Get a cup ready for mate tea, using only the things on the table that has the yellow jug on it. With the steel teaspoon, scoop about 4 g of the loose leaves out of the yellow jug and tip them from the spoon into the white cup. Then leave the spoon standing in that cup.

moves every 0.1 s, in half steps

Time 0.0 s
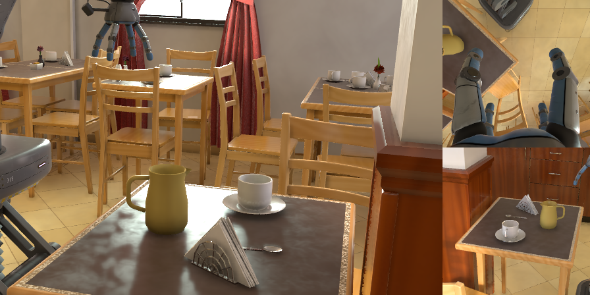C515 R439535605499600500525500597126t500427623i572500623m500572623r428500623e393480554

R499498498
Ri502500499r498500499
Ri509500496r491500496
Ri512500494r488500494
Ri520500487r480500487
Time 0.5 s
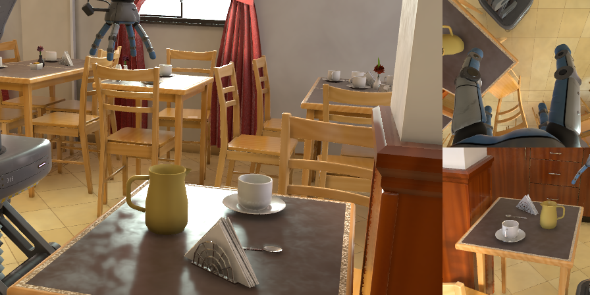C515 R439536605499600500525500597126t500427623i582500619m500572623r418500619e394481554

hold
Ri511500492r489500492
Ri506500496r494500496
hold
Rt500501500m500499500
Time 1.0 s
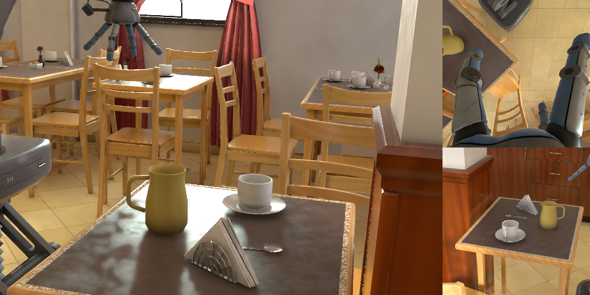C515 R439536605499600500525500597126t500427623i596500609m500572623r404500609e394481554

R508504487500496500500t500512500m500488500
R526514471500488500500
R545526453501482502500t500511499m500490499
R556536438501476502500t500507499m500490499
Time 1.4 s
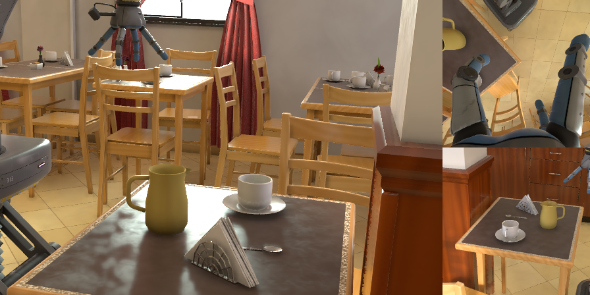C515 R445539600499600500517500598107t500440623i595500610m500560623r405500610e396481553

R559540428501474502500t500506500m500489500
R558540424501474502500t500505500m500488500
R556538420501474502500t500505500m500488500
R552538418503474500500t500507500m500488500
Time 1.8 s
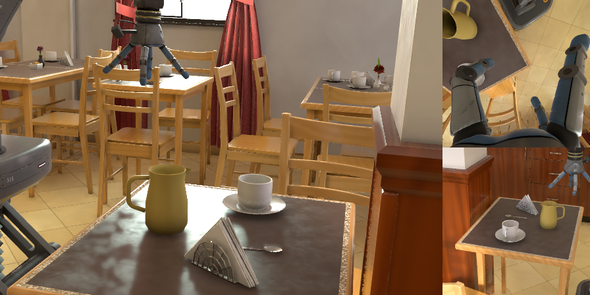C515 R458548584497600501498498600086t500447623i595500610m500547623r405500610e402482548

R548540416503474500500t500508500m500488500
R545538416502474499500t500508500m500488500
R541538414502474499500t500508500m500488500
R539538410503474500500t500510500m500488500
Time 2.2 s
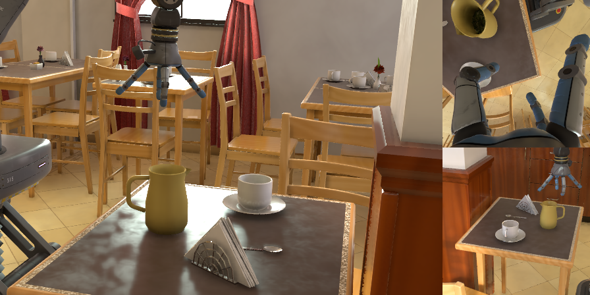C515 R468557566496600503479496598063t500457623i595500610m500533623r405500610e408484543

R533538409503474500500t500512500m500488500
R531538406502474499500t500512500m500489500
R527536407503476498500t500512500m500494500
R523536405503476498500t500512500m500496500
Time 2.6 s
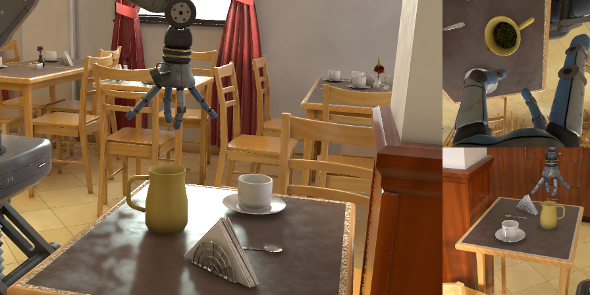C515 R476566547495600505461493592036t500471623i595500610m500521624r405500610e414487536

R518538406503474498500t500503499m500493498
R516538405503474498500t500512495i499500501m500479490r501500501
R508532418502478499500t500504499i501500499m500494498r499500499
R502522442500486497500t500511496i499500500m500488493r501500500
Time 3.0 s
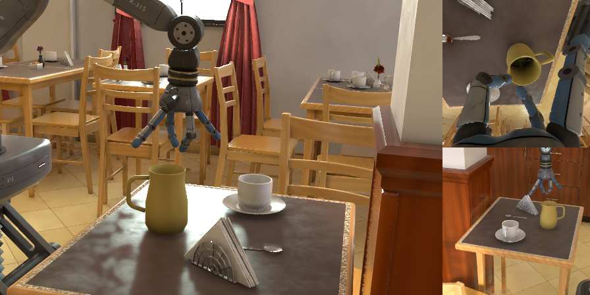C515 R480574528494600507445491583011t500483620i594500610m500507618r406500610e420492527

R501510467500492497500t500499503i502500498m500511505r498500498
Ri503500497r497500497
Ri503500497m500512505r497500497
Ri503500497r497500497
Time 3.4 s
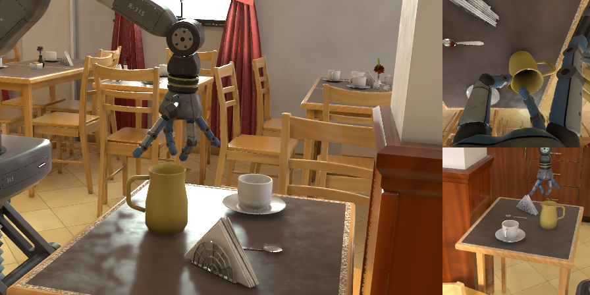C515 R480576523495600507442491581021t500482623i593500611m500516623r407500611e420492526

hold
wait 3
R496496498
hold
hold
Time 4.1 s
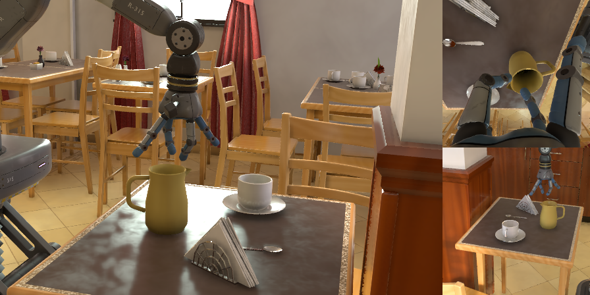C515 R480575523495600507442491581024t500481623i593500612m500519623r407500612e420492526

R497500500
R497514500
R497530502
R495544504
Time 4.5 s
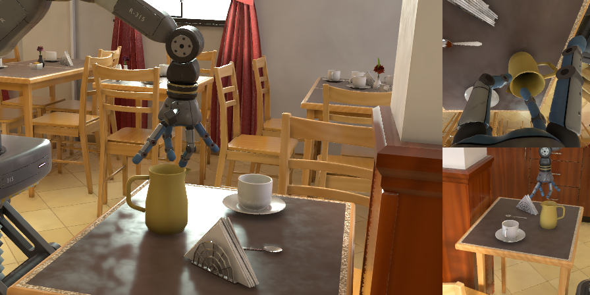C515 R480580524495600507442491581024t500481623i593500612m500519623r407500612e421493526

R495550504
R497542502
R496528501
R497514500
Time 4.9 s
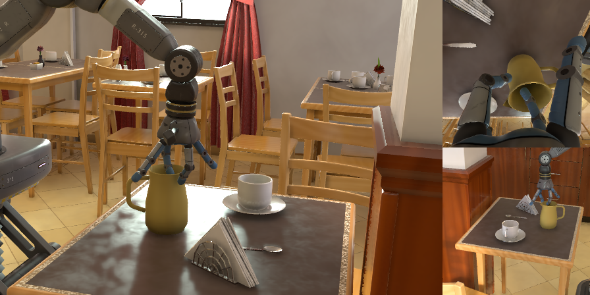C515 R480589524495600507442491581024t500481623i593500612m500519623r407500612e424496526

hold
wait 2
Rt500506500m500495500
hold
Rt500506500m500495500
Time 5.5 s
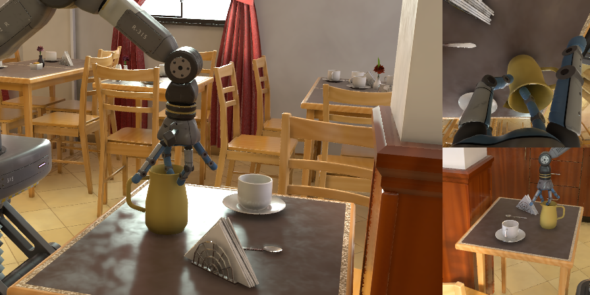C515 R480589524495600507442491581017t500486624i593500612m500516623r407500612e424496526

Rt500506500m500495500
Rt500506500m500495500
Rt500506500m500494500
Rt500506500m500494500
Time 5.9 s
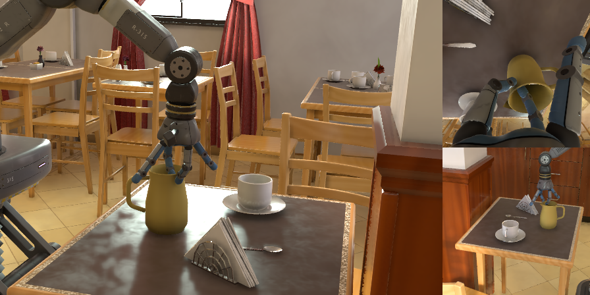C515 R480589524495600507442491581004t500493624i593500612m500511624r407500612e424496526

Rm500494499
Rt500501499m500494499
Rt500509494i503500498m500488493r497500498
Rt500516489i500500499m500479485r500500499
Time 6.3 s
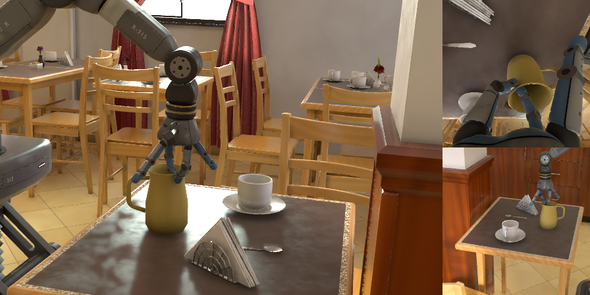C515 R480589524495600507442491581000t500495623i594500611m500507624r406500611e424496526

Rt500521484i497500502m500472477r503500502
Rt500520485i495500504m500473478r505500504
R495492504496500498500t500520486i495500504r505500504
R488484511491500494500i494500504r506500504
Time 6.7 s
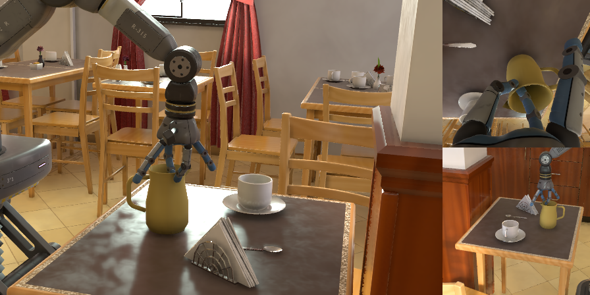C515 R479588525496600505442494581000t500496623i589500615m500506623r411500615e424496526

R485472523485500489500i494500504r506500504
R487460534478500484500i494500504r506500504
R502460533473500480500i494500503r506500503
R522472524472500481500i494500503r506500503
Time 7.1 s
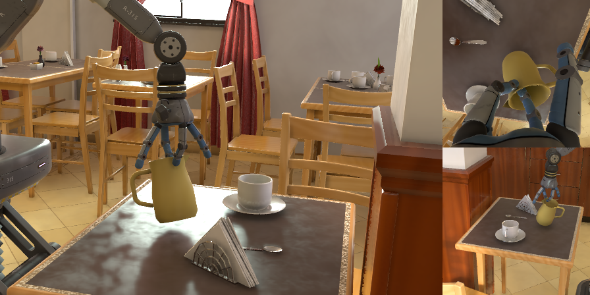C515 R479581531509599488442515580000t500497622i581500619m500507623r419500619e416489533

R545484515474500481500
R563488506476500483500t500518487i495500502r505500502
R564494503476500483500
R555502507474500481500
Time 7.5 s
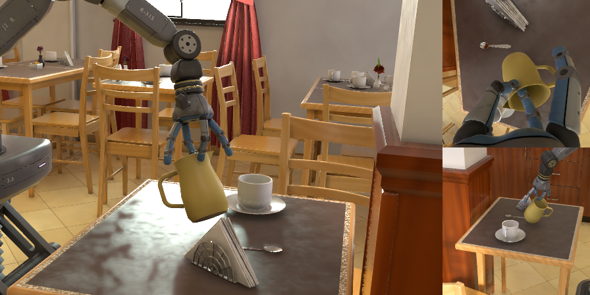C515 R492580533521593470446536576000t500497622i576500621m500507623r424500621e420493538

R532508517472500478500
R501514529471500477500
R478516535472500478500
R471516538470500479500
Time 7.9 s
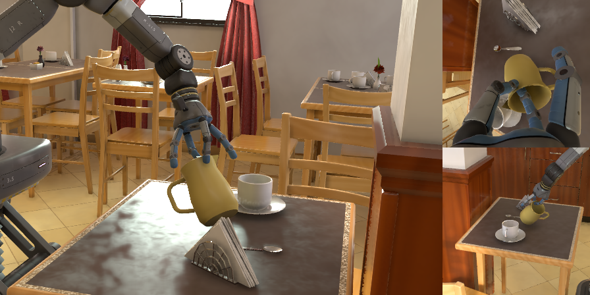C515 R493583538534581452453559565000t500497622i575500621m500507623r425500621e421496546

R471516538470500479500
R471516538472500478500
R471520535472500478500
R473522534470500479500
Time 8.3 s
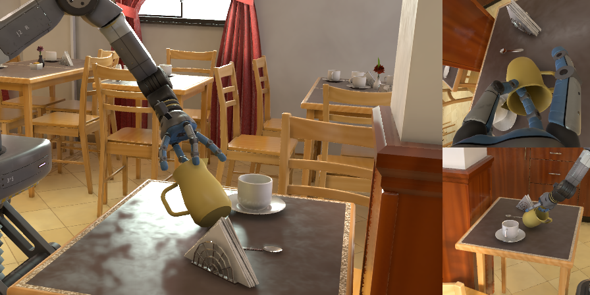C515 R487587546546562436464578550000t500497623i575500621m500506623r425500621e421500557

R475524533473500480500
R477528529473500480500
R479528525474500481500
R482528523477500482500
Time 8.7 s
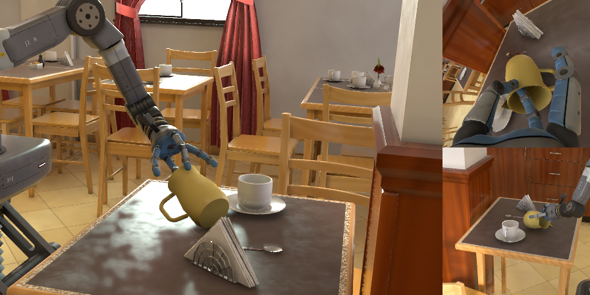C515 R483593553553541426476591533000t500497623i575500621m500506623r425500621e422512569

R482526520479500485500
R484526516479500485500
R487522512482500488500
R491516509489500491500
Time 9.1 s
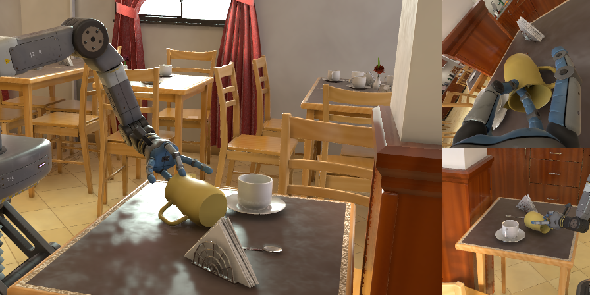C515 R480598556557525422485597520000t500497623i575500621m500507623r425500621e422524576

R495508504494500495500
hold
hold
hold
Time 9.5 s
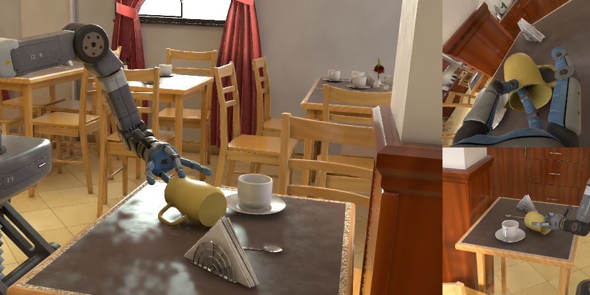C515 R480599556557523421487597518000t500497623i575500621m500507623r425500621e422527577

hold
Rt500510494m500484490
Rt500499500m500499500
Rt500498500m500502500
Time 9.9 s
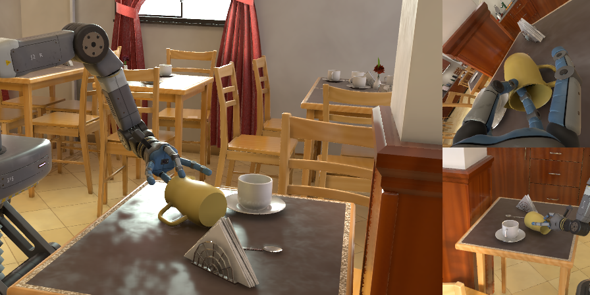C515 R480599556557523421487597518000t500495623i575500621m500508624r425500621e422527577

Rt500496500m500504500
Rt500491499i506500497m500508499r494500497
Rt500491500i513500493m500508499r489500494
Rt500494500m500505500r485500491
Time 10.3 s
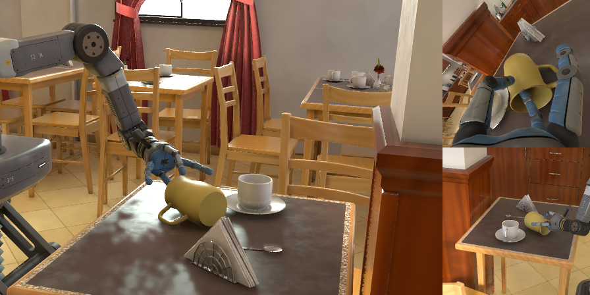C515 R480599556557523421487597518015t500486623i584500618m500515623r417500618e422527577

Ri513500491m500501500
Ri510500493r492500495
Rm500499500r495500496
Ri504500497r495500496
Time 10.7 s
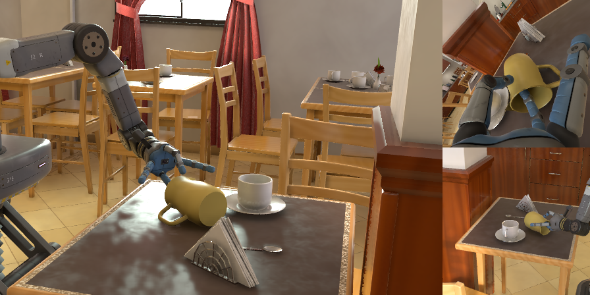C515 R480599556557523421487597518016t500485623i595500609m500515623r407500611e422527577

hold
hold
hold
R490496507
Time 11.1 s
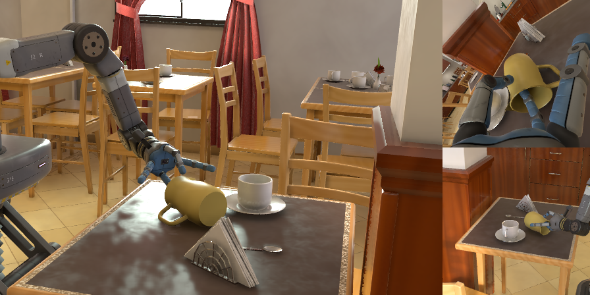C515 R480599556557523421487597518016t500485623i596500609m500515623r404500609e422527577

R484492516
R480488524
R478486528
R478486528
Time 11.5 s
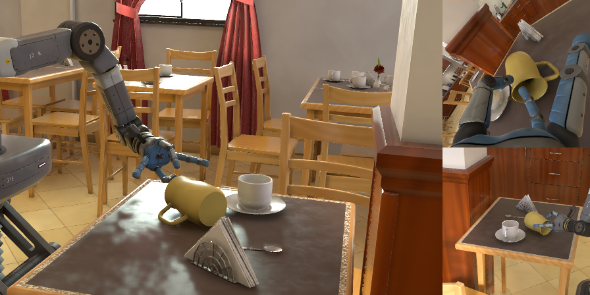C515 R476597562557523421487597518016t500485623i596500609m500515623r404500609e419526580

R482488520
R490494510
hold
R497498500
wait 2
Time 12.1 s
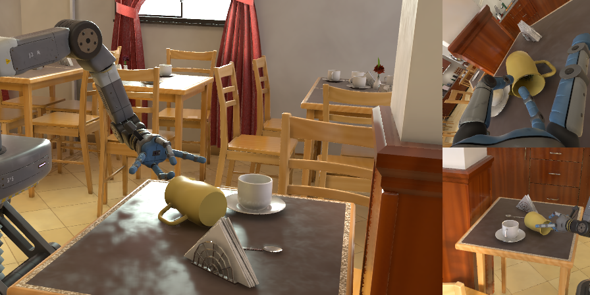C515 R474596564557523421487597518016t500485623i596500609m500515623r404500609e417525581

Rt500492503m500508503
Rt500473506m500527506
Rt500456503m500545503
Rt500456498m500548497
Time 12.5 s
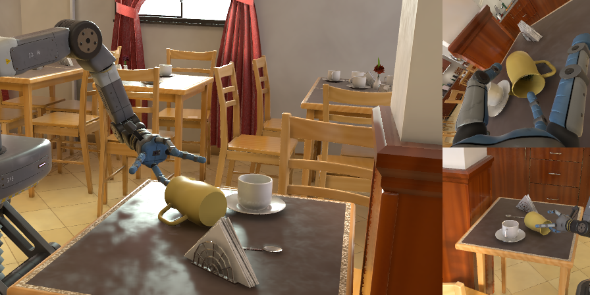C515 R474596564557523421487597518083t500451628i596500609m500547629r404500609e417525581

Rt500469495m500534494
Rt500483495m500518495
Rt500493498
hold
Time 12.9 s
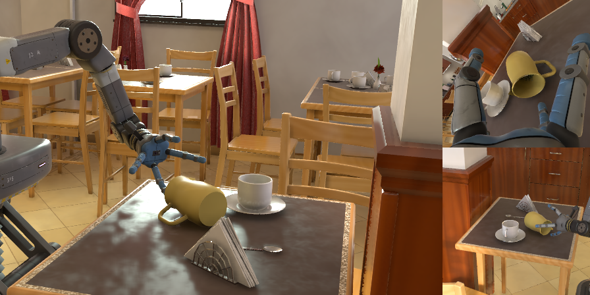C515 R474596564557523421487597518126t500427623i596500609m500572623r404500609e417525581

R497494500502502499500t500505500m500495499
R491476504506506495500t500512500m500488500
R484456509513514491500t500512500m500489500
R484444504521524485500t500510499m500489499
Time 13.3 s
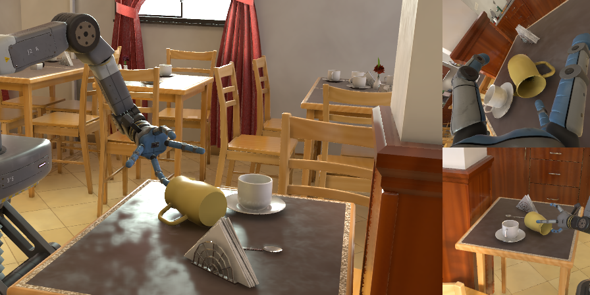C515 R472590566552526419493596526108t500439624i596500609m500560623r404500609e416522581

R486442495528532480500t500507500m500489500
R494446482530536476500t500505500m500489500
R503450470529538475500t500505500m500488500
R509458461529538475500t500506500m500488498
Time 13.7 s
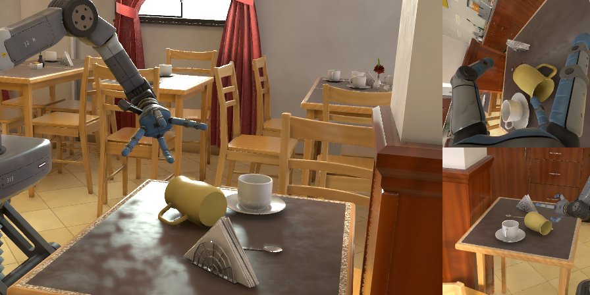C515 R471580561535536414518588545086t500447624i596500609m500547623r404500609e416513576

R512462459526538474500t500507500m500488494
R512466459524538475500t500508500m500488491
R514468458525538472500t500508498m500488490
R514470458523538474500t500508496m500489493
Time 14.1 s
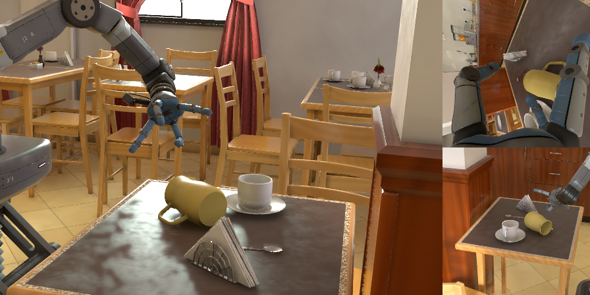C515 R474573553519548414548572550061t500457622i596500609m500531613r404500609e419507568

R514474461523538474500t500509494m500490497
R513478463520540473500t500511491
R513480463520540473500t500512492m500495500
R513484466520540473500t500510495m500495500
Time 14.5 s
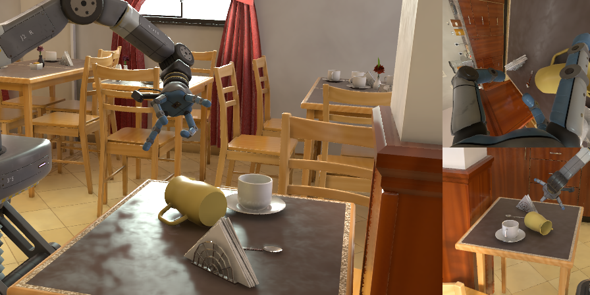C515 R478569545504559419574552542038t500471613i596500609m500523611r404500609e422505561

R513486466517540473500t500507498m500495500
R512488469516542474500t500505499
R513492471516542474500t500504499
R513496471516542474500t500504499m500499499
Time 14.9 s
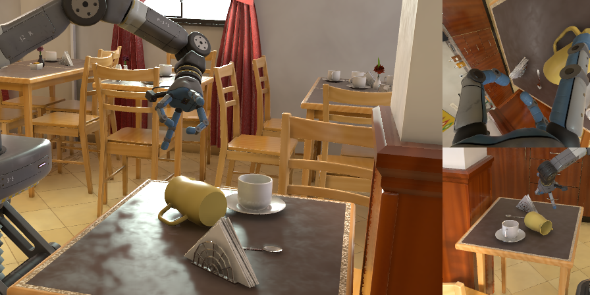C515 R481568539492569428593532521028t500477611i596500609m500518611r404500609e426505555

R512498472516540474500t500505498i499500500m500496497r501500501
R513500473515542472500t500504500i500500499m500500499r499500500
R514502475513542473500t500501499i499500500m500496498r501500501
R514506475514544475500t500501501i501500499m500502502r500500499
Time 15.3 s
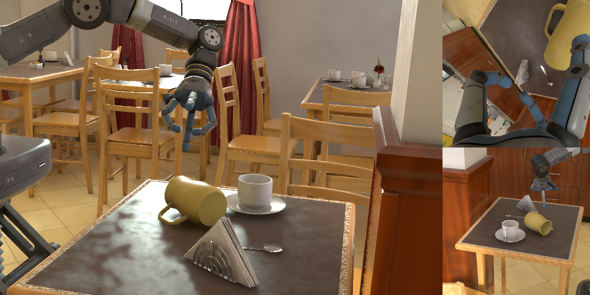C515 R484569534485578439599512492021t500481610i595500609m500516609r405500610e429507549

R514508475514544475500
R514510475512544476500r497500497
R515512477512544476500m500501500r498500498
R517516476512544476500r498500498
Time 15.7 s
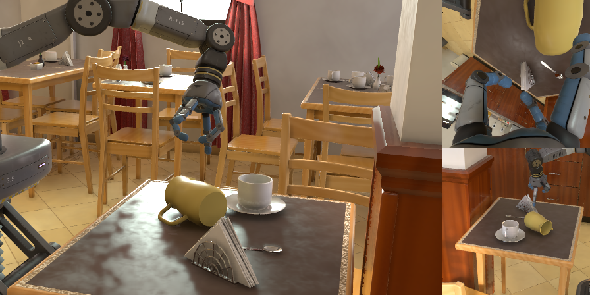C515 R488572530482586453592498460023t500482611i596500608m500518611r407500611e432509544

R517520476512546476500
R517522476511546477500r498500498
R517524476511544477500r498500498
R517526473512546479500r498500498
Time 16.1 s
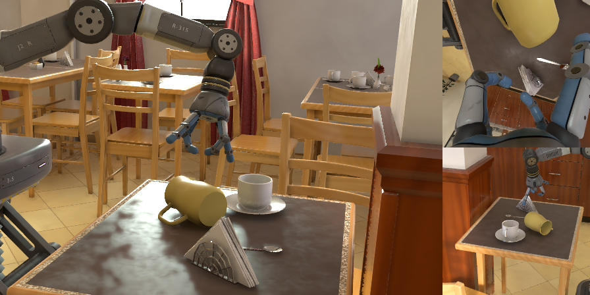C515 R492578525483593467571489431023t500482611i596500608m500518611r408500612e435513538

R519528474512546479500r496500496
R520532473512546479500
R520536473512546479500
R519540472510546480500
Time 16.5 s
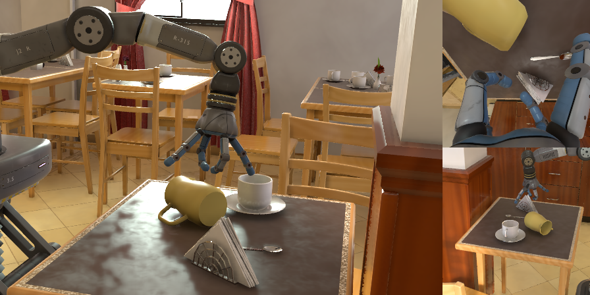C515 R497586520487597481541488410023t500482611i596500608m500518611r408500612e437517531

R519542469510546480500
R521546468513548481500
R521550468513548481500
R521558468512546482500
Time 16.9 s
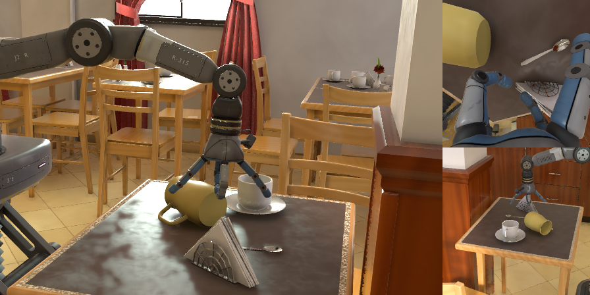C515 R502597514496600493505493400023t500482611i596500608m500518611r408500612e438522525

R519562469513544483500
R514554475509534486500
R507542483506522491500
R501522492504510495500
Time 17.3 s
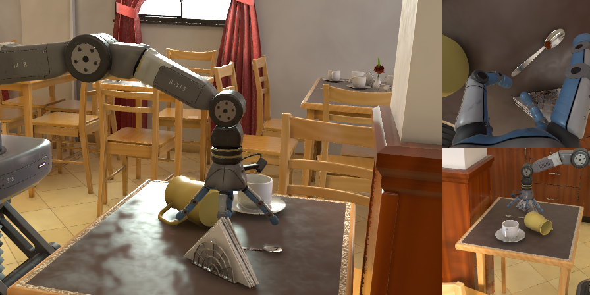C515 R505608509502600499482500402023t500482611i596500608m500518611r408500612e439529520

hold
hold
hold
R502508499500500500500
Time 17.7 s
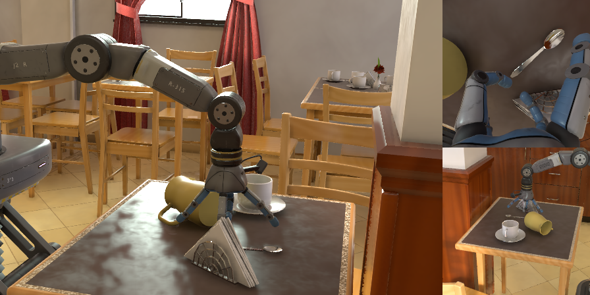C515 R506608509503600500482500402023t500482611i596500608m500518611r408500612e439529520

R506522501500502500500
R506534501
R503538500
R500532500
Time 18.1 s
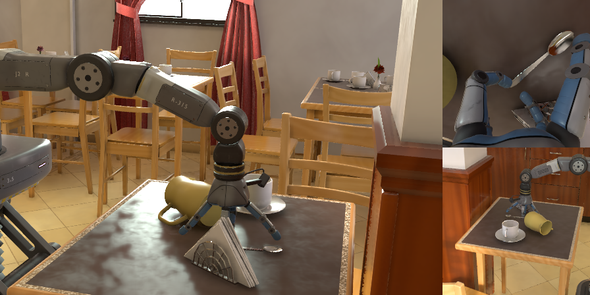C515 R507616510503600499481500402023t500482611i596500608m500518611r408500612e440538520

R500520500
R497508500
hold
hold
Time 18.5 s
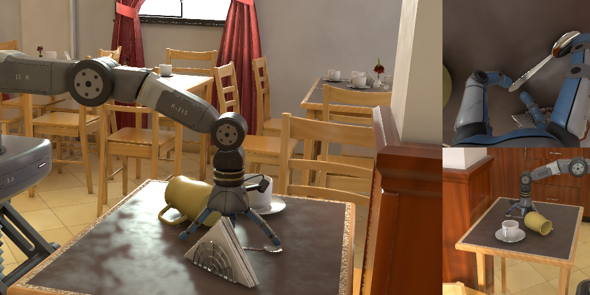C515 R507618510503600499481500402023t500482611i596500608m500518611r408500612e440541520

hold
R499500498500502500500
R499504498
R497508500
R497508500
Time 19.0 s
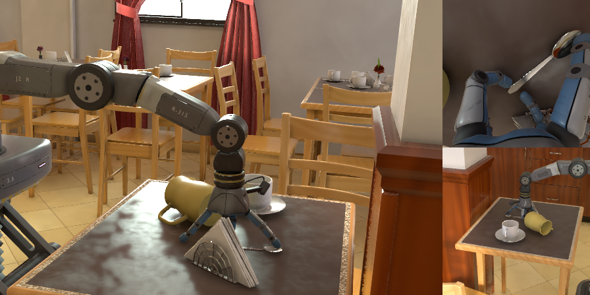C515 R507619510503600499480500402023t500482611i596500608m500518611r408500612e441543520

R497508500r496500496
R497496500r496500496
hold
hold
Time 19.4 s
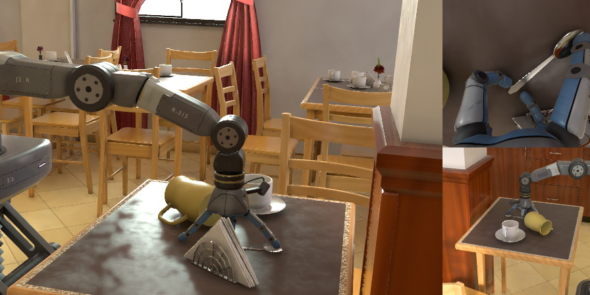C515 R507619510503600499480500402023t500482611i596500608m500518611r406500611e441543520

Rr498500498
hold
hold
Rt500505500m500495500r497500497
hold
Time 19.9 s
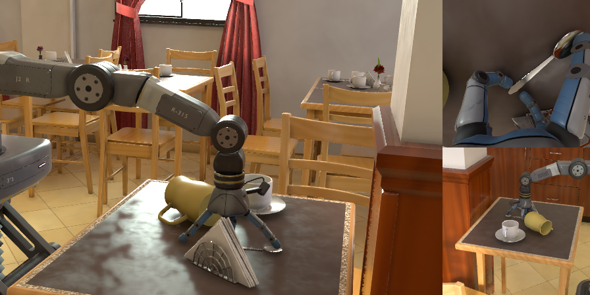C515 R507619510503600499480500402018t500485611i596500608m500516611r407500611e441543520

Rt500505500m500495500
Rt500504500m500495500
Rt500504500m500495500
Rt500505500m500495500
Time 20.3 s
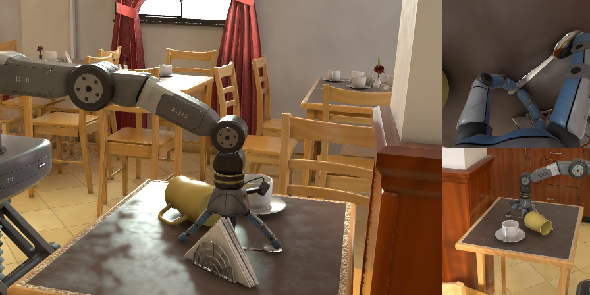C515 R507619510503600499480500402008t500490611i596500608m500511611r407500611e441543520

Rt500505500m500495500
Rt500502498m500497497r497500498
R497500500t500503496i498500502m500493494r499500500
Ri496500503r503500502
Rt500505497i495500504m500492495r505500504
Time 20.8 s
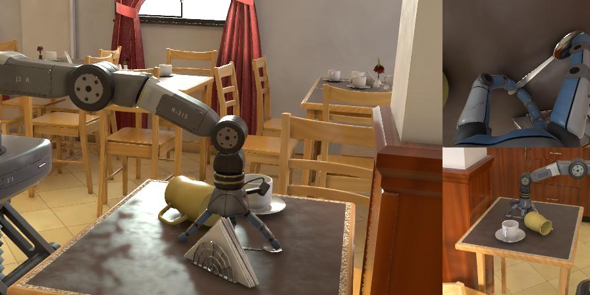C515 R507620510503600499480500402007t500490611i594500610m500511612r406500611e441543520

Ri495500504r505500504
R499500498
Ri495500504r504500503
hold
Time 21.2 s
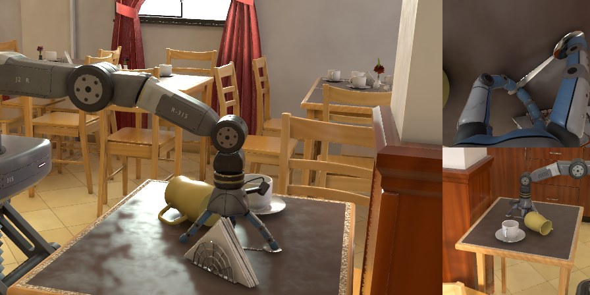C515 R507619510503600499480500402007t500490612i592500612m500511612r409500613e440543520

hold
R499500498
Ri495500504r504500503
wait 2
R499494498t500506496i495500504m500490493r504500503
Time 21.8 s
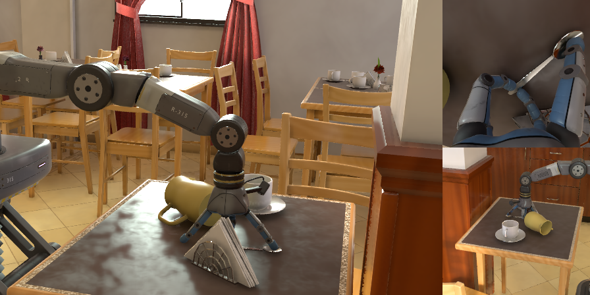C515 R507619510503600499480500402007t500490612i591500613m500511612r410500614e441543520

R497488500
R497480500i494500504r504500503
R497474500
R497470500i496500502
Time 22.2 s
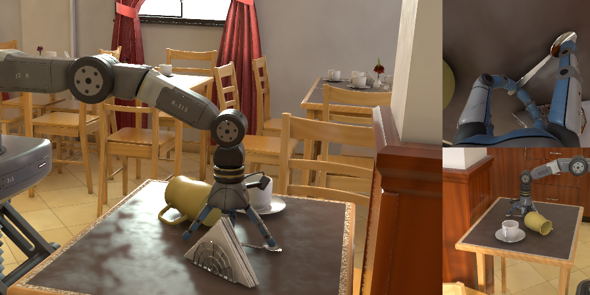C515 R507616510503600499480500402007t500490612i585500617m500511612r415500617e440539520

R497468500t500506495i495500503
R497464500
R494458499i495500503
R494452499
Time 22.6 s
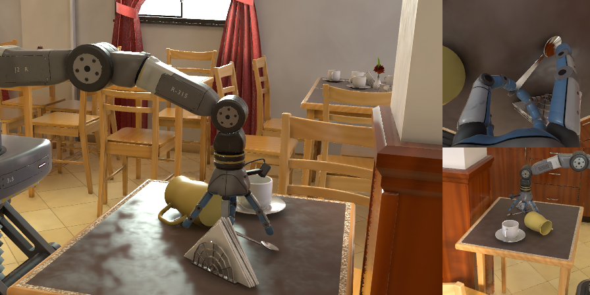C515 R507609510503600499480500402007t500490612i580500620m500511612r415500618e440532520

R497450500
R497450500
R497452500
R496456498
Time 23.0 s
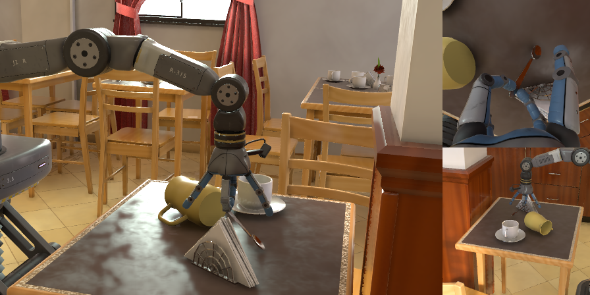C515 R507599510503600499480500402007t500490612i578500621m500511612r415500618e439526520

R494460499
R494470499
R497478500
hold
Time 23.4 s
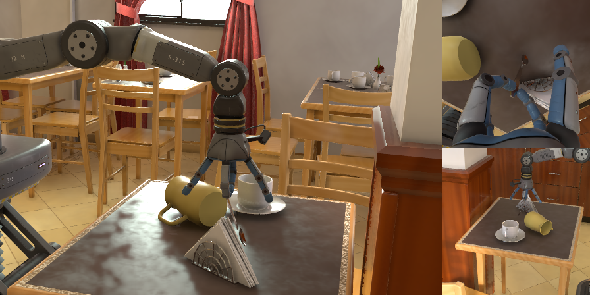C515 R506592510503600499480500402007t500490612i578500621m500511612r415500618e438523520

hold
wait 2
Ri502500499r499500499
Ri495500503r498500499
Rr505500503
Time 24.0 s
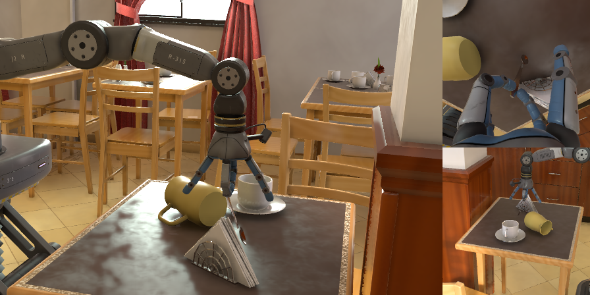C515 R506592510503600499480500402007t500490612i577500622m500511612r415500618e438523520

hold
Ri495500502r505500503
Ri495500502r505500503
Ri494500502r505500503
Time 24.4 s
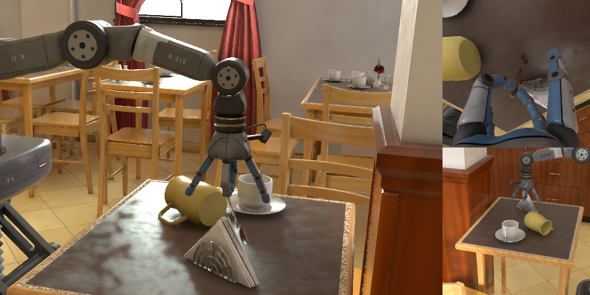C515 R506592510503600499480500402007t500490612i571500625m500511612r421500621e438523520

Ri494500502r505500503
Ri494500502r505500503
Ri494500502r505500503
Ri494500502r505500502
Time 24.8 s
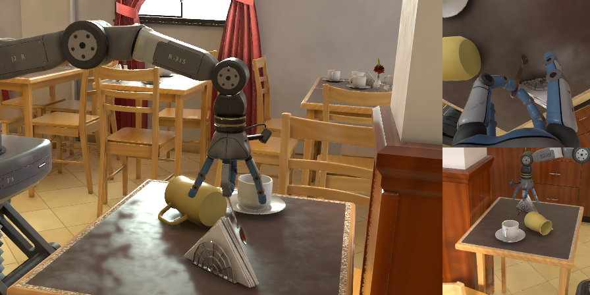C515 R506592510503600499480500402007t500490612i565500627m500511612r427500624e438523520

hold
R497496500i493500502r507500503
R497494500i493500502r507500502
R497490500i493500501r507500502
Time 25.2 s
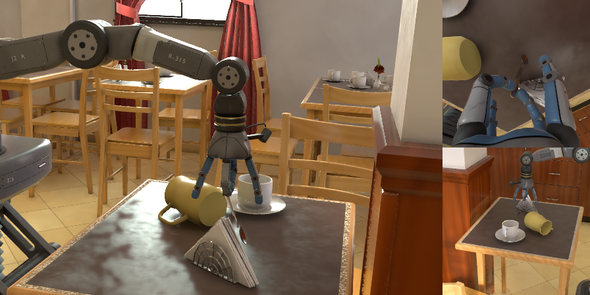C515 R506592510503600499480500402007t500490612i556500630m500511612r435500627e438523520

R497488500i493500501r507500502
R497488500i493500501r507500502
R497488500i493500501r507500502
R497488500
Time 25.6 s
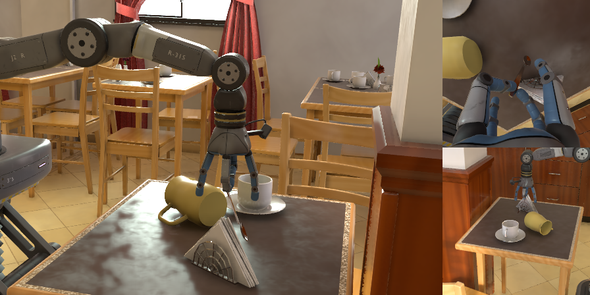C515 R506590510503600499480500402005t500491611i548500631m500510611r443500630e438522520

R499488498
R498490497
R496490498
R497490500
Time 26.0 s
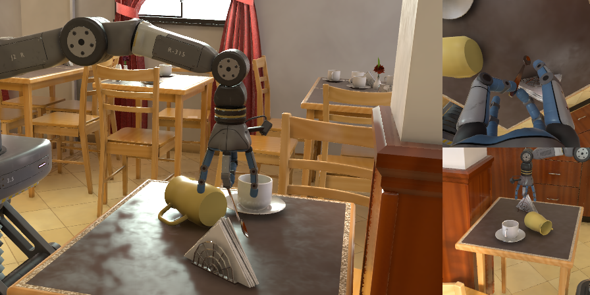C515 R506588510503600499480500402005t500491611i546500631m500509611r445500630e437522520

R497490500
R497490500
hold
hold
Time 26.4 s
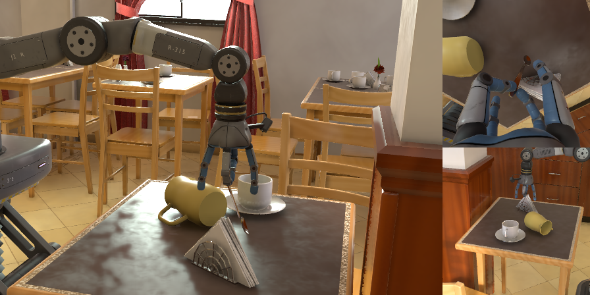C515 R507587510503600499480500402005t500491611i547500631m500509611r444500630e437521520

hold
Ri503500499r497500499
Ri493500500r507500501
hold
Ri493500500
Ri493500500r507500501
Ri493500500r507500501
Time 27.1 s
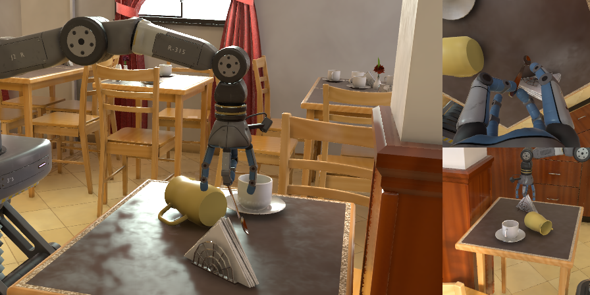C515 R507587510503600499480500402005t500491611i539500631m500509611r452500631e437522520

Ri493500500r507500500
Ri493500499r507500500
Ri493500499r507500500
hold
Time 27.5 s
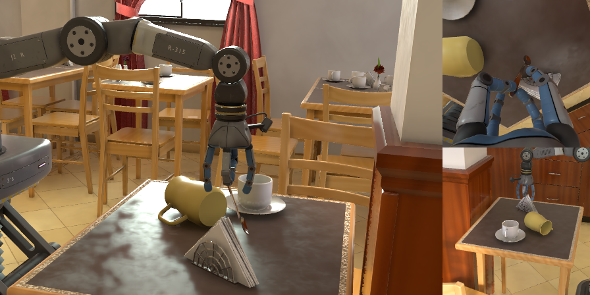C515 R507587510503600499480500402005t500491611i531500630m500509611r460500631e437522520

hold
Ri496500499r497500499
Ri493500499r507500499
Ri493500499
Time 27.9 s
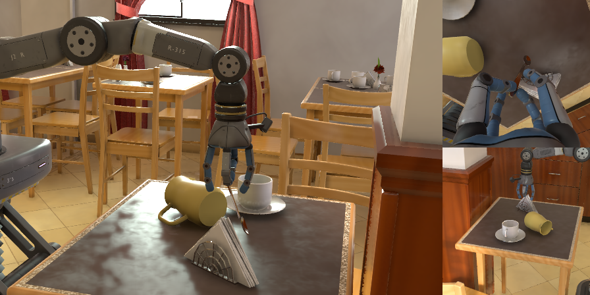C515 R507587510503600499480500402005t500491611i524500629m500509611r465500631e437522520

Ri493500498
Ri493500498r507500499
Ri493500498r507500499
Ri493500498r507500499
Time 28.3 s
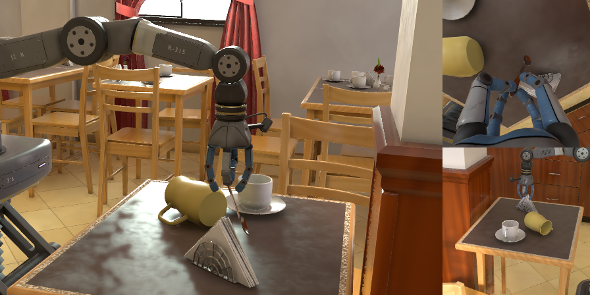C515 R507587510503600499480500402005t500491611i516500627m500509611r473500630e437522520

Ri493500498r507500499
hold
hold
Ri494500497r506500498
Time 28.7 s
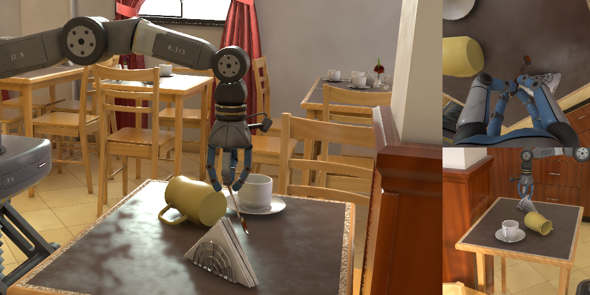C515 R507587510503600499480500402005t500491611i511500625m500509611r479500629e437522520

Ri494500497r507500498
Ri494500497r507500498
Ri494500497r507500498
Ri494500497r507500498
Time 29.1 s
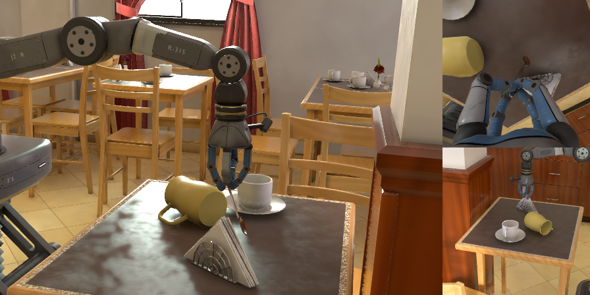C515 R507587510503600499480500402005t500491611i505500622m500509611r487500627e437522520

Ri494500497r506500497
Ri494500497m500494496r506500497
Ri495500497r506500497
hold
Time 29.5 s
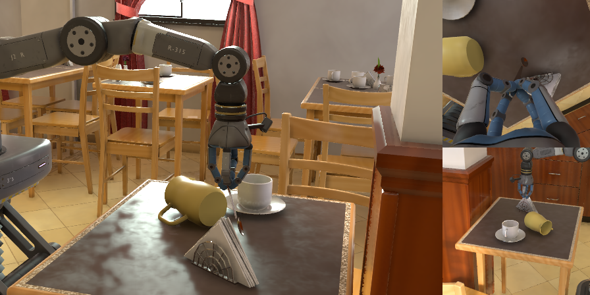C515 R507587510503600499480500402005t500491611i503500622m500510611r490500625e437522520

hold
R496488498
R496482498
R497486500
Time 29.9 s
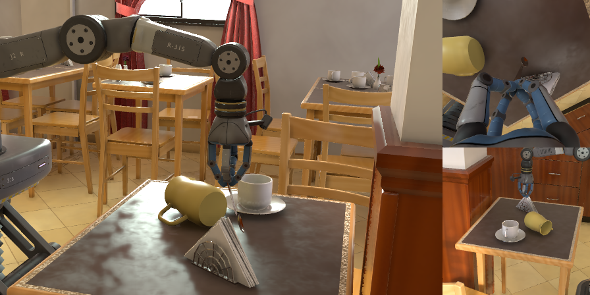C515 R506585510503600499480500402005t500491611i503500622m500510611r491500625e437521520

hold
hold
hold
Ri494500495r509500494
Rr510500494
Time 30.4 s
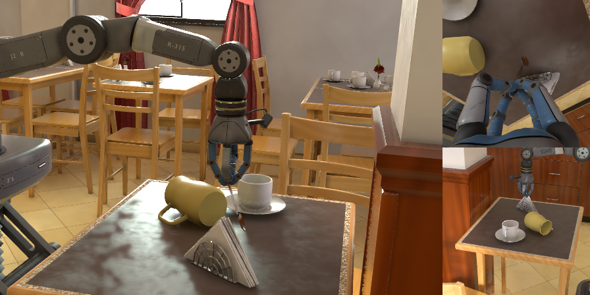C515 R506585510503600499480500402005t500491611i503500621m500510611r491500624e437521520

hold
hold
hold
hold
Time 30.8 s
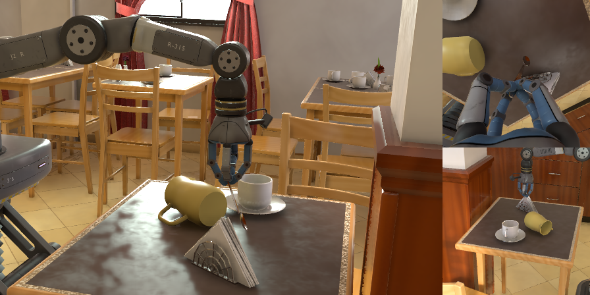C515 R506585510503600499480500402005t500492611i503500620m500510611r491500624e437521520

Ri495500497
hold
hold
R495484506498488501500
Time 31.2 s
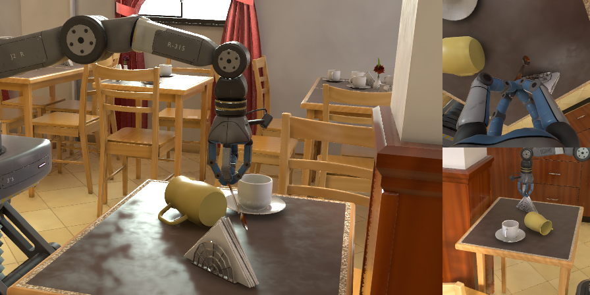C515 R506584510503600499481500402004t500492611i503500620m500510611r491500624e437521520

R492468516495476504500
R489456525495464506500
R485450531493454507500
R483454534493450510500
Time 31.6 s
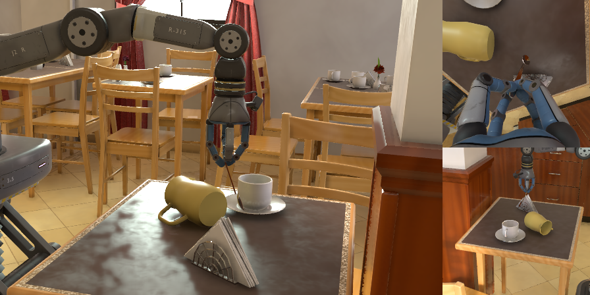C515 R504575516499600495510495401004t500492611i503500620m500510611r491500624e437518524

R483460534493450510500
R485466533493450510500
R483468532493450510500
R482472533494450512500
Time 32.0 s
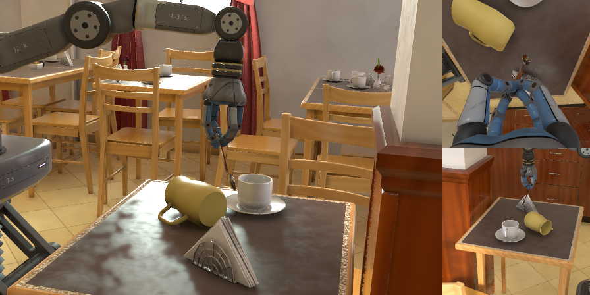C515 R501569523495599488547492412004t500492610i503500620m500510611r491500624e436515529

R482474533494450512500
R483474532494450512500
R482476530493450515500
R482478530493450515500
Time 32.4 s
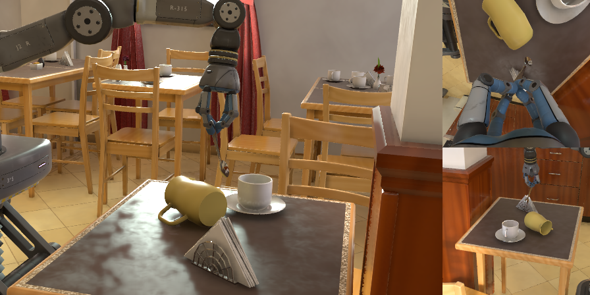C515 R498564530491598480577494436002t500494609i503500621m500509611r491500624e435513535

R481482531493450515500
R479482530495450514500
R481482528496450515500
R481484528494450516500
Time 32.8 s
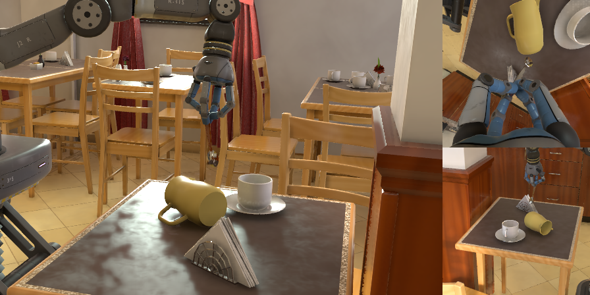C515 R494560536490596473595501469002t500494609i503500621m500509611r491500624e433510540

R481488528494450516500
R480488527494452516500
R480488527494452516500
R480490527493452517500
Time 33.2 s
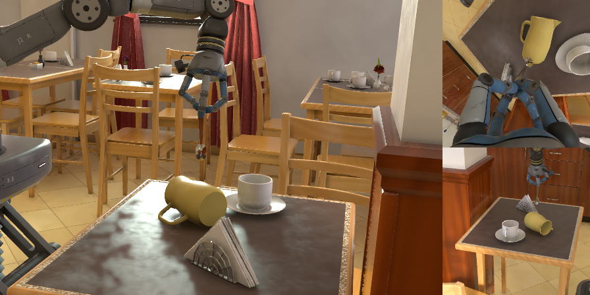C515 R491558542490593464599513506002t500494609i503500621m500509611r491500624e430507545

R480492527494450519500
R481492526494452519500
R481494526494452519500
R480496524494452519500
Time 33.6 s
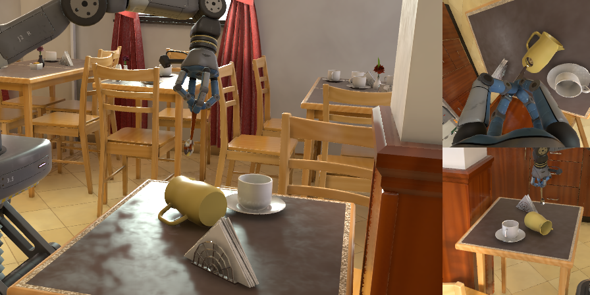C515 R487557548491590456588528539002t500494609i503500621m500509611r491500624e428505549

R480496524494452519500
R479498525492452520500
R479500525492452520500
R481502526492454520500
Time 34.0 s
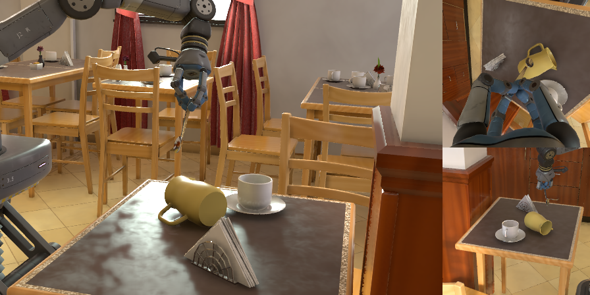C515 R483557553496586449563542565002t500494609i503500621m500509611r491500624e424502553

R480502524492454520500
R480504524492454523500
R480504524492454523500
R480508524489454523500
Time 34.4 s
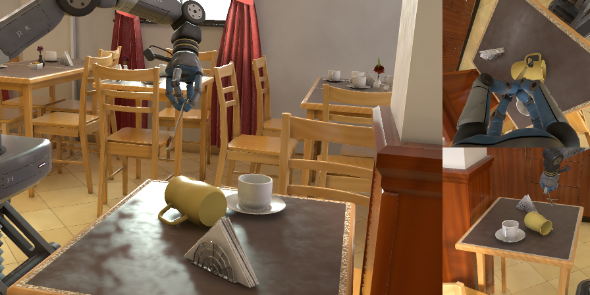C515 R480559559500582443530554578001t500494609i503500621m500509610r491500624e421501557

R481508521489454523500
R479508522490454524500
R479510522489454523500
R482512523489456523500
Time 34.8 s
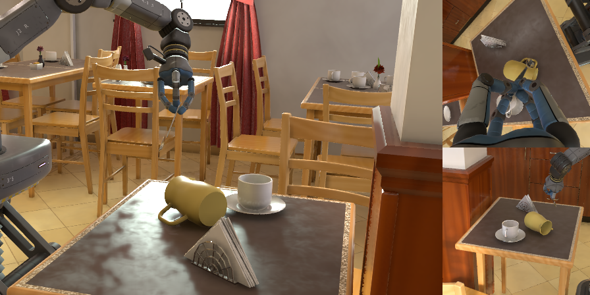C515 R476561563508577437492563577001t500494609i503500621m500509610r491500624e417499561

R482512523488456524500
R479514522488456524500
R479516522488456524500
R481518521486456525500
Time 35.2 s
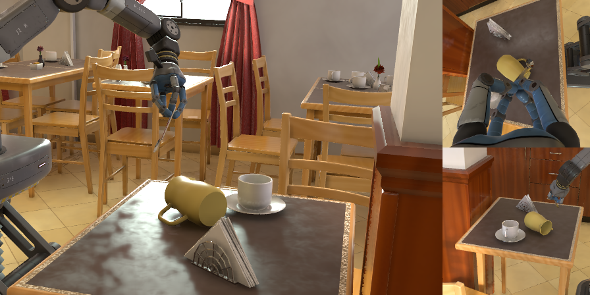C515 R472565569515573434457565562001t500494609i503500621m500509610r491500624e414499565

R481520521484456526500
R479520522483458524500
R479520522485458523500
R481522521483458524500
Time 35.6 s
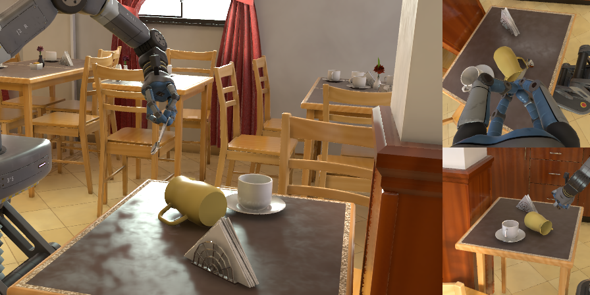C515 R469570573524568431429561535001t500494609i503500621m500509610r491500624e412500569

R481524521481458526500
R481526521481458526500
R481528521481458526500
R481530521480458524500
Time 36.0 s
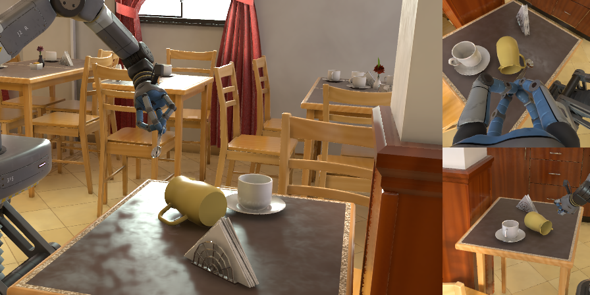C515 R465576578534564431412548502001t500494609i503500621m500509610r491500624e409502573

R478532521480460524500
R479532522478460524500
R481534521478460524500
R480538520478460524500
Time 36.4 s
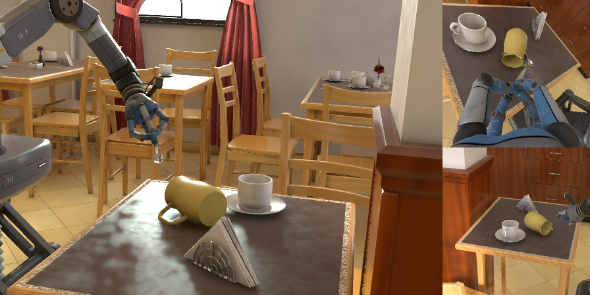C515 R461584583544559432410530468001t500494609i503500621m500509610r491500624e407505578

R480542520476460525500
R479548522475460523500
R481554521476462522500
R483546514480472517500
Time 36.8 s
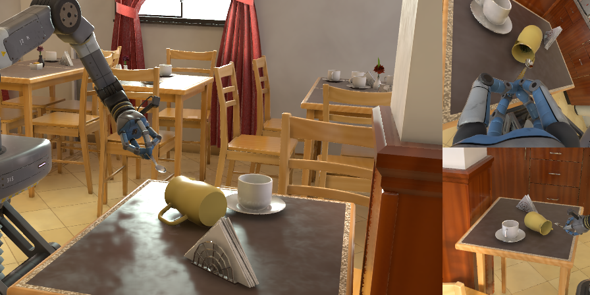C515 R457595588553554435420506440001t500494609i503500621m500509610r491500624e404512584

R489532508488480511500
R494514505495490506500
hold
R499498498
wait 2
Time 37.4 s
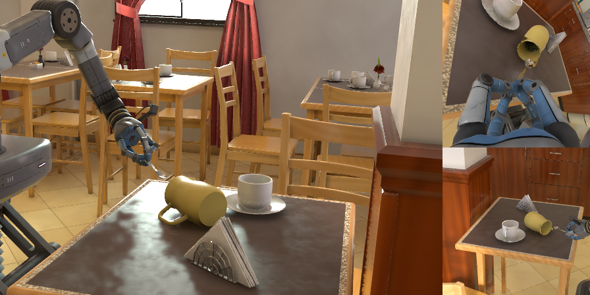C515 R456598589555554436424501435001t500494609i503500621m500509610r491500624e404515586

hold
R507506485503496498500
R516514471505494494500
R524522458507492493500
R528526453510490493500
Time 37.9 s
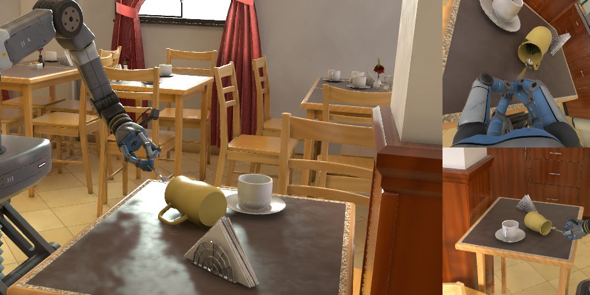C515 R460601584559554440427505432001t500494609i503500621m500509610r491500624e406514585

R530528449510488493500
R530526446508490494500
R533524447506494498500
R536522447
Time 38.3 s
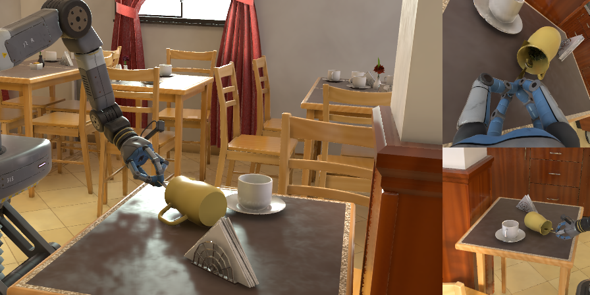C515 R467607573565555448432512428001t500494609i503500621m500509610r491500624e412514580

R536522447498498497500
R534520448493498493500
R530514456491500491500
R524508465493500493500
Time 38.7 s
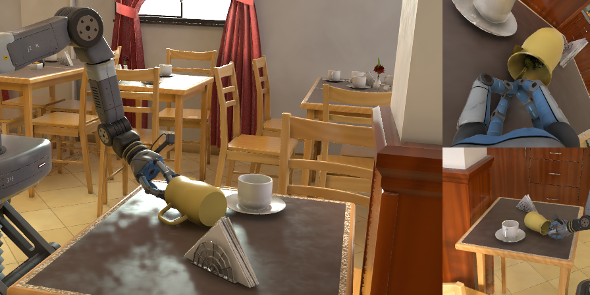C515 R475612563567551446432512427001t500494609i503500621m500509610r491500624e419519576

R514500478489500491500
R503492490485500489500
R497488500482500486500
R494488505481500484500
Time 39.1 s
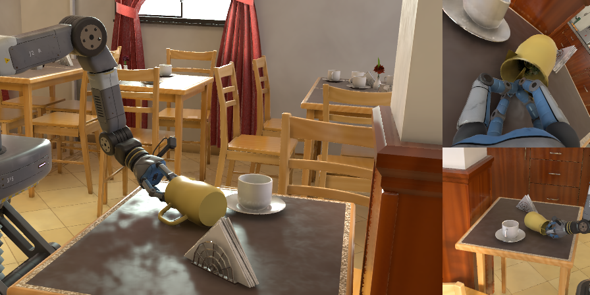C515 R477611560570540441433509426001t500494609i503500621m500509610r491500624e420524577

R491492509479500485500
R490492510479500485500
R491492509482500486500
R491492509486500488500
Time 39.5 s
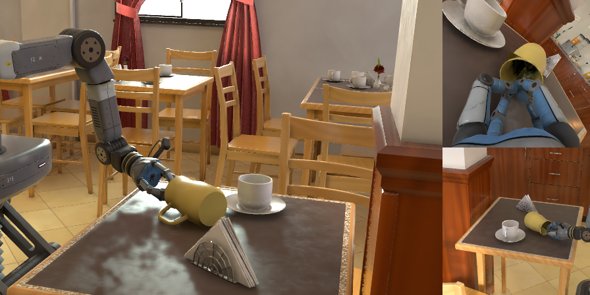C515 R476609562574523437434506425001t500494609i503500621m500509610r491500624e419531581

R488492511495500496500
R484492516502500503500
R480490524509500506500
R473492531513500508500
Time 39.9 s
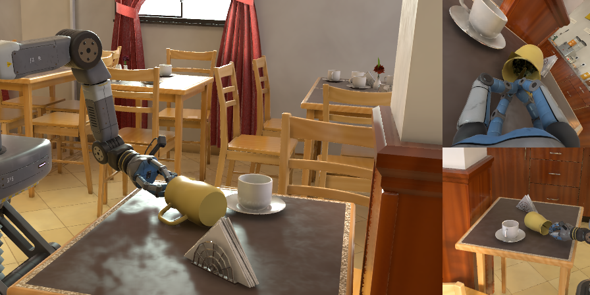C515 R473608566574524437434506425001t500494609i503500621m500509610r491500624e416530583

R466490542511500509500
R462490547510500507500
R460492551
R461494548
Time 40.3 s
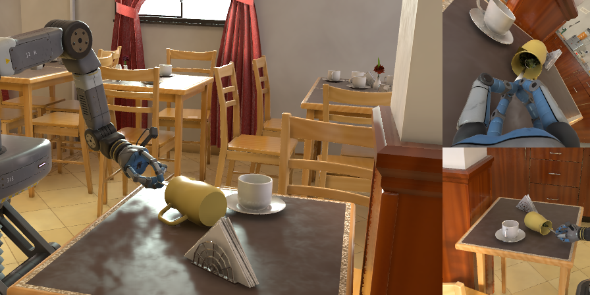C515 R465607576573532439434508425001t500494609i503500621m500509610r491500624e409526587

R466496542
R474494536
R487494529
R499494526
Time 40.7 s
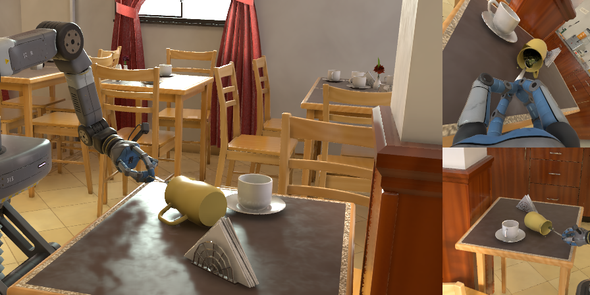C515 R460606584573532439434508425001t500494609i503500621m500509610r491500624e404527591

R514492522
R524488522501500502500
R536486523
R545486522
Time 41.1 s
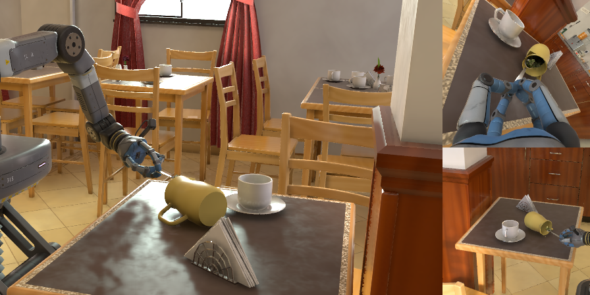C515 R465605589572533439434507426001t500494609i503500621m500509610r491500624e405529590

R552484514
R556482506
R559480497
R561480488
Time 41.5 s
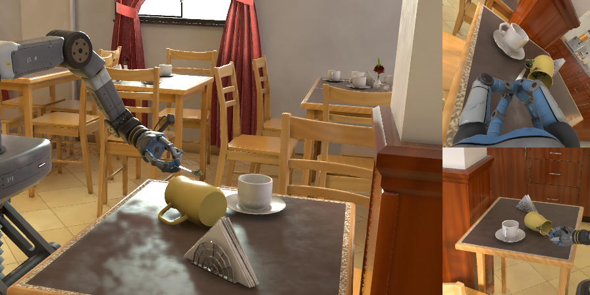C515 R477601592572533439434507426001t500494609i503500621m500509610r491500624e410532588

R559482482
R560482481
R559484480
R558486481
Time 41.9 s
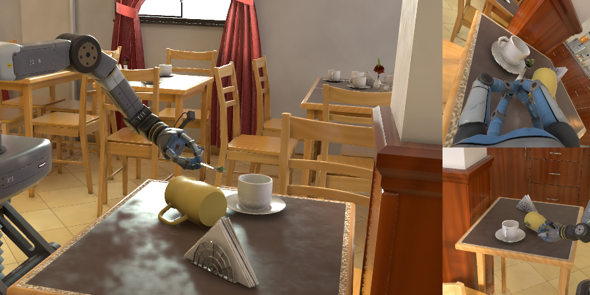C515 R490598588572533439434507426001t500494609i503500621m500509610r491500624e417534583

R560490481
R558492481
R552494483503498500500
R544494486
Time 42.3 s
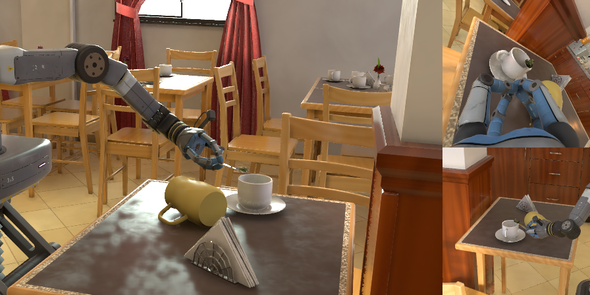C515 R503597585572534439434508425001t500494609i503500621m500509610r491500624e422539579

R531496488
R519496492
R509496496
hold
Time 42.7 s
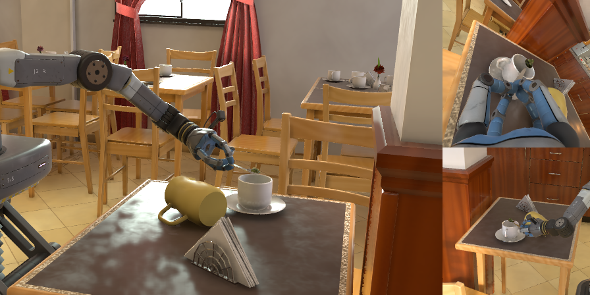C515 R509597583572534440434508425001t500494609i503500621m500509610r491500624e424543577

hold
hold
hold
hold
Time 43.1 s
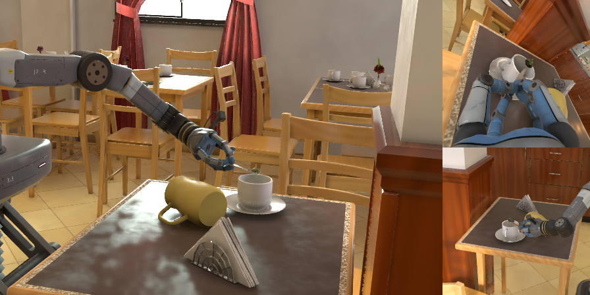C515 R509597583573534440434508425001t500494609i503500621m500509610r491500624e424543577

R499490498511502502500
R499482498522502504500
R500476497531502505500
R501474494535502507500
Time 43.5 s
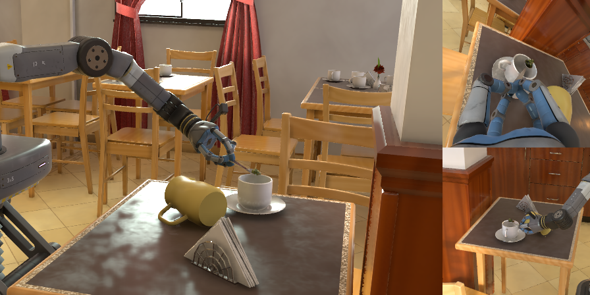C515 R509594583570546446433519428001t500494609i503500621m500509610r491500624e424534576

R501472494539502509500
R503474493539504509500
R503474490537506508500
R505476489537506508500
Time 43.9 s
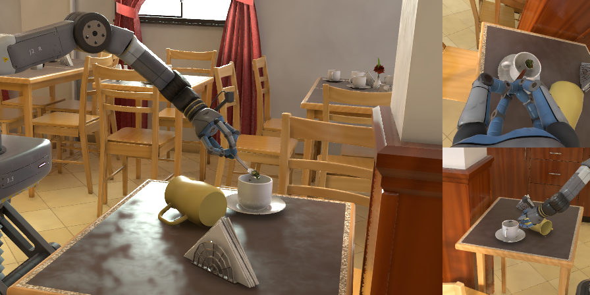C515 R510590582565564459429533438001t500494609i503500621m500509610r491500624e425520570

R505476489537508508500
R505476486537510508500
R507478485536510509500
R508480484536510509500
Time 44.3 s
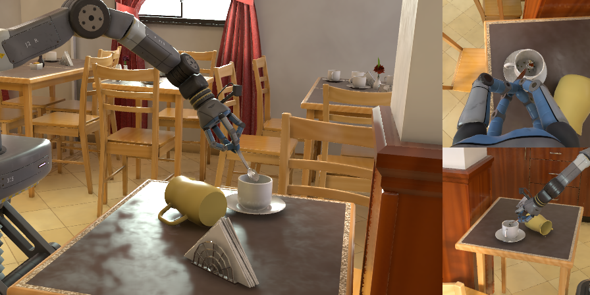C515 R511586580559577474423543454001t500494609i503500621m500509610r491500624e425512564

R510480483536512509500
R509482481535514512500
R509482481535514512500
R510484483533512511500
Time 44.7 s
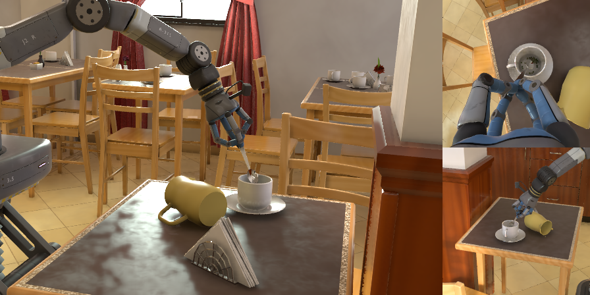C515 R514583577550586490415546474001t500494609i503500621m500508610r491500624e427509557

R510486483529512509500
R507490485522510506500
R501494492512506503500
hold
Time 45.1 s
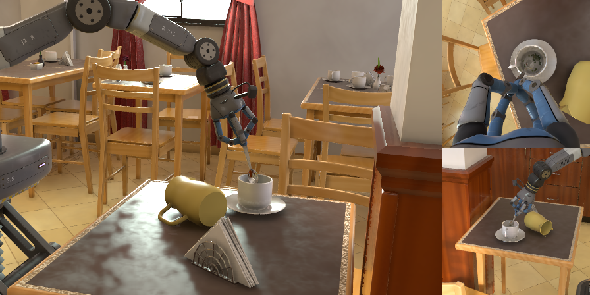C515 R515582575546589499412545485001t500494609i503500621m500508610r491500624e429508552

hold
R494492502490492497500
R490486507482486496500
R488480511475482493500
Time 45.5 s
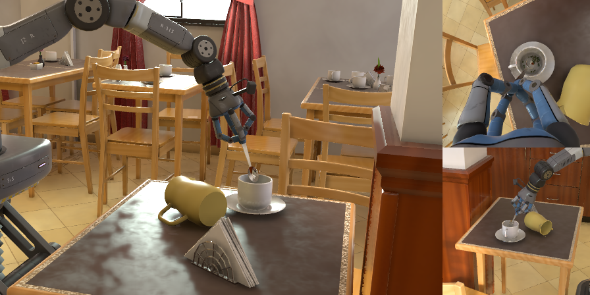C515 R515580576548587494414545476001t500494609i503500621m500508610r491500624e428507553

R483482514471480491500
R468490518469478495500
R454500521467480499500
R439512524468482503500
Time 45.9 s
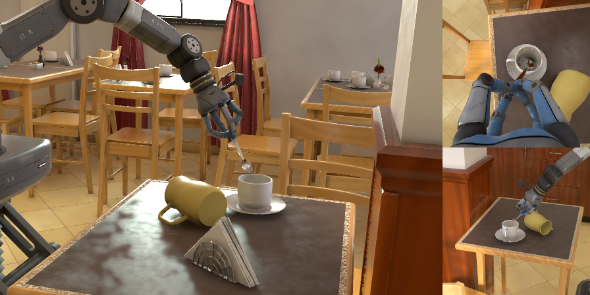C515 R507579580552583482421539453001t500494609i503500621m500508610r491500624e423504558

R428520530467484506500
R423524530465484510500
R422524532465484510500
R422524529467484509500
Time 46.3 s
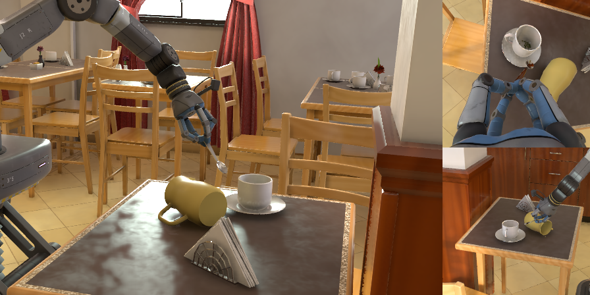C515 R491585586551580468426521435001t500494609i503500621m500508610r491500624e418503566

R422524529467484509500
R423526526467484509500
R424528520467484509500
R425530509465484510500
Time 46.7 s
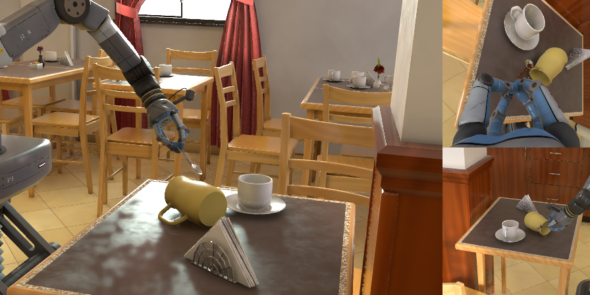C515 R475591591551573455435499424001t500494609i503500621m500508610r491500624e412506575

R429532497465484510500
R445528488473488507500
R473514490488494504500
hold
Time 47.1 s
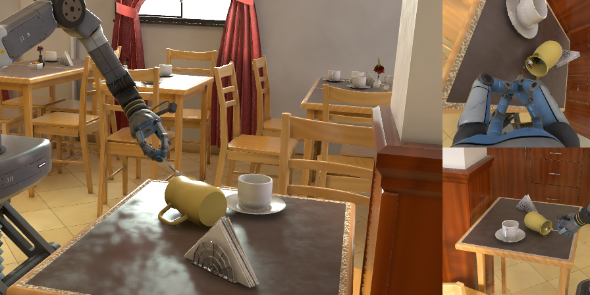C515 R466595589552568448441484421001t500494609i503500621m500508610r491500624e408508580

R499496498
hold
hold
R492506489499500496500
R481516477499502491500
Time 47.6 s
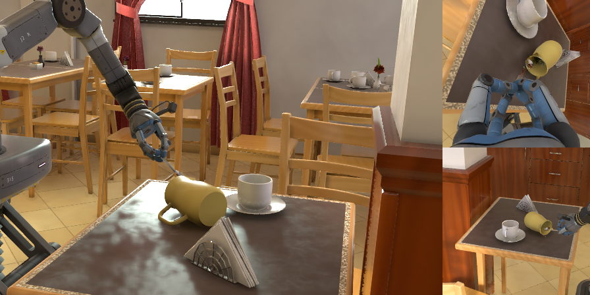C515 R466596589552567448441484421001t500494609i503500621m500508610r491500624e408508580

R479528464499504486500
R485534454500504480500
R501536450504506478500
R520536449508506477500
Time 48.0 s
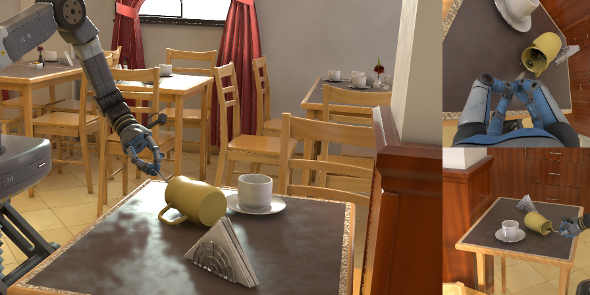C515 R463603580559560446437493423001t500494609i503500621m500508610r491500624e409510581

R531532448512506479500
R536526447515508479500
R537522449512506479500
R537524449505504479500
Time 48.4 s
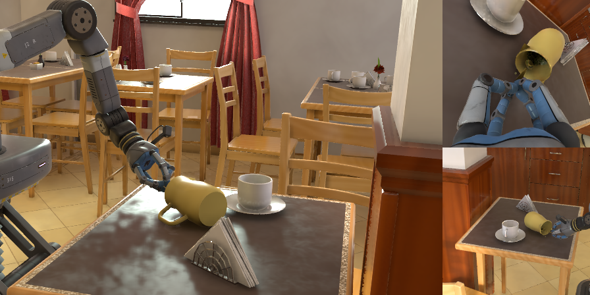C515 R471609569565555448433510426001t500494609i503500621m500508610r491500624e415515578

R526516464499502486500
R511504485
R500498497
hold
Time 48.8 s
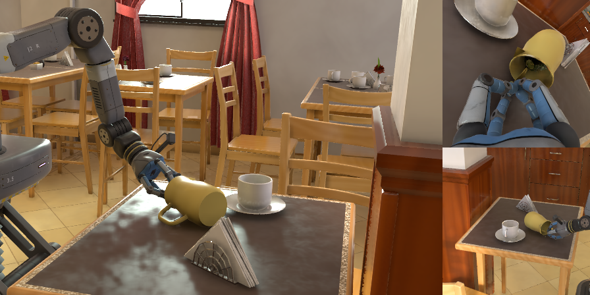C515 R475612564568551448433514427001t500494609i503500621m500508610r491500624e419519576

hold
R508500484498500497500
R517502473495500494500
R514498478491500491500
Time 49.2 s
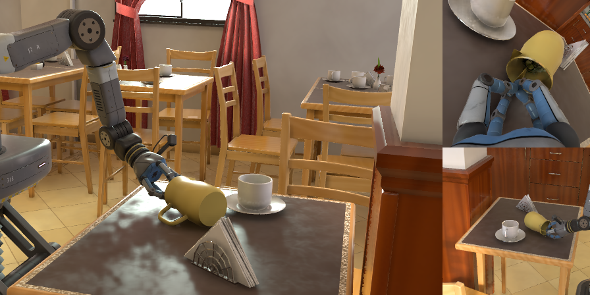C515 R477612562569549447433514427001t500494609i503500621m500508610r491500624e420520575

R504494492486500488500
R496490501482500486500
R494492502483500487500
R496494501
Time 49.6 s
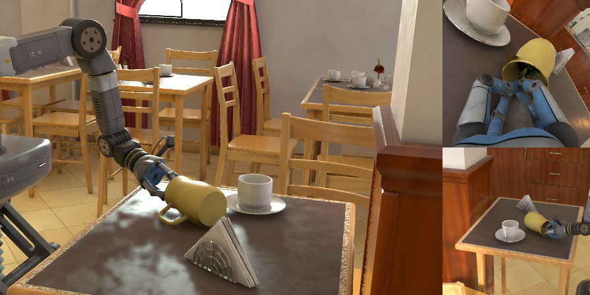C515 R478611561573536442435512425001t500494609i503500621m500508610r491500624e420525578

hold
hold
hold
hold
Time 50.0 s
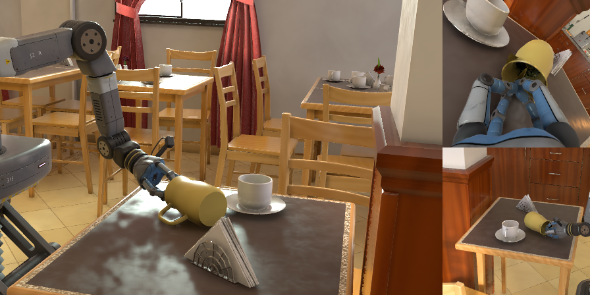C515 R478610561573535442435512425001t500494609i503500621m500508610r491500624e420526578

hold
hold
hold
hold
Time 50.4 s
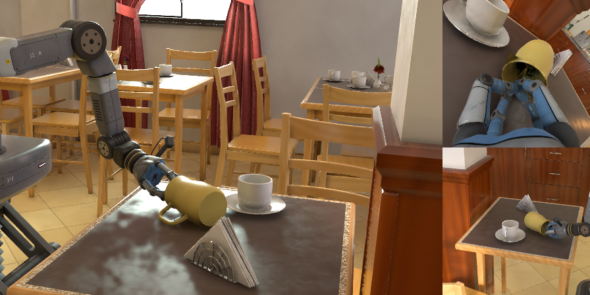C515 R478610561573535442435512425001t500494609i503500621m500508610r491500624e420526578

hold
hold
hold
hold
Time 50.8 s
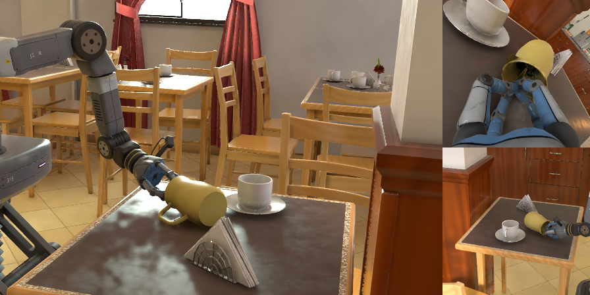C515 R478610561573535442435512425001t500494609i503500621m500508610r491500624e420526578

hold
hold
hold
hold
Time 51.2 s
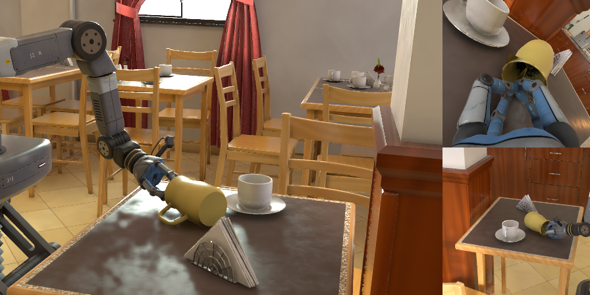C515 R478610561573535442435512425001t500494609i503500621m500508610r491500624e420526578

hold
hold
hold
hold
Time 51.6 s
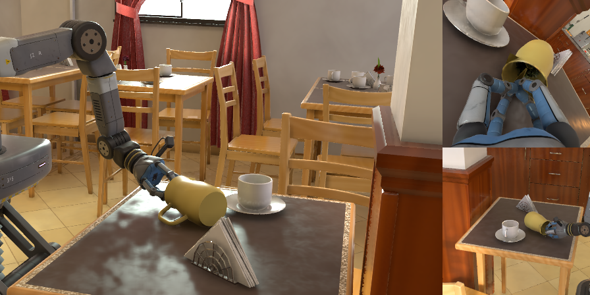C515 R478610561573535442435512425001t500494609i503500621m500508610r491500624e420526578

hold
hold
hold
hold
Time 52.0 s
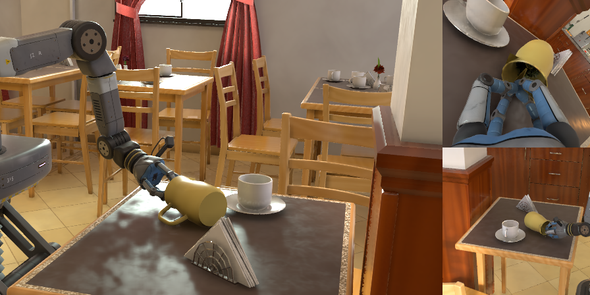C515 R478610561573535442435512425001t500494609i503500621m500508610r491500624e420526578

hold
hold
hold
hold
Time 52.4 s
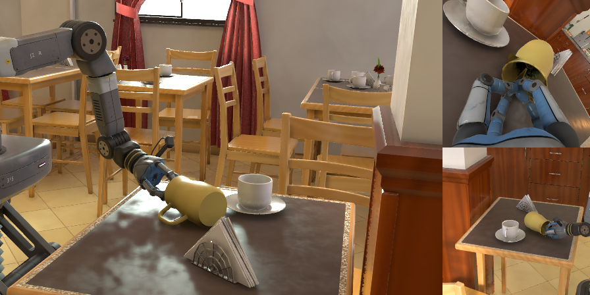C515 R478610561573535442435512425001t500494609i503500621m500508610r491500624e420526578

hold
hold
hold
hold
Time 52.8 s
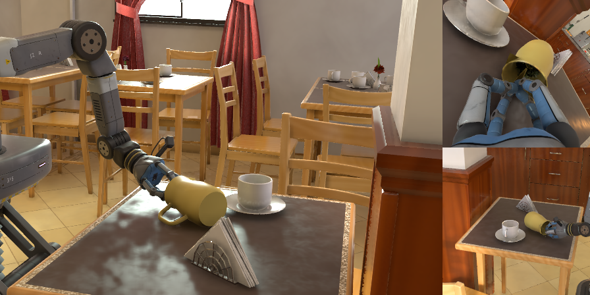C515 R478610561573535442435512425001t500494609i503500621m500508610r491500624e420526578

hold
hold
hold
hold
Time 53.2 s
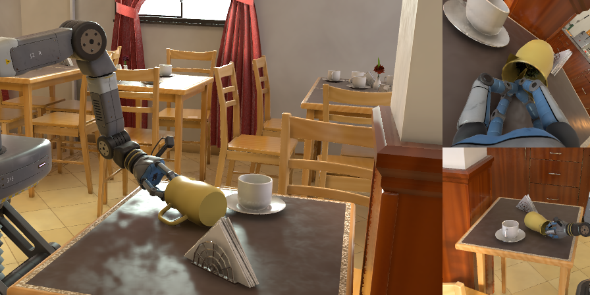C515 R478610561573535442435512425001t500494609i503500621m500508610r491500624e420526578

hold
hold
hold
hold
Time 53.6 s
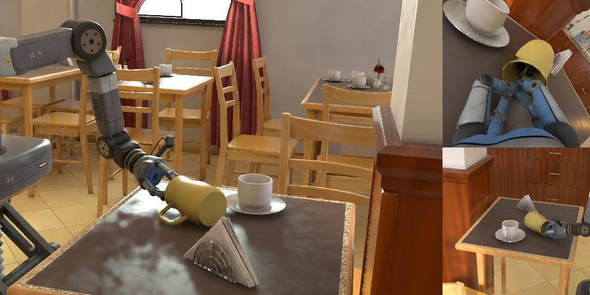C515 R478610561573535442435512425001t500494609i503500621m500508610r491500624e420526578

hold
hold
hold
hold
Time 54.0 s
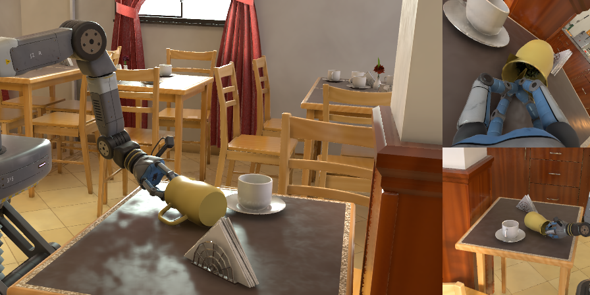C515 R478610561573535442435512425001t500494609i503500621m500508610r491500624e420526578

hold
hold
hold
hold
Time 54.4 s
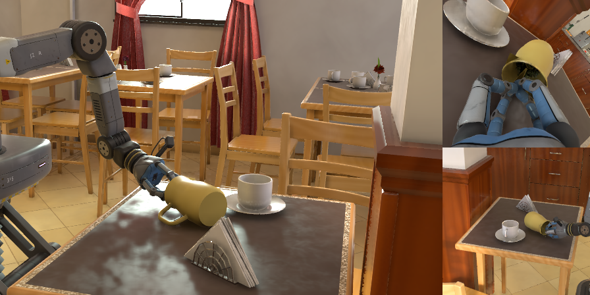C515 R478610561573535442435512425001t500494609i503500621m500508610r491500624e420526578

hold
hold
hold
hold
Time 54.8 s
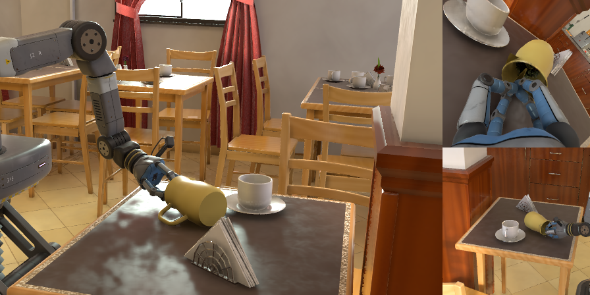C515 R478610561573535442435512425001t500494609i503500621m500508610r491500624e420526578

hold
hold
hold
hold
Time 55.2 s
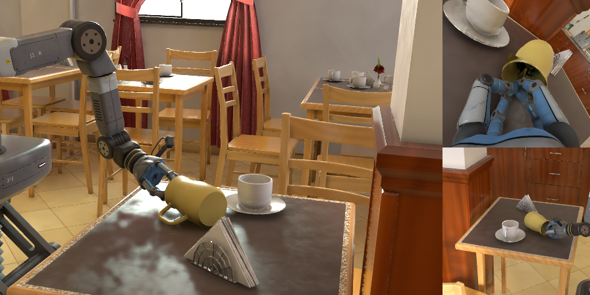C515 R478610561573535442435512425001t500494609i503500621m500508610r491500624e420526578

hold
hold
hold
hold
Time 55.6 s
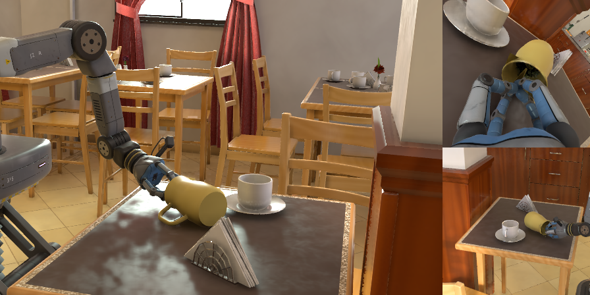C515 R478610561573535442435512425001t500494609i503500621m500508610r491500624e420526578

hold
hold
hold
hold
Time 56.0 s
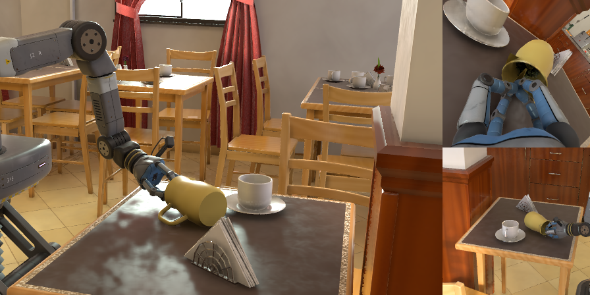C515 R478610561573535442435512425001t500494609i503500621m500508610r491500624e420526578

hold
hold
hold
hold
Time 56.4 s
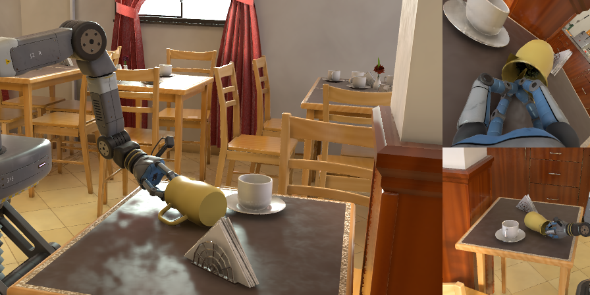C515 R478610561573535442435512425001t500494609i503500621m500508610r491500624e420526578

hold
hold
hold
hold
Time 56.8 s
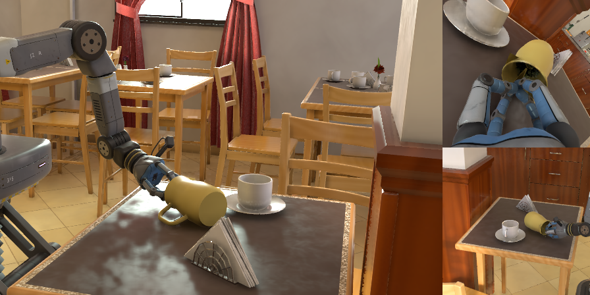C515 R478610561573535442435512425001t500494609i503500621m500508610r491500624e420526578

hold
hold
hold
hold
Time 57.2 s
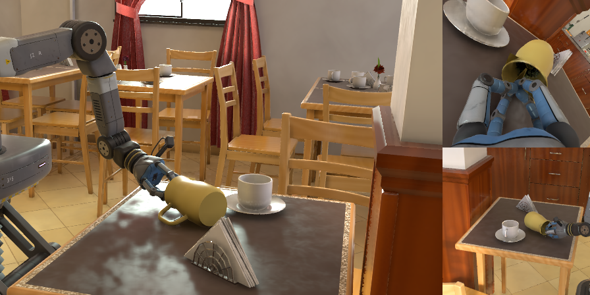C515 R478610561573535442435512425001t500494609i503500621m500508610r491500624e420526578

hold
hold
R496496501495500496500
R494494505490498493500
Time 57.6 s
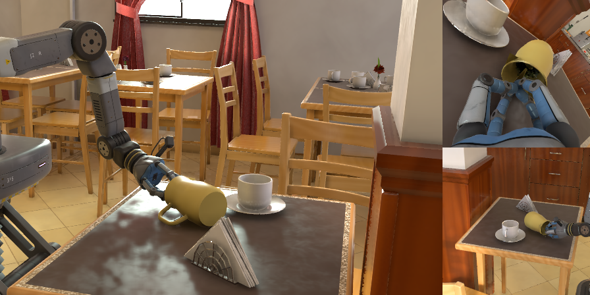C515 R477610561573534441435511425001t500494609i503500621m500508610r491500624e420526578

R490494507487498489500
R490492507485498489500
R489492505485498489500
R489494505489498491500
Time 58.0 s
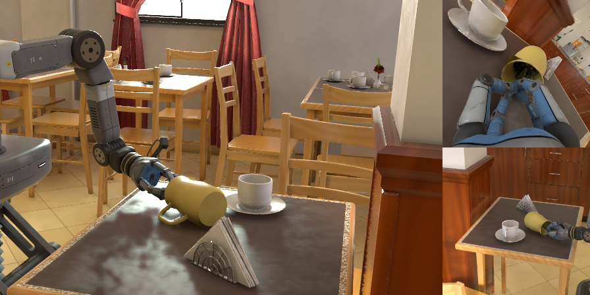C515 R476609563577522440437508423001t500494609i503500621m500508610r491500624e418531581

R489494508496500495500
R486494515504500502500
R480490524510500507500
R472490530513500511500
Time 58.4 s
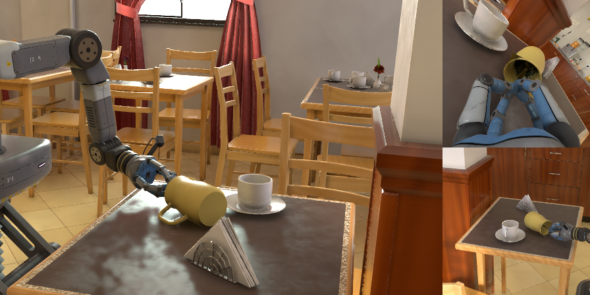C515 R473608566577523440437509423001t500494609i503500621m500508610r491500624e416530583

R465490540511500509500
R462490547509500506500
R462492550505500504500
R461494548
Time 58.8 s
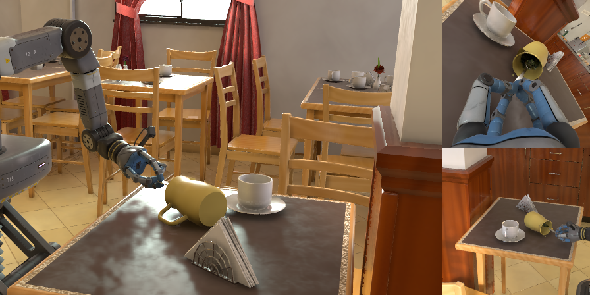C515 R465607576575531442437511423001t500494609i503500621m500508610r491500624e409525587

R466496542
R473496534
R485494528
R499492526
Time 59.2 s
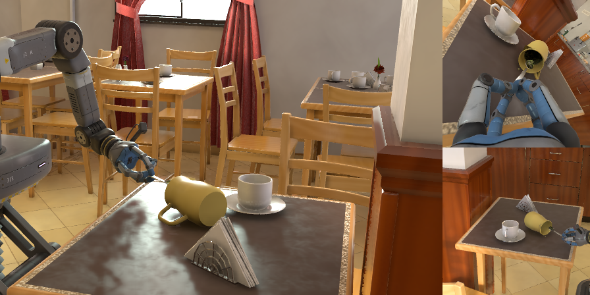C515 R460606584575531442437511423001t500494609i503500621m500508610r491500624e403527591

R515490524
R525490524
R535488522
R544486520
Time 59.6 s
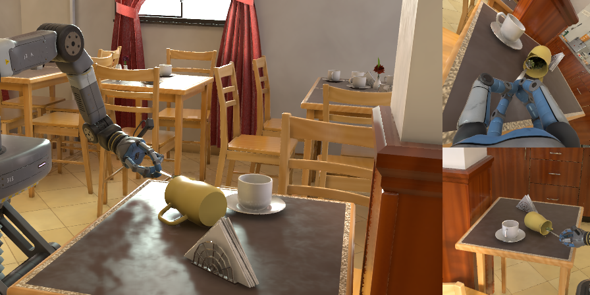C515 R465605590575531442436510424001t500494609i503500621m500508610r491500624e405529591

R552482514
R559482507
R559482497
R561480488
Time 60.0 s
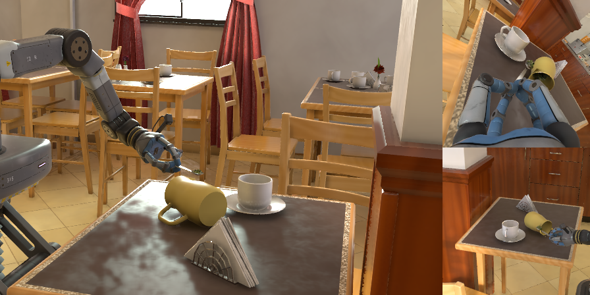C515 R477601592575531442436510424001t500494609i503500621m500508610r491500624e410531588

R560480484
R559482482503500500500
R559484482
R559486480
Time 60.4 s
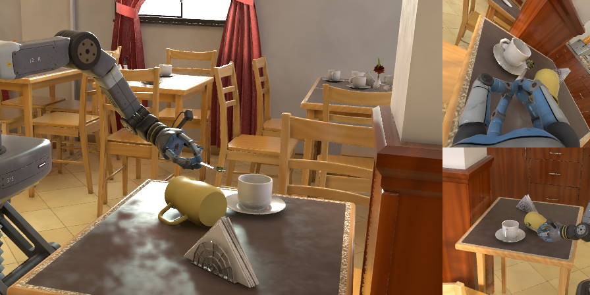C515 R490598589575532442436511424001t500494609i503500621m500508610r491500624e416532583

R559490480500498500500
R558492481
R552494483
R544496486
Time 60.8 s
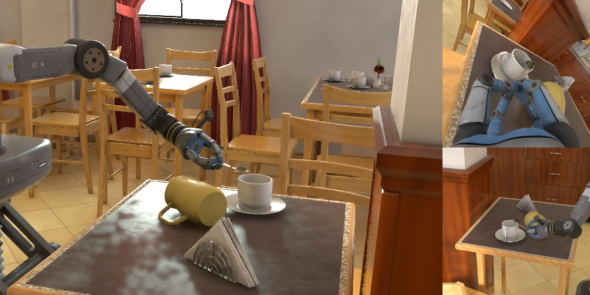C515 R503597585575533442436511424001t500494609i503500621m500508610r491500624e422537579

R532496489
R521496492
hold
hold
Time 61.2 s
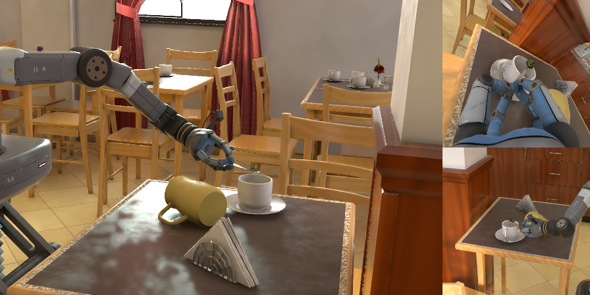C515 R508597583575533442437511423001t500494609i503500621m500508610r491500624e423540577

hold
hold
R499498498
hold
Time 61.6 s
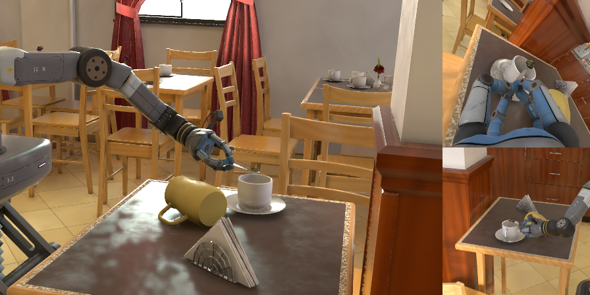C515 R509597584575532443437511423001t500494609i503500621m500508610r491500624e423540577

R498492497508500501500
R498484497518500504500
R499478496528500505500
R501474494533500505500
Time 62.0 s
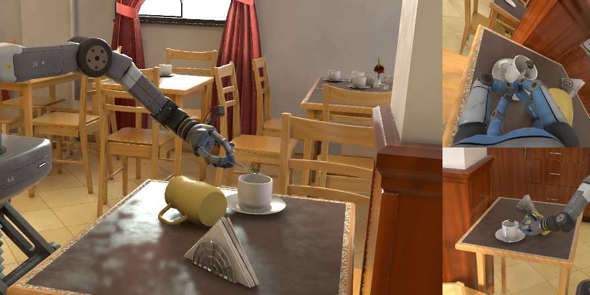C515 R509595583574541447436518425001t500494609i503500621m500508610r491500624e424533576

R501472494537500508500
R500472493537502508500
R501474492537504508500
R505476489537506508500
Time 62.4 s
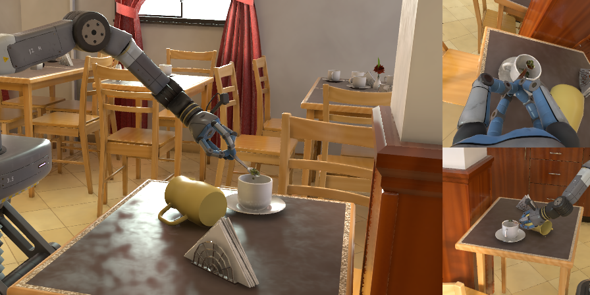C515 R509590582571558460434535433001t500494609i503500621m500508610r491500624e424519570

R506476488537508508500
R505476486537510508500
R505478486537510508500
R507480485536510509500
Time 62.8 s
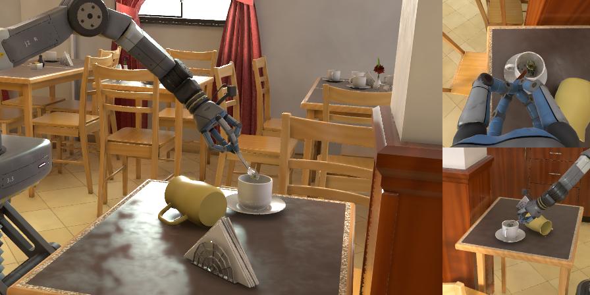C515 R511586581565571473428547450001t500494609i503500621m500508610r491500624e424510564

R508480484534512510500
R510482483534512510500
R510482483535512512500
R510484480535514512500
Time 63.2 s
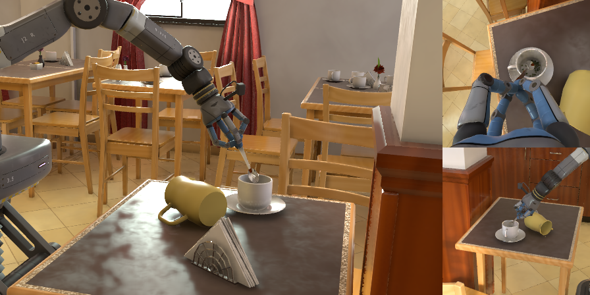C515 R513583578557581487420551469001t500494609i503500621m500508610r491500624e426507557

R509484481531514509500
R507488485526512509500
R504492492516506506500
hold
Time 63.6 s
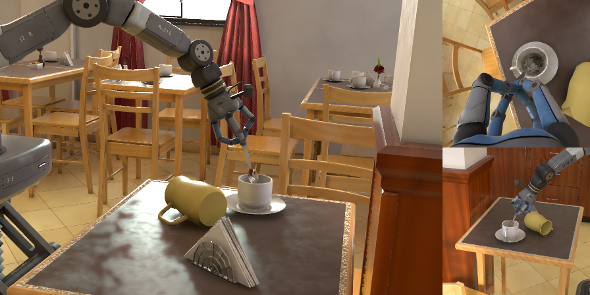C515 R515581575551586498415550486001t500494609i503500621m500508610r491500624e427506552

hold
R496496498
R494492502492494499500
R492488506483488497500
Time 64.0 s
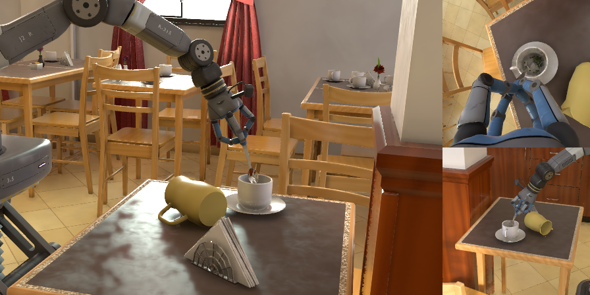C515 R515581575551586498415550484001t500494609i503500621m500508610r491500624e427506553

R490484510478482496500
R487482509475478496500
R481486511473478497500
R473492514470478499500
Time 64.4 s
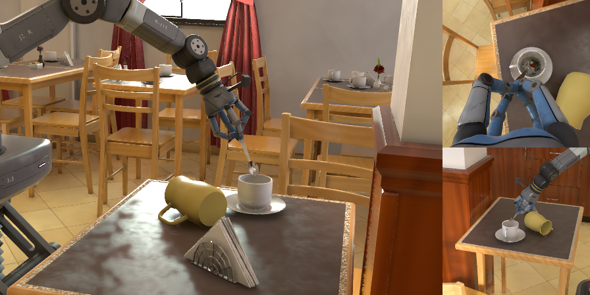C515 R513578578554583490420548462001t500494609i503500621m500508610r491500624e424504555

R460502519471480504500
R445512522470482509500
R439516524471484511500
R439518524471484511500
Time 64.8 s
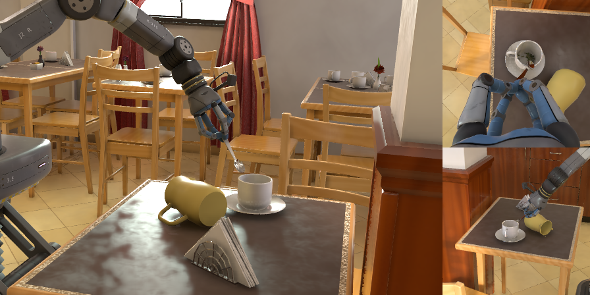C515 R502581582552583480425533442001t500494609i503500621m500508610r491500624e420503561

R439518524471484511500
R439518524469484512500
R440518523472486513500
R461510514481492508500
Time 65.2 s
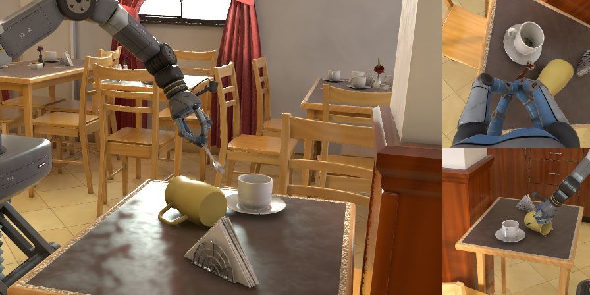C515 R489585587549581467431512428001t500494609i503500621m500508610r491500624e416504568

R485502503
R498498497500500500500
hold
hold
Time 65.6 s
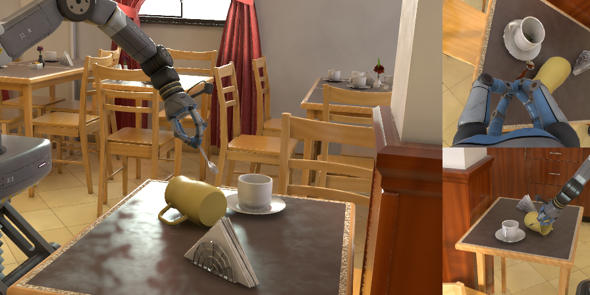C515 R488586587548581466432509427001t500494609i503500621m500508610r491500624e416504568

R480504507491494504500
R461510514483490507500
R453514517479488508500
R453514517477488509500
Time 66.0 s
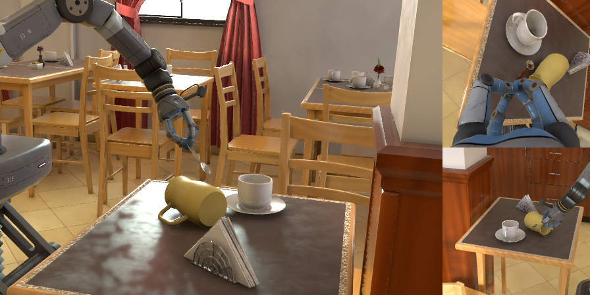C515 R481588590547579460436499423001t500494609i503500621m500508610r491500624e414505572

R449518512475486510500
R443522506473484510500
R442526498471484511500
R443528489469484512500
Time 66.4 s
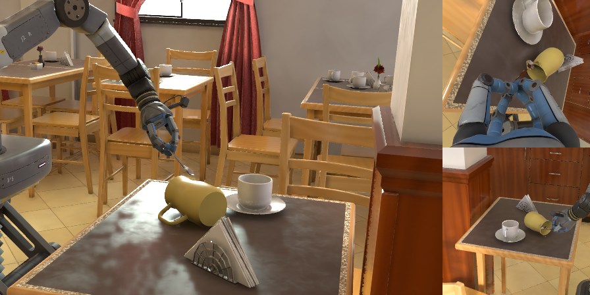C515 R470593591546573450446478418001t500494609i503500621m500508610r491500624e410508578

R446530480469484512500
R449530473471484511500
R460524475477488509500
R472516481485492506500
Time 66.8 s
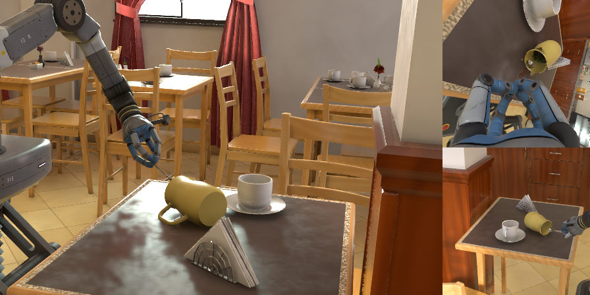C515 R460599586547565441458458420001t500494609i503500621m500508610r491500624e407511582

R485508489492496503500
hold
hold
hold
R506504488507504493500
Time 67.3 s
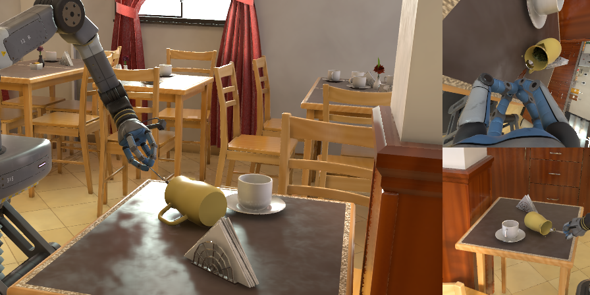C515 R458600585547564440460454420001t500494609i503500621m500508610r491500624e407511582

R512510476513506483500
R518514470517508476500
R520516466519510472500
R520518466519510472500
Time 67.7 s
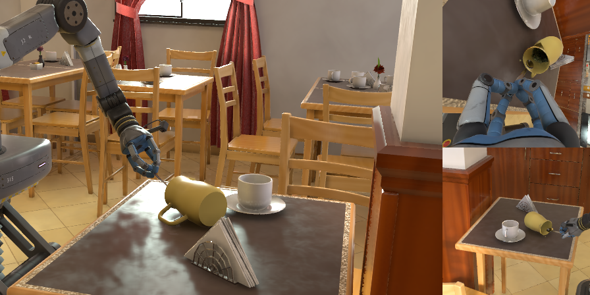C515 R462604579554563444449471419001t500494609i503500621m500508610r491500624e409511580

R520518466520508473500
R520514466520508473500
R518512467521510475500
R520512466523510474500
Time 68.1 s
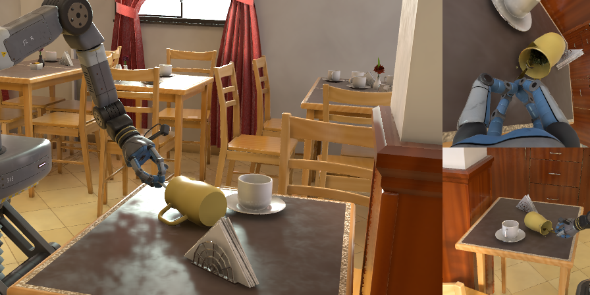C515 R467607572562559449440494420001t500494609i503500621m500508610r491500624e412512578

R520514463520508473500
R522518459515506472500
R526520457507506473500
R525514460500504480500
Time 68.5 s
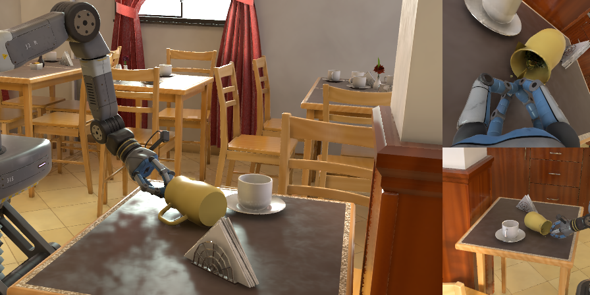C515 R473611564570552452437514424001t500494609i503500621m500508610r491500624e418517576

R523504466497500490500
R512496479491500491500
R501492492485500489500
R496490501481500487500
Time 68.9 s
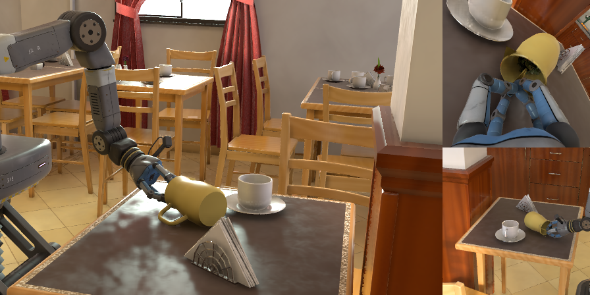C515 R476611559574543448438515423001t500494609i503500621m500508610r491500624e420521576

R495490506481500484500
R493490507481500484500
R493490510479500485500
R493492510481500487500
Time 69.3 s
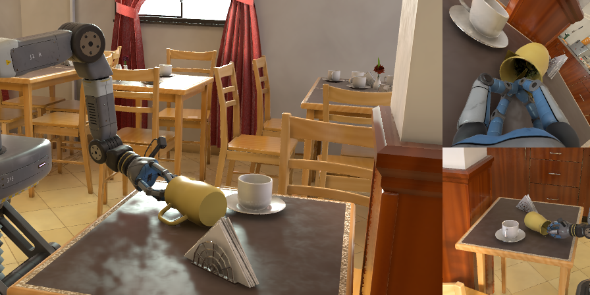C515 R475610561578529444439511421001t500494609i503500621m500508610r491500624e419528580

R491492509485500489500
R489492513494500495500
R487494517503500500500
R480494524509500506500
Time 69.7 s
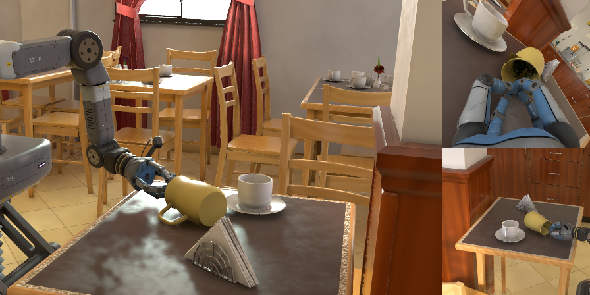C515 R473608564579520442440508421001t500494609i503500621m500508610r491500624e417531583

R475492533514500509500
R467490543513500508500
R463490548509500506500
R462492550505500504500
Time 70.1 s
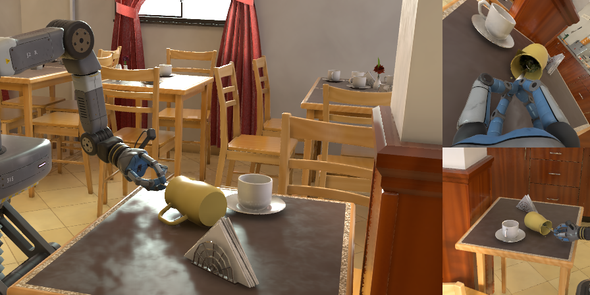C515 R467607573578529444439511421001t500494609i503500621m500508610r491500624e410525586

R462494547
R469494542
R474496536
R485496528
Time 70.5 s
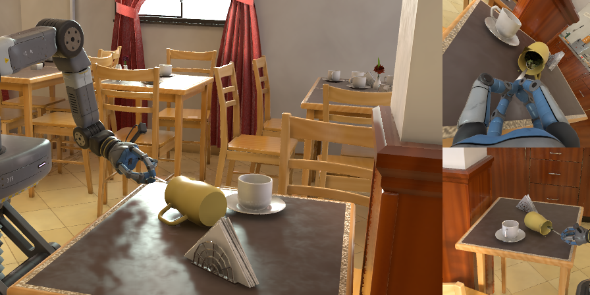C515 R460606583577530445439512421001t500494609i503500621m500508610r491500624e404526590

R498492524
R514490522
R526490523
R538488525
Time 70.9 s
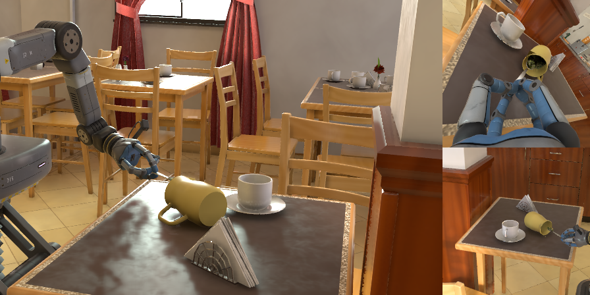C515 R462605588577530444439512422001t500494609i503500621m500508610r491500624e404527591

R544484523
R552482514
R558482505
R561482496501500502500
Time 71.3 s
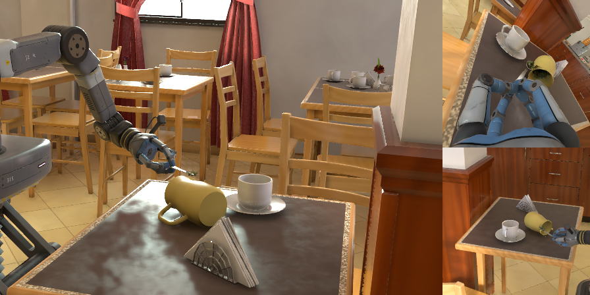C515 R473602592577531444439512422001t500494609i503500621m500508610r491500624e408530589

R561480488
R560480484
R559482482
R559484482
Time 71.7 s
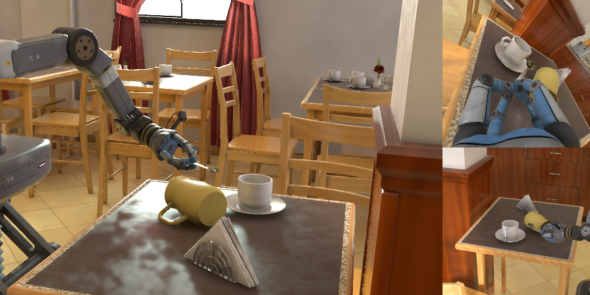C515 R487599589577532444439511422001t500494609i503500621m500508610r491500624e415530584

R559486482
R560488481502498499500
R558492481
R552494483
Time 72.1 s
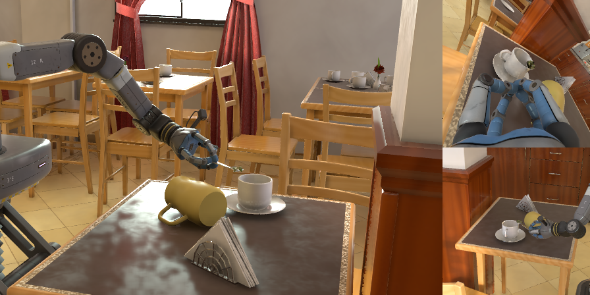C515 R500597586577532445439512422001t500494609i503500621m500508610r491500624e420534580

R544496486
R532496489
R520496490
R509496496
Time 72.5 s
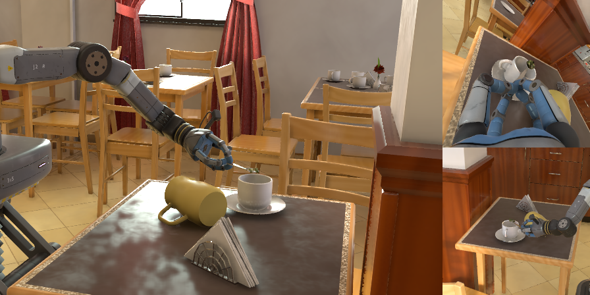C515 R508597584577532445439512422001t500494609i503500621m500508610r491500624e423538577

hold
hold
R496498498
hold
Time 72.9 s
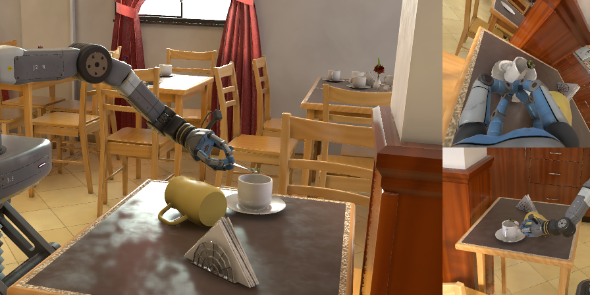C515 R508597584577532445439512421001t500494609i503500621m500508610r491500624e423538577

hold
R499490498510500503500
R498484497521500505500
R498478494529500506500
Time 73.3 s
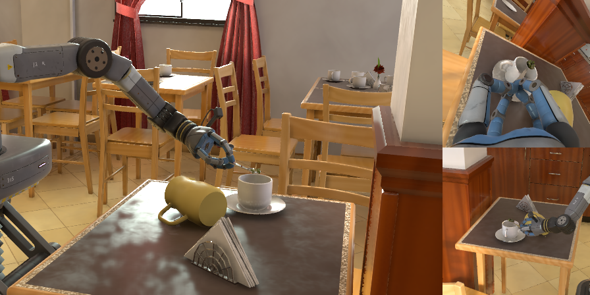C515 R509596583577537448439517422001t500494609i503500621m500508610r491500624e424533576

R498476494532500507500
R501476494532502507500
R501476494535502507500
R501476492535504507500
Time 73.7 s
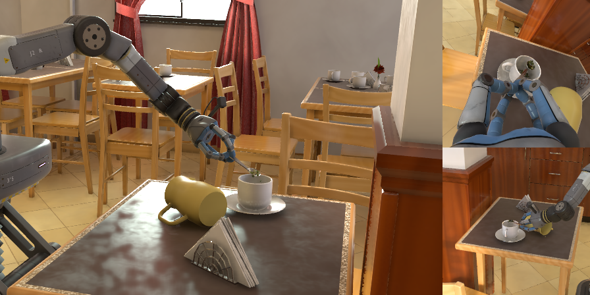C515 R509592583574553458437531429001t500494609i503500621m500508610r491500624e424521572

R503476490533506505500
R505478489533506505500
R505480489533506508500
R503480488533508508500
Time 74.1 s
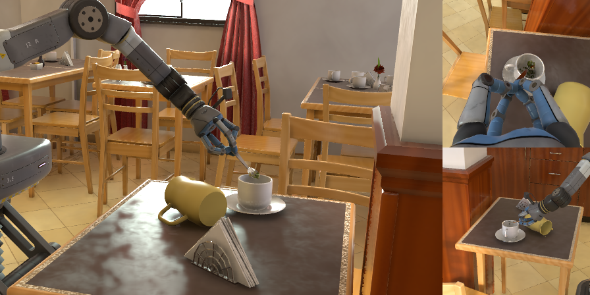C515 R510588581569565469432544441000t500494609i504500621m500508610r491500624e424512566

R505480486532510507500
R507482485532510507500
R507482485531510509500
R508482484531512509500
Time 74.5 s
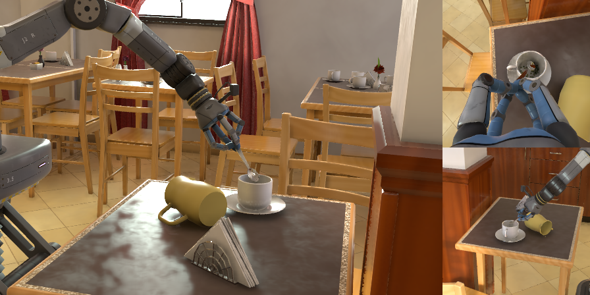C515 R512585579563575481425552458000t500494609i504500621m500508610r491500624e424507560

R508484484531512509500
R508486484531512509500
R508486484530512511500
R509488486526510509500
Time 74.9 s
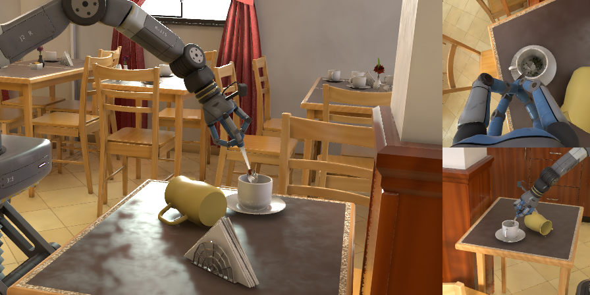C515 R514582576556583494418553478000t500494609i504500621m500508610r491500624e426505554

R506490488519508506500
R503492493511506505500
R498494497501500502500
R494494502493494500500
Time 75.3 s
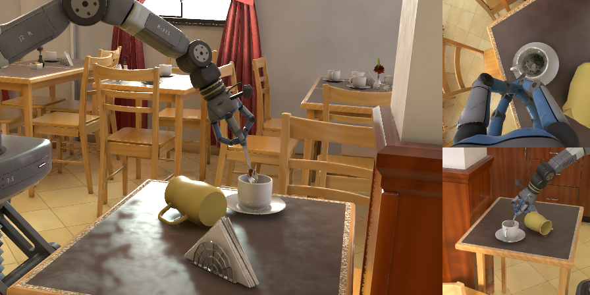C515 R515581575553585499416552485000t500494609i504500621m500508610r491500624e427505552

R492488506484488499500
R491484509477482499500
R488482511474478499500
R482484513473478500500
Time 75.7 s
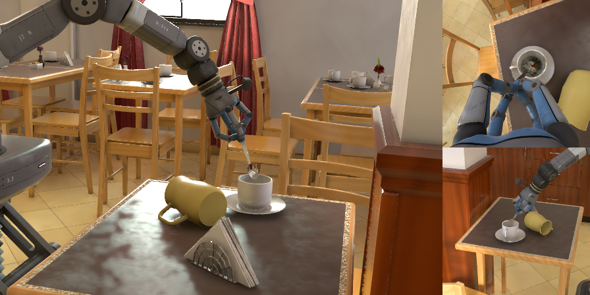C515 R514579577554584493419549468000t500494609i504500621m500508610r491500624e425504554

R475490513471478501500
R460502516470480507500
R446512521470482509500
R440516526470484509500
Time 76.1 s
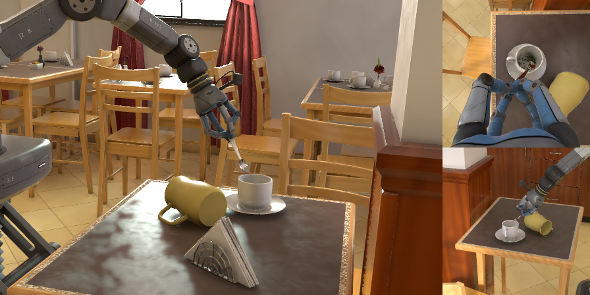C515 R506580581553583483424537446000t500494609i504500621m500508610r491500624e422503559

R437518526469484512500
R436518524469484512500
R438518523469484512500
R439520524469484512500
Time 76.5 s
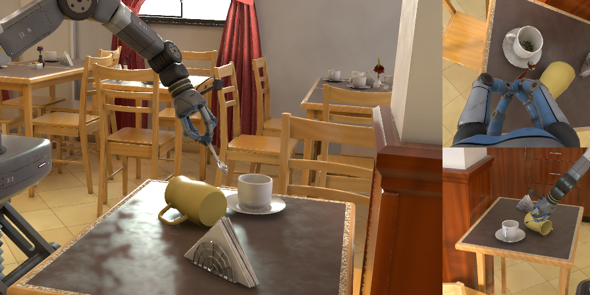C515 R492584586549582470430516431000t500494609i504500621m500508610r491500624e418503566

R439520524472484513500
R438520523471484511500
R438520520469484512500
R437520516469484512500
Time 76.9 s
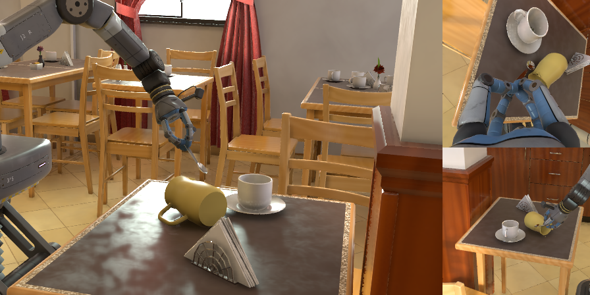C515 R479589590546578458439494421000t500494608i504500621m500508610r491500624e413506573

R440522509469484512500
R443526499469484512500
R443530489471484511500
R446530480472484513500
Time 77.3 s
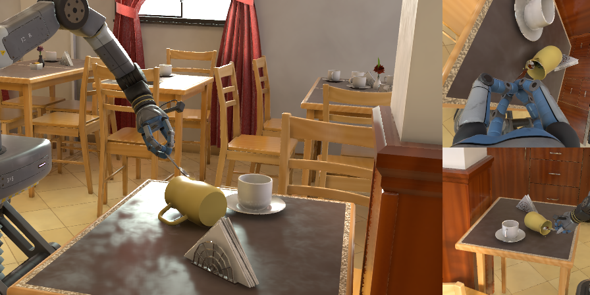C515 R467594590546571447450471418000t500494608i504500621m500508610r491500624e409509579

R449530473472486513500
R460526475477488509500
R472516481485492506500
R485506489492496503500
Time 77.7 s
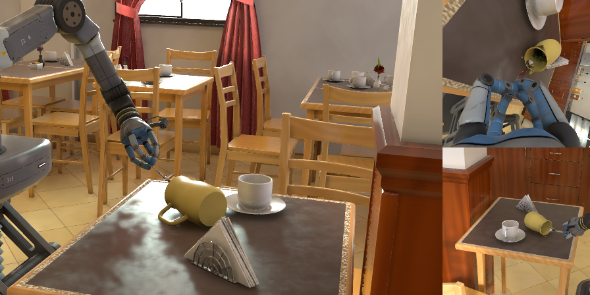C515 R459600585547564439460454421000t500495608i504500621m500508610r491500624e407511582

hold
hold
R499498498
hold
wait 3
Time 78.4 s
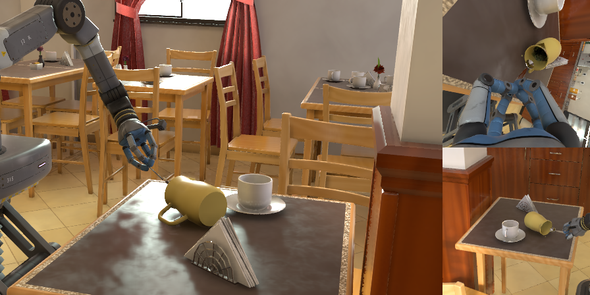C515 R458600585547564439461453421000t500495608i504500621m500508610r491500624e407511582

hold
hold
R505504489506502491500
R514512478513506481500
R518516470518508477500
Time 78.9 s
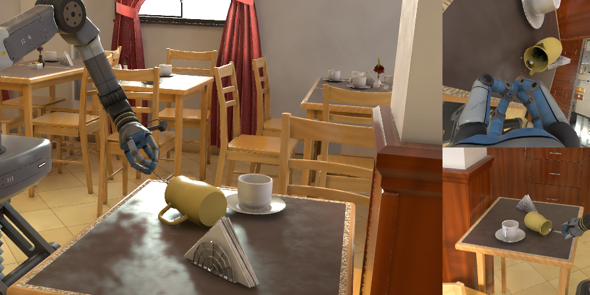C515 R460602582551563441455462419000t500495608i504500621m500508610r491500624e408511582

R520516466520508473500
R520516466522508472500
R521516468522508472500
R521514468520508473500
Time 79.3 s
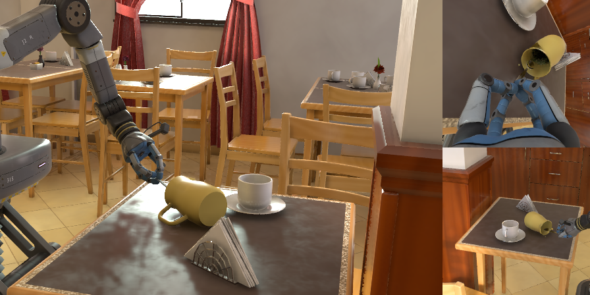C515 R466606575560561448444485418000t500495608i504500621m500508610r491500624e411511579

R520512466521508475500
R520512466523508474500
R520514466522508472500
R525518462515508472500
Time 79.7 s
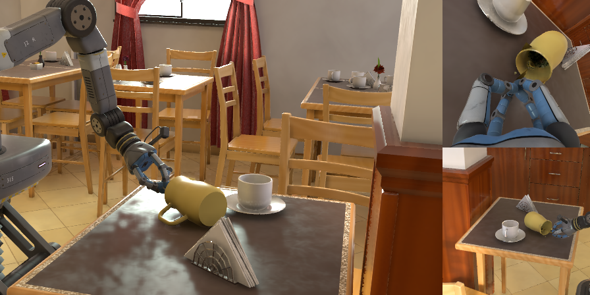C515 R471609568568556453439509421000t500495608i504500621m500508610r491500624e415513577

R528520457507506473500
R528514460502504482500
R523504466497502490500
R514496478490500490500
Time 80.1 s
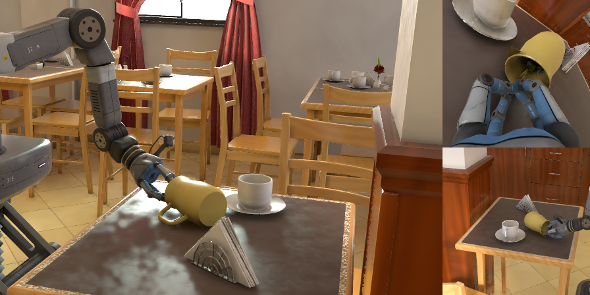C515 R477612560573548451438516423000t500495608i504500621m500508610r491500624e420519575

R505492489483500487500
R499492496481500487500
R499490498481500484500
R496490501480500482500
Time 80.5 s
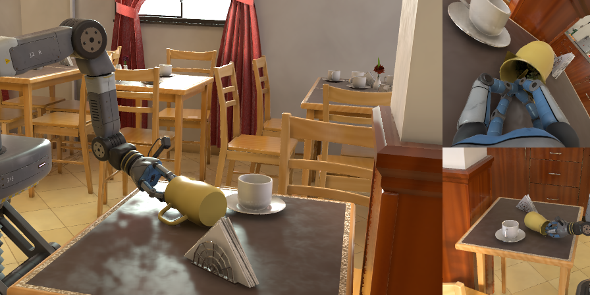C515 R477610560577532446440512421000t500495608i504500621m500508610r491500624e420525577

R494490505479500485500
R491492509482500488500
R489492508486500488500
R488492511494500495500
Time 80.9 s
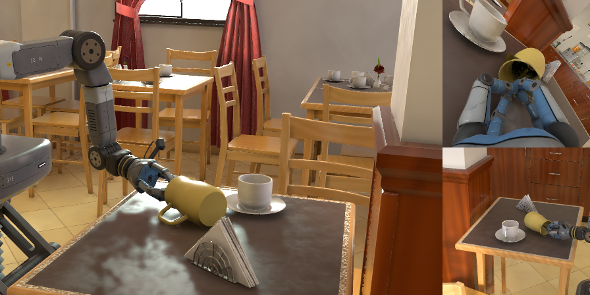C515 R476609561580519443441508420000t500495608i504500621m500508610r491500624e419531581

R484492516501500502500
R479492525509500506500
R473492534513500508500
R466492542511500509500
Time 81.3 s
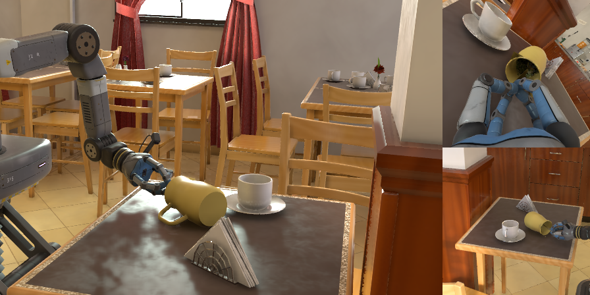C515 R471608568579526444440510420000t500495608i504500621m500508610r491500624e415528583

R462492547510500507500
R460492551506500505500
R460494551
R464494546
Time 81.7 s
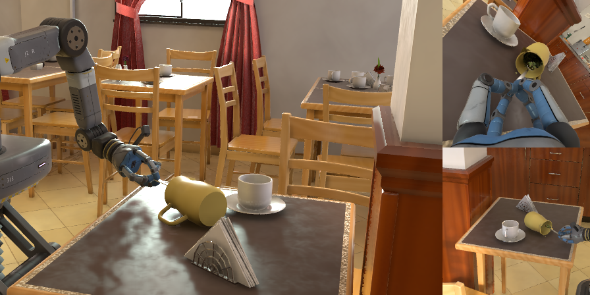C515 R463607579578531445440511421000t500495608i504500621m500508610r491500624e407525588

R471494538
R482494530
R494494526
R510492525
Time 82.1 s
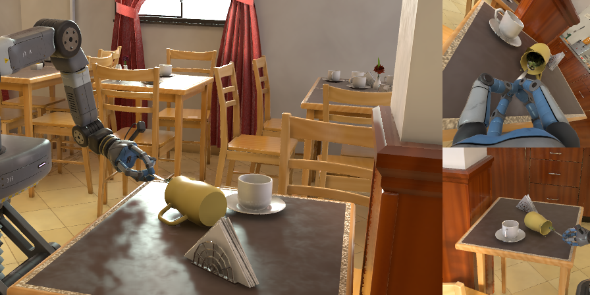C515 R460606586578531445440511421000t500495608i504500621m500508610r491500624e403526591

R522490524
R534488523
R542486524
R552484517
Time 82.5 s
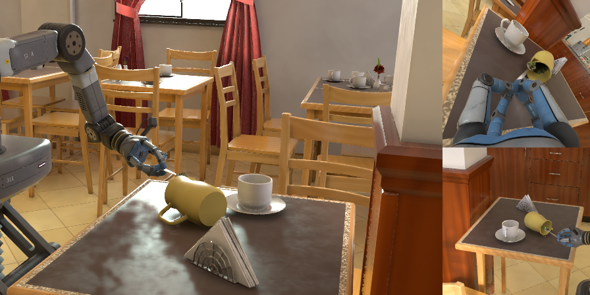C515 R468604591578531445440511421000t500495608i504500621m500508610r491500624e405528590

R557482508503500500500
R559480497
R562480490
R561480486
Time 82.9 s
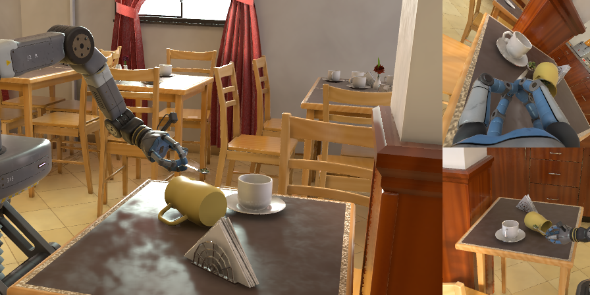C515 R481600591577532445439511421000t500495608i504500621m500508610r491500624e411529587

R560482481
R560484481
R560486481500498500500
R560488481
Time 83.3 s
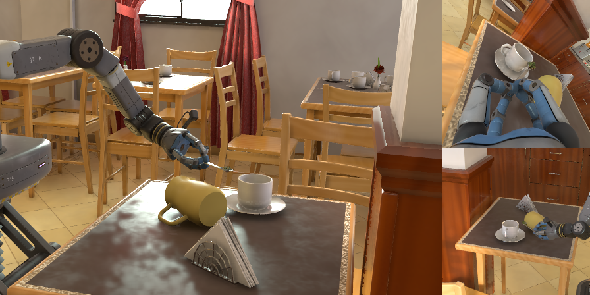C515 R495598587577532446440511421000t500495608i504500621m500508610r491500624e417531582

R559490480
R553494481
R544496486
R532496489
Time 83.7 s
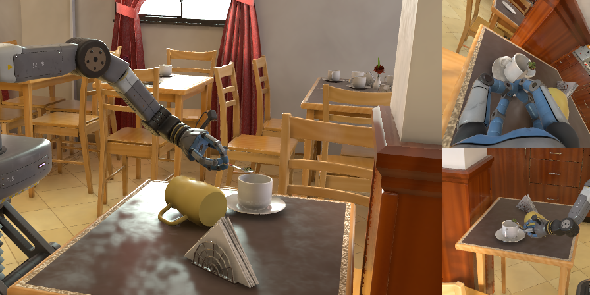C515 R506597584578532446440511421000t500495608i504500621m500508610r491500624e422535578

R521496492
R509496496
hold
hold
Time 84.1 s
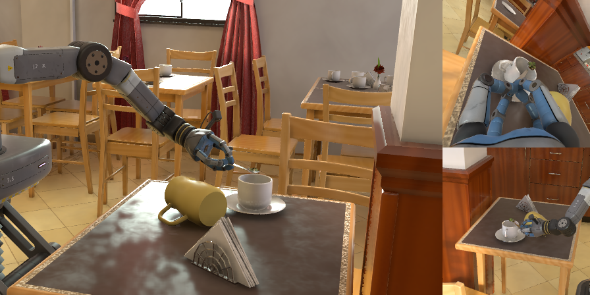C515 R508597583578532446440511421000t500495608i504500621m500508610r491500624e423537577

hold
hold
R500490500511500502500
R501484502521500502500
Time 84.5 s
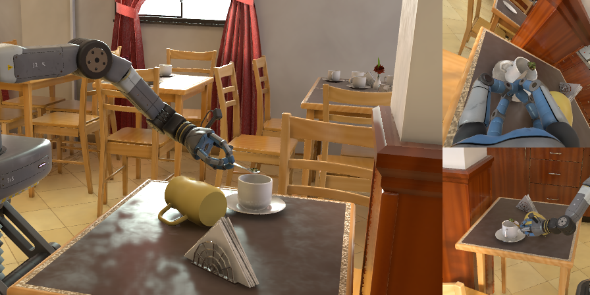C515 R509596584578536448440515421000t500495608i504500621m500508610r491500624e424536577

R500480503530500503500
R501478504532500504500
R502476503535500504500
R502476503535500504500
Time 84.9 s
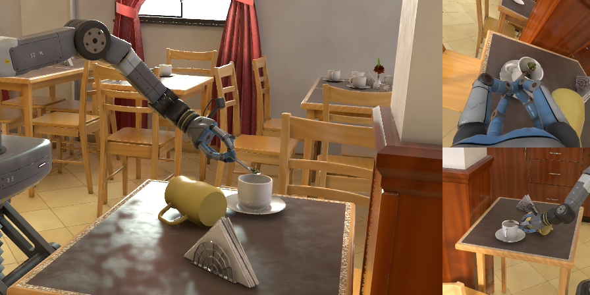C515 R509592585576549458439532427000t500495608i504500621m500508610r491500624e424525574

R504476502533502505500
R504476502535504507500
R504478495535506507500
R505478489533508508500
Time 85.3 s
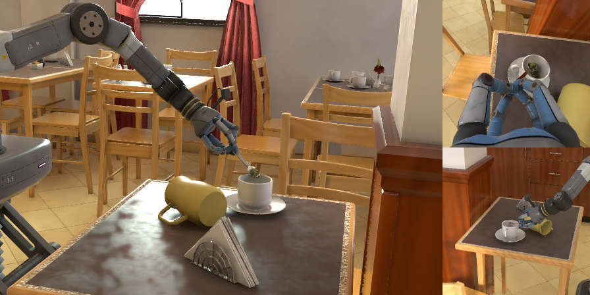C515 R510588585572562469435545439000t500495608i504500621m500508610r491500624e423516569

R506480488532508507500
R506480488532508507500
R507482485533510508500
R507482485531512509500
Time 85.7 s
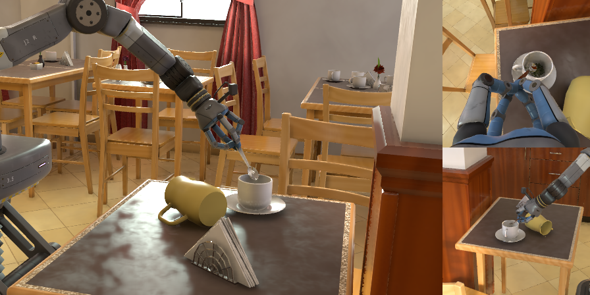C515 R512585583566573481428554456000t500495608i504500621m500508610r491500624e424510563

R507482485531512509500
R508484484531512509500
R510484483531512509500
R508486484530512511500
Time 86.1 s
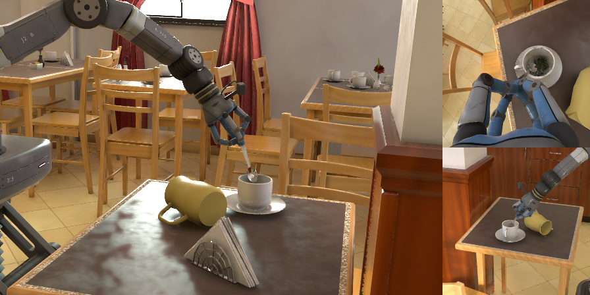C515 R514583580559580492421556476000t500495608i504500621m500507610r491500624e425507558

R507488485526510509500
R506490488519508506500
R503492493511506505500
R498496497504502502500
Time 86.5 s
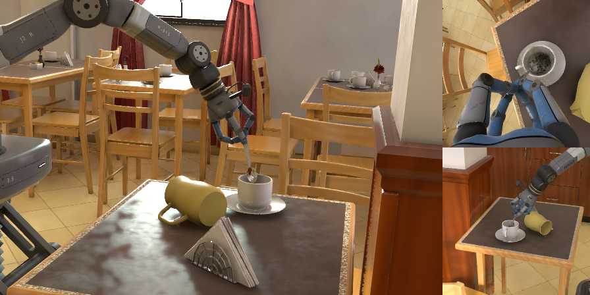C515 R516581579555583499417555487000t500495608i504500621m500507609r491500624e427506554

hold
hold
R493492497492492496500
R490488497483484493500
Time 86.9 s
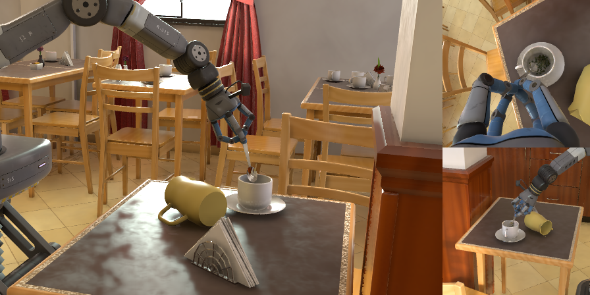C515 R515581579557582498419556481000t500495608i504500621m500507609r491500624e426505554

R488482497477480492500
R483480497474476491500
R472488503469476495500
R462494512469478498500
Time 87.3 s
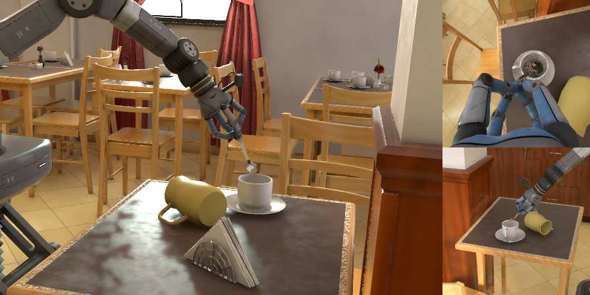C515 R511578579561579492427553457000t500495608i504500621m500507609r491500624e423501555

R471498511480488500500
hold
hold
hold
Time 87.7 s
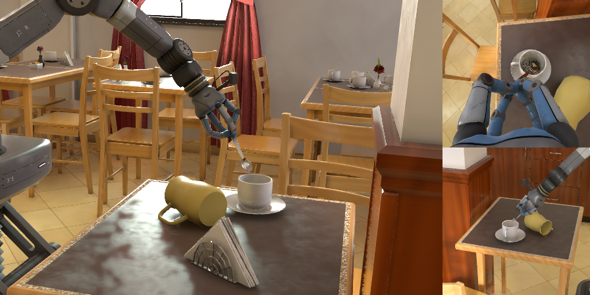C515 R509578580562578489428550452000t500495608i504500621m500507609r491500624e421500557

hold
hold
R471504514486494505500
R441512528471488508500
R427516535465484510500
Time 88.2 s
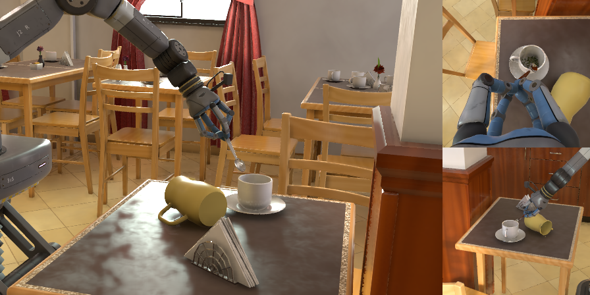C515 R503580583560579484429543444000t500495608i504500621m500507609r491500624e419500560

R427518535467486512500
R429518534467486512500
R427520535465486510500
R428522530465486510500
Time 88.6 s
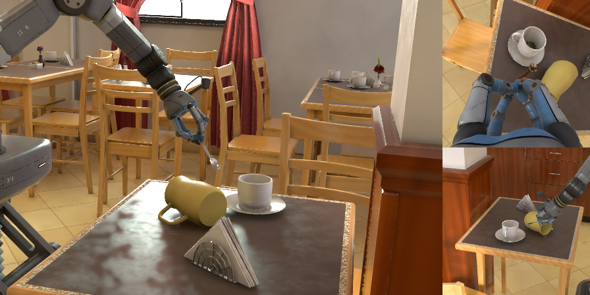C515 R487584590556577471434521428000t500495608i504500621m500507609r491500624e414501568

R429524524467486512500
R431530513465486513500
R432536502465484513500
R435544485467484512500
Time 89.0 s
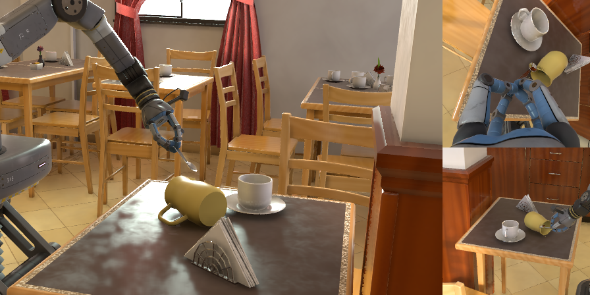C515 R473591593554572457442495419000t500495608i504500621m500507609r491500624e409505576

R440548474468486511500
R452540475474490509500
R466530477482494506500
R490522475495498496500
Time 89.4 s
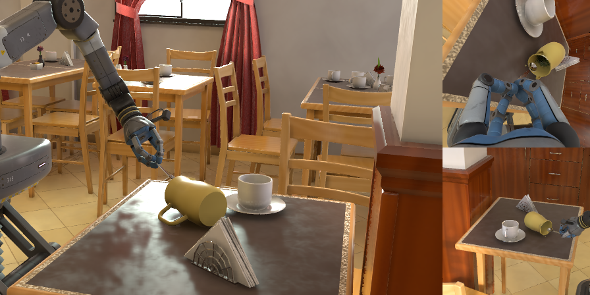C515 R462600588554566448450476417000t500495608i504500621m500507609r491500624e407509581

R508518470508502487500
R521518460516506478500
R526520454520508473500
R528522453519508472500
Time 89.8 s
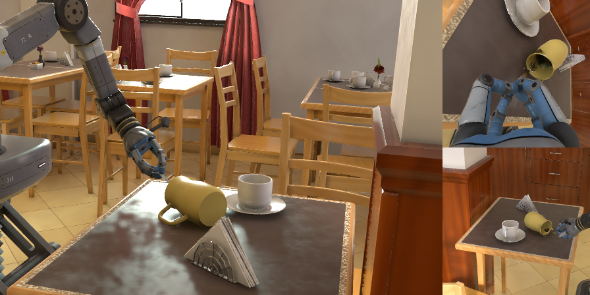C515 R466605580561563452445491417000t500495608i504500621m500507609r491500624e410510579

R528520453519508472500
R527518451520506473500
R528518450519506474500
R530518449511506477500
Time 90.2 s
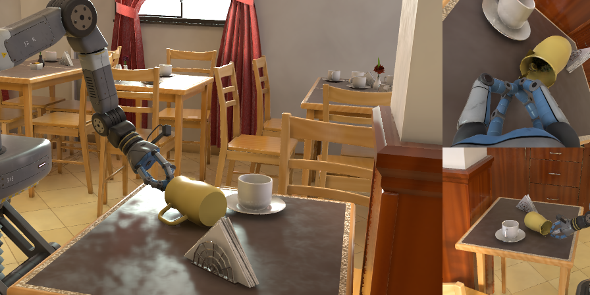C515 R473609570571556457441514421000t500495608i504500621m500507609r491500624e416513576

R528518450502504482500
R525514455496502488500
R520508466494500492500
R512500479489500491500
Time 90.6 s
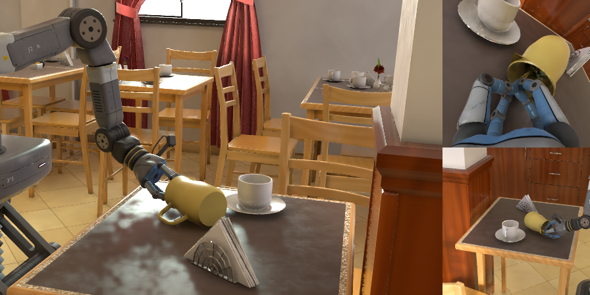C515 R479612561575549455441519422000t500495608i504500621m500507609r491500624e422519573

R503496490482500488500
R499492498481500487500
R496490501481500487500
R494490505479500485500
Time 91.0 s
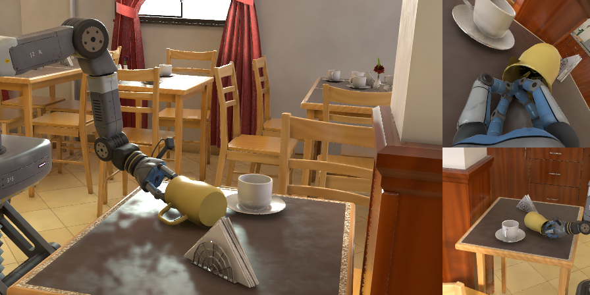C515 R480611560579535449442513419000t500495608i504500621m500507609r491500624e422525576

R490490507479500485500
R487492509481500487500
R487494509483500490500
R488494514492500496500
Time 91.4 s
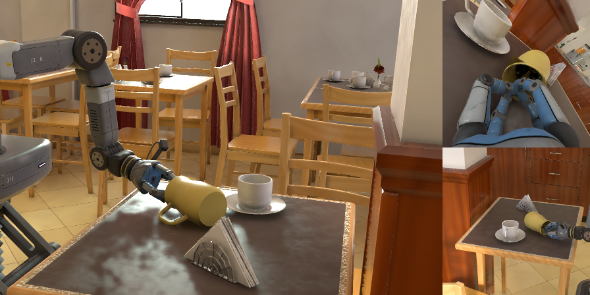C515 R478610562581520446443507418000t500495608i504500621m500507609r491500624e420532580

R487494517503500500500
R481492526509500506500
R476488535513500508500
R468486545513500508500
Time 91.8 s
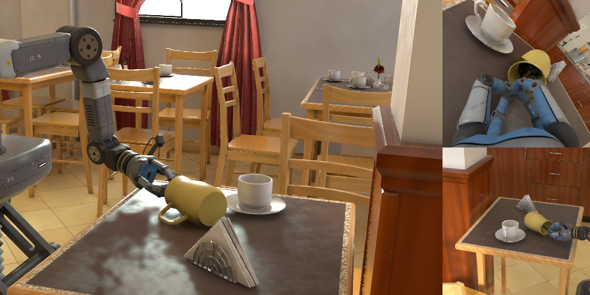C515 R474608567581526447443509418000t500495608i504500621m500507609r491500624e416528583

R465488550510500507500
R464490553506500505500
R466494552
R468494548
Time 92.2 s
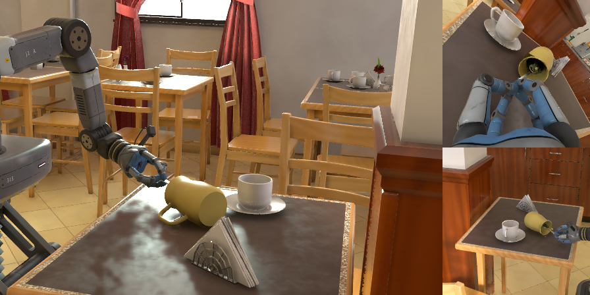C515 R467607579580531448443511419000t500495608i504500621m500507609r491500624e408525587

R472494543
R481494536
R494494529
R509492526502502499500
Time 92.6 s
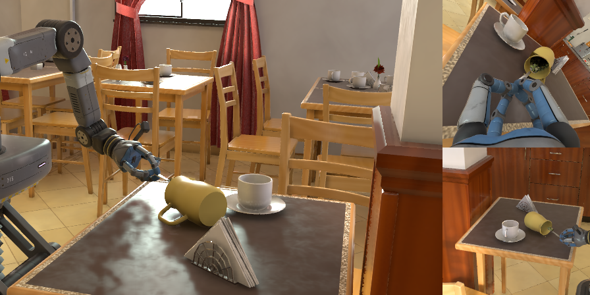C515 R463606587580531448443511419000t500495608i504500621m500507609r491500624e404526590

R520490525
R532488524
R541486522
R549484517500500500500
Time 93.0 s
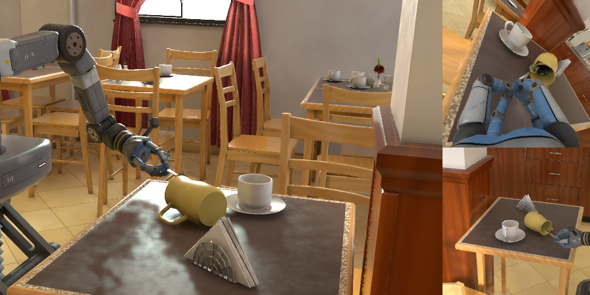C515 R469604593579531447442512420000t500495608i504500621m500507609r491500624e406529590

R554482510
R559480500
R562480490
R560480484500500500500
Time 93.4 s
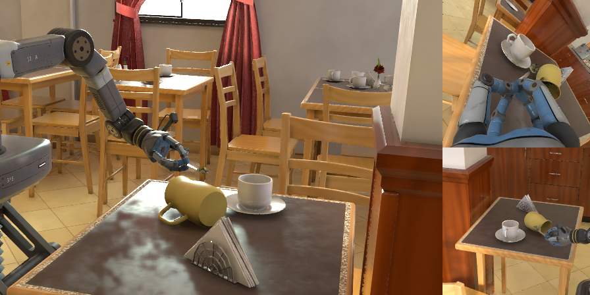C515 R482601594579532447441512420000t500495608i504500621m500507609r491500624e412531587

R559480480
R558482478502500499500
R559484480
R559488480501502502500
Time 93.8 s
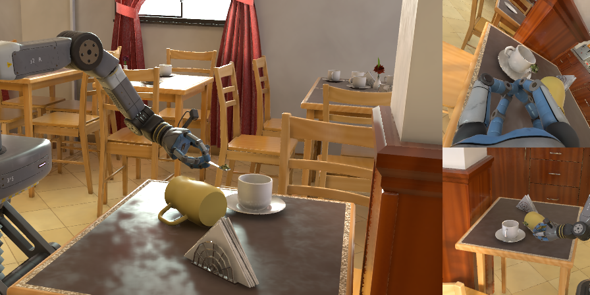C515 R495598590578532447441512420000t500495608i504500621m500507609r491500624e418532582

R558492478
R552494480
R543496481
R531496488
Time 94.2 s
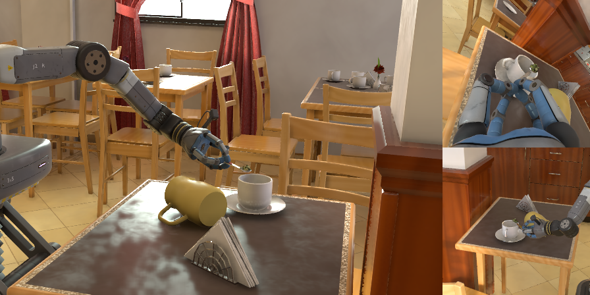C515 R507597586577533446440511421000t500495608i504500621m500507609r491500624e423538578

R521496492
hold
hold
hold
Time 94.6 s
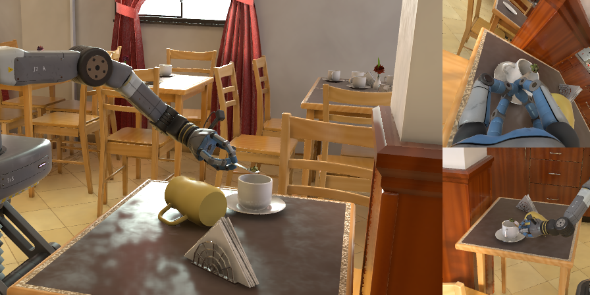C515 R510597585578533446440512421000t500495608i504500621m500507609r491500624e424540577

hold
R502490499511502502500
R504482499522502504500
R504476499530502508500
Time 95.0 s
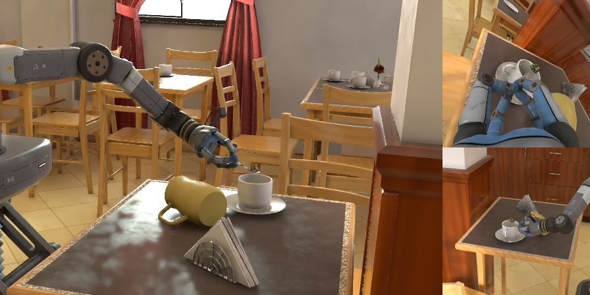C515 R511596585577538448439517422000t500495608i504500621m500507609r491500624e424536576

R503472500534502510500
R504472499536504509500
R505474496537504508500
R505474494537504508500
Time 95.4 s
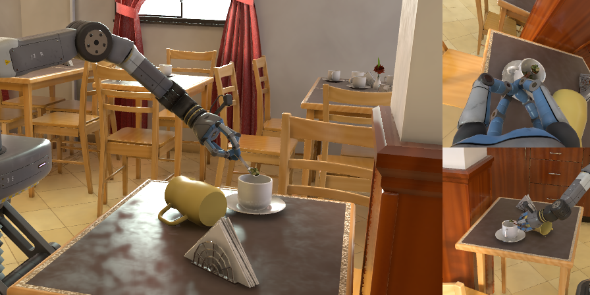C515 R512591585573555459436532430000t500495608i504500621m500507609r491500624e425524572

R506474491536504509500
R505476486536504509500
R504478485536506509500
R506478484536506509500
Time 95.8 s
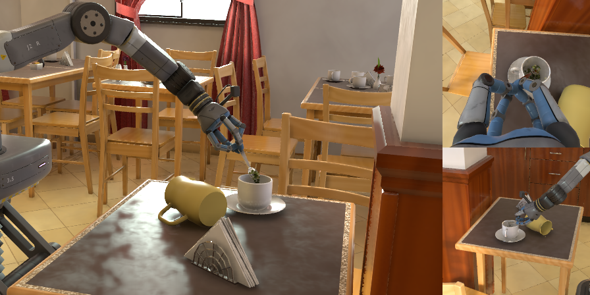C515 R514587584567569473431545443000t500495608i504500621m500506609r492500624e425514566

R507478483536506509500
R506480481536508509500
R505482479534510510500
R506484478534508510500
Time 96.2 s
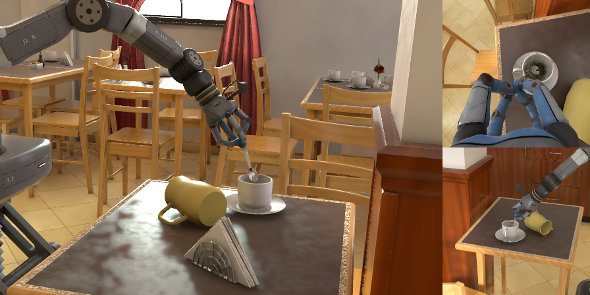C515 R515583580561578489425553461000t500495608i504500621m500506609r492500624e426508558

R509484479534508510500
R509486481529508509500
R505488486522506506500
R501492492512504503500
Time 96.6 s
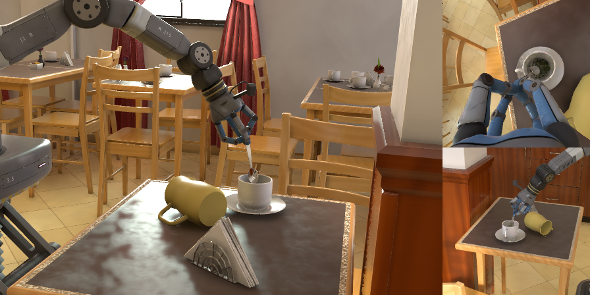C515 R518581577556583502420555476000t500495608i504500621m500506609r492500624e427506552

R498494497504500502500
R493492500493494500500
R491486504482490498500
R487482507474486499500
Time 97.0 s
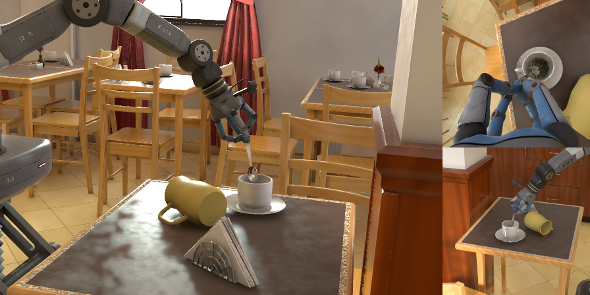C515 R517580577555583501420553471000t500495608i504500621m500506609r492500624e427505553

R483482510472482498500
R471490514470482499500
R455498523468482503500
R439506529467484506500
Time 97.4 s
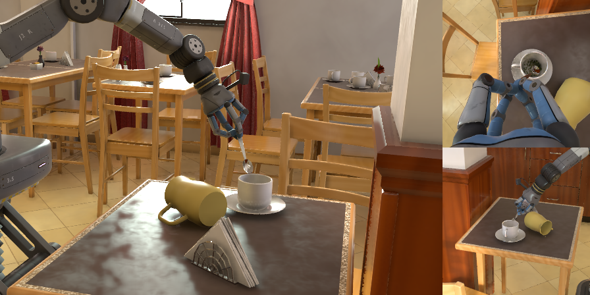C515 R511578581556582490425544450000t500495608i504500621m500506609r492500624e423504557

R430514533469484508500
R427518535469484508500
R426520534469484508500
R426520534469486508500
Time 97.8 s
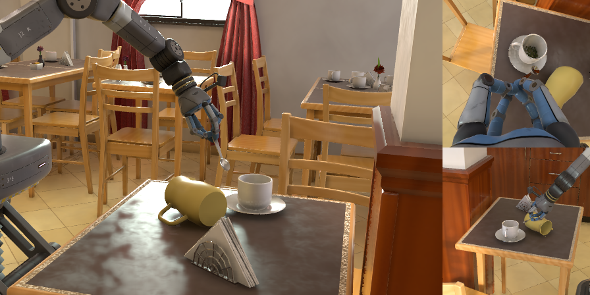C515 R496582587553581477431526433000t500495608i504500621m500506609r492500624e418502564

R426520534470486509500
R427522528470484509500
R428524523470484509500
R429530511469484508500
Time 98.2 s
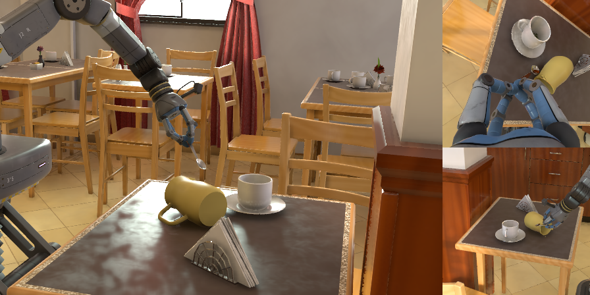C515 R480587593552578465439505421000t500495608i504500621m500506609r492500624e412504572

R433536499469486508500
R434544483470486509500
R439548473470486509500
R451540473476488508500
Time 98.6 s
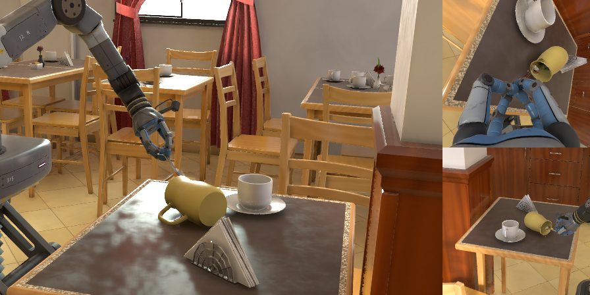C515 R467597590552571453448483416000t500495608i504500621m500506609r492500624e408507578

R467528482484492504500
R483514490492496503500
R494502495
hold
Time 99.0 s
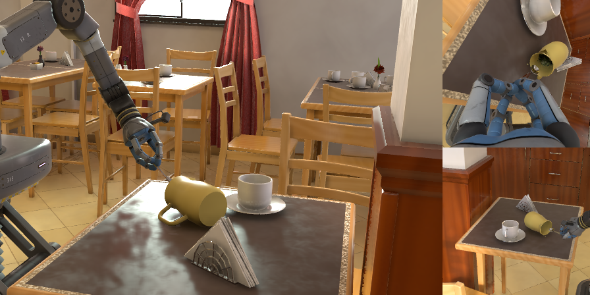C515 R462601588553569450452475416000t500495608i504500621m500506609r492500624e407509580

R499496498500500500500
hold
R499498498
hold
hold
R499498498
hold
R499498498
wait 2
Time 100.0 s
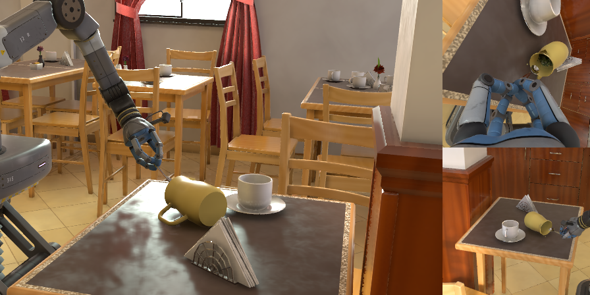C515 R462601588552569450452475416000t500495608i504500621m500506609r492500624e407509580

Rm500500503
hold
Rm500500504
Rm500501504
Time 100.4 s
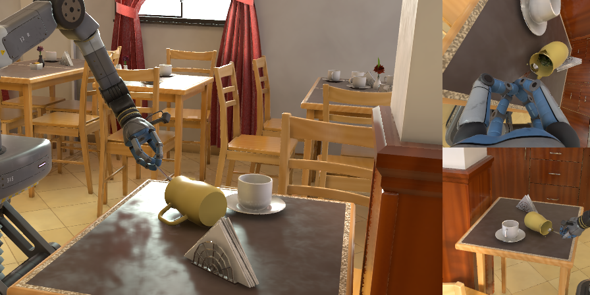C515 R462601588552569450452475416000t500495608i505500621m500507611r492500624e407509580

hold
Rm500502504
Rm500502504
Rm500502504
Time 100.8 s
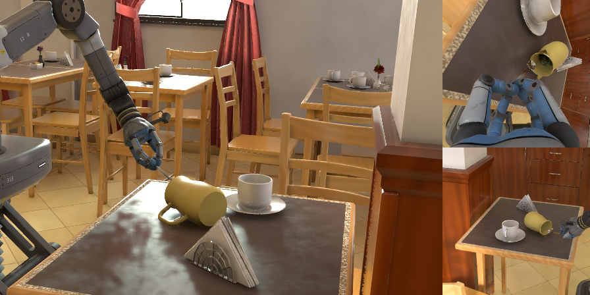C515 R462601588552569450452475416001t500496607i504500621m500510616r492500624e407509580

Rm500502503
Rm500503503
Rm500503503
Rm500503503
Rm500503503
R501500494503506493500m500503503
R503502490506514484500
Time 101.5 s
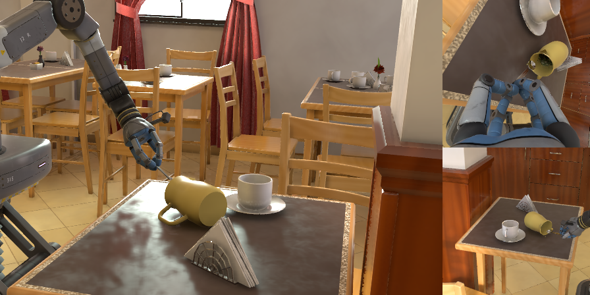C515 R463601587553568449450476417006t500496607i504500621m500516622r492500624e407509580

R505504489508518480500
R505506489509518479500
R505506486511516477500
R506506484511514475500
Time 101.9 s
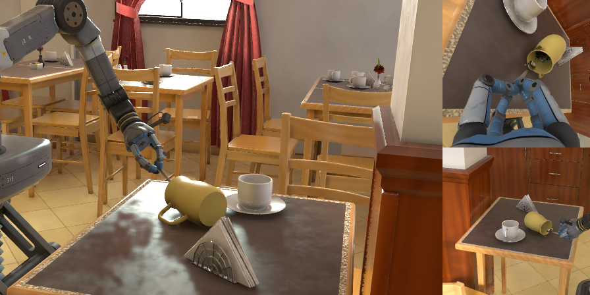C515 R464602585556563447437491423007t500496607i504500621m500517623r492500624e408511581

R506508481514510475500
R506508481514508475500
R506506484512506479500
R503504488509504486500
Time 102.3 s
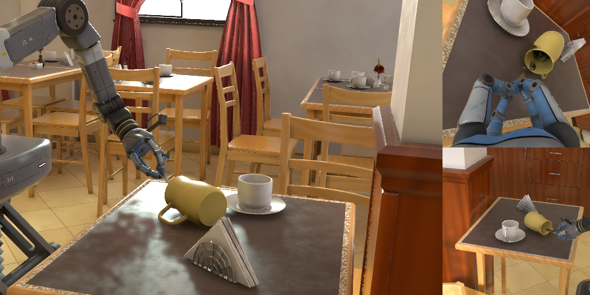C515 R466604582563558448432510427007t500496607i504500621m500517623r492500624e409513582

hold
R498498497500500497500
hold
hold
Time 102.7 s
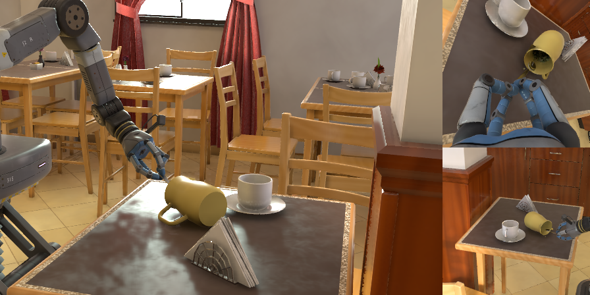C515 R466605581565557449432513428007t500496607i504500621m500517623r492500624e409513582

hold
R511504492
R522510482498502501500
R528514467
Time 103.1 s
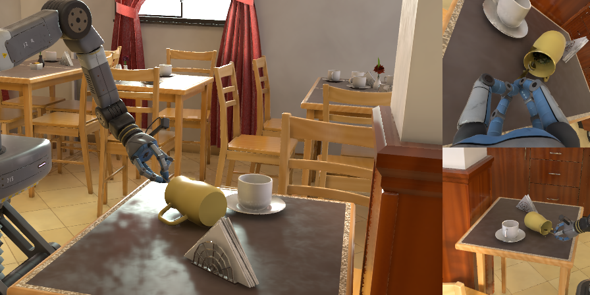C515 R469606578564557448431512428007t500496607i504500621m500517623r492500624e411514581

R530516456501500502500
R528516453
R525516450497500500500
R525516450495500496500
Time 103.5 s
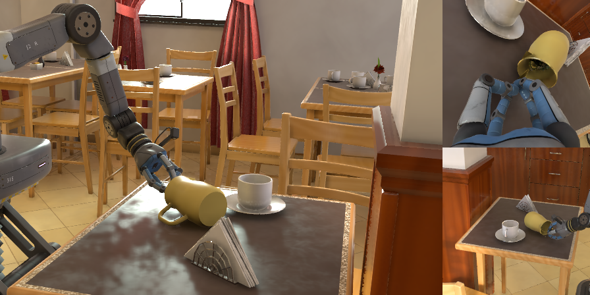C515 R476610568564556448431511428007t500496607i504500621m500517623r492500624e417516577

R524514451494500495500
R520510459493500497500
R515506467493500497500
R509500479487498492500
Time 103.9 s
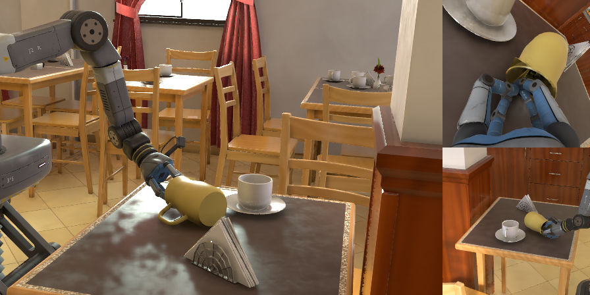C515 R480613560565552445431509428007t500496607i504500621m500517623r492500624e422520574

R503496490482500488500
R499492498479500488500
R498490501478500486500
R495490506478500486500
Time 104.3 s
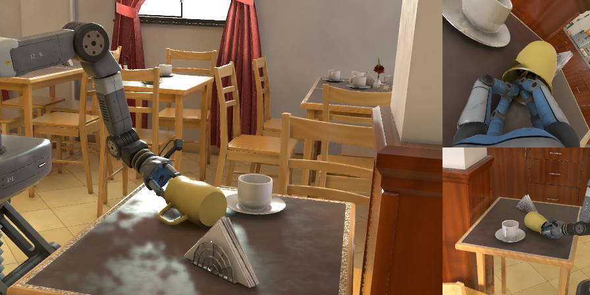C515 R481611560570536438432504426007t500496607i504500621m500517623r492500624e422526576

R490492510479500488500
R489494513482500488500
R489496513484500492500
R489494515
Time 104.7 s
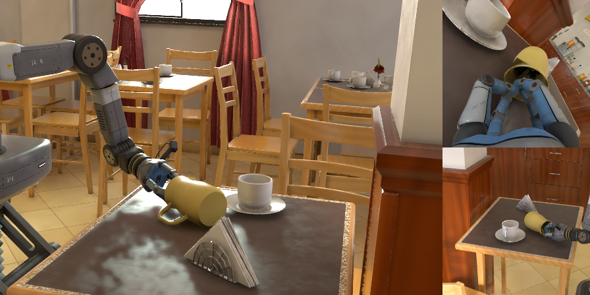C515 R479610563572523434433499426007t500496607i504500621m500517623r492500624e420533580

R487492517503500500500
R481490526510500503500
R477488536512500506500
R471486545513500508500
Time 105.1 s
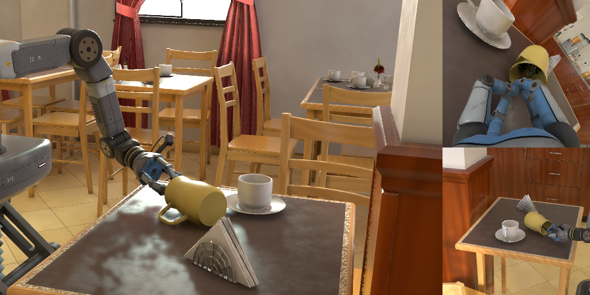C515 R475608569571530436433502426007t500496607i504500621m500517623r492500624e417530583

R467486551512500506500
R465490555508500504500
R465492555
R466494549
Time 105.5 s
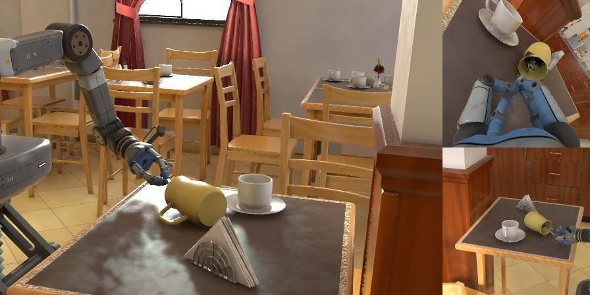C515 R468607581570535438433504426007t500496607i504500621m500517623r492500624e410528587

R472496543
R482494533
R493494527
R506492525
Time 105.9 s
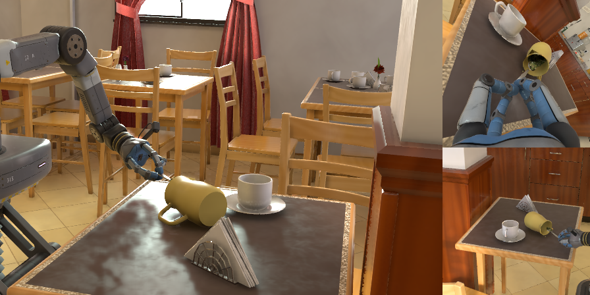C515 R465606589570535437432503426007t500496607i504500621m500517623r492500624e406530590

R518490524
R530488525
R541486522502498499500
R548484515
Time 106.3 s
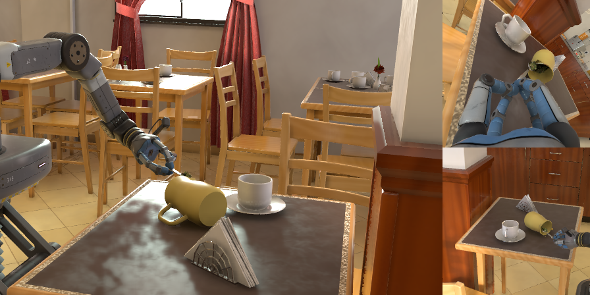C515 R472604594570535438433504426007t500496607i504500621m500517623r492500624e408533590

R553482509501498502500
R556480499501498502500
R556480489
R559480482502496499500
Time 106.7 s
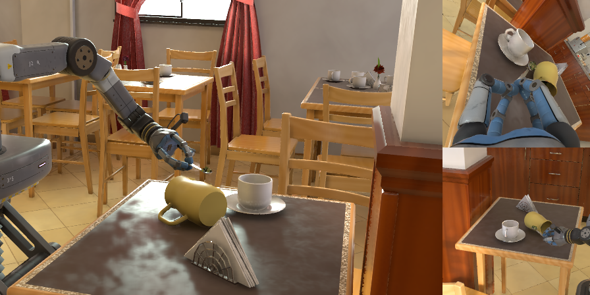C515 R485601594570536439433504426007t500496607i504500621m500517623r492500624e413536587

R558482478
R557482476
R557484476500498500500
R557488476
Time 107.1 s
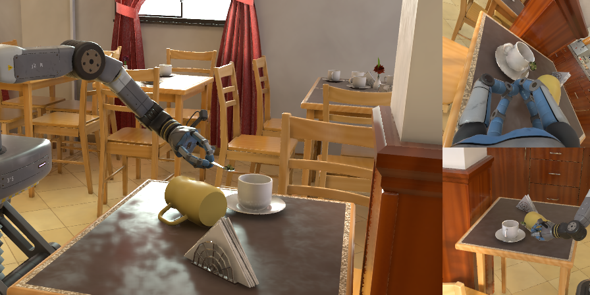C515 R498598589571536440434504425007t500496607i504500621m500517623r492500624e418537582

R555492478
R549494479
R542494482500498500500
R529496486
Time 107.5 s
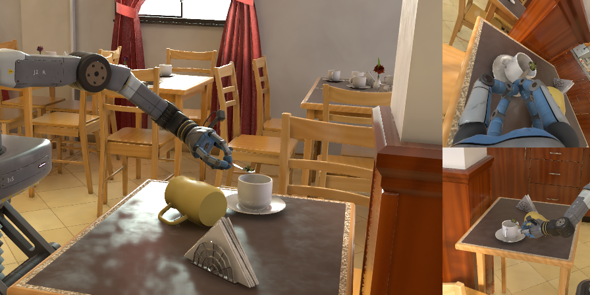C515 R508597585571537440435504424007t500496607i504500621m500517623r492500624e423543578

R520496490
R510496493
hold
hold
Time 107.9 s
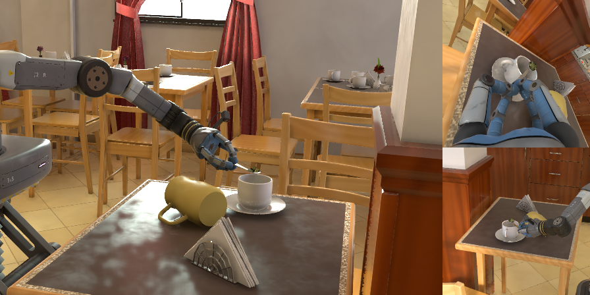C515 R510597584572537441435504424007t500496607i504500621m500517623r492500624e424546577

R497496500
hold
hold
hold
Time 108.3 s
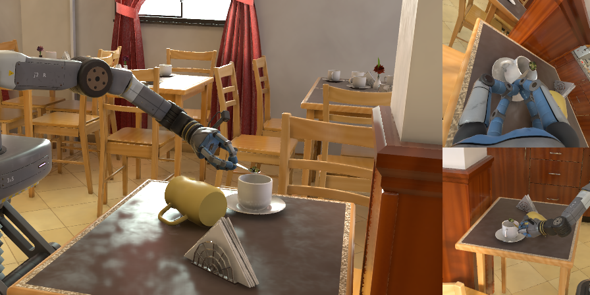C515 R510597585572537441435504424007t500496607i504500621m500517623r492500624e424546577

hold
hold
R497496500
hold
hold
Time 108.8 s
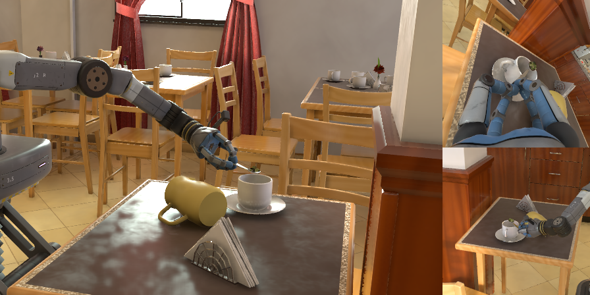C515 R510597585572537441435504424007t500496607i504500621m500517623r492500624e424546577

R496496498
hold
R497492500507500500500
R500486500516500501500
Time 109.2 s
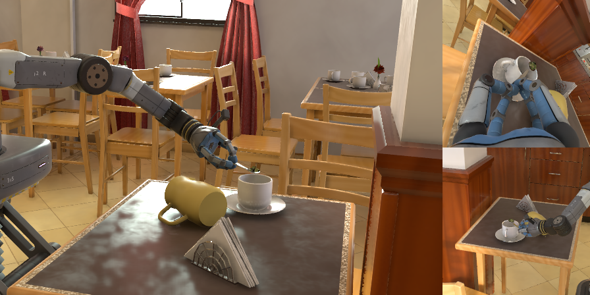C515 R510596585572539442435506424007t500496607i504500621m500517623r492500624e424545577

R502480499527500503500
R502476499533500505500
R502472499536502506500
R502472499538502505500
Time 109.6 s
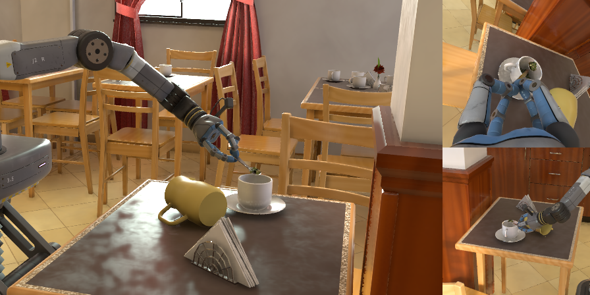C515 R511592585570554453434522428007t500496607i504500621m500517623r492500624e425530574

R503474498538504505500
R504474495536506506500
R505476489537506508500
R505476486537506508500
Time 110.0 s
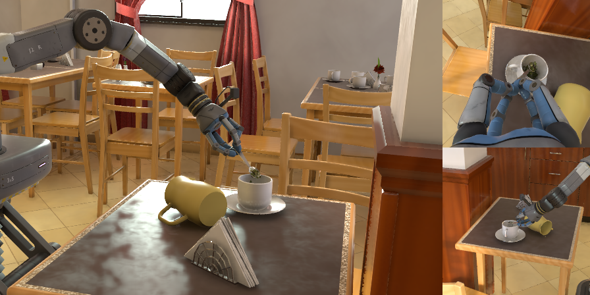C515 R512588585565569467430537439007t500496607i504500621m500517623r492500624e425519569

R507476485537508508500
R506478484536508509500
R507480483535510507500
R507482483535510507500
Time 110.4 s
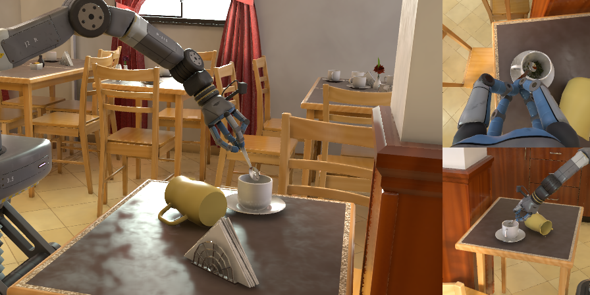C515 R514584582559579482424547456007t500496607i504500621m500517623r492500624e426511562

R509482481536510509500
R508482480535510512500
R508486480531510509500
R506488484526510509500
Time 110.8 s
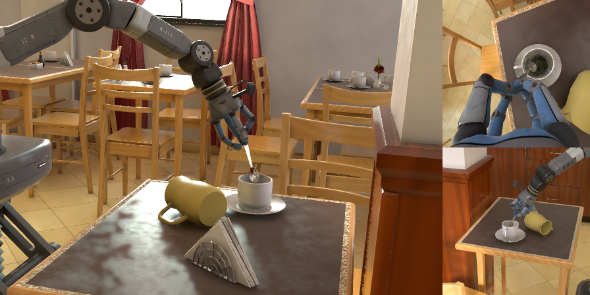C515 R516582578552585498417550474007t500496607i504500621m500517623r492500624e428508555

R505492489516506506500
R501494494508502501500
R496494498497498500500
R491488501486494498500
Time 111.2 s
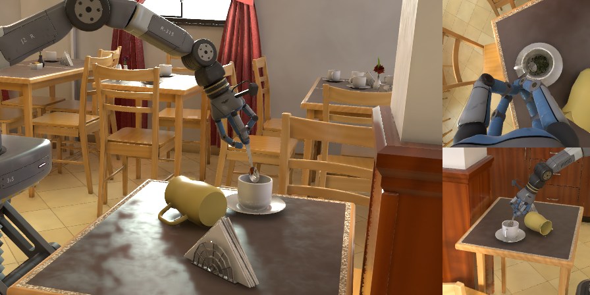C515 R517581578551586500417550476007t500496607i504500621m500517623r492500624e428508553

R486484505479490495500
R482480506474488494500
R471486511469486495500
R451498521468486496500
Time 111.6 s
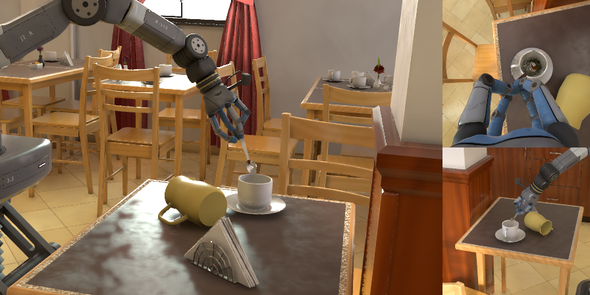C515 R512578580555583488422546458007t500496607i504500621m500517623r492500624e425505556

R433510531467488499500
R422516536468488501500
R416520538468488501500
R415522539467488502500
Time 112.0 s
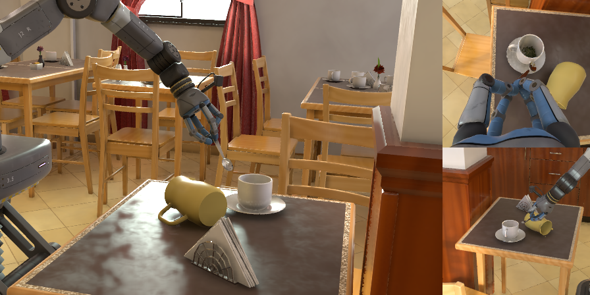C515 R495582587557578474427534441007t500496607i504500621m500517623r492500624e418502564

R414524537467488502500
R415526536468488503500
R417528528468488503500
R421534513468488503500
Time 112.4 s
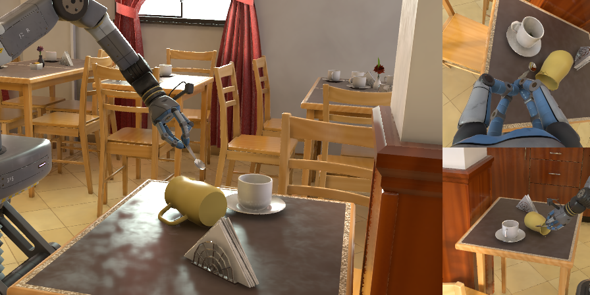C515 R478588593559571461432517428007t500496607i504500621m500517623r492500624e411504574

R423544496468488503500
R428552478470488502500
R439550470474490501500
R455538475480492502500
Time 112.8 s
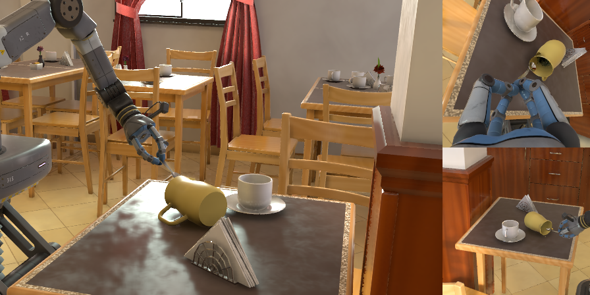C515 R464599589562562452439500421007t500496607i504500621m500517623r492500624e406508581

R473522483487494502500
R489508491
hold
R497498500500502500500
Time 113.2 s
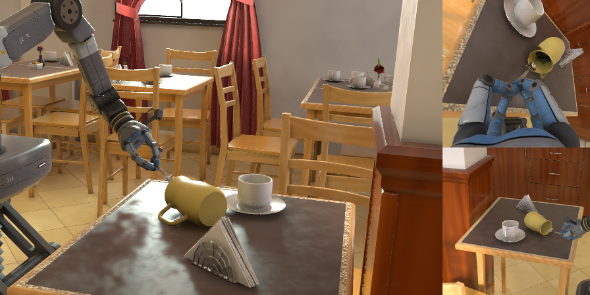C515 R462601587562561451440496420007t500496607i504500621m500517623r492500624e405510582

hold
hold
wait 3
R502498499
hold
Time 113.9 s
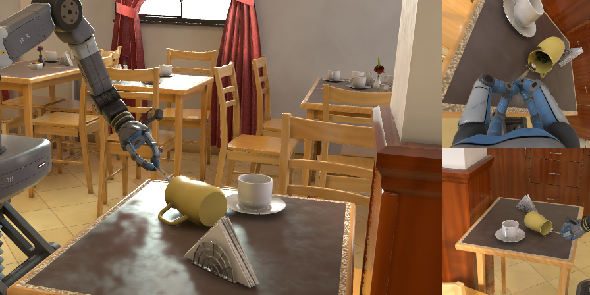C515 R462601588562561450440496420007t500496607i504500621m500517623r492500624e405510582

hold
hold
R505504486
R515512472500498497500
R524518461502498496500
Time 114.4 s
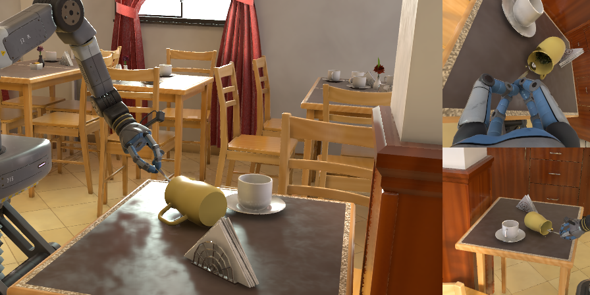C515 R464602585563560451440497420007t500496607i504500621m500517623r492500624e407511582

R529520455502500496500
R531522451504502495500
R530520449507502493500
R528518450506502491500
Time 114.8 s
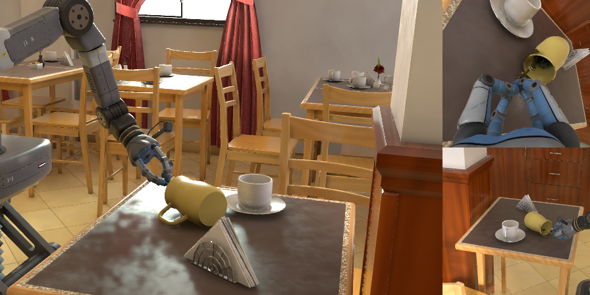C515 R471607575565559452439502421007t500496607i504500621m500517623r492500624e413513578

R528518450503502490500
R530518449500500490500
R530516449497500492500
R526512457495500494500
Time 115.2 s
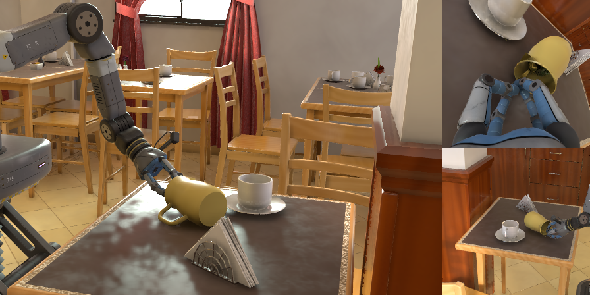C515 R477612565568556452439506421007t500496607i504500621m500517623r492500624e420516574

R518506467495500494500
R509502481489500491500
R503498493482500488500
R499494498478500486500
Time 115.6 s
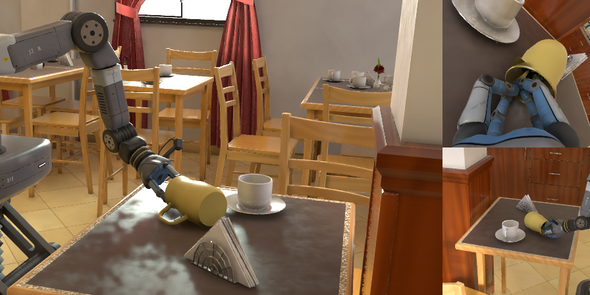C515 R481613560571547447439503421007t500496607i504500621m500517623r492500624e422522574

R497490500481500487500
R494486505485500489500
R489486508489500491500
R487488509490500493500
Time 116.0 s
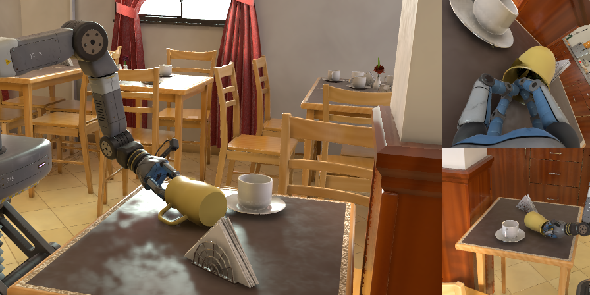C515 R480610561574534443439498421007t500496607i504500621m500517623r492500624e421526577

R485488511492500496500
R487490512
R486492518
R480494524503500500500
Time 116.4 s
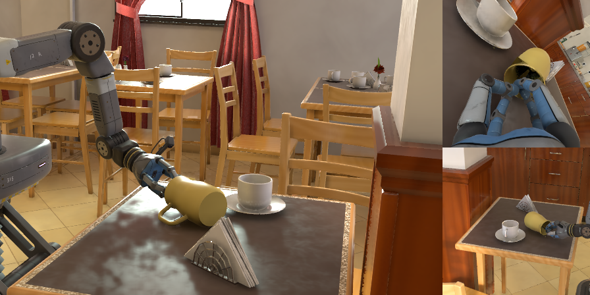C515 R477609564575531441439497421007t500496607i504500621m500517623r492500624e418526580

R475492533507500503500
R469492542
R465492550504500502500
R464492553
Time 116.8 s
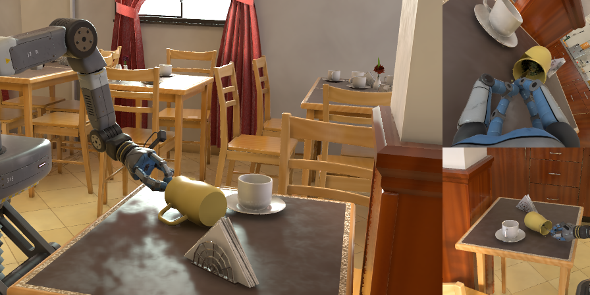C515 R471608573574534443439499420007t500496607i504500621m500517623r492500624e413525584

R464492553501500502500
R468494548
R473496541
R483496534
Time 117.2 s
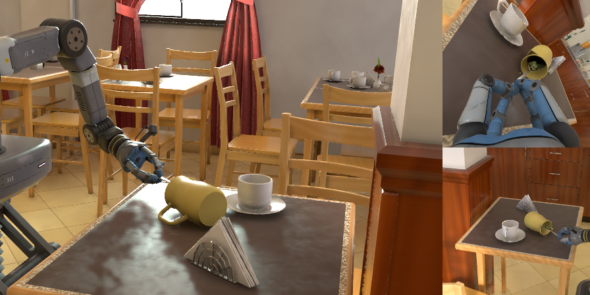C515 R464607584574535443439498420007t500496607i504500621m500517623r492500624e406526589

R492494530
R506492525
R520490525
R532488524500502500500
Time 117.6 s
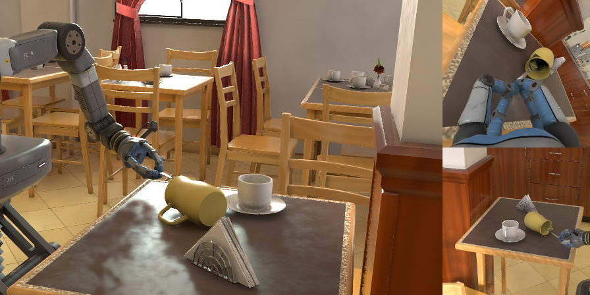C515 R465606590574535443439498420007t500496607i504500621m500517623r492500624e405528590

R541486522
R550484518
R556482509503500500500
R558480498
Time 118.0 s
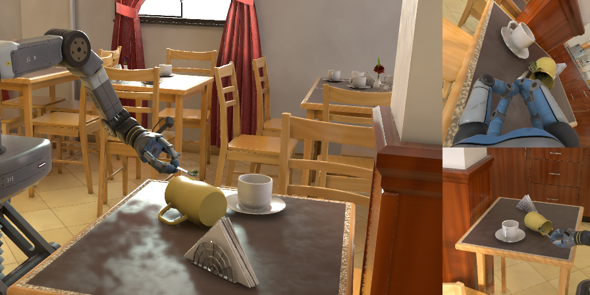C515 R476603594573536442438498421007t500496607i504500621m500517623r492500624e409531588

R559480490
R560480484500500500500
R559480480
R560482477
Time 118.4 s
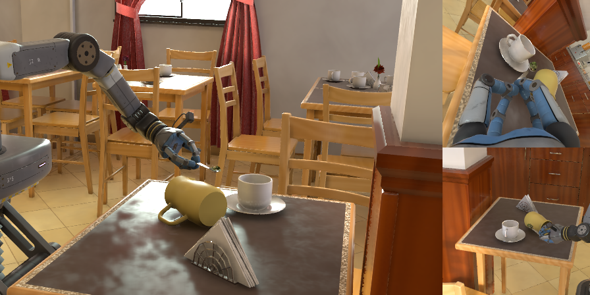C515 R489599592573536442438499422007t500496607i504500621m500517623r492500624e415533584

R560484477502500499500
R559488480
R556492479500502500500
R552494480
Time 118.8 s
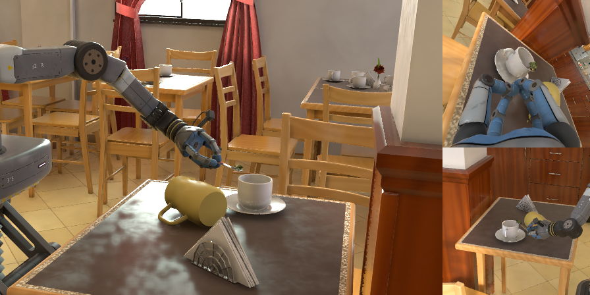C515 R502597587572537441437499422007t500496607i504500621m500517623r492500624e421538580

R544494483
R532496487
R519496492
R508496494
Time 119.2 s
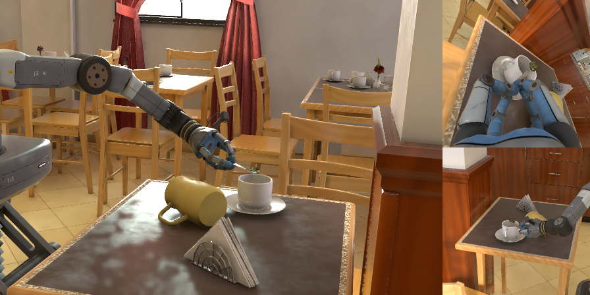C515 R510597585572537441437499422007t500496607i504500621m500517623r492500624e424545577

hold
hold
hold
hold
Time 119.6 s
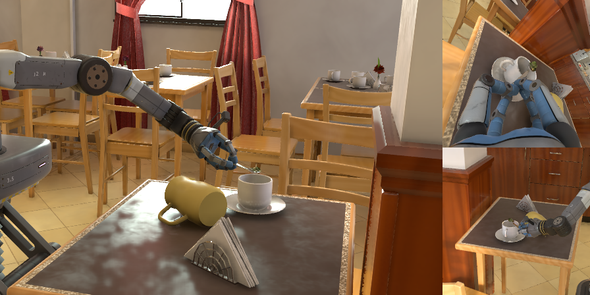C515 R510597585572537441437499422007t500496607i504500621m500517623r492500624e424545577

hold
R497498500
hold
hold
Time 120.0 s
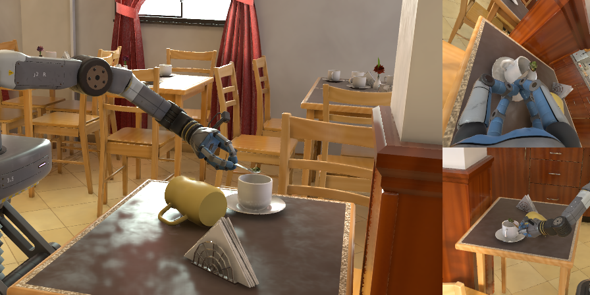C515 R510597585572537441437499422007t500496607i504500621m500517623r492500624e424545577

hold
R497488500513500501500
R500480500524502502500
R500476500531502502500
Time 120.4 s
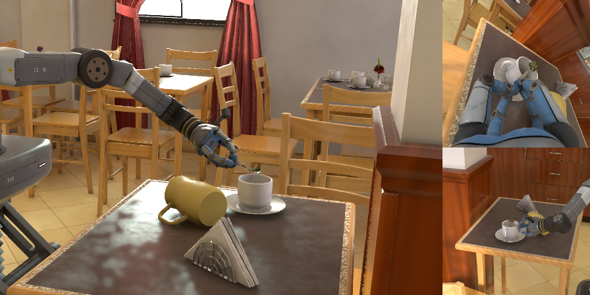C515 R511596585571542444437505423007t500496607i504500621m500517623r492500624e424539576

R502474499537502503500
R502472499540502504500
R503474498540502504500
R505474496538504502500
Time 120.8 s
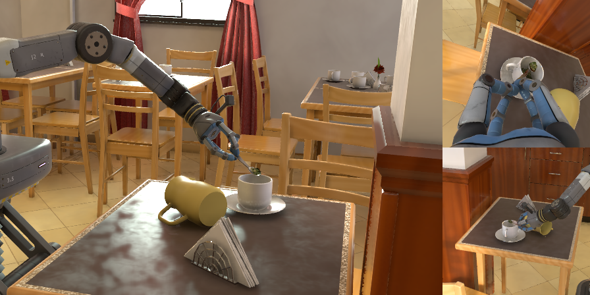C515 R511591586569558457435524428007t500496607i504500621m500517623r492500624e425525572

R504476492537508503500
R505476489538508505500
R505478486538508505500
R505478486538510505500
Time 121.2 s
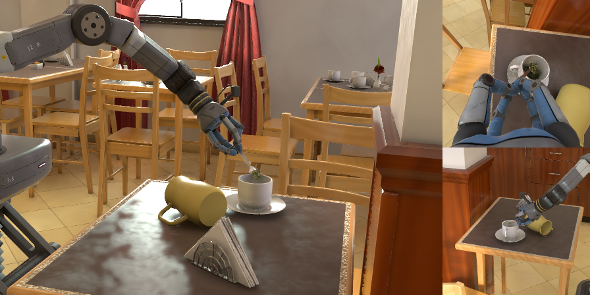C515 R513587584565570471430541441007t500496607i504500621m500517623r492500624e425515566

R507478485536512506500
R507480483536512506500
R507482483536512506500
R508482480535514507500
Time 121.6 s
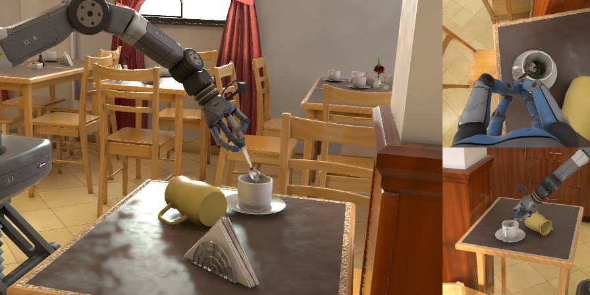C515 R515584582560579486424551461007t500496607i504500621m500517623r492500624e426509560

R508484480533514508500
R507486483529512506500
R505490486522508504500
R501494492512504503500
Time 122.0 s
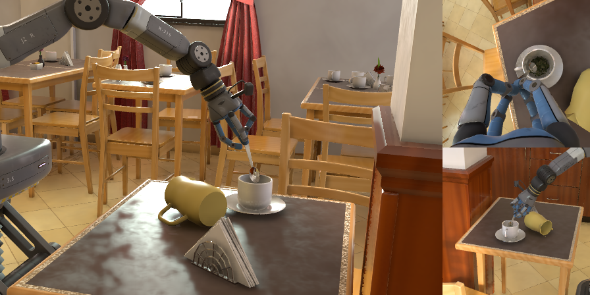C515 R517582578555583498418554479007t500496607i504500621m500517623r492500624e427507554

R498494497
R493492500492496499500
R490486503482490496500
R485482503475486496500
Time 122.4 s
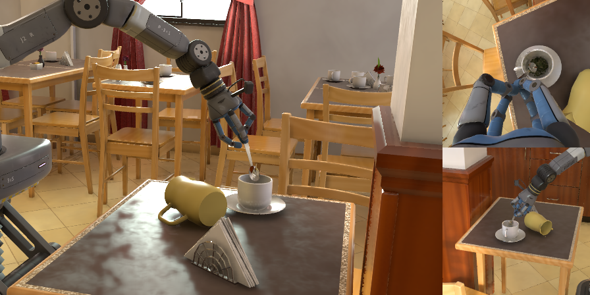C515 R516580578556583496419553474007t500496607i504500621m500517623r492500624e426506555

R480480507470486497500
R462492515467486499500
R443504526466486500500
R429512534467486502500
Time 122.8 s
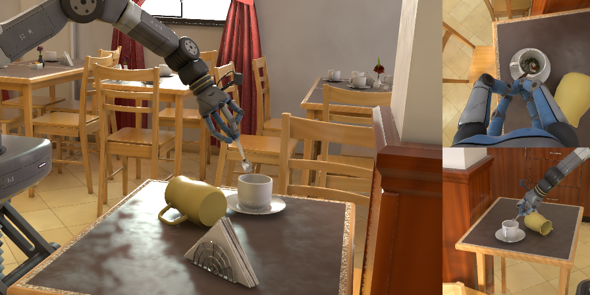C515 R508579582558580483424545454007t500496607i504500621m500517623r492500624e422504560

R419518538467486506500
R418522540467488506500
R418522540467488506500
R418524537467488506500
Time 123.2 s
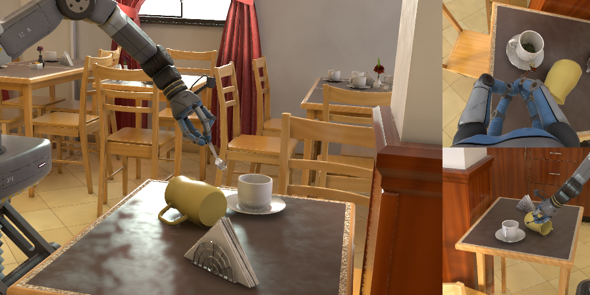C515 R491584590558576470428529437007t500496607i504500621m500517623r492500624e415503569

R417526532467488506500
R421532520467488506500
R423538506467488506500
R427546488467488506500
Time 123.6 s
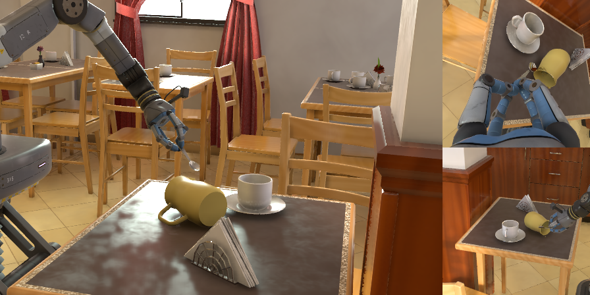C515 R474591594558569457434510426007t500497607i504500621m500517623r492500624e409506577

R432552475467488506500
R446544473475490506500
R462532478482492503500
R481516487
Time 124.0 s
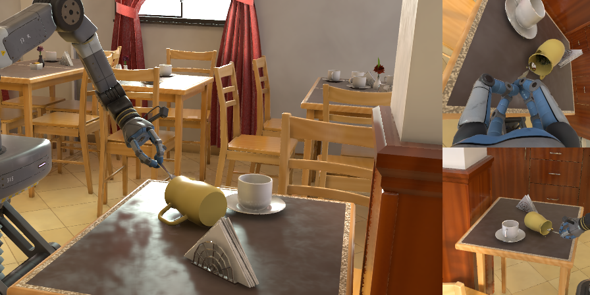C515 R463600589560562449440493420007t500497607i504500621m500517623r492500624e406511582

R494502495498500501500
hold
hold
R499498498
hold
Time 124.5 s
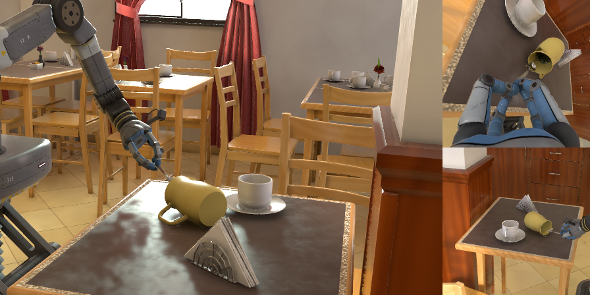C515 R462601588560562449440492420007t500497607i504500621m500517623r492500624e406511583

hold
hold
R499498498
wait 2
R507504485500500497500
R515512472504502495500
R522518459506502491500
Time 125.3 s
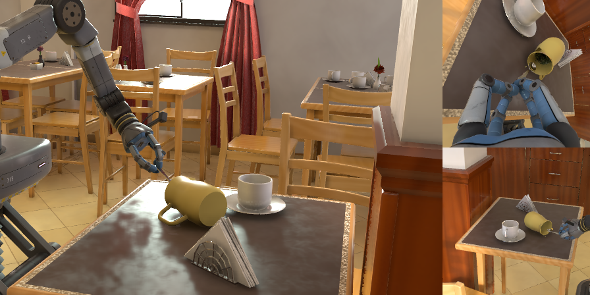C515 R464602585560561449439493421007t500497607i504500621m500517623r492500624e408511582

R526522454506502491500
R528522450507502490500
R530520449507502490500
R529518447507502490500
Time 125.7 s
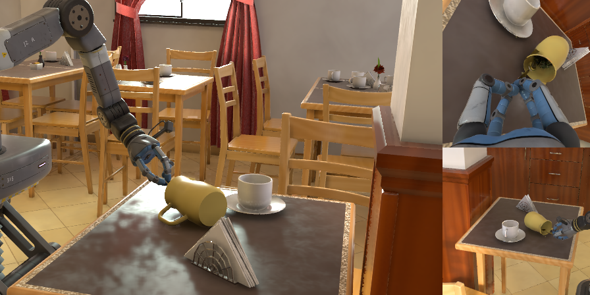C515 R471607575564559451438502422007t500497607i504500621m500517623r492500624e413513578

R527518449505502489500
R527518449500502490500
R528516450497502492500
R523512456494500495500
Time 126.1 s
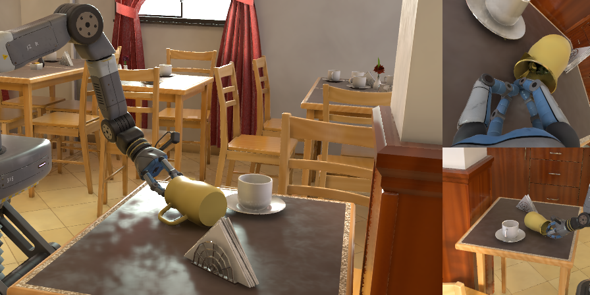C515 R477612565567555450437506423007t500497607i504500621m500517623r492500624e420517574

R517506466494500495500
R509500479490500493500
R503494490486500491500
R497492500482500488500
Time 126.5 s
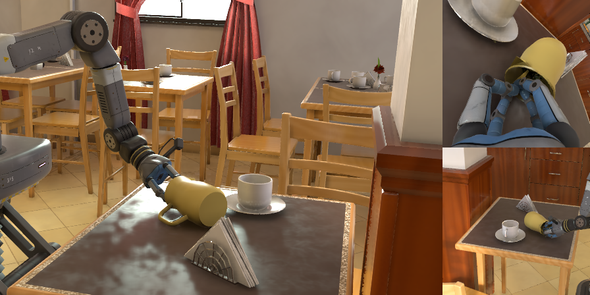C515 R480612560569548446437504422007t500497607i504500621m500517623r492500624e422521574

R497490502479500488500
R495490506479500488500
R491488509485500489500
R488488511490500493500
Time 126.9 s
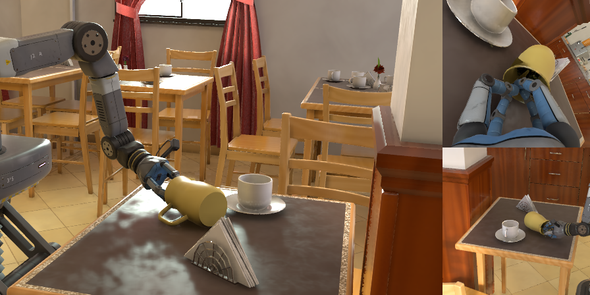C515 R480610561573534441437498422007t500497607i504500621m500517623r492500624e421526578

R488488511492500496500
R488490514
R487494517500500500500
R483494524504500502500
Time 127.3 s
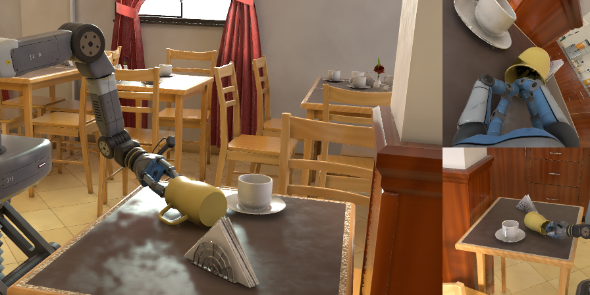C515 R477609564573531440437497422007t500497607i504500621m500517623r492500624e419527580

R477492536506500501500
R471490545506500501500
R467492551504500502500
R464492553502500503500
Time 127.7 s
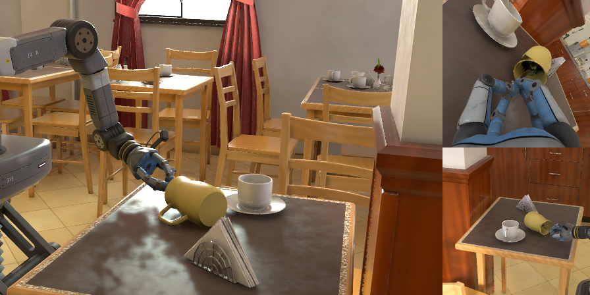C515 R472608573573534441438499422007t500497607i504500621m500517623r492500624e413525584

R464494553
R466494549
R472496543
R481494536
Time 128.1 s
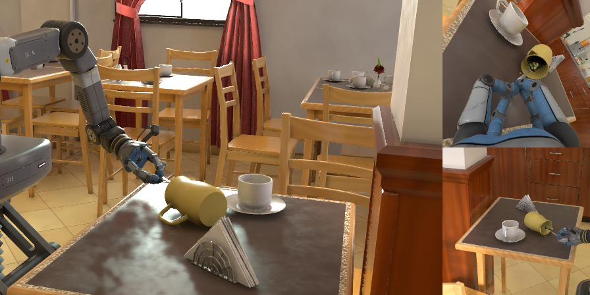C515 R465607584573535441438498422007t500497607i504500621m500517623r492500624e407527589

R494494529
R508492524
R519490523
R531488522
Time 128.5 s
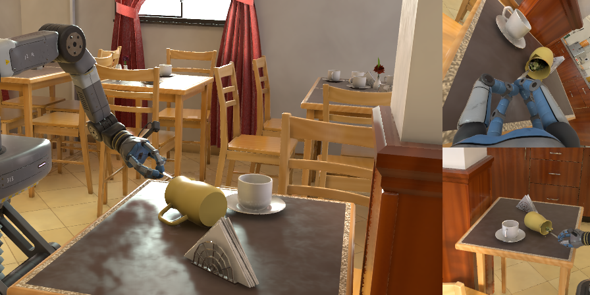C515 R466606590573535441437498422007t500497607i504500621m500517623r492500624e406529590

R539486524
R547484518
R553482509
R558480498502498499500
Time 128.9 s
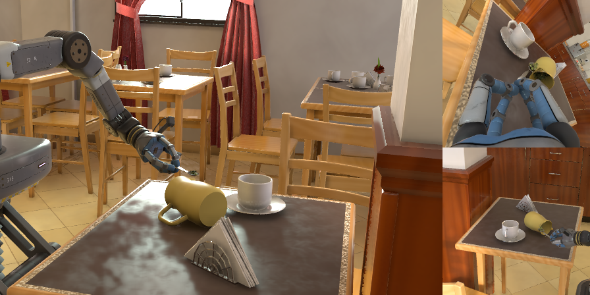C515 R476603595572535441437498422007t500497607i504500621m500517623r492500624e409533588

R559480490
R560480481
R559480480501500502500
R558482478
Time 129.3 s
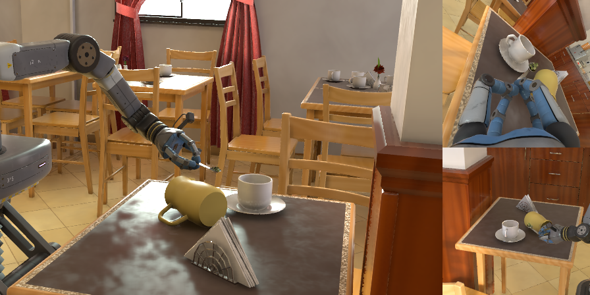C515 R489599592573536441438499422007t500497607i504500621m500517623r492500624e415534584

R558484478
R557488476
R557490476
R550494481
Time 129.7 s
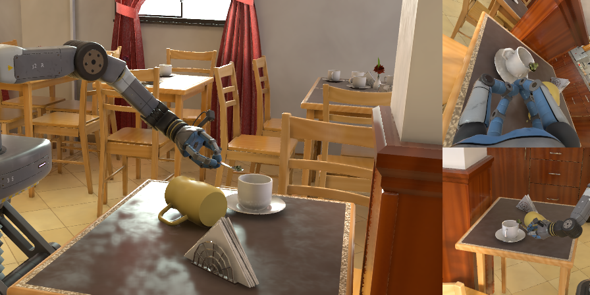C515 R502597587572537441438498422007t500497607i504500621m500517623r492500624e421538580

R543496484
R529496486
R520496490502498499500
hold
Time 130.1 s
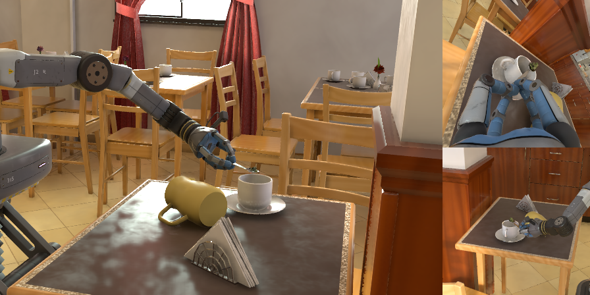C515 R510597585573537442438499422007t500497607i504500621m500517623r492500624e424543577

R500498497
hold
hold
hold
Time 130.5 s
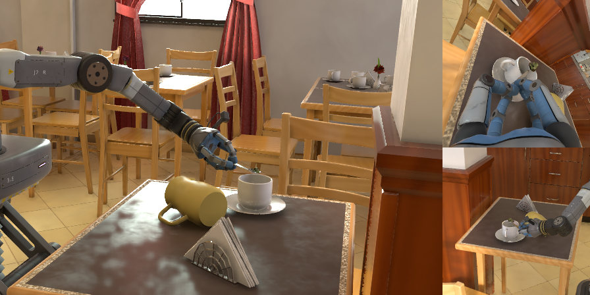C515 R510597585573537442438499421007t500497607i504500621m500517623r492500624e424543577

hold
R500490500510502500500
R501482502523502501500
R501476502532502504500
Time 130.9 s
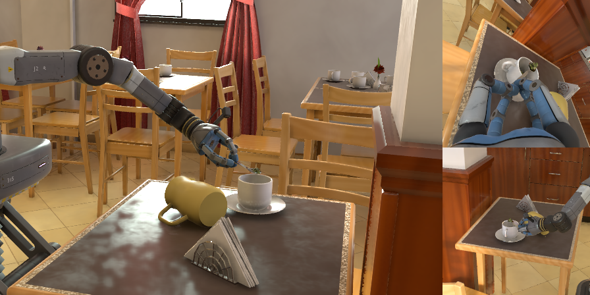C515 R511595585572544446437507422007t500497607i504500621m500517623r492500624e424539576

R501474502537502503500
R501472502540502504500
R503474500540504504500
R503474498537506503500
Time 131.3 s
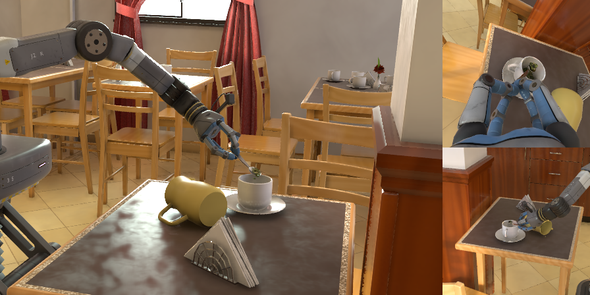C515 R512591586569559459435527429007t500497607i504500621m500517623r492500624e425525573

R505476494537506503500
R506476491538508505500
R505478486538508505500
R504478485538510505500
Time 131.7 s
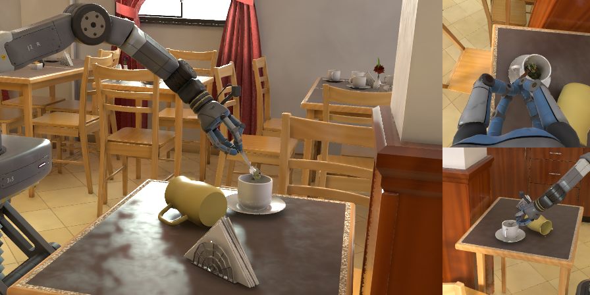C515 R513587585565571473430543443007t500497607i504500621m500517623r492500624e425516567

R506478484538512505500
R507480483536512506500
R507482483535512507500
R509484481535512507500
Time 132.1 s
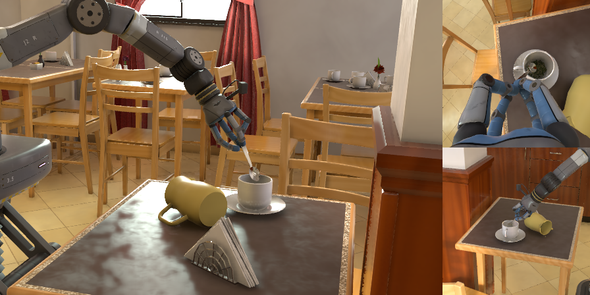C515 R515583582560579487423552463007t500497607i504500621m500517623r492500624e426510560

R509484481535514507500
R507486483529512506500
R505488486521510505500
R501494492512506503500
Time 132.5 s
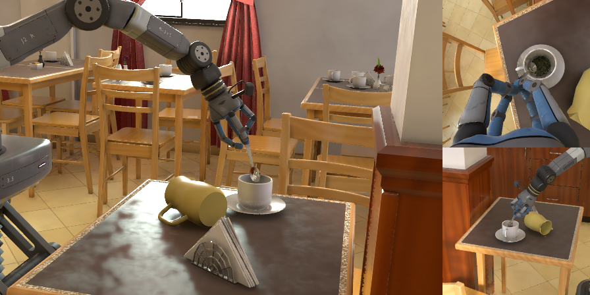C515 R517581579555583498418554480007t500497607i504500621m500517623r492500624e427507555

R498496497503500500500
R493490500490496497500
R488484501479492495500
R480482502473488493500
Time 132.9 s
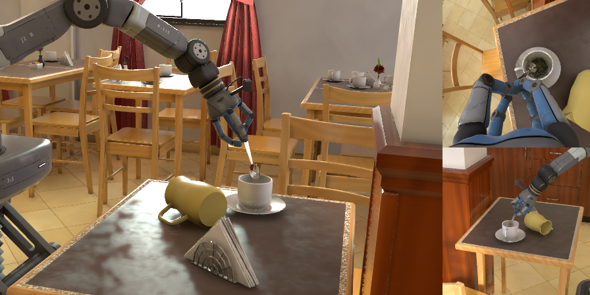C515 R516580579557582493420553472007t500497607i504500621m500517623r492500624e426506556

R472482505468486493500
R447496519465486496500
R423512533464488498500
R408522544466488500500
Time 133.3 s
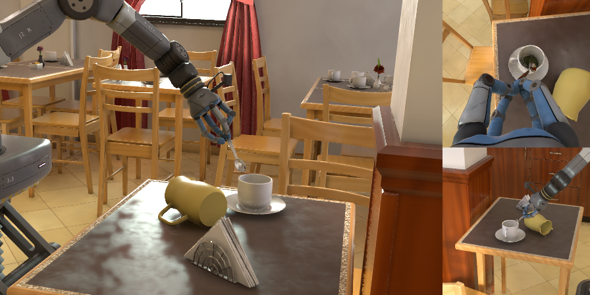C515 R503581584561576479426546451007t500497607i504500621m500517623r492500624e420503561

R406524543466488500500
R404526542466488500500
R403528540464488501500
R403534530464486501500
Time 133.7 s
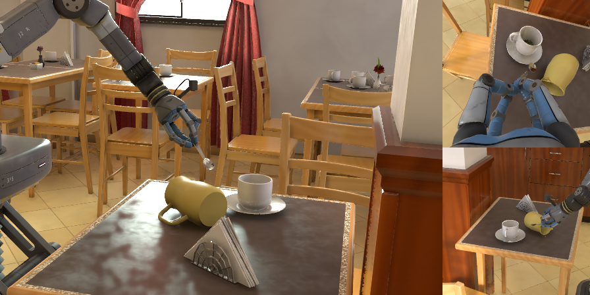C515 R483587592564569466432530434007t500497607i504500621m500517623r492500624e412503572

R407542515464486501500
R414552493466488500500
R424556476468490501500
R440548472474492501500
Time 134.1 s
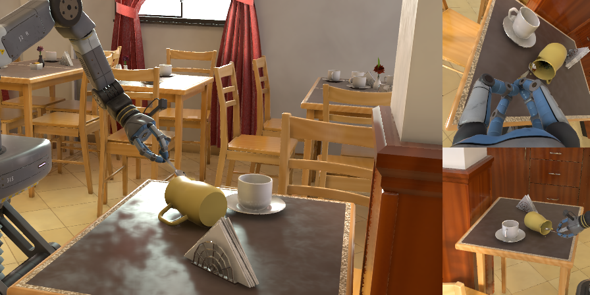C515 R465598590568559456438512422007t500497607i504500621m500517623r492500624e406507581

R461534476482494503500
R479518485491496501500
hold
hold
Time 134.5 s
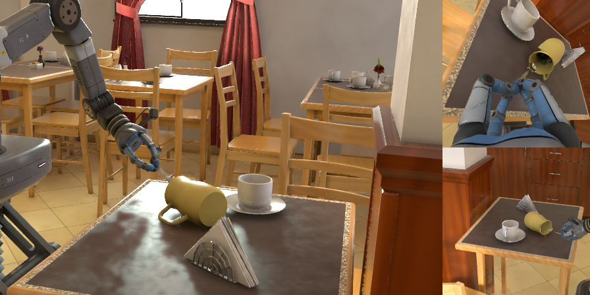C515 R462601587569556454440507420007t500497607i504500621m500517623r492500624e404510583

hold
R506504488
R516510474
R522516459
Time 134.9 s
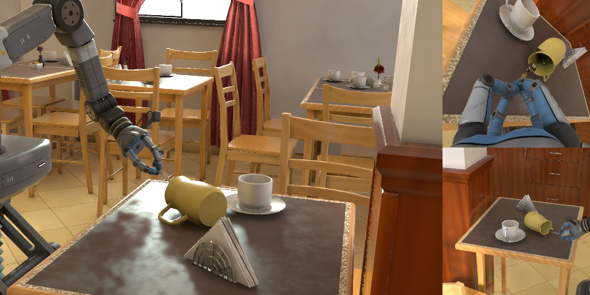C515 R464603584568557454440507420007t500497607i504500621m500517623r492500624e406511582

R525520452500498500500
R528522450
R530520449503498500500
R530518449
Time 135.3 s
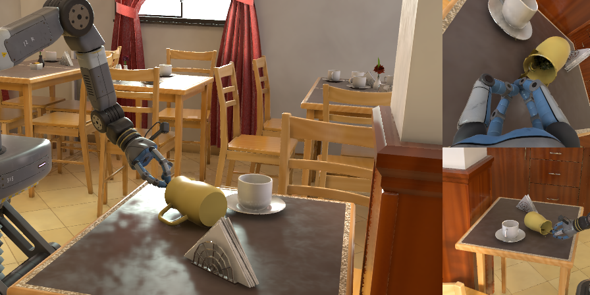C515 R471608574569557455441508420007t500497607i504500621m500517623r492500624e413512579

R530516449499500498500
R531516451495500496500
R531516451494500495500
R526512457495500496500
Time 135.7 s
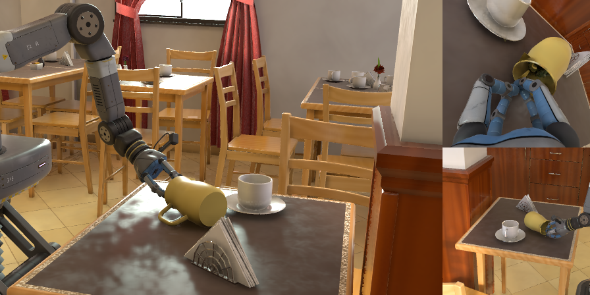C515 R478612563570554453441507419007t500497607i504500621m500517623r492500624e420516574

R518508467494500495500
R509500481490500493500
R501496492485500489500
R497492500481500487500
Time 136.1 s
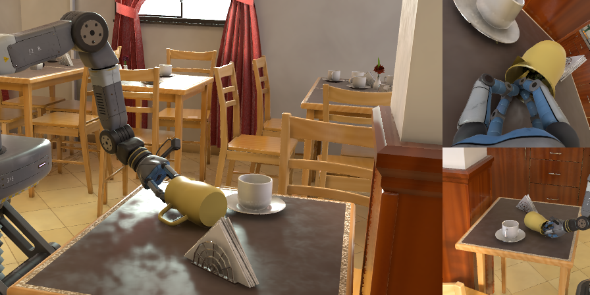C515 R480612560573546449441503419007t500497607i504500621m500517623r492500624e422520574

R495490504481500487500
R494490505482500488500
R491488504486500491500
R489488508490500493500
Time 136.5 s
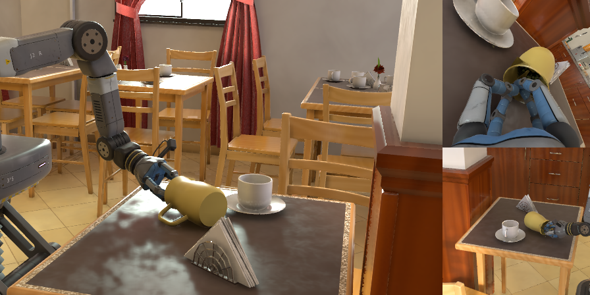C515 R479610561576533444441498419007t500497607i504500621m500517623r492500624e421525577

R487488509493500493500
R487492512
R487494517500500500500
R481492526504500502500
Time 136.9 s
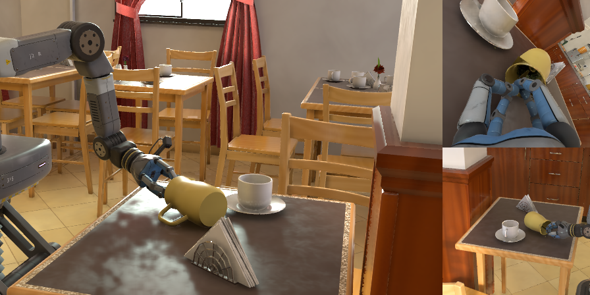C515 R476609564576531444441497419007t500497607i504500621m500517623r492500624e419526580

R475492533505500504500
R469492542505500504500
R465492550504500502500
R463492554
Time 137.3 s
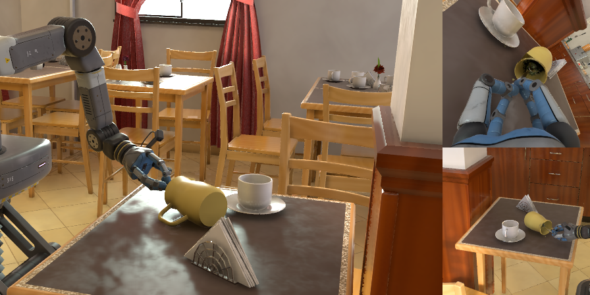C515 R470607574576534445442499419007t500497607i504500621m500517623r492500624e413524584

R464492553501500502500
R468494548
R473494541
R481494536
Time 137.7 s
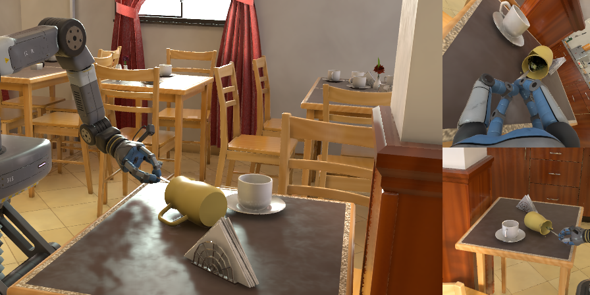C515 R463607584576535445442499419007t500497607i504500621m500517623r492500624e406525589

R492494530
R508492524
R521490522
R532488524
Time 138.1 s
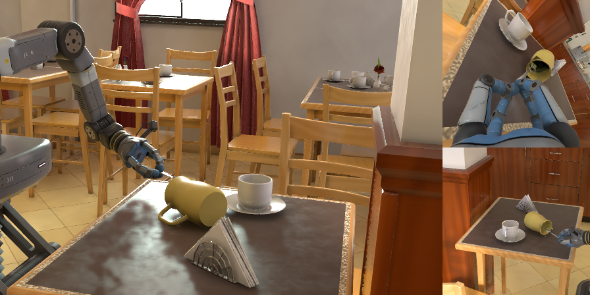C515 R466605590576535445441498419007t500497607i504500621m500517623r492500624e405527590

R540486525502502499500
R550484518
R556482509
R559480500500500500500
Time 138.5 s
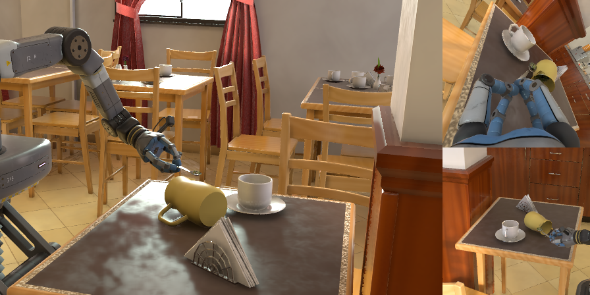C515 R477602594575535444440499420007t500497607i504500621m500517623r492500624e409530588

R560480491
R560480484
R559482480500500500500
R561482478
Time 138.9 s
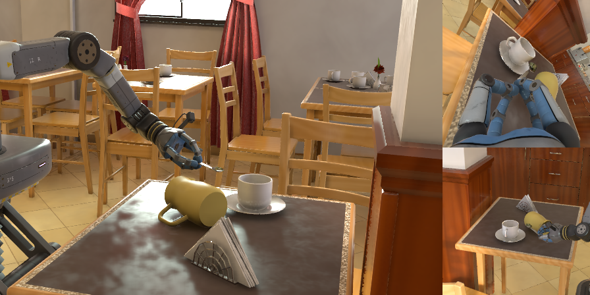C515 R490599591574536443440498420007t500497607i504500621m500517623r492500624e415532584

R561484478503502500500
R558488478
R558492478
R552494480
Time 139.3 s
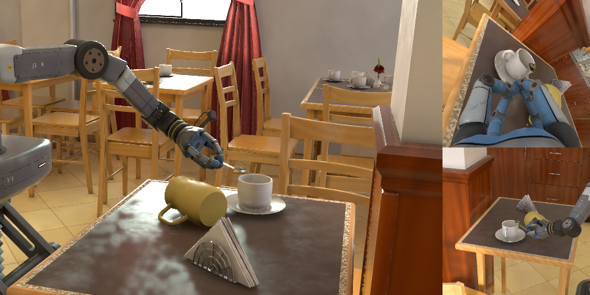C515 R504597587573537443439499421007t500497607i504500621m500517623r492500624e421536580

R543494484
R531496488
R521498492500500500500
R511496495
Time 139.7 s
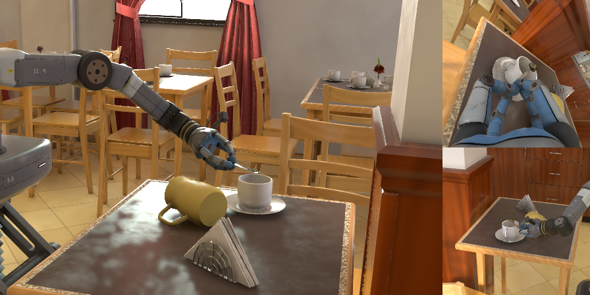C515 R510597585573537443439499421007t500497607i504500621m500517623r492500624e424542577

hold
hold
hold
hold
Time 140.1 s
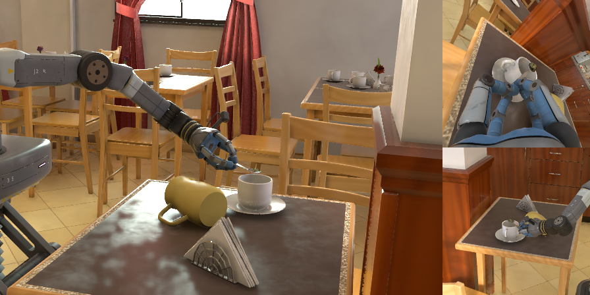C515 R510597585573537443439499421007t500497607i504500621m500517623r492500624e424542577

hold
hold
R496496501
hold
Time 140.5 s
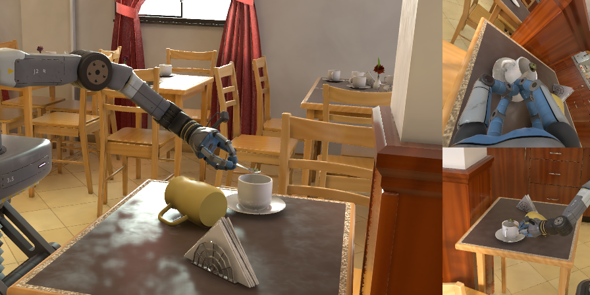C515 R510597585574537443439499421007t500497607i504500621m500517623r492500624e424542577

hold
hold
R499490498510502500500
R500482500523502501500
R501476502531502502500
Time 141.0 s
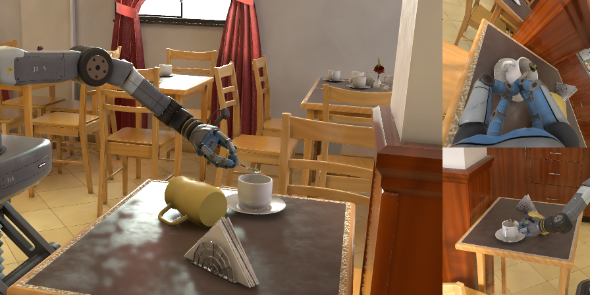C515 R510596585573541445438505421007t500497607i504500621m500517623r492500624e424538576

R502474503537502503500
R503474500540502504500
R503474500540504504500
R503474498540506504500
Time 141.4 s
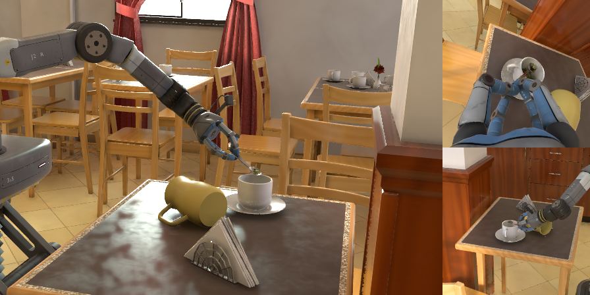C515 R511591586571557458436525427007t500497607i504500621m500517623r492500624e425525573

R505476494537508503500
R506476491537508503500
R506478488538508505500
R504478485538510505500
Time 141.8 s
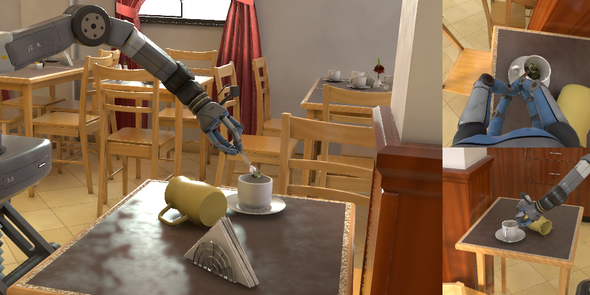C515 R513587585567569471431541440007t500497607i504500621m500517623r492500624e425516567

R506478484538512505500
R507480483536512506500
R507482483535512507500
R509484481535512507500
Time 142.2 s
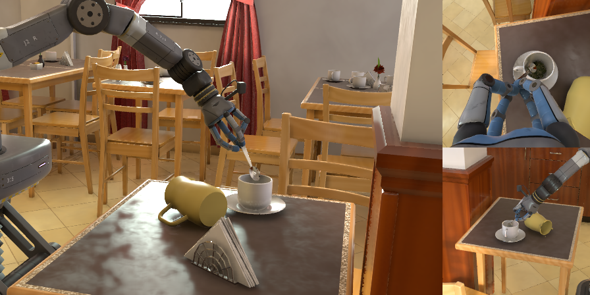C515 R515584582561578485425552460007t500497607i504500621m500517623r492500624e426509560

R509484481535514507500
R507486483529512506500
R505488486522510506500
R501494492512506503500
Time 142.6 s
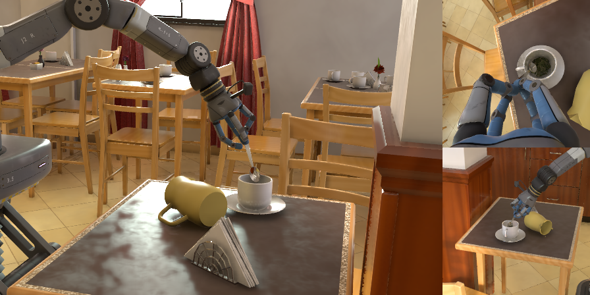C515 R517581579556583497419554478007t500497607i504500621m500517623r492500624e427507555

R498496497503500500500
R492490499490496497500
R487484499481492494500
R480480502473488493500
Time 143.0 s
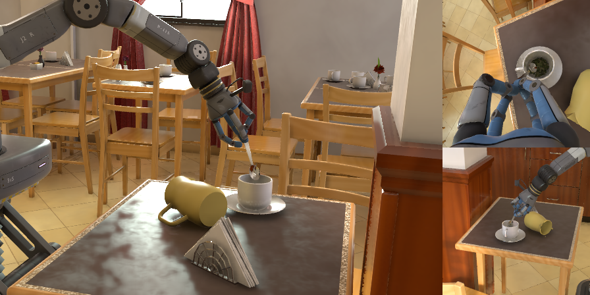C515 R516580579558581495420555474007t500497607i504500621m500517623r492500624e426506555

R469482505468488493500
R444488515470490497500
R417500525473492500500
R403514530474494501500
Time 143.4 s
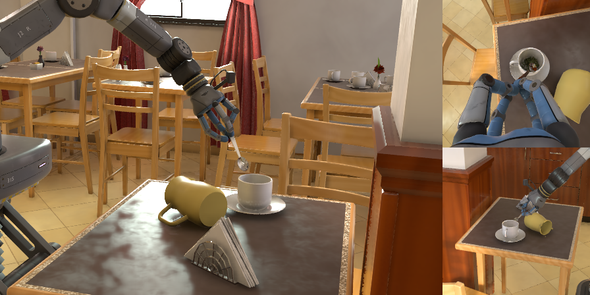C515 R505578582561577482425549456007t500497607i504500621m500517623r492500624e419500560

R401524530476496500500
R404534527478496501500
R405540526478496504500
R409546524474496504500
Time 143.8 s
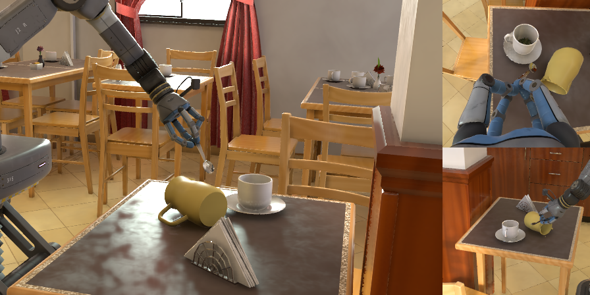C515 R484585588561574471426540446007t500497607i504500621m500517623r492500624e411499568

R414548520471494504500
R429544511468494503500
R446540504465494503500
R460536496465492503500
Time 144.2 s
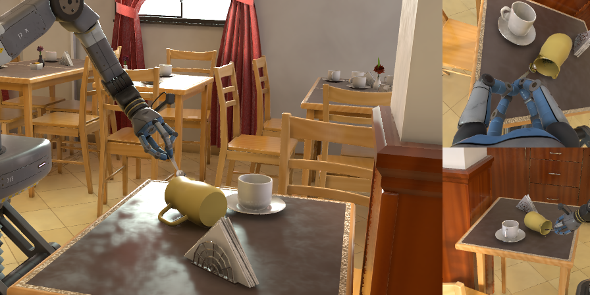C515 R469595590562566457429524434007t500497607i504500621m500517623r492500624e407506578

R471532494465492503500
R480524492472496503500
R485516496481498501500
R492506496490498500500
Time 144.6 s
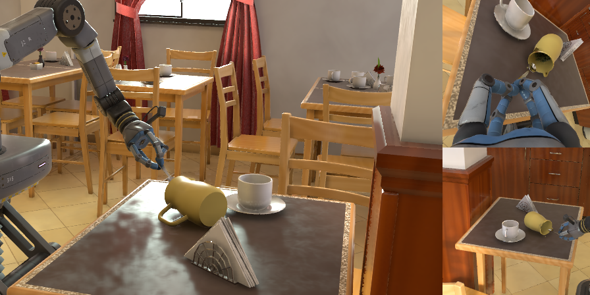C515 R464601589563557447431509428007t500497607i504500621m500517623r492500624e406514584

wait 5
R499498498
hold
hold
R507504485
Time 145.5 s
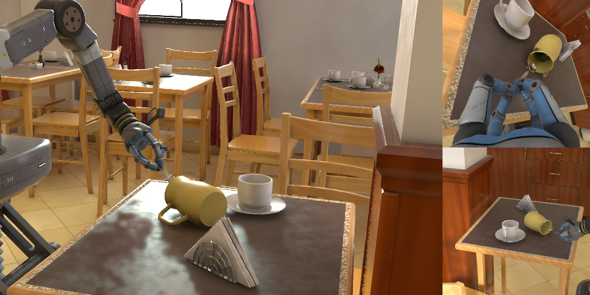C515 R464601589563556446431508428007t500497607i504500621m500517623r492500624e406514584

R515512472
R524518461
R526520454
R527520449501500502500
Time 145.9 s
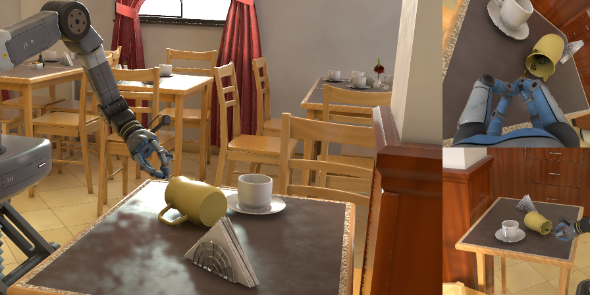C515 R469605581563556446431508428007t500497607i504500621m500517623r492500624e411515582

R526520447
R525518445
R525516445
R525516445496500498500
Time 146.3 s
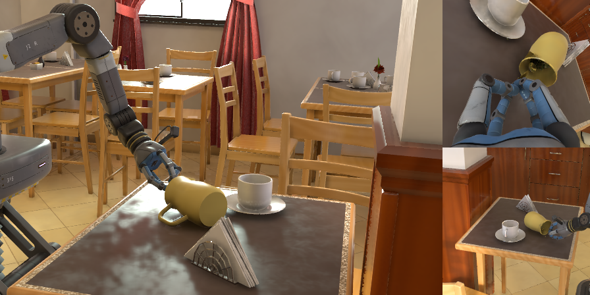C515 R475609570563557447431508428007t500497607i504500621m500517623r492500624e417516577

R523516446492500496500
R519512454492500496500
R516506464492500496500
R508502477488500494500
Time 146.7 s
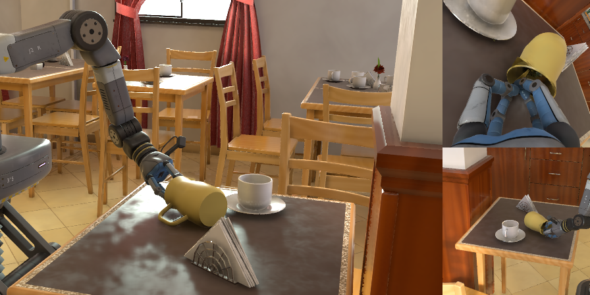C515 R480612560564552443431505427007t500497607i504500621m500517623r492500624e422520574

R503498490483500490500
R500494497479500488500
R498490501477500489500
R497488507481500491500
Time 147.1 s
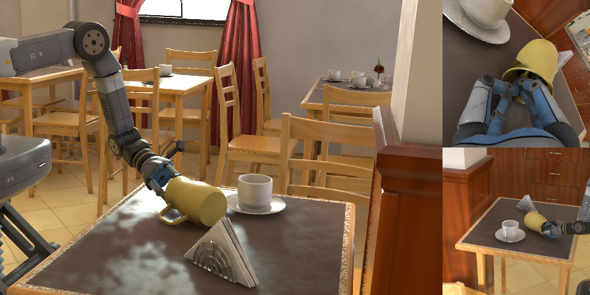C515 R481612559567539437432500427007t500497607i504500621m500517623r492500624e422527576

R495486511485500493500
R493488515489500495500
R492488516494500495500
R490490517
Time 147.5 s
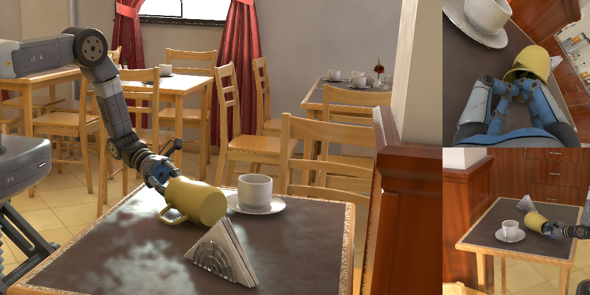C515 R480609562569531434431497427007t500497607i504500621m500517623r492500624e420530579

R490494520500500500500
R484494526504500502500
R478492535505500504500
R474490546505500504500
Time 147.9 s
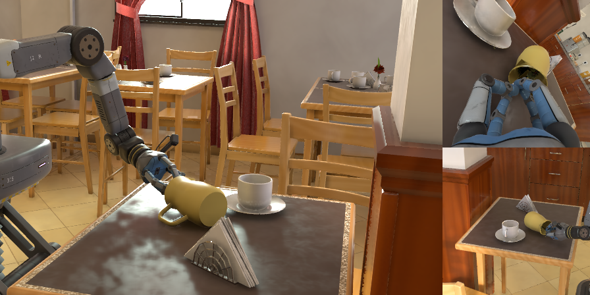C515 R477608568568533435432497427007t500497607i504500621m500517623r492500624e417529582

R470492554504500502500
R465492555503500500500
R464494553
R467494546
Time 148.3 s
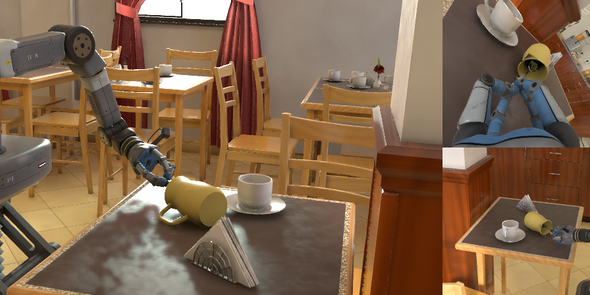C515 R470607580568535435432498427007t500497607i504500621m500517623r492500624e411529587

R472494540
R480494534
R491494529
R506492525502498499500
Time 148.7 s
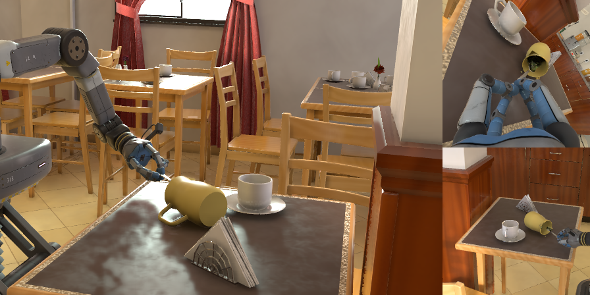C515 R466606588568535435432498427007t500497607i504500621m500517623r492500624e407531590

R518490524
R528488525500498500500
R536486523500496500500
R544484517
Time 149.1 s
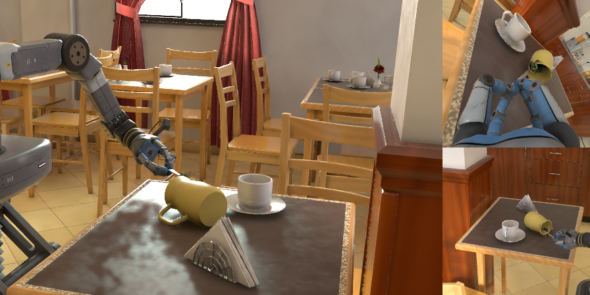C515 R471604594569535437433498426007t500497607i504500621m500517623r492500624e408534590

R550482508500496500500
R555482498501496502500
R558480488503496500500
R559480482502496499500
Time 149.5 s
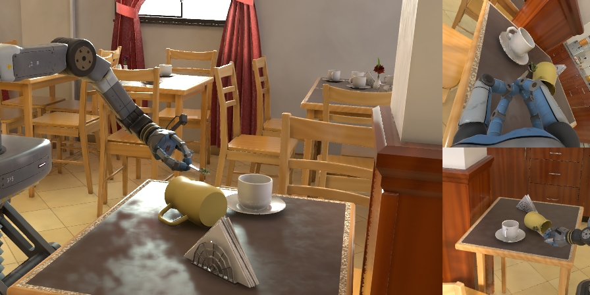C515 R483601594570536439435499424007t500497607i504500621m500517623r492500624e413536587

R556480479500496500500
R555482478500496500500
R556484475500496500500
R556488475500496500500
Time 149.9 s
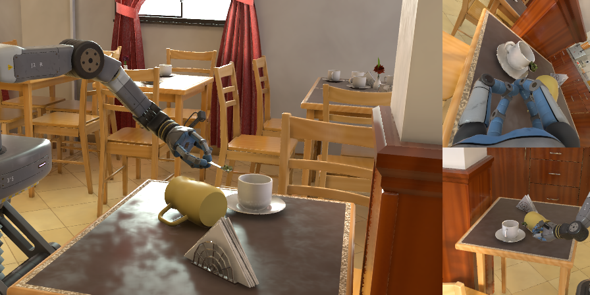C515 R496598590572536440437498423007t500497607i504500621m500517623r492500624e418537582

R555492478502496499500
R549494479
R540496481500496500500
R529496486
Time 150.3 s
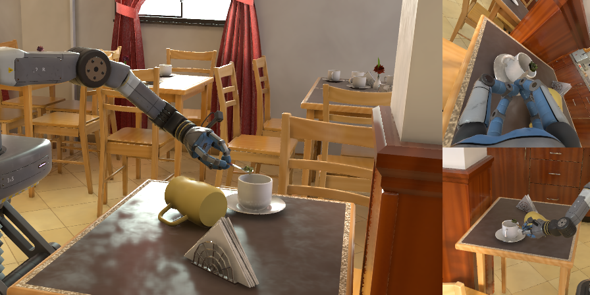C515 R507597586573536442438499421007t500497607i504500621m500517623r492500624e423541578

R520496490
hold
R500496497
hold
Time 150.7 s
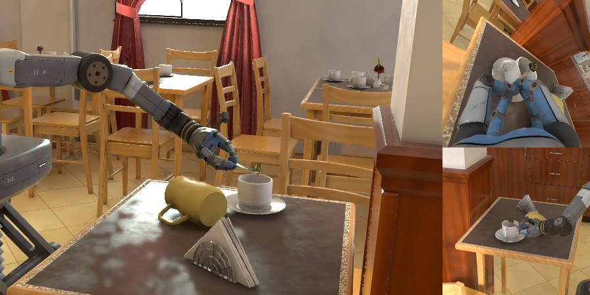C515 R510597585573537443439499421007t500497607i504500621m500517623r492500624e424543577

hold
hold
hold
hold
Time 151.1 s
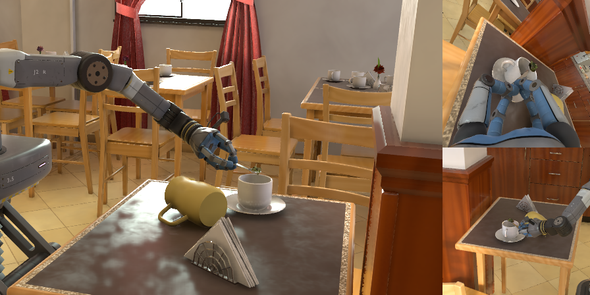C515 R510597585573536443439499421007t500497607i504500621m500517623r492500624e424543577

hold
R496496498
hold
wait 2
R498490501512500499500
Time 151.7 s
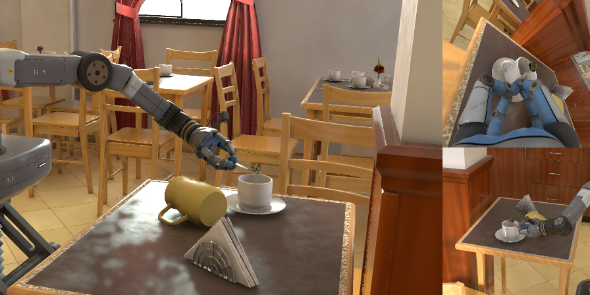C515 R510597585573536443439499421007t500497607i504500621m500517623r492500624e424543577

R500482503523502501500
R501476502532502504500
R501474502537502503500
R503474500540504504500
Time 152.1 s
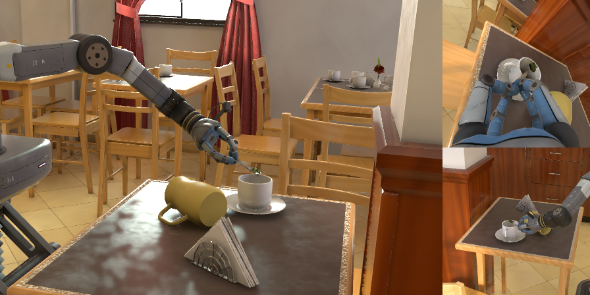C515 R511594586572547449438512422007t500497607i504500621m500517623r492500624e424531575

R503474500540504504500
R504474499538504505500
R504476495537506503500
R506476491537508503500
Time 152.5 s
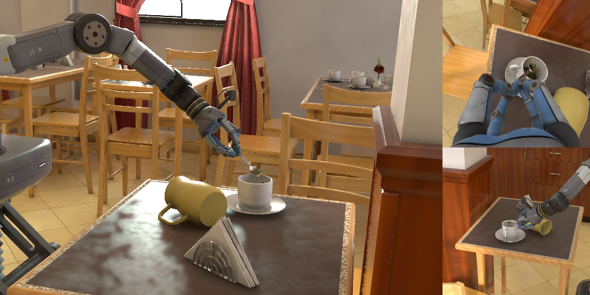C515 R512589586569563464434533432007t500497607i504500621m500517623r492500624e425520570

R505476486538510505500
R507478485538510505500
R506480484538510505500
R507480483536512506500
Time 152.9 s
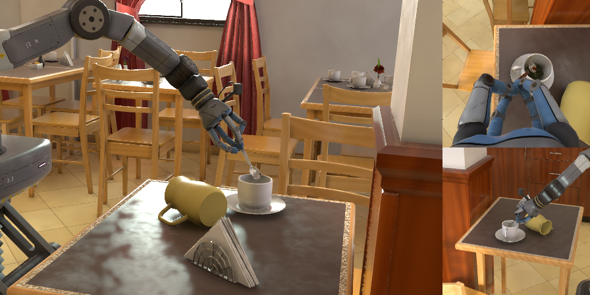C515 R514585584564574479428547449007t500497607i504500621m500517623r492500624e425512563

R507480483536514506500
R509482481535514507500
R508484480535514507500
R507486483529512506500
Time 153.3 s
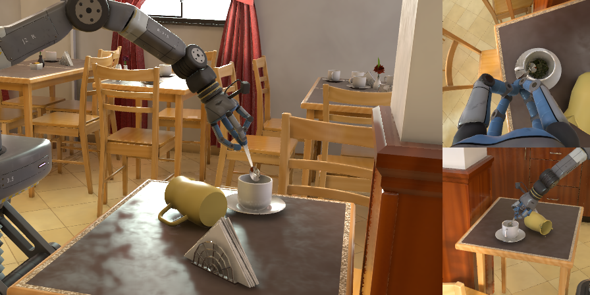C515 R516582581558581492421554471007t500497607i504500621m500517623r492500624e426508557

R505490486522508506500
R503494493512504503500
R498494497
R492490499492496499500
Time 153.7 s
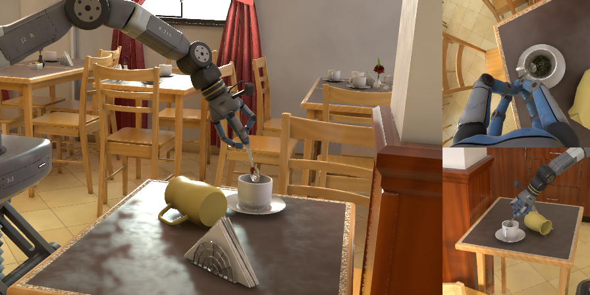C515 R517581579556583499419554480007t500497607i504500621m500517623r492500624e427507554

R487486499481492494500
R482482503473490493500
R474482504468488493500
R450496516469486495500
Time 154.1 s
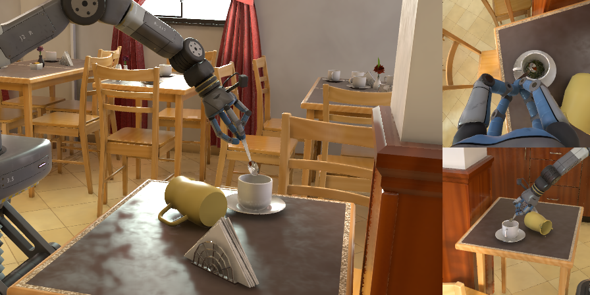C515 R513578579560579488423553464007t500497607i504500621m500517623r492500624e424504557

R427512528470488497500
R414522535473488497500
R409526538474488499500
R406528538474490501500
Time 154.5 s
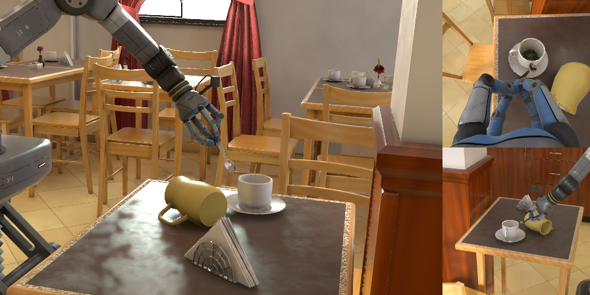C515 R496583586563574478429545446007t500497607i504500621m500517623r492500624e416500564

R407528535474490501500
R408532529471488501500
R412534519470486499500
R422536504468486501500
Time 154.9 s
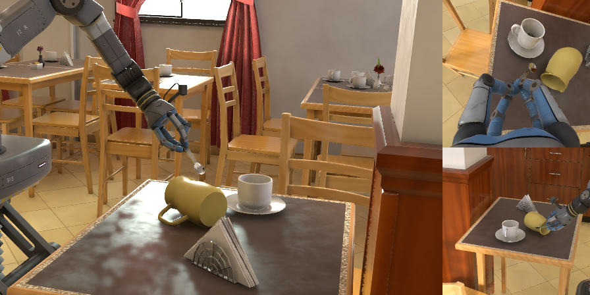C515 R477590592566569469434532432007t500497607i504500621m500517623r492500624e409501573

R430538491468486501500
R439540480467488499500
R447538474467488499500
R461530476474490501500
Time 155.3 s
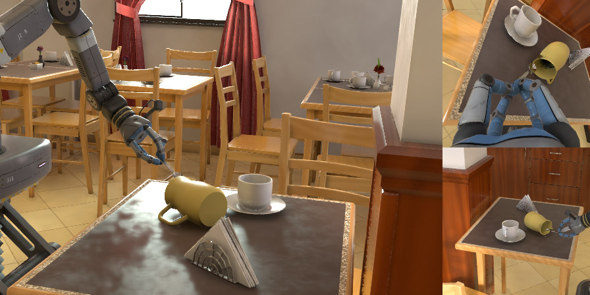C515 R464598588570559460442514420007t500497607i504500621m500517623r492500624e405506580

R472520481484492502500
R485510489491496501500
hold
hold
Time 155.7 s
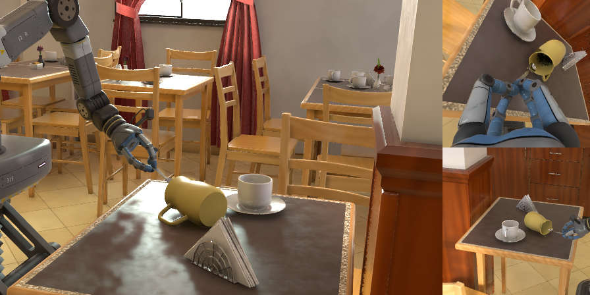C515 R460601586571556458445507417007t500497607i504500621m500517623r492500624e404508582

hold
hold
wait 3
R508504487
R517512476
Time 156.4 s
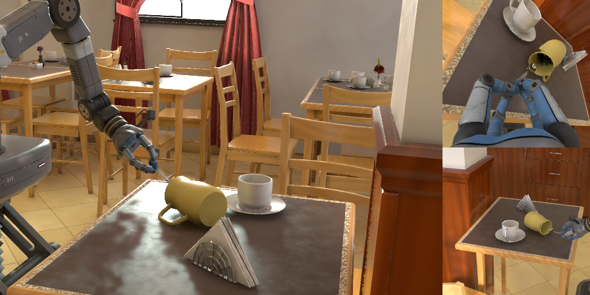C515 R462602584571557458445507417007t500497607i504500621m500517623r492500624e404508582

R525518462
R529520455500498497500
R531520453502498499500
R532518452
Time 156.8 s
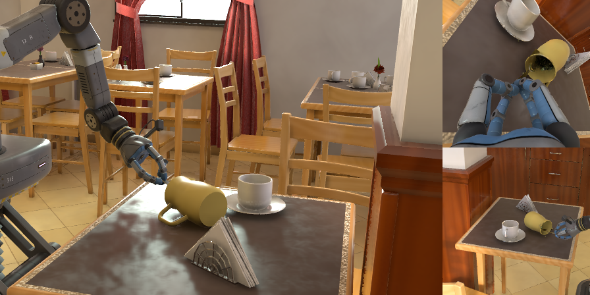C515 R469607576571557459445508417007t500497607i504500621m500517623r492500624e411511579

R532518452
R534518451
R535516453496500498500
R533514454494500495500
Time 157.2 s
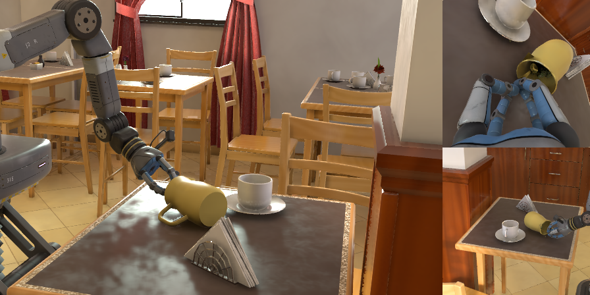C515 R476611565572555458445507417007t500497607i504500621m500517623r492500624e418514574

R527512459494500495500
R519506469494500495500
R510500483489500491500
R501498494483500487500
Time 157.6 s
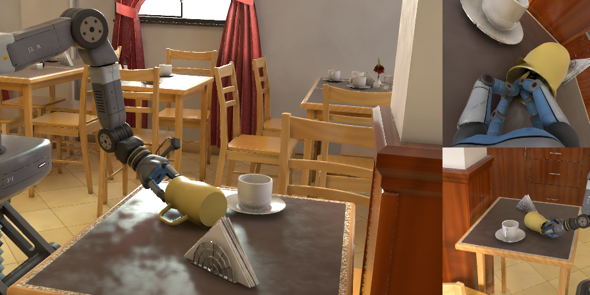C515 R480612560575548454446504416007t500497607i504500621m500517623r492500624e422519572

R496494501481500487500
R496492501482500486500
R492490503483500487500
R489486505487500489500
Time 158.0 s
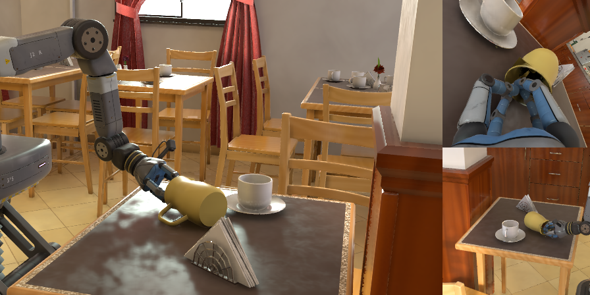C515 R480611561578535449446498416007t500497607i504500621m500517623r492500624e421525576

R486486505490500493500
R486488505494500495500
R484492509
R483494514500500500500
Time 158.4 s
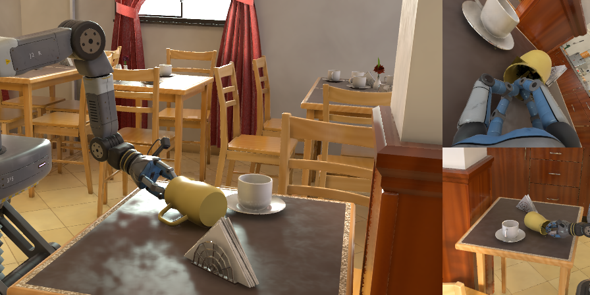C515 R477609563579530448446497416007t500497607i504500621m500517623r492500624e419525579

R478494524502500503500
R472492533505500504500
R466490542
R463492548504500502500
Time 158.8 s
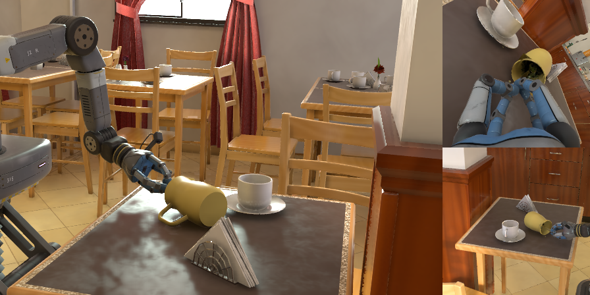C515 R471608570579533448446498416007t500497607i504500621m500517623r492500624e414523583

R463492551
R463492551
R465494547
R472496543
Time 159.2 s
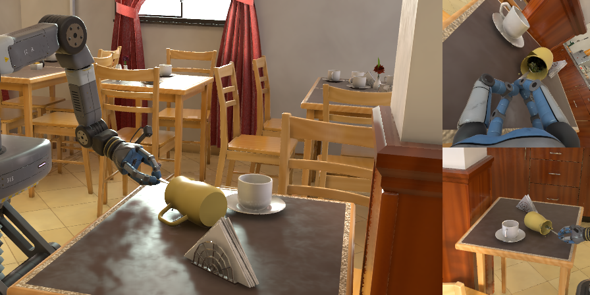C515 R463607581579534449446498416007t500497607i504500621m500517623r492500624e407523588

R483496534
R494494529
R509492526
R520490525501502502500
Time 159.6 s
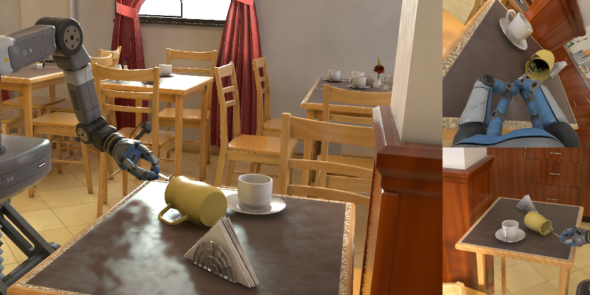C515 R463606588578534448446498416007t500497607i504500621m500517623r492500624e404525590

R533488525
R543486526502502499500
R551484520502502499500
R557480511500502500500
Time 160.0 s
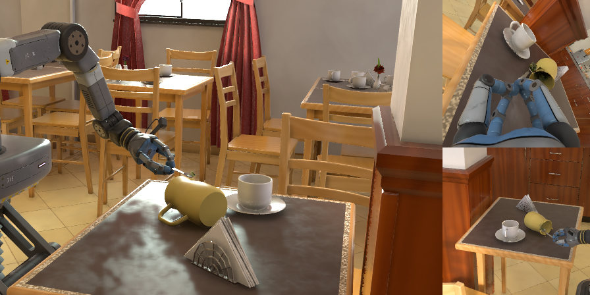C515 R473603593577535447444499417007t500497607i504500621m500517623r492500624e407528589

R559480500500502500500
R560480491500502500500
R561480486502502499500
R563480482502502499500
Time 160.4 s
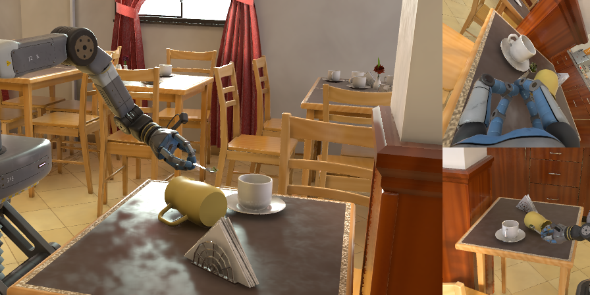C515 R486600592576536446442499418007t500497607i504500621m500517623r492500624e413530585

R562482480500502500500
R561486478500502500500
R561488478500502500500
R559490480500502500500
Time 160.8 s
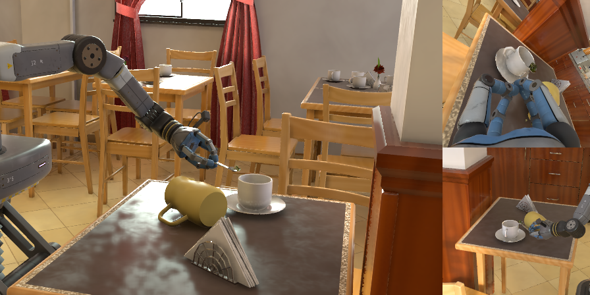C515 R500597587575536444440498420007t500497607i504500621m500517623r492500624e420534581

R553494484502502499500
R544496486502502499500
R532496487
R521496492
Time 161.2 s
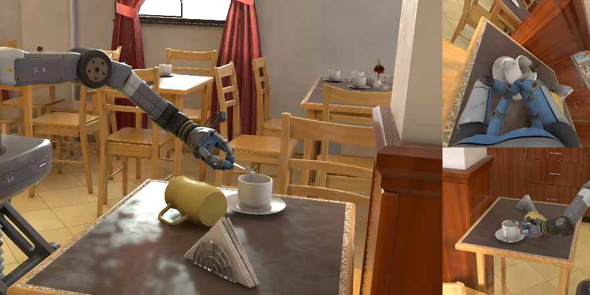C515 R509597585574536443439499421007t500497607i504500621m500517623r492500624e423541577

R509496496
hold
hold
hold
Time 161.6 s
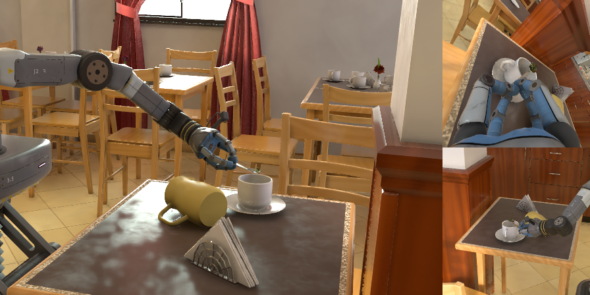C515 R510597585574536443439499420007t500497607i504500621m500517623r492500624e424542577

hold
hold
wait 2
R498490501511502502500
R500482503524502502500
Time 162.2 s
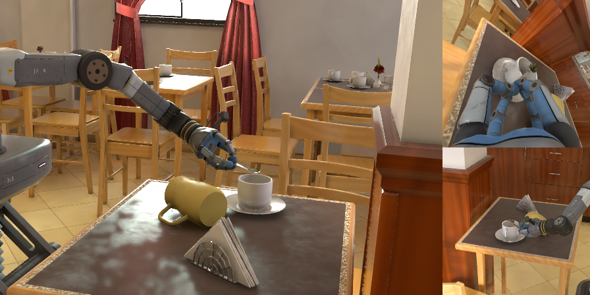C515 R510597585573538444439501421007t500497607i504500621m500517623r492500624e424541577

R501476502531502502500
R501474502537502503500
R501474502540504504500
R503474500538504505500
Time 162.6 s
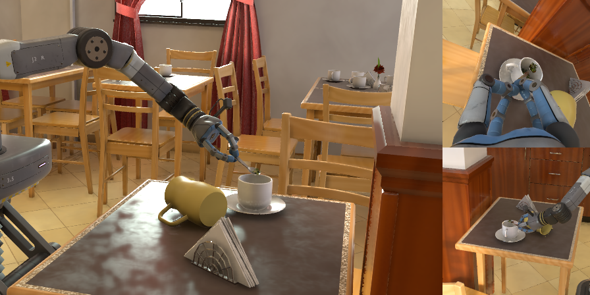C515 R511592586571553454437520425007t500497607i504500621m500517623r492500624e425528574

R504474499537504503500
R505476494538506502500
R505476489540508504500
R505476486538510505500
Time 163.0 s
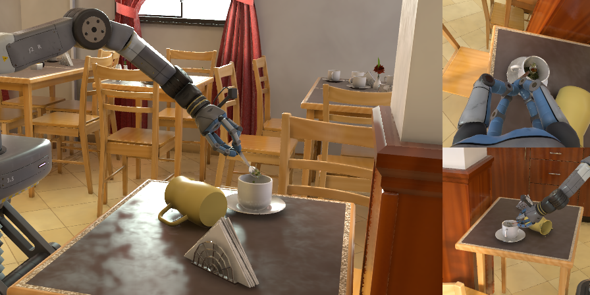C515 R512588586568566468433538436007t500497607i504500621m500517623r492500624e425517568

R505478486536510506500
R507480485536510506500
R507480483536512506500
R507480483536514506500
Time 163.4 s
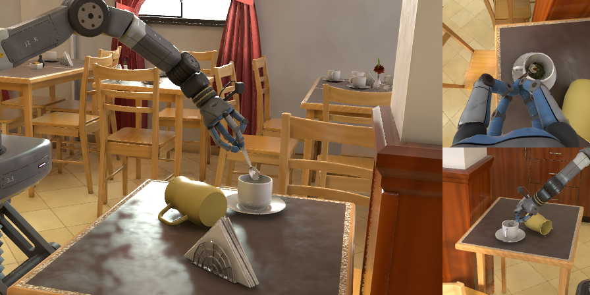C515 R514584583563576482427550454007t500497607i504500621m500517623r492500624e425510562

R508484480535514507500
R508484480533514508500
R507486483529512506500
R506490488522508504500
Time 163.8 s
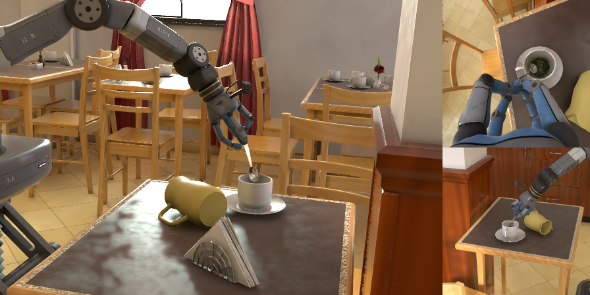C515 R516582580557582495420555475007t500497607i504500621m500517623r492500624e427507556

R501494492512504503500
hold
R493490500490496497500
R488484501481492494500
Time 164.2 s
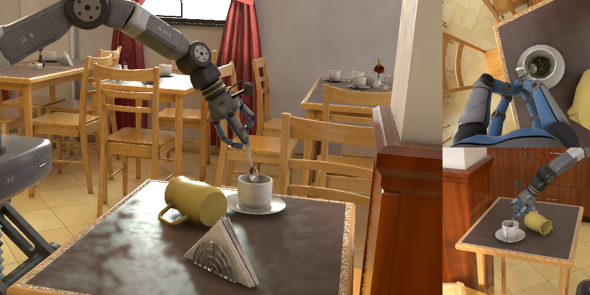C515 R517581579557582497420555477007t500497607i504500621m500517623r492500624e427507555

R480480502473490493500
R468482503468488493500
R444490515470490497500
R417500525473492500500
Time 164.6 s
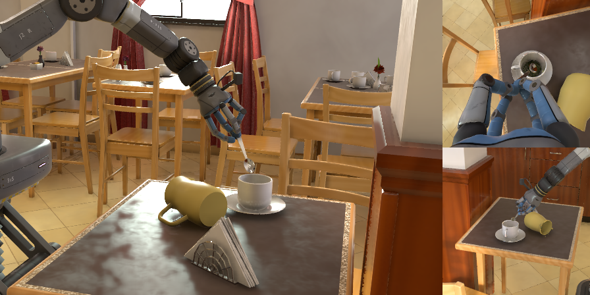C515 R510578580561578485424551459007t500497607i504500621m500517623r492500624e422502559

R403512530474494501500
R401524530476496500500
R404534527478496501500
R405542526477496502500
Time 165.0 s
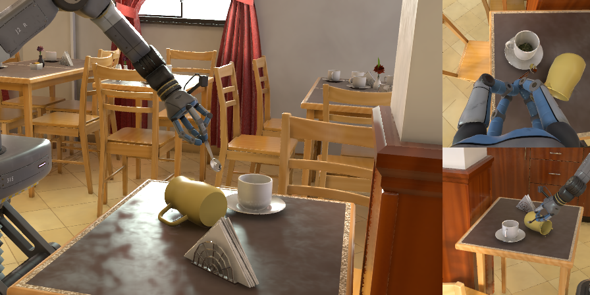C515 R489583586562574474426543448007t500497607i504500621m500517623r492500624e413498566

R409546524475496503500
R414548520471494504500
R429544511468494503500
R447540501465494503500
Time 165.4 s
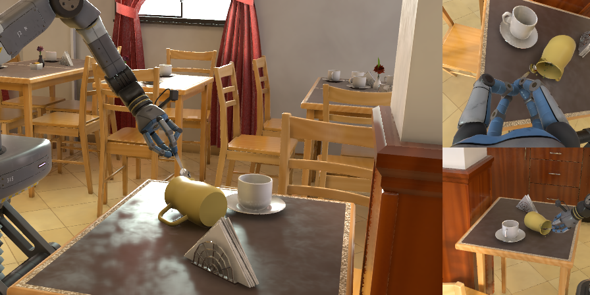C515 R471593590562568461428529437007t500497607i504500621m500517623r492500624e408503576

R460536496464494504500
R471530494465494503500
R478524494472494503500
R486516495481496501500
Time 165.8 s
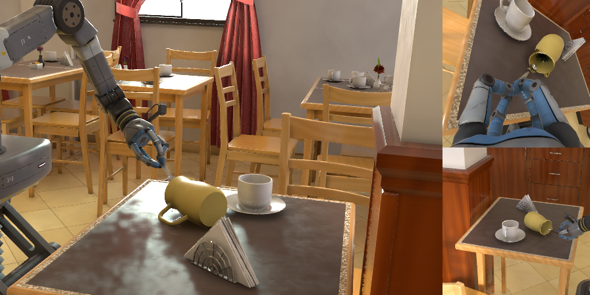C515 R465600589563558448431511428007t500497607i504500621m500517623r492500624e406512583

R492506496491498501500
hold
hold
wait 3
R500498497
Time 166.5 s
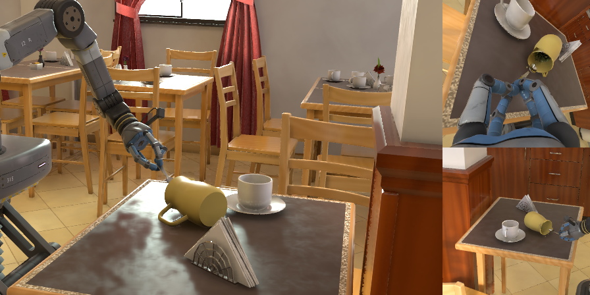C515 R464601589563556447432508427007t500497607i504500621m500517623r492500624e406514584

hold
hold
hold
R506504488
R516512474
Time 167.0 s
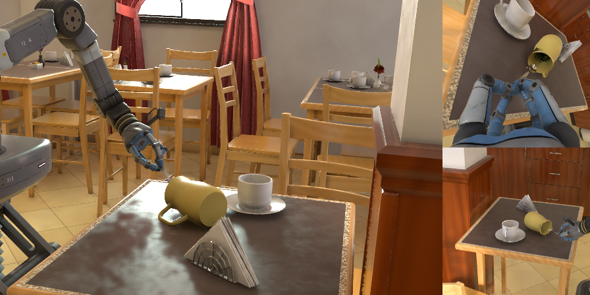C515 R465602588563556447432508427007t500497607i504500621m500517623r492500624e407514584

R524518461
R528520453499498498500
R527520449500498500500
R526520447
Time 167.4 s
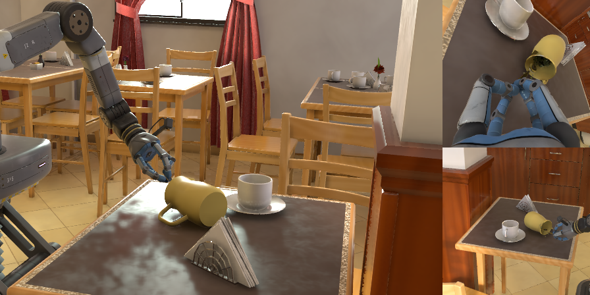C515 R471606579564556447432507427007t500497607i504500621m500517623r492500624e412516581

R526518447
R525516445
R523516446498500497500
R523516446494500495500
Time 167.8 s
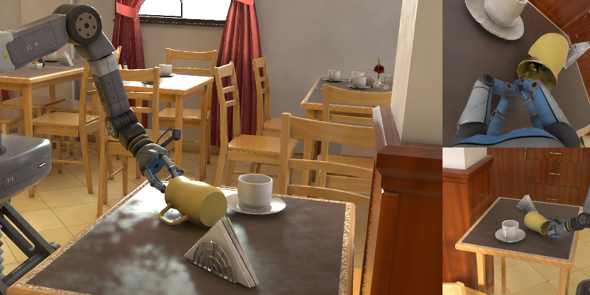C515 R477610567564556447432507427007t500497607i504500621m500517623r492500624e419517576

R519512454492500496500
R516506464492500496500
R509502479488500494500
R503498490483500490500
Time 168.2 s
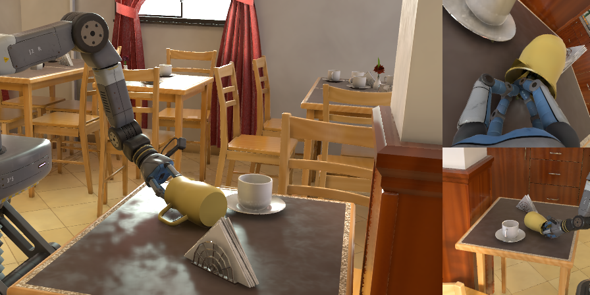C515 R481613560565550443432505426007t500497607i504500621m500517623r492500624e422521574

R500492497479500488500
R498490501477500489500
R496488505481500491500
R493488510485500493500
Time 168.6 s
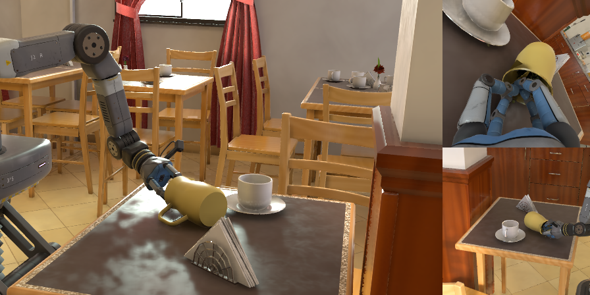C515 R481611560569536437433499426007t500497607i504500621m500517623r492500624e422528577

R492488513489500495500
R492488516492500496500
R492490516
R488494518502500499500
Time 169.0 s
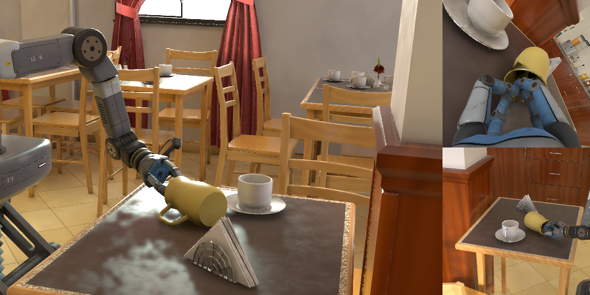C515 R479609563570530435433496426007t500497607i504500621m500517623r492500624e420530580

R485494528504500502500
R480492537505500504500
R472490547504500502500
R469490552506500501500
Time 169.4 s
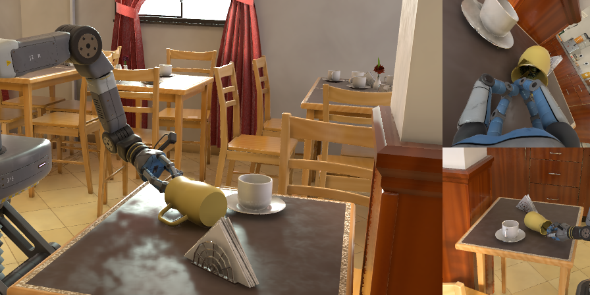C515 R476608570569533436433497426007t500497607i504500621m500517623r492500624e416528583

R465492555
R464494553
R465496547
R470494541
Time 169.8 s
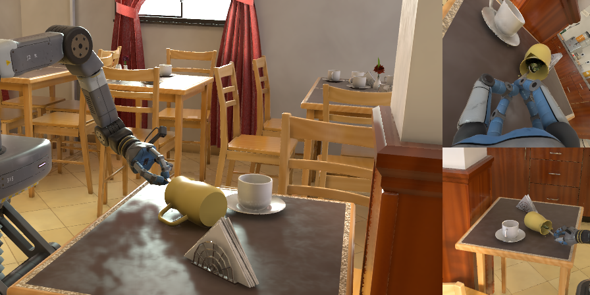C515 R468607582569534436433498426007t500497607i504500621m500517623r492500624e409529588

R480494534
R491494529
R506492525
R518490524500498500500
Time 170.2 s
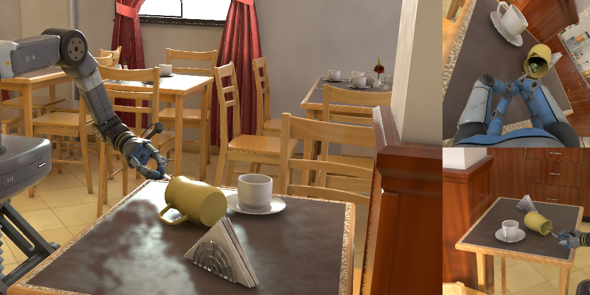C515 R466606590569534436433498426007t500497607i504500621m500517623r492500624e407532590

R529488523500496500500
R538486522
R546484516501496502500
R550482508
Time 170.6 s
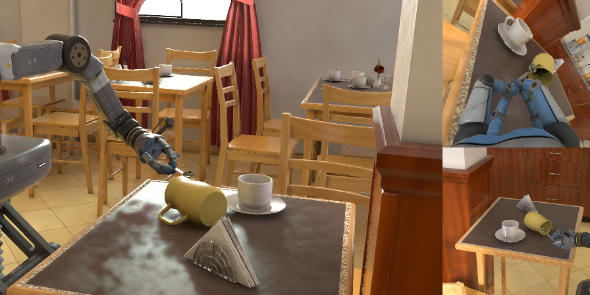C515 R474604595570535438434498425007t500497607i504500621m500517623r492500624e409535589

R555480498502496499500
R556480489502496499500
R557480484502496499500
R556480479500496500500
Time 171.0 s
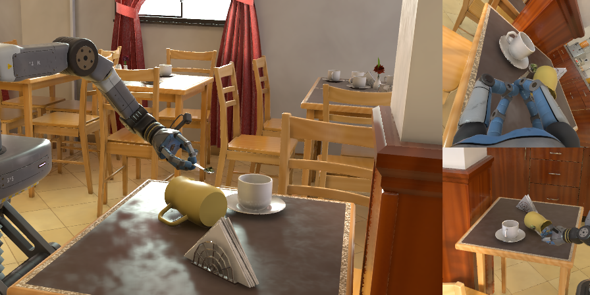C515 R487600593572535440436499423007t500497607i504500621m500517623r492500624e414536586

R556482475500496500500
R557484476500496500500
R557488476502496499500
R555492478502496499500
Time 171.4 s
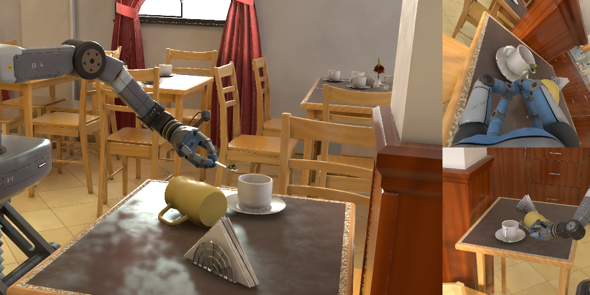C515 R500598589573536442438499422007t500497607i504500621m500517623r492500624e420537581

R549494479500496500500
R540494481
R529496486
R520498490502498499500
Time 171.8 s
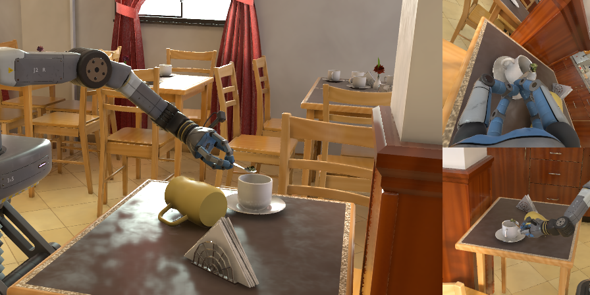C515 R509597585574536443439498421007t500497607i504500621m500517623r492500624e423542578

hold
R500496497
hold
hold
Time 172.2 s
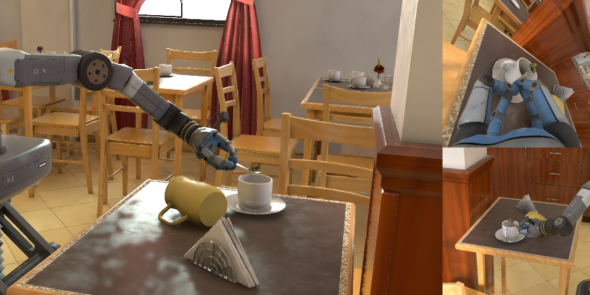C515 R511597585574536444440499420007t500497607i504500621m500517623r492500624e424542577

hold
hold
R496496498
hold
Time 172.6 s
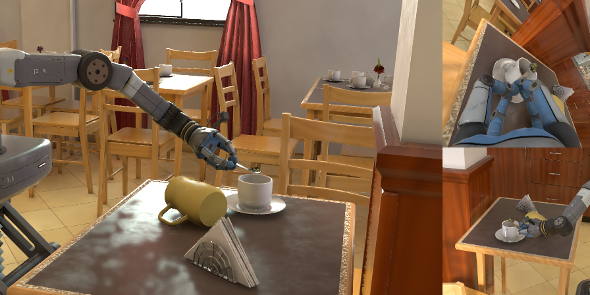C515 R510597585574536444440499420007t500497607i504500621m500517623r492500624e424542577

hold
hold
R497490500510500500500
R498482501523500501500
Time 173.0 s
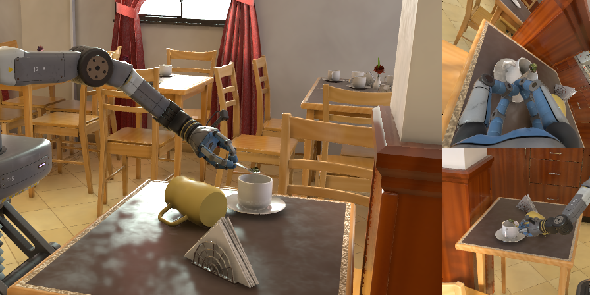C515 R510596585574539446440503420007t500497607i504500621m500517623r492500624e424540577

R501476502531500502500
R502474503537502503500
R502474503540502504500
R503474500538504505500
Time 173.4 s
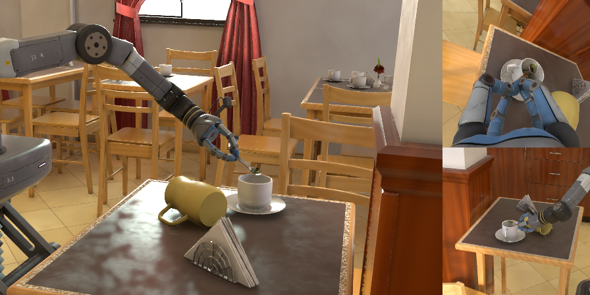C515 R511592586572554457439523424007t500497607i504500621m500517623r492500624e424527574

R503474498537506503500
R505474494538506502500
R506476491540508504500
R505478486538510505500
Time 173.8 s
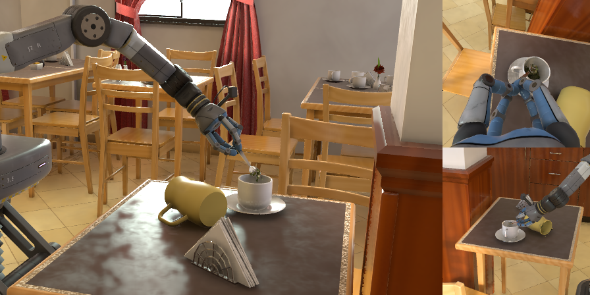C515 R513588586569565469434539435007t500497607i504500621m500517623r492500624e425517568

R504478485536510506500
R506478484536510506500
R507480483536512506500
R509482481536512506500
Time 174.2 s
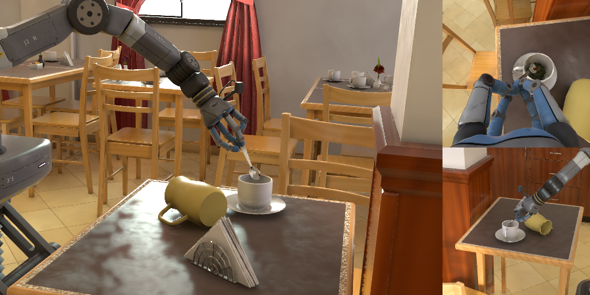C515 R514584583564576484427552456007t500497607i504500621m500517623r492500624e425510562

R509484481535514507500
R509484481535514507500
R507486483529512506500
R504490485521510505500
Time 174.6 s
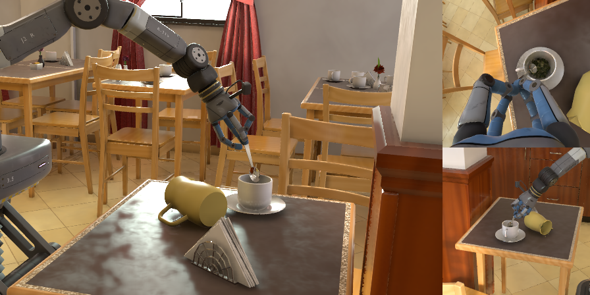C515 R517582579559581496421556476007t500497607i504500621m500517623r492500624e426507556

R501492492512506503500
R498494497503500500500
R493490500490494497500
R487484502481492494500
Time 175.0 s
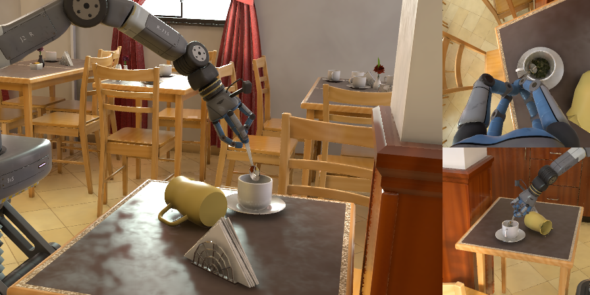C515 R516580579559581496421556474007t500497607i504500621m500517623r492500624e426506555

R481482501473490493500
R472484505467488495500
R448496520465486496500
R423512533466486497500
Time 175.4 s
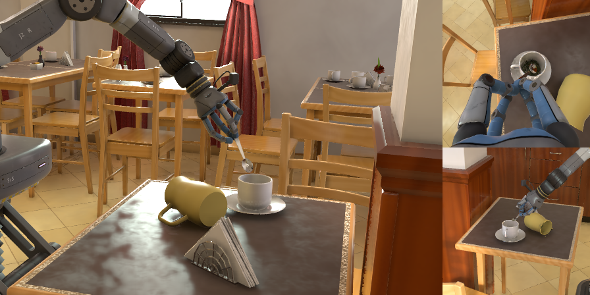C515 R508579582563576483427551454007t500497607i504500621m500517623r492500624e422503559

R409520541466488500500
R403524543464488501500
R403528543464488501500
R403530540466488500500
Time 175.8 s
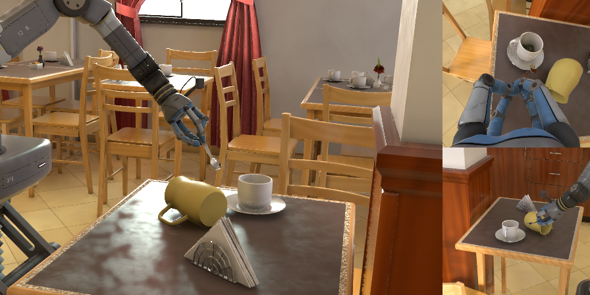C515 R490584589565570471431538438007t500497607i504500621m500517623r492500624e413502569

R407534528466490500500
R407540515464490501500
R414552493465488503500
R422558474467488502500
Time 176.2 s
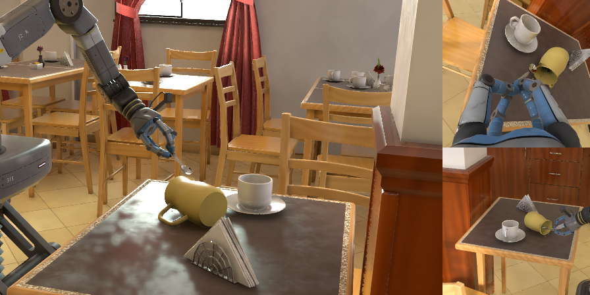C515 R469595591568560459439517423007t500497607i504500621m500517623r492500624e407506579

R442550470474492501500
R459534478481494501500
R478516486
hold
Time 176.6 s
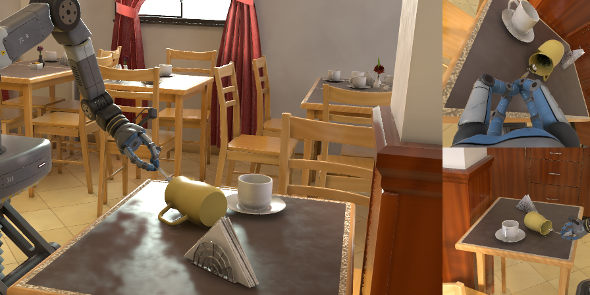C515 R462601587570555455442508419007t500497607i504500621m500517623r492500624e404510583

hold
hold
hold
hold
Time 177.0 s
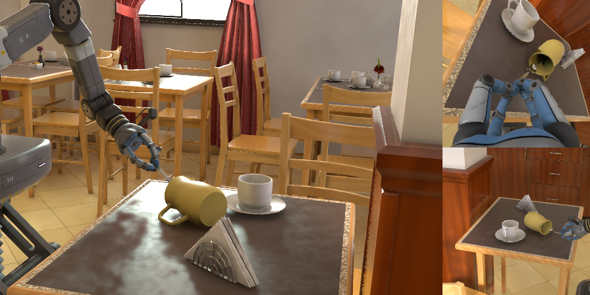C515 R462601587570555455441508419007t500497607i504500621m500517623r492500624e404510583

R500498497
hold
hold
hold
R506506488
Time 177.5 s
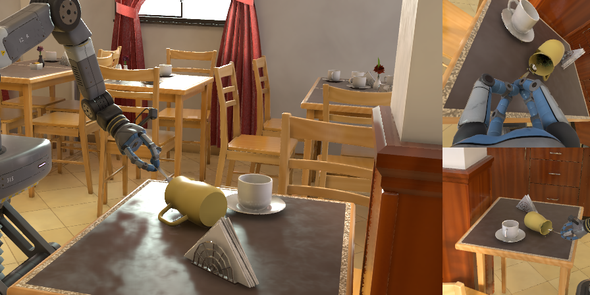C515 R462601587570555455441508419007t500497607i504500621m500517623r492500624e404510583

R516512474
R525518462
R529520455
R529520452
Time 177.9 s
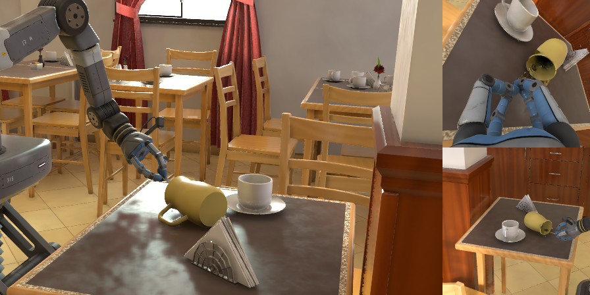C515 R468606579570556455441508420007t500497607i504500621m500517623r492500624e409512581

R528518450
R530518449503500500500
R530518449
R530516449497500500500
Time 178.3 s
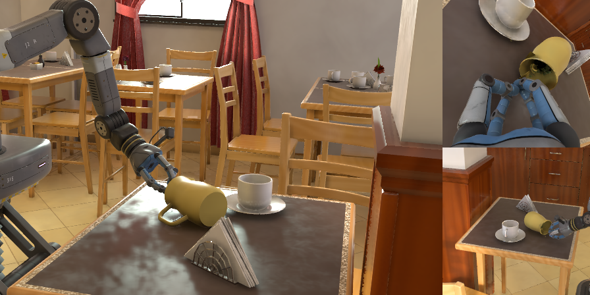C515 R475610568569556455441508420007t500497607i504500621m500517623r492500624e416514576

R528514450495500496500
R524510458495498496500
R518508467495498496500
R510502480489500491500
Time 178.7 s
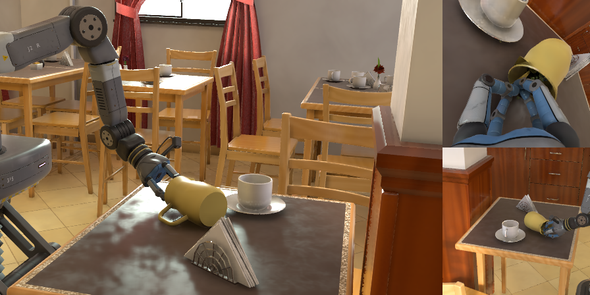C515 R480613560571552453442506419007t500497607i504500621m500517623r492500624e422518572

R503498490481500487500
R497494500478500486500
R496490501479500485500
R495488504482500488500
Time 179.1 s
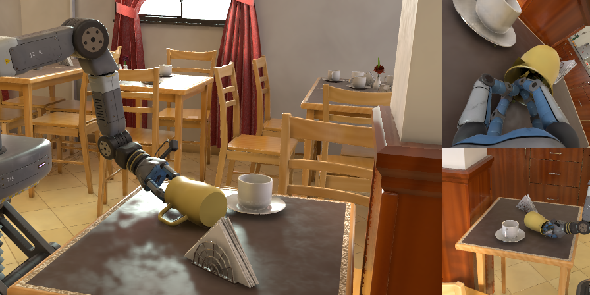C515 R480611560576537446442500418007t500497607i504500621m500517623r492500624e422524576

R492488506486500491500
R488488511490500493500
R487488512492500496500
R488490514
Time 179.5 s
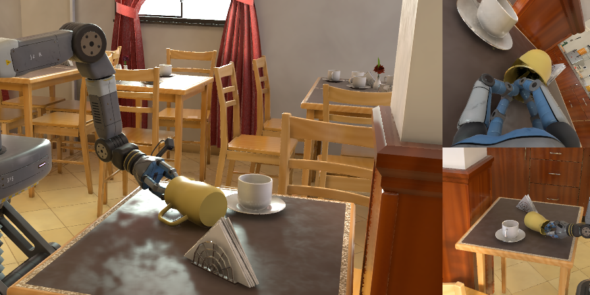C515 R478609562577530444442496419007t500497607i504500621m500517623r492500624e420527579

R487494517502500499500
R481492526504500502500
R475492533505500504500
R469492542504500502500
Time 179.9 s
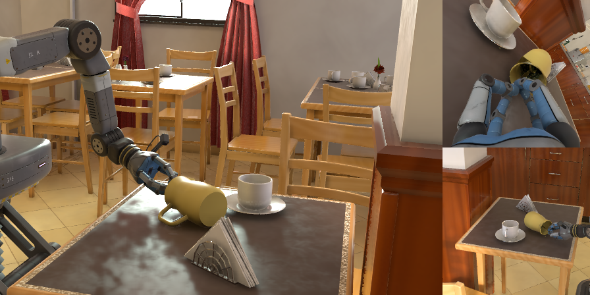C515 R474608568577532445442497418007t500497607i504500621m500517623r492500624e416525582

R465492550504500502500
R463492554
R464492553
R467494546
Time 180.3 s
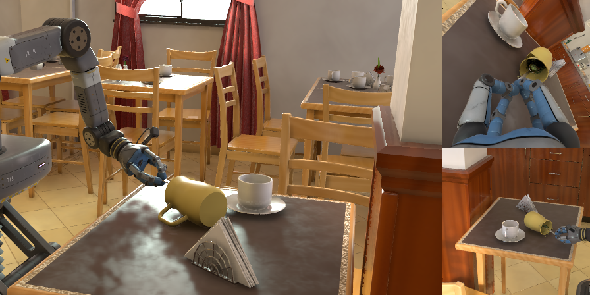C515 R466607580577534445442498418007t500497607i504500621m500517623r492500624e409525587

R470496541
R480496534
R494494529
R509490526
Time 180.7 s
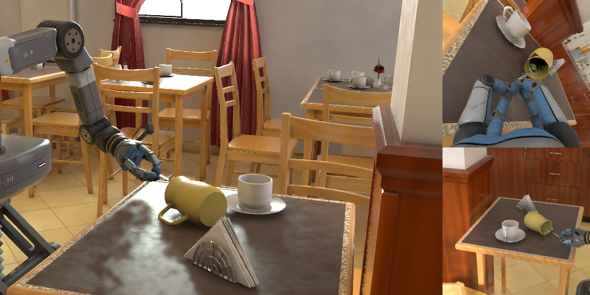C515 R463606587576534445442498418007t500497607i504500621m500517623r492500624e405527590

R520490525
R532488524503502500500
R539486524
R547484518
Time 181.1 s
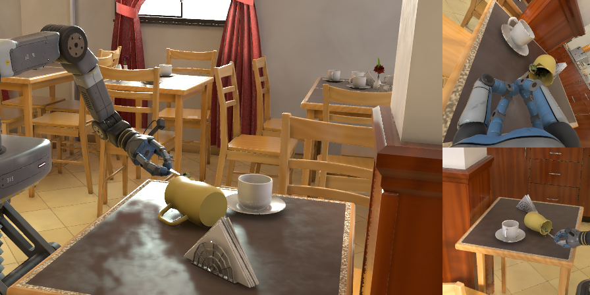C515 R471604593576535444441498419007t500497607i504500621m500517623r492500624e407529590

R554482510
R559480500
R562480490
R562480483
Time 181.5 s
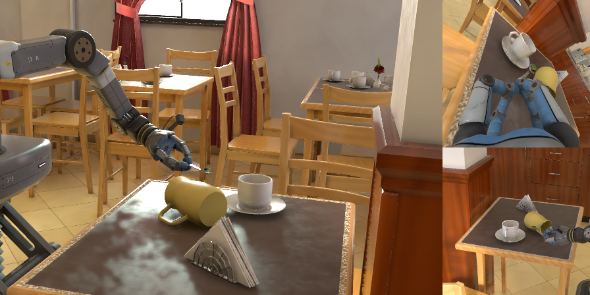C515 R484601593576535444441498419007t500497607i504500621m500517623r492500624e412531586

R559480480
R558482478500500500500
R558486478
R559488480
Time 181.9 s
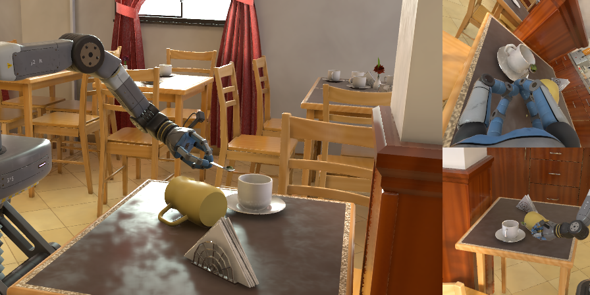C515 R497598589575535444441498419007t500497607i504500621m500517623r492500624e418533582

R559490480502500499500
R552494480
R543496484
R531496488
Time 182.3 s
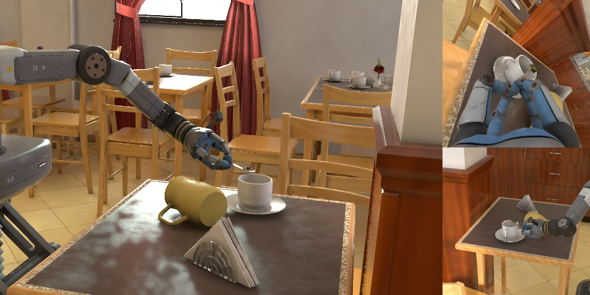C515 R508597585575535444441499419007t500497607i504500621m500517623r492500624e423539578

R520496490
R511496495
hold
hold
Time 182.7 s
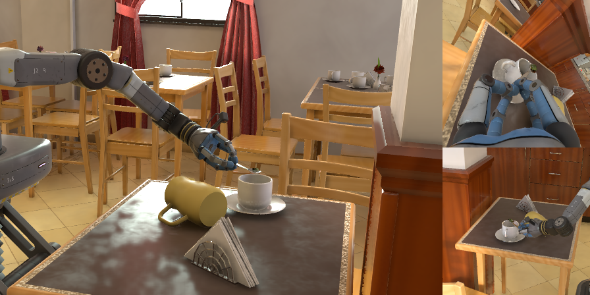C515 R511597585575535444441499419007t500497607i504500621m500517623r492500624e424542577

hold
hold
R496496498
hold
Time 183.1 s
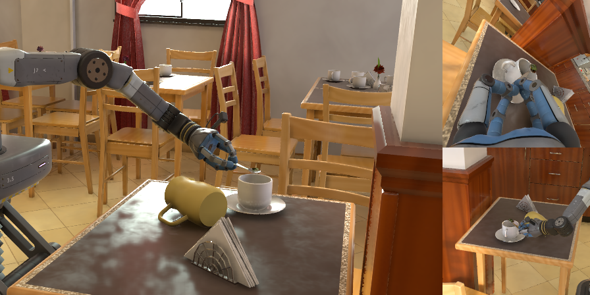C515 R510597585575535445441499419007t500497607i504500621m500517623r492500624e424541577

hold
R497496500
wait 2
R497490500511502502500
R498482501524502502500
R501476502532502504500
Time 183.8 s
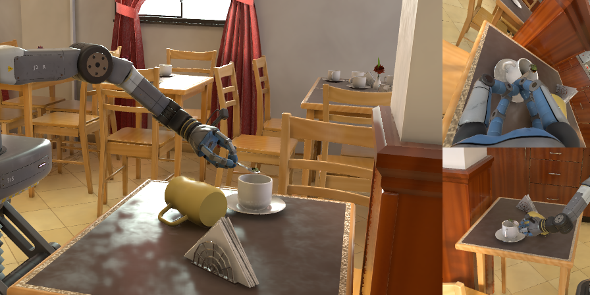C515 R510596585575541447440505420007t500497607i504500621m500517623r492500624e424537576

R501474502537502503500
R504474502538504502500
R503474500538504505500
R504474499538504505500
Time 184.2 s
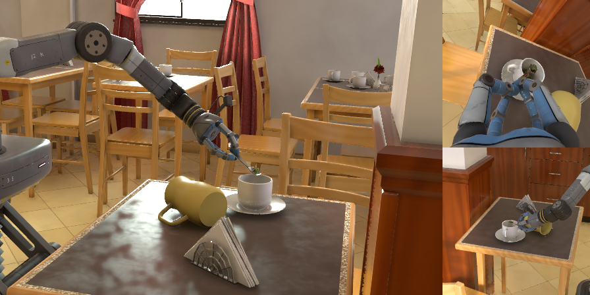C515 R511591586572556459438525425007t500497607i504500621m500517623r492500624e424524573

R505474494538506502500
R506476491538508502500
R505478486538510505500
R504478485536510506500
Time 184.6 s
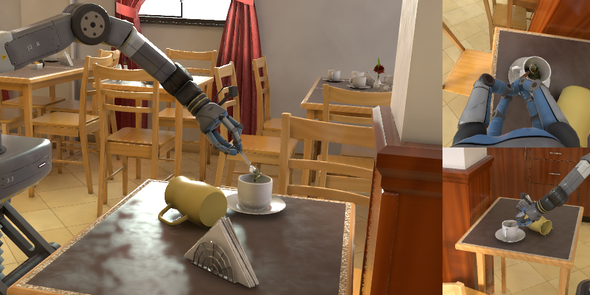C515 R513587585568567472433542439007t500497607i504500621m500517623r492500624e425515567

R506480484536510506500
R507480483536512506500
R507480483536514506500
R509482481535514507500
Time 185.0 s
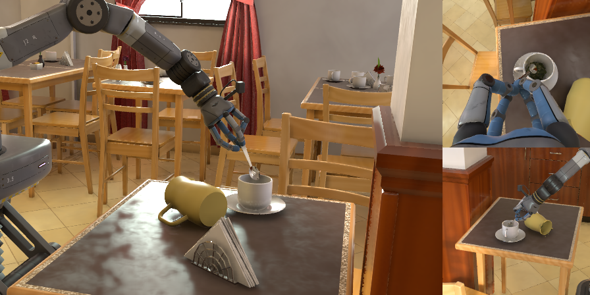C515 R515584582563576486426553459007t500497607i504500621m500517623r492500624e425509560

R509486481535512507500
R507486483529512506500
R505490486522510506500
R503492493512504503500
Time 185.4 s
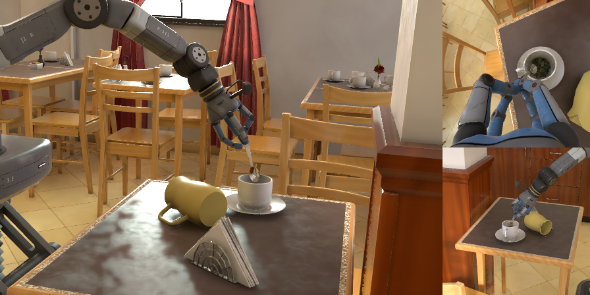C515 R517581579558581497420556477007t500497607i504500621m500517623r492500624e427507555

R498496497503500500500
R492490499490496497500
R487484499479492495500
R480480502473488493500
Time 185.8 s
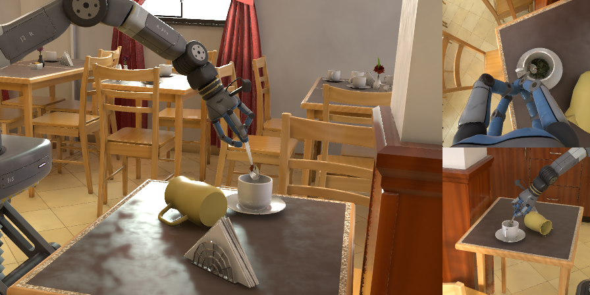C515 R516580579559580494422556472007t500497607i504500621m500517623r492500624e425505556

R470484507467486492500
R444500518464484494500
R419520531466484497500
R405528539466484497500
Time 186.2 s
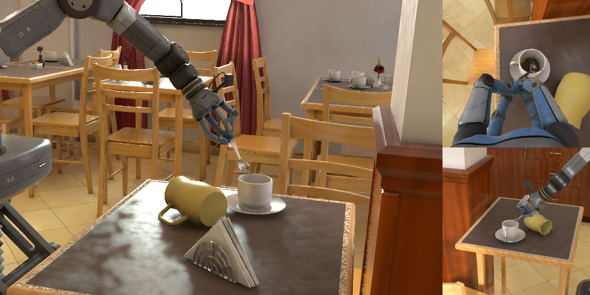C515 R505580583564575482429549450007t500497607i504500621m500517623r492500624e419501561

R402532538464484498500
R400532540464484498500
R401534537466484500500
R403538526466484500500
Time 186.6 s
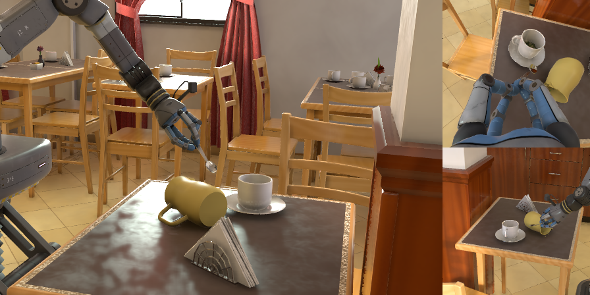C515 R484588591568568472437535431007t500497607i504500621m500517623r492500624e411501571

R406540513466484500500
R410544491466484500500
R419546472467484499500
R437540467473486500500
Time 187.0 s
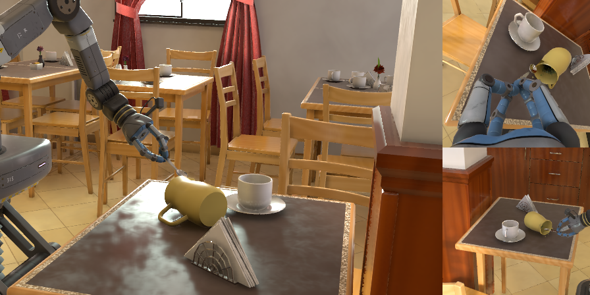C515 R465597589573559464447516417007t500497607i504500621m500517623r492500624e404505580

R459528473481492501500
R478514484490496500500
hold
hold
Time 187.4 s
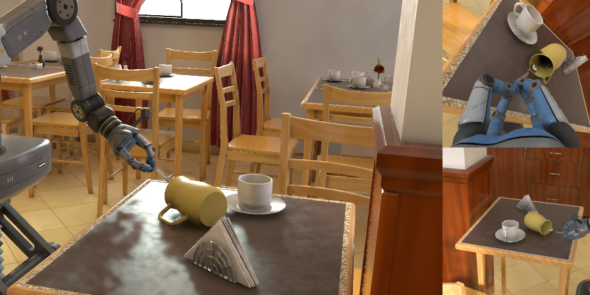C515 R460601586575555463451508413007t500497607i504500621m500517623r492500624e403507582

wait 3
R499498498
R499500498
hold
R499498498
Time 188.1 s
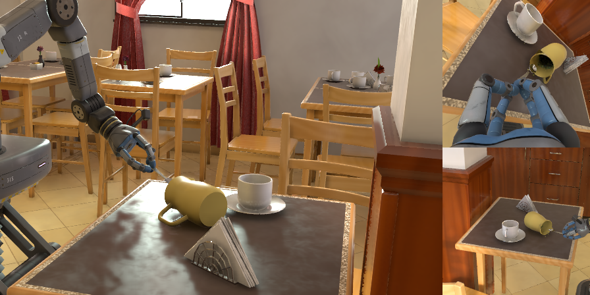C515 R460601586575555462450508414007t500497607i504500621m500517623r492500624e403507582

hold
R499498496
R508504487
R515510477
R523516464
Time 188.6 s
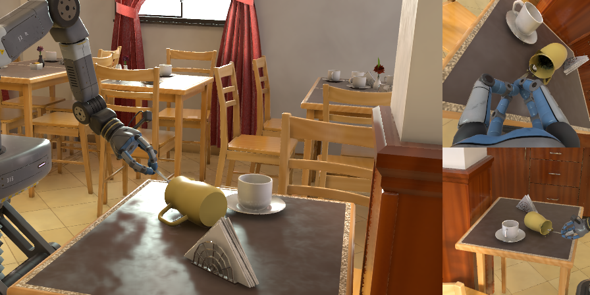C515 R462603583574555462450508414007t500497607i504500621m500517623r492500624e405508582

R530520456
R535518453501500502500
R536516454
R536514454
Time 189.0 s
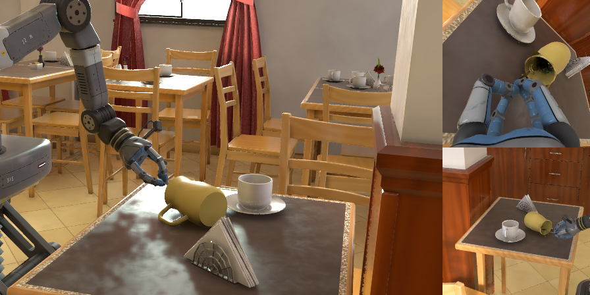C515 R469607574574556462450508414007t500497607i504500621m500517623r492500624e412510578

R536514454499500498500
R536518454496500495500
R533520457493500493500
R528516460493500493500
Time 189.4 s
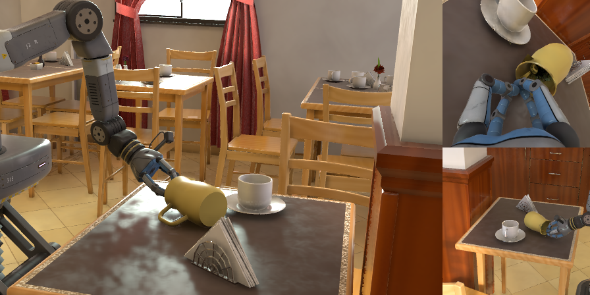C515 R477611565575553461450507414007t500497607i504500621m500517623r492500624e420515573

R519508469493500493500
R510500483489500491500
R501496494486500488500
R496494501483500487500
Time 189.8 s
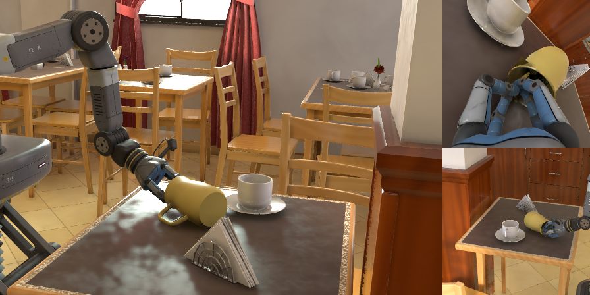C515 R480612560578545457450503413007t500497607i504500621m500517623r492500624e422520573

R496492501482500486500
R491490501486500488500
R488488504489500491500
R487486502490500493500
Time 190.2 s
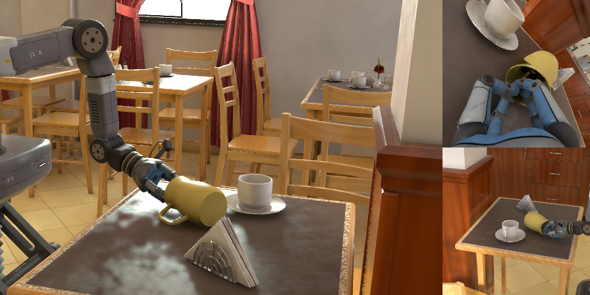C515 R479610561582533453451498413007t500497607i504500621m500517623r492500624e421525577

R485488503494500495500
R485492506
R485494513
R478494524503500500500
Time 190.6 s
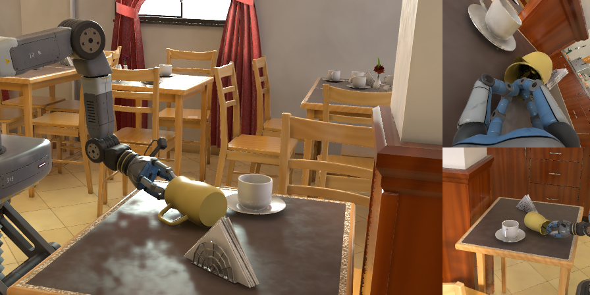C515 R476609563582530452451496413007t500497607i504500621m500517623r492500624e419525579

R471492531505500504500
R465490540505500504500
R461492548504500502500
R460492551
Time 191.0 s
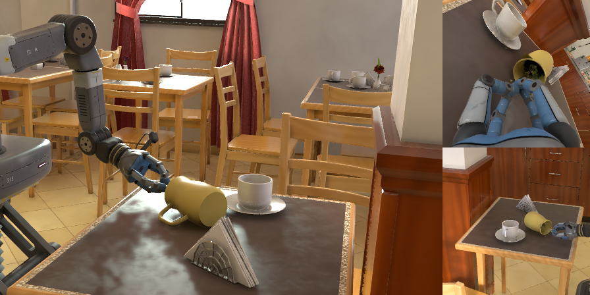C515 R469608571582533453451498413007t500497607i504500621m500517623r492500624e412523584

R463492551501500502500
R468494548
R472496543
R481496536
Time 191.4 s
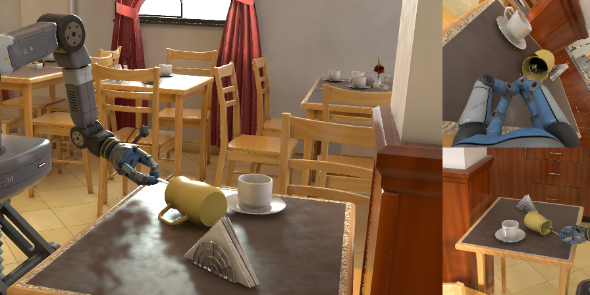C515 R462607582582534453451498413007t500497607i504500621m500517623r492500624e405523589

R494494529
R509492526500502500500
R522490524
R533488525500504500500
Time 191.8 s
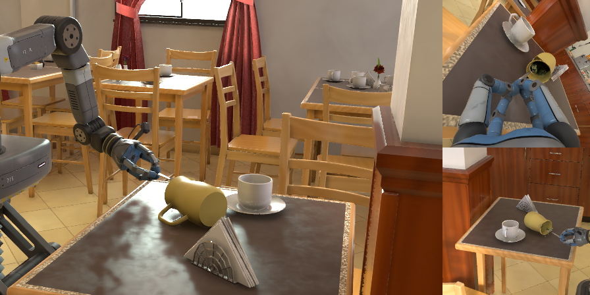C515 R463606588581534452450498413007t500497607i504500621m500517623r492500624e404524590

R543486526
R551484520502504499500
R557482511
R560480501501502502500
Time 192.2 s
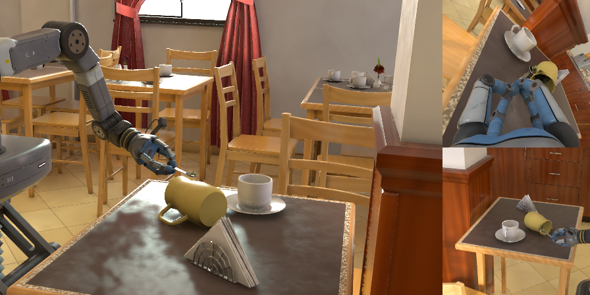C515 R474603593580534450447498415007t500497607i504500621m500517623r492500624e408527588

R563478492501504502500
R564480486
R562482483502502499500
R560482481502504499500
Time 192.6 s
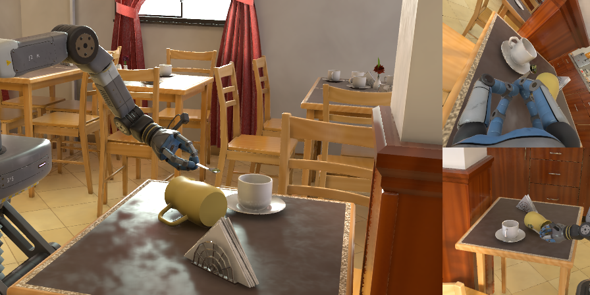C515 R488600591578535448445499416007t500497607i504500621m500517623r492500624e415529584

R560484481
R563488482500502500500
R560490481500504500500
R554494483
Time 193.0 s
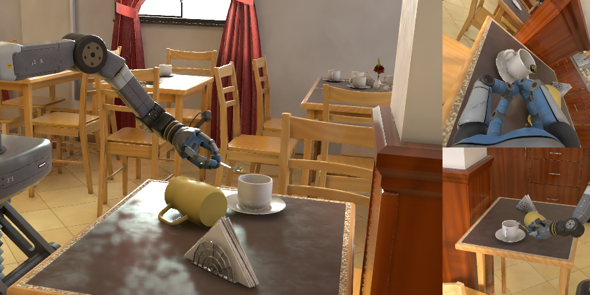C515 R502597587576536446442499418007t500497607i504500621m500517623r492500624e421534580

R546496485
R533496488500502500500
R521496492
hold
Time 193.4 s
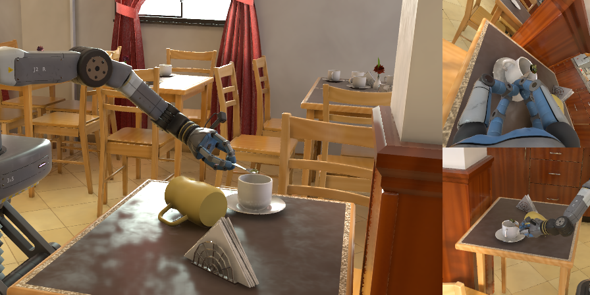C515 R510597585575536444441498419007t500497607i504500621m500517623r492500624e424541577

R500496497
hold
hold
hold
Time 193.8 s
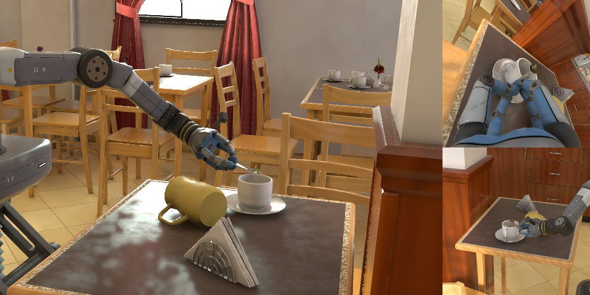C515 R510597585575536445441498419007t500497607i504500621m500517623r492500624e424541577

hold
R498490501512500499500
R501482502523500501500
R501476502531500502500
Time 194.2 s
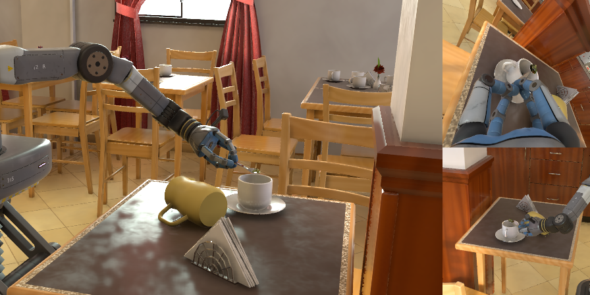C515 R511596585575540448441505419007t500497607i504500621m500517623r492500624e424536576

R501474502537502503500
R502474503540502504500
R504474502540504504500
R503474498538506505500
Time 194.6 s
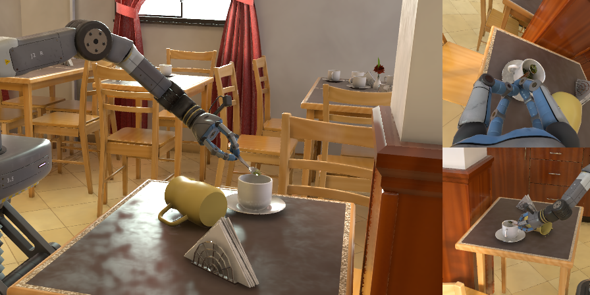C515 R512591586573555460439525425007t500497607i504500621m500517623r492500624e424524572

R505476494538506505500
R506476491538508502500
R505478486537510503500
R504480485536510506500
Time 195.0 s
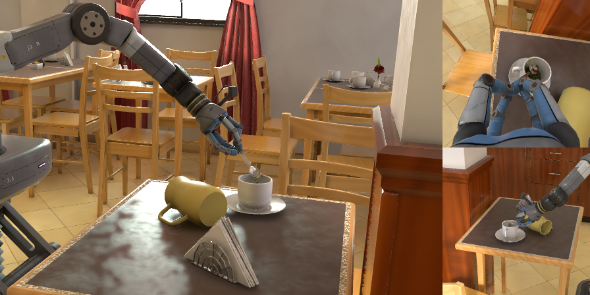C515 R513587585569567473434543438007t500497607i504500621m500517623r492500624e425515567

R506480484536510506500
R507480483536512506500
R507480483536512506500
R509482481536514506500
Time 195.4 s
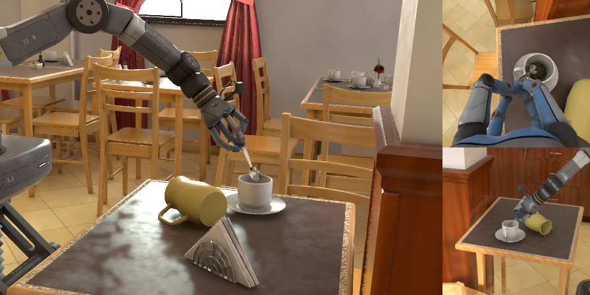C515 R515584582564575486427554458007t500497607i504500621m500517623r492500624e425509560

R508484480535514507500
R507486483529512506500
R505490486522508506500
R503494493512504503500
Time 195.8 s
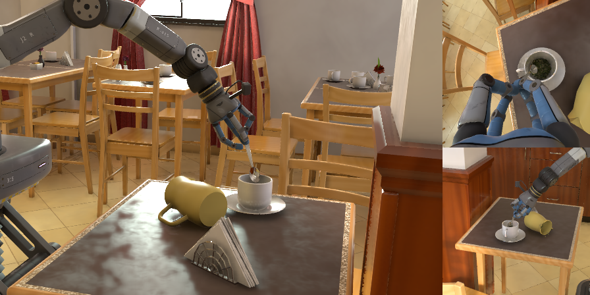C515 R517582579559580498422557476007t500497607i504500621m500517623r492500624e426506555

R498494497503502500500
R492490499492498499500
R487484499482492496500
R481482501473488493500
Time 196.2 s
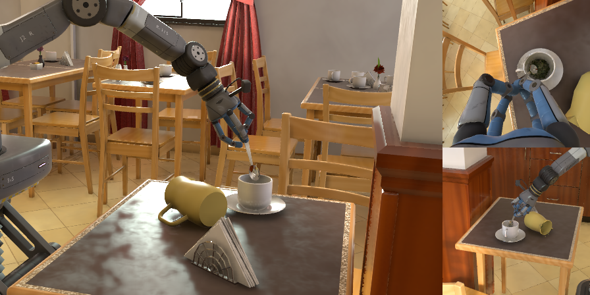C515 R516580579560580495423557472007t500497607i504500621m500517623r492500624e425505555

R472484505468488493500
R446496514469490495500
R420512523473494500500
R409520528476496500500
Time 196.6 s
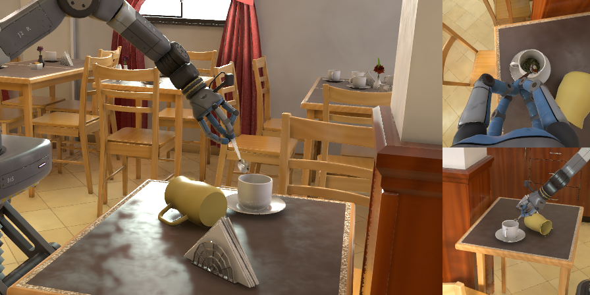C515 R505580582564575483427551455007t500497607i504500621m500517623r492500624e419501560

R405522529477496502500
R402524528477496502500
R402526528477498502500
R408530527474498504500
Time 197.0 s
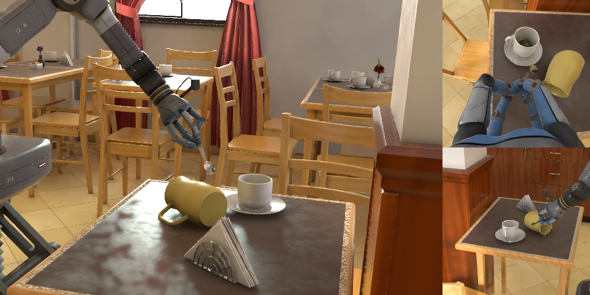C515 R485585588564571472428542444007t500497607i504500621m500517623r492500624e412499568

R415536522469496505500
R431538513466494505500
R446542504466496505500
R462542498465496503500
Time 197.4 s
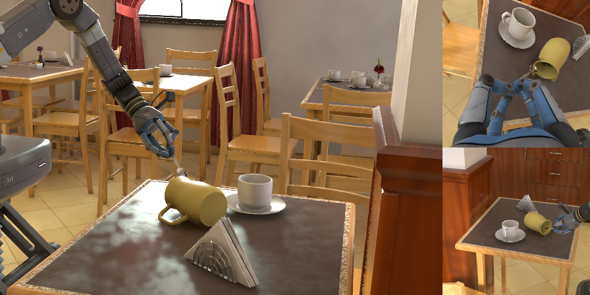C515 R470594590563565457430525434007t500497607i504500621m500517623r492500624e407505578

R471540494465496503500
R480532492472496503500
R486522495482496503500
R493510497491498501500
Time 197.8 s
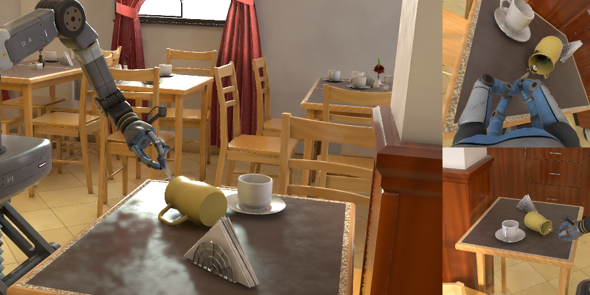C515 R466601589564556447432510428007t500497607i504500621m500517623r492500624e407514584

hold
hold
R507504485
R515510472
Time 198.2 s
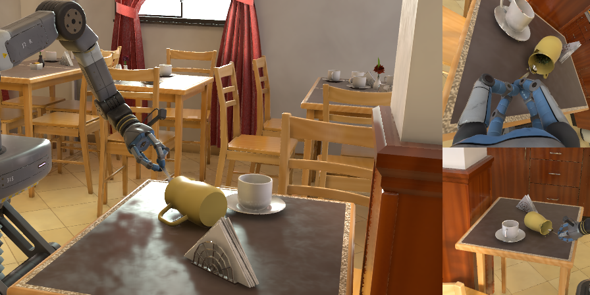C515 R466602588564555446432509428007t500497607i504500621m500517623r492500624e407515584

R522518459
R525522452
R526522447
R526520447
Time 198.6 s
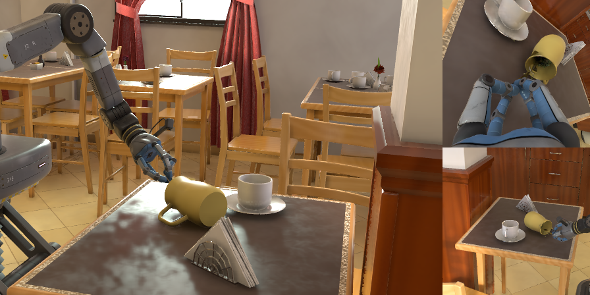C515 R471607579564555446431509428007t500497607i504500621m500517623r492500624e413517581

R523518446
R522518445
R521516443496500498500
R522512445489500495500
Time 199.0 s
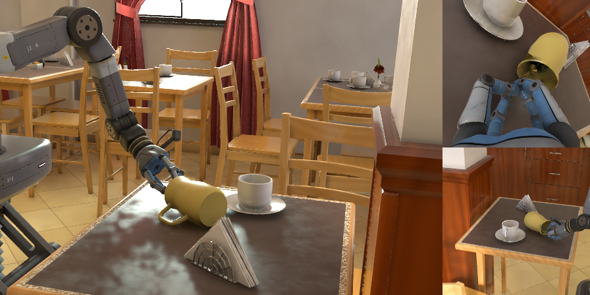C515 R477611567564554446431508428007t500497607i504500621m500517623r492500624e419518576

R519508452489500495500
R513506463492500496500
R508502477488500494500
R503498490481500491500
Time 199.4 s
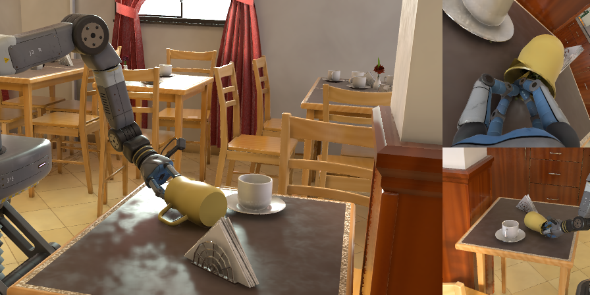C515 R480612559565549442432505427007t500497607i504500621m500517623r492500624e423523574

R499492498480500490500
R497490502480500490500
R497488507483500493500
R497488512486500495500
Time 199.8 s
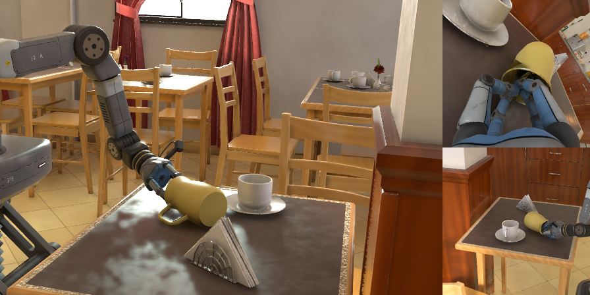C515 R481611560568534436432499427007t500497607i504500621m500517623r492500624e422528577

R494488516489500495500
R494488516492500496500
R492492516
R490494520503500500500
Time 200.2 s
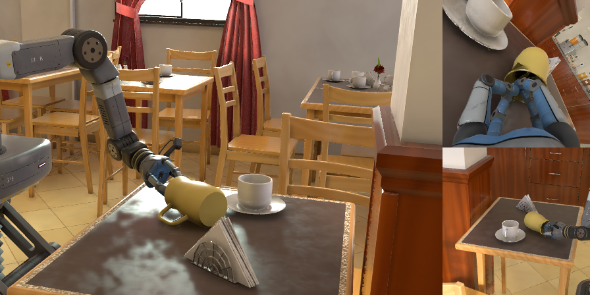C515 R480609563569529434432496427007t500497607i504500621m500517623r492500624e420531580

R487492529
R481490538506500501500
R475492548507500503500
R470492554
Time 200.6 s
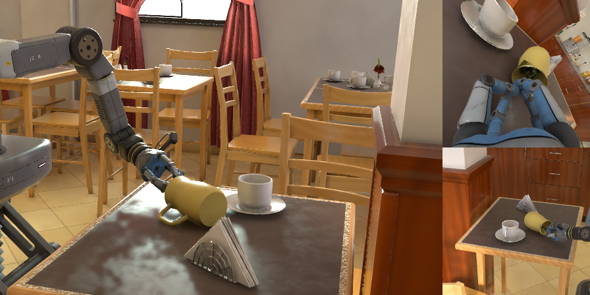C515 R476608571569533435432498427007t500497607i504500621m500517623r492500624e416529583

R466492556
R465494555501500502500
R467494546
R470494541
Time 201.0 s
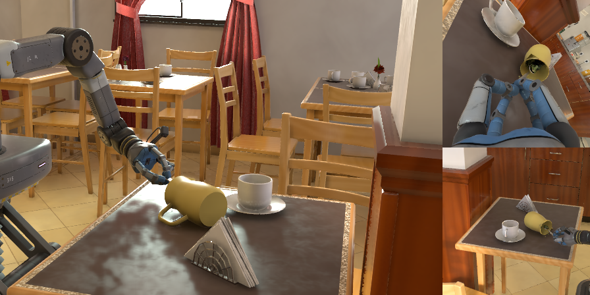C515 R469607583568534435432498427007t500497607i504500621m500517623r492500624e410530588

R480490534
R490486527500498500500
R500478520500496500500
R509472516
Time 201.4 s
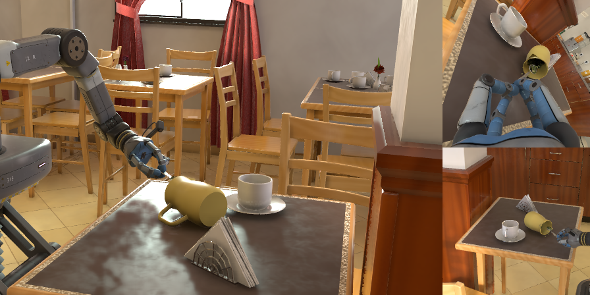C515 R467605590569534436433498426007t500497607i504500621m500517623r492500624e407530590

R518470512502496499500
R525472507
R536474502500496500500
R548480498500494500500
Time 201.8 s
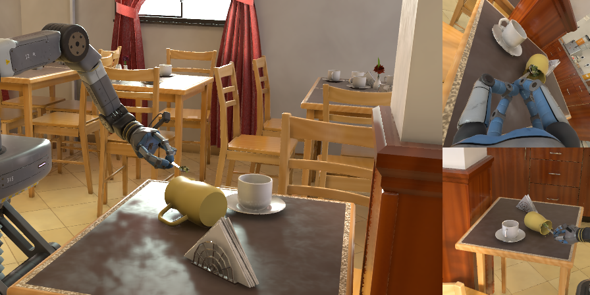C515 R472599592571534438435498424007t500497607i504500621m500517623r492500624e408528588

R557486491500494500500
R559492487500496500500
R561494486502496499500
R561496486502494499500
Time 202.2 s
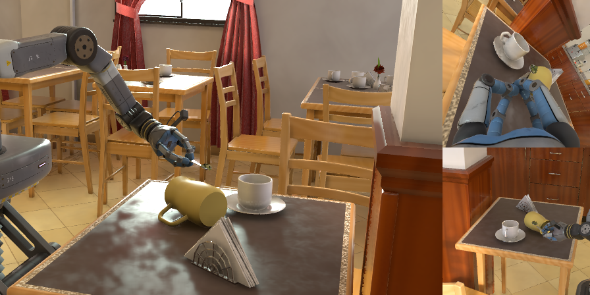C515 R485597590573535441437499422007t500497607i504500621m500517623r492500624e414530585

R560496484500494500500
R560496484
R560496484500496500500
R558496485502494499500
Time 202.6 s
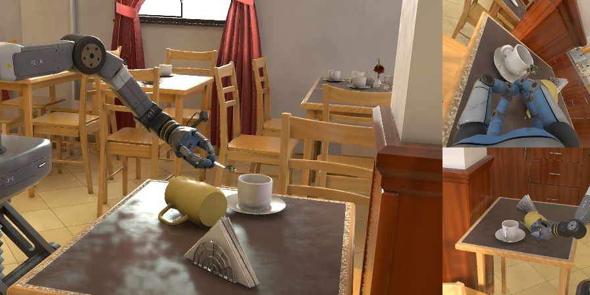C515 R499597587574535443439498420007t500497607i504500621m500517623r492500624e420534581

R549496487
R543496488500496500500
R532496489500496500500
R523496494
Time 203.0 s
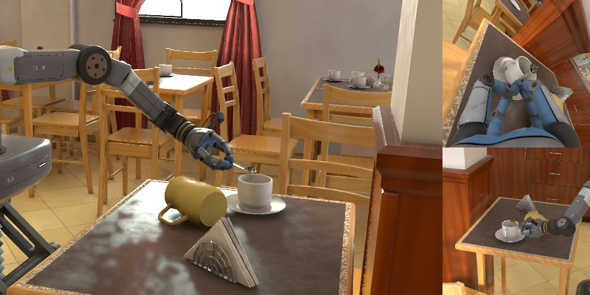C515 R509597585576535445442499419007t500497607i504500621m500517623r492500624e423539577

hold
hold
hold
hold
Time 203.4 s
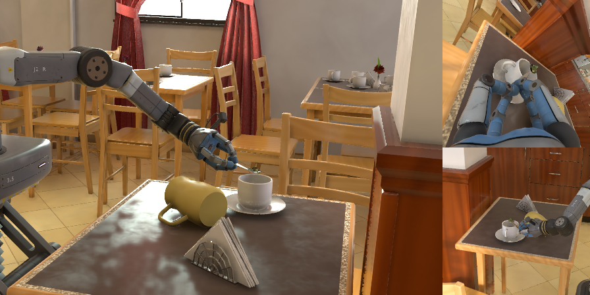C515 R510597585576535446442499418007t500497607i504500621m500517623r492500624e424540577

hold
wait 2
R498488501511500502500
R500482503524502502500
R501476502531502502500
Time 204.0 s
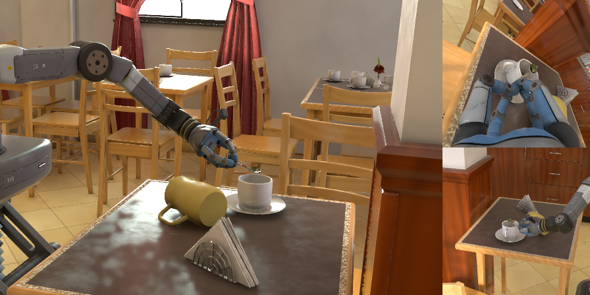C515 R511596585575540448442505419007t500497607i504500621m500517623r492500624e424536576

R501474502537502503500
R503472500540502504500
R503474500538504502500
R503476498538506502500
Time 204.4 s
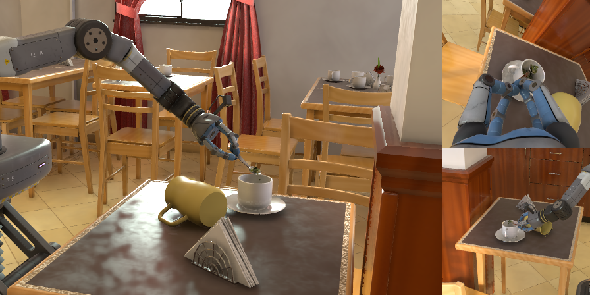C515 R511591586574555460440526424007t500497607i504500621m500517623r492500624e424523572

R505476494538506505500
R506476491538508505500
R505476486537510503500
R505478486537510503500
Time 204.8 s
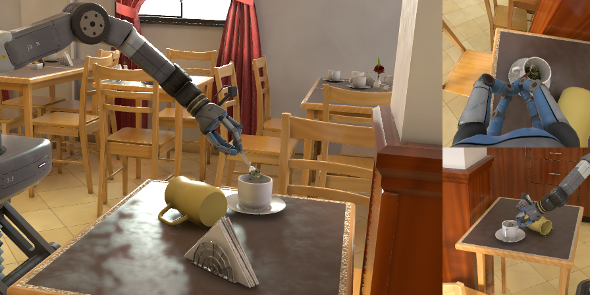C515 R513587585570566473435543438007t500497607i504500621m500517623r492500624e425514567

R506480484536510506500
R507482483536512506500
R507482483536512506500
R507482483535514507500
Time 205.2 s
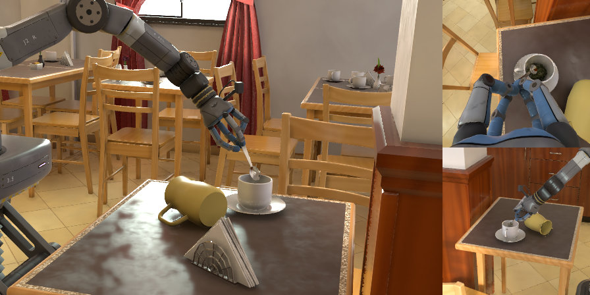C515 R515584582565575486428555457007t500497607i504500621m500517623r492500624e425509560

R508484480533514508500
R507486483529512506500
R505490486523508505500
R501492492512504503500
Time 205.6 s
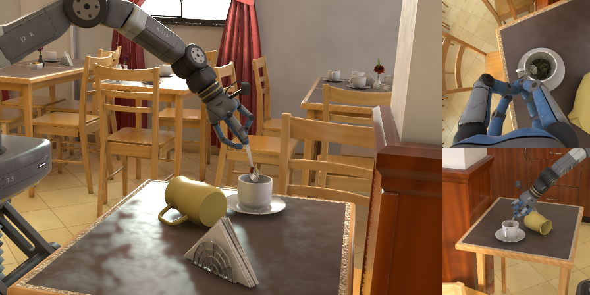C515 R517582579560580497422558476007t500497607i504500621m500517623r492500624e426506555

R499496496504502502500
hold
hold
hold
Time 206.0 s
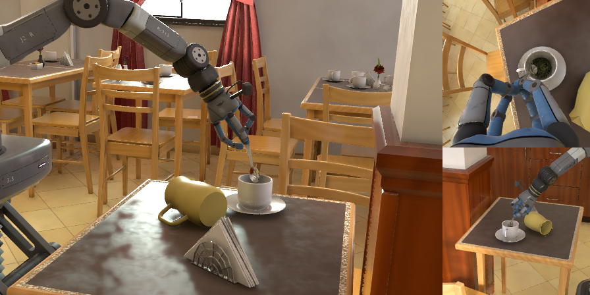C515 R517581579559581498421557478007t500497607i504500621m500517623r492500624e426506555

R489504495497496500500
R483514493494492499500
R484522492494492499500
R489528488494492499500
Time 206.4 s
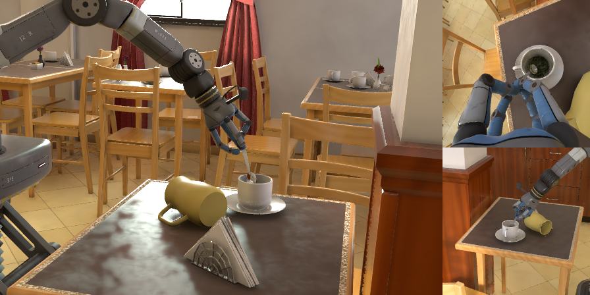C515 R514585578560580498423557472007t500497607i504500621m500517623r492500624e426505554

R495528489
R501524492
R503518493
R503512493
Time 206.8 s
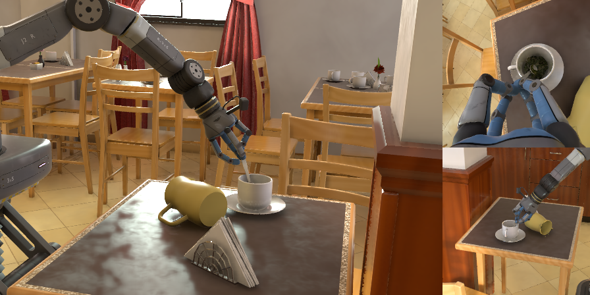C515 R515591576560580498423557470007t500497607i504500621m500517623r492500624e428508554

R501508494
R499504496
R499502498
hold
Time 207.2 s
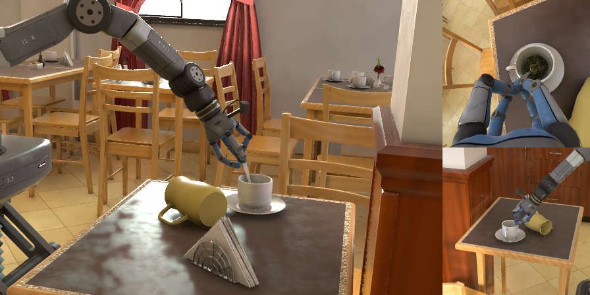C515 R515592576560580498423557471007t500497607i504500621m500517623r492500624e428509554

hold
hold
hold
hold
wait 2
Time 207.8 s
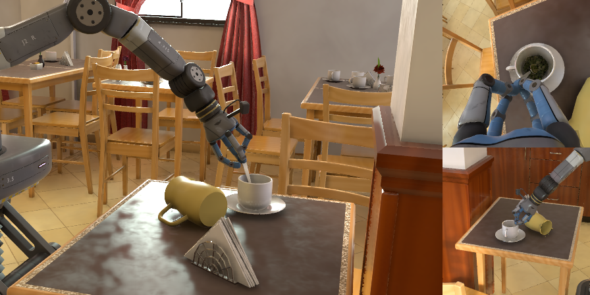C515 R515592576560580498423557471007t500497607i504500621m500517623r492500624e428509554

hold
hold
hold
hold
hold
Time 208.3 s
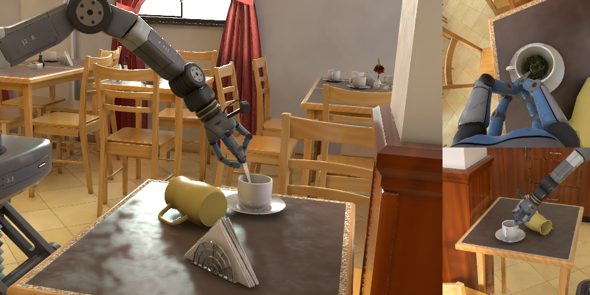C515 R515592576560580498423557471007t500497607i504500621m500517623r492500624e428509554

hold
hold
hold
hold
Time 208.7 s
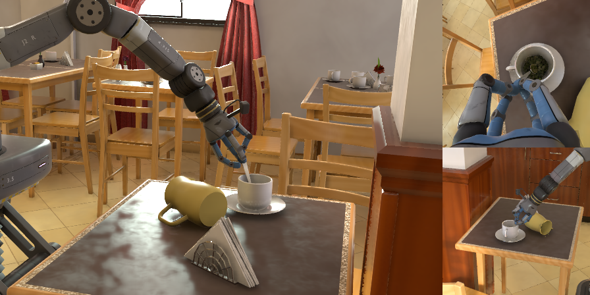C515 R515592576560580498423557471007t500497607i504500621m500517623r492500624e428509554

hold
hold
Rt500475514i507500500m500506500r493500500
hold
Rt500473512i507500500r493500500
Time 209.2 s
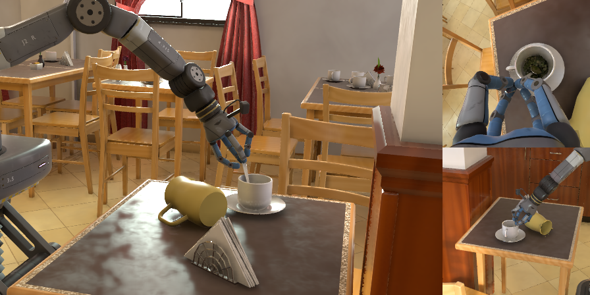C515 R515592576560580498423557471028t500479618i507500620m500520623r488500623e428509554

Rt500475506i507500500r493500500
Rt500486503i508500500r493500499
Rt500495501i509500501r493500499
Ri511500502r491500500
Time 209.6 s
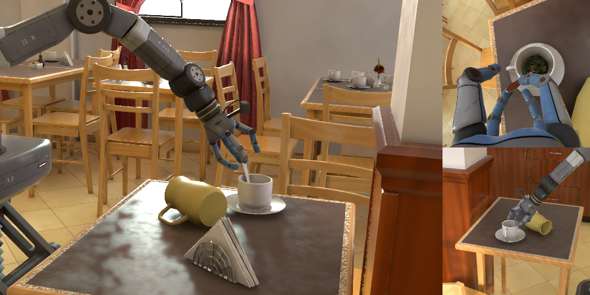C515 R515592576560580498423557471051t500459624i516500621m500523623r480500623e428509554

Ri512500503r491500501
Ri509500502
hold
hold
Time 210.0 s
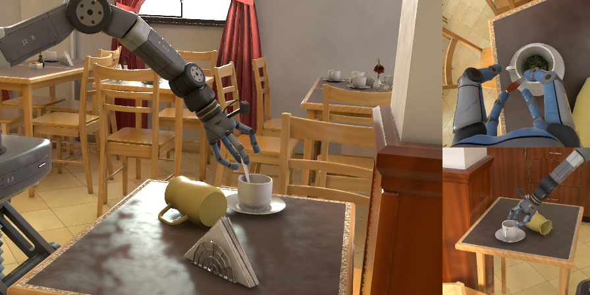C515 R515592576560580498423557471050t500460624i527500623m500523623r472500623e428509554

hold
hold
R494488502
R493478507
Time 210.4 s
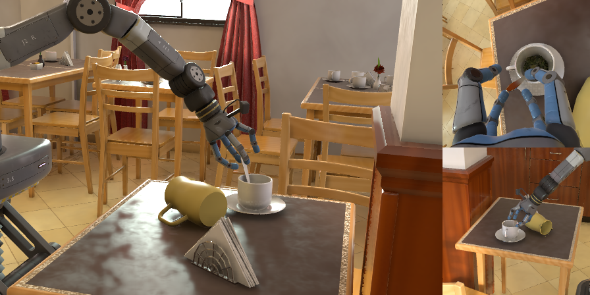C515 R515592576560580498423557471050t500460624i528500623m500523623r472500623e428509554

R489466513
R487458517
R488454514
R493452507
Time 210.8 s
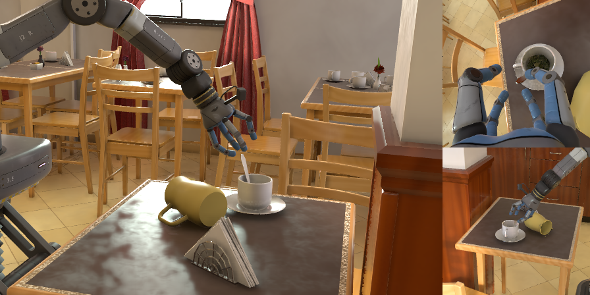C515 R513584579560580498423557471050t500460624i528500623m500523623r472500623e425504555

R496456501
R497466500
R497482500
R497492500
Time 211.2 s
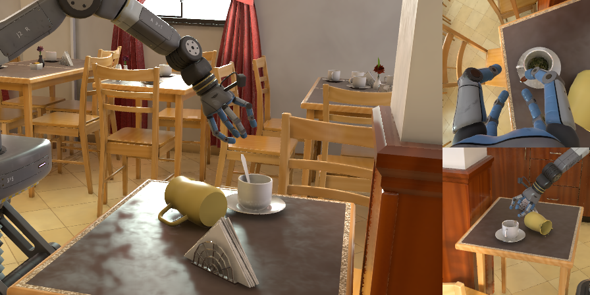C515 R513577580560580498423557471050t500460624i528500623m500523623r472500623e423501554

hold
hold
hold
hold
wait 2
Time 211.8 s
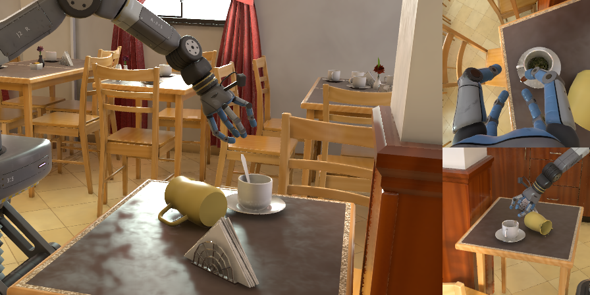C515 R513577580560580498423557470050t500460624i528500623m500523623r472500623e423501554

hold
Ri501500500m500501500r499500500
Rt500495501i512500503m500509502r488500503
Rt500484502i532500503m500524504r466500502
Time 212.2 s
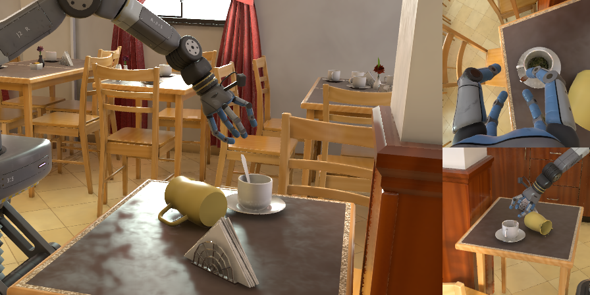C515 R513577580560580498423557470057t500457624i534500625m500528625r465500625e423501554

Rt500476502i553500494m500540502r445500492
Rt500474498i553500484m500540497r449500485
Rt500485498i536500483m500528495r468500486
Rt500492498i518500488
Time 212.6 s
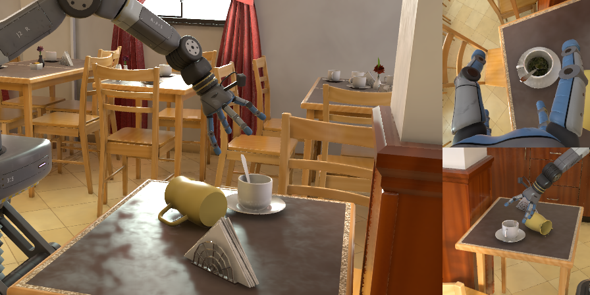C515 R513577580560580498423557470126t500430624i590500613m500569624r411500614e423501554

Rt500496499i509500493r491500493
Rt500497499i504500497
Rt500499500i503500498
Rt500505500m500494500
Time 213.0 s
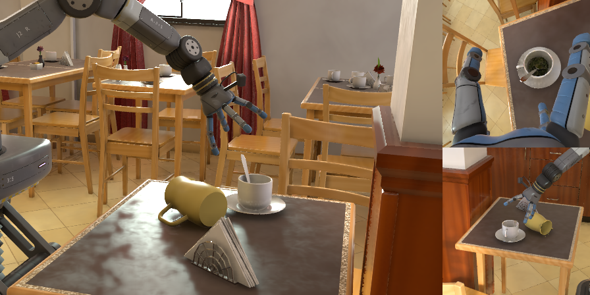C515 R513577580560580498423557471126t500427623i597500608m500572623r405500609e423501554

R488496497500508503500t500513500m500488500
R475496496499516508500m500488500
R464498494498524511500t500510500m500489500
R458502493495530511500t500507500m500489500
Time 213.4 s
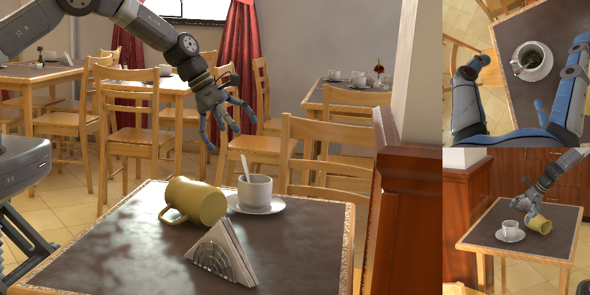C515 R508577579554583489417552481103t500441624i597500608m500557623r404500609e422501556

R454504491493534510500t500506500m500489500
R455506488490534507500t500505500m500489500
R455508485488534504500t500506500m500489500
R455510485487534499500t500507500m500488500
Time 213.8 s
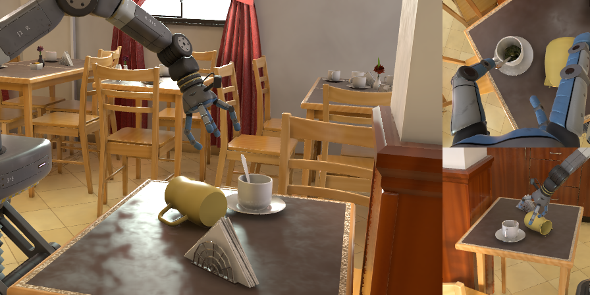C515 R498579576545584470412547499082t500449624i597500608m500544623r404500609e420501559

R455510485486534495500t500508500m500488500
R458510483487532492500t500508500m500488500
R461512484486530488500t500508500m500487500
R462512485485530486500t500511500m500487500
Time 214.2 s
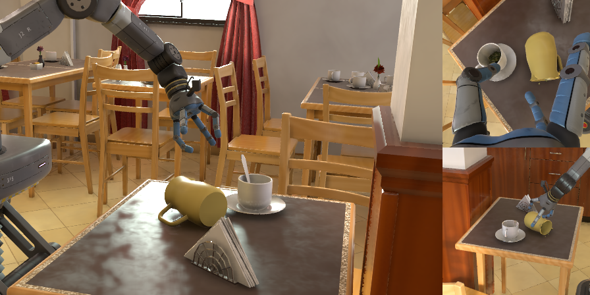C515 R490582572542577452417554514057t500459624i597500608m500530624r404500609e418502564

R464514484484528482500t500512500m500487500
R465514486485524479500t500513499m500494499
R467516489487522475500t500513499m500495499
R470516489487520472500t500512500
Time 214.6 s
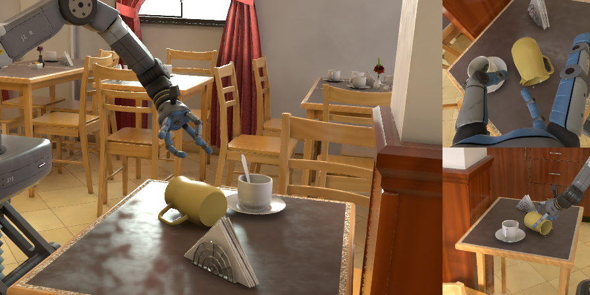C515 R483586569544564437431569521032t500475623i597500608m500520623r404500609e417506569

R472518488487518472500t500506497i499500501m500487495r501500501
R473518490488516469500t500503500m500499500r499500500
R475518493489512468500t500508497m500490496r501500501
R477518495491510467500t500516493i497500503m500482489r504500503
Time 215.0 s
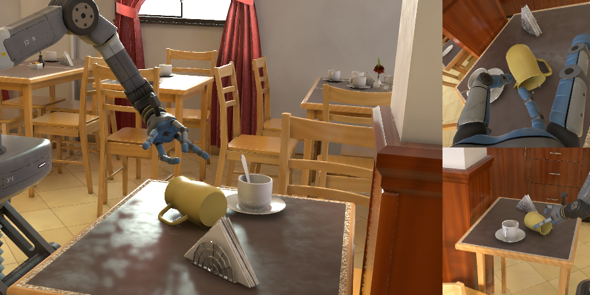C515 R478589567550547427451584521014t500484621i596500609m500512620r405500610e417511574

R477520495493508466500t500500501i500500499m500499500r500500499
R478520496494504465500i501500499m500511505
R479520498494502465500r494500494
R480520500495500466500
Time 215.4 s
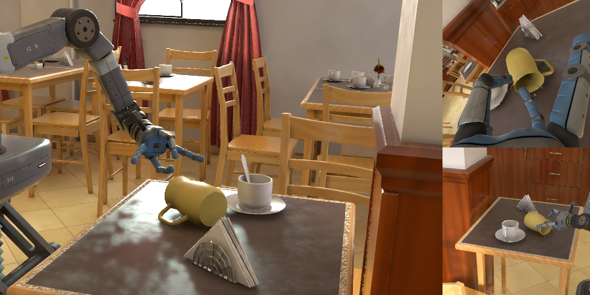C515 R474594566557530424475595518021t500482623i596500608m500517622r407500612e416519580

R486516501497500472500
R490510500499500481500r497500497
R494504499r497500497
R496500498500500497500
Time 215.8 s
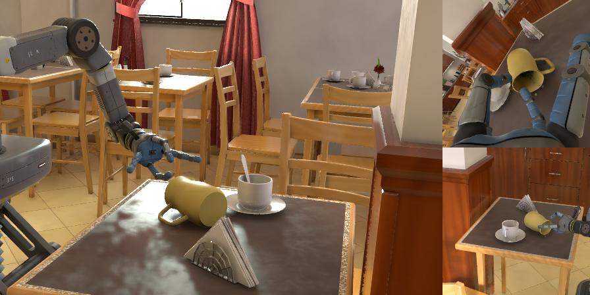C515 R472596566561522424486597517024t500481623i596500608m500519623r407500611e415524582

R497498500
hold
hold
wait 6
R508502487
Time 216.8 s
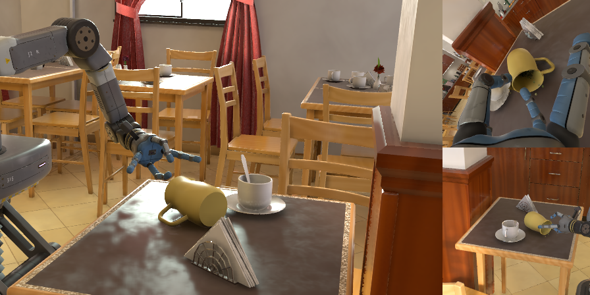C515 R472596566561522424486597518024t500481623i596500608m500519623r407500611e415525582

R520504473
R528508463
R528508460
R524508465
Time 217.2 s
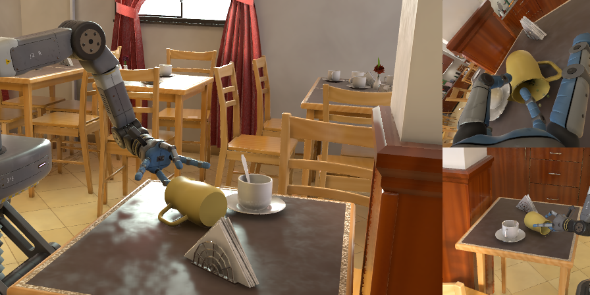C515 R478598559560522424486597518024t500481623i596500608m500519623r407500611e419526579

R516504474
R507500485
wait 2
R497498500
hold
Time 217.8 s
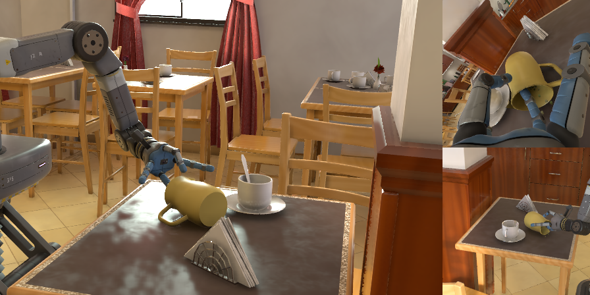C515 R480599557561522424486597518024t500481623i596500608m500519623r407500611e421526577

Rt500504500m500496500r497500497
hold
Rt500504500m500495500
Rt500504500m500495500
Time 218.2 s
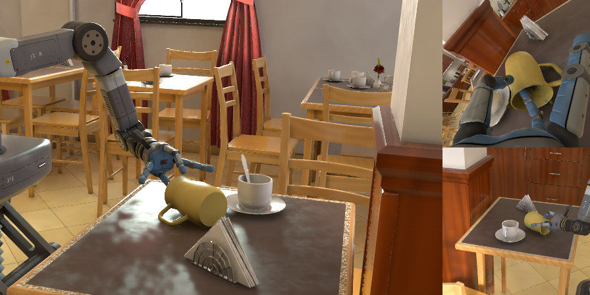C515 R480599557561522424486597518015t500486623i596500608m500515623r407500612e421526577

Rt500504500m500495500
Rt500504500m500495500
Rt500504500m500495500
Rt500504500m500494500
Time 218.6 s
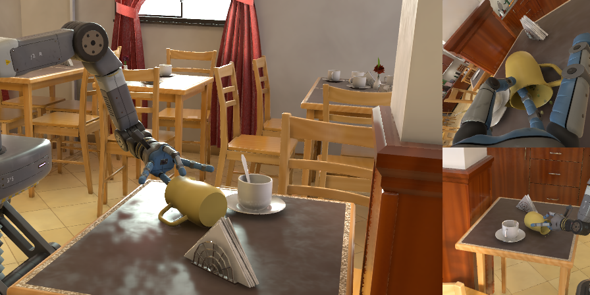C515 R480599557561522424486597518006t500491623i596500608m500510624r407500612e421526577

Rt500504500m500494499
Rt500504500m500493499
Rt500505500m500499499
Rt500504497i499500501m500492495
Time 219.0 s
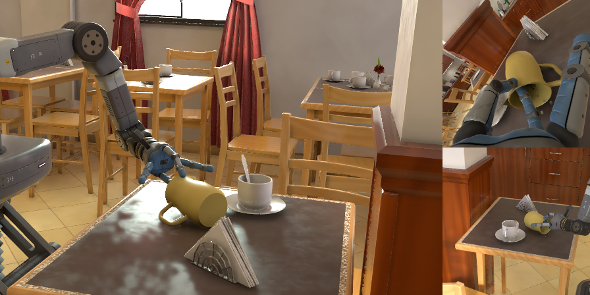C515 R480599557561522424486597518000t500494624i596500608m500508624r407500612e421526577

Rt500511492i496500503m500481487r499500499
Rt500516487i495500504m500471478r502500501
Rt500517488i495500504m500472478r504500503
Ri495500504r504500503
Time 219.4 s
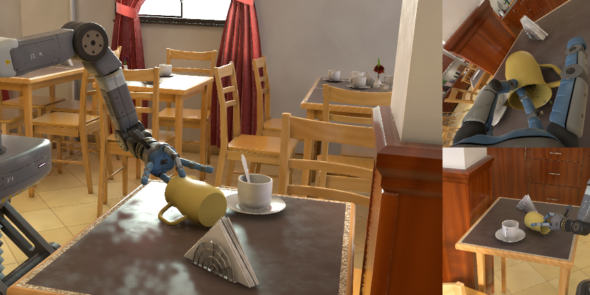C515 R480599557561522424486597518000t500495622i591500613m500505623r413500616e421526577

R499496498i495500504r502500502
R502490496505500504500i494500504
R506480491511500509500i494500504r501500500
R510468480519500516500i494500504
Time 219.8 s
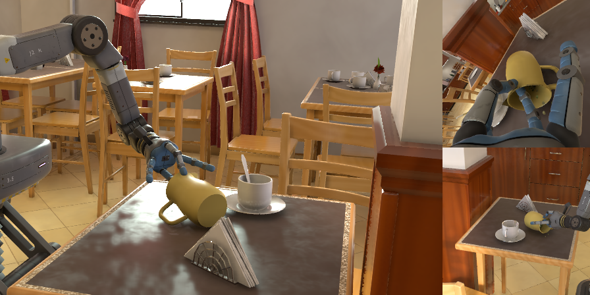C515 R481597556559530425482596523000t500495622i585500617m500505623r416500618e421522575

R517460473527500520500i494500503r502500501
R519458469529500523500i495500503r505500503
R521460468529500523500
R524462465529500523500t500517488i496500502r504500502
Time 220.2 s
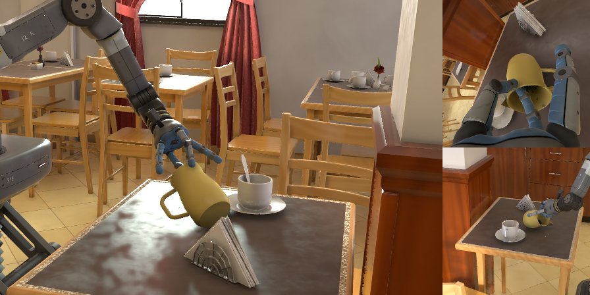C515 R486589549552555434466584543000t500495622i579500620m500505623r420500620e421506564

R525466462529500523500i498500501
R526470461529500523500
R528472460528500522500i499500500r502500501
R527476459528502522500
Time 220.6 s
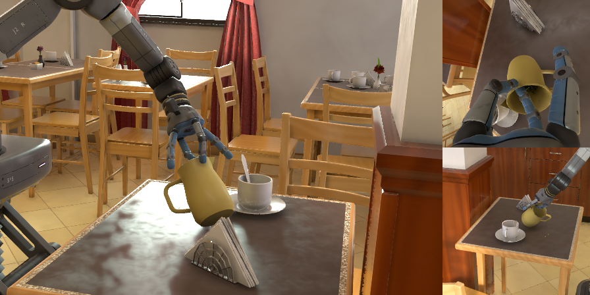C515 R492584542540575448453566559000t500495622i577500621m500505623r422500621e421497552

R527476459531500522500
R524474461531500522500i499500500m500474479r502500501
R515472462528500522500
R483480473528500522500
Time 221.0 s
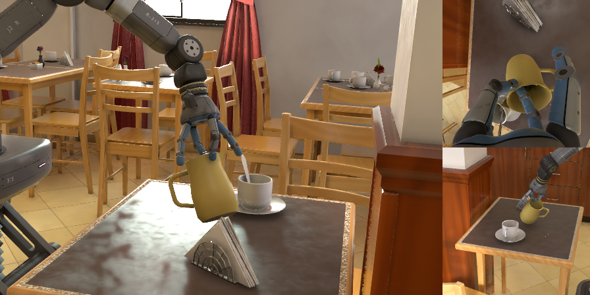C515 R496580534526590466444543571000t500495622i576500622m500505623r424500622e422496542

R448490483527502520500
R427498491526504519500
R424502493526504519500
R436508487524504520500
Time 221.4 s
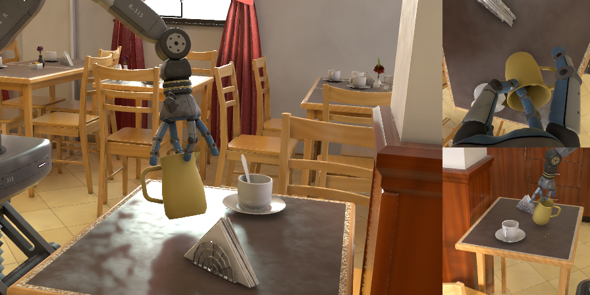C515 R482580533513598484442520579000t500495622i576500621m500505623r424500622e417489536

R455512478524502520500
R477520475523502518500
R495526472521502515500
R505526472518500512500
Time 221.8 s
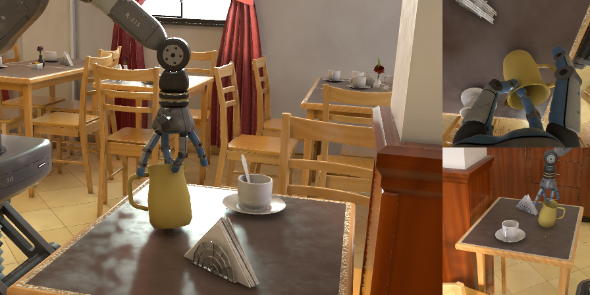C515 R478585528500600500442501581000t500495622i576500621m500505622r424500622e419491530

R510522476514500509500
R506518484511500509500
R501516492507500507500
hold
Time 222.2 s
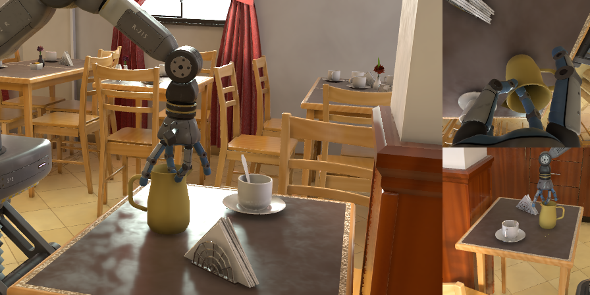C515 R480589525495600507442491581000t500495622i576500621m500505622r424500622e424496526

hold
hold
hold
hold
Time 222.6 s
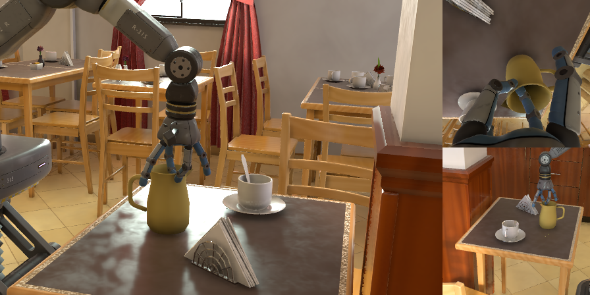C515 R480589525495600507442491581000t500495622i576500621m500505622r424500622e424496526

R499498498
hold
Rt500518487m500475480
hold
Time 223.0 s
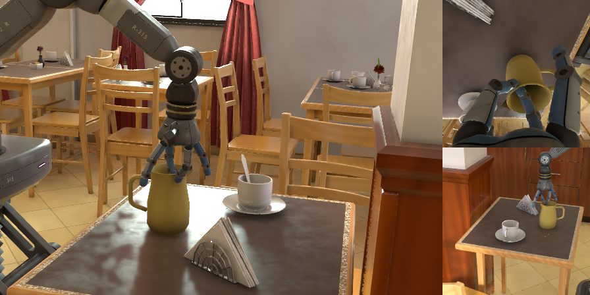C515 R480589525495600507442492581000t500495622i576500621m500505622r424500622e424497526

hold
Rt500512492m500482488
Rt500503499m500495498
Rt500499500m500501500
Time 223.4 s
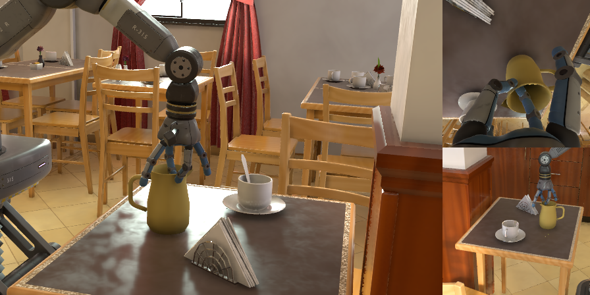C515 R480589525495600507442492581000t500494623i576500621m500506623r424500622e424496526

Rt500497500m500504500
Rt500494499i503500499m500507499r497500499
Rt500492500i511500494m500509500r489500494
Rt500495500i514500492m500506500r489500493
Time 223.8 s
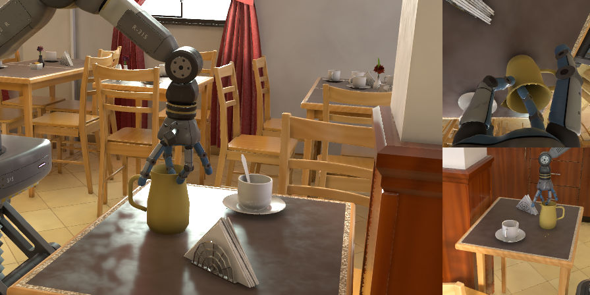C515 R480589525495600507442492581013t500487623i582500619m500513622r418500619e424496526

Ri514500491m500503501r491500494
Ri511500492r491500493
Rt500500501r491500493
Ri504500497r493500494
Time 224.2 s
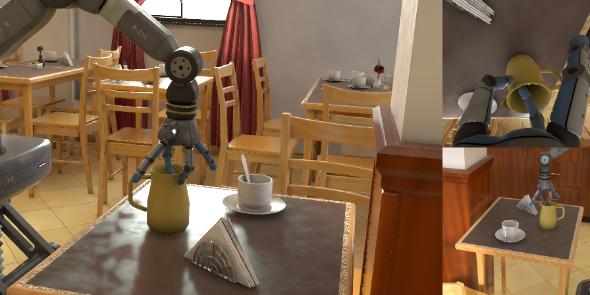C515 R480589525495600507442492581015t500486623i594500610m500515623r407500611e424496526

hold
Ri501500499r498500498
hold
R499494498t500492500m500508500
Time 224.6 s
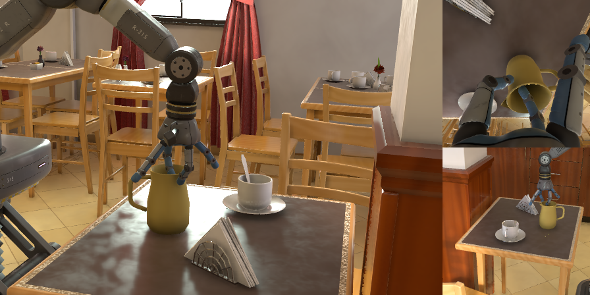C515 R480589525495600507442492581016t500485624i594500610m500515623r404500609e424496526

R499484498t500483500m500517500
R498470497
R499450496i502500498
R499434496
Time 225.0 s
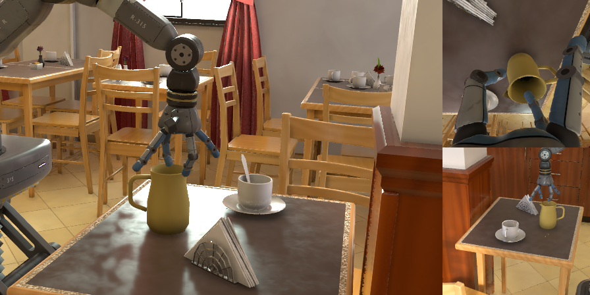C515 R480581524495600507442492581047t500469624i593500612m500530623r404500608e422494526

R499428498
R499428498i502500498
R499428498
R498432497i502500498
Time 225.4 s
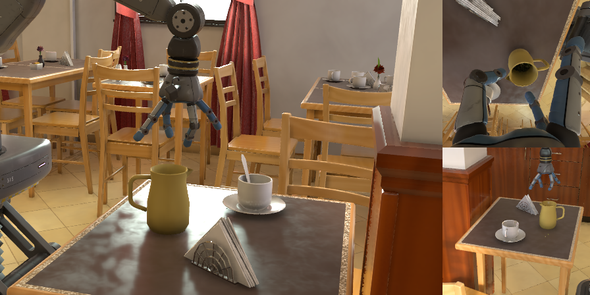C515 R480566524495600507442492581049t500469624i592500613m500531623r404500608e418490526

R496446498i504500496
R497460500
hold
hold
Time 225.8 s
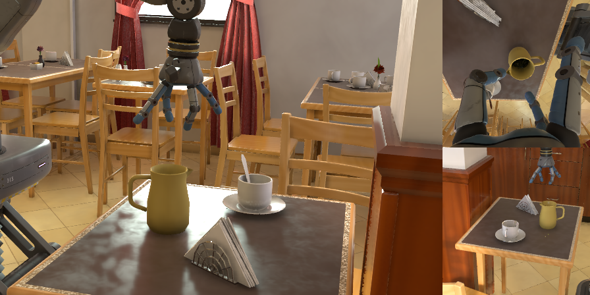C515 R480559524495600507442492581049t500469624i592500612m500531623r404500608e416489526

R497498500
hold
hold
hold
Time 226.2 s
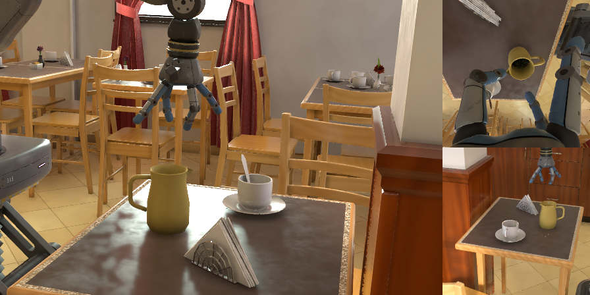C515 R480559524495600507442492581049t500469624i592500612m500531623r404500608e416489526

hold
hold
hold
hold
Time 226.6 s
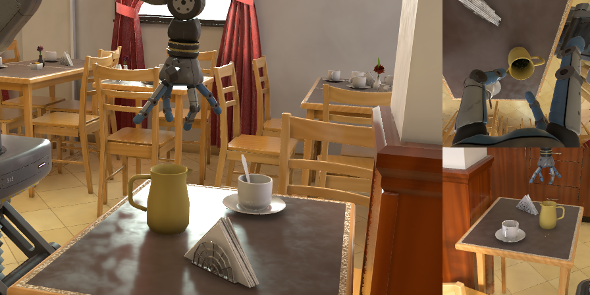C515 R480559524495600507442492581049t500469624i592500612m500531623r404500608e416489526

done
